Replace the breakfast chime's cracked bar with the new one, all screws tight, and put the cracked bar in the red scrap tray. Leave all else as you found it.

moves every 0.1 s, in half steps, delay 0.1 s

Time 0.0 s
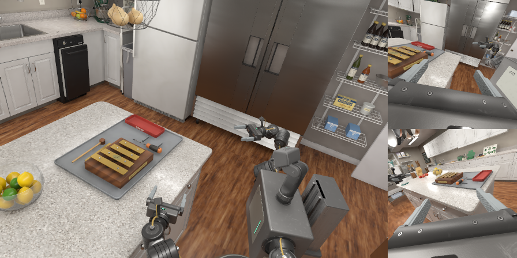C533 R599704557403507477477501597110e686760573 L509698424518507598598503482110e538734327

hold
R500498500 L500498500
R500492500e500494500 L500492500e500494500
R500484500e500486500 L500484500e500486500
R500476500e500476498 L500476500e500476500
R500470500e500470498 L500470500e500470500
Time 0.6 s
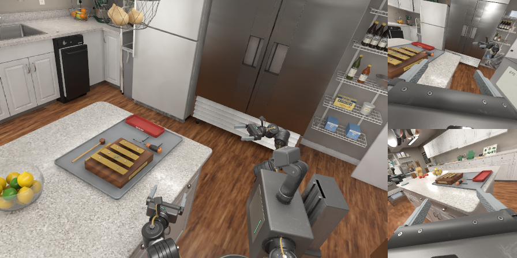C533 R599702557403507477477501597110e686758573 L509696424518507598598503482110e538733327

R500462500e500464498 L500464500e500462498
R500456500e500456500 L500456500e500456498
R500448498e500448502 L500448498e500448500
R502442498e500442504 L502440498e498444502
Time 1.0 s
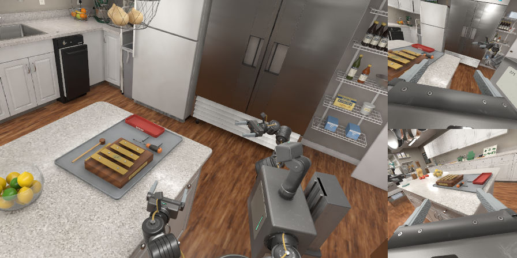C533 R599695557403507477477501597110e686752573 L509690424518507598598503482110e538726327

R500440500e500440504 L502440500e498444502
R500444500e500444504 L500444500e500446500
R500450500e500450502 L500450500e500450500
R500452500e500454500 L500452500e500452500
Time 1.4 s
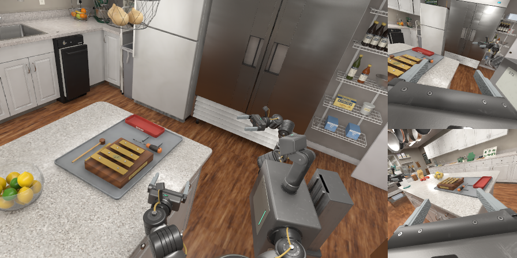C533 R599684557403507477477501597110e686740574 L510679424518507598598503482110e537715327

R500452500e500454500 L500452500e500452500
R500454500e500456500 L500456500e500454500
R500456500e500458498 L500458500e500456500
R500450500e500452500 L500450500e500452500
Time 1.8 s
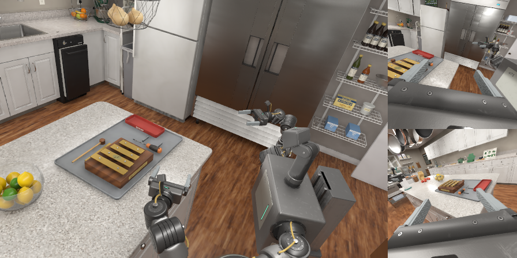C533 R599675557403507477477501597110e686732574 L510670424518507598598503482110e537706327

R500450500e500450500 L500450500e500450500
R502452500e500454500 L500452500e500452500
R502452500e500452500 L500452500e500452500
R500452500e500454500 L500452500e500452500
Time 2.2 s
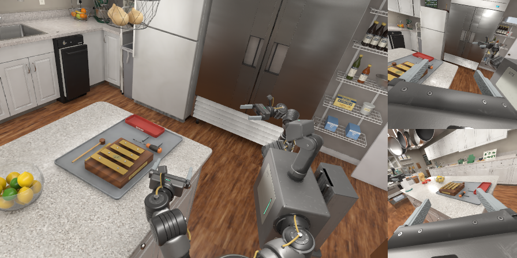C533 R599666557403507477477501597110e686723574 L510661424518507598598503482110e537697327

R500452500e500452500 L500452500e500452500
R500454500e500456498 L500454498e500454500
R500452500e500452500 L500452498e500452500
R500452500e500452500 L500452500e500452500
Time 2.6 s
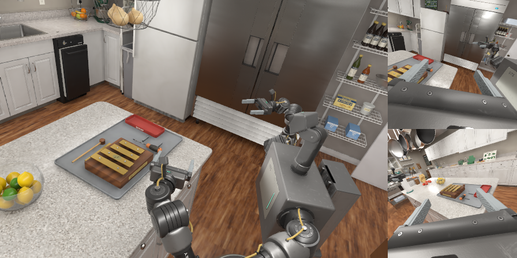C533 R599656557403507477477501597110e686711574 L509651424518507598598503482110e537686327

R500454500e500454500 L500454500e500452500
R500452500e500452500 L500450500e500452500
R500452498e500452500 L500452500e500452500
R500450498e500450500 L500450500e500452500
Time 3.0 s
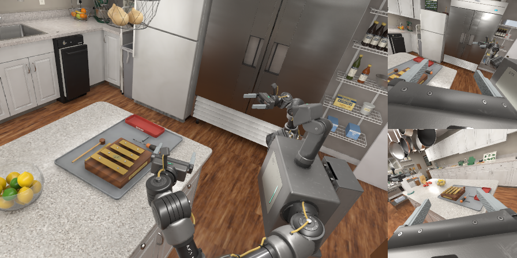C533 R599648557403507477477501597110e686705574 L509643424518507598598503482110e537679327

R500450500e500450500 L500450500e500450500
R500452500e500452500 L500452500e500452500
R500454500e500454500 L500454500e500454500
R500456500e500456498 L500456500e500456500
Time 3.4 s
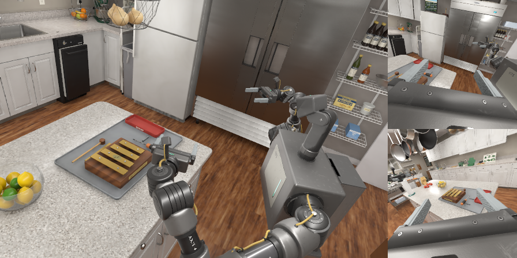C533 R599638557403507477477501597110e686693574 L509632424518507598598503482110e537668327

R500452500e500454500 L500452500e500452500
R500454500e500454500 L500454500e500454500
R500454500e500454500 L500454498e500456500
R500454500e500456500 L500456498e500456500
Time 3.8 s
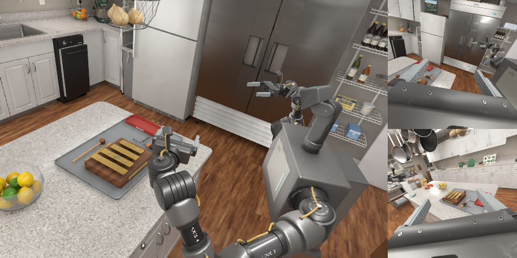C533 R599630557403507477477501597110e686687574 L509625424518507598598503482110e537661327

R500452500e500452500 L500452500e500452500
R500452500e500454500 L502452500e500452500
R500452500e500454500 L502452500e500452500
R502454500e500454498 L500454500e500454500
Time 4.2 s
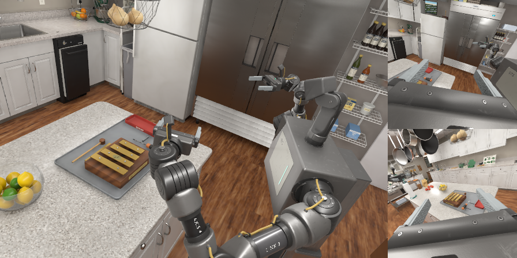C533 R599620557403507477477501597110e686676574 L510615424518507598598503482110e537650327

R502458498e500458496 L500458500e502456498
R500464498e502464492 L500464500e502460498
R500472500e502472494 L500472500e502470498
R500480500e500480498 L500480500e500478500
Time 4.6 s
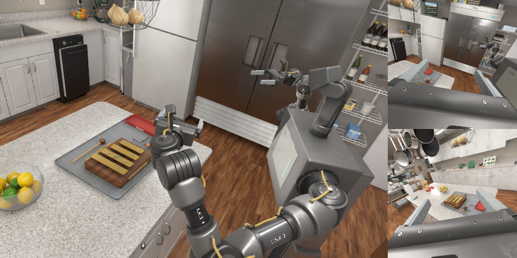C533 R599614557403507477477501597110e686670573 L510608424518507598598503482110e538644327

R500488500e498488502 L500488500
hold
hold
hold
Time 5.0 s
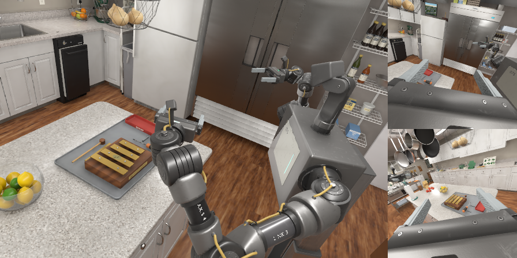C533 R599611557403507477477501597110e686667573 L509605424518507598598503482110e538641327

hold
B500500496
B500500484
B500500466
R502500502 B500500449
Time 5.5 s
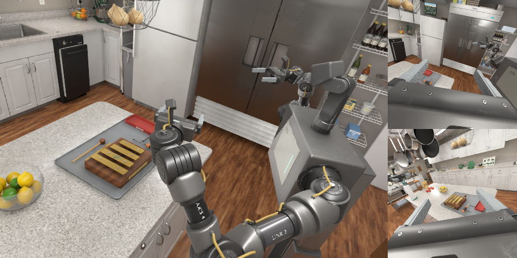C533 R602611557402507480480501598110e692667571 L509605427521507598598503479110e533641332

R504500506 L502498506 B500500438
R506500504 L502498506 B500500433
B500500435
B500500445
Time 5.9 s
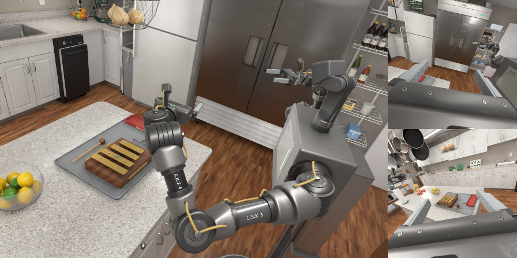C533 R622611563400507495495501600110e710667563 L510605449535507593593503464110e520641348

B500500459
R496498496 B500500478
B504500492
R494500498 L498500494 B515500500
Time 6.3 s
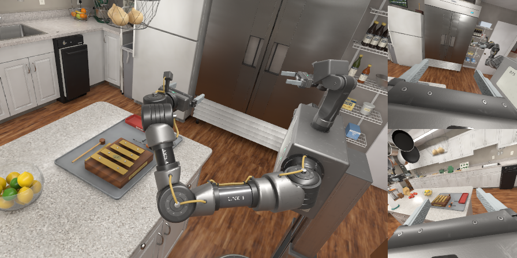C533 R639611565401507508508501600110e725667554 L513605466547507588588503453110e510641365

R494500500 B530500501
B545500501
B555500500
B560500500
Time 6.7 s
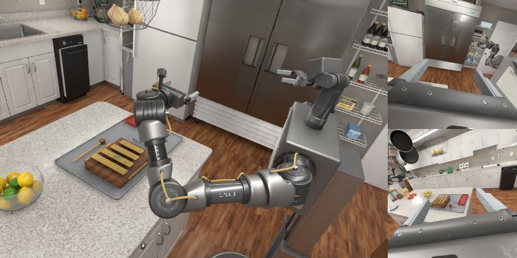C533 R627611570401507508508501600110e710667561 L501604470547507588588503453110e495641371

B562500500
B558500500
B551500499
B538500499
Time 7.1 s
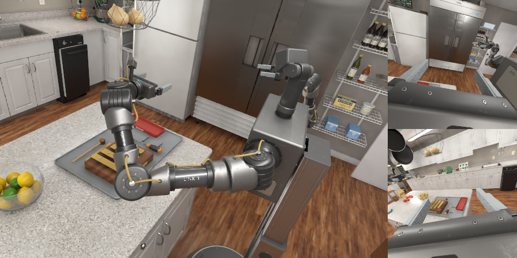C533 R605611580401507508508501600110e693667569 L479605480547507588588503453110e478641379

L506498498 B525500500
B510500498
B502500487
B499500469
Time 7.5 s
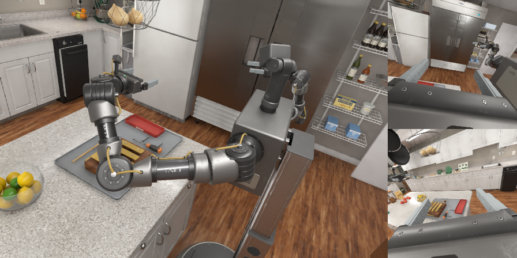C533 R594611585401507508508501600110e684667572 L468606486547507588588502452110e466641385

R510498498 L508496500 B499500451
B499500439
R498502508 L496502510 B500500435
B501500439
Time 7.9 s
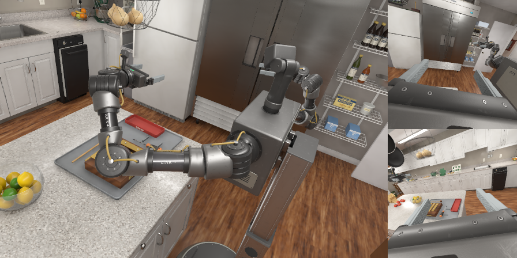C533 R612611583402507520520501598110e697667562 L475605500557507582582503443110e460641401

B500500452
R500498494 B500500468
hold
R494500498 L496500494
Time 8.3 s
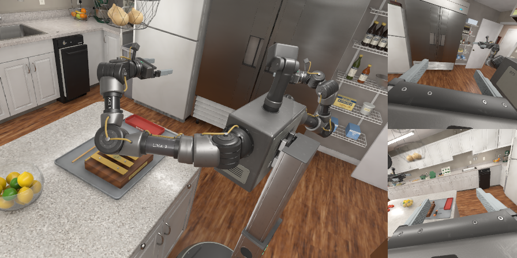C533 R631611581406507534534501594110e712667547 L484605519569507572572503431110e453641423

hold
hold
hold
hold
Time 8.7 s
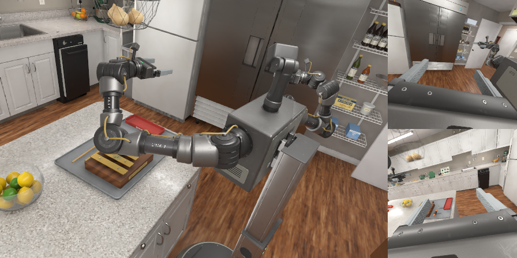C533 R630611581406507534534501594110e712667547 L482605519569507572572503431110e454641422

L498508496494490496460
L488522492488480490460
L478538484480466482460
L474550480474456476460
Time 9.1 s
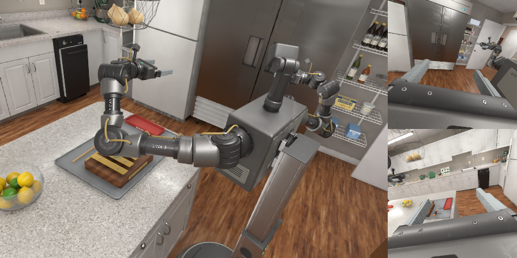C533 R630611581406507534534501594110e712667547 L482608518563508577578497437092e454645418

L472560474470448472466
L470566472466442470500
L468570470466440468500
L466572470464438468500
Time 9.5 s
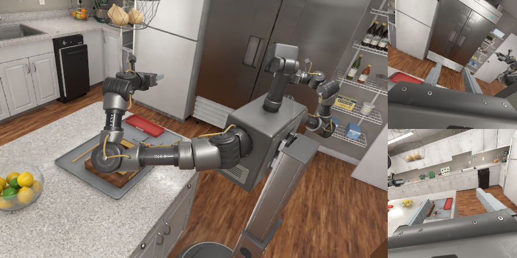C533 R630611581406507534534501594110e712667547 L476619513535517592591471471050e456651404

L466574468464440468500
L464574466462438468500
L468574466464440468500e494450480
L470572464464440470500e492424486
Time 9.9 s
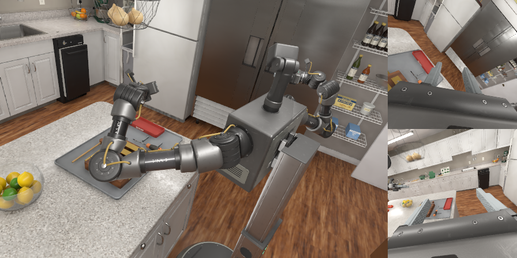C533 R630611581406507534534501594110e712667547 L469633507503535594586451516050e456647398

L470574462462440468500e492402496
Re500498498 L470572460462438468500e492394508
L470574458464438468500e494398522
L472572456464440468500e498400532
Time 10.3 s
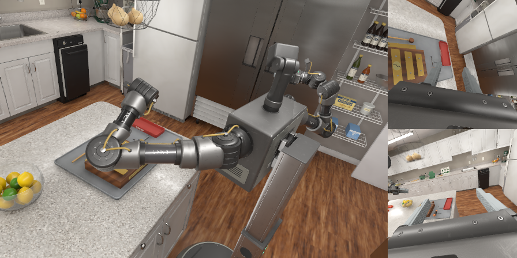C533 R630611581406507534534501594110e712667547 L464647500478558578560445558050e454629398

L476568458466444470500e504398536
L478562460468448472500e510400538
L480560462470454476500e508424536
L482558462476460480500e508446528
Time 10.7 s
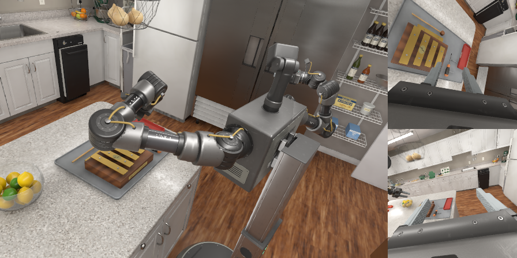C533 R630611581406507534534501594110e712667547 L459660492467578554524452584050e455612404

L484554466484474488500e504476510
L486548472492488494500e504490490
L488538480e502502482
L492526484e504498484
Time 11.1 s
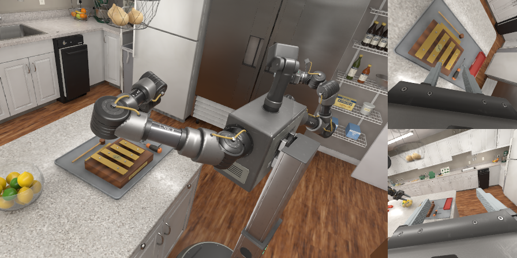C533 R630611581406507534534501594110e712667547 L456669487465585541507459591050e456609404

L496514492e502498488
L498506498500500500500e502494494
Le502494500
hold
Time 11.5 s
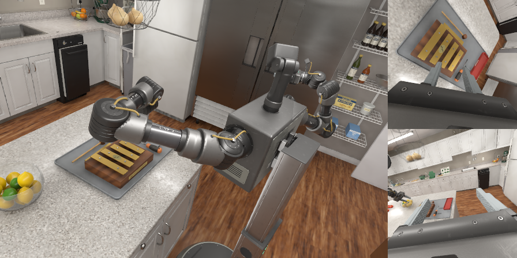C533 R630611581406507534534501594110e712667547 L455672485466585540507459591050e456608402

hold
hold
R480496506496498498460
R460492516492494496460
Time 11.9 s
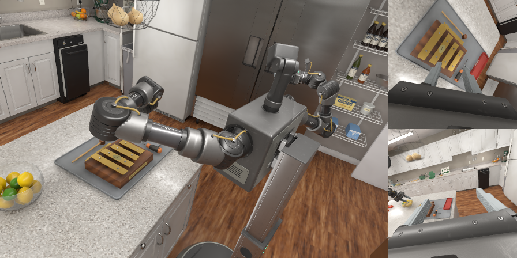C533 R630611581406507534534501594110e712666548 L455672485466585540507459591050e456607402

R430486531484490492460
R408484539480488488460
R388482545476488486460e469394608
R378484543476488484460e451388614
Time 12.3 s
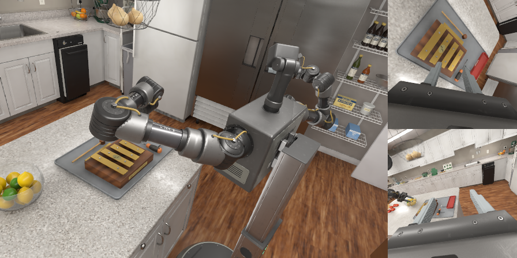C533 R619609586405514528529508595074e711656558 L455672485466585540507459591050e456607402

R370490541474488482460e437388613
R366500537474490482500e425396605
R364510531476492482500
R366516525478494480500
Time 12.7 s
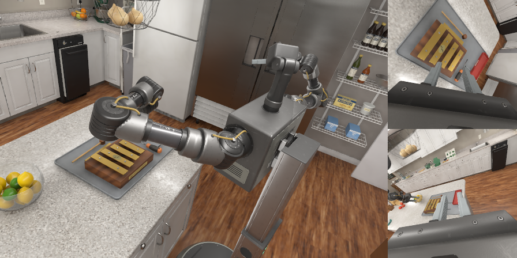C533 R595607594406529516523521595020e700636579 L455672485466585540507459591050e456607402

R366528517478496478500
R368536511480498478500
R368548503482498478500
R372554499484500478500
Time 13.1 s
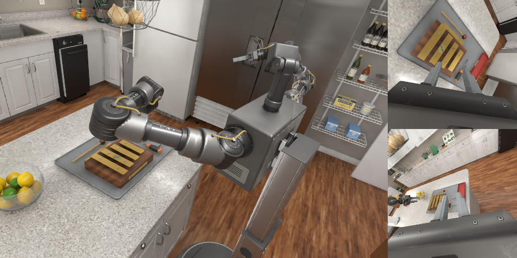C533 R570611598410543508523531592020e681621595 L455672485466585540507459591050e456607402

R376562491486502476500
R380568487488502476500e374462537
R386576479490502476500
R390580475494504476500
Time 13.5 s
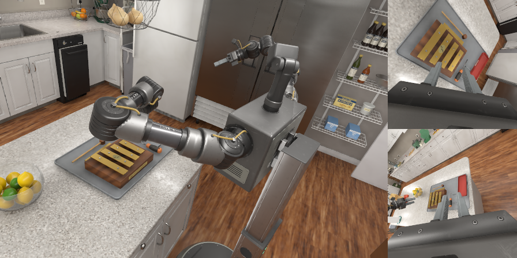C533 R544625596419558502529537588020e651611606 L455672485466585540507459591050e456607402

R396586469496504476500
R400590465498504478500
R406594459498504478500
R412598455500504478500
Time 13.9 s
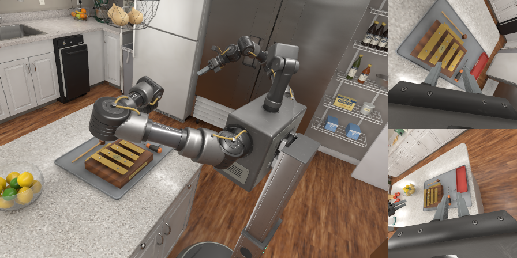C533 R526639591427569501535535587020e632609608 L455672485466585540507459591050e456607402

R418600451502504478500e372506483
R422600449504504480500e374510475
R426598445506504480500e374512467
R429600439508502482500
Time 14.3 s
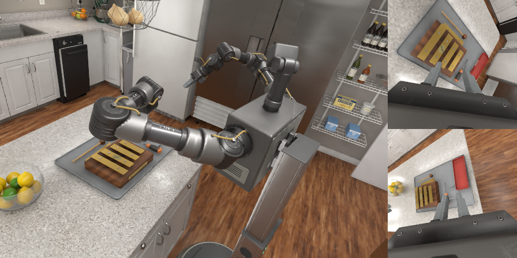C533 R508660581439580504542528586020e601612603 L455672485466585540507459591050e456607402

R435600435510502482500
R439604431512502484500
R447602426516500486500
R453600422516498488500
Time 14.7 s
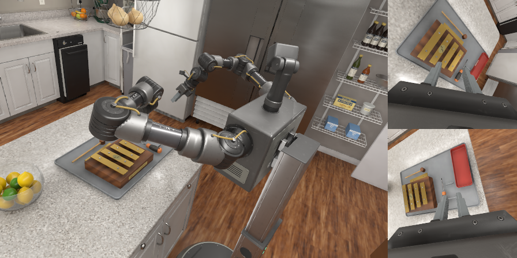C533 R496679569449586510546518587020e579617594 L455672485466585540507459591050e456607402

R459594422516498488500
R463586428516500490500e407524421
R469576436514500492500e421508423
R474568446512498494500e435510431
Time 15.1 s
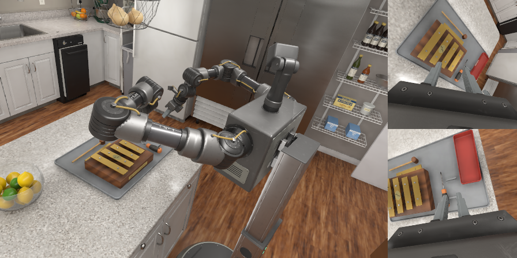C533 R489695556455588517546506589020e565623583 L455672485466585540507459591050e456607402

R478554454
R482544464502500498500 L502498500
R488532474
R490522482
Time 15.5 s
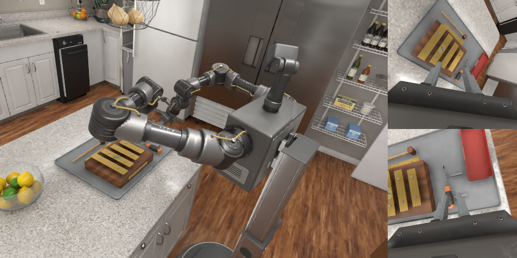C533 R484706547458588521546500589020e555626572 L455672485466585540507459591050e456607402

R494512488
hold
hold
R502500500
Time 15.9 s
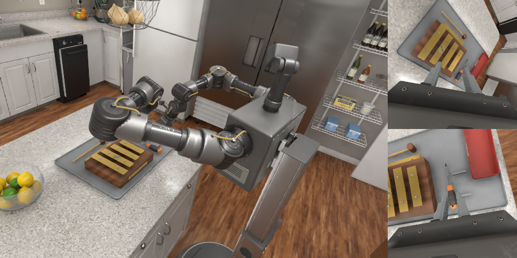C533 R482709544458588521546500589020e553628570 L455672485466585540507459591050e456607402

hold
hold
hold
R486512504
R468528510500500498500
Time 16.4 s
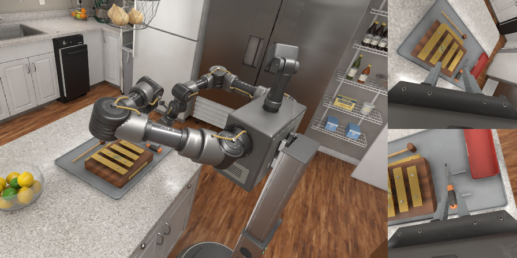C533 R483709545458588521546501589020e553628570 L455672485466585540507459591050e456607402

R446548516
R432562521500500496500
R428574523
R432578521498502498500
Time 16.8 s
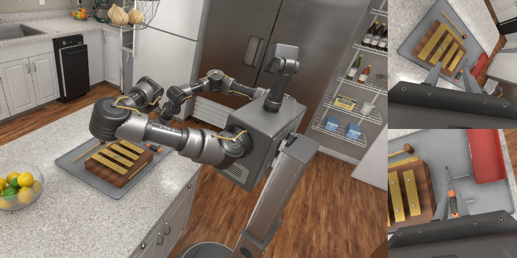C533 R474717547460589521546500589020e549634565 L455672485466585540507459591050e456607402

R448580516
R464578510
R482572506
R492562502
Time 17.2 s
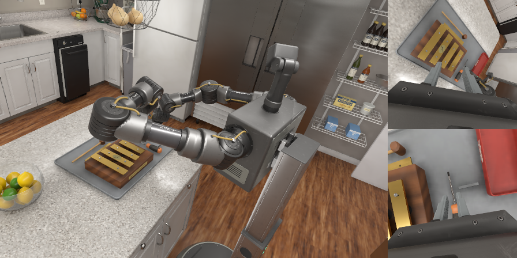C533 R464732551461590520547500588020e545645553 L455672485466585540507459591050e456607402

R500546502500500500500
R500530498
R500516500
hold
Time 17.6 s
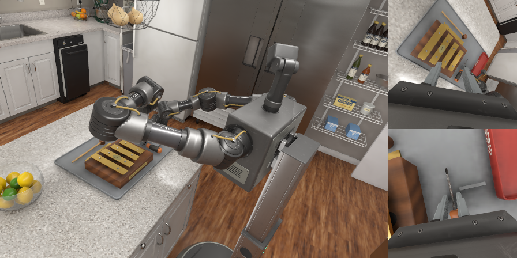C533 R462742551461590520547500588020e544653548 L455672485466585540507459591050e456607402

hold
hold
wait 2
R500500500500500500480
hold
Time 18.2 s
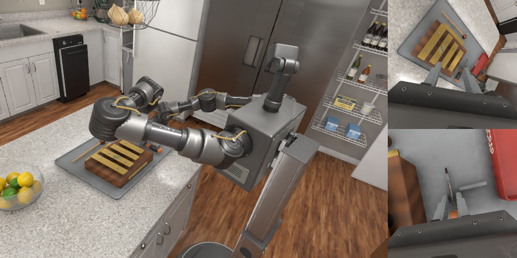C533 R462742551461590520547500588020e544653548 L455672485466585540507459591050e456607402

hold
hold
hold
hold
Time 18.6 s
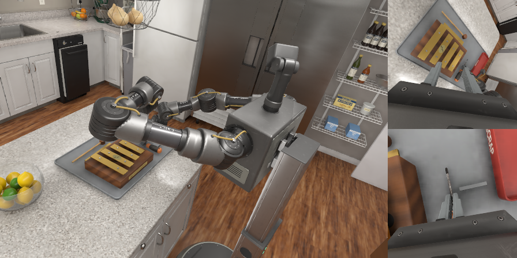C533 R462742551461590520547500588005e544653548 L455672485466585540507459591050e456607402

R502490500
R502470500
R500442500
R500414500
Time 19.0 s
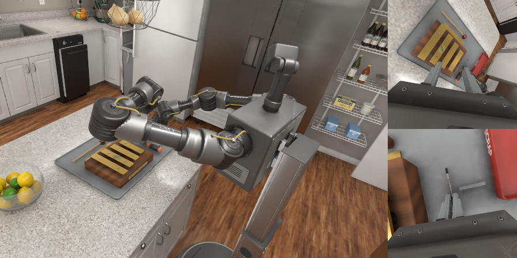C533 R463739551461590521547500588005e544652549 L455672485466585540507459591050e456607402

R506392500496504498500 L508494508500502498500
R514378502492510496500 L520486520500504496500e506470518
R528374504480522490500 L538474540500506492500e510448534
R548378506468538482500 L555462558500508488500e516432550
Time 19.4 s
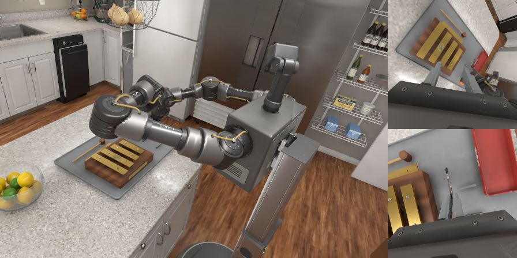C533 R464719551463591519550502587005e545639555 L457671487468585541508459591050e457606403

R566392507456550476500e514426528 L571452575502510484500e519438562
R574408507448558472500e520428532 L579446585502514482500e521446572
R576420503446562472500e528426538 L585442591502514482500
R576428503444564470500e534430542 L585440591502514480500
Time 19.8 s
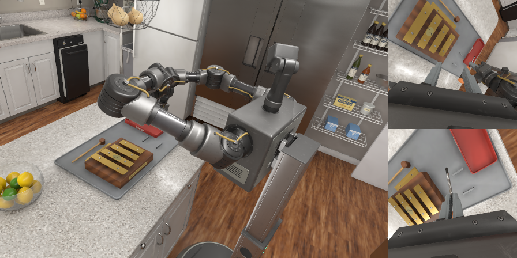C533 R477698552481598498579516559005e549622563 L472660504481588544510457590050e461592418

R576432501444564470500e544438552 L587440591502514480500
R576432503444564470500e553454562 L587440589502516480500
R572434503448560472500e561460565 L583444585502514482500
R566436503450556474500e565472567 L577446581502514482500
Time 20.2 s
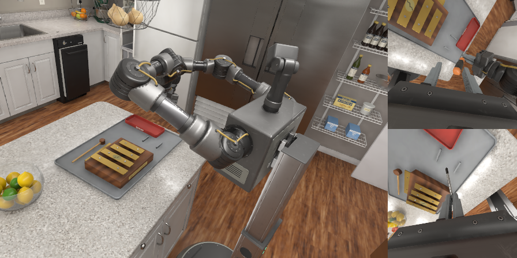C533 R491686552492595469598514516005e559612574 L488649520497589545513455589050e466585433

R558440501456548478500e565488565 L569452571502512484500
R554444502462542480500e567496563 L559458561502510488500
R548450504472530486500e562492553 L548464552502506492500
R544456506484516492500e554482540 L540472542
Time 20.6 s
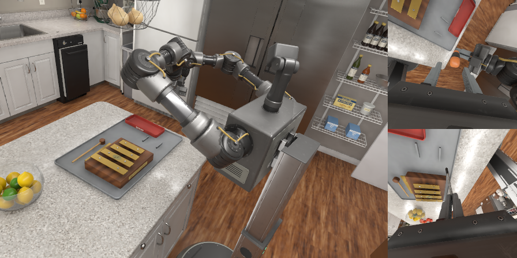C533 R501675553491586450599502486005e571610586 L499641533507589546515454587050e472582443

R536464504492506496500 L530476532
R526474502 L522484522
R516484502 L512490514
R506492500500500500500 L504496506
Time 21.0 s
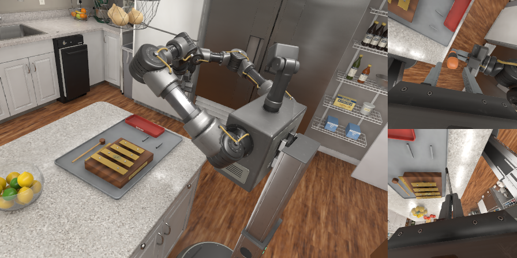C533 R507670554491584447599500484005e577607590 L504638538508589546515453587050e475580449

R502496500 L500498502
hold
hold
hold
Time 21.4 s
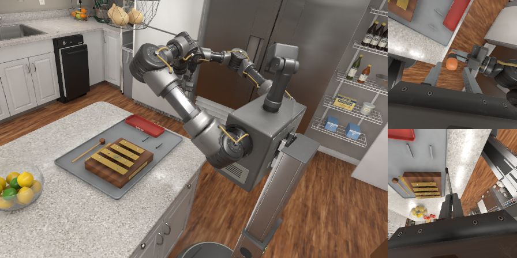C533 R507669554491584447599500483005e577607590 L504637538508588546515453587050e476579449

hold
R500500500 L502518508
L502536518
L504556530502500500500
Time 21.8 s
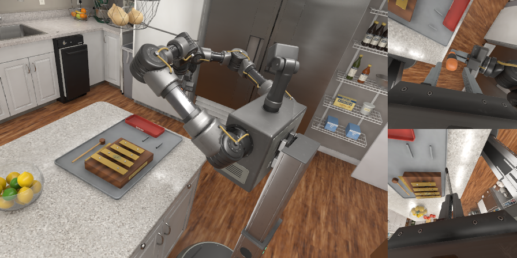C533 R507669554491584447599500483005e577607590 L505640540508588546515453587050e475581451

L504564534
L506562532
L506552526
L504540518
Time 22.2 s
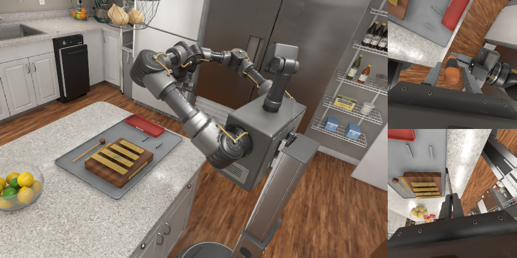C533 R507670554491584447599500483005e577607590 L506652546508588547515453587050e474588457

L502528512502500498500
L502514508
hold
hold
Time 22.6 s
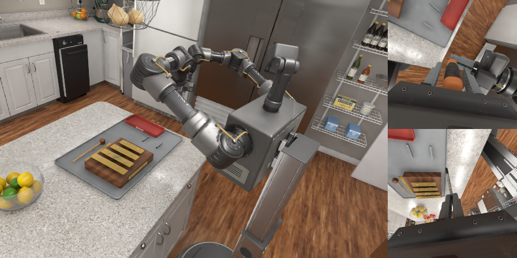C533 R507670554491584447599500483005e577607590 L506655548508588548515452586050e474591459

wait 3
L500500498500500502460
L500500498500500500460
L500500500500500500460
L500500500500500500460
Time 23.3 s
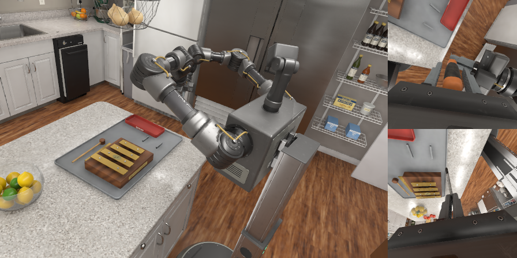C533 R507670554491584447599500483005e577607590 L506655547508588548515452586035e474591459

L500500500500500500470
hold
hold
hold
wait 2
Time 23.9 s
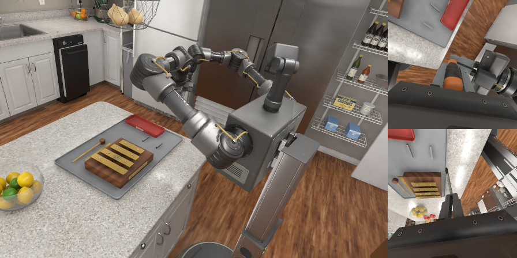C533 R507670554491584447599500483005e577607590 L506655547508588547515452586029e474591459

R500500500500500500517
hold
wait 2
L502498500
hold
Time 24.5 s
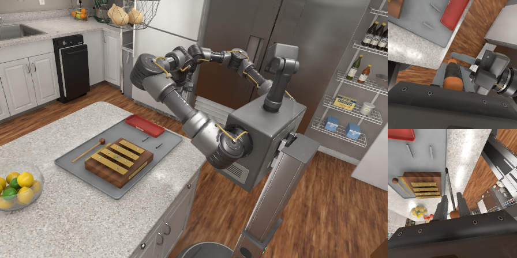C533 R507670554491584447599500483022e577607590 L506656548508588547515452586029e474591459

R502490504
R504476514
R508456530504498502500e510456492
R516440548508492504500e516430484
R531444560520480508500e524418480
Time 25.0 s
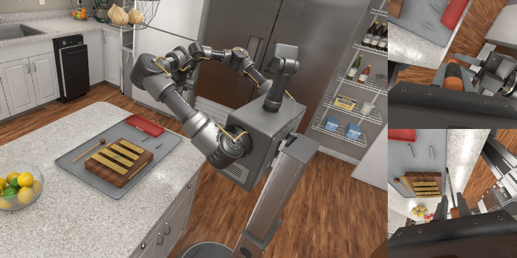C533 R508664558491585448599501484022e579600589 L506655548508588547515452586029e474591459

R547466564538466514500
R557496560550454518500 L494500492500508504500
R558516555556450520500 L484504480498520512500
R556526552556450522500 L466512464494538522500
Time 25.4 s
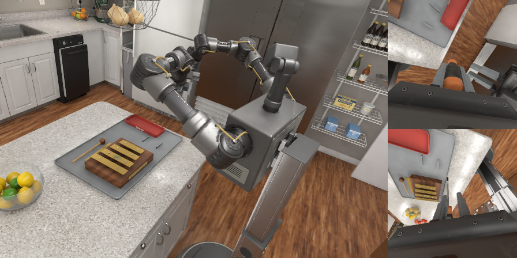C533 R516659569492594468599511509022e587588588 L505656547508588547518452586029e473591458

R554528550558448521500 L450518448492558532500
R552526548556448522500 L435522435490574536500e486482454
R550524546556450520500 L429524425488586540500e488478448
R546522542552452520500 L423526419486594540500e490478448
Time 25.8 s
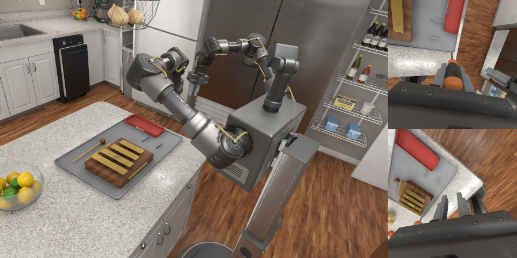C533 R525664578486599497590514541022e596584590 L497659539507591541552462576029e471589453

R542518540548456518500e554504522 L423528419486598538500
R542518538542462516500 L421528419484600536500
R542518538538468514500 L421528419484600534500
R542520534528476510500 L421526419484600530500
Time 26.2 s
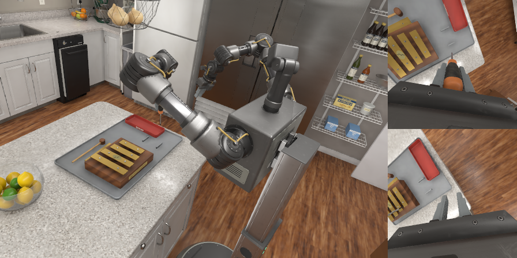C533 R535668586470592524570505571022e609585595 L481665522505596527596488524029e469585441

R542518530516486506500 L421526417484602526500
R534516522 L421526419484602520500
R526512516 L421526417482602518500
R516508510 L423528421482600516500e496498482
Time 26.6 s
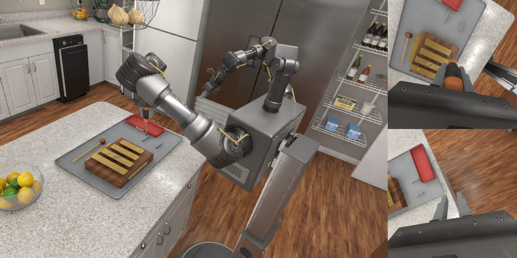C533 R541671591464588530564500577022e615588598 L468669508503599516595502467029e468584436

R508504506 L427530427482594512500e486518484
R504502502 L437538437486580508500e480528488
L450552448488562504500
L466558466492542504500
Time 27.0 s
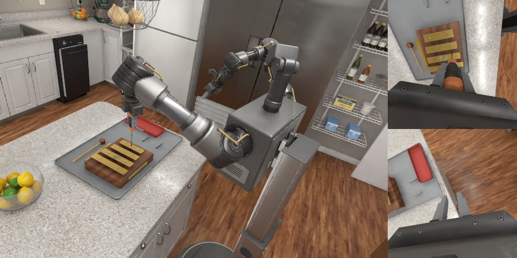C533 R544672593464588530564500577022e618589599 L453676493501600503555502416029e465587433

L482556482496524502500e480542502
L492546494e480544498
L498534496e484536498
L498522498
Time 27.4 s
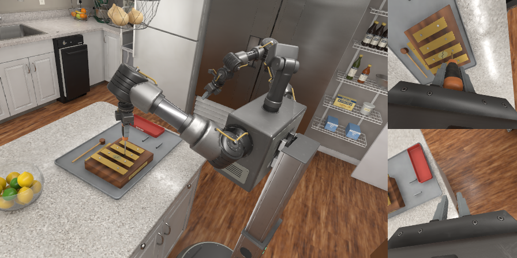C533 R544673593464588530564500577022e618589599 L449686490500600500542500409029e462595433

hold
hold
L502500500
hold
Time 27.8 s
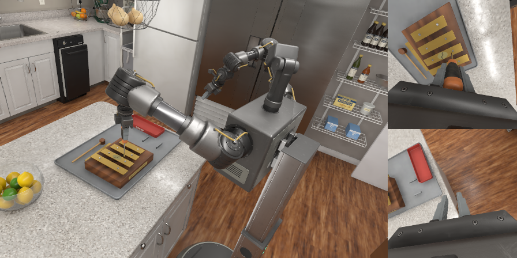C533 R544672593464588530564500577022e618589599 L449688490500600500542500409029e461596433

hold
hold
L502506500498500500500
L506512500
L508516500
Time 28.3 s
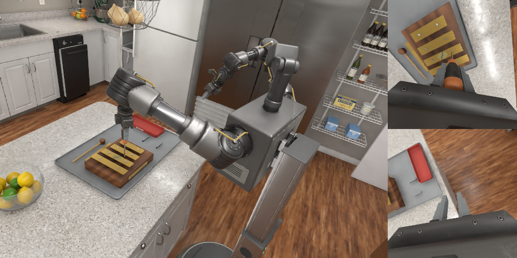C533 R544672592464588530564500577022e618589599 L449689489500600500542500409029e461596433

L506514500
L504514500
L502514498500492500500
L502512498500452500500
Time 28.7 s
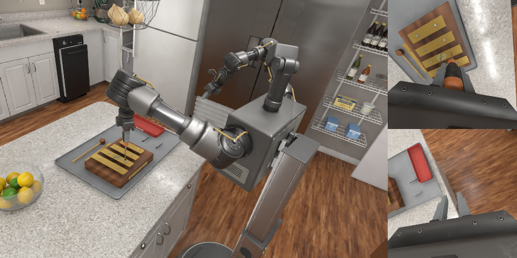C533 R544672593464588530564500577022e618589599 L450692489500600499543499410029e461598434

L500508500500408500500
L500508500500378498500
L500508500500370498500
L500508498500368498500
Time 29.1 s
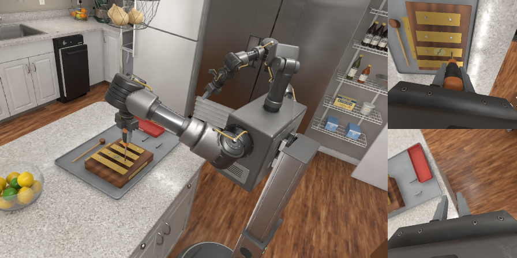C533 R544672593464588530564500577022e618589599 L450693490500600499590500457029e459602433

L500506498500368498500e492522492
L500506498500368498500e498504494
L500506498500368498500
L500506498500368498500e498506498
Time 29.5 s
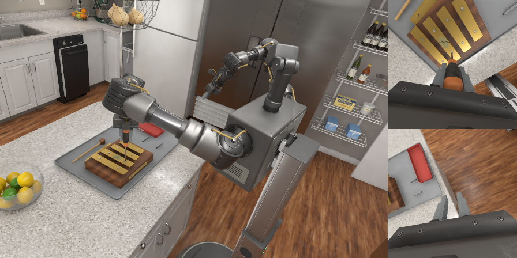C533 R544672592464588530564500577022e618589599 L450693490501600501595499530029e458604432

L500506498500370498500e500500498
L500506498500368498500
L502506498498368498500e498506500
L500506498498366498500e500500502
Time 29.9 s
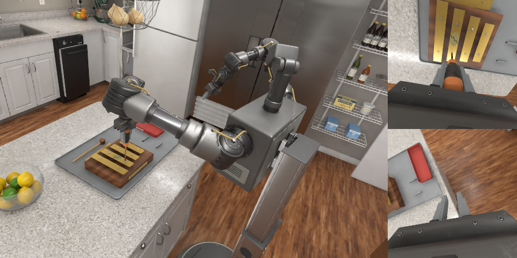C533 R544672592464588530564500577022e618589599 L450693490500600501530499595029e458605431

L500506498500368498500
L502506498500368498500e500502504
L502506498500368498500e500502504
L500506500500368498500
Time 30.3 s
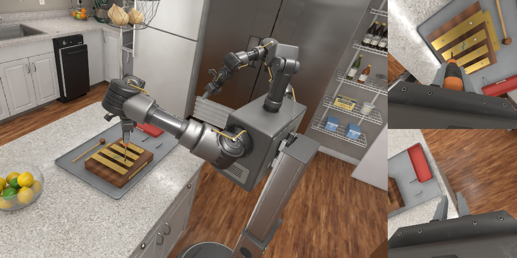C533 R544672592464588530564500577022e618589599 L450693490499600502457498590029e458605431

L500506498500368498500e502498506
L500506498500368496500
L500506498500368498500e502496504
L500506498500368498500e500502506
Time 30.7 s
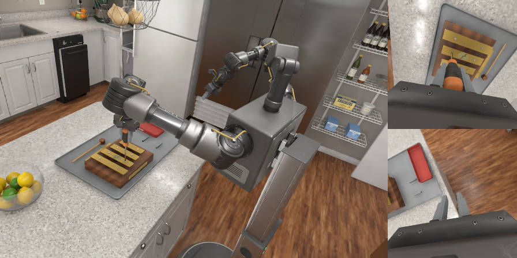C533 R544672592464588530564500577022e618589599 L450693490498600501401498516029e458604431

L500506498500376498500
L500506498500416498500
L500506498500460498500
hold
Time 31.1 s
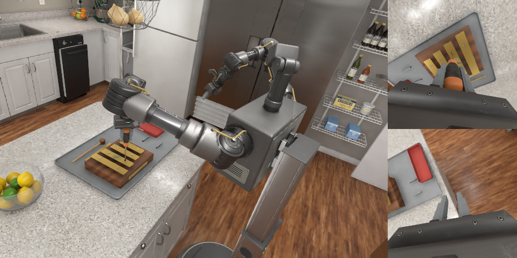C533 R544672593464588530564500577022e618589599 L450693490498600500408498460029e458605432

hold
hold
L500498500e504488504
L500490500498508498500e508478504
L500488500498548498500e510472504
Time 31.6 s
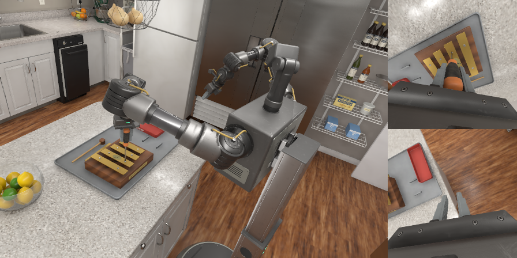C533 R544672592464588530564500577022e618589599 L450693490498600500409499458029e458603432

L502490500500594500500
R502498500 L502494500500624500500
L502498500500630500500
L500498500500630500500e508478504
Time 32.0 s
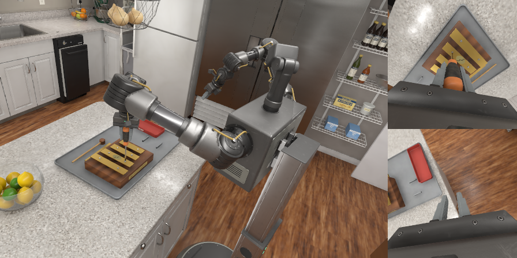C533 R544672593464588530564500577022e618589599 L450691490499600500400499506029e459600432

L500500500500630500500
L500498500500632500500e500498496
L502500498500632500500
L500500500502630500500
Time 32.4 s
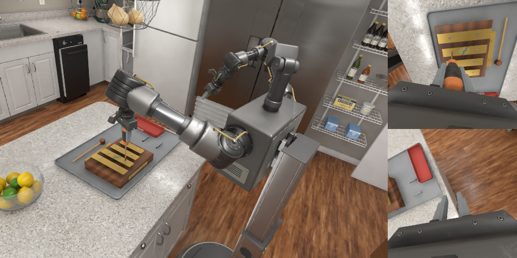C533 R544672593464588530564500577022e618589599 L450691490500600500439500579029e461598433

L500500498502632500500e500500498
L500500500500630500500
L500500500500632502500e498506500
L500498500500632502500
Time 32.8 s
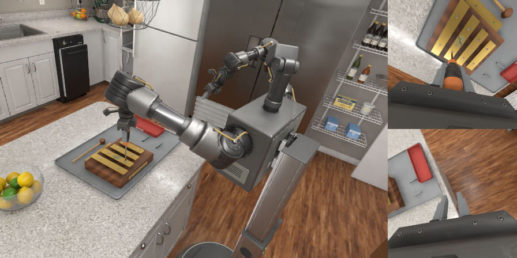C533 R544672592464588530564500577022e618589599 L450691490501600501530499595029e461598433

L502498500500632500500e498504498
L502498498500630500500
L500500498500630500500
L500500500500630500500e500500502
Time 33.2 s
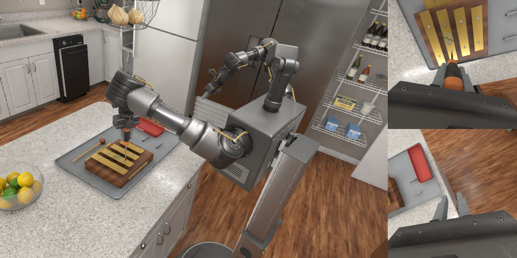C533 R544672593464588530564500577022e618589599 L451691490501600500592499540029e461597433

L500500500500632500500
L500498500500632500500e498506502
L500500498500630500500
L500498500500630500500
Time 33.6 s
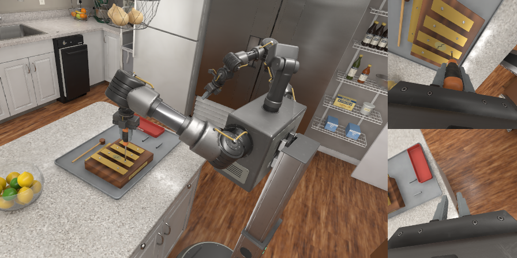C533 R544672593464588530564500577022e618589599 L450691490501600499590499457029e461598434

L500500500500624500500e500502502
L500506500500586500500
L500514500500532500500
L500512500500460500500
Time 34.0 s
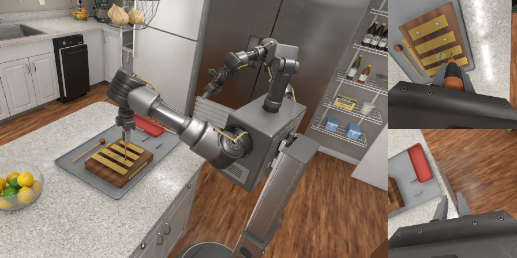C533 R544672593464588530564500577022e618589599 L450692489500600499543499410029e460599434

L502508500500408500500
L502504498500376498500
L500504498500368498500e492518494
L500504498500368498500
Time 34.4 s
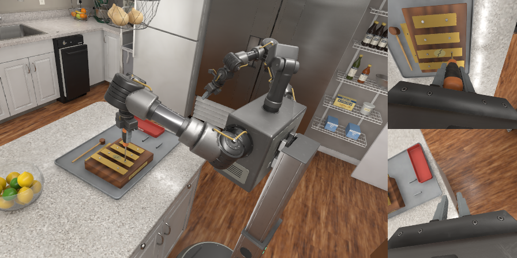C533 R544672593464588530564500577022e618589599 L450693490500600499585500447029e459602433

L502504498500368498500
L502504498500368500500e496512496
L502504498500366498500e498506496
L500504500500366498500
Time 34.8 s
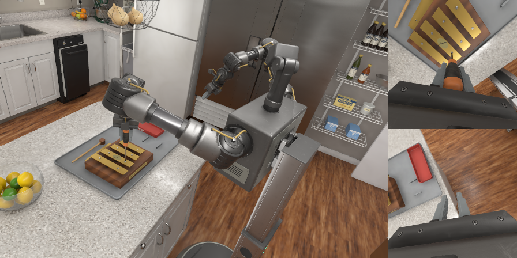C533 R544672593464588530564500577022e618589599 L450693490500600501596499529029e458604432

L500504500500366498500e498506498
L500504500500366498500e500500500
L502504498500366498500
L502504498500368498500e500500500
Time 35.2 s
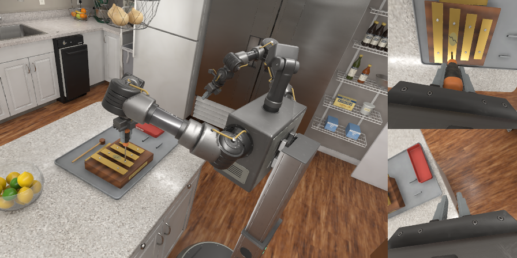C533 R544672593464588530564500577022e618589599 L450693490500600501540499592029e458605431

L500504498500368498500
L500504500500366498500e502496504
L500504500498366498500e502496506
L502504500498366498500
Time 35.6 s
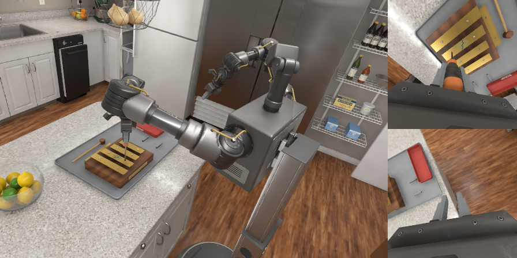C533 R544672593464588530564500577022e618589599 L450693490499600502457498590029e458604431

L502504498500368498500e502496504
L500504498500368498500
L500504498500368498500e500502502
L500504498500366498500e502498508
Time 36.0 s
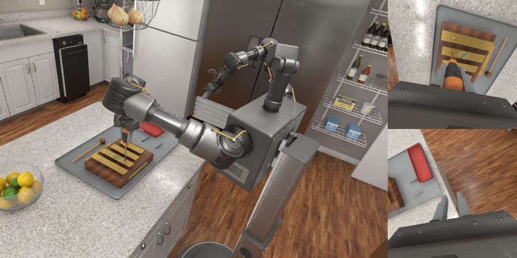C533 R544672593464588530564500577022e618589599 L450693490498600501404498527029e458604432

L500504498500376498500
L502504498500414498500
hold
L500504498500488498500
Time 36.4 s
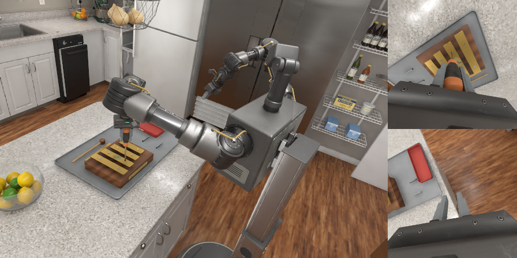C533 R544672593464588530564500577022e618589599 L450693490498600500407499463029e458604432

hold
hold
L502504500498500500500
hold
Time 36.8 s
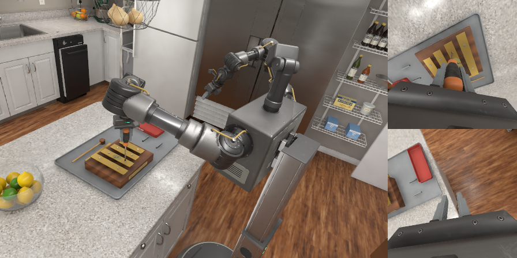C533 R544672593464588530564500577022e618589599 L450693490499600500409499458029e458605432

hold
hold
L500496498
L500490498500508498500
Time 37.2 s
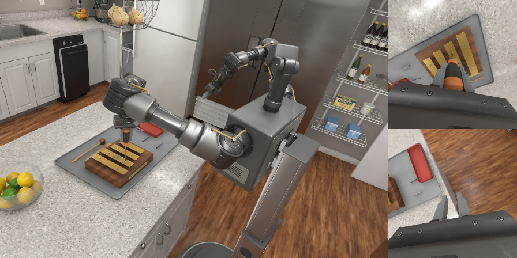C533 R544672593464588530564500577022e618589599 L450693490498600500409498458029e458604432

L500488498500548498500
L502492500500592500500e506480500
L502496500500622500500e508476502
L502498500500630500500
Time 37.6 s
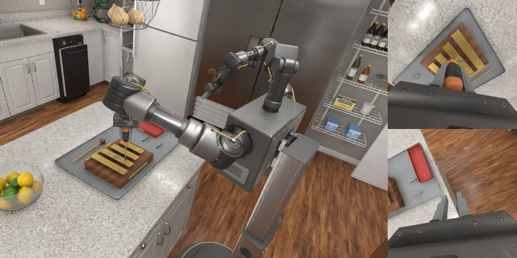C533 R544672593464588530564500577022e618589599 L450691490499600500400499505029e459601432

L500498500500632500500
L500500500500632500500e508478502
L500500500500632500500e504490500
L500498500502632500500
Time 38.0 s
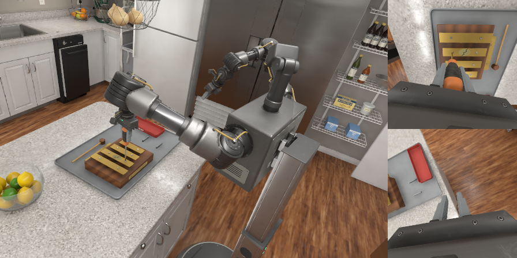C533 R544672593464588530564500577022e618589599 L450691490500600501439499579029e460598433

L502498500500630500500
L500498500500630500500e500500498
L502500500500630500500
L500500500502630500500e496508496
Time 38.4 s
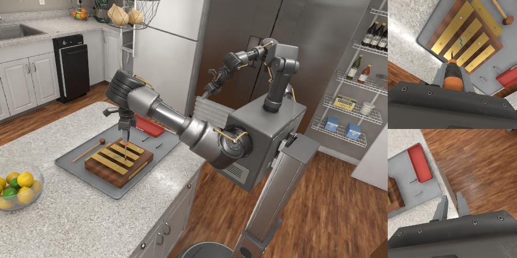C533 R544672593464588530564500577022e618589599 L450691490501600501519499598029e460598433

L500500498500632500500
L500500498500630500500e498504500
L500498500500632500500
L500498500502632500500e500500502
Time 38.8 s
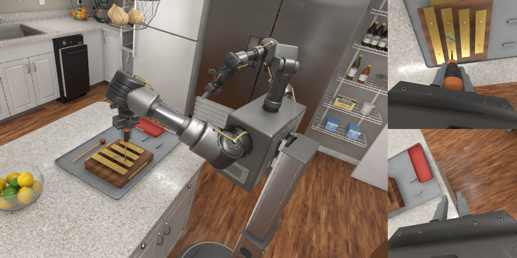C533 R544672593464588530564500577022e618589599 L450691490501600500581499559029e461598433

L500498500500632500500e500500502
L502500498500630500500
L500500498500632500500e500502502
L500500500500632500500
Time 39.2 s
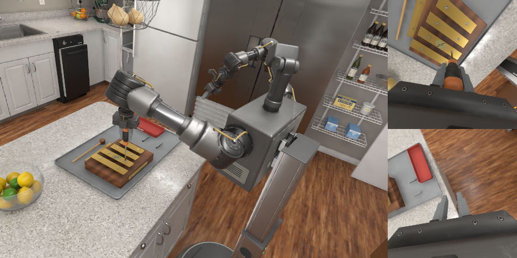C533 R544672593464588530564500577022e618589599 L450691489501600499594499467029e461598434

L500500500500630500500e500502502
L500500500500624500500
L502506500500584500500e498506500
L500512500500532500500
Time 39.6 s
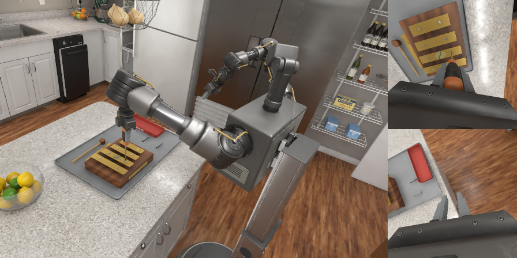C533 R544672593464588530564500577022e618589599 L450691489500600499549499413029e461598434

L500512500500462500500
L500508498500408498500
L502504498500376498500
L502504498500368498500e494514494
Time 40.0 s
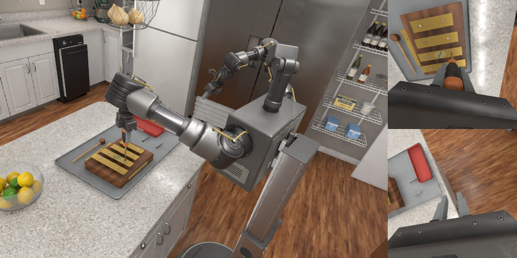C533 R544672593464588530564500577022e618589599 L450693490500600499572499430029e460600434

L502504498500368498500
L502504498500368498500
L502504500500366498500
L502504500500366498500e498506500
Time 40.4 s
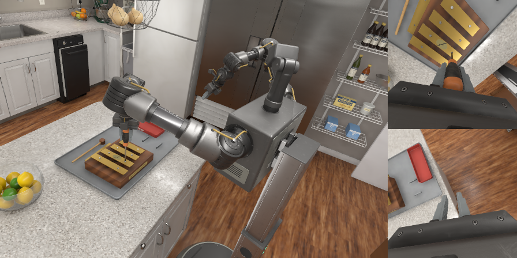C533 R544672593464588530564500577022e618589599 L450692490500600500598500519029e458604432

L500504500500366498500
L502504498500368498500e502494502
L500504500500368498500
L500504500500368498500e498504498
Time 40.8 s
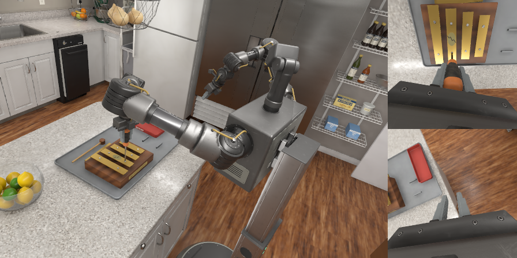C533 R544672593464588530564500577022e618589599 L450692490500600501550499587029e458604431

L500504500500368498500e500502502
L500504498500366498500e500500500
L502504498500366498500e500502502
L502504498500368498500e500500500
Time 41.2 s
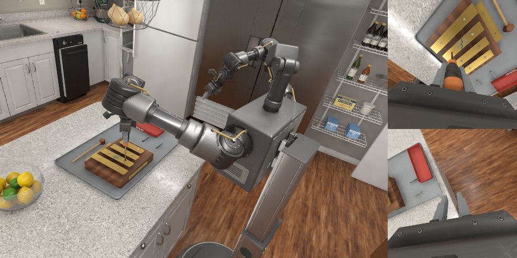C533 R544672593464588530564500577022e618589599 L450692490499600501477498597029e458604431

L500504500500368498500
L500504500500368498500e502498506
L500504500500368498500e502498506
L500504498500368498500
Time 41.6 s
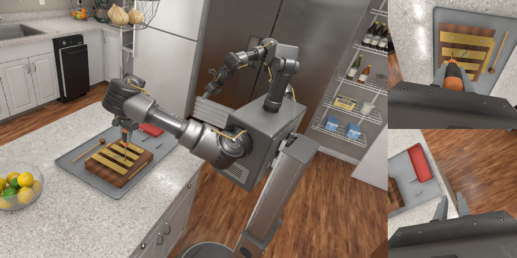C533 R544672593464588530564500577022e618589599 L450692490499600501412498547029e458604431

L500504498500366498500e502496506
L500504498500374498500
L500504498500414498500
hold
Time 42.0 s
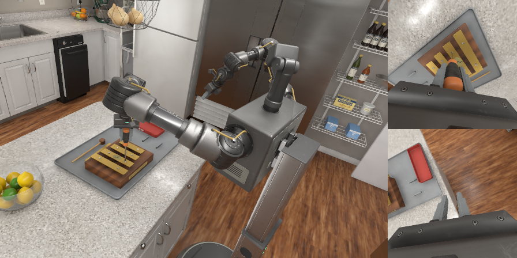C533 R544672593464588530564500577022e618589599 L450692490498600500406499467029e458603432

hold
hold
L502496500
L502490500498506500500
L502488500498546500500
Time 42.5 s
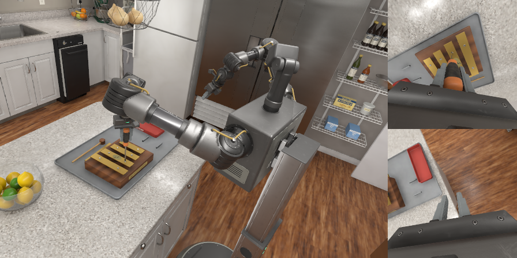C533 R544672593464588530564500577022e618589599 L450692490499600500409499459029e458604432

L500490500500592500500e508476500
L502496500500624500500e508474500
L500498500500630500500
L500500500500630500500
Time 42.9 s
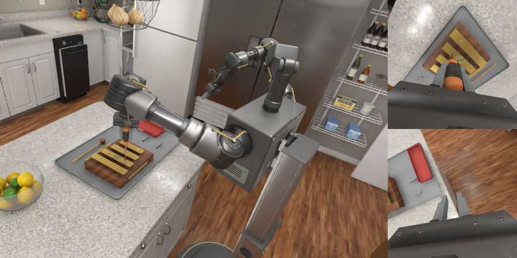C533 R544672593464588530564500577022e618589599 L450691490499600500400499506029e459601432

L500500500500632500500e508480502
L500500500500632500500e504490498
L500498500500632500500
L502498498500630500500e498504496
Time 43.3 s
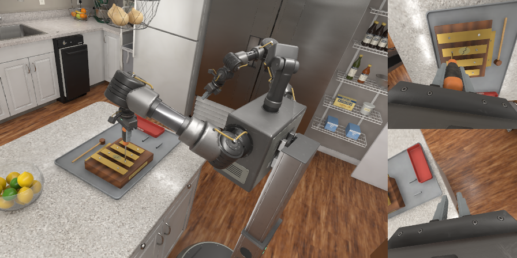C533 R544673593464588530564500577022e618589599 L450691490500600501448499585029e460598433

L502498500500630500500
L500500500500630500500
L500500500500632500500e498504498
L500498500500632500500
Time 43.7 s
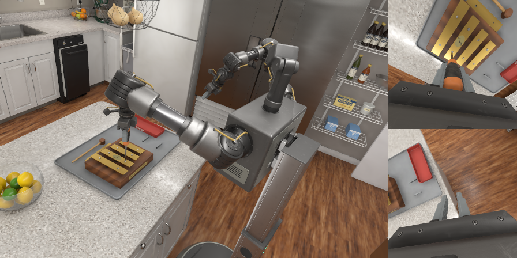C533 R544672593464588530564500577022e618589599 L450691490501600501530499595029e461597433

L500500500500632500500e496508498
L500500498500630500500
L500500498500632500500e500502500
L500498500500630500500
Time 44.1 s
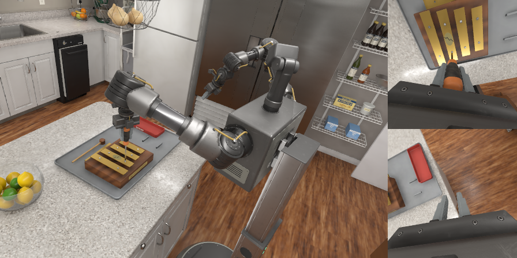C533 R544672593464588530564500577022e618589599 L450691490501600500592499540029e461598433

L500498500500630500500
L500498500500632500500e500500502
L502498500500632500500
L502500498500632500500e496508498
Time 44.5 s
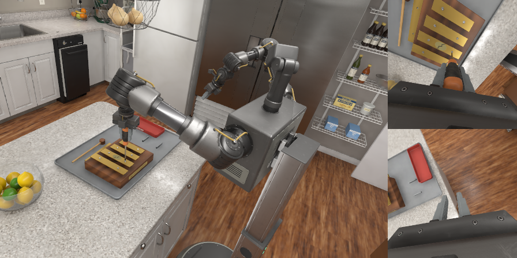C533 R544672593464588530564500577022e618589599 L450691490501600499594499467029e461597434

L500502498500622500500
L500508500500584500500
L500512500500530500500
L502512502500460500500
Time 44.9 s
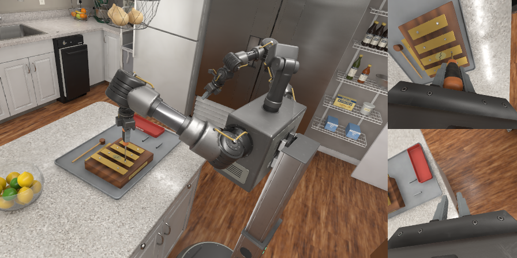C533 R544672593464588530564500577022e618589599 L450692489500600499543499410029e461598434

L500508500500408498500
L500504498500376498500
L500504498500370498500e492520492
L502504498500366498500
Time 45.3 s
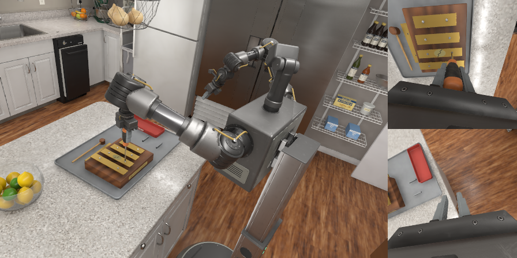C533 R544672593464588530564500577022e618589599 L450692490500600499585499447029e459601433

L502504498500368498500
L502504498500366498500e492520492
L502504498500368498500e498504498
L502504498500368498500
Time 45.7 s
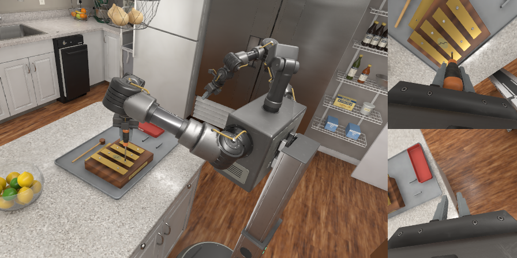C533 R544672593464588530564500577022e618589599 L450692490501600500595499530029e458604432

L502504500500368498500e498506498
L500504500500368498500e500502500
L500504500500366498500
L500504500500368498500e500498500
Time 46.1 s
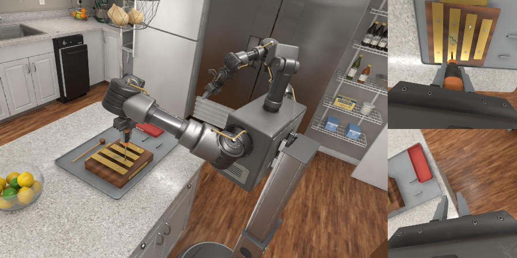C533 R544672593464588530564500577022e618589599 L450692490500600501550499587029e458604431

L500504498500368498500e500500500
L500504498500366498500
L502504498500366498500e500500502
L500504500500366498500
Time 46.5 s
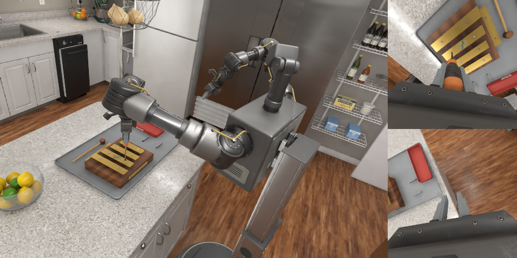C533 R544672593464588530564500577022e618589599 L450692490499600501457498590029e458604431

L500504500500368498500e502494506
L500504500500366498500e502498506
L500504498500368498500
L500504498500368498500e502498504
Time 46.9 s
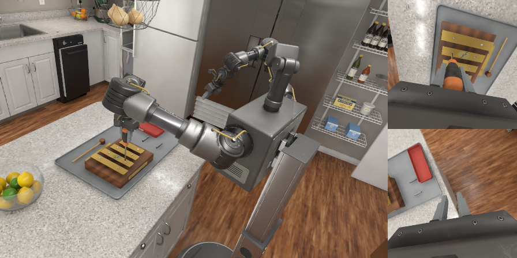C533 R544672593464588530564500577022e618589599 L450692490499600501404498527029e458604432

L500504498500374498500
L500504498500414498500
L502504498500458500500
hold
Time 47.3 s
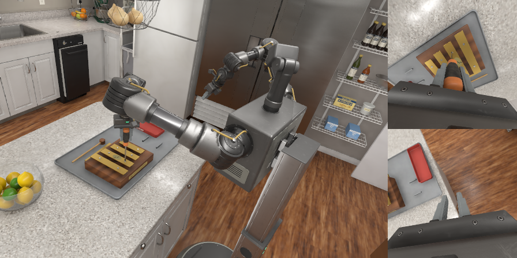C533 R544672593464588530564500577022e618589599 L450692490499600500408499460029e458604432

hold
hold
L500496500
L500490500498508498500
L500488500498548498500e506482504
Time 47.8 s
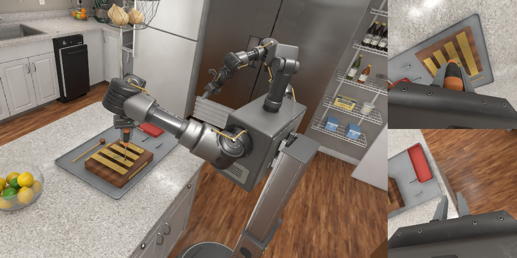C533 R544672593464588530564500577022e618589599 L450692490498600500409499459029e458604432

L500492500500592500500e508474502
L502496500500622500500e508474500
L502498498500628500500
L500498500500632500500
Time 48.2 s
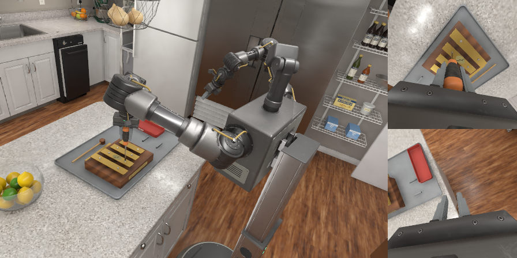C533 R544672593464588530564500577022e618589599 L450691490499600500401499516029e460600432

L500500500500630500500
L500498500500630500500
L500500500500632500500
L502498500500632500500e500500496
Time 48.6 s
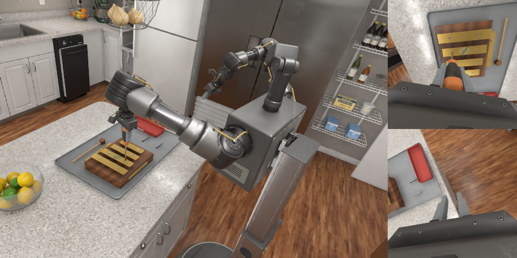C533 R543672593464588530564500577022e618589599 L450691490500600501447499585029e461597433

L502498500502632500500
L500498500502630500500e498506496
L498500498500630500500e498504500
L500500500500632500500
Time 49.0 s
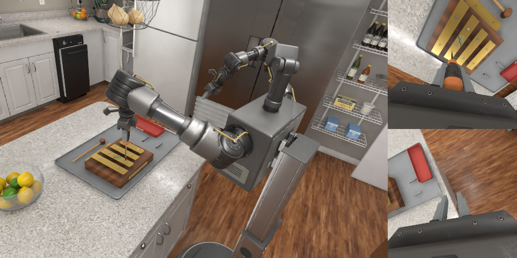C533 R544672593464588530564500577022e618589599 L450691490501600501530499595029e460598433

L500500500500632500500e498504502
L502500500500632500500
L502500498500632500500e500502500
L500498498500632500500
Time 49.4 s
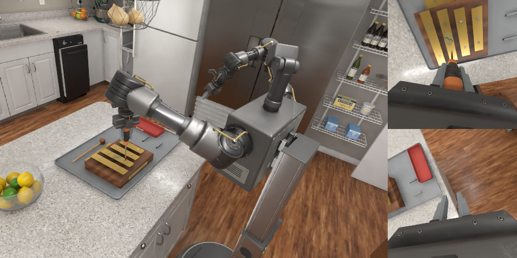C533 R544672593464588530564500577022e618589599 L450691490501600500592499540029e461598433

L500500498500630500500e502498502
L500498500502632500500e500500502
L502500500502632500500
L500498500500632500500e500500502
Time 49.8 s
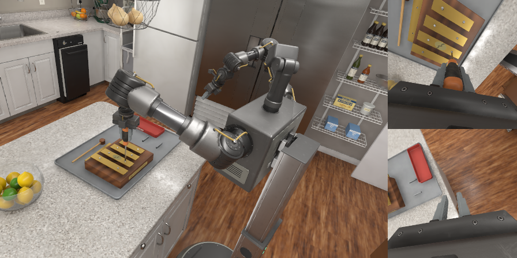C533 R544672593464588530564500577022e618589599 L450691490501600500590499456029e461597433

L500500500500622500500
L500506502500584500500
L500514500500530500500
L500512500500462500500
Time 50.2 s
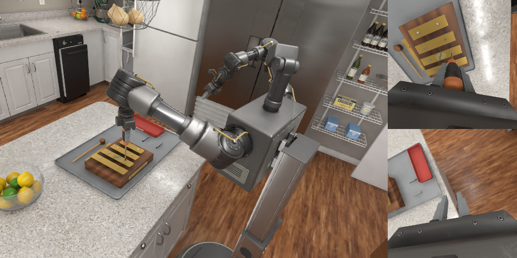C533 R544672593464588530564500577022e618589599 L450691489500600499545499411029e461597434

L502508498500408500500
L502504498500378498500
L502504498500368498500e490524492
L500504498500366498500
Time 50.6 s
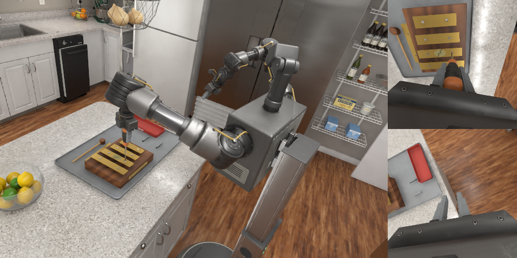C533 R544672593464588530564500577022e618589599 L450692490500600499585500447029e459601433

L500504498500366498500e492520492
L502504498500368498500
L502504498500368498500e498506496
L502504498500366498500
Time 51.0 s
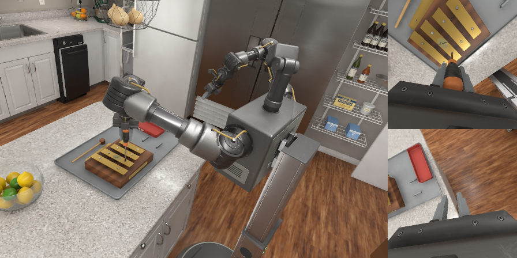C533 R544672593464588530564500577022e618589599 L450692490500600500598500519029e458604432

L500504498500366498500e500500500
L500504500500366498500e500498500
L500504500500368498500
L502504500500366498500e498506498
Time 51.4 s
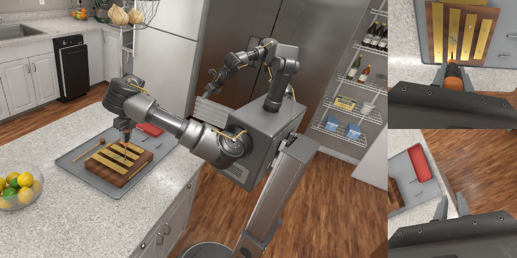C533 R544672593464588530564500577022e618589599 L450692490500600501540499591029e458604431

L500504498500366498500e500502500
L500504498500368498500
L500504498500368498500e502496504
L500504500500366498500
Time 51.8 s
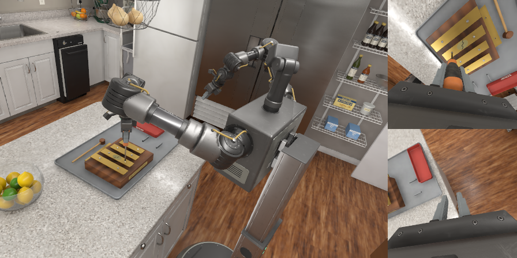C533 R544672593464588530564500577022e618589599 L450692490499600501457498590029e458604431

L500504500500368498500e500500504
L500504500500368498500e502496504
L500504498500368498500
L500504498500366500500e502498506
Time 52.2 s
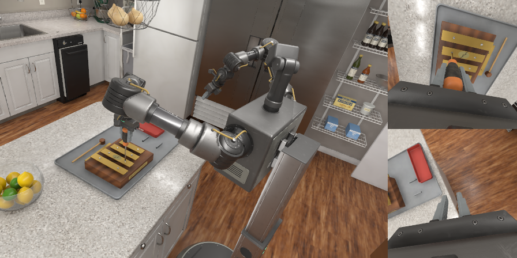C533 R544672593464588530564500577022e618589599 L450692490499600501407499537029e458603432

L500504498500372500500
L500504498500414498500e500500502
L500504498500460498500
hold
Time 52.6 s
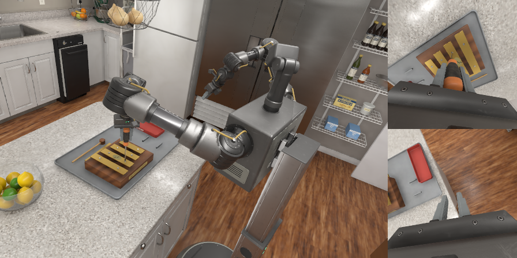C533 R544672593464588530564500577022e618589599 L450692490498600500407499462029e458604432

hold
hold
L500496498
L500490498498508500500
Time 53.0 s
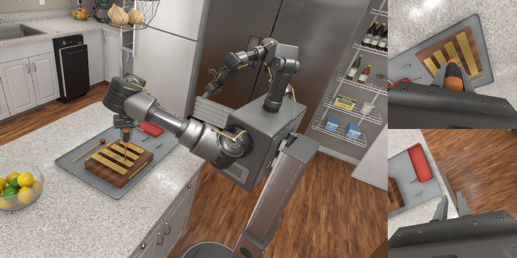C533 R544672593464588530564500577022e618589599 L450692490499600500409499459029e458603432

L500488500498546500500
L502492500500592500500
L502496500500622500500e508478500
L502498500500630500500
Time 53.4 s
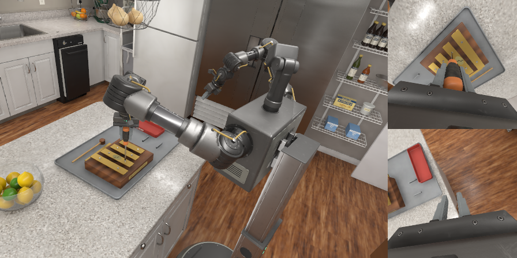C533 R544672593464588530564500577022e618589599 L450691490499600500400499495029e459602432

L500498500500630500500
L500500500500630500500
L500498500500630500500
L500500500500632500500
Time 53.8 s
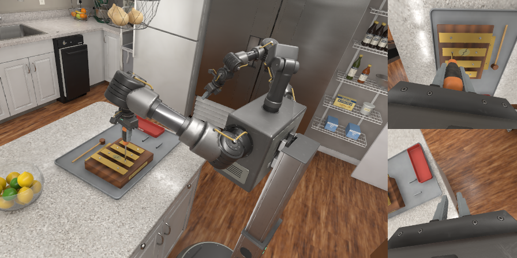C533 R544672593464588530564500577022e618589599 L450691490500600501438499579029e461598433

L502498500500632500500e498504496
L502498500502632500500
L500500500500632500500e496508498
L498500498500632500500
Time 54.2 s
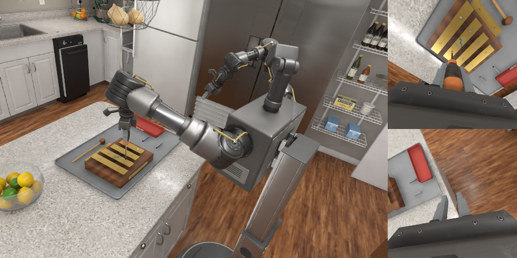C533 R544672593464588530564500577022e618589599 L450690490501600501520499598029e461598432

L500500500500630500500
L502500500500630500500e500502500
L502498500500632500500
L500498498500630500500e496508498
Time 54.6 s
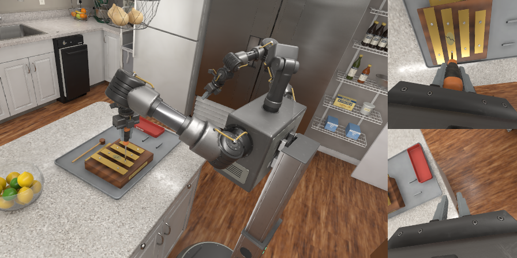C533 R544673593464588530564500577022e618589599 L451691490501600500581499559029e461597433

L498498498500632500500
L500500500500630500500
L500500500500630500500e502498504
L502500500500630500500
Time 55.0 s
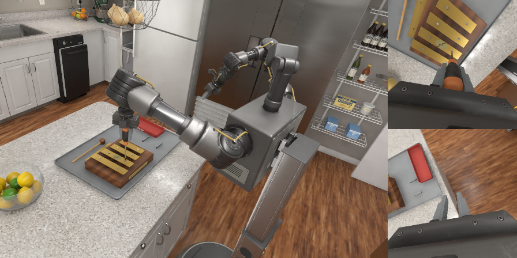C533 R544672593464588530564500577022e618589599 L450691489501600499594499467029e461597434

L502500500500632500500e496510496
L500500500500624500500
L500506498500584500500
L500512498500530500500
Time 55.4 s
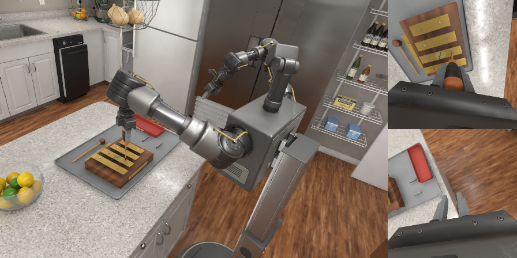C533 R544672593464588530564500577022e618589599 L450691490500600499549499413029e461598434

L500512500500460500500
L500508500500408498500
L500506498500378498500
L502504498500370498500e494514494
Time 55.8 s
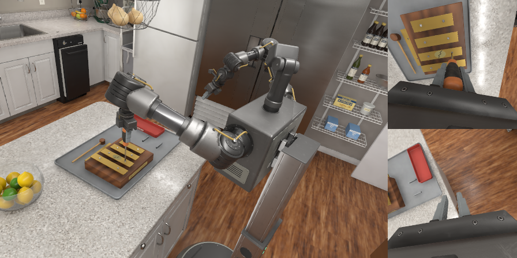C533 R544672593464588530564500577022e618589599 L450692490500600499572499431029e460600434

L502504498500368498500
L502504498500366498500
L502504498500368498500
L502504500500370498500e496510496
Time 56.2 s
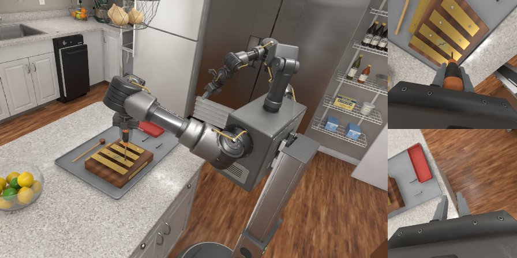C533 R544672593464588530564500577022e618589599 L450692490500600500600500509029e459603432

L500504500500368498500e500500498
L500504500500366498500
L502504500500366498500e500500498
L500504500500368498500
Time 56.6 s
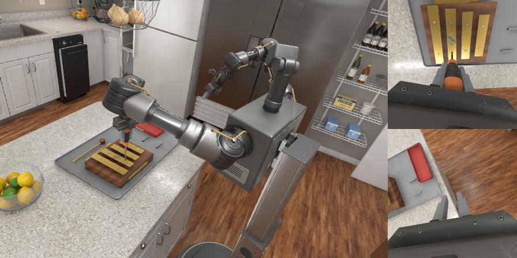C533 R544672593464588530564500577022e618589599 L450692490500600501559499580029e458604431

L500504498500368498500e498504498
L500504498500368498500e500500500
L500504498500368500500
L502504500500366500500e502496504
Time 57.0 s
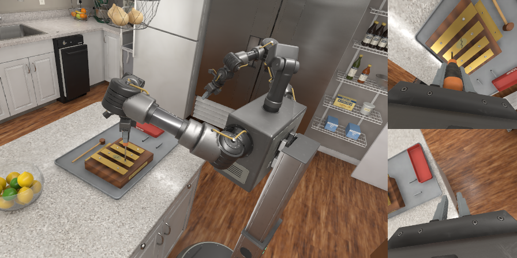C533 R544672593464588530564500577022e618589599 L450692490500600501479499598029e458604431

L500504500500366498500e500500502
L500504500500376498500
L500504500500416498500
L500504500500460500500
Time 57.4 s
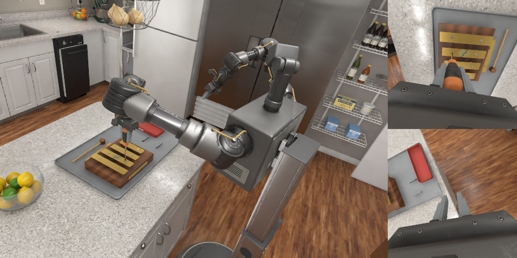C533 R544672593464588530564500577022e618589599 L450692490499600501414499551029e458604431

hold
L500504498
hold
L500494500500502498500e504488502
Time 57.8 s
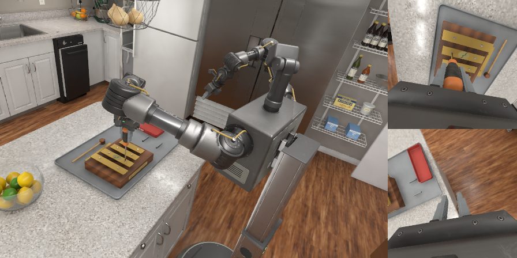C533 R544672593464588530564500577022e618589599 L450692490499600501410498543029e458605431

L498476500500506498500e512466504
L496464502498528500500e516454506
L492464504500558500500e516458508
L490478506498586500500e510476510
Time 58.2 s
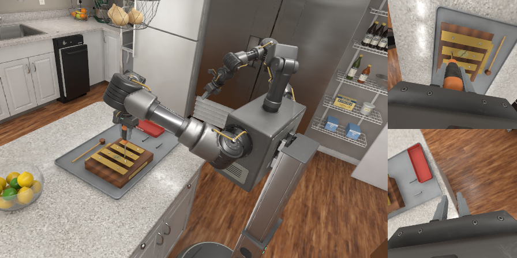C533 R543672593464588530564500577022e618589599 L450688490499600500415499553029e459600432

L484490508500604500500
L480498508500612500500
L480502508500614500500
L482502508500614502500
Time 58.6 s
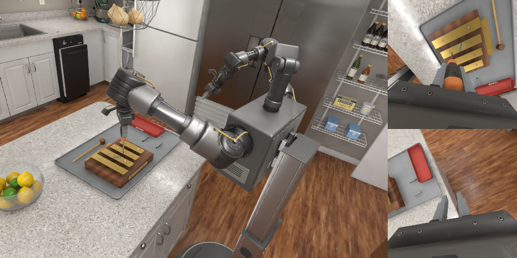C533 R543672593464588530564500577022e618589599 L446686492500600500475500597029e462596435

L484500508500614502500e506496516
L484498508500614500500e502504514
L482500506498614500500e500510514
L482502508500614500500e500508514
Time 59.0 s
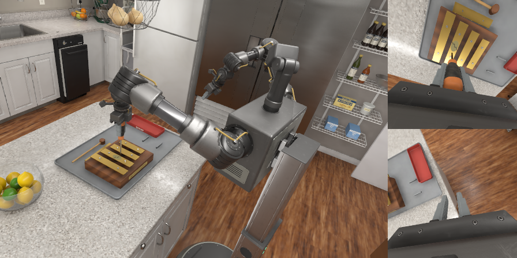C533 R544672593464588530564500577022e618589599 L443686493500600500547500588029e462596438

L480504508500616500500e502506514
L482502508500616500500e502506514
L484502508500614500500e500510514
L484500508500614500500e502506516
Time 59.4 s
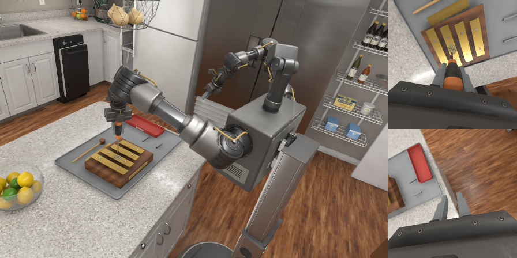C533 R544672593464588530564500577022e618589599 L439687495500600500595500532029e463597440

L484502508500614500500e500510516
L482500508500612500500e504504518
L480502508500604498500e502508518
L478502508500596498500e506504522
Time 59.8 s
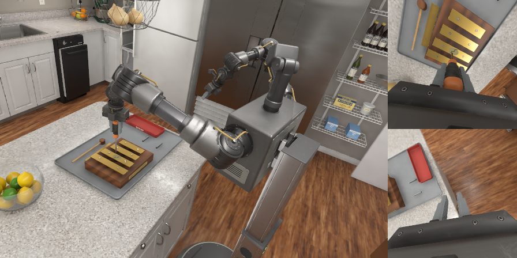C533 R544672593464588530564500577022e618589599 L437687496500600499595500469029e463599442

L478502510500582500500e504510522
L474502512500564500500e506512526
L466502516500544500500e508516536
L462504516500526500500e510518540
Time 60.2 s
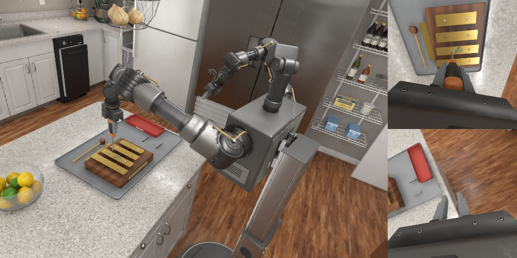C533 R544672593464588530564500577022e618589599 L432688498501600499568499427029e464600447

L468504516
L480502510
L490500506
hold
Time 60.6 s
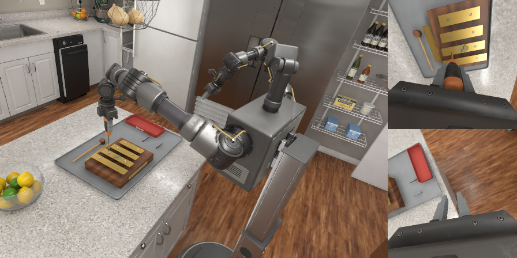C533 R544673593464588530564500577022e618589599 L426689501501600499562499422029e466603454

hold
hold
hold
L502510502
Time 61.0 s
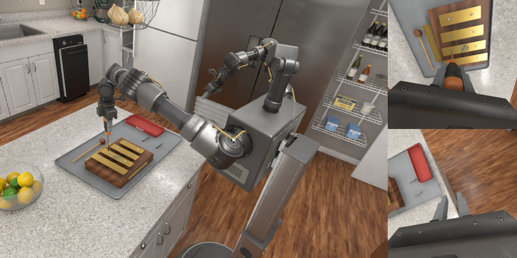C533 R544672593464588530564500577022e618589599 L426689501501600499563499422029e466604454

L506520504
L506524504
L502520502500492502500
L500512500500452500500
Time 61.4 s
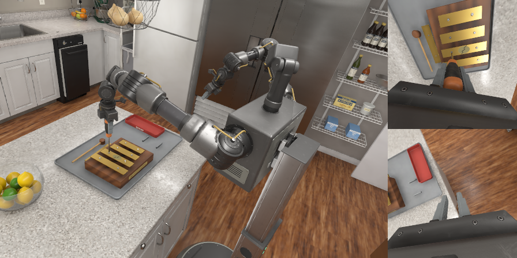C533 R544672593464588530564500577022e618589599 L427692502500600499563499423029e465606454

L500508498500408500500
L500508498500378500500
L500506498500370500500
L500506498500368500500e494516496
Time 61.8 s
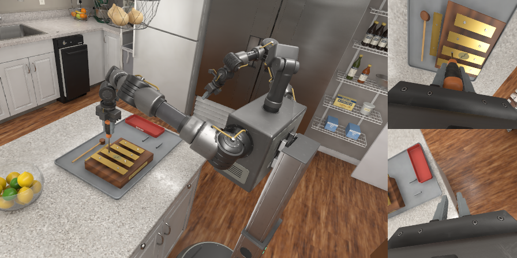C533 R544672593464588530564500577022e618589599 L427693502500600499598500480029e464610454

L500506498500368500500
L500506498500368500500e498502496
L500506498500370498500e498504498
L500506498500370498500e500496498
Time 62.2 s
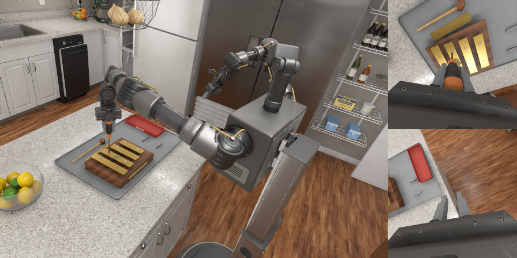C533 R544672593464588530564500577022e618589599 L427693502500600500585500553029e463611453

L500506498500368498500
L500506498500368498500e498502498
L500506500500368498500e498506500
L500506500498368498500e502500502
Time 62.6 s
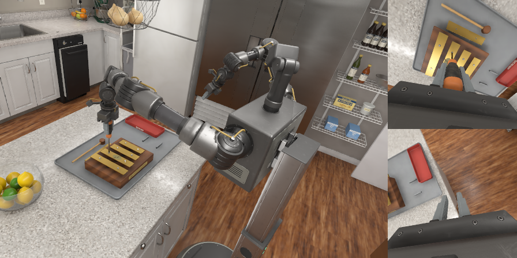C533 R544672593464588530564500577022e618589599 L427693502500600501516499599029e463611452

L500506500498368500500e502500504
L500506498500368498500e500498502
L500506498500368498500
L500506498500368498500e500502502
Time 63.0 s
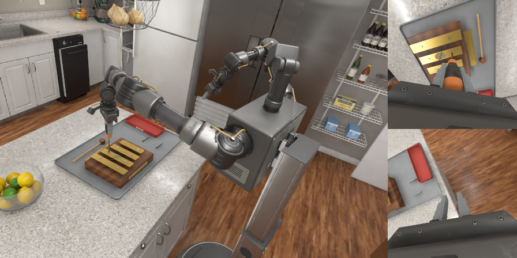C533 R544672593464588530564500577022e618589599 L427693502499600501436499577029e463611452

L500506498500368498500e500504504
L500506498500368498500e502498504
L500506498498368498500e502502502
L500506500498368498500e504500506
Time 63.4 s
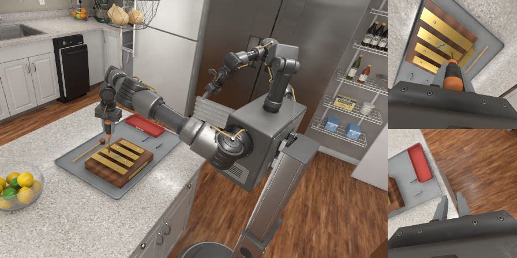C533 R544672592464588530564500577022e618589599 L427693502499600501400499502029e463611452

L500506500498378498500
L500506498500416500500e500502504
L500506498500462500500
hold
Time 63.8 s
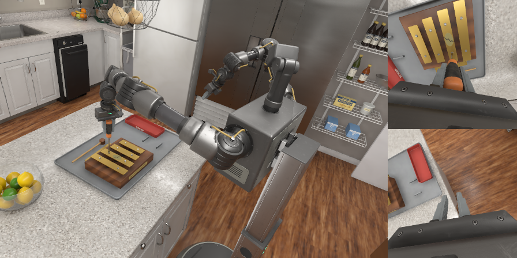C533 R544672593464588530564500577022e618589599 L427693502499600500422499438029e463610453

hold
hold
L500496500
L500488500500508500500
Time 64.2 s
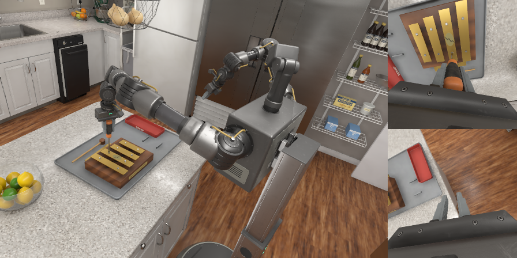C533 R544672593464588530564500577022e618589599 L427693502499600500422499437029e463610453

L500486500500548500500
L502490498500592500500
L502496498500622500500
L502498500500630500500
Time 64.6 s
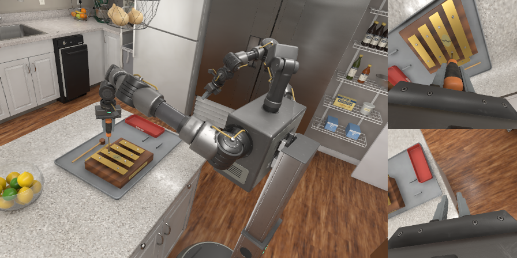C533 R544672593464588530564500577022e618589599 L427691501499600500402499481029e464607452

L500500500500630500500e502492502
L500500500500632500500
L500500500500630500500e500500500
L500498500500630500500e502500504
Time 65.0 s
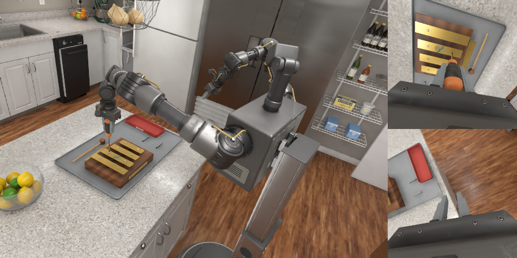C533 R543672593464588530564500577022e618589599 L427691502500600501422500562029e464605453

L502500500500630500500e500504500
L500498498500630502500e500500502
L500500500500630502500e500500500
L500500500500632500500e502498502
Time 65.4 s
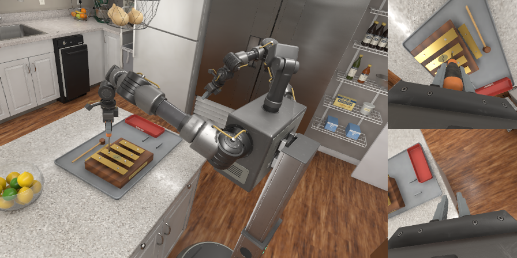C533 R544672593464588530564500577022e618589599 L427691502500600500494500600029e464606453

L500500500500632500500e502498502
L500498500500632500500e502498502
L500498500500632500500e500504502
L500498500500630500500e500502502
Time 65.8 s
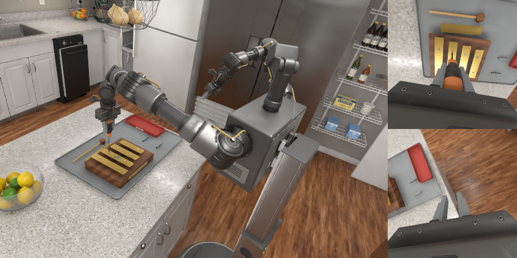C533 R544672593464588530564500577022e618589599 L427691502500600500573500569029e465606454

L500500498500630500500e500500502
L502500498500632500500e502496504
L502500498500632500500e500500500
L500498500500632500500e500502500
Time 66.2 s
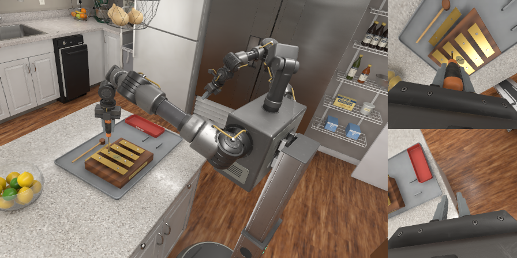C533 R544673593464588530564500577022e618589599 L427691502500600499600500502029e465606454

L500498500500632500500e500502500
L500500500500624500500
L502508500500584500500
L500512500500530500500
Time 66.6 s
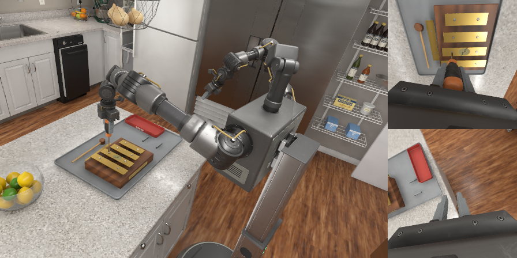C533 R544672593464588530564500577022e618589599 L427692502500600499565500424029e465605454

L500512500500460500500
L500506500500408500500
L500504498500378500500
L500504498500370498500
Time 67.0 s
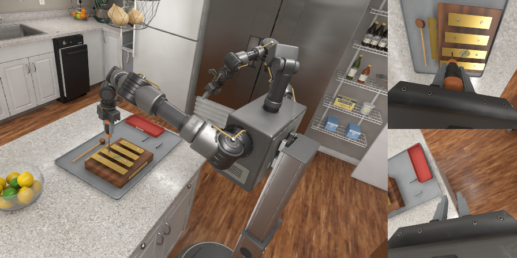C533 R544672593464588530564500577022e618589599 L427693502500600499591500459029e464608454

L500504498500368498500e494520496
L500504498500366500500e496510498
L502504498500366500500e496504496
L500504498500366500500e498502498
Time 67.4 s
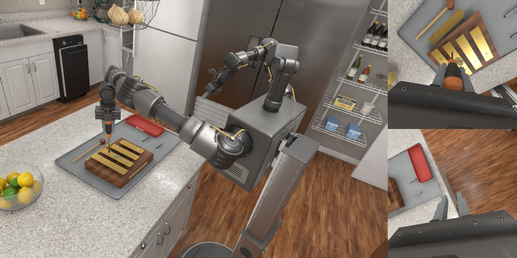C533 R544672593464588530564500577022e618589599 L427693502500600500595500533029e463610454

L500504498500368498500
L500504500500366498500e500502502
L500504500500368498500
L500504500498368500500e502496500
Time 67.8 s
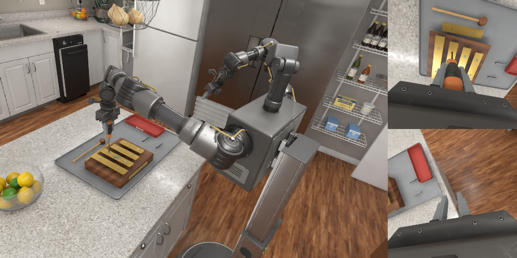C533 R544672593464588530564500577022e618589599 L427693502500600501527499596029e463611453

L500504498500366500500e498498496
L500504498500366500500e498500498
L500504498500368498500e498504498
L500504498500366498500e500502502
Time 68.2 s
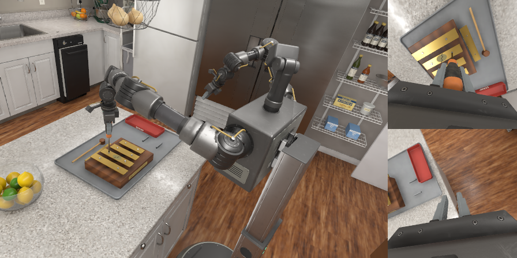C533 R544672593464588530564500577022e618589599 L427693502500600501445499584029e463611452

L500504498500368498500e500500502
L500504500500366500500e500502502
L500504500500368498500e500504504
L500504500500368498500e502500506
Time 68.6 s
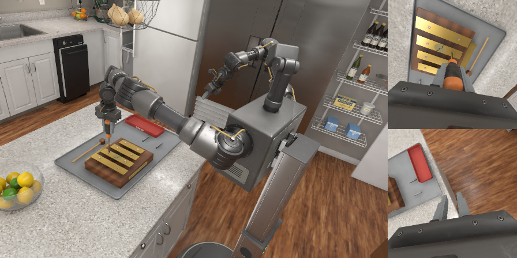C533 R544672593464588530564500577022e618589599 L427693502499600501401499513029e463611452

L500504498500368498500e500502502
L500504498500374500500e500502504
L500504498500414500500
hold
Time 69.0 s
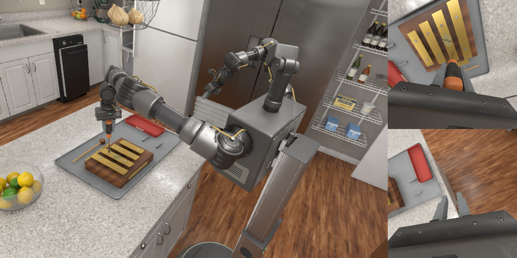C533 R544672593464588530564500577022e618589599 L427693502499600500419499441029e463611453

hold
hold
L500496500
L500488500500506500500
L500488500500546500500e506478502
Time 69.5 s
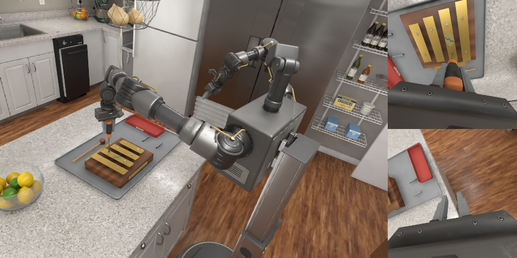C533 R544672593464588530564500577022e618589599 L427692502499600500422499438029e463610452

L502492500500592500500e508472502
L502496498498624500500
L502496500500630500500
L500498500500630500500e502492500
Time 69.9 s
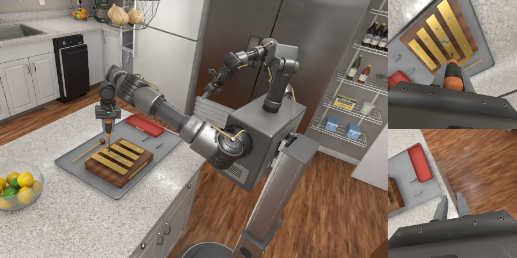C533 R544672593464588530564500577022e618589599 L427691502499600500400499492029e465606453

L500500500500630500500e498502496
L500500500500632500500e498504498
L500500498500632500500e500502500
L500498500500630500500
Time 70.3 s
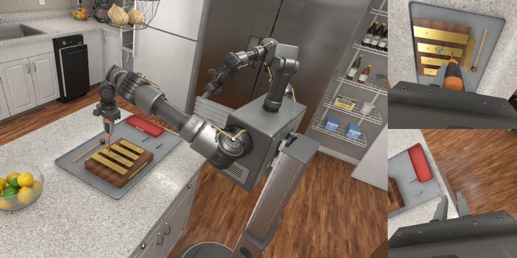C533 R544672593464588530564500577022e618589599 L427691502500600501421500562029e464606453

L500498500500632500500e502500502
L502498500500632500500e500502500
L500500498500632500500e498506498
L500500498500630500500e500502500
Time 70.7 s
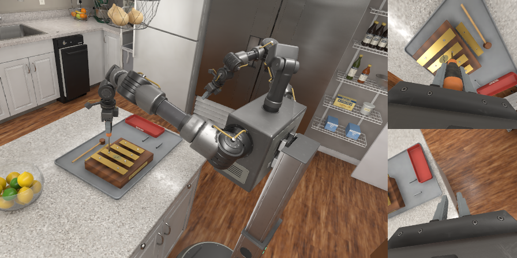C533 R544672593464588530564500577022e618589599 L427691502501600500506500600029e465606453

L500500500500630500500
L502500500500632500500e502498502
L502498500500632500500e502498502
L500498500502630500500e498504500
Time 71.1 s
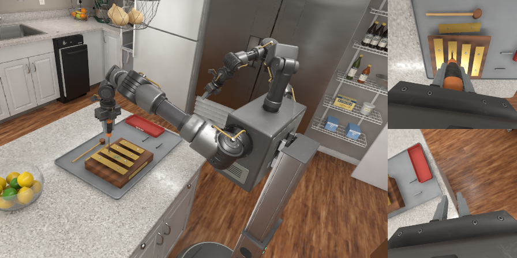C533 R543672593464588530564500577022e618589599 L427691501501600500573500569029e465605454

L498498500500630500500e500502500
L498500498500630500500e500502500
L500500498500632500500e500500502
L502500500500632500500
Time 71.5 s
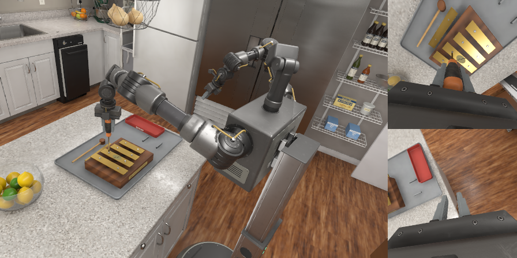C533 R544672593464588530564500577022e618589599 L427691502500600499600500491029e465606454

L502498500500624500500e502492500
L502506500500582500500
L500512500500530500500
L500514500500460500500
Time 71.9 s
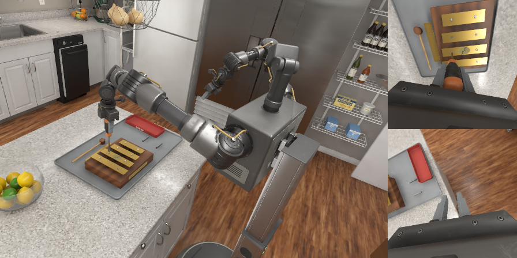C533 R544672593464588530564500577022e618589599 L427691502500600499565500424029e465605454

L500508500500408500500
L500504498500378500500
L500504498500370498500
L500504498500368498500e496516498
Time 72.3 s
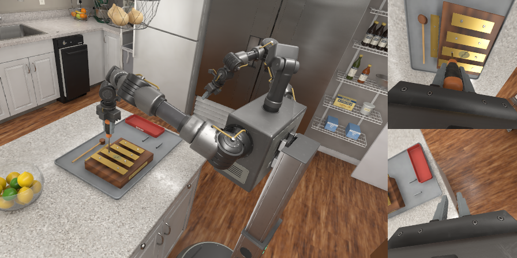C533 R544672593464588530564500577022e618589599 L427692502500600499592500460029e464608454

L500504498500368500500
L502504498500368500500e498500498
L500504498500368500500
L500504500500370498500e500500500
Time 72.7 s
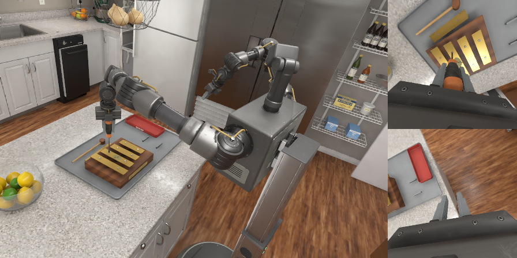C533 R544672593464588530564500577022e618589599 L427692502500600500585500553029e463611453

L500504500500368498500e500500502
L500504500500368498500e500498500
L500504500498368500500e500502498
L500504498500368498500e498502498
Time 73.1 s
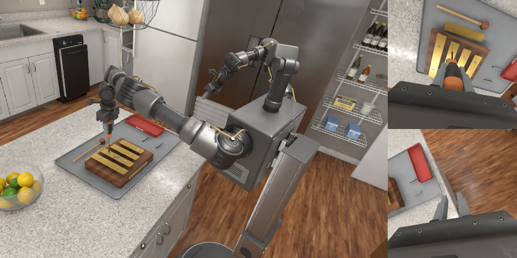C533 R544672593464588530564500577022e618589599 L427692502500600501527499596029e463610453

L500504498500368498500e498502498
L500504498500368498500e498502498
L500504500498368500500e500506500
L500504500498366500500e502502504
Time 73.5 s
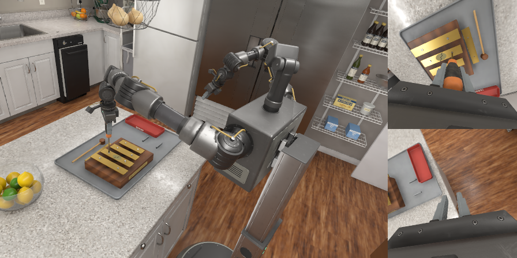C533 R544672593464588530564500577022e618589599 L427692502500600501436499577029e463611452

L500504498500368498500e500500500
L500504498500366498500e500500498
L500504498500368500500e500502500
L500504498500368498500e500504504
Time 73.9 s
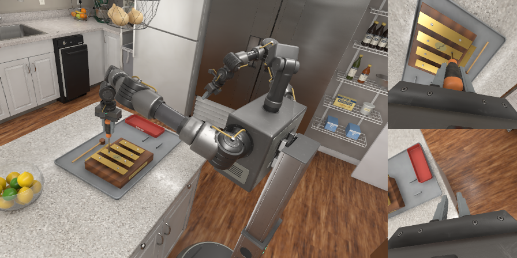C533 R544672593464588530564500577022e618589599 L427692502499600501400499502029e463610452

L500504498500376498500e502498504
L500504500500416500500
L502504500498460500500
hold
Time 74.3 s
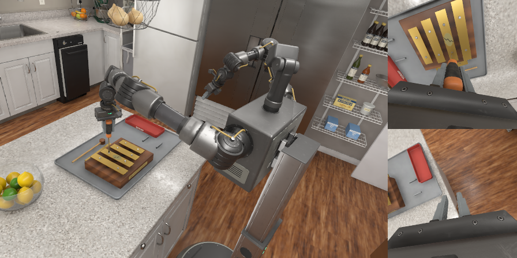C533 R544672593464588530564500577022e618589599 L427692502499600500421499439029e463610453

hold
L500504498
L500500498
L500492498
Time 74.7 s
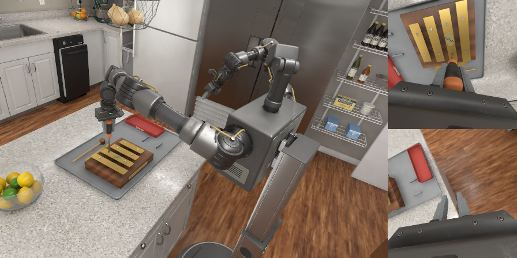C533 R544672593464588530564500577022e618589599 L427692502499600500422499437029e463610453

L500488498500526500500
L500488500500572500500
L502494500500610500500e508472500
L502498500500628500500
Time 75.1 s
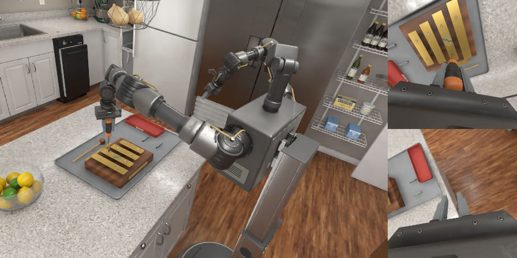C533 R543672593464588530564500577022e618589599 L427691502499600500408500461029e463609452

L502498500500632500500e504486498
L500498500500632500500e500498498
L500500500500630500500e498504498
L498500500500630500500
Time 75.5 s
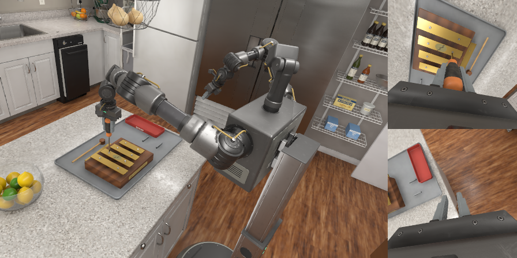C533 R544672593464588530564500577022e618589599 L427691502500600501410500544029e464606452

L500500500500630500500e500504500
L502496500500630500500
L502498500500632500500e500504500
L500498500500632500500
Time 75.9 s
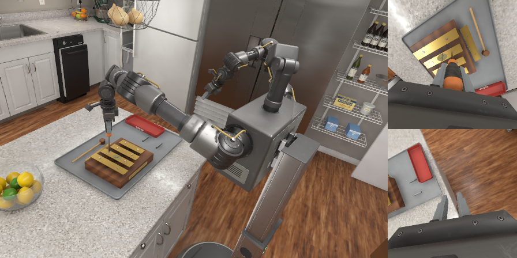C533 R544672593464588530564500577022e618589599 L427691502501600500474500596029e464606453

L500500500502632500500e500500500
L500500498500630500500e500502500
L502500498500630500500e498506500
L500500498500632500500e500504502
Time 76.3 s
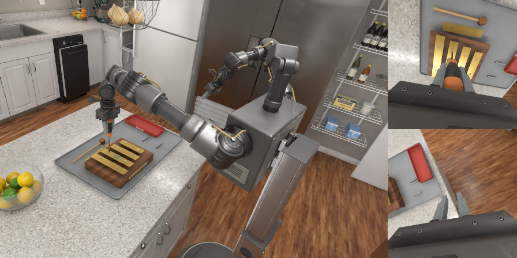C533 R544672593464588530564500577022e618589599 L427691502501600500564500577029e465606454

L500498500500632500500e502500502
L500500500500632500500e502498502
L500498500500632500500e502496502
L500498500500632500500e502496500
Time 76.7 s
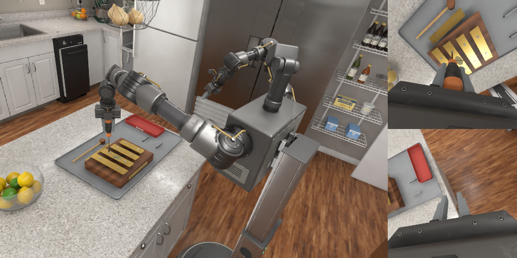C533 R544672593464588530564500577022e618589599 L427691502501600499599499513029e465606454

L500498500500632500500e500502498
L500500500500632500500
L500504498500606500500
L500510498500560500500
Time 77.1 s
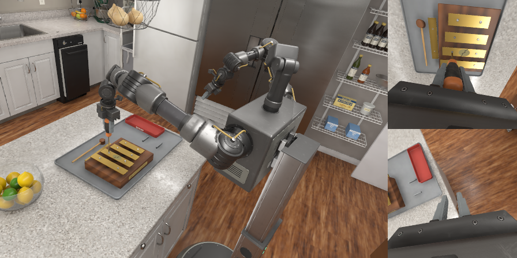C533 R544672593464588530564500577022e618589599 L427691502500600499569499428029e466604454

L502512500500494500500
L502510500500432500500
L500506500500388500500
L500506498500372498500
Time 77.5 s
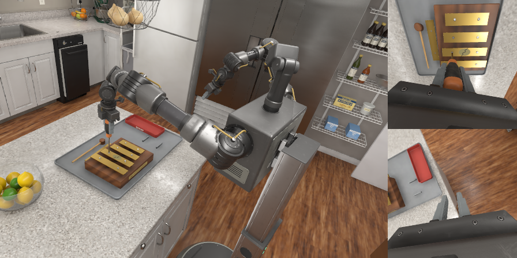C533 R544672593464588530564500577022e618589599 L427692502499600499581500441029e465606454

L500506498500368498500
L500506498500368498500e494520498
L500506498500366500500
L500504498500368500500e498504496
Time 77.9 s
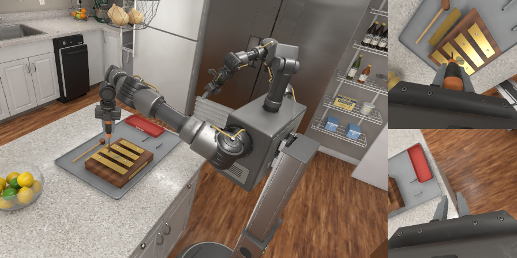C533 R544672593464588530564500577022e618589599 L427692502500600500594500533029e463611454

L500504498500368500500e498500496
L500504498500368498500e500496498
L500504498500366498500e498500498
L500504500500366498500
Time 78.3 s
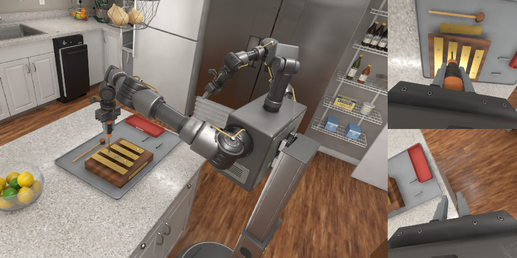C533 R544672593464588530564500577022e618589599 L427692502500600501537499593029e463610453

L500504500498368498500e500504498
L500504500500368498500e500500500
L500504498500368500500e500494500
L502504498500368500500
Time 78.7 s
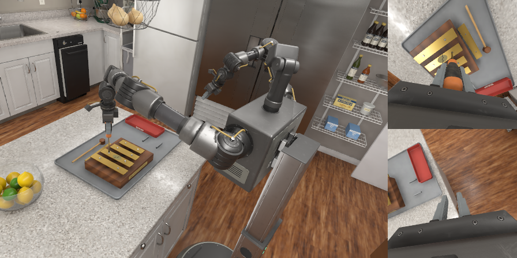C533 R544672593464588530564500577022e618589599 L427692502500600501454499589029e463610452

L500504498500368498500e498504500
L500504498500368498500e500502502
L500504500500368498500e502498504
L500504500500368500500e500502502
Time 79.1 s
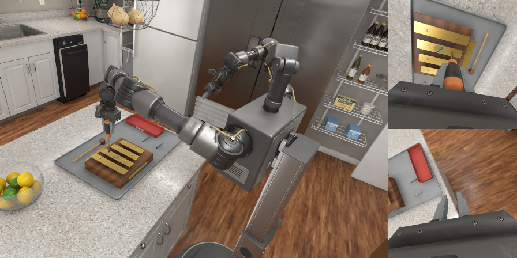C533 R544672593464588530564500577022e618589599 L427692502499600501403499524029e463610452

L500504500500366498500e502500506
L500504500500368498500e502500504
L500504500500392498500
L500504498500440500500
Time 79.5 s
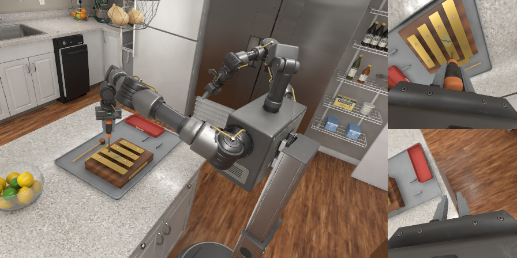C533 R544672593464588530564500577022e618589599 L427692502499600500413499451029e463610452

L500504498500478500500
hold
hold
L500496500
L500488500500508498500
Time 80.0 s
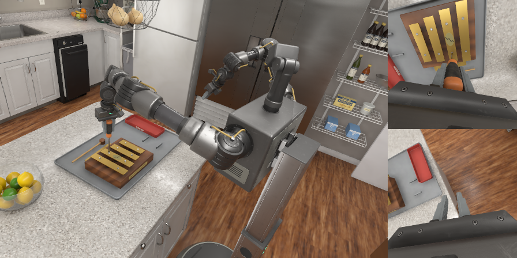C533 R544672593464588530564500577022e618589599 L427692502499600501422499437029e463611452

L500486500500548500500
L500490500500592500500e508472502
L502496500500624500500
L502498498500632500500
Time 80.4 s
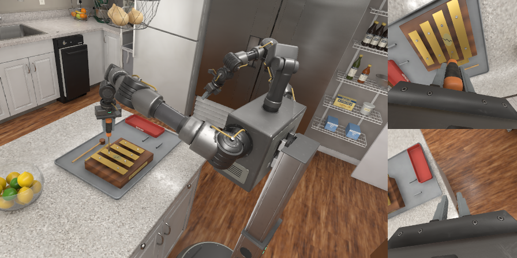C533 R543672593464588530564500577022e618589599 L427691502499600501408500460029e463608452

L500500500500632500500e504490500
L500500500500630502500e500498500
L500500500500630502500e498504500
L500498500500632500500
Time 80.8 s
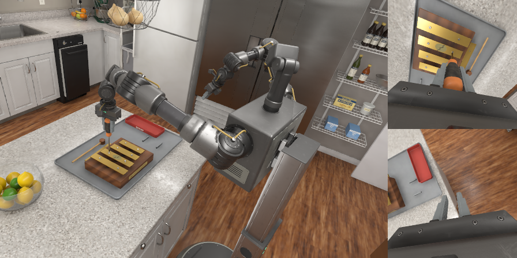C533 R544672593464588530564500577022e618589599 L427691502500600501415499553029e464605452

L500498498500630500500e502498506
L502498500500632500500e502500504
L500500500500630500500e500506500
L500500500500632500500e500504502
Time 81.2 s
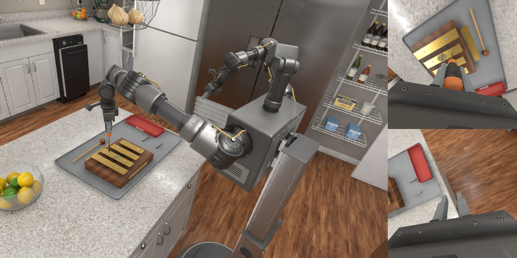C533 R544672593464588530564500577022e618589599 L427691502501600501484500599029e465605453

L500500500500632500500
L500498500500632500500e502498502
L502498498500632500500e500504502
L500498500500630500500
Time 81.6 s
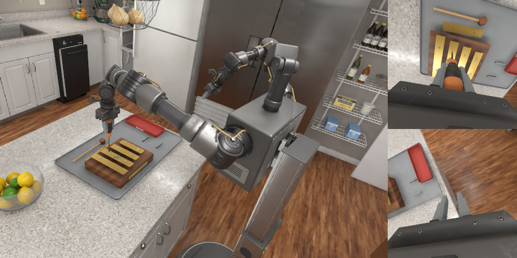C533 R544672593464588530564500577022e618589599 L427691502501600500565500576029e465606454

L500500498500632500500e500502500
L500500500500632500500e500502500
L502500500500630500500
L500500500500630500500e502496500
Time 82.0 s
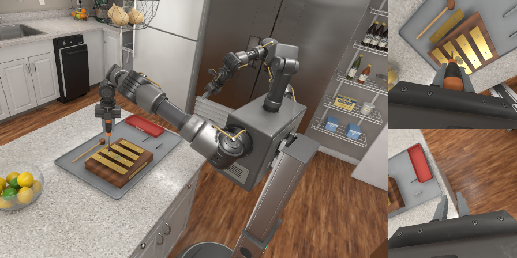C533 R544672593464588530564500577022e618589599 L427691502500600499600500502029e465605454

L500498500500632500500e500500500
L500500500500624500500
L500506498500584500500
L500512498500532500500
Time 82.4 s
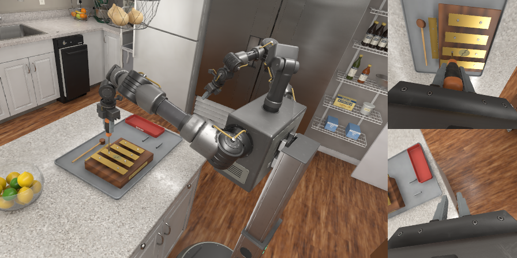C533 R544672593464588530564500577022e618589599 L427691502499600499569500428029e465604454

L500512500500462498500
L500508500500408500500
L502504498500376500500
L502504498500368500500
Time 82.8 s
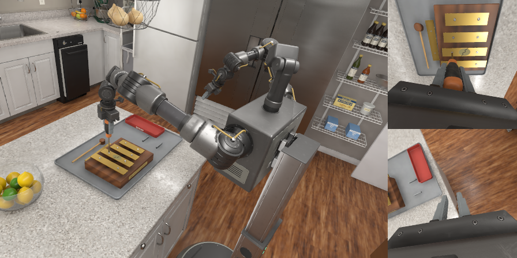C533 R544672593464588530564500577022e618589599 L427692502500600499587500450029e464608454

L500504498500366498500e494522496
L500504498500368498500e498512502
L500504498500368498500e498506498
L502504498500368500500e498500500
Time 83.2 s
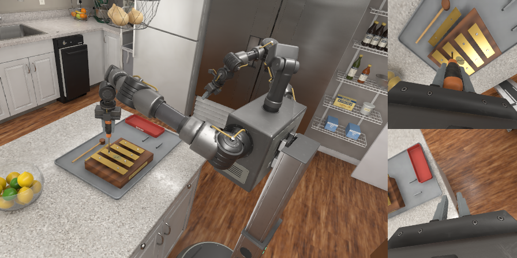C533 R544672593464588530564500577022e618589599 L427692502501600500595499533029e463610453

L502504500498366500500e500502498
L500504500498366498500e502498500
L500504498500368498500
L500504498500368498500e498502498
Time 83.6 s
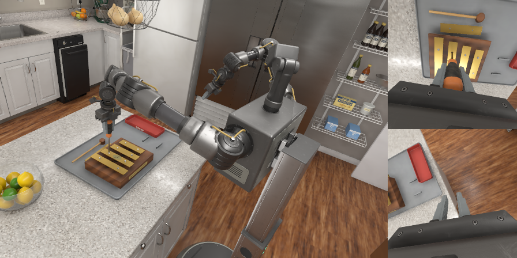C533 R544672593464588530564500577022e618589599 L427692502500600500546499589029e463610453

L500504500500368500500e498502498
L500504500500368498500e500498500
L500504500500368498500
L500504500500368498500e498504498
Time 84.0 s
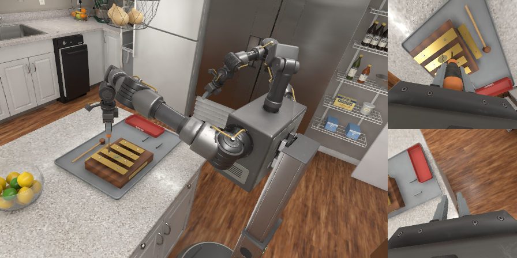C533 R544672592464588530564500577022e618589599 L427692502500600501464499593029e463610452

L500504498500366498500e500498500
L500504498500366500500e500496500
L500504498500366500500e500500502
L500504500500368500500e500502502
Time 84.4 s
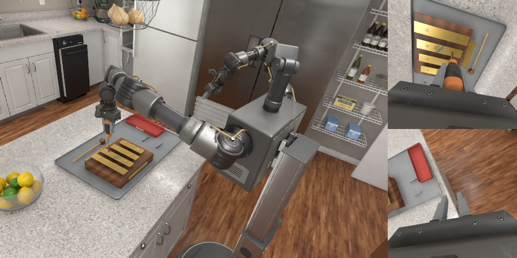C533 R544672593464588530564500577022e618589599 L427692502499600501406499534029e463610452

L500504498500368498500e500504504
L500504500500374498500e500506504
L500504498500414498500
L500504498500458500500
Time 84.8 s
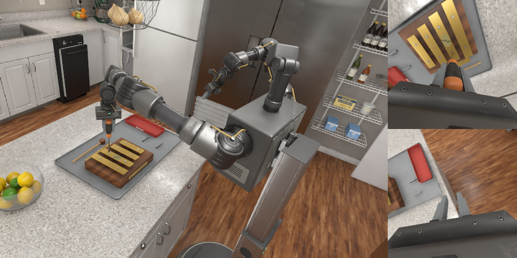C533 R544672593464588530564500577022e618589599 L427692502499600501417499445029e463611452

hold
hold
L500504500
L500500500
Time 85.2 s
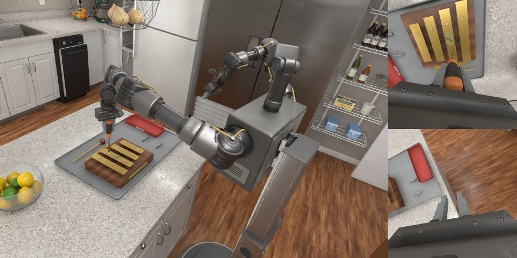C533 R544672593464588530564500577022e618589599 L427692502499600501422500437029e463611452

L500492500
L500488500500526500500
L500488500500570500500e508472502
L502494500500610500500
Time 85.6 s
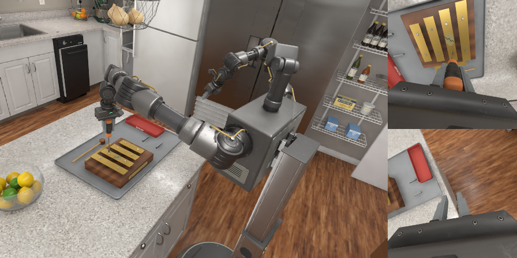C533 R543673593464588530564500577022e618589599 L427691502499600501416499445029e463609452

L502496498498628500500
L502498500500632500500e504488500
L500500500500632500500e502494500
L500500500500630500500e498504496
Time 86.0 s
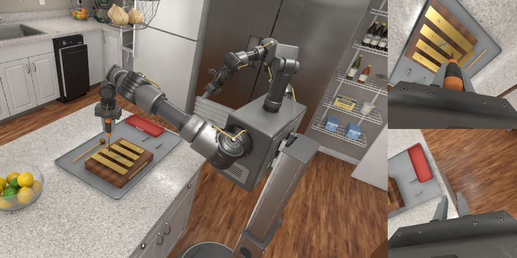C533 R544672593464588530564500577022e618589599 L427690502500600501403500524029e464605453

L500500498500632500500
L500498498500630500500e500502502
L500498500500632500500
L502498502500632500500e502502502
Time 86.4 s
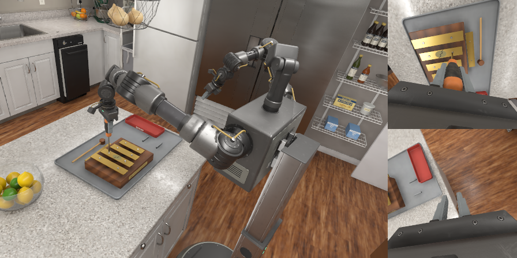C533 R544672593464588530564500577022e618589599 L427690502501600501454500589029e465605453

L502500500500632500500e502500502
L500500498502630500500e498504498
L498498498500630500500e500502500
L500498498500630500500e500504502
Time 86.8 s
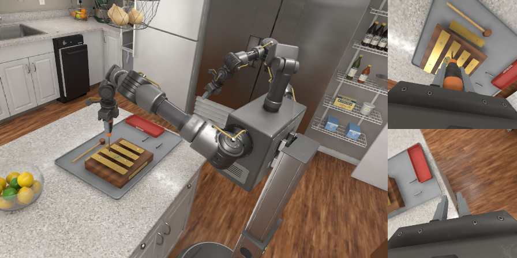C533 R544672593464588530564500577022e618589599 L427691502501600500527500596029e465605453

L500498500500630500500
L502500500500632500500e502498502
L500498500500632500500e502498500
L502500500500632500500e498506498
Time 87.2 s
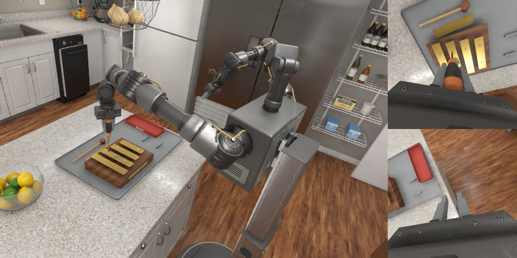C533 R544672593464588530564500577022e618589599 L427690502501600499594500533029e465605454

L500500498500630500500
L500500500500630500500e500500500
L500498500500632500500
L500502500500606500500
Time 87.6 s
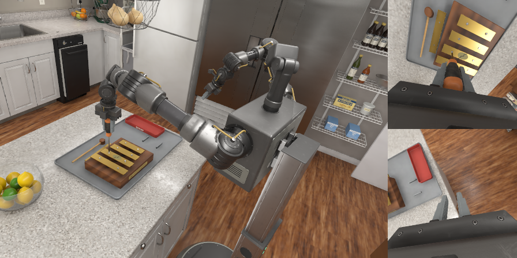C533 R544672593464588530564500577022e618589599 L427691501500600499592500460029e465605454

L500510500500562500500
L502514500500496500500
L500510500500432500500
L500506498500388498500
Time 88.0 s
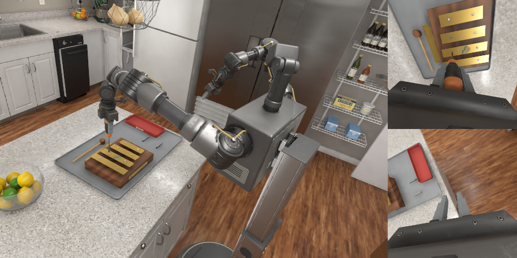C533 R544672593464588530564500577022e618589599 L427692502499600499569500428029e465605454

L500504498500372498500
L500504498500368500500
L500504498500368500500e494520496
L500504498500366500500e496510496
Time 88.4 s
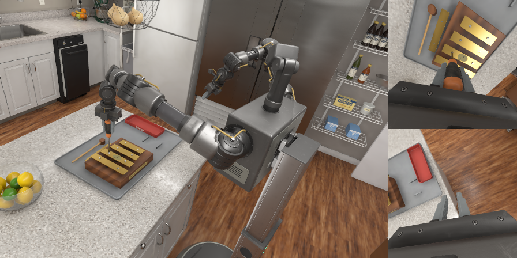C533 R544672593464588530564500577022e618589599 L427692502500600499599500490029e464609454

L500504498500368500500e498504496
L500504498500368498500e498502496
L500504498500368498500e498504496
L500504500500368498500e498502498
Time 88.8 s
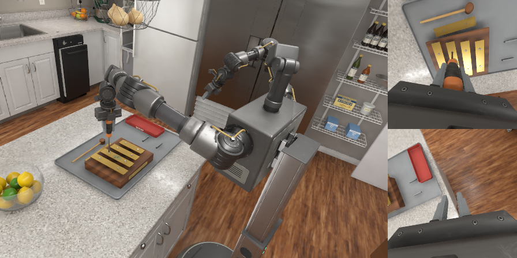C533 R544672593464588530564500577022e618589599 L427692502501600501565499576029e463610453

L500504500498368500500e500500498
L500504500500366500500e498500498
L500504498500366500500e498500498
L500504498500368498500e498502496
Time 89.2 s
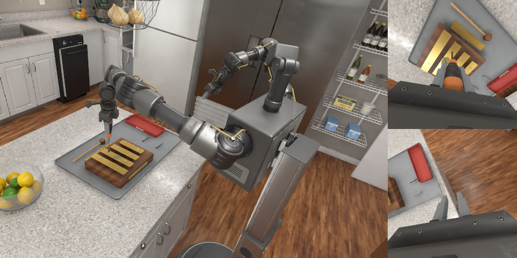C533 R544672593464588530564500577022e618589599 L427692502500600501497499600029e463610453

L500504500500368498500e498506498
L500504500500366498500e498506498
L500504500500366500500e500500502
L500504498500394500500
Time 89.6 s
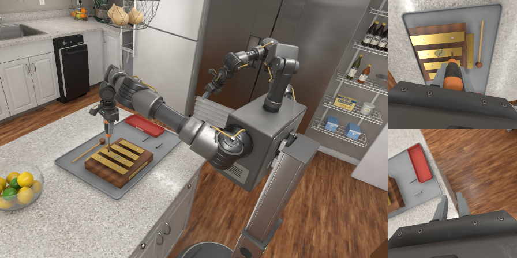C533 R544672593464588530564500577022e618589599 L427692502500600501416499554029e463610452

L500504498500440500500
L500504498500478498500
hold
hold
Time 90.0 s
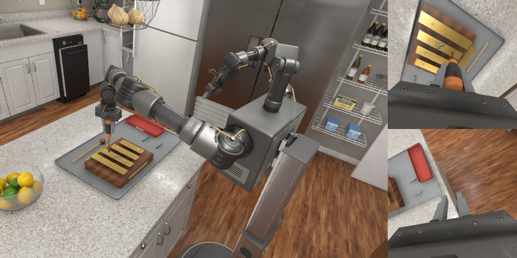C533 R544672593464588530564500577022e618589599 L427692502499600501402499520029e463611452

R492516504500512500525 L500484500
R484534508500524500500 L502462500500500500500e510464502
R472556512500542500500 L504428496500508504500
R464570514500554500500 L510410490502520510500
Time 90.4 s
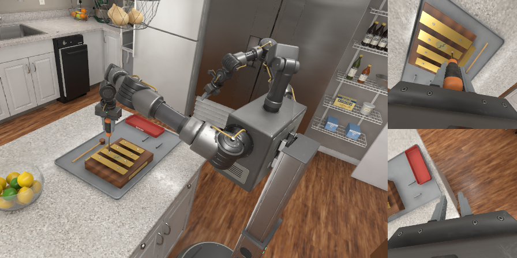C533 R542676594467588533571500570042e610590598 L427688502499600501402499520029e464605452

R460578516500562500500e374532471 L522410482504546520500
R462578514502560500500e380540467 L536426474504568530500
R464572512502550500500e400542469 L544444470504582536500
R468564510502538500500e422550477 L548456470506586538500
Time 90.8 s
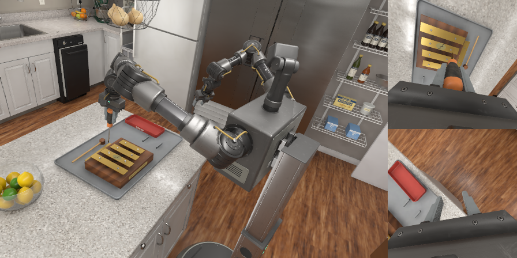C533 R534691597482588543592500538047e587598593 L431673498485599506415484550029e464591435

R474552510500522502500e450542486 L550464474506586536500
R478544508 L550468476506584536500
R484532506 L548470478506578534500
R488522504 L546472478504572532500
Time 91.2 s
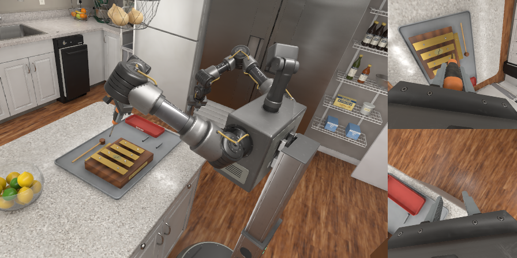C533 R530700598488588545597500525047e581603591 L439666494470593520454467582029e464587421

R494512502 L544472478504564528500
R496504500 L544472478504552522500
L544474476502534514500
L542478478500516506500
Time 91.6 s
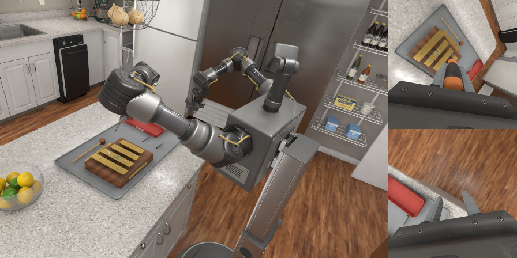C533 R528703599488588545597500526047e579606591 L447661490465586538499460591029e464587405

L532482482
L524488488500500500500
L512492492500500500500
hold
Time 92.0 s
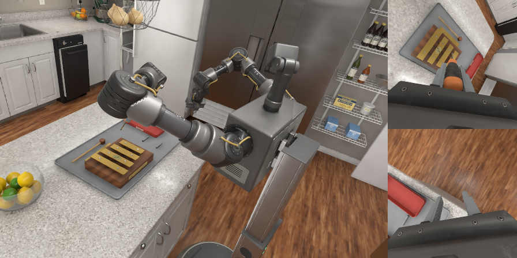C533 R528703599487588545597500526047e579606591 L454658486466585540507460591029e466585400

hold
hold
L502500500
hold
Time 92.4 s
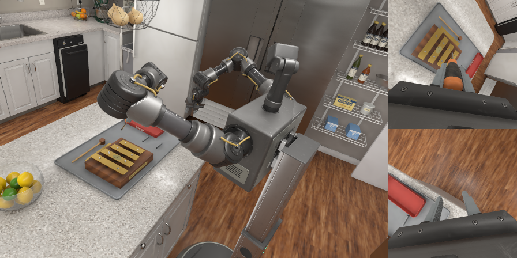C533 R528703599487588545597500526047e579606591 L454657485466585540507459591029e466585399

hold
hold
hold
B500500505
B500500515
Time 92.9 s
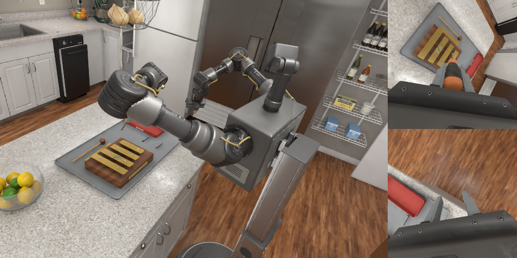C533 R528703599487588545597500526047e579606591 L455657485466585540507460591029e466585399

B500500528
R498498496 B500500539
L498500494 B500500550
R496498494 B500500559
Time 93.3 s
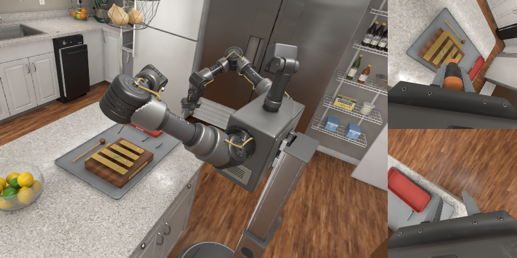C533 R516703592484588544594501534047e565606588 L453657473462585537499460592029e472585385

L500498494 B500500566
B500500573
L502498498 B500500577
B500500581
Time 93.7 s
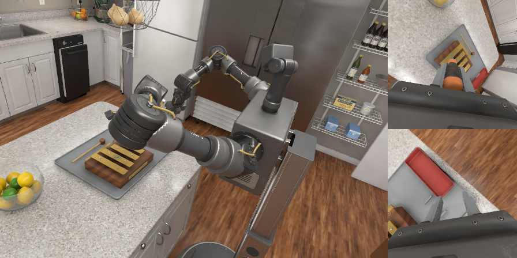C533 R490703572475588540586500552047e538606577 L452657443456585529481460590029e489585360

R500500498 B500500583
B500500584
B500500583
B500500578
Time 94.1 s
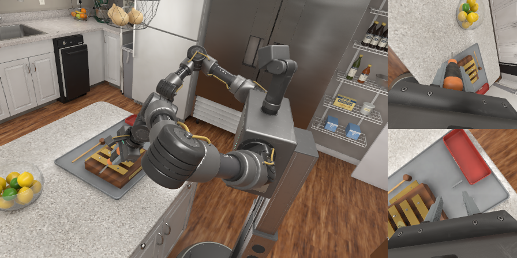C533 R468703546468588534573500568047e517606563 L457657412451585519463460584029e508585341

B500500574
B500500568
R502500504 B500500561
B500500552
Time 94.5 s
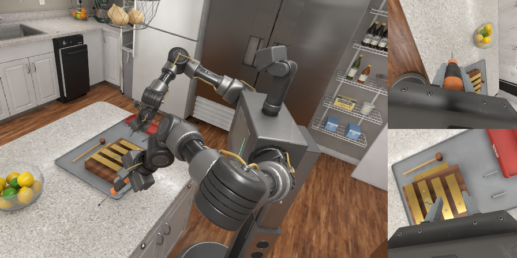C533 R451703515461588526557500582047e496606543 L469657382448585509446459574029e534585324

B500500541
R500500504 B500500530
L498498504 B500500518
R500500506500500500500 L498498506
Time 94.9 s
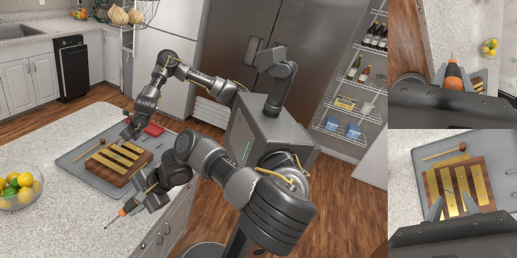C533 R445703496458588522546500589047e485606529 L480657365447585502437459567029e551585316

R502500506
hold
L500500502
hold
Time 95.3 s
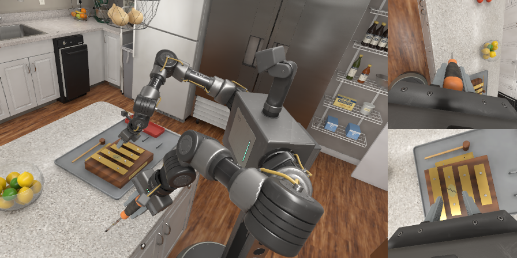C533 R445703495458588521545500589047e484606528 L480657365447585501436460566029e552585316

hold
hold
hold
R498502502
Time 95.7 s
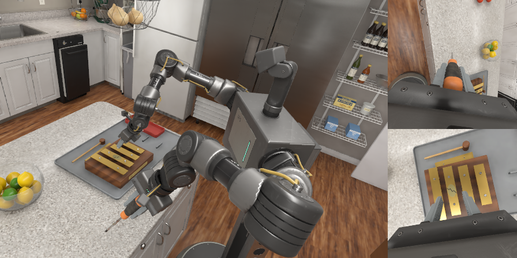C533 R445703495458588521545500589047e484606528 L480657364447585501437459566029e552585316

R492514502
R484532504
R474552504500502498500
R466564504498502498500e488560502
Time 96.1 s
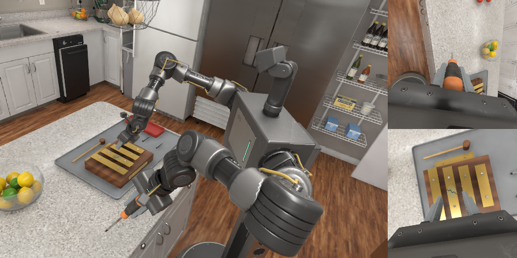C533 R442708496458588521545500589047e483610528 L481657364447585501437459566029e552585316

R468570506e488574506
R478568506
R488560504500500500500
R496548500
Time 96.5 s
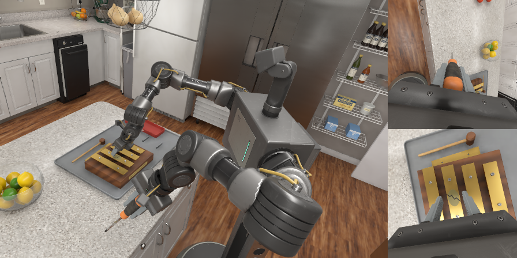C533 R437721497460589521546500589047e482623528 L480657365447585501436460566029e552585316

R500534498
R502526500e500528506
Re498518504
hold
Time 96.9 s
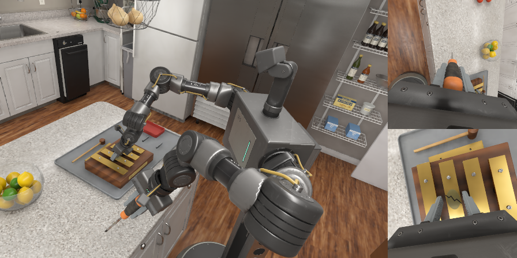C533 R437726496460589521546500589047e481626527 L480657364447585501437459566029e552585316

hold
R500500500
hold
R500500500500500500460
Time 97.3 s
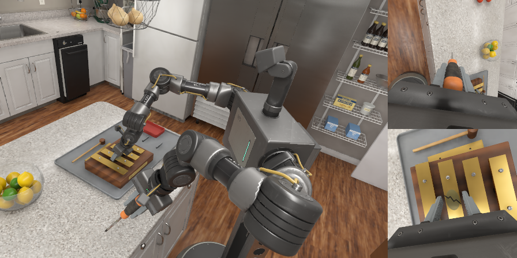C533 R437727497459589521546500589047e481628528 L480657365447585501437460566029e552585316

R500500500500500500460
R500500500500500500460
R500500500500500500464
hold
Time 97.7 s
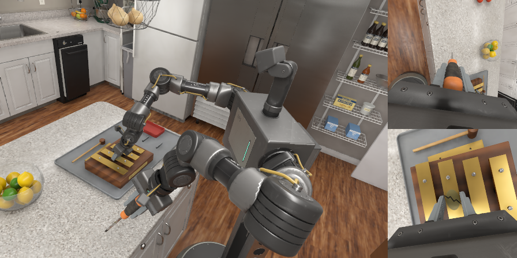C533 R437727497459589521546500589035e481628528 L480657365447585501437460566029e552585316

hold
R502496500
R502488500
R500482500
R500480500
R500486500
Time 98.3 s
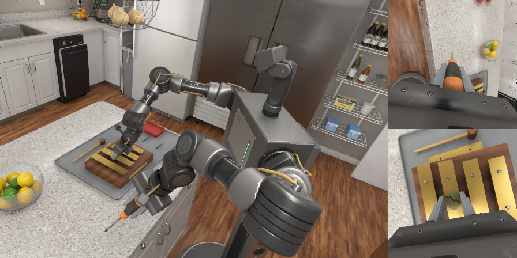C533 R437724497460589521546500589035e481626528 L480657365447585501436460566029e552585316

R502490500
hold
hold
hold
R502478500
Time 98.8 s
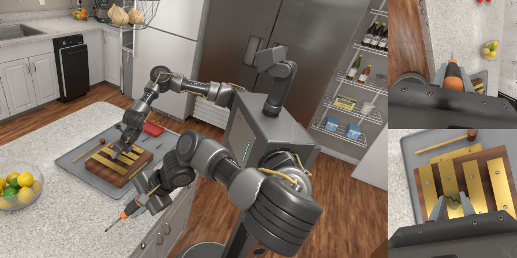C533 R437724497460589521546500589035e481626528 L480657365447585501436460566029e552585316

R502454506
R506434530
R511432564
R517452604500502500500
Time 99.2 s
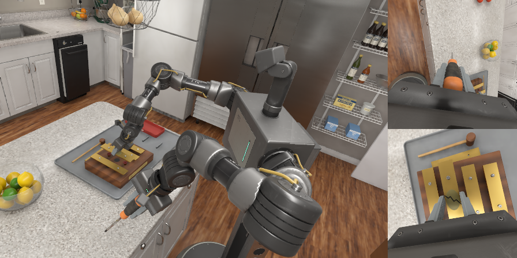C533 R438715500460589521546500589035e483619535 L480657364447585501436459566029e552585316

R519478628e537478616
R521498642e547490624
R521500642500502500500e557506629
R523498644500504500500e567520631
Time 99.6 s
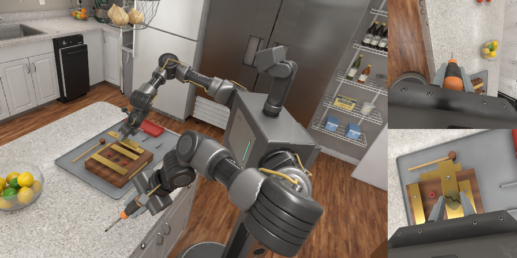C533 R440711520460589521547500589035e489616551 L480657365447585501437459566029e552585316

R523496642
R523498642
R521498640500502500500e587530607
R521498642e593528599
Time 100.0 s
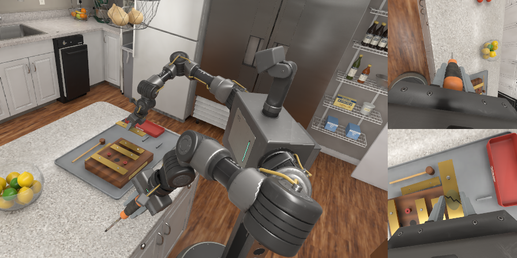C533 R445711550460589522548500588035e507621580 L480657365447585501437459566029e552585316

R521498642500504500500
R521498636
R521498626
R519496610502502502500
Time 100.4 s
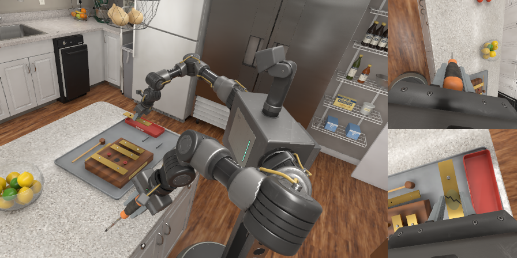C533 R449712573461589522549500587035e520624592 L480657365447585501437460566029e552585316

R517498596
R511498580
R511498566500502500500
R506498548
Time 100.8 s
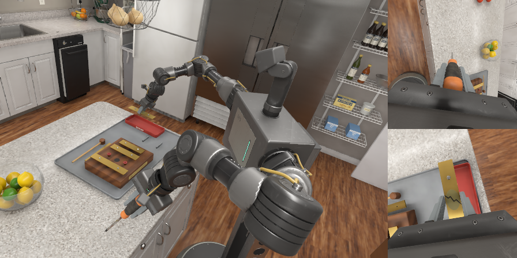C533 R452712593461589523550500587035e531627599 L480657365447585501437460566029e552585316

R506496532
R504496518
hold
hold
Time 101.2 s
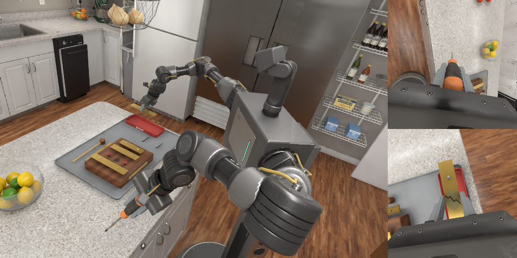C533 R453712600461589523551500586035e535628601 L480657365447585501436460566029e552585316

hold
hold
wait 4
R506512496
R510526494500498500500
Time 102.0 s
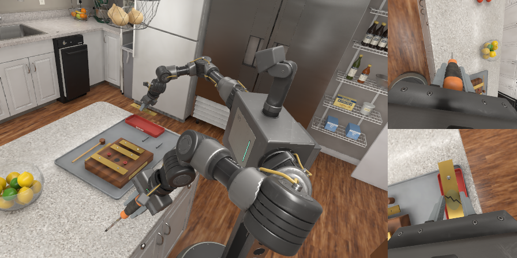C533 R453712600461589523551500586035e535628601 L480657365447585501437460566029e552585316

R516546490
R518556490500498500500
R518564488500498500500
R516566490500496502500
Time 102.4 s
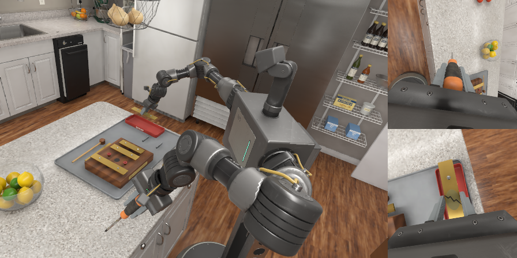C533 R455721599461589523550500587035e534631601 L480657365447585501437460566029e552585316

R512562490
R510556494
R506548496
R504542500
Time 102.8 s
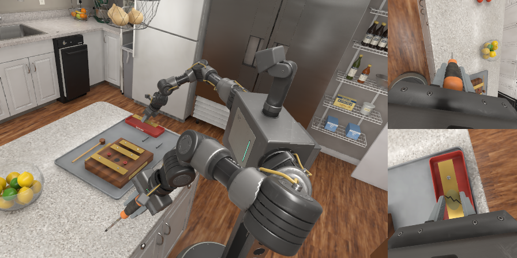C533 R457733597460589522548500588035e532635600 L480657365447585501436460566029e552585316

R502534500
R502528498
R502520500e496516496
R502514498
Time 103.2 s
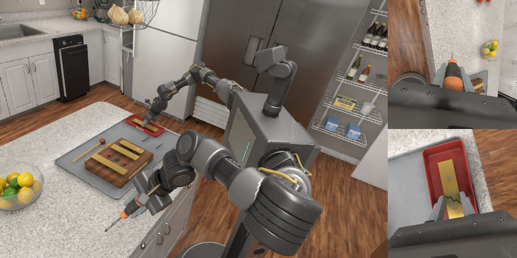C533 R457739597460589522548500588035e530637599 L480657365447585501436460566029e552585316

hold
hold
hold
R500498500500500498512
hold
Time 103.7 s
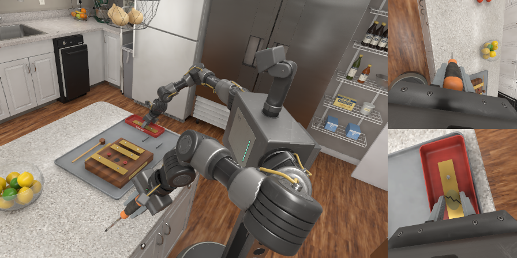C533 R457741597460589522548500588035e530639599 L480657365447585501436460566029e552585316

R500498500500500500500
hold
R502498500
R502482500
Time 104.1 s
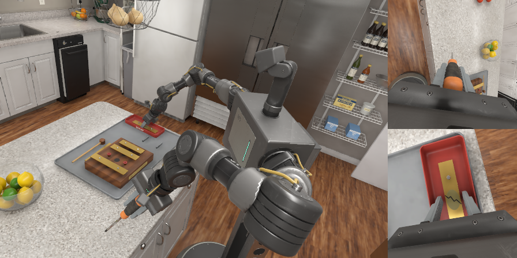C533 R457741597460589522548500588047e530638598 L480657365447585501437460566029e552585316

R500462500
R498432498500498500500
R494412494500492500500
R478404474500470500500
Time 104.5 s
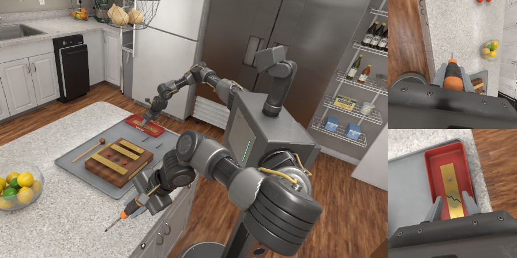C533 R457733597460589522548500588047e534635601 L480657365447585501436460566029e552585316

R460412452500446500500
R443438433500426500500
R435466425500416500500
R433486421500412502500
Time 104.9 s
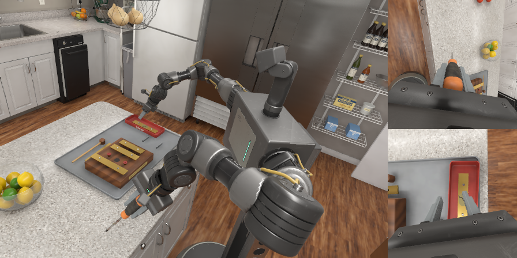C533 R451719589455589509520500598047e535632602 L481657365447585501437459566029e552585316

R435490421498412502500e444488470
R439490423498412502500
R441488425500414502500
R447490428500420502500
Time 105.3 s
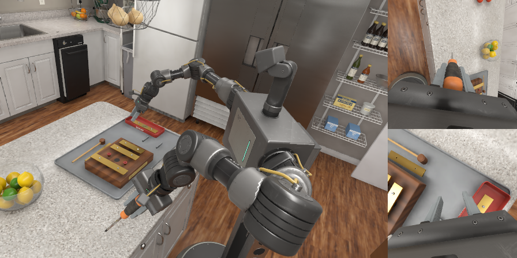C533 R437716573459589480457501590047e521630594 L480657365447585501436460566029e552585316

R453492434500428502500
R455494440500438500500
R460494446500452500500
R462492452500470500500
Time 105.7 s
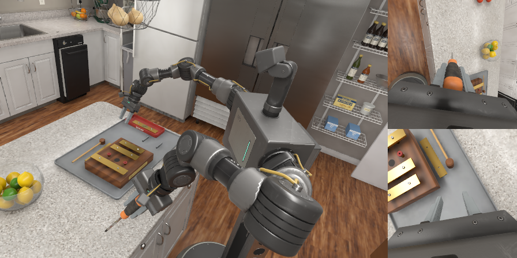C533 R429715562470589465424500565047e510629585 L480657365447585501437460566029e552585316

R468494462
R474496472
R482498480
R490498488
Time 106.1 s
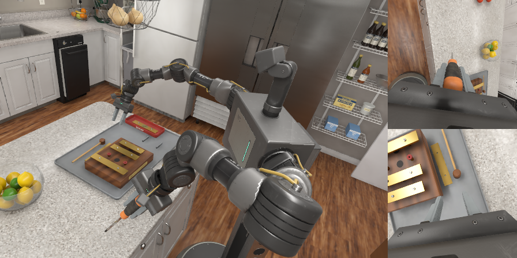C533 R423714554475589461416500555047e501629575 L480657364447585501437460566029e552585316

hold
hold
hold
B500500501
B500500511
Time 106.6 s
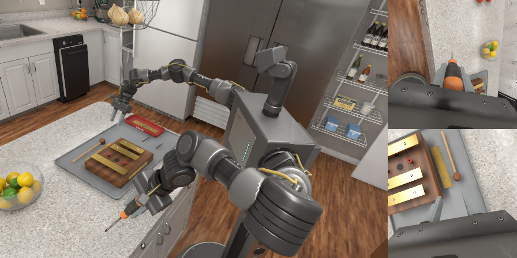C533 R421714553475589461416500555047e500629574 L480657365447585501436460566029e552585316

B500500528
R498498496 L502500496 B500500544
R498498492500498500500 B500500548
R500498492 B500500542
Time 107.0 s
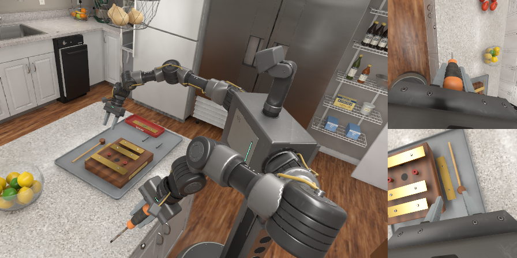C533 R412714533479588458411500546047e488630562 L490657352447585496430460559029e567585311

B500500523
hold
R500502514 L498496512
L496496512
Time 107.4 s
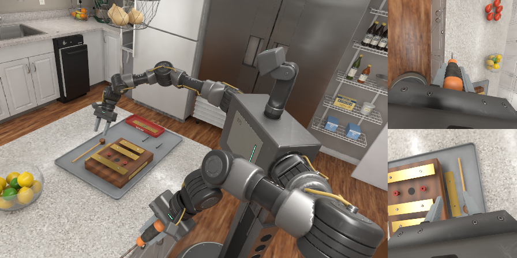C533 R409714525481588458409500542047e484630557 L495657347447585494428459556029e573585310

hold
hold
hold
hold
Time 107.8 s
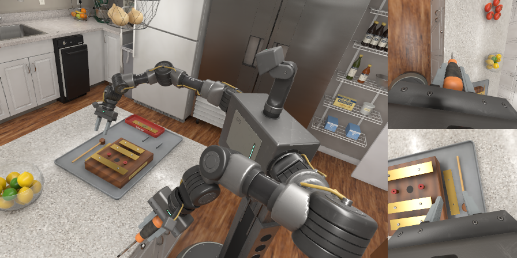C533 R409714525481588457409500542047e484630557 L494657348448585494428459556029e572585310

hold
hold
hold
hold
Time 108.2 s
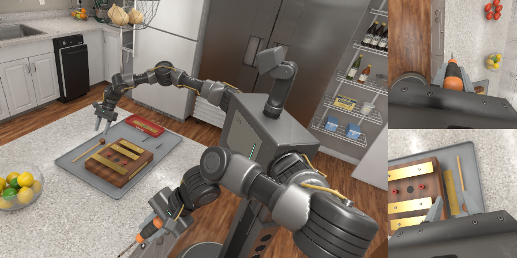C533 R409714526481588457409500542047e484630557 L494657348448585494428460556029e572585310

R500512490500500500460
R500528482502500500460
R500548474502500500460
R500560472
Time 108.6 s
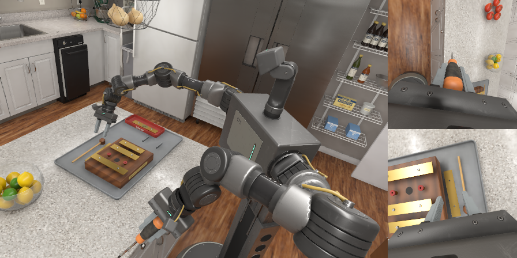C533 R409718523481589458409500542032e483632555 L495657348448585494428459556029e572585310

R500568472500502500468
R500570478502502500500
R500564486
R502556490
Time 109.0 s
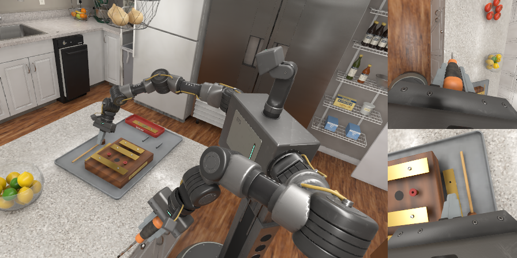C533 R409731518481589459409500542000e481641550 L494657348448585494428460556029e572585310

R500546496
R500538498
R500530502
R500520502
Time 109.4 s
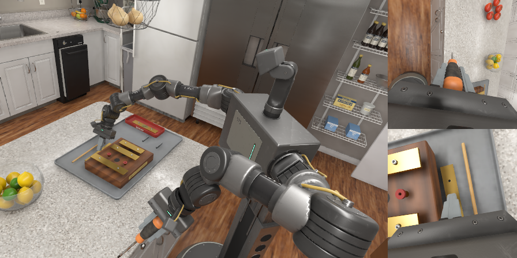C533 R408738518481589459409500542000e480645548 L494657348448585494428460556029e572585310

R502514500
R500508500
R500508500
R500506500
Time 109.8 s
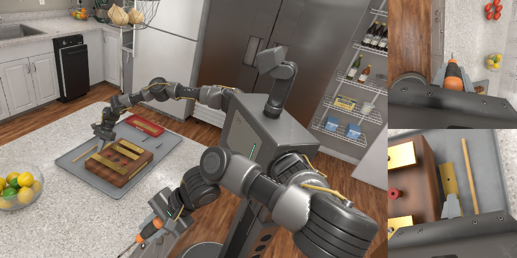C533 R408741518481589459409500542000e480648547 L494657348448585494428460556029e572585310

R502506500
R502506500
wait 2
R504506506
R506506514
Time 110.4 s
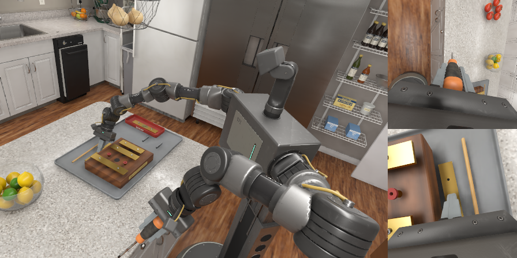C533 R408741518480589459409499542000e481648546 L495657348447585494428459556029e572585310

R510506520
R512506524
R510506524
R510506524
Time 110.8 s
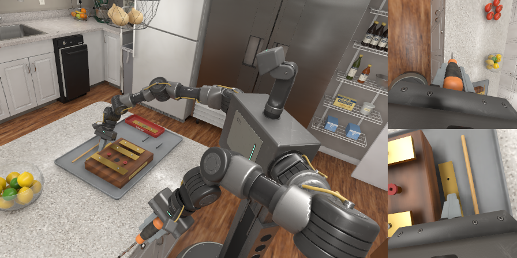C533 R410741520480589459409500542000e481648549 L495657348448585494428459556029e572585310

R508506522
R510506522
R510506522
R510506524
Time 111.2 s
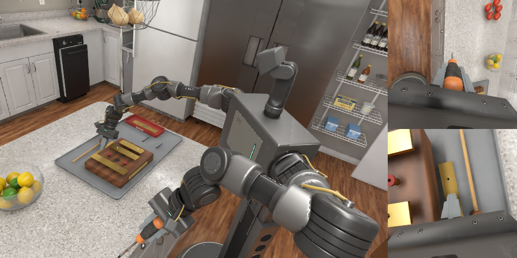C533 R411741524480589459409500542000e483648551 L495657348448585494428459556029e572585310

R510506524
R510506524
R510506522
R510506522
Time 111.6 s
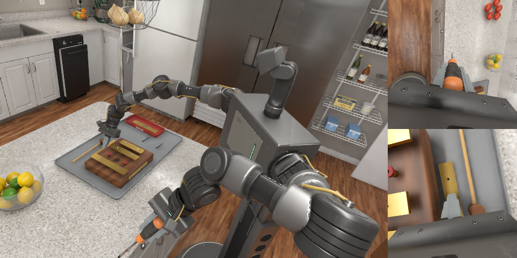C533 R413741528480589459409500542000e484647555 L495657348447585494428459556029e572585310

R510506522
R510506524
R510506524
R510506524
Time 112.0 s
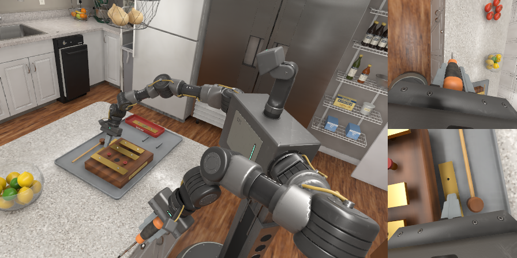C533 R414741531480589459409500542000e486647557 L495657348448585494428459556029e572585310

R510506522
R510506522
R510506522
R510506524
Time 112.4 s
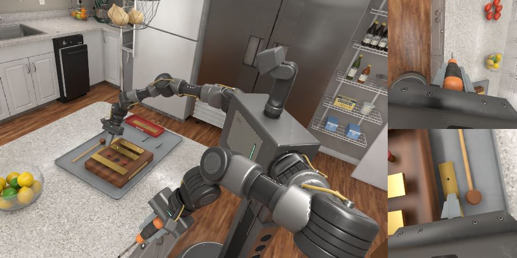C533 R416741534480589459409500542000e486646559 L495657348448585494428459556029e572585310

R510506522
R510506522
R510506522
R510506524
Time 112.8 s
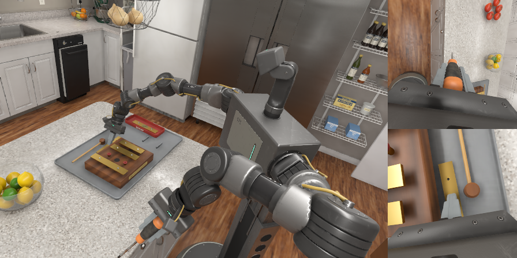C533 R417741537480589459409499542000e488646561 L495657348448585494428459556029e572585310

R510506524
R510506524
R510506522
R510506522
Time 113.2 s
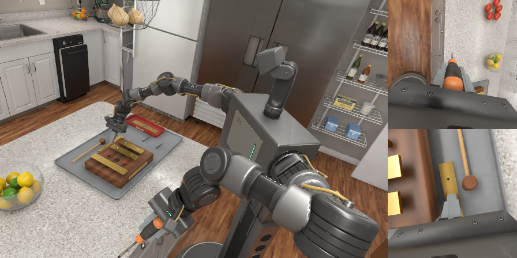C533 R419741542480589459409500542000e489646564 L495657348448585494428459556029e572585310

R510506522
R510506524
R510506524
R510506522
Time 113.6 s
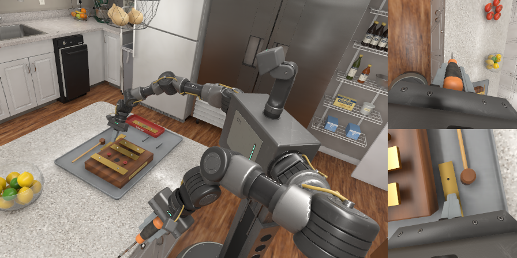C533 R420741545480589459409500542000e491645566 L495657348448585494428459556029e572585310

R512506522
R512506522
R512506524
R510506522
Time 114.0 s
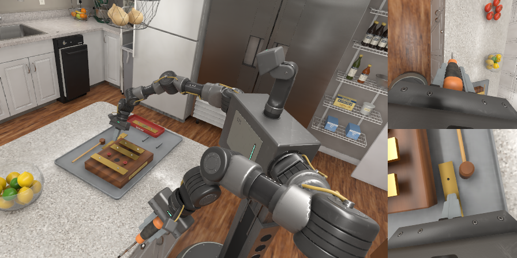C533 R422741548480589459409500542000e492645567 L495657348448585494428459556029e572585310

hold
hold
hold
R502488504500500498540
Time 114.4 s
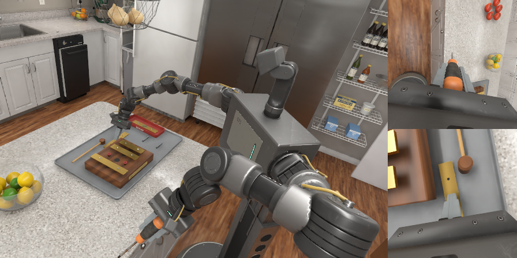C533 R423741550480589459409500542000e493645568 L495657348447585494428459556029e572585310

R502470506500500498540
R498448512500500500540
R498440520500500502537
R500444524
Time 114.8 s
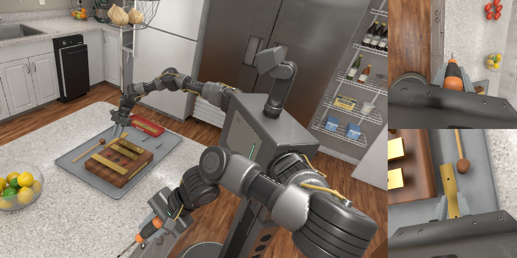C533 R423735552481589459410500543031e493642570 L494657348448585494428460556029e572585310

R500454526498500500500
R498470522
R498482518498500500500
R498490512
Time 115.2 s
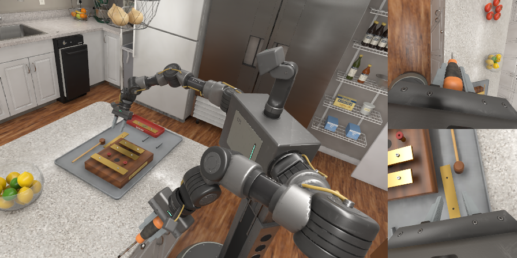C533 R423727556480589458410500543046e495637573 L495657348447585494428459556029e572585310

hold
hold
hold
hold
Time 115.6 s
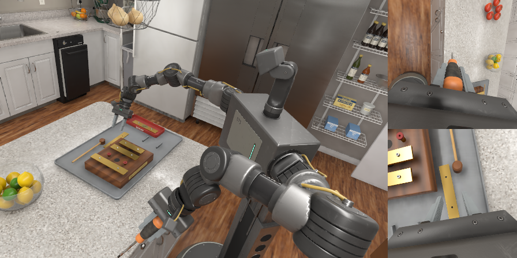C533 R423727558480588458409500542046e495636573 L494657348448585494428460556029e572585310

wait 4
R500500500
hold
hold
R500498486500500500506
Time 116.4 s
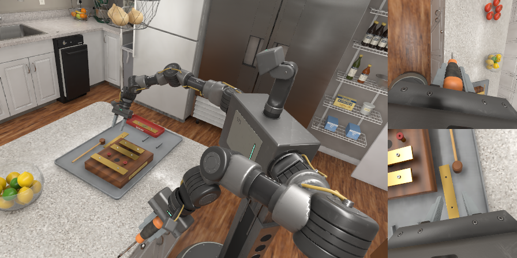C533 R423727557480588458409500542046e495636573 L494657348448585494428460556029e572585310

R500502472502500500500
R500520464502500498500
R502542470
R502556480
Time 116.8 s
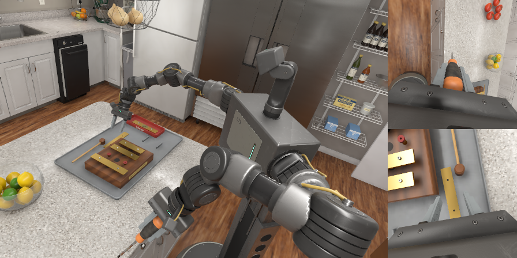C533 R422728554480589458409500542052e495636572 L494657348448585494428460556029e572585310

R500556492
R500548500
R500540502
R500528500
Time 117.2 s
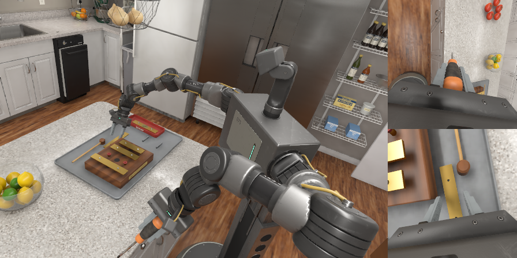C533 R422738551481589458409501542052e493643569 L494657348448585494428460556029e572585310

R502520498
R500512498
R500508500
hold
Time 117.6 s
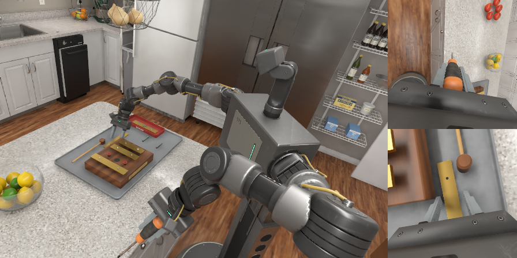C533 R423742551481589458409500542052e492646567 L494657348448585494428460556029e572585310

hold
R500502502502500500460
R500502502502500500460
R500502502500500500460
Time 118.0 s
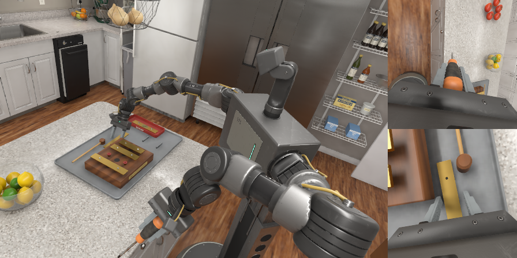C533 R422743551481589459409500542044e492646567 L495657348448585494428459556029e572585310

R500502500500500500463
R500498500
R500482500
R500460500
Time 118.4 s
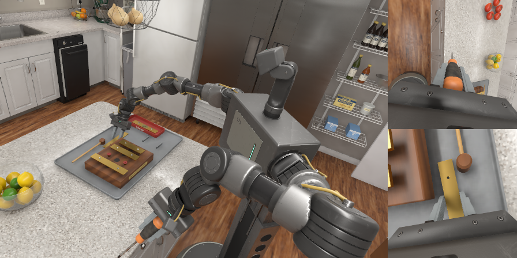C533 R423743551481589459409500542035e492646567 L494657348448585494428460556029e572585310

R500428500
R502402498
R502382494498504500500
R504378484498510500500
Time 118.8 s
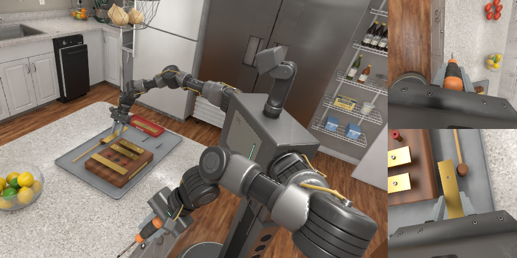C533 R422726551480589459410500543035e495635573 L494657348448585494428460556029e572585310

R508400454500534498500
R511428420500558498500
R515460392500578500500e526486526
R517478382498584502500e500492500
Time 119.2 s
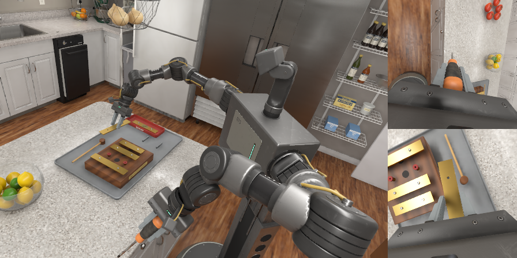C533 R424713541471590466424500565035e500628579 L494657348448585494428460556029e572585310

R521488378498588500500e468490466
R521492378498588500500
R521494382500588500500
R521494386500586500500
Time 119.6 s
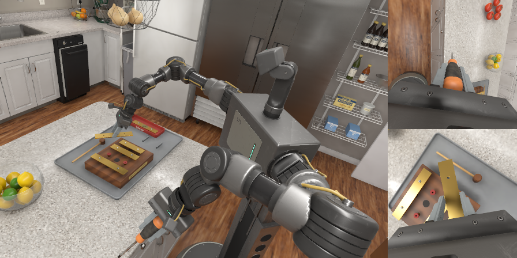C533 R428711516456589490478500598035e492626570 L494657348448585494428460556029e572585310

R521494392500584500500
R521494400500576500500e421484341
R521496412500562500500e439472345
R519496426500546498500e459464364
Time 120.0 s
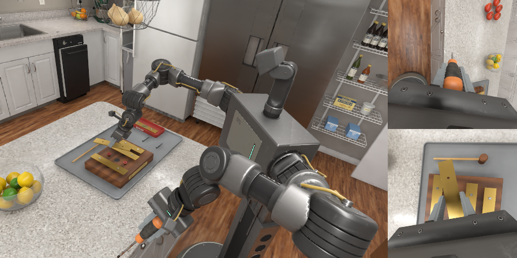C533 R432710497456589512527501596035e477623541 L494657348448585494428460556029e572585310

R515496440500528498500e477462396
R512494450e487474426
R510496464
R508498474
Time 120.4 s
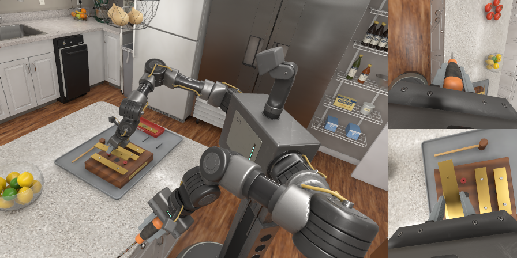C533 R434709487459589517539500592035e474618528 L494657348448585494428460556029e572585310

R504498486
hold
R500498498502502502500
hold
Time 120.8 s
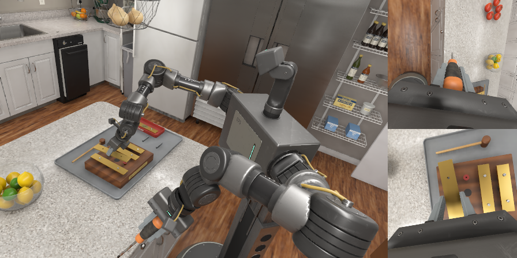C533 R434709485459589517539500592035e474618524 L494657348448585494428460556029e572585310

hold
hold
B500500499
B500500490
B500500476
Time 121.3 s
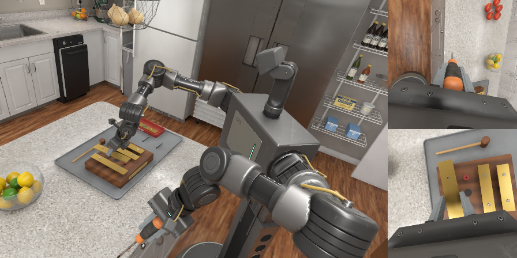C533 R434709484458589518539500592035e473618523 L494657348448585494428460556029e572585310

R502498504 B500500467
L498498506 B500500473
hold
R502498496
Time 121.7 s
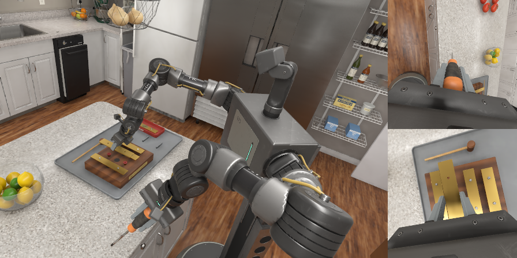C533 R437710498460589521546500589035e479618533 L486657357447585498432460561029e561585313

L506500490
hold
R500496498500500500500
L500498506
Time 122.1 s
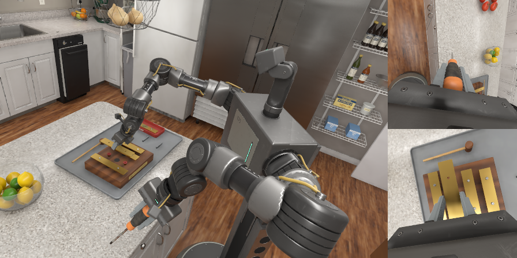C533 R437709496460589521546500589035e479618533 L487657356447585498432459561029e561585313

hold
hold
L502500498
hold
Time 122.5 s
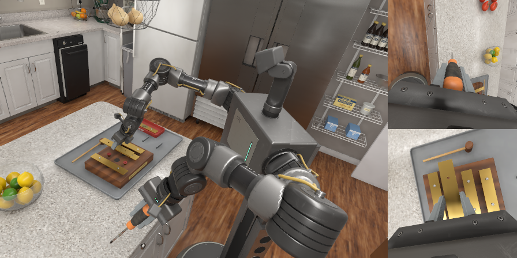C533 R437710497460589521546500589035e479618533 L486657357447585497432460561029e561585313

hold
R502518500
R502540500
R502556498
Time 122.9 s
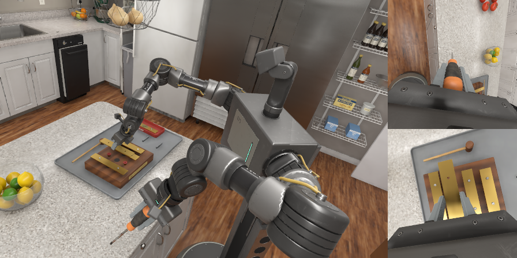C533 R437711497460589521546500589035e479621532 L487657356447585498432459561029e561585313

R502554496
R502544496
R504530496
R502514498
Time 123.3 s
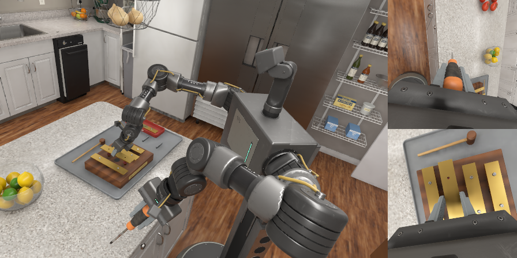C533 R437721496460589521546500589035e478627530 L487657356447585498432460561029e561585313

R502504500
hold
R502498500
hold
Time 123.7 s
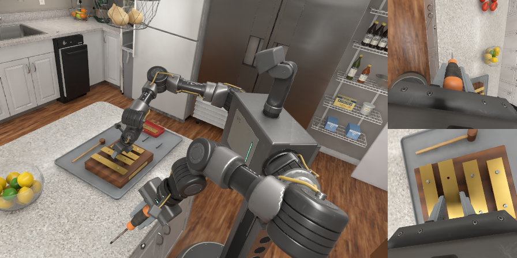C533 R437723496460589521546500589035e478628530 L487657357447585498432460561029e561585313

hold
R502504502
R500510502
R500516504
R500514502
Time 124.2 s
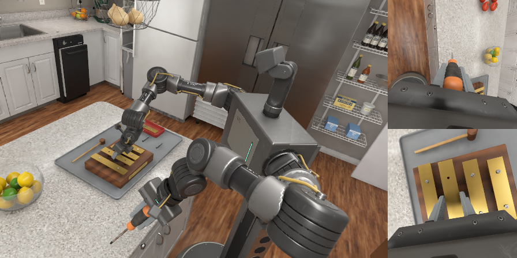C533 R437724496460589521546500589035e478628531 L487657356447585498432460561029e561585313

R502512502
R502506500
hold
hold
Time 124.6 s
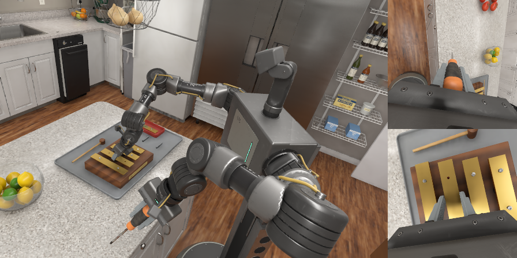C533 R437726497460589521546500589035e478630530 L487657356447585498432460561029e561585313

hold
R500500500
hold
hold
hold
R500502500500500500511
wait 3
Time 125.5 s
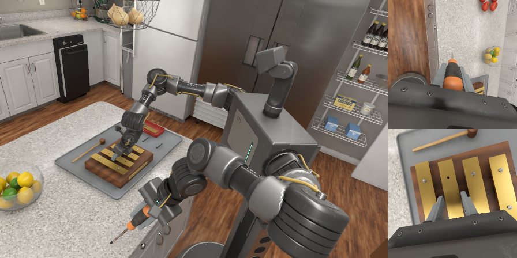C533 R437727496460589521546500589046e478630530 L487657356447585498432460561029e561585313

R500488500
R500468500
R504446512500494498500
R514434536502486492500e512446546
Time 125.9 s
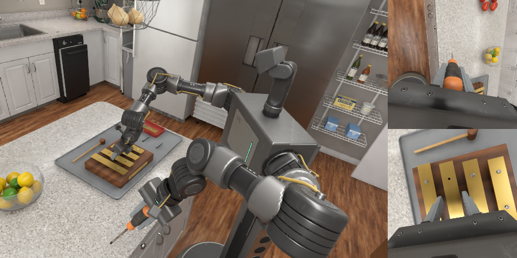C533 R437722497460589521545500589046e478627532 L487657356447585498432460561029e561585313

R525444570506474486500
R535468602510462480500
R541492624510454476500
R543502630510450474500
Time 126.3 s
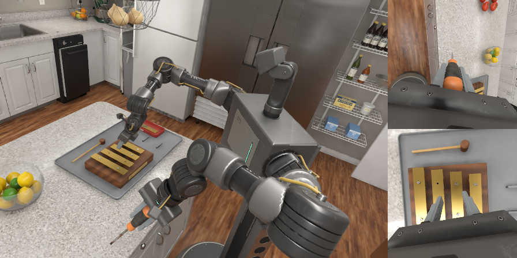C533 R443714513466592517524491597046e484620550 L487657356447585498432459561029e562585313

R545504632508448474500
R545502630506446474500
R547502628506446476500
R545500628504446478500
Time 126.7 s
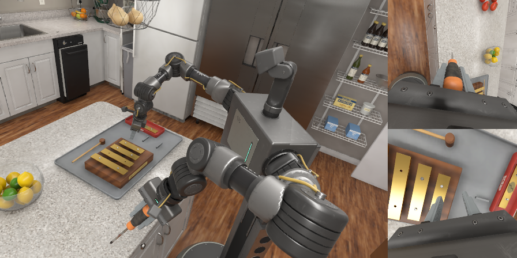C533 R451715538477597512488485598046e499620574 L487657356447585498432460561029e561585313

R547502630504446478500
R545502632502446478500
R545502630500444478500
R543502630498444480500
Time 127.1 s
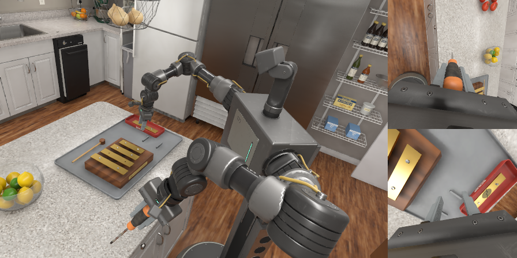C533 R460715562488599506453489587046e515623589 L487657357447585498432459561029e562585313

R541502624498446482500
R541508614496450484500
R535522596496458486500
R525542574498468490500
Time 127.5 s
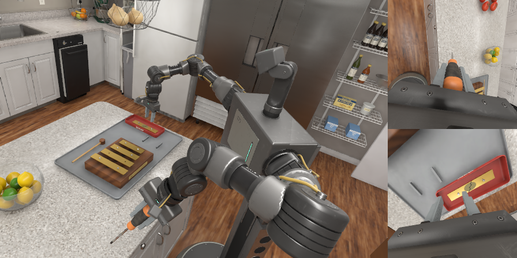C533 R467716582496600501428497570046e523625595 L487657357447585498432459561029e562585313

R514556546500480494500e498524502
R506558522500490498500e494528498
R502550508500496500500e492528496
R500534500
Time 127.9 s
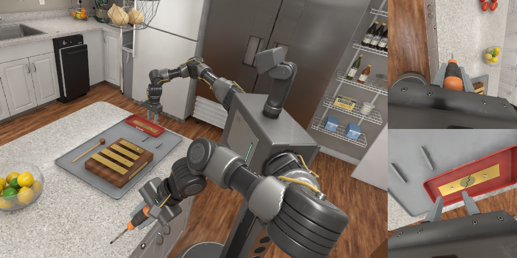C533 R470728590500600500420500560046e524630596 L487657357447585498432460561029e562585313

R502522500
hold
R502504500
hold
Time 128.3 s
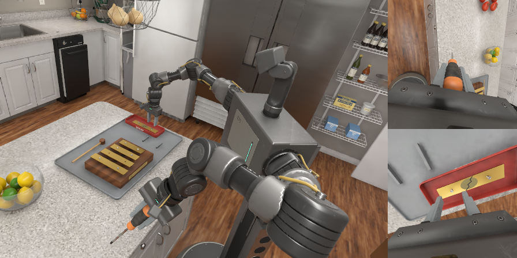C533 R470731590500600500420500560046e523632595 L487657356447585498432460561029e561585313

hold
R500516498500500500473
R500532498
R502542498
R502540498
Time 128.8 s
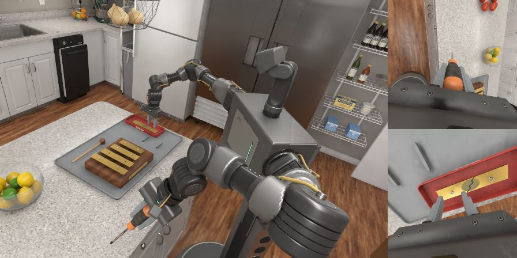C533 R470735590500600500420500560028e522633594 L487657356447585498432459561029e561585313

R500532500
R500524500
R500514500
hold
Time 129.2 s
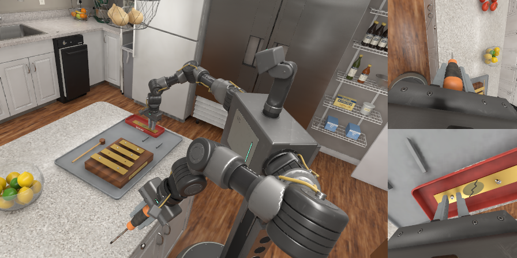C533 R470740590500600500420500560019e520635593 L487657356447585498432460561029e561585313

hold
hold
R500498500500500500497
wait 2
R502500500500500500497
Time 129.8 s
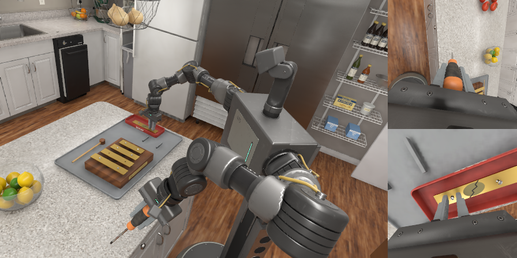C533 R470741590500600500420500560016e520635593 L487657356447585498432460561029e561585313

hold
R500500500500500500497
hold
R500500500500500500497
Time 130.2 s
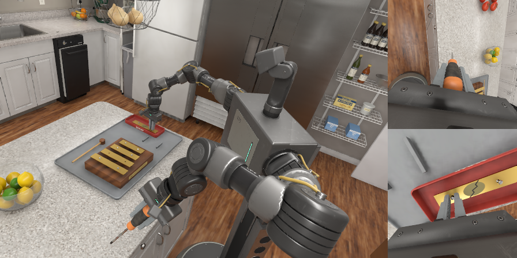C533 R470741590500600500420500560010e520635593 L487657356447585498432460561029e561585313

hold
hold
R500488500
R500470500
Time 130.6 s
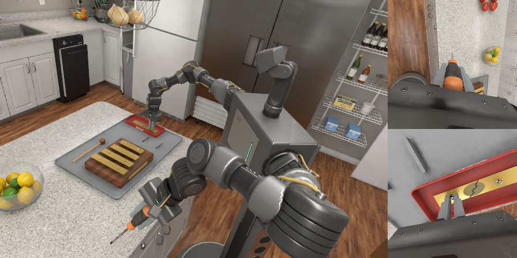C533 R470740590500600500420500560008e520635593 L487657356447585498432460561029e561585313

R500440500
R500414500
R498394488500496500500
R496386470500488500500
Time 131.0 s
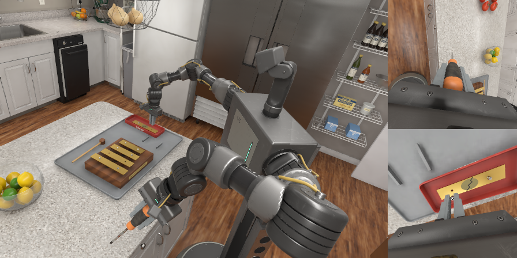C533 R470726590500600500420500560008e525631596 L487657357447585498432460561029e561585313

R489404438500474498500
R481442402500458498500
R475476376500448498500
R473494364500442498500
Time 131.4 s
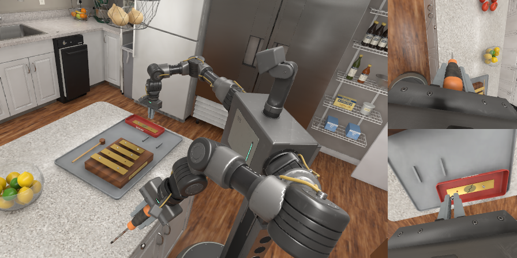C533 R467713574500600500408500540008e521626594 L487657357447585498432460561029e561585313

R473498362500442500500
R473498364500442500500
R475498364500444500500e421476429
R475498366498444500500e421468419
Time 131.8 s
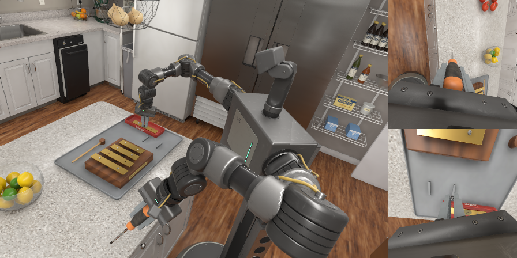C533 R462713548500600501400500503008e507624583 L487657357447585498432460561029e561585313

R475496366498442500500
R473496366498442500500
R473498364500442500500
R475500366500444500500
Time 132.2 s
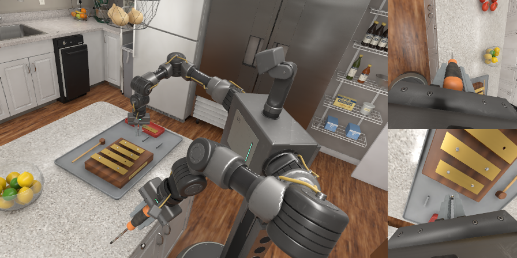C533 R457712526500600500405500470008e496620570 L487657356447585498432460561029e562585313

R475498370500446500500
R477498378498450500500
R479502392498454500500
R481510410500460500500
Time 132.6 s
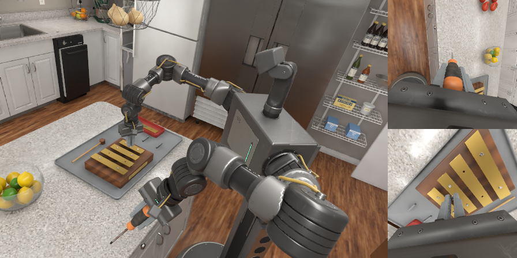C533 R452712502500600500421500439008e485619551 L487657356447585498432460561029e561585313

R485524434500470500500
R490536462500482500500
R494540484
R496534498
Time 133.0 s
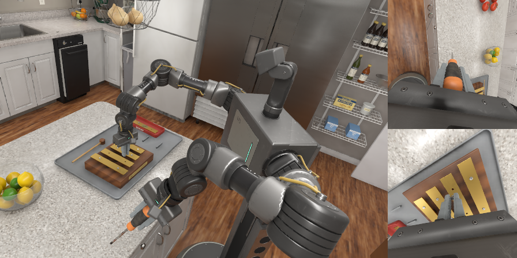C533 R450718490501600500433501426008e479623536 L487657356447585498432459561029e562585313

R496522502
R500512502
hold
hold
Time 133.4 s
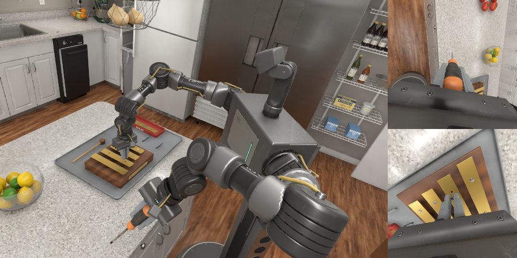C533 R449721490500600500433501426008e479625536 L487657356447585498432460561029e562585313

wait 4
R500500500
hold
hold
R502502500
R504506498
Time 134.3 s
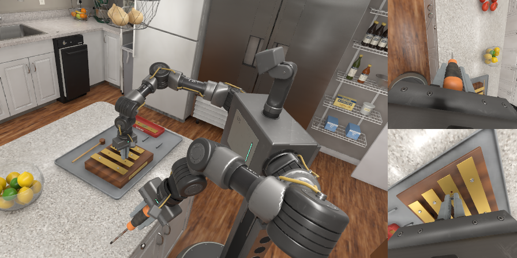C533 R449721490500600500433500426008e479625536 L487657356447585498432460561029e562585313

R506510496
R506510496
R504510498
R502510500
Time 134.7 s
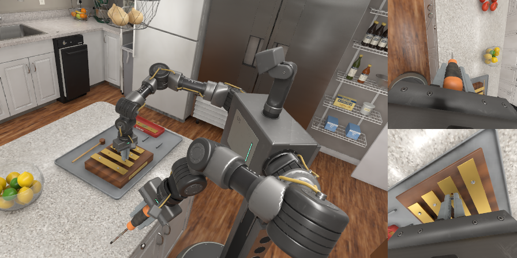C533 R450723490500600500433500426008e479626536 L487657356447585498432460561029e562585313

R500510502
R500510502
R500510500
R500512500
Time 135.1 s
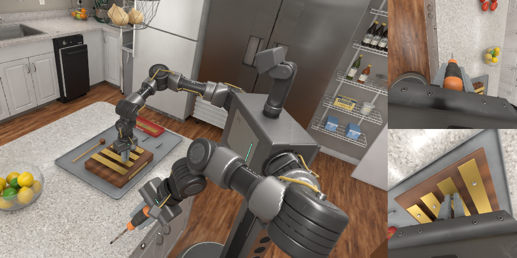C533 R450725490500600500433500426008e479627535 L487657356447585498432460561029e562585313

R500510500
R500508500
R500500500
hold
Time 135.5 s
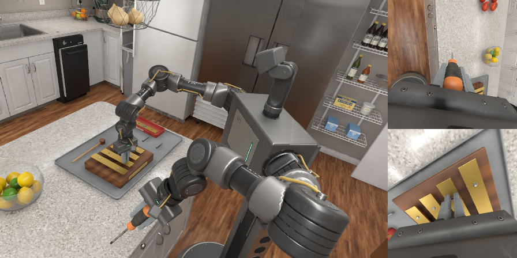C533 R450726490500600500433500426008e479628535 L487657356447585498432459561029e562585313

hold
hold
hold
hold
R500500500500544502500
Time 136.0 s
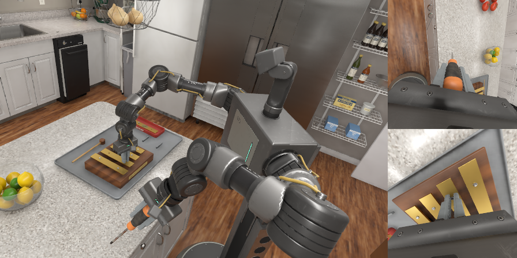C533 R450726490500600500433500426008e479628535 L487657356447585498432460561029e562585313

R500502500498588502500
R500502500498618502500
R500502500500622500500
R500502502500624500500
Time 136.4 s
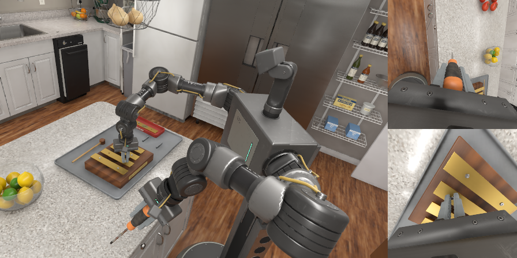C533 R450726490499600500402499481008e479632537 L487657357447585498432460561029e562585313

R500502502500624500500e500508502
R500502502500624500500
R500502502500624498500e496494494
R500502502500624500500
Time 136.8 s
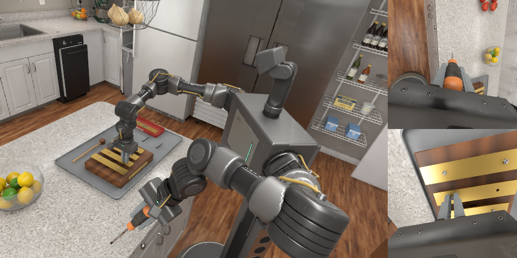C533 R450726490500600500419500558008e479633537 L487657356447585498432459561029e562585313

R500502502500624500500e498498498
R500502502500624500500e500498500
R500502502500624500500
R500502502500624500500e498496498
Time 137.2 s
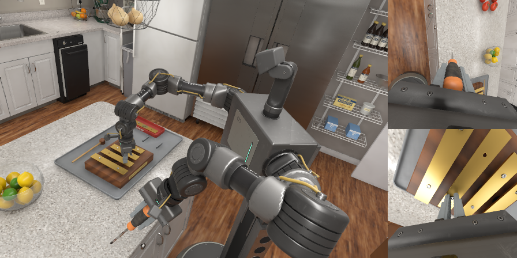C533 R450726490500600500476500597008e479633537 L487657356447585498432459561029e561585313

R500502502500624500500
R500502502500624498500e500496498
R500502502500624498500e500502500
R502502502500624498500e498500500
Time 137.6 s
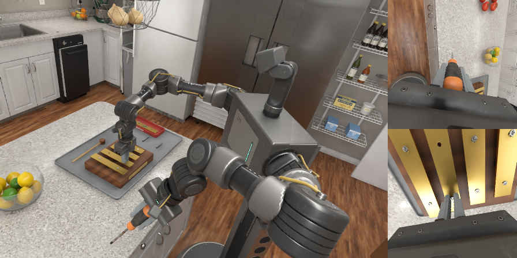C533 R450726490500600500562500579008e479633537 L487657356447585498432459561029e561585313

R502502502502624500500e498500498
R502502502502622500500
R502500500500624500500e498498500
R502500500500624500500
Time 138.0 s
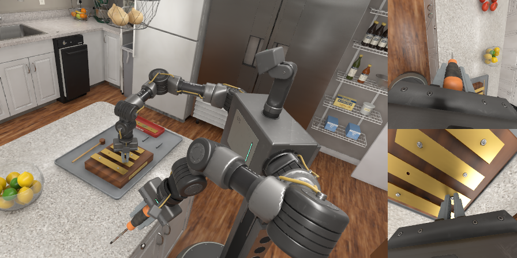C533 R450726490500600500600500510008e479633537 L487657356447585498432460561029e561585313

R502502500500624500500e500498500
R502502500500624498500e498500498
R502500500500622498500
R500500500500622498500e500500500
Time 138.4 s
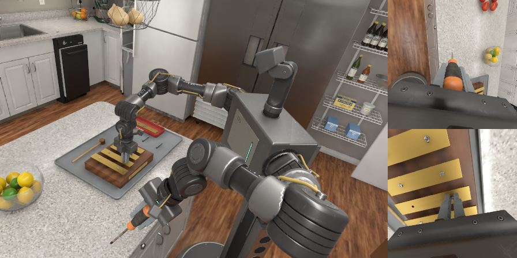C533 R450726490500600500576500435008e479633537 L487657356447585498432459561029e561585313

R500502500500624500500
R500500500500624500500e500504502
R500500500500616500500
R500500500500578500500
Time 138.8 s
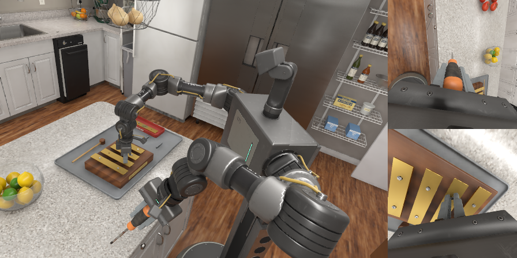C533 R450726490500600500507500400008e479634538 L487657356447585498432459561029e562585313

R500500500500536500500
R500500500500508500500
hold
hold
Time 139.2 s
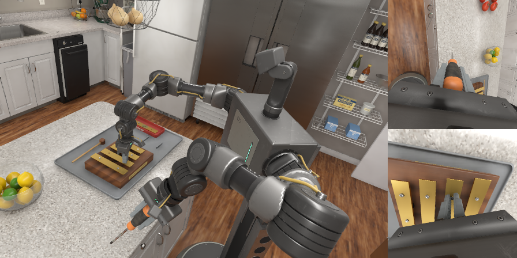C533 R450726490500600500490500400008e480635538 L487657356447585498432460561029e562585313

R500500500500500500511
hold
hold
hold
R500490500
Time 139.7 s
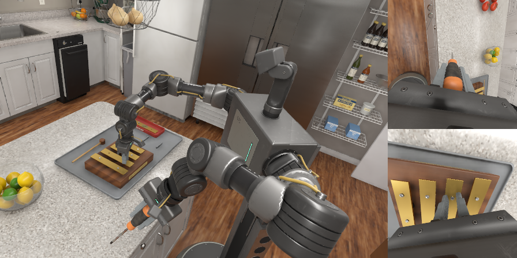C533 R450726490500600500490500400019e480635538 L487657356447585498432460561029e562585313

R500470500
R500448512500488500500e502448512
R500434534500466500500e510426530
R501442562500438500500e518420548
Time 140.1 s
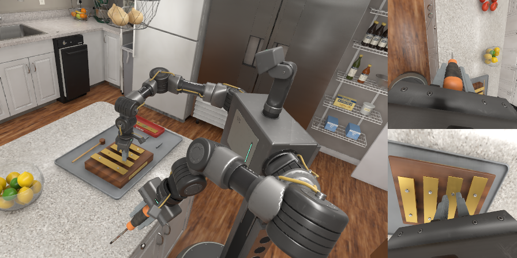C533 R450720491500600500495500400019e480632539 L487657356447585498432460561029e562585313

R499466590500414500500e527442564
R497486606500396500500
R497502612500390500500
R495502612500388500500
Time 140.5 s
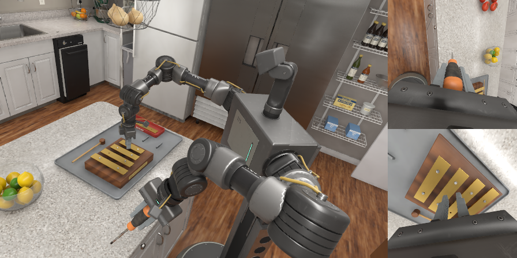C533 R450714508500600500549500413019e484620549 L487657356447585498432459561029e562585313

R495502612500388500500
R497502610500388500500
R499500610500388500500e537502560
R499502612502388500500e534504554
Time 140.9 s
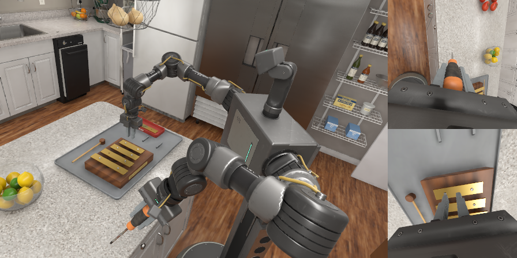C533 R449715528501600499595499468019e491618562 L487657356447585498432459561029e562585313

R497502610502388502500e534506550
R495502610500388502500e534512548
R495502610500388500500e534514546
R497500610500388500500e530514538
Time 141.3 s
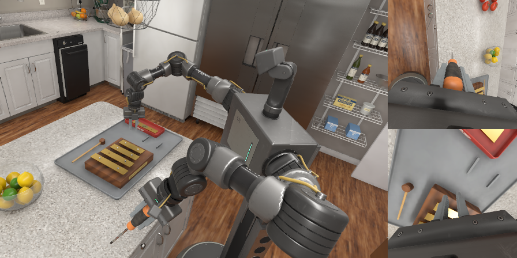C533 R448715549501600500592500539019e498619572 L487657356447585498432460561029e562585313

R497502610502388502500e528512534
R497500612500388502500e526510530
R497500610500388502500e520512524
R497502610502388500500e510514512
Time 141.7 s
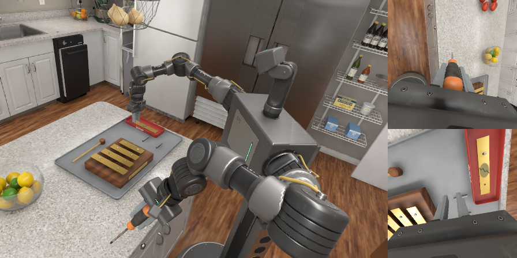C533 R448715570500600500543500590019e503622579 L487657356447585498432459561029e562585313

R497502610502388500500e504518506
R495506606502392502500e500524500
R497508598500400502500e494522492
R499524586500412500500e482532484
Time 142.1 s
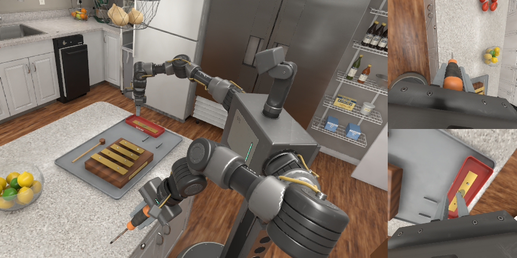C533 R447716593500600500466500594019e504626580 L487658356447585498432460561029e562585313

R497540568502430500500e474544476
R498556546502452502500e480556478
R498558522502476502500e488548484
R502552508500492500500e492536488
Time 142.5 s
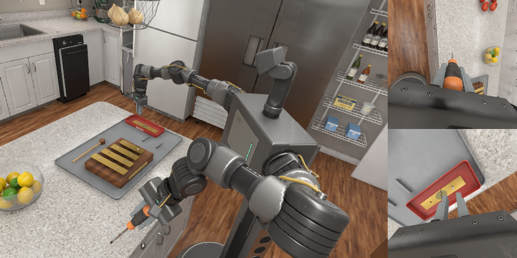C533 R447725603500600500436500577019e500635576 L487657356447585498432459561029e561584313

R500538502500498500500
R500520500
hold
R500504500
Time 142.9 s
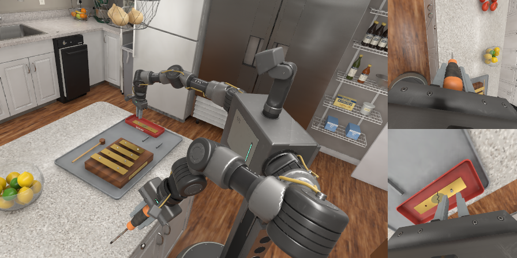C533 R447731603500600500435500576019e499639575 L487657356447585498432460561029e562585313

hold
hold
hold
hold
R502514498
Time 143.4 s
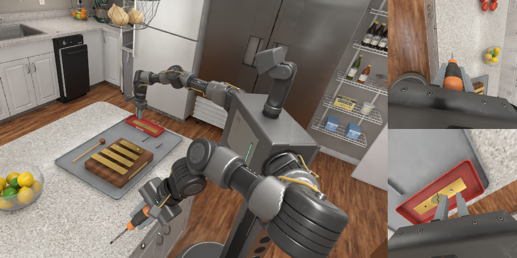C533 R447731603500600500435500576019e499639575 L487657356447585498432460561029e562585313

R502532498
R502544498
R500540500
R500532498
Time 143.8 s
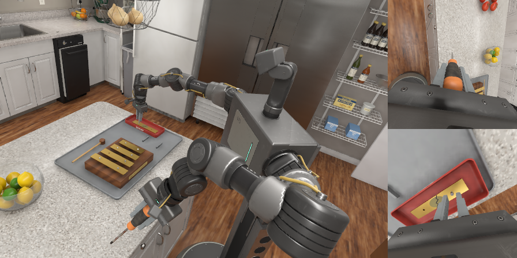C533 R447737603500600500435500576019e498644573 L487657357447585498432460561029e562585313

R502524500
R502514500
hold
hold
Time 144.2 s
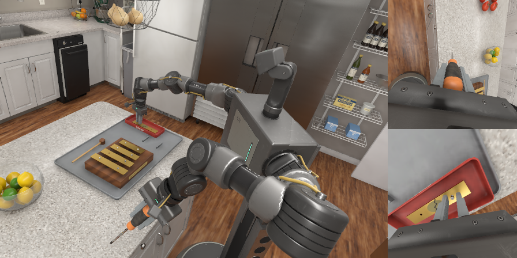C533 R447741603500600500435500576019e498646572 L487657356447585498432460561029e562585313

hold
R500498500500500500497
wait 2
R500500500500500500497
hold
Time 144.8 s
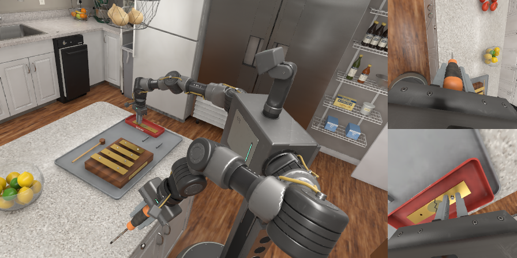C533 R447741603500600500435500576013e498646572 L487657356447585498432460561029e562585313

R500500500500500500497
hold
R500500500500500500497
hold
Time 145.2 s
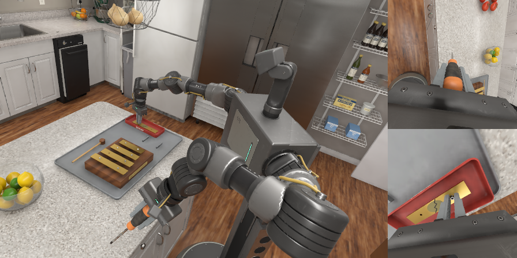C533 R447741603500600500435500576008e498646572 L487657356447585498432460561029e562585313

hold
R500488500
R500470500
R500440500
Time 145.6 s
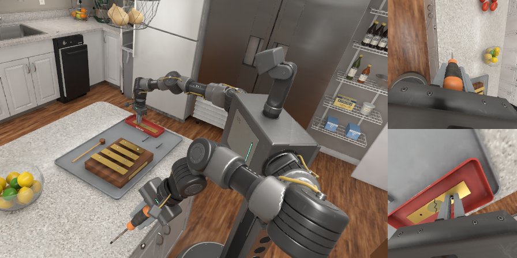C533 R447740603500600500435500576008e498645573 L487657356447585498432460561029e562585313

R502412500
R500392488500496500500
R496384470500488500500
R489404436500476500500
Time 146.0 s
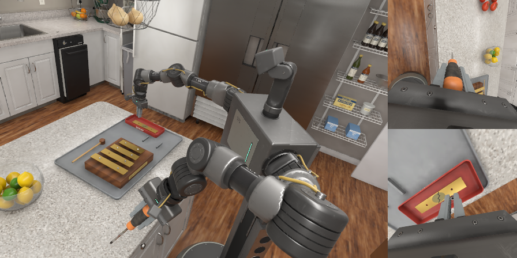C533 R447726602499600500435499576008e501635577 L487657357447585498432460561029e562585313

R481442400500464498500
R477478374500454498500
R473494364500450498500
R471498362500448500500
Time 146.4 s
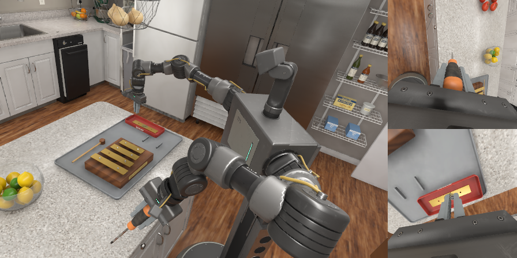C533 R443713583500600501418499558008e501624577 L487657356447585498432460561029e562585313

R473498362500450500500
R475498364498450500500
R475498366498450500500
R473498364498450500500
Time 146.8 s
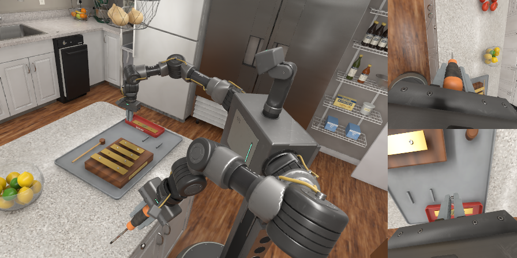C533 R439713561499600501405499532008e496623571 L487657356447585498432460561029e562585313

R473498364500450500500
R473498364500450500500
R475498366500450500500
R477498370498452500500
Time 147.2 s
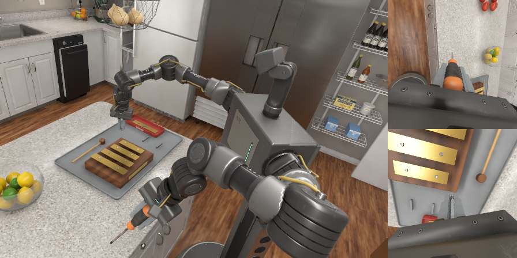C533 R433712532499600500400499495008e485621552 L487657356447585498432460561029e562585313

R477498380498454500500
R479502392500460500500
R481510408500466500500
R485524432500474500500
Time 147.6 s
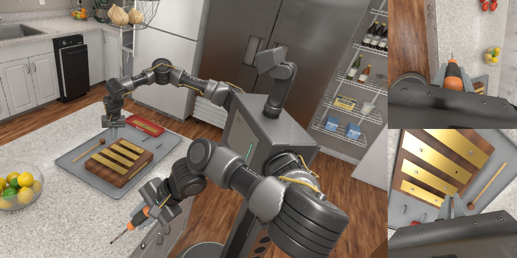C533 R428712510500600500406500467008e479622535 L487657356447585498432460561029e562585313

R490538462500484500500
R494542484500492500500
R496534498
R498522502
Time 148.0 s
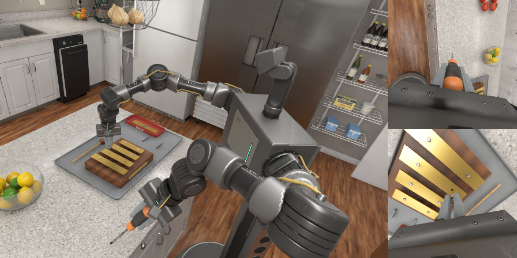C533 R426718502500600500410500457008e478625529 L487657356447585498432459561029e562585313

R500510502
R502504500
hold
hold
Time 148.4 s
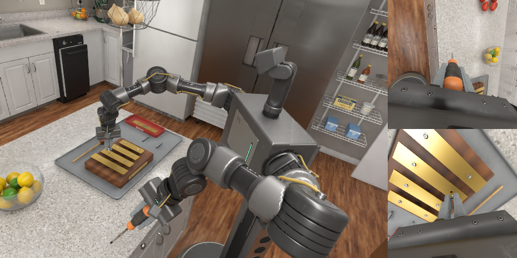C533 R426721503500600500410500457008e477627528 L487657356447585498432460561029e562585313

hold
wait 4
R500502500
R502506498
R504510496
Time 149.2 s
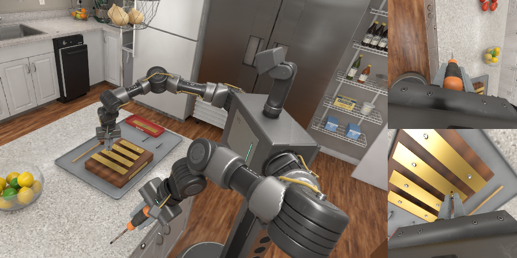C533 R426721503500600500410500457008e477628528 L487657356447585498432460561029e562585313

R504512496
R502510498
R500510498
R500510500
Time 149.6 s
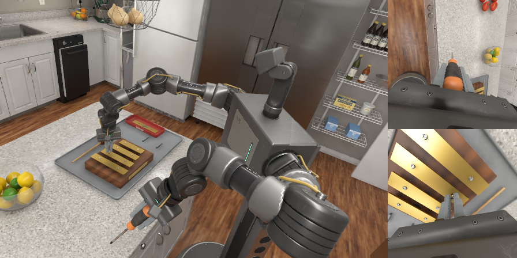C533 R427723502500600500410500457008e477629528 L487657356447585498432460561029e562585313

R500512500
R500510502
R500510500
R500510500
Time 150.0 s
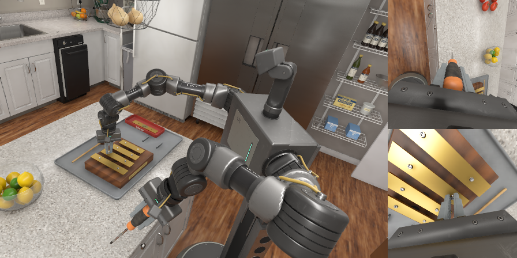C533 R427726502500600500410500457008e477630528 L487657356447585498432460561029e562585313

R500508500
R500500500
hold
hold
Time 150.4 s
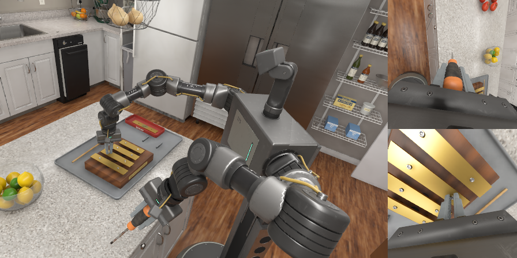C533 R427726502500600500410500457008e477631527 L487657356447585498432459561029e562585313

hold
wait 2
R500500500500544500500
R500500500500588500500
R500502500500618500500
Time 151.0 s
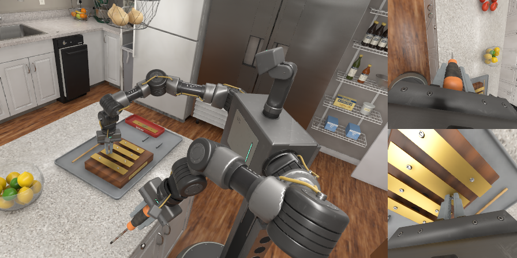C533 R427726502500600500407500464008e477631528 L487657356447585498432460561029e562585313

R500502500500622500500
R500502500500622500500
R500502500500624500500e500510500
R500502500500622500500
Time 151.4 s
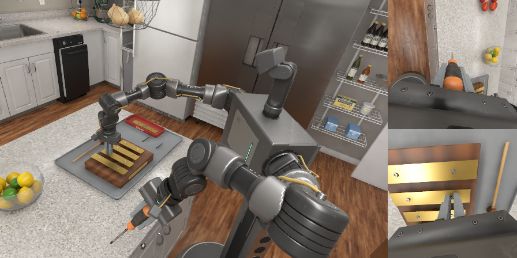C533 R427726502500600500408500540008e477635528 L487657356447585498432460561029e562585313

R500502500500624500500e502502500
R500502500500622500500e498500498
R500502500500622500500
R500502502500622500500e498500500
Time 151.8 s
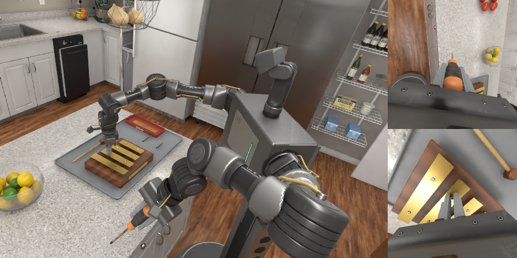C533 R427726502500600500474500597008e477636528 L487657356447585498432460561029e562585313

R500502502500622500500
R500502502500624500500e500494500
R500502502500624500500
R500502502500624500500e498498500
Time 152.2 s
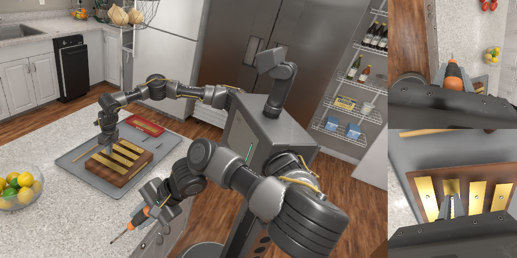C533 R427726502500600500542500591008e477636528 L487657356447585498432459561029e562585313

R500500502500624500500e500500502
R500502500500624500500e500498500
R500502500500624500500e500498500
R500502500500622500500
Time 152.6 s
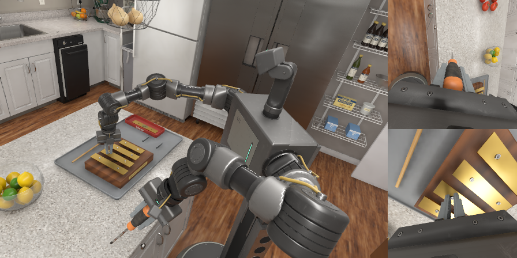C533 R427726502500600500598500522008e478636529 L487657356447585498432460561029e562585313

R500500500500622498500e500504496
R500500500500622498500e500502496
R500502500500622500500e500496500
R500500500500622500500e500498502
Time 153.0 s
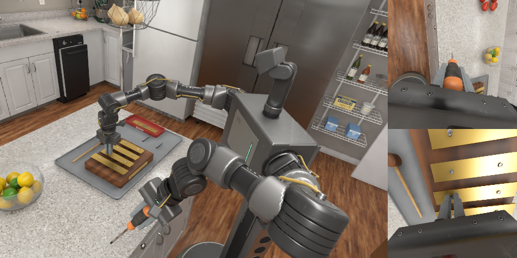C533 R427726502501600500589499454008e477636528 L487657356447585498432460561029e562585313

R500500500500624500500e502502502
R500500500500624500500e498500500
R500500500500622500500
R500500500500622500500e502510502
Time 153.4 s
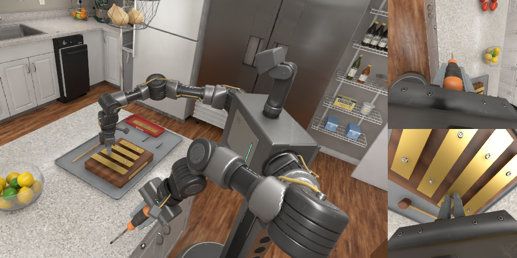C533 R427726502500600500529500404008e478636528 L487657356447585498432460561029e562585313

R500500500500614500500
R500500500500580500500
hold
hold
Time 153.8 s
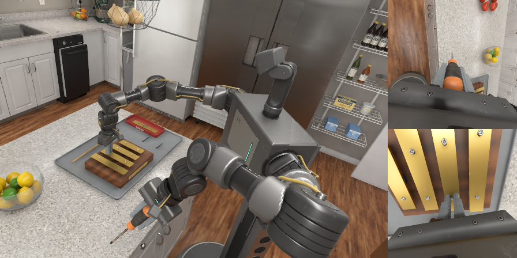C533 R427726502500600500457500410008e478639529 L487657356447585498432460561029e562585313

hold
R500500500500500500511
hold
hold
hold
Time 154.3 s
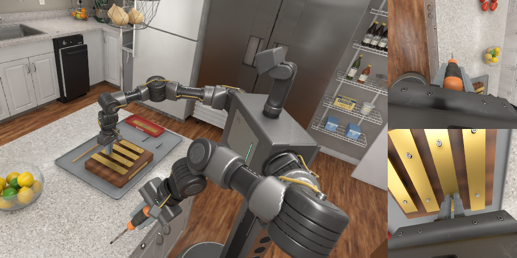C533 R427726502500600500456500410014e478639529 L487657356447585498432460561029e562585313

R500498500 L500500500502498500500
R500480500 L496502496508486498500
R502456500498496500500e502464514 L492504492516472494500
R508430498494472502500e504436534 L486508486528452490500
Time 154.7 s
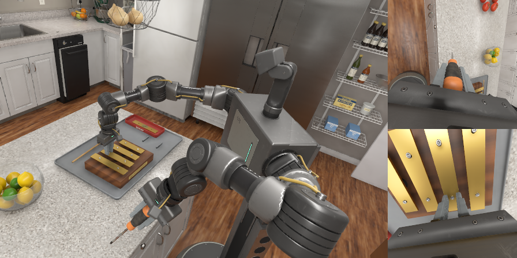C533 R427725502500600500456500410019e478638529 L486658356448585498430459559029e561586313

R516418494492444504500e508422548 L480512482536434488500
R524422492488416508500e517422560 L476514476542420486500
R532442490488402510500e521440562 L476516476542412484500
R532452490488394514500 L474512474542406484500
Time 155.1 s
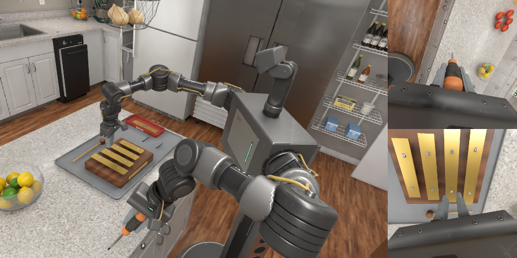C533 R429712501498600495485495401019e479626537 L483660353456590498412457518029e558586314

R532458490490390518500 L472514474540402484500
R530460490492390524500 L472516474536402484500
R530460490494392528500 L472516474532402482500e458510524
R530458490500394532500 L472514474530400482500e456508528
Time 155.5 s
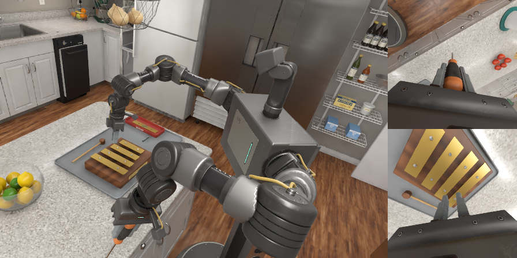C533 R435703499493599486554492416019e484618548 L478663348468595498417471452029e551589317

R530458492504394534500 L472514474526398482500e456502534
R528458492508396536500 L474514474522398484500e456500536
R528460492512396538500 L474516474520400482500e454500540
R528460492518398540500 L474514476516404484500e454500544
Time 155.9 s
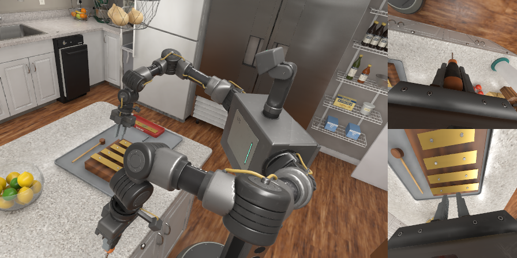C533 R441695497482596479597513478019e490610559 L472666343482598498470493405029e540590325

R530460492522398542500 L476512478512412484500e454506544
R528460492528400542500 L478510480508422486500e456510542
R528460494532402540500 L482508482506432488500e460506542
R528458494538402540500 L486508484504442490500e466506538
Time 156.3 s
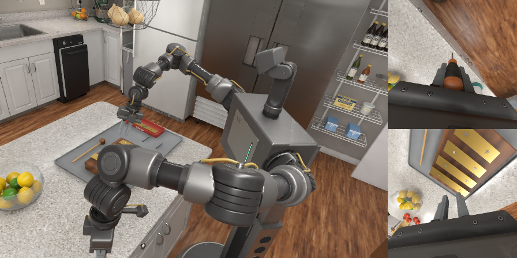C533 R446688496472594478587534536019e494606562 L468668339493600500520501402029e534591331

R530460494540406538500 L488504488502452492500
R528462494542412534500 L492504492500464494500
R526464496544418530500 L494502494500474496500
R522468496542428524500 L498502496500486496500
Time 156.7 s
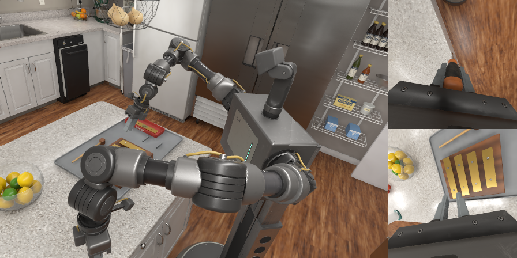C533 R451680494461590482532531589019e497597561 L465669337499600500553500415029e527593338

R520472496538436520500
R518478498532448516500
R514482500528460512500
R512486500522470508500
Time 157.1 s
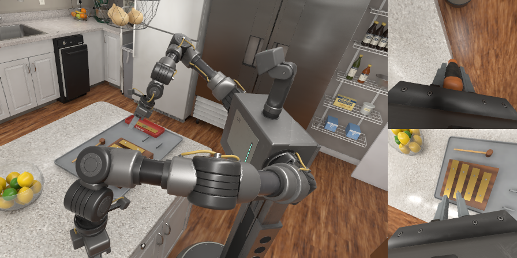C533 R455675494456589487494512599019e497593559 L465670336500600500557500418029e526594339

R508490498516478504500
R504494500508488502500
hold
hold
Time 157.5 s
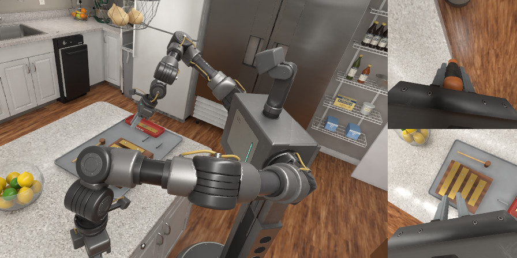C533 R456673494454588490478500597019e497591557 L465670336500600500557500418029e526594339

R500500500
L500498500
hold
hold
B500500498
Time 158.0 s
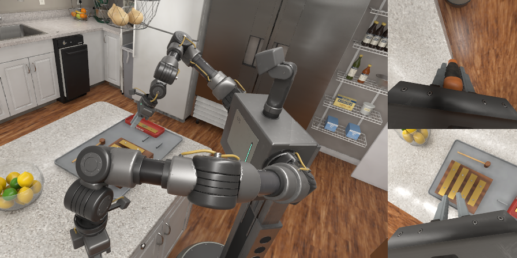C533 R456673494454588490478500598019e497591557 L465670336500600500557500418029e526594339

B500500491
B500500481
R500500504 L500498504 B500500470
L498498506 B500500460
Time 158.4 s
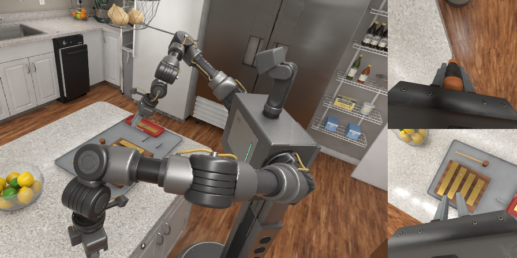C533 R457673497454588491480499598019e500591559 L462670339500600500555500416029e524594341

R502500506 B500500450
R502500506 B500500443
L500498504 B500500435
B500500429
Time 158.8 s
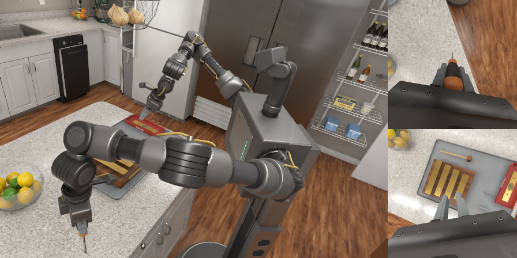C533 R466673520453588498496500600019e521591576 L445670363501600500541500409029e504594358

B500500423
R502500502 B500500420
R502500502 B500500416
L502498502 B500500416
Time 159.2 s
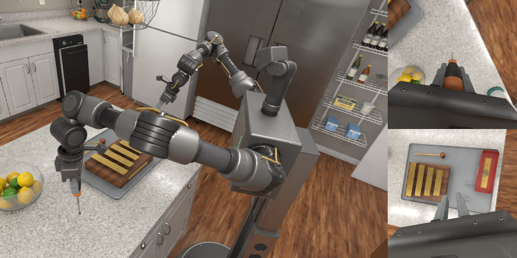C533 R481673545454588507515500599019e543591588 L431670395501600500523500403029e490594376

B500500416
B500500417
B500500420
B500500423
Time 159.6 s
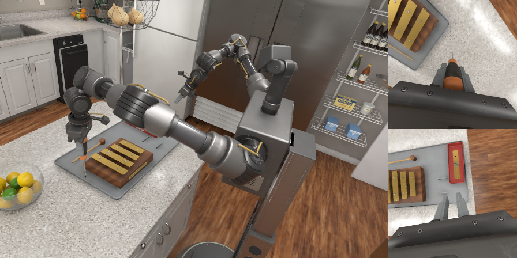C533 R510673574457588519541500591019e585591600 L422670444500600500496500400029e472594413

B500500428
B500500433
B500500442
B500500450
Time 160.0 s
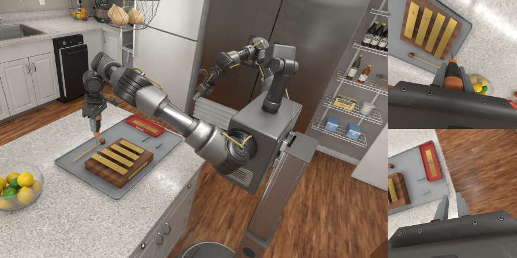C533 R536673590462588527559500581019e614591601 L423670480500600500476500403029e466594439

R498498496 L500500496 B500500460
L498500494 B500500469
B500500480
R496500498 B500500489
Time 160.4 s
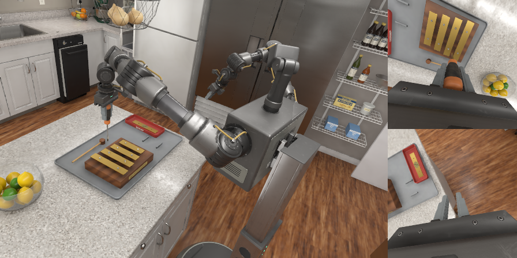C533 R552673597465588531567500574019e627591599 L427670499500600499465500406029e465594451

R496500498 L498500496
hold
hold
hold
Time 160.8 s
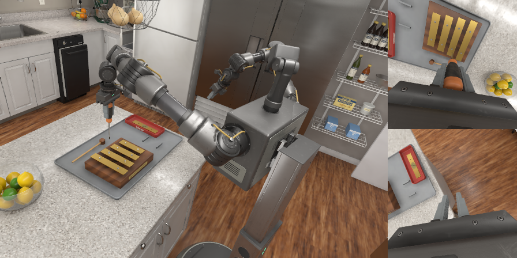C533 R553673597466588532568500573019e628591599 L427670501500600500464500407029e465594452

hold
L500516504500506500500
L498536508500512502500
L496558510500518502500
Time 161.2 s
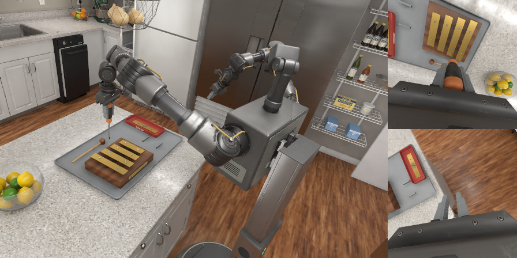C533 R553673597466588532568500573019e628591599 L427670501500600500463500407029e465594452

L494564512500520502500
L496560510500516500500
L496550510
L498536508
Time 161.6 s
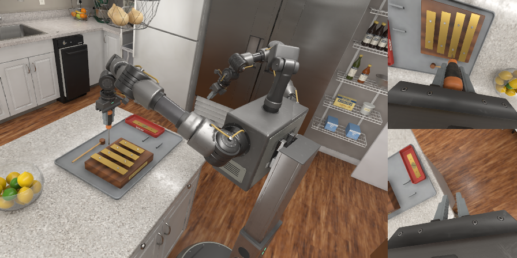C533 R552673597466588532568500573019e628591599 L427682503499600499453499412029e463601454

L500526506
hold
L500506500
L500500500
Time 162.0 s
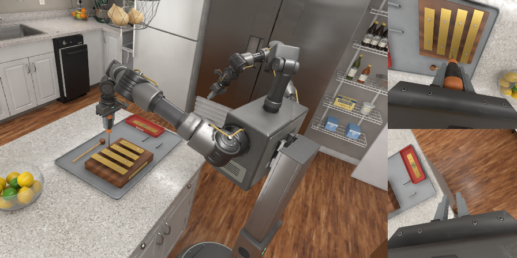C533 R553673597466588532568500573019e628591599 L426687504499600499452499412029e462604455

hold
hold
L502498500500502500500
L502500498
L502506494
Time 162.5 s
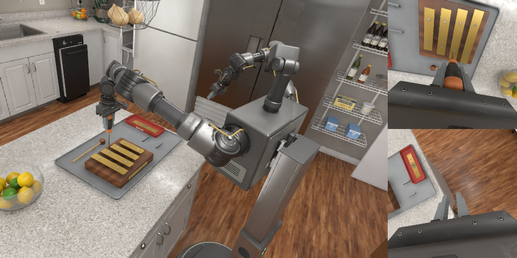C533 R553673597466588532568500573019e628591599 L426687504499600500451499413029e462604455

L502512488
L502516486
L502516486
L502516492
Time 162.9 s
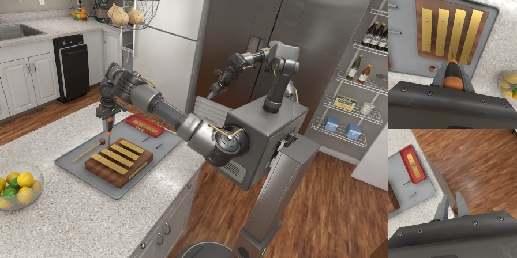C533 R553673597466588532568500573019e628591599 L427690502499600500451499413029e461606452

L502516496502506500500
L500512500502546500500
L500508500500592500500
L500508500500624500500e502496504
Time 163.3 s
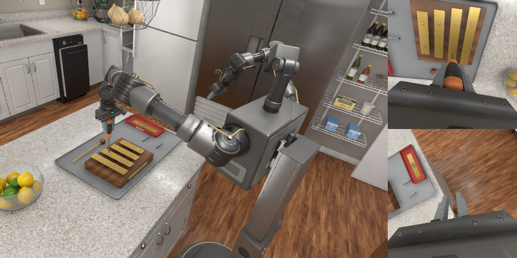C533 R553673597466588532568500573019e628591599 L427692502499600501430500428029e460606451

L500508500500632500500e500500502
L500508500500632498500e500502504
L500508500498632498500e500506502
L500508500500632500500e496512502
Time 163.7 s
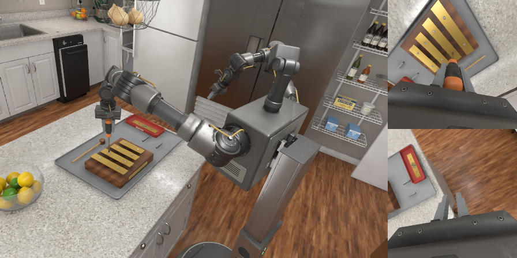C533 R553673597466588532568500573019e628591599 L427692502500600500400500506029e461605452

L500508500500634500500e496512500
L500506500500634500500e500502502
L500506500500632500500e500500502
L500506500500632500500e500500500
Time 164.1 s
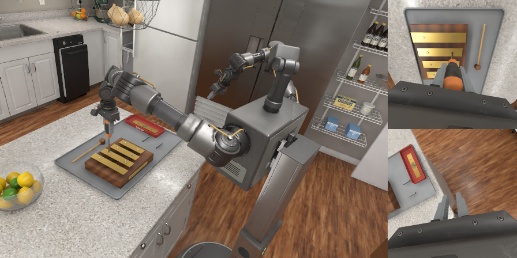C533 R553673597466588532568500573019e628591599 L427692502500600500439500579029e460606452

L500506500500632500500e500502502
L498506500500632500500e500502502
L500506500500632500500e498506502
L500506500500634500500e498504500
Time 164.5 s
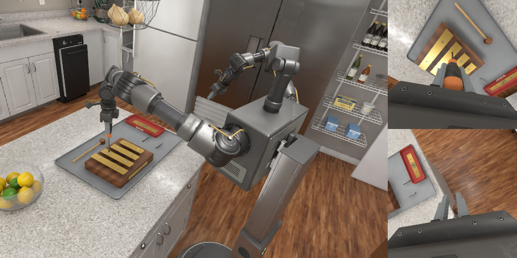C533 R553673597466588532568500573019e628591599 L427692502500600500520500598029e461606452

L500506500500632500500e500500500
L498506500500632498500e502498500
L498506500500632500500e498506500
L500506500500634500500e496508498
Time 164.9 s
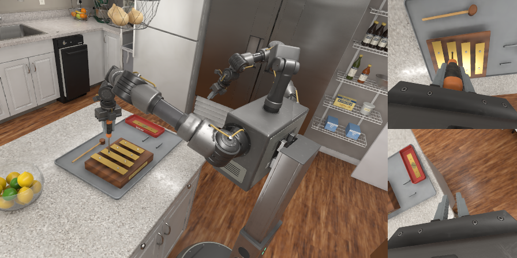C533 R553673597466588532568500573019e628591599 L427692502500600500587500549029e461605452

L500506500500632500500
L498506500500632500500e500498498
L498506500500624500500e498506498
L500506500500586500500
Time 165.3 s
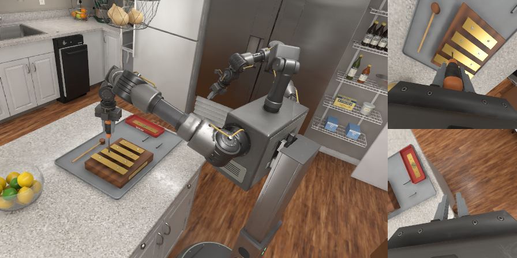C533 R553673597466588532568500573019e628591599 L427692502499600500597500477029e461605452

hold
hold
hold
L498496500
L498488500500494498500
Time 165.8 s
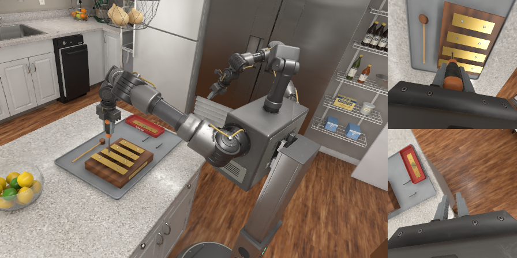C533 R553673597466588532568500573019e628591599 L427692502499600500588501452029e461605452

L498486500500454498500
L502492500500408500500
L502498500500378500500
L502500498500370500500e494514498
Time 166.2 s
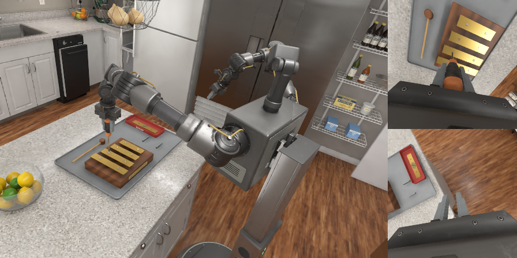C533 R553673597466588532568500573019e628591599 L427691502500600500599500487029e460607451

L500498500500368500500e500500504
L500500500500368500500e500498502
L500498500500370500500
L500500500500368500500e500500498
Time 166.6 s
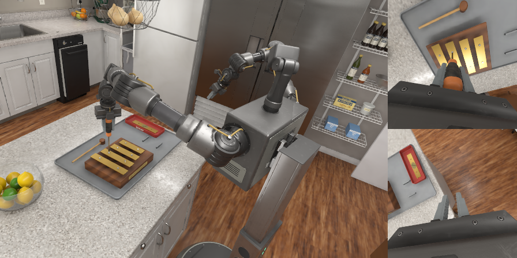C533 R553673597466588532568500573019e628591599 L427691502500600500575500566029e460608451

L502500498500368500500
L502498500500370500500e500498502
L502498498500368500500e500496500
L500498500500368500500e502494502
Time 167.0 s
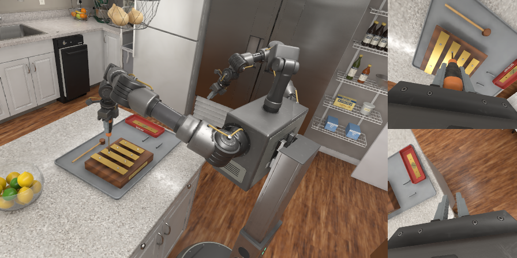C533 R553673597466588532568500573019e628591599 L427691502500600500510500600029e459609451

L500500500500370500500e500500502
L500500500500370500500e500500500
L500500500500368500500e500498500
L500498500500368500500
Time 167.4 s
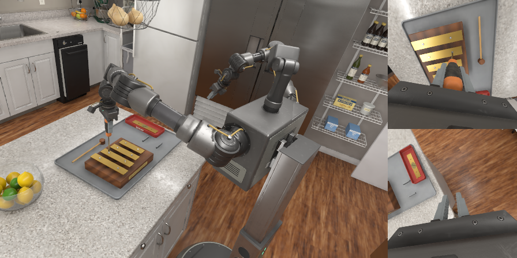C533 R553673597466588532568500573019e628591599 L427691502500600500424500565029e460608451

L500498500500368500500e500502500
L500500498500368498500e502496500
L502498500500370500500
L502498500500370500500e500500498
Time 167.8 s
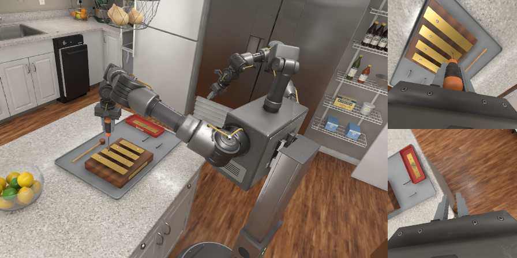C533 R553673597466588532568500573019e628591599 L427691502500600500401500484029e460608451

L502500500500370500500e500498498
L500500500500376500500
L500506500500416500500
L500514498500470500500
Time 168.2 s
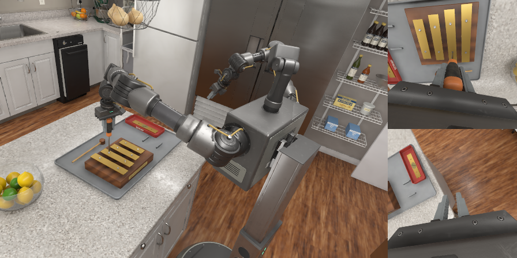C533 R553673597466588532568500573019e628591599 L427691502500600500437500422029e459608451

L500514498500540500500e502492498
L500508498500592500500e504486500
L500504500500624500500e506482502
L500504500500630500500
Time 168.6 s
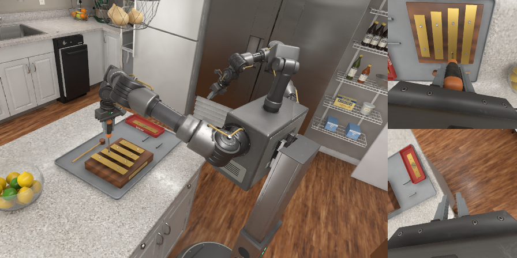C533 R553673597466588532568500573019e628591599 L427692502500600501423500437029e460607451

L500504500498632500500
L500504500500632500500e502496504
L500504500500634500500
L500504500500632500500e498506502
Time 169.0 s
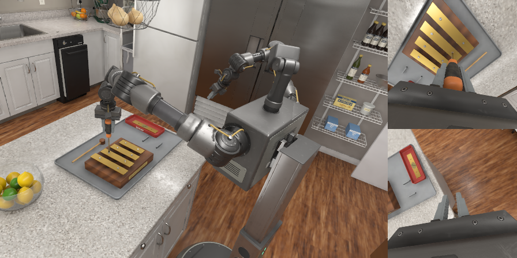C533 R553673597466588532568500573019e628591599 L427692502500600500401500517029e460605451

L500504500500632500500e498506502
L500504500500632500500e498508502
L500504498500632500500
L500504500500630500500e500502500
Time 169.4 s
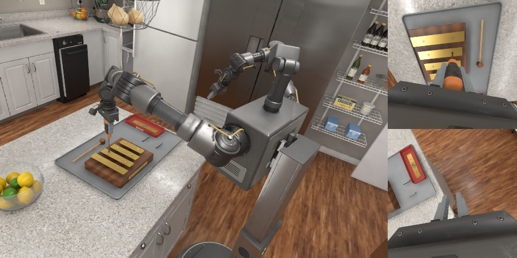C533 R553673597466588532568500573019e628591599 L427692502500600500440500580029e460606452

L500504500500632500500e500502502
L500504500500632500500e498506500
L500504500500632500500e500500500
L500504500500632500500e498506500
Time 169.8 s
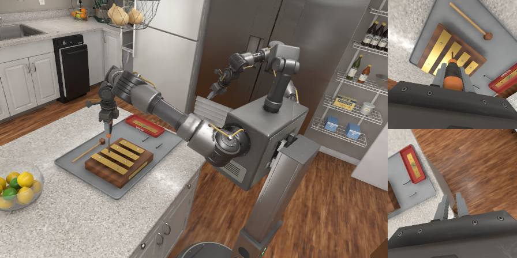C533 R553673597466588532568500573019e628591599 L427692502500600500530500595029e461605452

L500504500500632500500e498506500
L498504500500632500500
L498504500500632500500e500498500
L500504500500632500500e498502498
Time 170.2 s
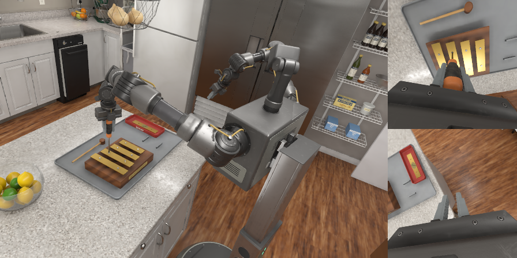C533 R553673597466588532568500573019e628591599 L427692502500600499587500549029e461605452

L500504500500632500500e498504498
L498504500500624498500e498506496
L498504500500584498500
L500504500500540500500
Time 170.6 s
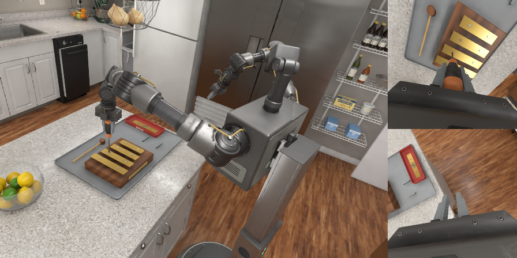C533 R553673597466588532568500573019e628591599 L427692502500600499594500467029e461605452

hold
hold
hold
L498496500
L500488500500492500500
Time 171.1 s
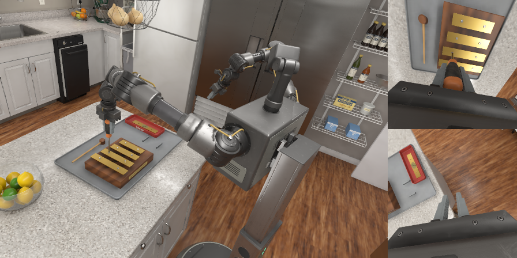C533 R553673597466588532568500573019e628591599 L427692502499600499587500451029e461605452

L500486500500452500500
L500490500500406500500
L500498498500376500500
L500500498500370500500e496514496
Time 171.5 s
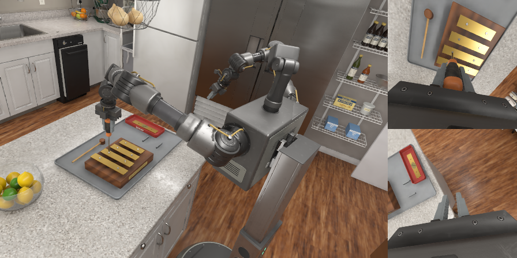C533 R553673597466588532568500573019e628591599 L427691502500600499599500487029e460607452

L500500500500368500500e500502498
L500500500500368500500
L502498500500368500500e498504496
L502500498500368500500e500496498
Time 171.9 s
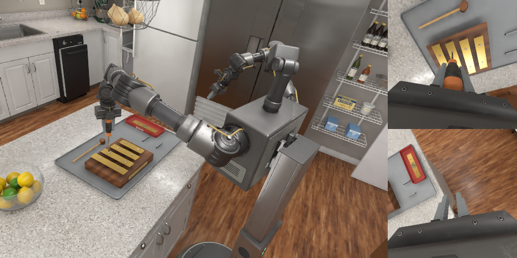C533 R553673597466588532568500573019e628591599 L427691502500600500581500558029e460608452

L500498500500370500500
L500498500500370500500e500500500
L500500500500370500500e500498498
L500500500500370500500e502492500
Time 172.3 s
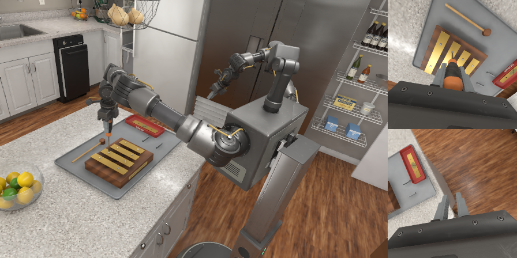C533 R553673597466588532568500573019e628591599 L427691502501600500499500600029e460608451

L502500500500368500500
L502498500500368500500e498504498
L500498498500370500500e498502498
L500498500500368500500e500498498
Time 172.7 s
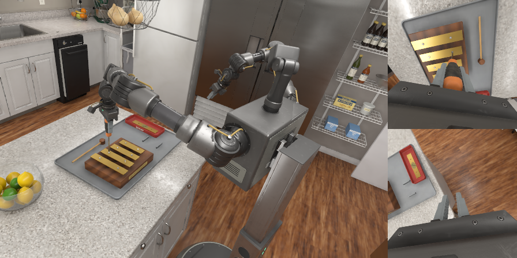C533 R553673597466588532568500573019e628591599 L427691502500600500424500564029e459608451

L500500500500368500500e502494500
L502500500500368500500e502494500
L500498500500370500500e500500498
L500498500500370500500e500502500
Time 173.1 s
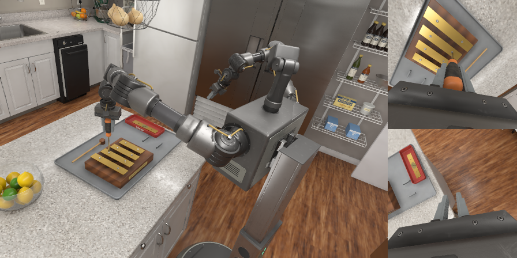C533 R553673597466588532568500573019e628591599 L427691502500600500401500485029e459608451

L500500498500368500500e500502500
L500502500500378500500e500502498
L500506500500416500500
L500512500500470500500
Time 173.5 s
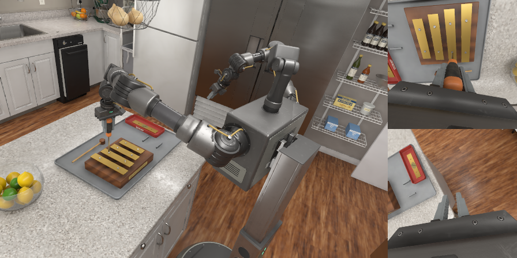C533 R553673597466588532568500573019e628591599 L427691502499600500437500422029e459608451

L502512500500538500500
L502508500500592500500
L500504500500622500500
L500504500500632500500
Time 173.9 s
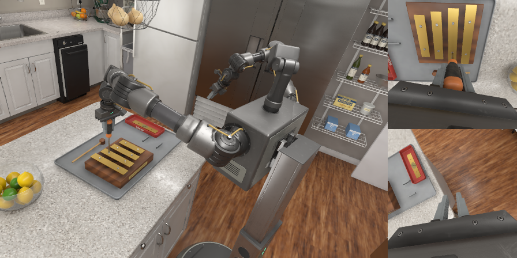C533 R553673597466588532568500573019e628591599 L427692502499600500423500436029e460608451

L500504500500632500500
L500504500500632500500e502494502
L500504500500632500500e500502502
L500504500500634500500
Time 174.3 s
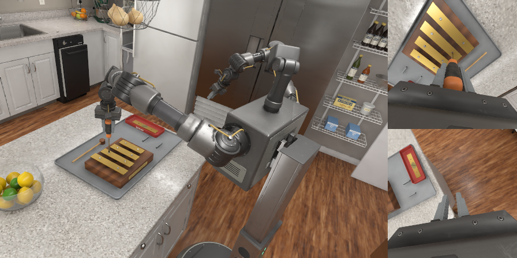C533 R553673597466588532568500573019e628591599 L427692502500600501401500516029e460606451

L500504500500632500500e500502502
L500504500500632500500e498506502
L500504500500632500500
L500504500500632500500e500502500
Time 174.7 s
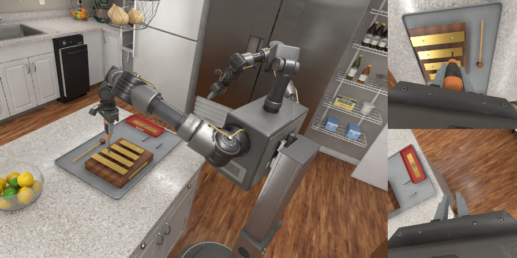C533 R553673597466588532568500573019e628591599 L427692502500600500448500585029e460606452

L500504500500634500500e500504502
L500504500500634500500e498508500
L500504498500632500500
L500504498500632500500e498502496
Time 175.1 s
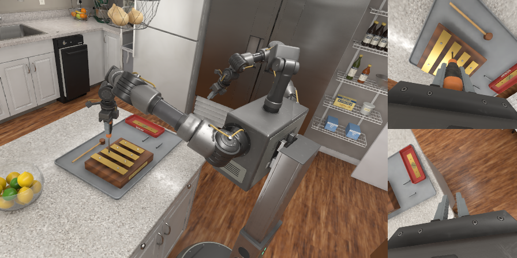C533 R553673597466588532568500573019e628591599 L427693502500600500531500595029e461605452

L500504500500632500500e498504498
L498504500500632500500e498508500
L498504500500630500500e500500500
L500504500500632500500e500500500
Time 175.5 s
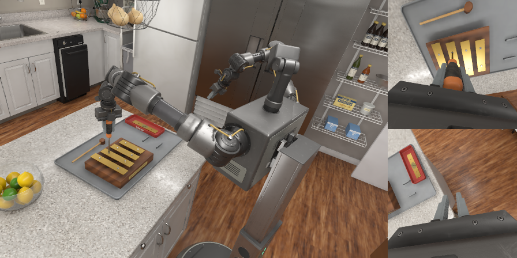C533 R553673597466588532568500573019e628591599 L427693502500600500592500540029e461606452

L500504500500634500500e500498498
L500504500500624500500e496508498
L498504500500584500500
L500504500500538498500
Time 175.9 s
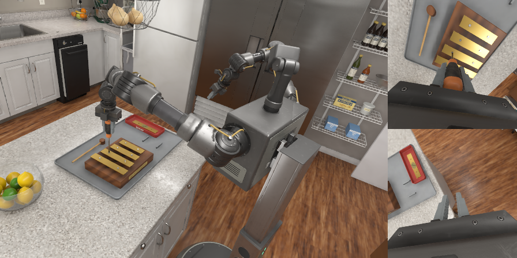C533 R553673597466588532568500573019e628591599 L427693502499600499594500467029e461606452

hold
L500504500500502500500
hold
hold
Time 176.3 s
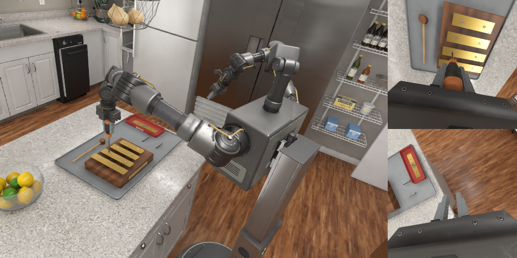C533 R553673597466588532568500573019e628591599 L427693502500600499587500451029e460606452

hold
L500496500
L500488500500492500500
L500486500500452500500
L500490500500406500500
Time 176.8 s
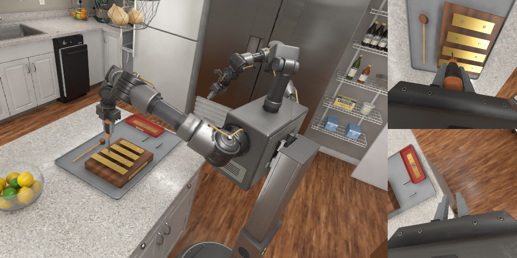C533 R553673597466588532568500573019e628591599 L427692502500600500589500454029e461605452

L500498498500376500500
L500500498500370500500e496512498
L500500498500368500500e500500498
L500500500500368500500
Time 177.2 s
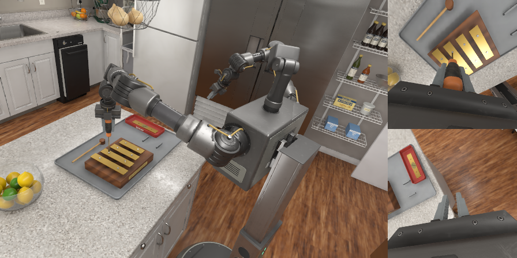C533 R553673597466588532568500573019e628591599 L427691502500600499592500540029e460608452

L502498500500370500500e500500498
L502500500500368500500e500498498
L500498500500370500500e502490498
L500500500500368500500
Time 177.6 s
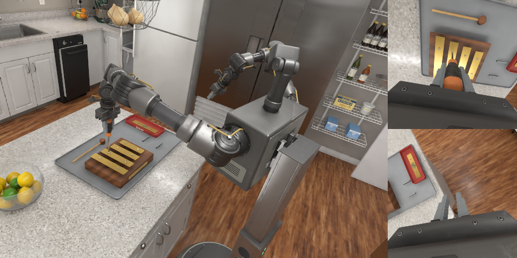C533 R553673597466588532568500573019e628591599 L427691502501600500531500595029e460608452

L500498500500368500500e498504496
L500500500500368500500e498504496
L500498500500370500500e500498498
L502500500500370500500e500498500
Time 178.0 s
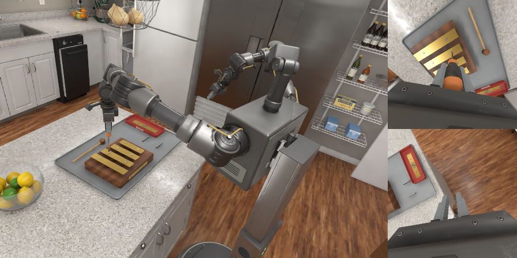C533 R553673597466588532568500573019e628591599 L427691502500600500457500590029e459608451

L502498500500368500500e500498500
L500498500500368500500e500498500
L500498500500368500500e502494500
L500500498500370500500
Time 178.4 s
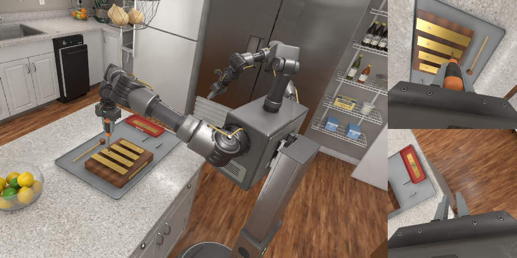C533 R553673597466588532568500573019e628591599 L427691502500600500401500517029e459608451

L500500500500368500500e500502500
L500500498500368500500e500500500
L500498500500370500500e502496502
L502500500500378500500e500500500
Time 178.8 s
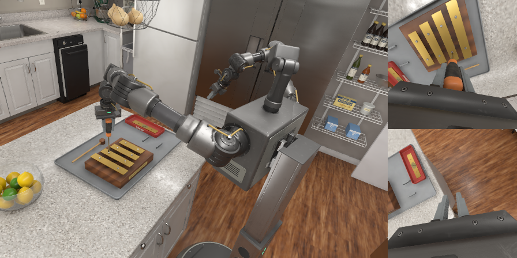C533 R553673597466588532568500573019e628591599 L427691502499600500423500436029e459608451

L502506500500418500500
L500514500500468500500
L500512500500538500500
L500508500502592500500
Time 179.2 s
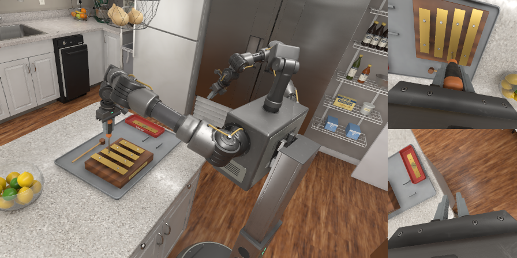C533 R553673597466588532568500573019e628591599 L427692502500600500449500414029e459609451

L500504498500624500500
L500504500500632500500
L500504500498632500500
L500504500498632500500e504496504
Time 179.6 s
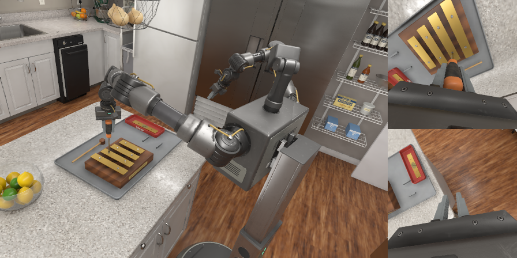C533 R553673597466588532568500573019e628591599 L427693502500600501403500475029e460607451

L500504500500630500500
L500504498500632500500e498504498
L500504498500632500500e498504500
L500504500500632500500
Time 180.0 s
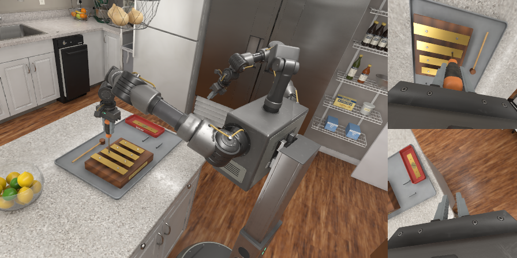C533 R553673597466588532568500573019e628591599 L427693502500600500417500556029e460605451

L500504500500632500500e500502502
L500504500500630500500e500502502
L500504500500630500500e498508500
L500504500500632500500e498506500
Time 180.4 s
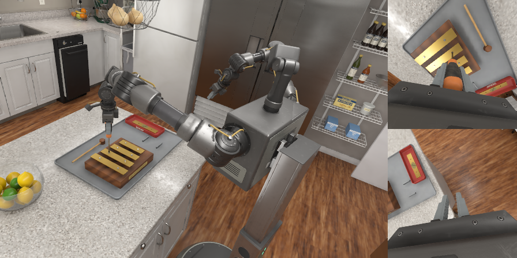C533 R553673597466588532568500573019e628591599 L427693502500600500488500599029e461606452

L500504500500632500500
L500504500500632500500e500500500
L500504500500632500500e498504498
L500504500500632500500e496510498
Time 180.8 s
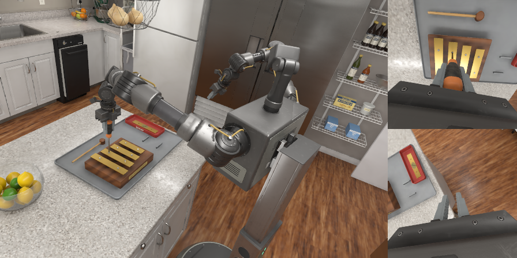C533 R553673597466588532568500573019e628591599 L427693502500600499575501566029e461606452

L498504500500632500500
L498504500500632498500e500502496
L500504500500632500500
L500504500500624500500e496508494
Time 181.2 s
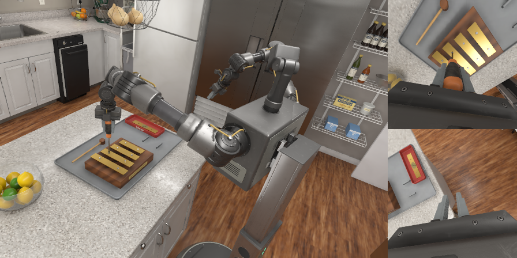C533 R553673597466588532568500573019e628591599 L427693502500600499599500487029e461605452

L500504500500586500500
hold
hold
hold
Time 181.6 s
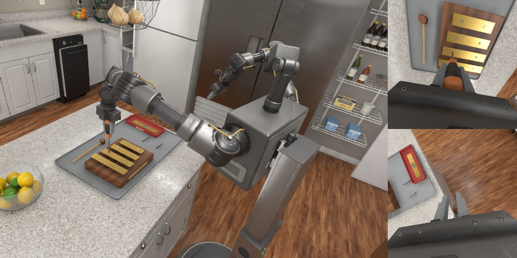C533 R553673597466588532568500573019e628591599 L427693502499600499587500451029e460606452

L500496500
L500488500500492500500
L500486500500452498500
L500492500500408500500
L500498498500376500500
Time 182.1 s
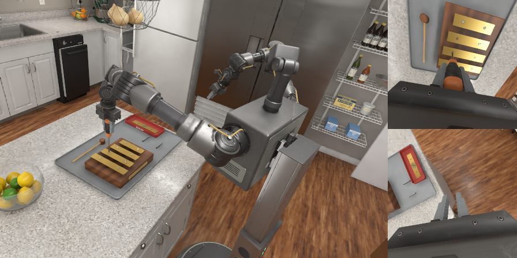C533 R553673597466588532568500573019e628591599 L427691502500600500595500468029e460607452

L500500498500370500500e496512498
L500500498500368500500e500500502
L500498500500370500500
L502498500500370500500e500498502
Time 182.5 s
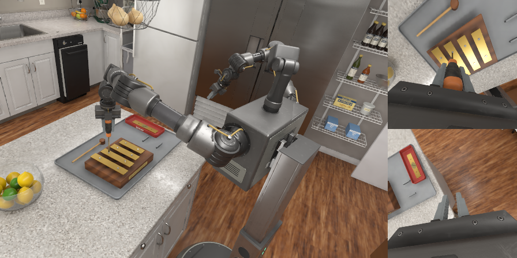C533 R553673597466588532568500573019e628591599 L427691502500600499587500549029e460608452

L502500500500368500500
L500498500500368500500e500498500
L500498500500368500500e500500498
L500498500500368500500e502492500
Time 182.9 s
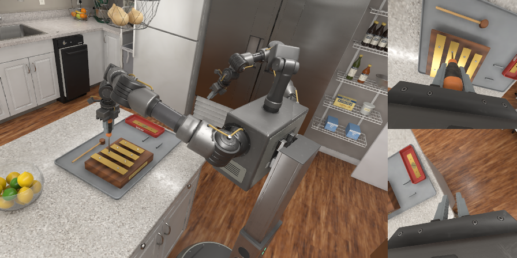C533 R553673597466588532568500573019e628591599 L427691502501600500520500598029e459608451

L502500500500368500500
L502498500500370500500e498502498
L500500498500370500500e500498500
L500498500500368500500e502492502
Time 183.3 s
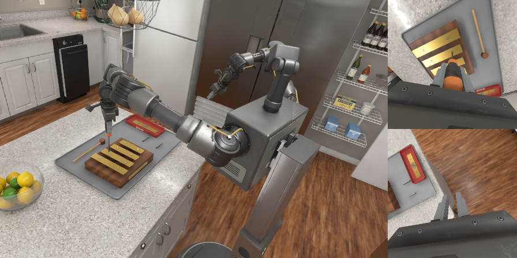C533 R553673597466588532568500573019e628591599 L427691502500600500448500585029e459609451

L500500500500368500500e500498500
L500498500500368500500e500500500
L500500498500368500500e500500502
L500498500500368500500e500500500
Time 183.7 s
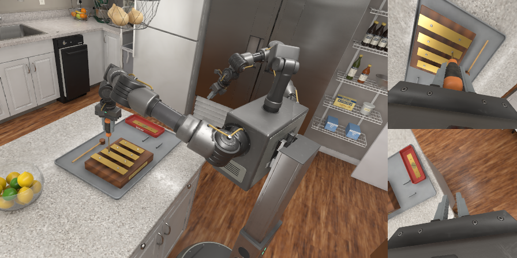C533 R553673597466588532568500573019e628591599 L427691502500600500401500517029e459608451

L502500500500368500500e500498500
L502500500500370500500e500500500
L500500498500376500500e500502500
L500506500502416500500
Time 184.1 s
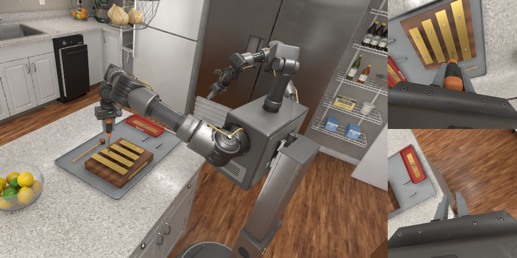C533 R553673597466588532568500573019e628591599 L427691502500600500430500429029e459608451

L500512500500460500500
L500512500
hold
hold
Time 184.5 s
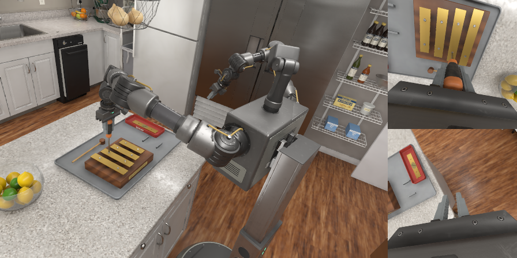C533 R553673597466588532568500573019e628591599 L427693502500600500452500413029e459610451

hold
hold
L500502498500544500500
L500504498500588500500e504482500
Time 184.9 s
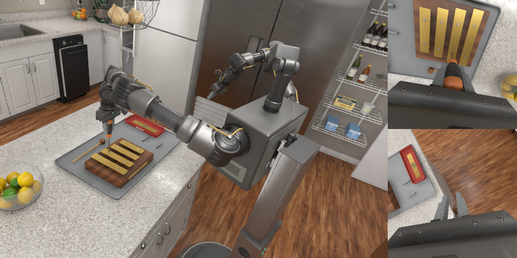C533 R553673597466588532568500573019e628591599 L427693502499600500450500413029e459609451

L500504500500616500500
L500504500500620500500
L500504500498620500500e504494502
L500504500498620500500
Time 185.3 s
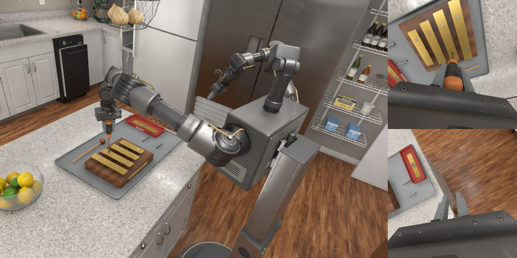C533 R553673597466588532568500573019e628591599 L427693502499600501405500468029e460606451

L500504500498622500500e500506504
L500504500500622500500
L500504498500622500500e498506500
L500504498500620500500
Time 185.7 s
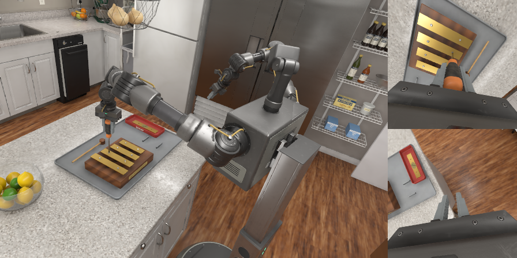C533 R553673597466588532568500573019e628591599 L427693502500600500406500535029e460606452

L500504500500620500500e498506502
L498504500500622500500
L498504500500622500500e498506502
L500504500500616500500
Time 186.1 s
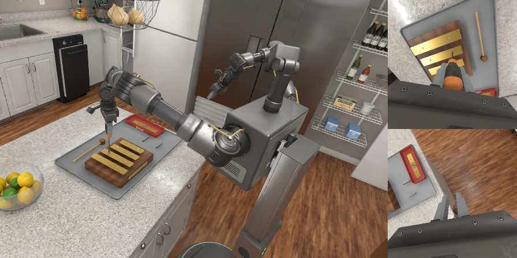C533 R553673597466588532568500573019e628591599 L427693502500600500458500591029e460606452

L500500500500478500500e500500500
hold
hold
hold
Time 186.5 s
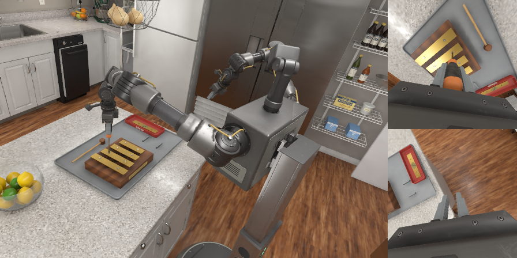C533 R553673597466588532568500573019e628591599 L427693502500600500469500595029e461605452

hold
L500482500500496500500
L502464498500488500500
L510454494500460500500
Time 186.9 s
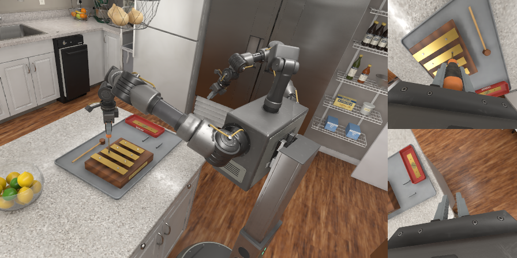C533 R552673597466588532568500573019e628591599 L427692502502600500465501594029e461605452

L520454492500430502500
L528466490502406504500
L532476486502394502500e490492464
L534488486502390498500e492492468
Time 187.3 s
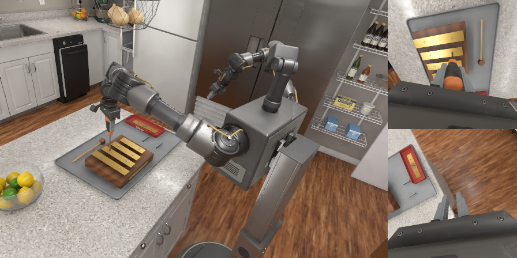C533 R552673597466588532568500573019e628591599 L430687500499600500428499569029e460604448

L532498484500390498500e496488476
L530506486500392498500e494498476
L528506486500392498500e496494476
L526504486500398498500e496496478
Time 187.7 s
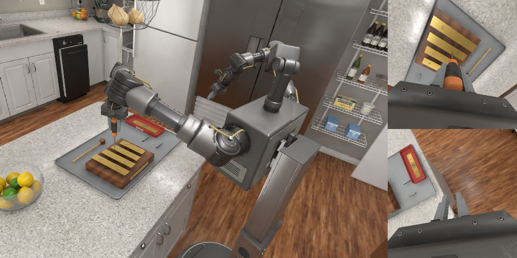C533 R553673597466588532568500573019e628591599 L436687497500600500400500497029e458602441

L526500486500404500500e496498480
L530500484500416500500e498494480
L534502484500430500500e498494478
L538502482500452500500
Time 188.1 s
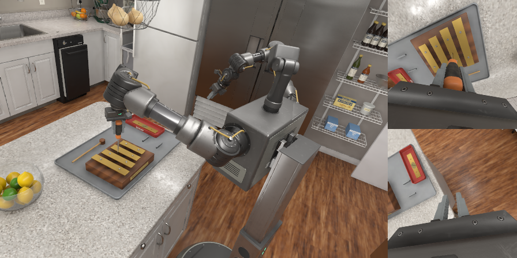C533 R553673597466588532568500573019e628591599 L442687494499600500417500444029e458601437

L542504480500472500500
L536502482500488498500
L528502486
L516500492
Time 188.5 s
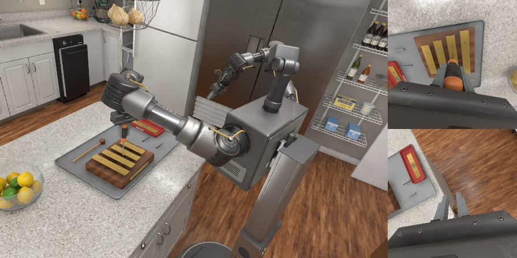C533 R553673597466588532568500573019e628591599 L448688491500600500425500434029e457601433

L508500496
hold
hold
hold
hold
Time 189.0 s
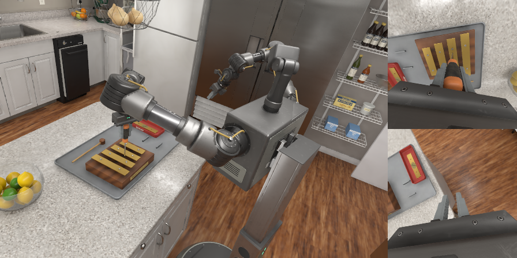C533 R553673597466588532568500573019e628591599 L449688491500600500425500434029e456601432

L506506496
L512512492
L514516490
L512516492
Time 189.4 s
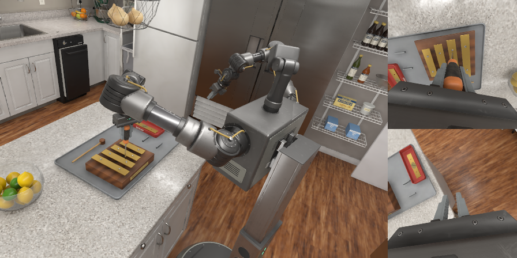C533 R553673597466588532568500573019e628591599 L451690489500600500425500434029e456602431

L508516494
L504516498500508498500
L500512500500548500500
L500508500500592500500e504488508
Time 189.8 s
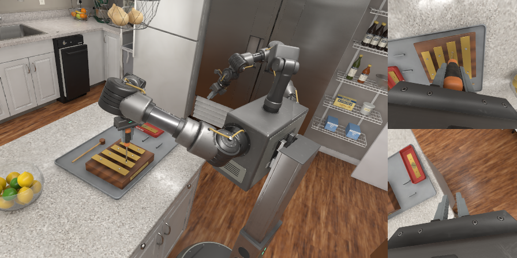C533 R553673597466588532568500573019e628591599 L452692489500600500419500441029e456604431

L500508498500622500500e506484508
L500508500498630498500e508480510
L500508500498632498500e506488508
L500508500498634500500e506486508
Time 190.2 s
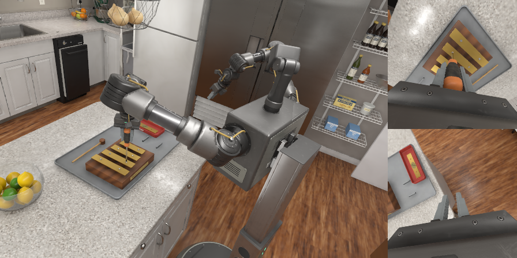C533 R553673597466588532568500573019e628591599 L452692489500600500402500518029e457600432

L500508498500632500500e500500502
L500508498500630500500e500500500
L498506498500632500500
L498506498498632500500e498506500
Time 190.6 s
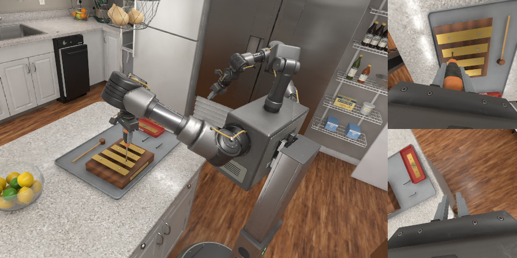C533 R553673597466588532568500573019e628591599 L452692489500600500449500586029e457599432

L498506500498632500500
L498508500500634500500
L498506498500632500500e498504498
L498506498500632500500
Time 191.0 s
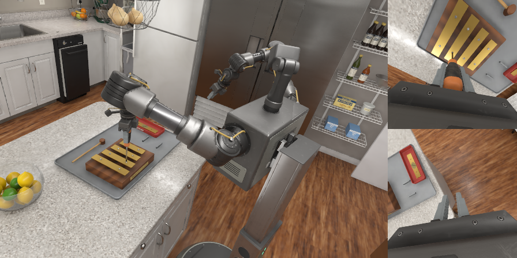C533 R553673597466588532568500573019e628591599 L452692489500600500532500595029e457599433

L498506500500632500500
L496508500500632500500e498504498
L498508500500632500500e498504498
L498508500502632500500e498504496
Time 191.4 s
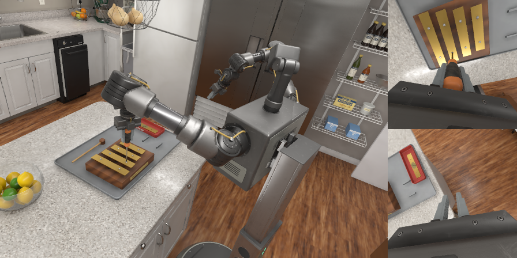C533 R553673597466588532568500573019e628591599 L452692489500600500592501538029e457599433

L498508500502632500500e498506496
L498508500500632500500e498504496
L498508502500632500500e498506498
L498508500500626500500e496510496
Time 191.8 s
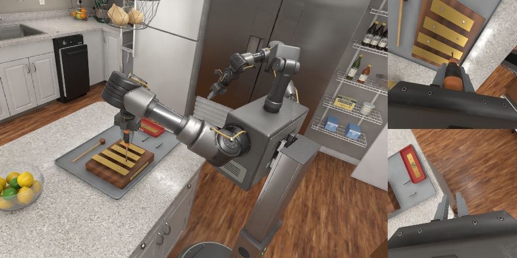C533 R553673597466588532568500573019e628591599 L452692489499600500589500455029e457599432

L498508500500584498500
L498508500502540498500
hold
hold
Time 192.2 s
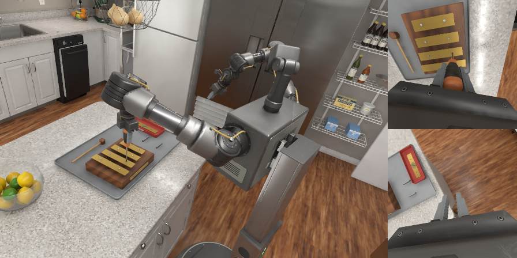C533 R553673597466588532568500573019e628591599 L452692489500600500567500425029e457600432

hold
L500498502
L500490502500492500500
L500488502500454500500
L500490500500408500500
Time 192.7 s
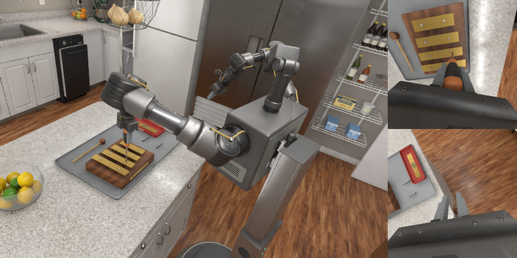C533 R553673597466588532568500573019e628591599 L452692489500600500568500426029e457599432

L502496498500378500500
L500498498500368500500
L500500500500368500500e494516498
L498500500500368500500e500500500
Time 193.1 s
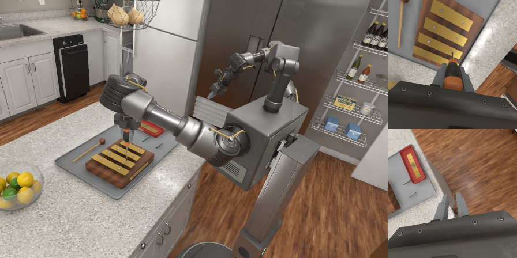C533 R553673597466588532568500573019e628591599 L452691489500600500600500496029e456603431

L500500500500370500500e502492502
L502500500500368500500
L502498500500368500500e500500500
L500500498500368500500e502496502
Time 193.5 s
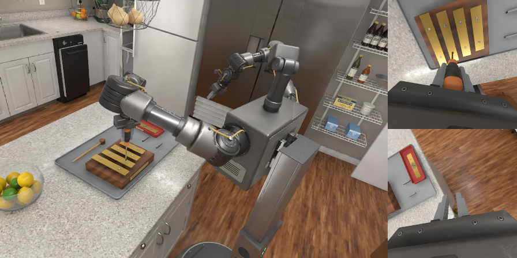C533 R553673597466588532568500573019e628591599 L452691489500600500569500573029e456603431

L500500498500368500500
L502500500500370500500e500502502
L502500500500370500500e502496504
L500498500500368500500
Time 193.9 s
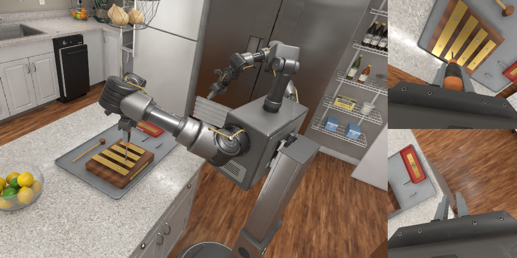C533 R553673597466588532568500573019e628591599 L452691489500600500501500600029e456603431

L500498500500368500500e498504500
L500500500500368500500e502496502
L500500500500370500500
L500498500500368500500e500502502
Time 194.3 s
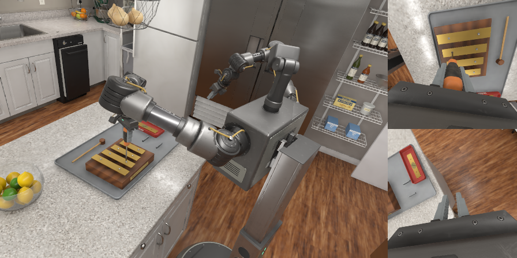C533 R553673597466588532568500573019e628591599 L452691489500600500425500566029e456602431

L502498500500370498500e500498500
L500500500500368498500
L500500500500368500500e498504498
L500500500500376500500
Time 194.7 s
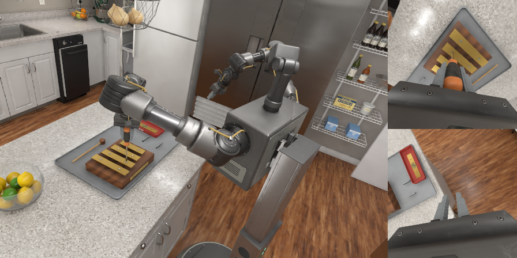C533 R553673597466588532568500573019e628591599 L452691489501600500403501476029e456603431

L500506498500416500500
L502514498500468500500
L500512500500540500500
L500508500500592500500e504490506
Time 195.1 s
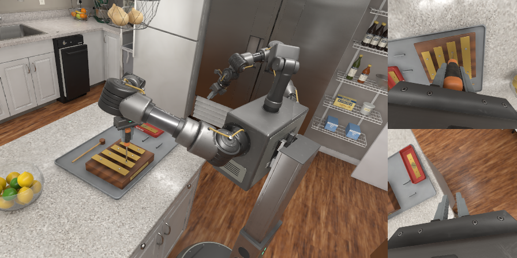C533 R553673597466588532568500573019e628591599 L452692489500600500425500434029e455605431

L500506500500622500500e506484504
L502506500500632500500
L500506500500634500500
L500506498498634500500
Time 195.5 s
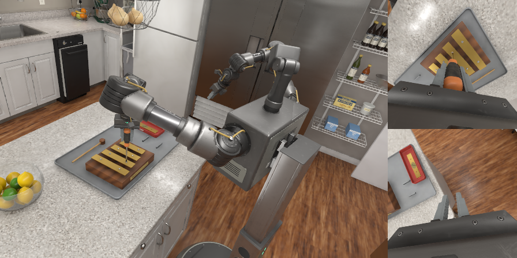C533 R553673597466588532568500573019e628591599 L452692489500600500400500496029e456602431

L500506498498634500500
L500506498500634500500
L498506498500634500500
L498506498498632500500e502496504
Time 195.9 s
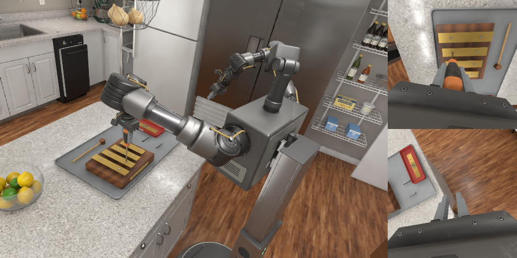C533 R553673597466588532568500573019e628591599 L452692489500600500440500580029e457600432

L498506500498634500500
L498506500498634500500
L498506500500634500500e498504500
L498506498500632500500
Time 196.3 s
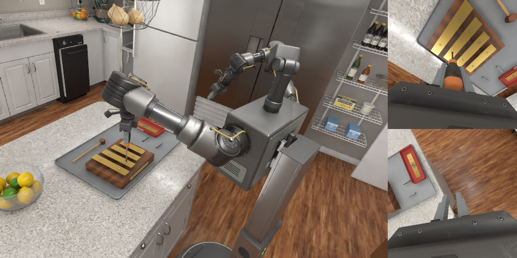C533 R553673597466588532568500573019e628591599 L452692489500600499522500598029e457599433

L498506498502632500500
L498506498502634500500e498504496
L498506500500634502500
L498506500500634502500
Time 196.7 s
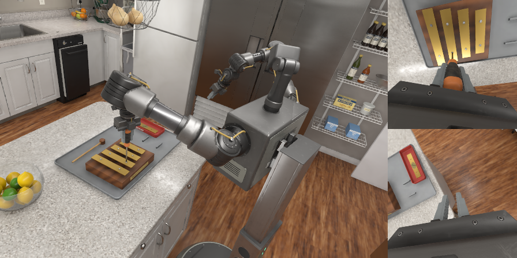C533 R553673597466588532568500573019e628591599 L452692489500600500588500548029e457599432

L498506500500632500500e498506498
L498506500500632500500
L498506500500632500500
L498506500502626500500e500500498
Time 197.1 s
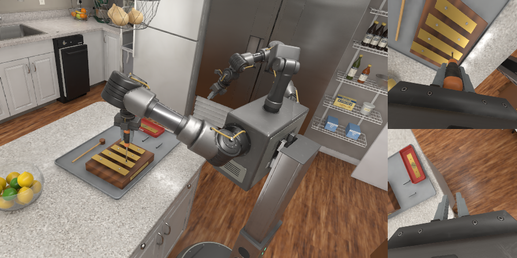C533 R553673597466588532568500573019e628591599 L452692489500600500594500465029e458598433

L500506500502586500500
L500506500500540500500
hold
hold
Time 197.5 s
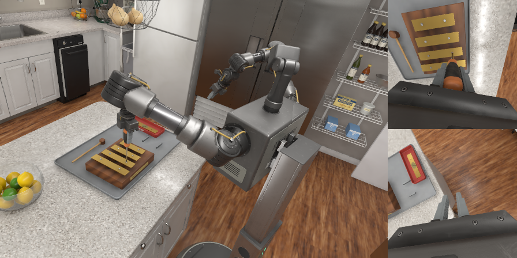C533 R553673597466588532568500573019e628591599 L452692489500600500567500426029e458598432

hold
L500496500
L500490500502494500500
L500488500502454500500
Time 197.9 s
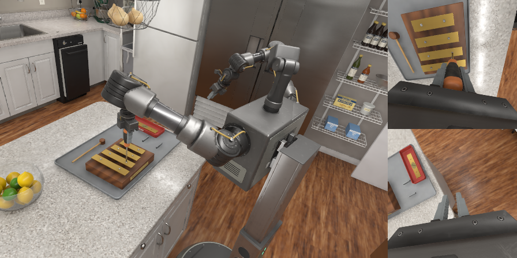C533 R553673597466588532568500573019e628591599 L452692489500600500567500426029e458598432

L500492500500408500500
L500496500500378500500
L500500500500370500500
L500500500500370500500e494514496
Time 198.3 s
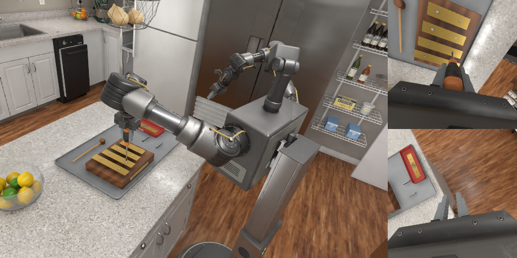C533 R553673597466588532568500573019e628591599 L452691489500600500597500475029e457600431

L500500500500368500500
L500498500500368500500e496510498
L500500500500368500500e500500500
L500500498500368500500
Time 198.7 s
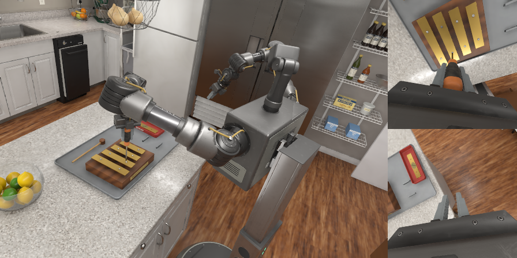C533 R553673597466588532568500573019e628591599 L452691489500600500582500557029e456603431

L500500500500370500500e500500500
L502500500500370500500e502494502
L500500500500370500500
L502498500500368500500e500502500
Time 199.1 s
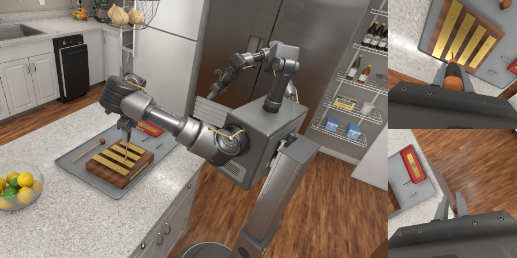C533 R553673597466588532568500573019e628591599 L452691489500600500501500600029e456602431

L502498500500368500500e502496500
L500498498500368500500
L500498498500368500500e498504498
L500500500500368500500e498504500
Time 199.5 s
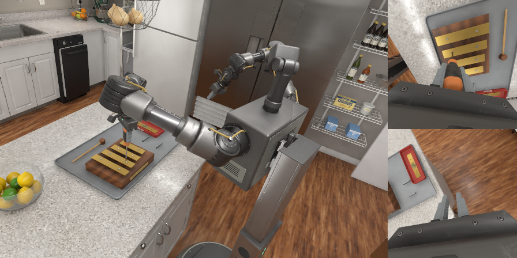C533 R553673597466588532568500573019e628591599 L452691489500600500432500574029e456602431

L500500500500368500500e502494502
L500500500500370500500
L502500500500368500500e500500498
L502500500500368498500e500498498
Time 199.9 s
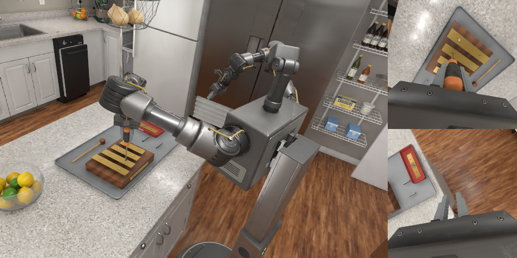C533 R553673597466588532568500573019e628591599 L452691489500600500401500486029e456603431

L500500500500378500500
L500506500500416500500e498504498
L500514500500470500500
L500512498500538500500
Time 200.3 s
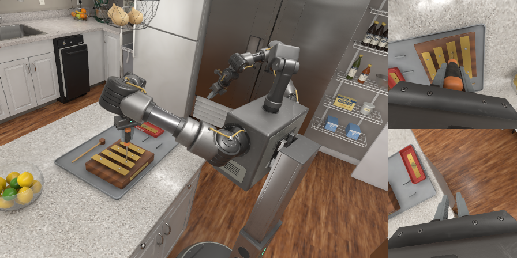C533 R553673597466588532568500573019e628591599 L452692489500600500424500435029e456603431

L500508498500592500500
L500506498500624500500
L500506498500632500500
L500506500500632500500
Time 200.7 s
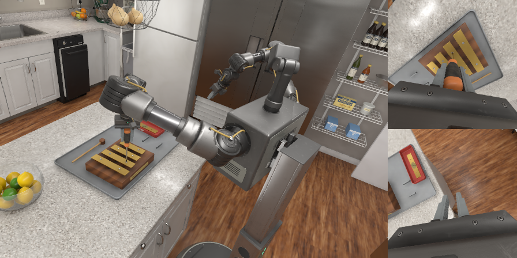C533 R553673597466588532568500573019e628591599 L452692489500600500401500486029e456603431

L500506500498634500500e508482510
L500506500498636500500
L500506500498634500500
L498506498500634500500e500500500
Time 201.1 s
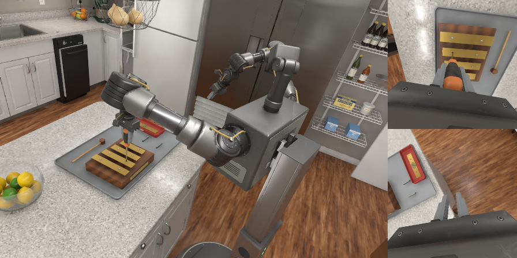C533 R553673597466588532568500573019e628591599 L452692489500600500424500565029e457599432

L498506498500634500500
L498506498500634500500e496510498
L498506498500634500500
L498506500500632500500
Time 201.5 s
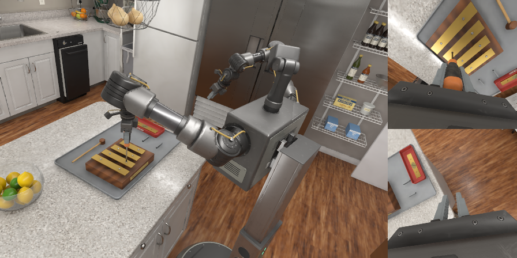C533 R553673597466588532568500573019e628591599 L452693489500600500511500599029e457599432

L498506500500634500500e498506498
L500506500500632502500
L498506500500634502500
L498506500500634500500e496506496
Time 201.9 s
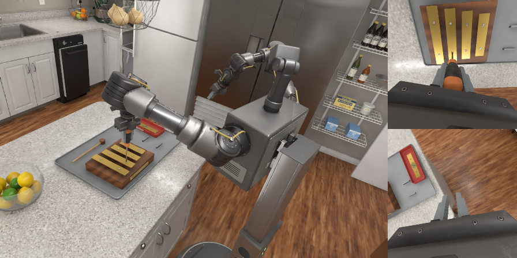C533 R553673597466588532568500573019e628591599 L452693489500600500576501566029e457599433

L498506500500632500500
L498506500500632500500
L498506500502634500500
L498506500502634500500e496510494
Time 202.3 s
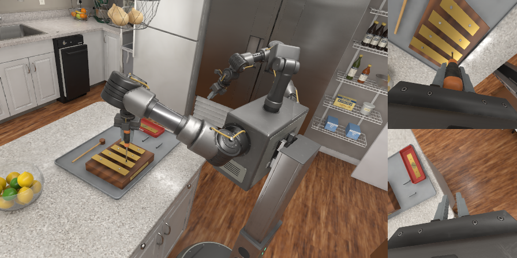C533 R553673597466588532568500573019e628591599 L452693489500600500597500475029e457598433

L498506500500626500500
L498506500500586500500
L498506500500540498500
hold
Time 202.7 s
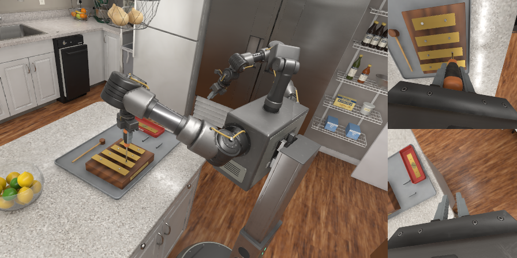C533 R553673597466588532568500573019e628591599 L452693489500600500568500427029e457599432

hold
hold
L500496500
L500490500502494500500
L500488500502454500500
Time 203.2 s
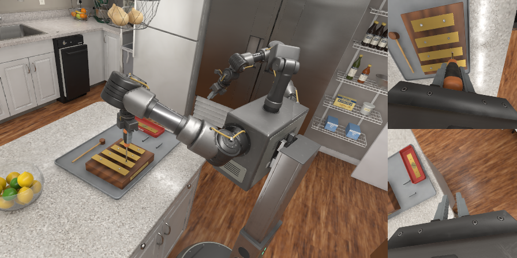C533 R553673597466588532568500573019e628591599 L452692489500600500567500426029e457599432

L500492500500408500500
L502496500500376500500
L500498500500370500500
L500500500500368500500
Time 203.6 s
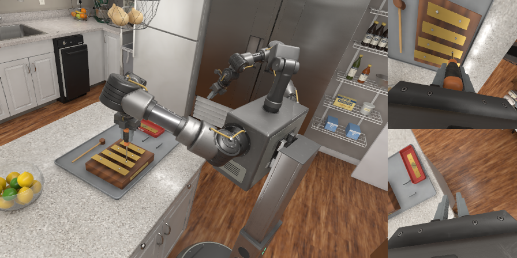C533 R553673597466588532568500573019e628591599 L452691489500600500597500475029e456601431

L500500500500368500500e500502502
L500500500500368500500e502496504
L500498500500370500500
L502498500500368500500e500502502
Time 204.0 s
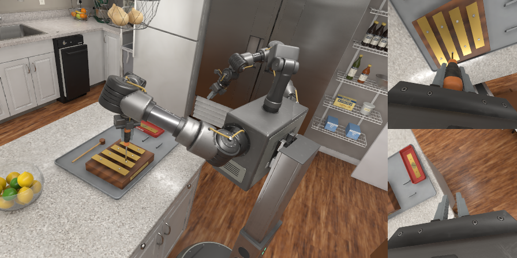C533 R553673597466588532568500573019e628591599 L451691489500600500582500557029e456602431

L502500500500370500500e502494502
L500500498500368500500
L500500500500370500500e500500502
L500500500500370500500e502496502
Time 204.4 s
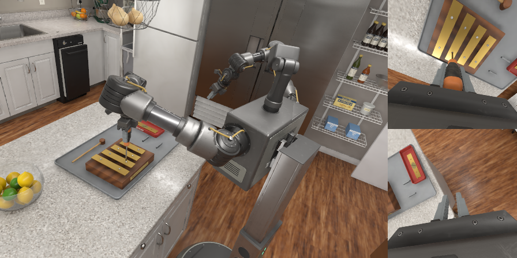C533 R553673597466588532568500573019e628591599 L452691489500600500500500600029e456603431

L500500500500370500500
L502498500500368500500
L502498500500368498500e500498500
L500500498500370498500
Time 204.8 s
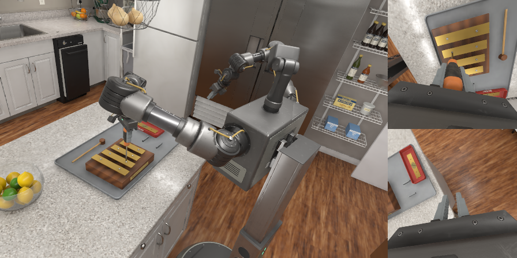C533 R553673597466588532568500573019e628591599 L452691489500600500432500573029e456603431

L500498500500368500500e500498500
L502500500500368500500e502496500
L500500500500370500500
L500500500500370500500e500502498
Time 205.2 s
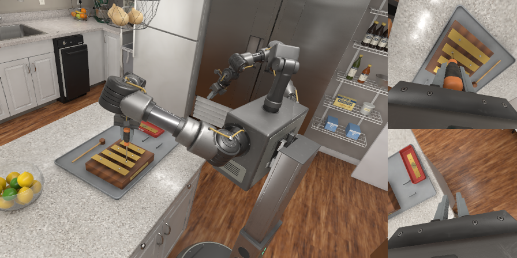C533 R553673597466588532568500573019e628591599 L452691489500600500400500497029e456603431

L500500500500376500500
L500506498500416500500
L500514498500470500500
L500512500500538500500
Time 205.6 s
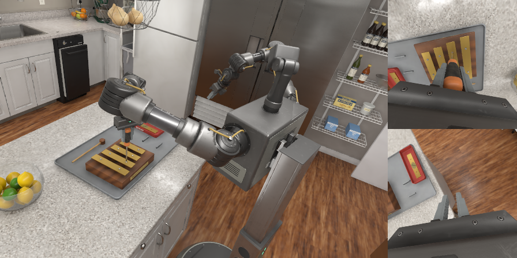C533 R553673597466588532568500573019e628591599 L452692489500600500424500435029e455604431

L500508500500592500500e504488506
L502506500500624500500e506482506
L500506500500632500500
L500506500498632500500
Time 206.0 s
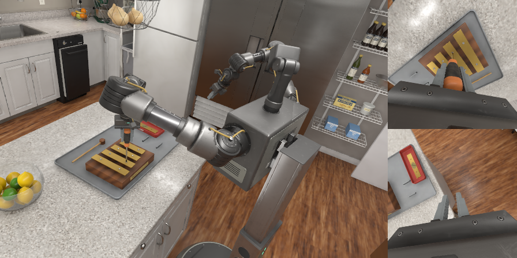C533 R553673597466588532568500573019e628591599 L452693489500600500401500486029e456603431

L500506498498634500500
L500506498500632500500
L498506498500634500500
L498506498498634500500
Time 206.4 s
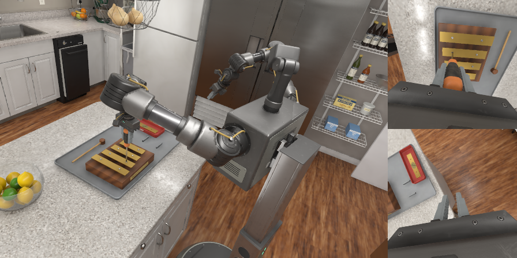C533 R553673597466588532568500573019e628591599 L452693489500600500424500565029e457601432

L498506500498634500500e500500504
L498506500500632500500
L498506498500632500500
L498506498500634500500e500500498
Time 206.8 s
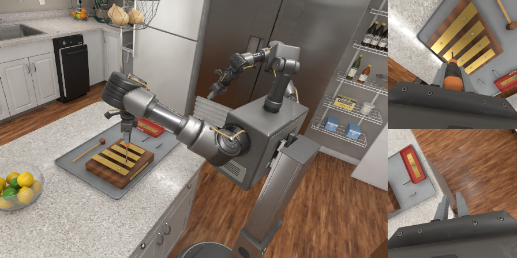C533 R553673597466588532568500573019e628591599 L452693489500600500511500599029e457599433

L500506498500632502500
L498506500500634502500e498504498
L498506500500634500500e498506498
L498506500500634500500
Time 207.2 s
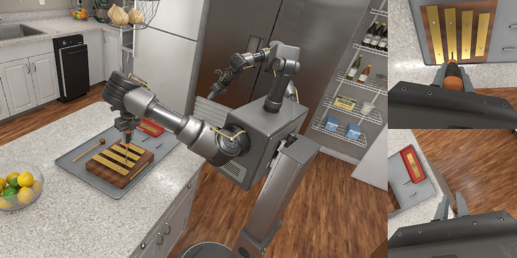C533 R553673597466588532568500573019e628591599 L452693489500600500576500566029e457599433

L498506500500634500500e498504496
L498506500502634500500
L498506500502632500500
L498506500500632500500e498504498
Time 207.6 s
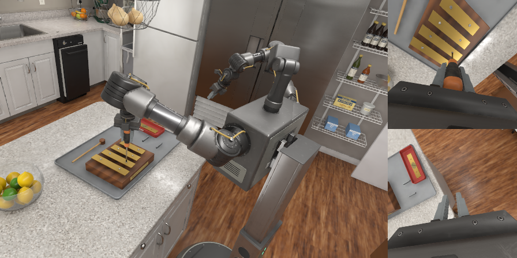C533 R553673597466588532568500573019e628591599 L452693489500600500599500486029e457599432

L500506502500626500500
L500506502500586500500
hold
hold
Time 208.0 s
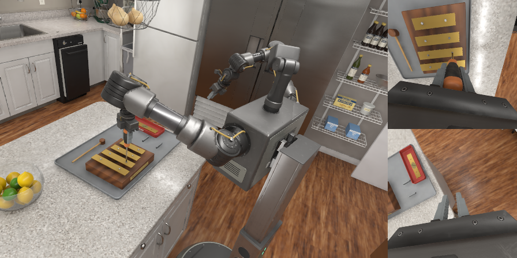C533 R553673597466588532568500573019e628591599 L452693489499600500567500426029e457599433

hold
L498496500
L498490500502494498500
L500488500502454500500
L502492500500410500500
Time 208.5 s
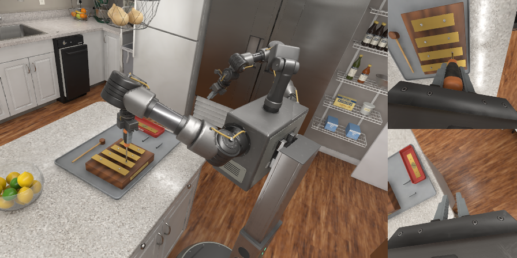C533 R553673597466588532568500573019e628591599 L452692489500600500568500427029e457598432

L502498498500378500500e496512498
L500498500500370500500
L500500500500370500500
L500500500500370500500
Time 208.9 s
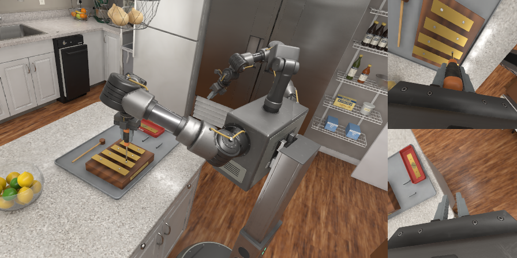C533 R553673597466588532568500573019e628591599 L452691489500600500600500496029e456601431

L500500500500370500500
L500498500500368500500e500498502
L500500498500368500500e502492504
L500498500500370500500
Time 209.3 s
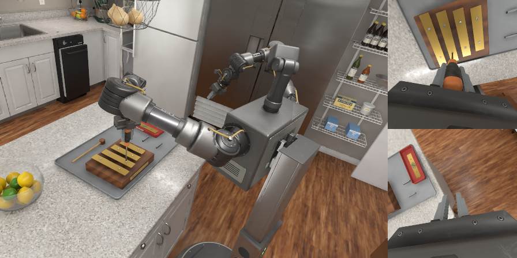C533 R553673597466588532568500573019e628591599 L452691489500600500576500565029e456603431

L502500500500370500500e502498502
L500500500500368500500e502496502
L500500500500368500500
L502498500500368500500e500500500
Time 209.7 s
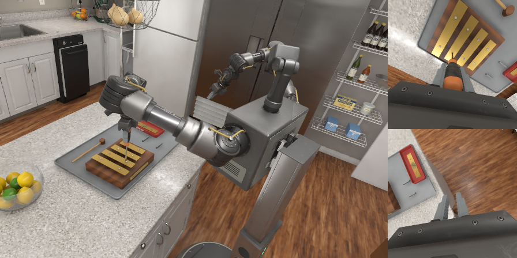C533 R553673597466588532568500573019e628591599 L452691489500600500490500599029e456603431

L502500500500370500500e502496502
L500498498500370500500
L500498500500368498500e500500502
L500500500500368498500e500498498
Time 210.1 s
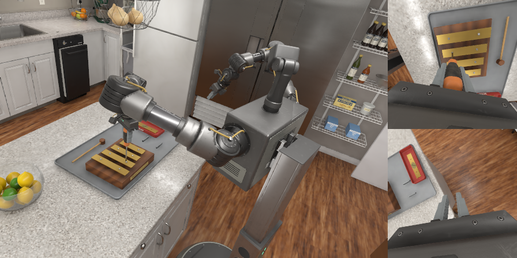C533 R553673597466588532568500573019e628591599 L452691489500600500418500557029e456603431

L500500500500368500500
L502500500500370500500e498504498
L502498500500370500500e502494500
L500500498500376500500
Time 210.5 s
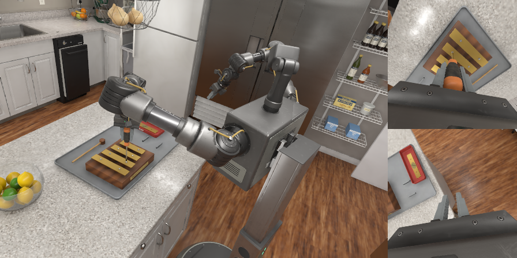C533 R553673597466588532568500573019e628591599 L452691489500600500401500486029e456603431

L500506500500416500500
L500514500
L500512500500492500500
hold
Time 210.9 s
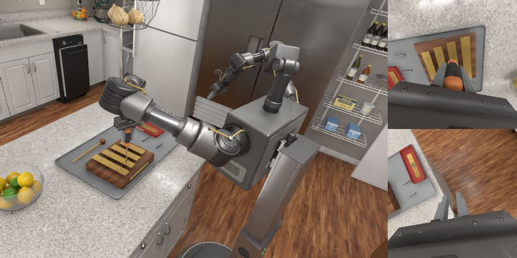C533 R553673597466588532568500573019e628591599 L452693489500600500425500434029e455604431

hold
L500504498500544500500e502494502
L500504498500588500500
L500506498500618500500e506484506
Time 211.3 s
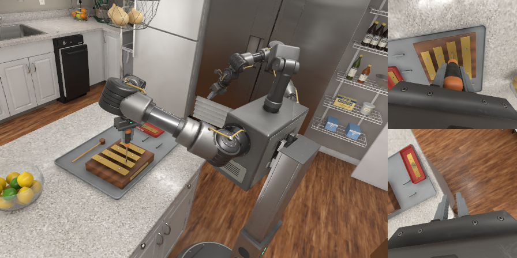C533 R553673597466588532568500573019e628591599 L452693489500600500416500446029e456603431

L500506500498622500500
L500506500498622500500
L500506500498622500500e508482510
L498506498500622500500e504492504
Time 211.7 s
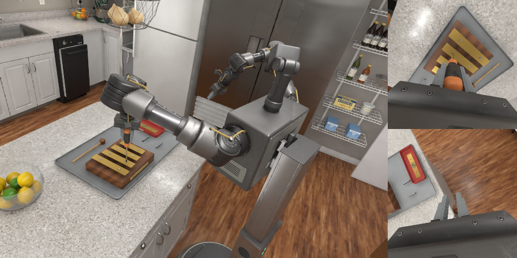C533 R553673597466588532568500573019e628591599 L452693489500600500401500511029e457601432

L498506498500622500500
L498506498500622500500
L498506500498622500500e498506502
L498506500498624500500
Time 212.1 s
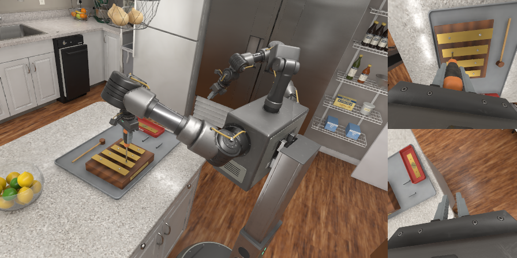C533 R553673597466588532568500573019e628591599 L452693489500600500445500583029e457599433

L498506500500618500500
L498506498500594500500
L500500500500466500500e500502500
hold
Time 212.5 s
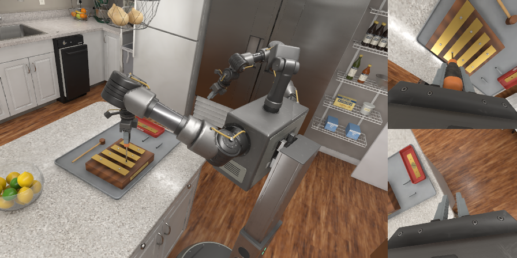C533 R553673597466588532568500573019e628591599 L452693489500600500506500600029e457599433

hold
hold
hold
R490496492492508498505 L500482500
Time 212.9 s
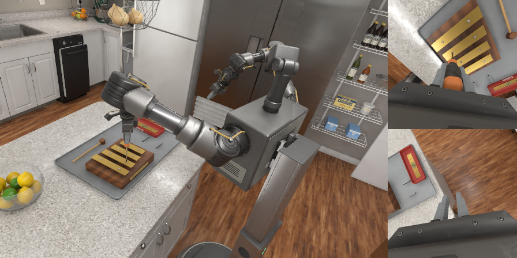C533 R553673597466588532568500573019e628591599 L452693489501600499475501597029e457599433

R478490482480518494500 L500460500
R460484468466530490500 L504426506502500500500
R452478456456538486500 L514408512502504500500
R440472449448546482500 L538414538508510500500
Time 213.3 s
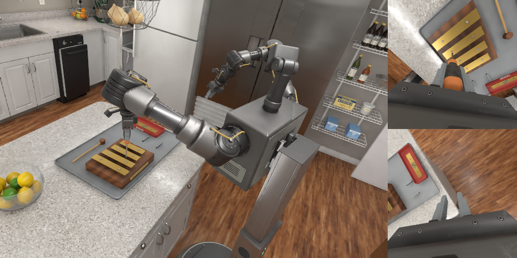C533 R547671593473594522577507563024e619588596 L452684490500600500474500597029e459593431

R432468445444552480500 L561428565514514500500
R426468445440554481500 L579450587518518500500e520470532
R426468445440554483500 L587464597520520500500e518478540
R430468447444550484500 L591470599522520500500e518484544
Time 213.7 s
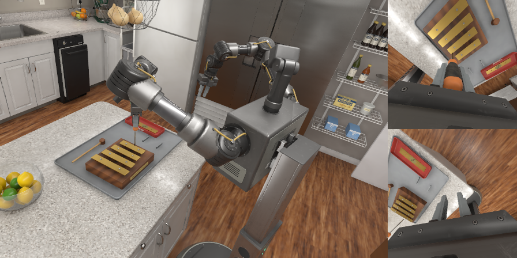C533 R535665583488599492595514529024e603588592 L463672502500600509484491598029e463587436

R436468449448546484500e436506475 L593470597522520500500e518490546
R444472454454542486500e446508476 L593470595524520500500e520490550
R450472460460536488500 L591470595524522500500
R458478468466530490500 L589470595524522500500
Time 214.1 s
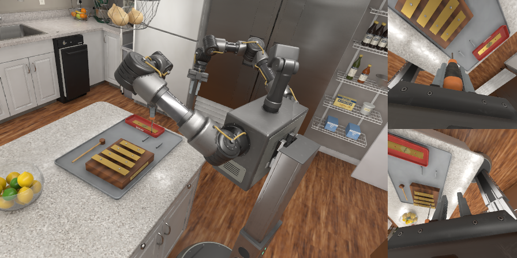C533 R522659574491593464600508496024e592590588 L481666520502597523497477597029e467585446

R464482474472524492500 L589470595522520500500
R472488482478518494500 L583474591520518500500
R482492486484514496500 L579476583518516500500e530494554
R490494492 L567476571516516500500
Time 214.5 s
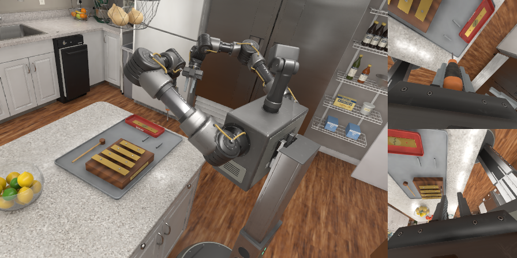C533 R516656569489585449598501480024e587594587 L497661538506593536509464593029e472585457

L559478559516514502500
R500498498500500500500 L548482550514512500500
L540486540512508500500
L528490532508506500500
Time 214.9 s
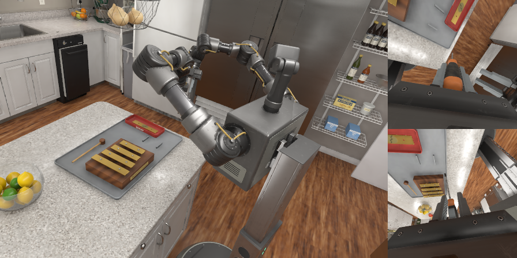C533 R515656568488584448597500478024e587594587 L508657549509590543517456588029e477584463

L522492522506504500500
L514496512
hold
hold
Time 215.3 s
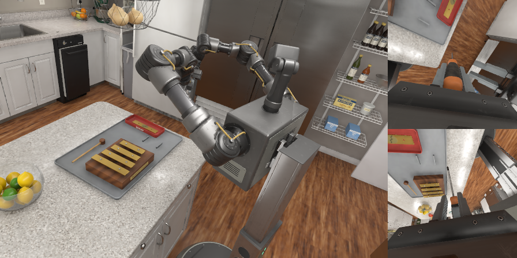C533 R515656569488584448598500478024e587594587 L511656553510588546519453586029e478585465

hold
hold
hold
B500500505
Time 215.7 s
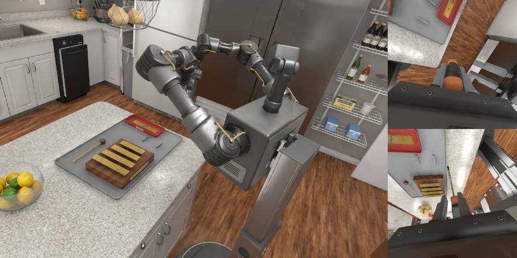C533 R515656568488584448598500478024e587594587 L511656553510588546519453586029e478585465

L500498500 B500500519
R498500498 L498498498 B500500536
B500500545
R492500490 B500500541
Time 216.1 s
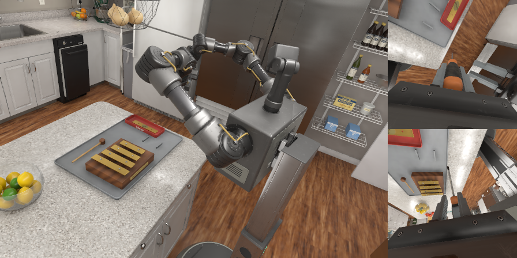C533 R506656561492584447599500486024e576594585 L504656546506588547512453587029e477585455

B500500524
R504498502
hold
hold
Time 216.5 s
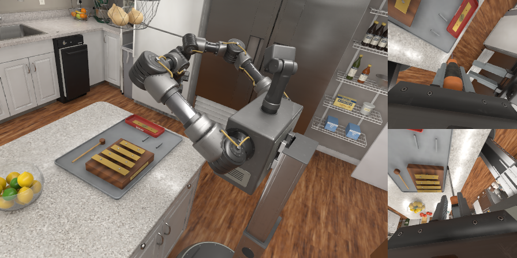C533 R501656556495584447600500490024e570594584 L499656540505588547508453588029e477585449

R504500504 L504500504
hold
hold
hold
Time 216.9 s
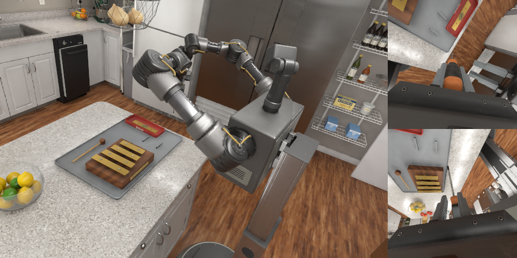C533 R501656556495584447600500490024e570594584 L499656541505588547508453588029e477585450

hold
hold
R502514494
R498530480
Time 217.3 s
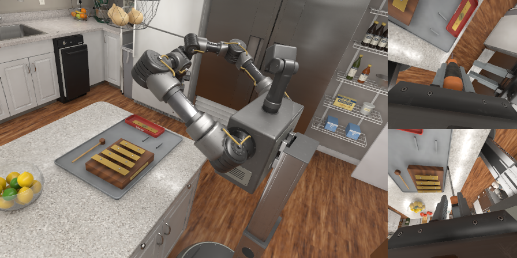C533 R502656557494584446600500490024e570595584 L500656541504588547508453588029e477585450

R496548466
R494552464
R496550468
R498542474
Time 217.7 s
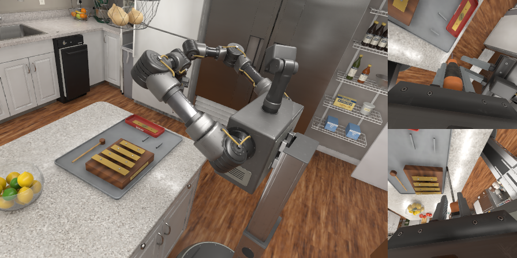C533 R500666550495584447600500490024e569602587 L499656541505588547508453588029e477585450

R500532482502500500500
R500522486
R500512490
hold
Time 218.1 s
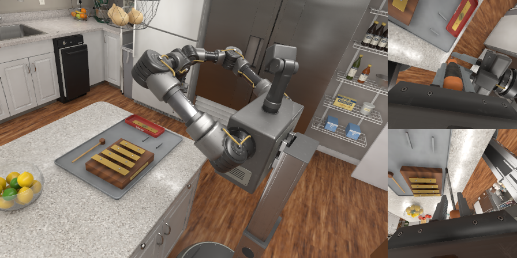C533 R500670548495585447600500490024e568605587 L500656541504588547508453588029e477585450

hold
hold
hold
hold
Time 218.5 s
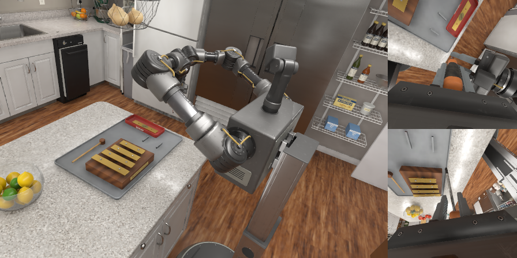C533 R500671547495585447600500490024e568606587 L500656541504588547508453588029e477585450

R500498500500500500476
hold
hold
hold
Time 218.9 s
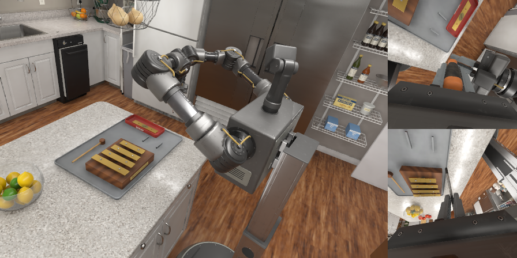C533 R500670547495585447600500490005e568605587 L500656541505588547508453588029e477585450

hold
hold
R500500498
hold
hold
L500500500500500500521
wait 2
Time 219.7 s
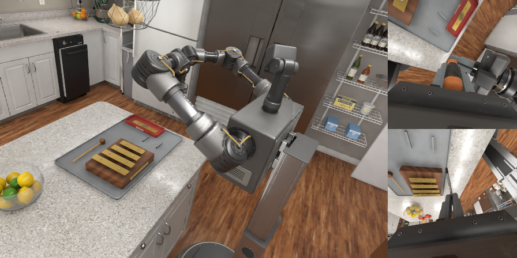C533 R500671547495585447600500490005e568606587 L500656541505588547508453588040e477585450

hold
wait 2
L500490494
L500472486
L496448470
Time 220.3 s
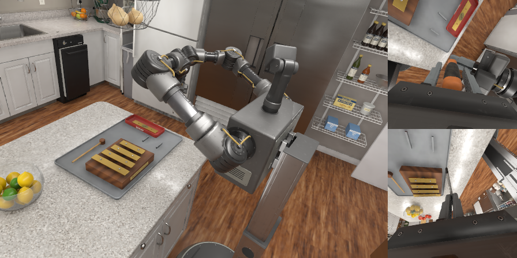C533 R500671547495585447600500490005e568606587 L500656541505588547508453588050e477585450

L492428454500498502500
L477434432500496506500
L455466412498492510500
R496504500504494502500 L435508399496488514500e481488412
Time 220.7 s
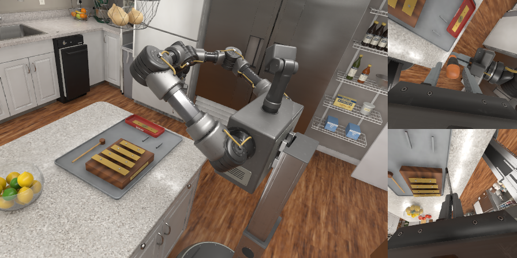C533 R500671547495585447600500490005e568606587 L497644531502588547508453588050e477577437

R484512500510486506500 L421540395496486518500e475502416
R468524500522474512500 L417554399496486520500e475512422
R454532500532464518500 L419562401496486520500e473522428
R444542500542452524500 L419562399496484520500
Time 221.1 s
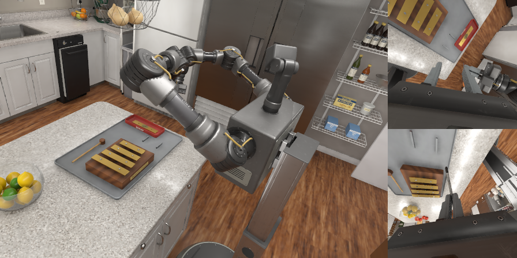C533 R498673548496588452600504499005e565604584 L485649514490588545506455589050e473578425

R434544503548446528500 L421560399496484520500
R430548503552442530500 L425556405496486520500
R426548505554440530500 L431554411496488518500
R426548505554440530500 L437548421496488516500e486530446
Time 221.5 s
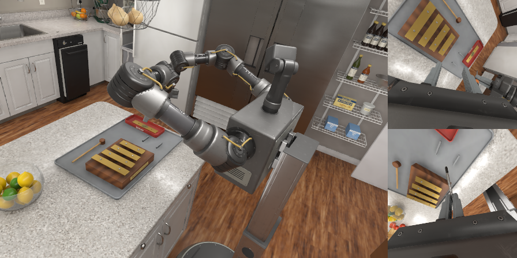C533 R484682548492598482591515540005e551600566 L468662493472587541503458591050e467586408

R424548505552440530500 L445542430496490514500
R426550503550442530500 L455534442498492510500
R432554503546446528500e470532460 L464528452
R442560501540456526500e474548478 L472522464
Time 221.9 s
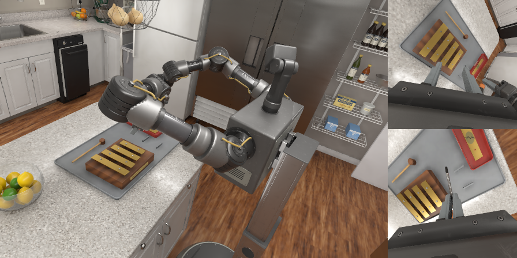C533 R472690549478597506569511572005e545601557 L458669482464585538501459591050e465591401

R454566500530466520500e478562492 L480516476
R468568498520476514500e482564498 L490510486498500500500
R484562502510486508500e488560506 L496506494
R496548502e494552512
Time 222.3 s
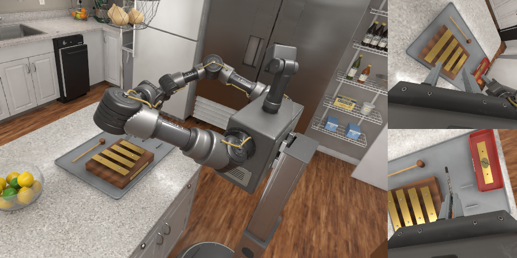C533 R462704548462591520547501588005e540614554 L454673476463585538500459591050e464595394

R502536502e496540510
R502522500e496530506
Re498520506 L500498498
hold
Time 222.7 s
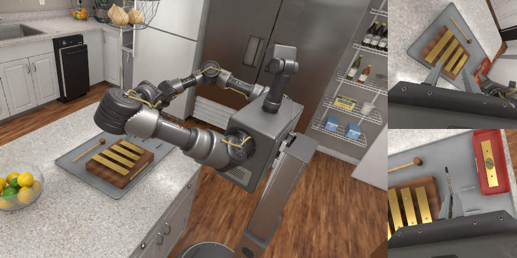C533 R462710549461590520546501589005e540620555 L454673476463585537500460592050e464595394

hold
R502500500502500500500
hold
hold
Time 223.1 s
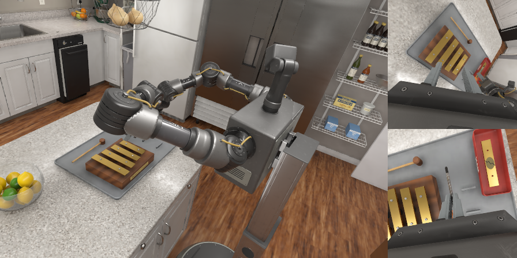C533 R462710549461590520546500589005e540621556 L454673476463585537500460592050e464595394

R500514498
R500532498
R500552500
R498562500e494556496
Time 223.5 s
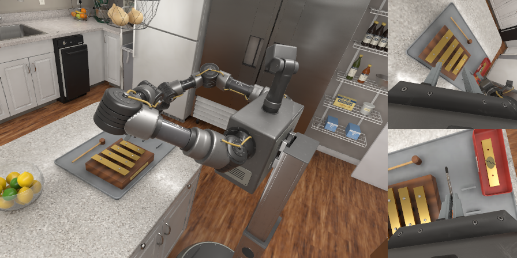C533 R462713548461590520546500589005e540623555 L454673476463585537500460592050e464595394

R498572500e498570498 Le500502500
R500576500
R500572500
R500562500
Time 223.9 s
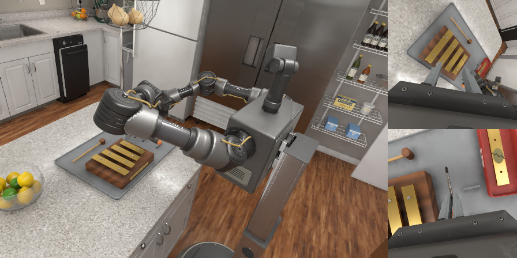C533 R461728549461590520546500589005e539637554 L454673476463585537500460592050e464595394

R500554498e502554492
R502548498
R502540500
R500530502
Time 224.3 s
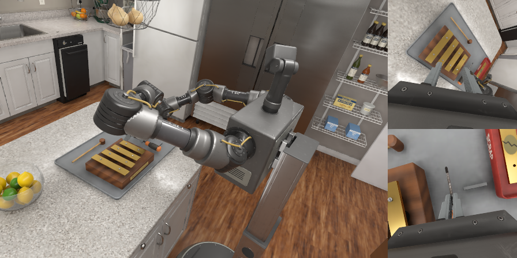C533 R461737548461590520546500589005e539645552 L454673476463585537500460592050e464595394

R500522500
R502516498
R502508500
hold
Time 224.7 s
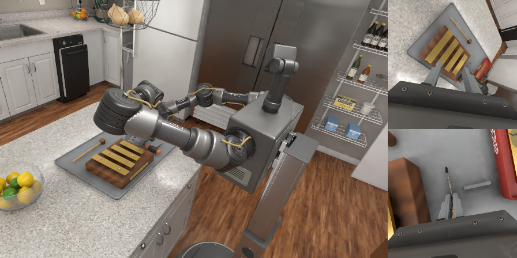C533 R461742549461590520546500589005e539648551 L454673476463585537500460592050e464595394

hold
hold
hold
R500500500500500500500
hold
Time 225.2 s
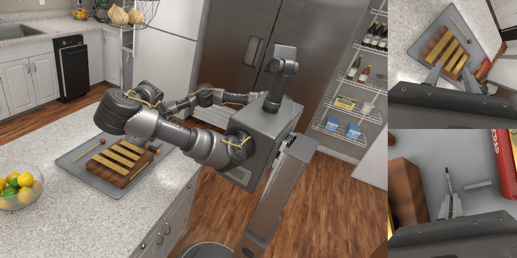C533 R461742549461590520546500589005e539649551 L454673476463585537500460592050e464595394

hold
hold
R500498500500500500513
hold
hold
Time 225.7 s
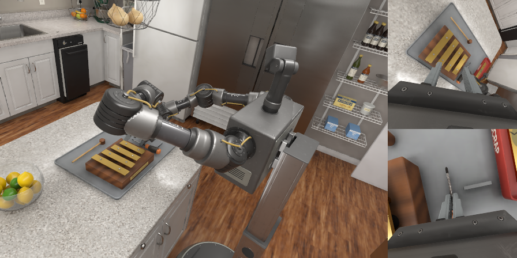C533 R461742549462590520546500589012e539649550 L454673476463585537500460592050e464595394

hold
R502494500
R502476500
R502450500
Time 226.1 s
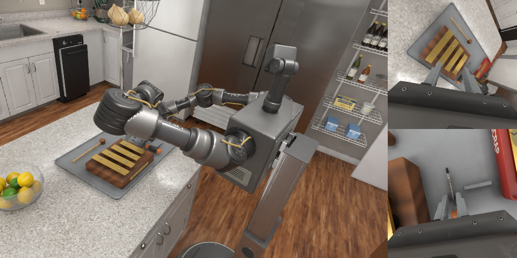C533 R461742549462590520546500589018e539648551 L454673476463585537500460592050e464595394

R500420500
R506398502
R516382508500502500500
R534380520
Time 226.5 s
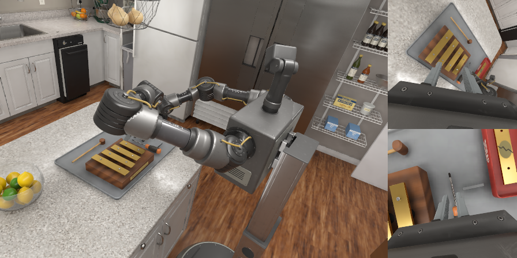C533 R462729549461590520546500589018e540639555 L454673476463585537500460592050e464595394

R558392531500504500500
R582408545500504500500e559416585
R598426555500506500500
R607436561500506500500
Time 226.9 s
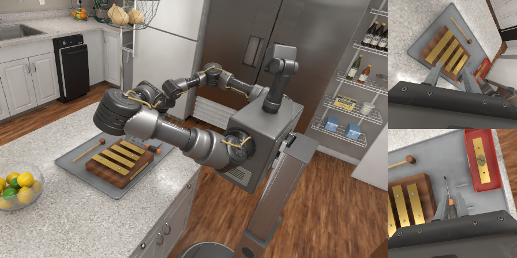C533 R473706555461589522548500588018e550619572 L454673476463585537500460592050e464595394

R611442561500506500500
R611442561500506500500
R611444559500506500500
R611444561500506500500
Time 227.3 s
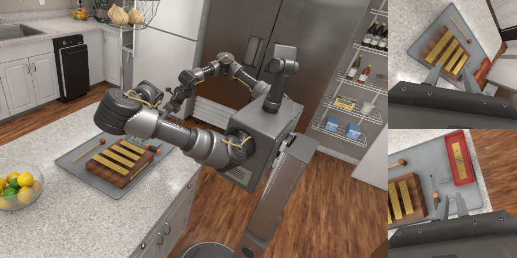C533 R491696565461589523551500586018e562612584 L454673476463585537500460592050e464595394

R609444559500506500500e603452557
R607444559500506500500
R600448555500506500500
R592454549500506498500e598456531
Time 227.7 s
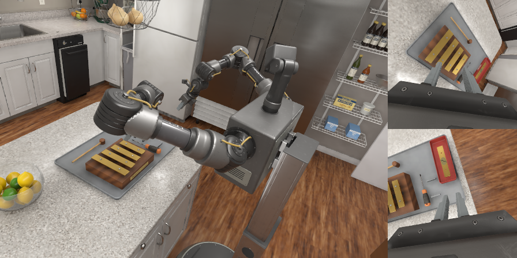C533 R511685576461588525554500584018e582603596 L454673476463585537500460592050e464595394

R580460543e588454519
R570464537500504498500e580462513
R558472531500504500500
R544476526 L500500500
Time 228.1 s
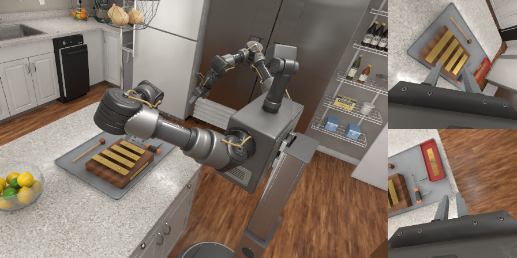C533 R527677584461588526556500583018e599596601 L454673476463585537500460592050e464595394

R534482520
R522488512
R512494506
hold
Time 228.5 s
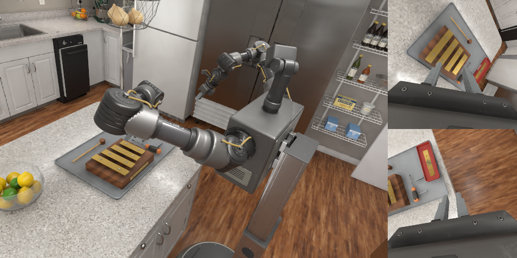C533 R535673588461588527557501582018e609595603 L454673476463585537500460592050e464595394

hold
hold
hold
R500500500500502500500
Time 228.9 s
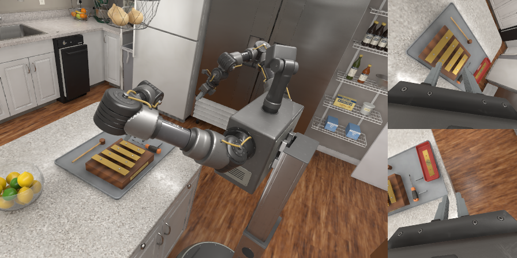C533 R535673588462588527557500582018e609595603 L454673476463585537500460592050e464595394

hold
hold
hold
hold
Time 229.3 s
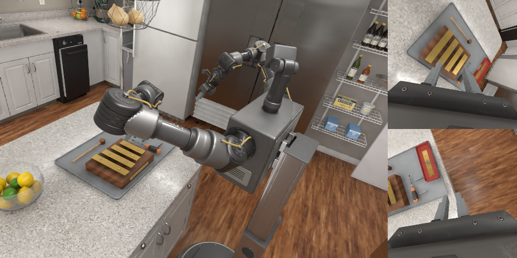C533 R535673588462588527558500581018e609595602 L454673476463585537500460592050e464595394

hold
hold
hold
hold
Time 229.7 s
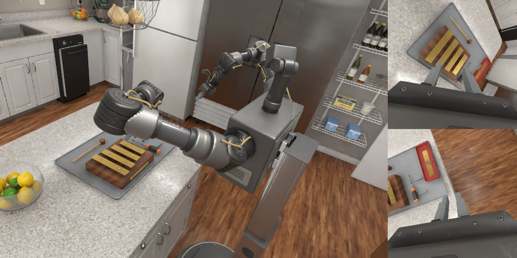C533 R535673588462588527558500581018e609595602 L454673476463585537500460592050e464595394

hold
hold
hold
hold
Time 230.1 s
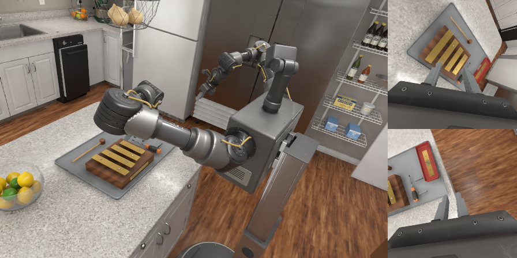C533 R535673588462588527558500581018e609595602 L454673476463585537500460592050e464595394

done
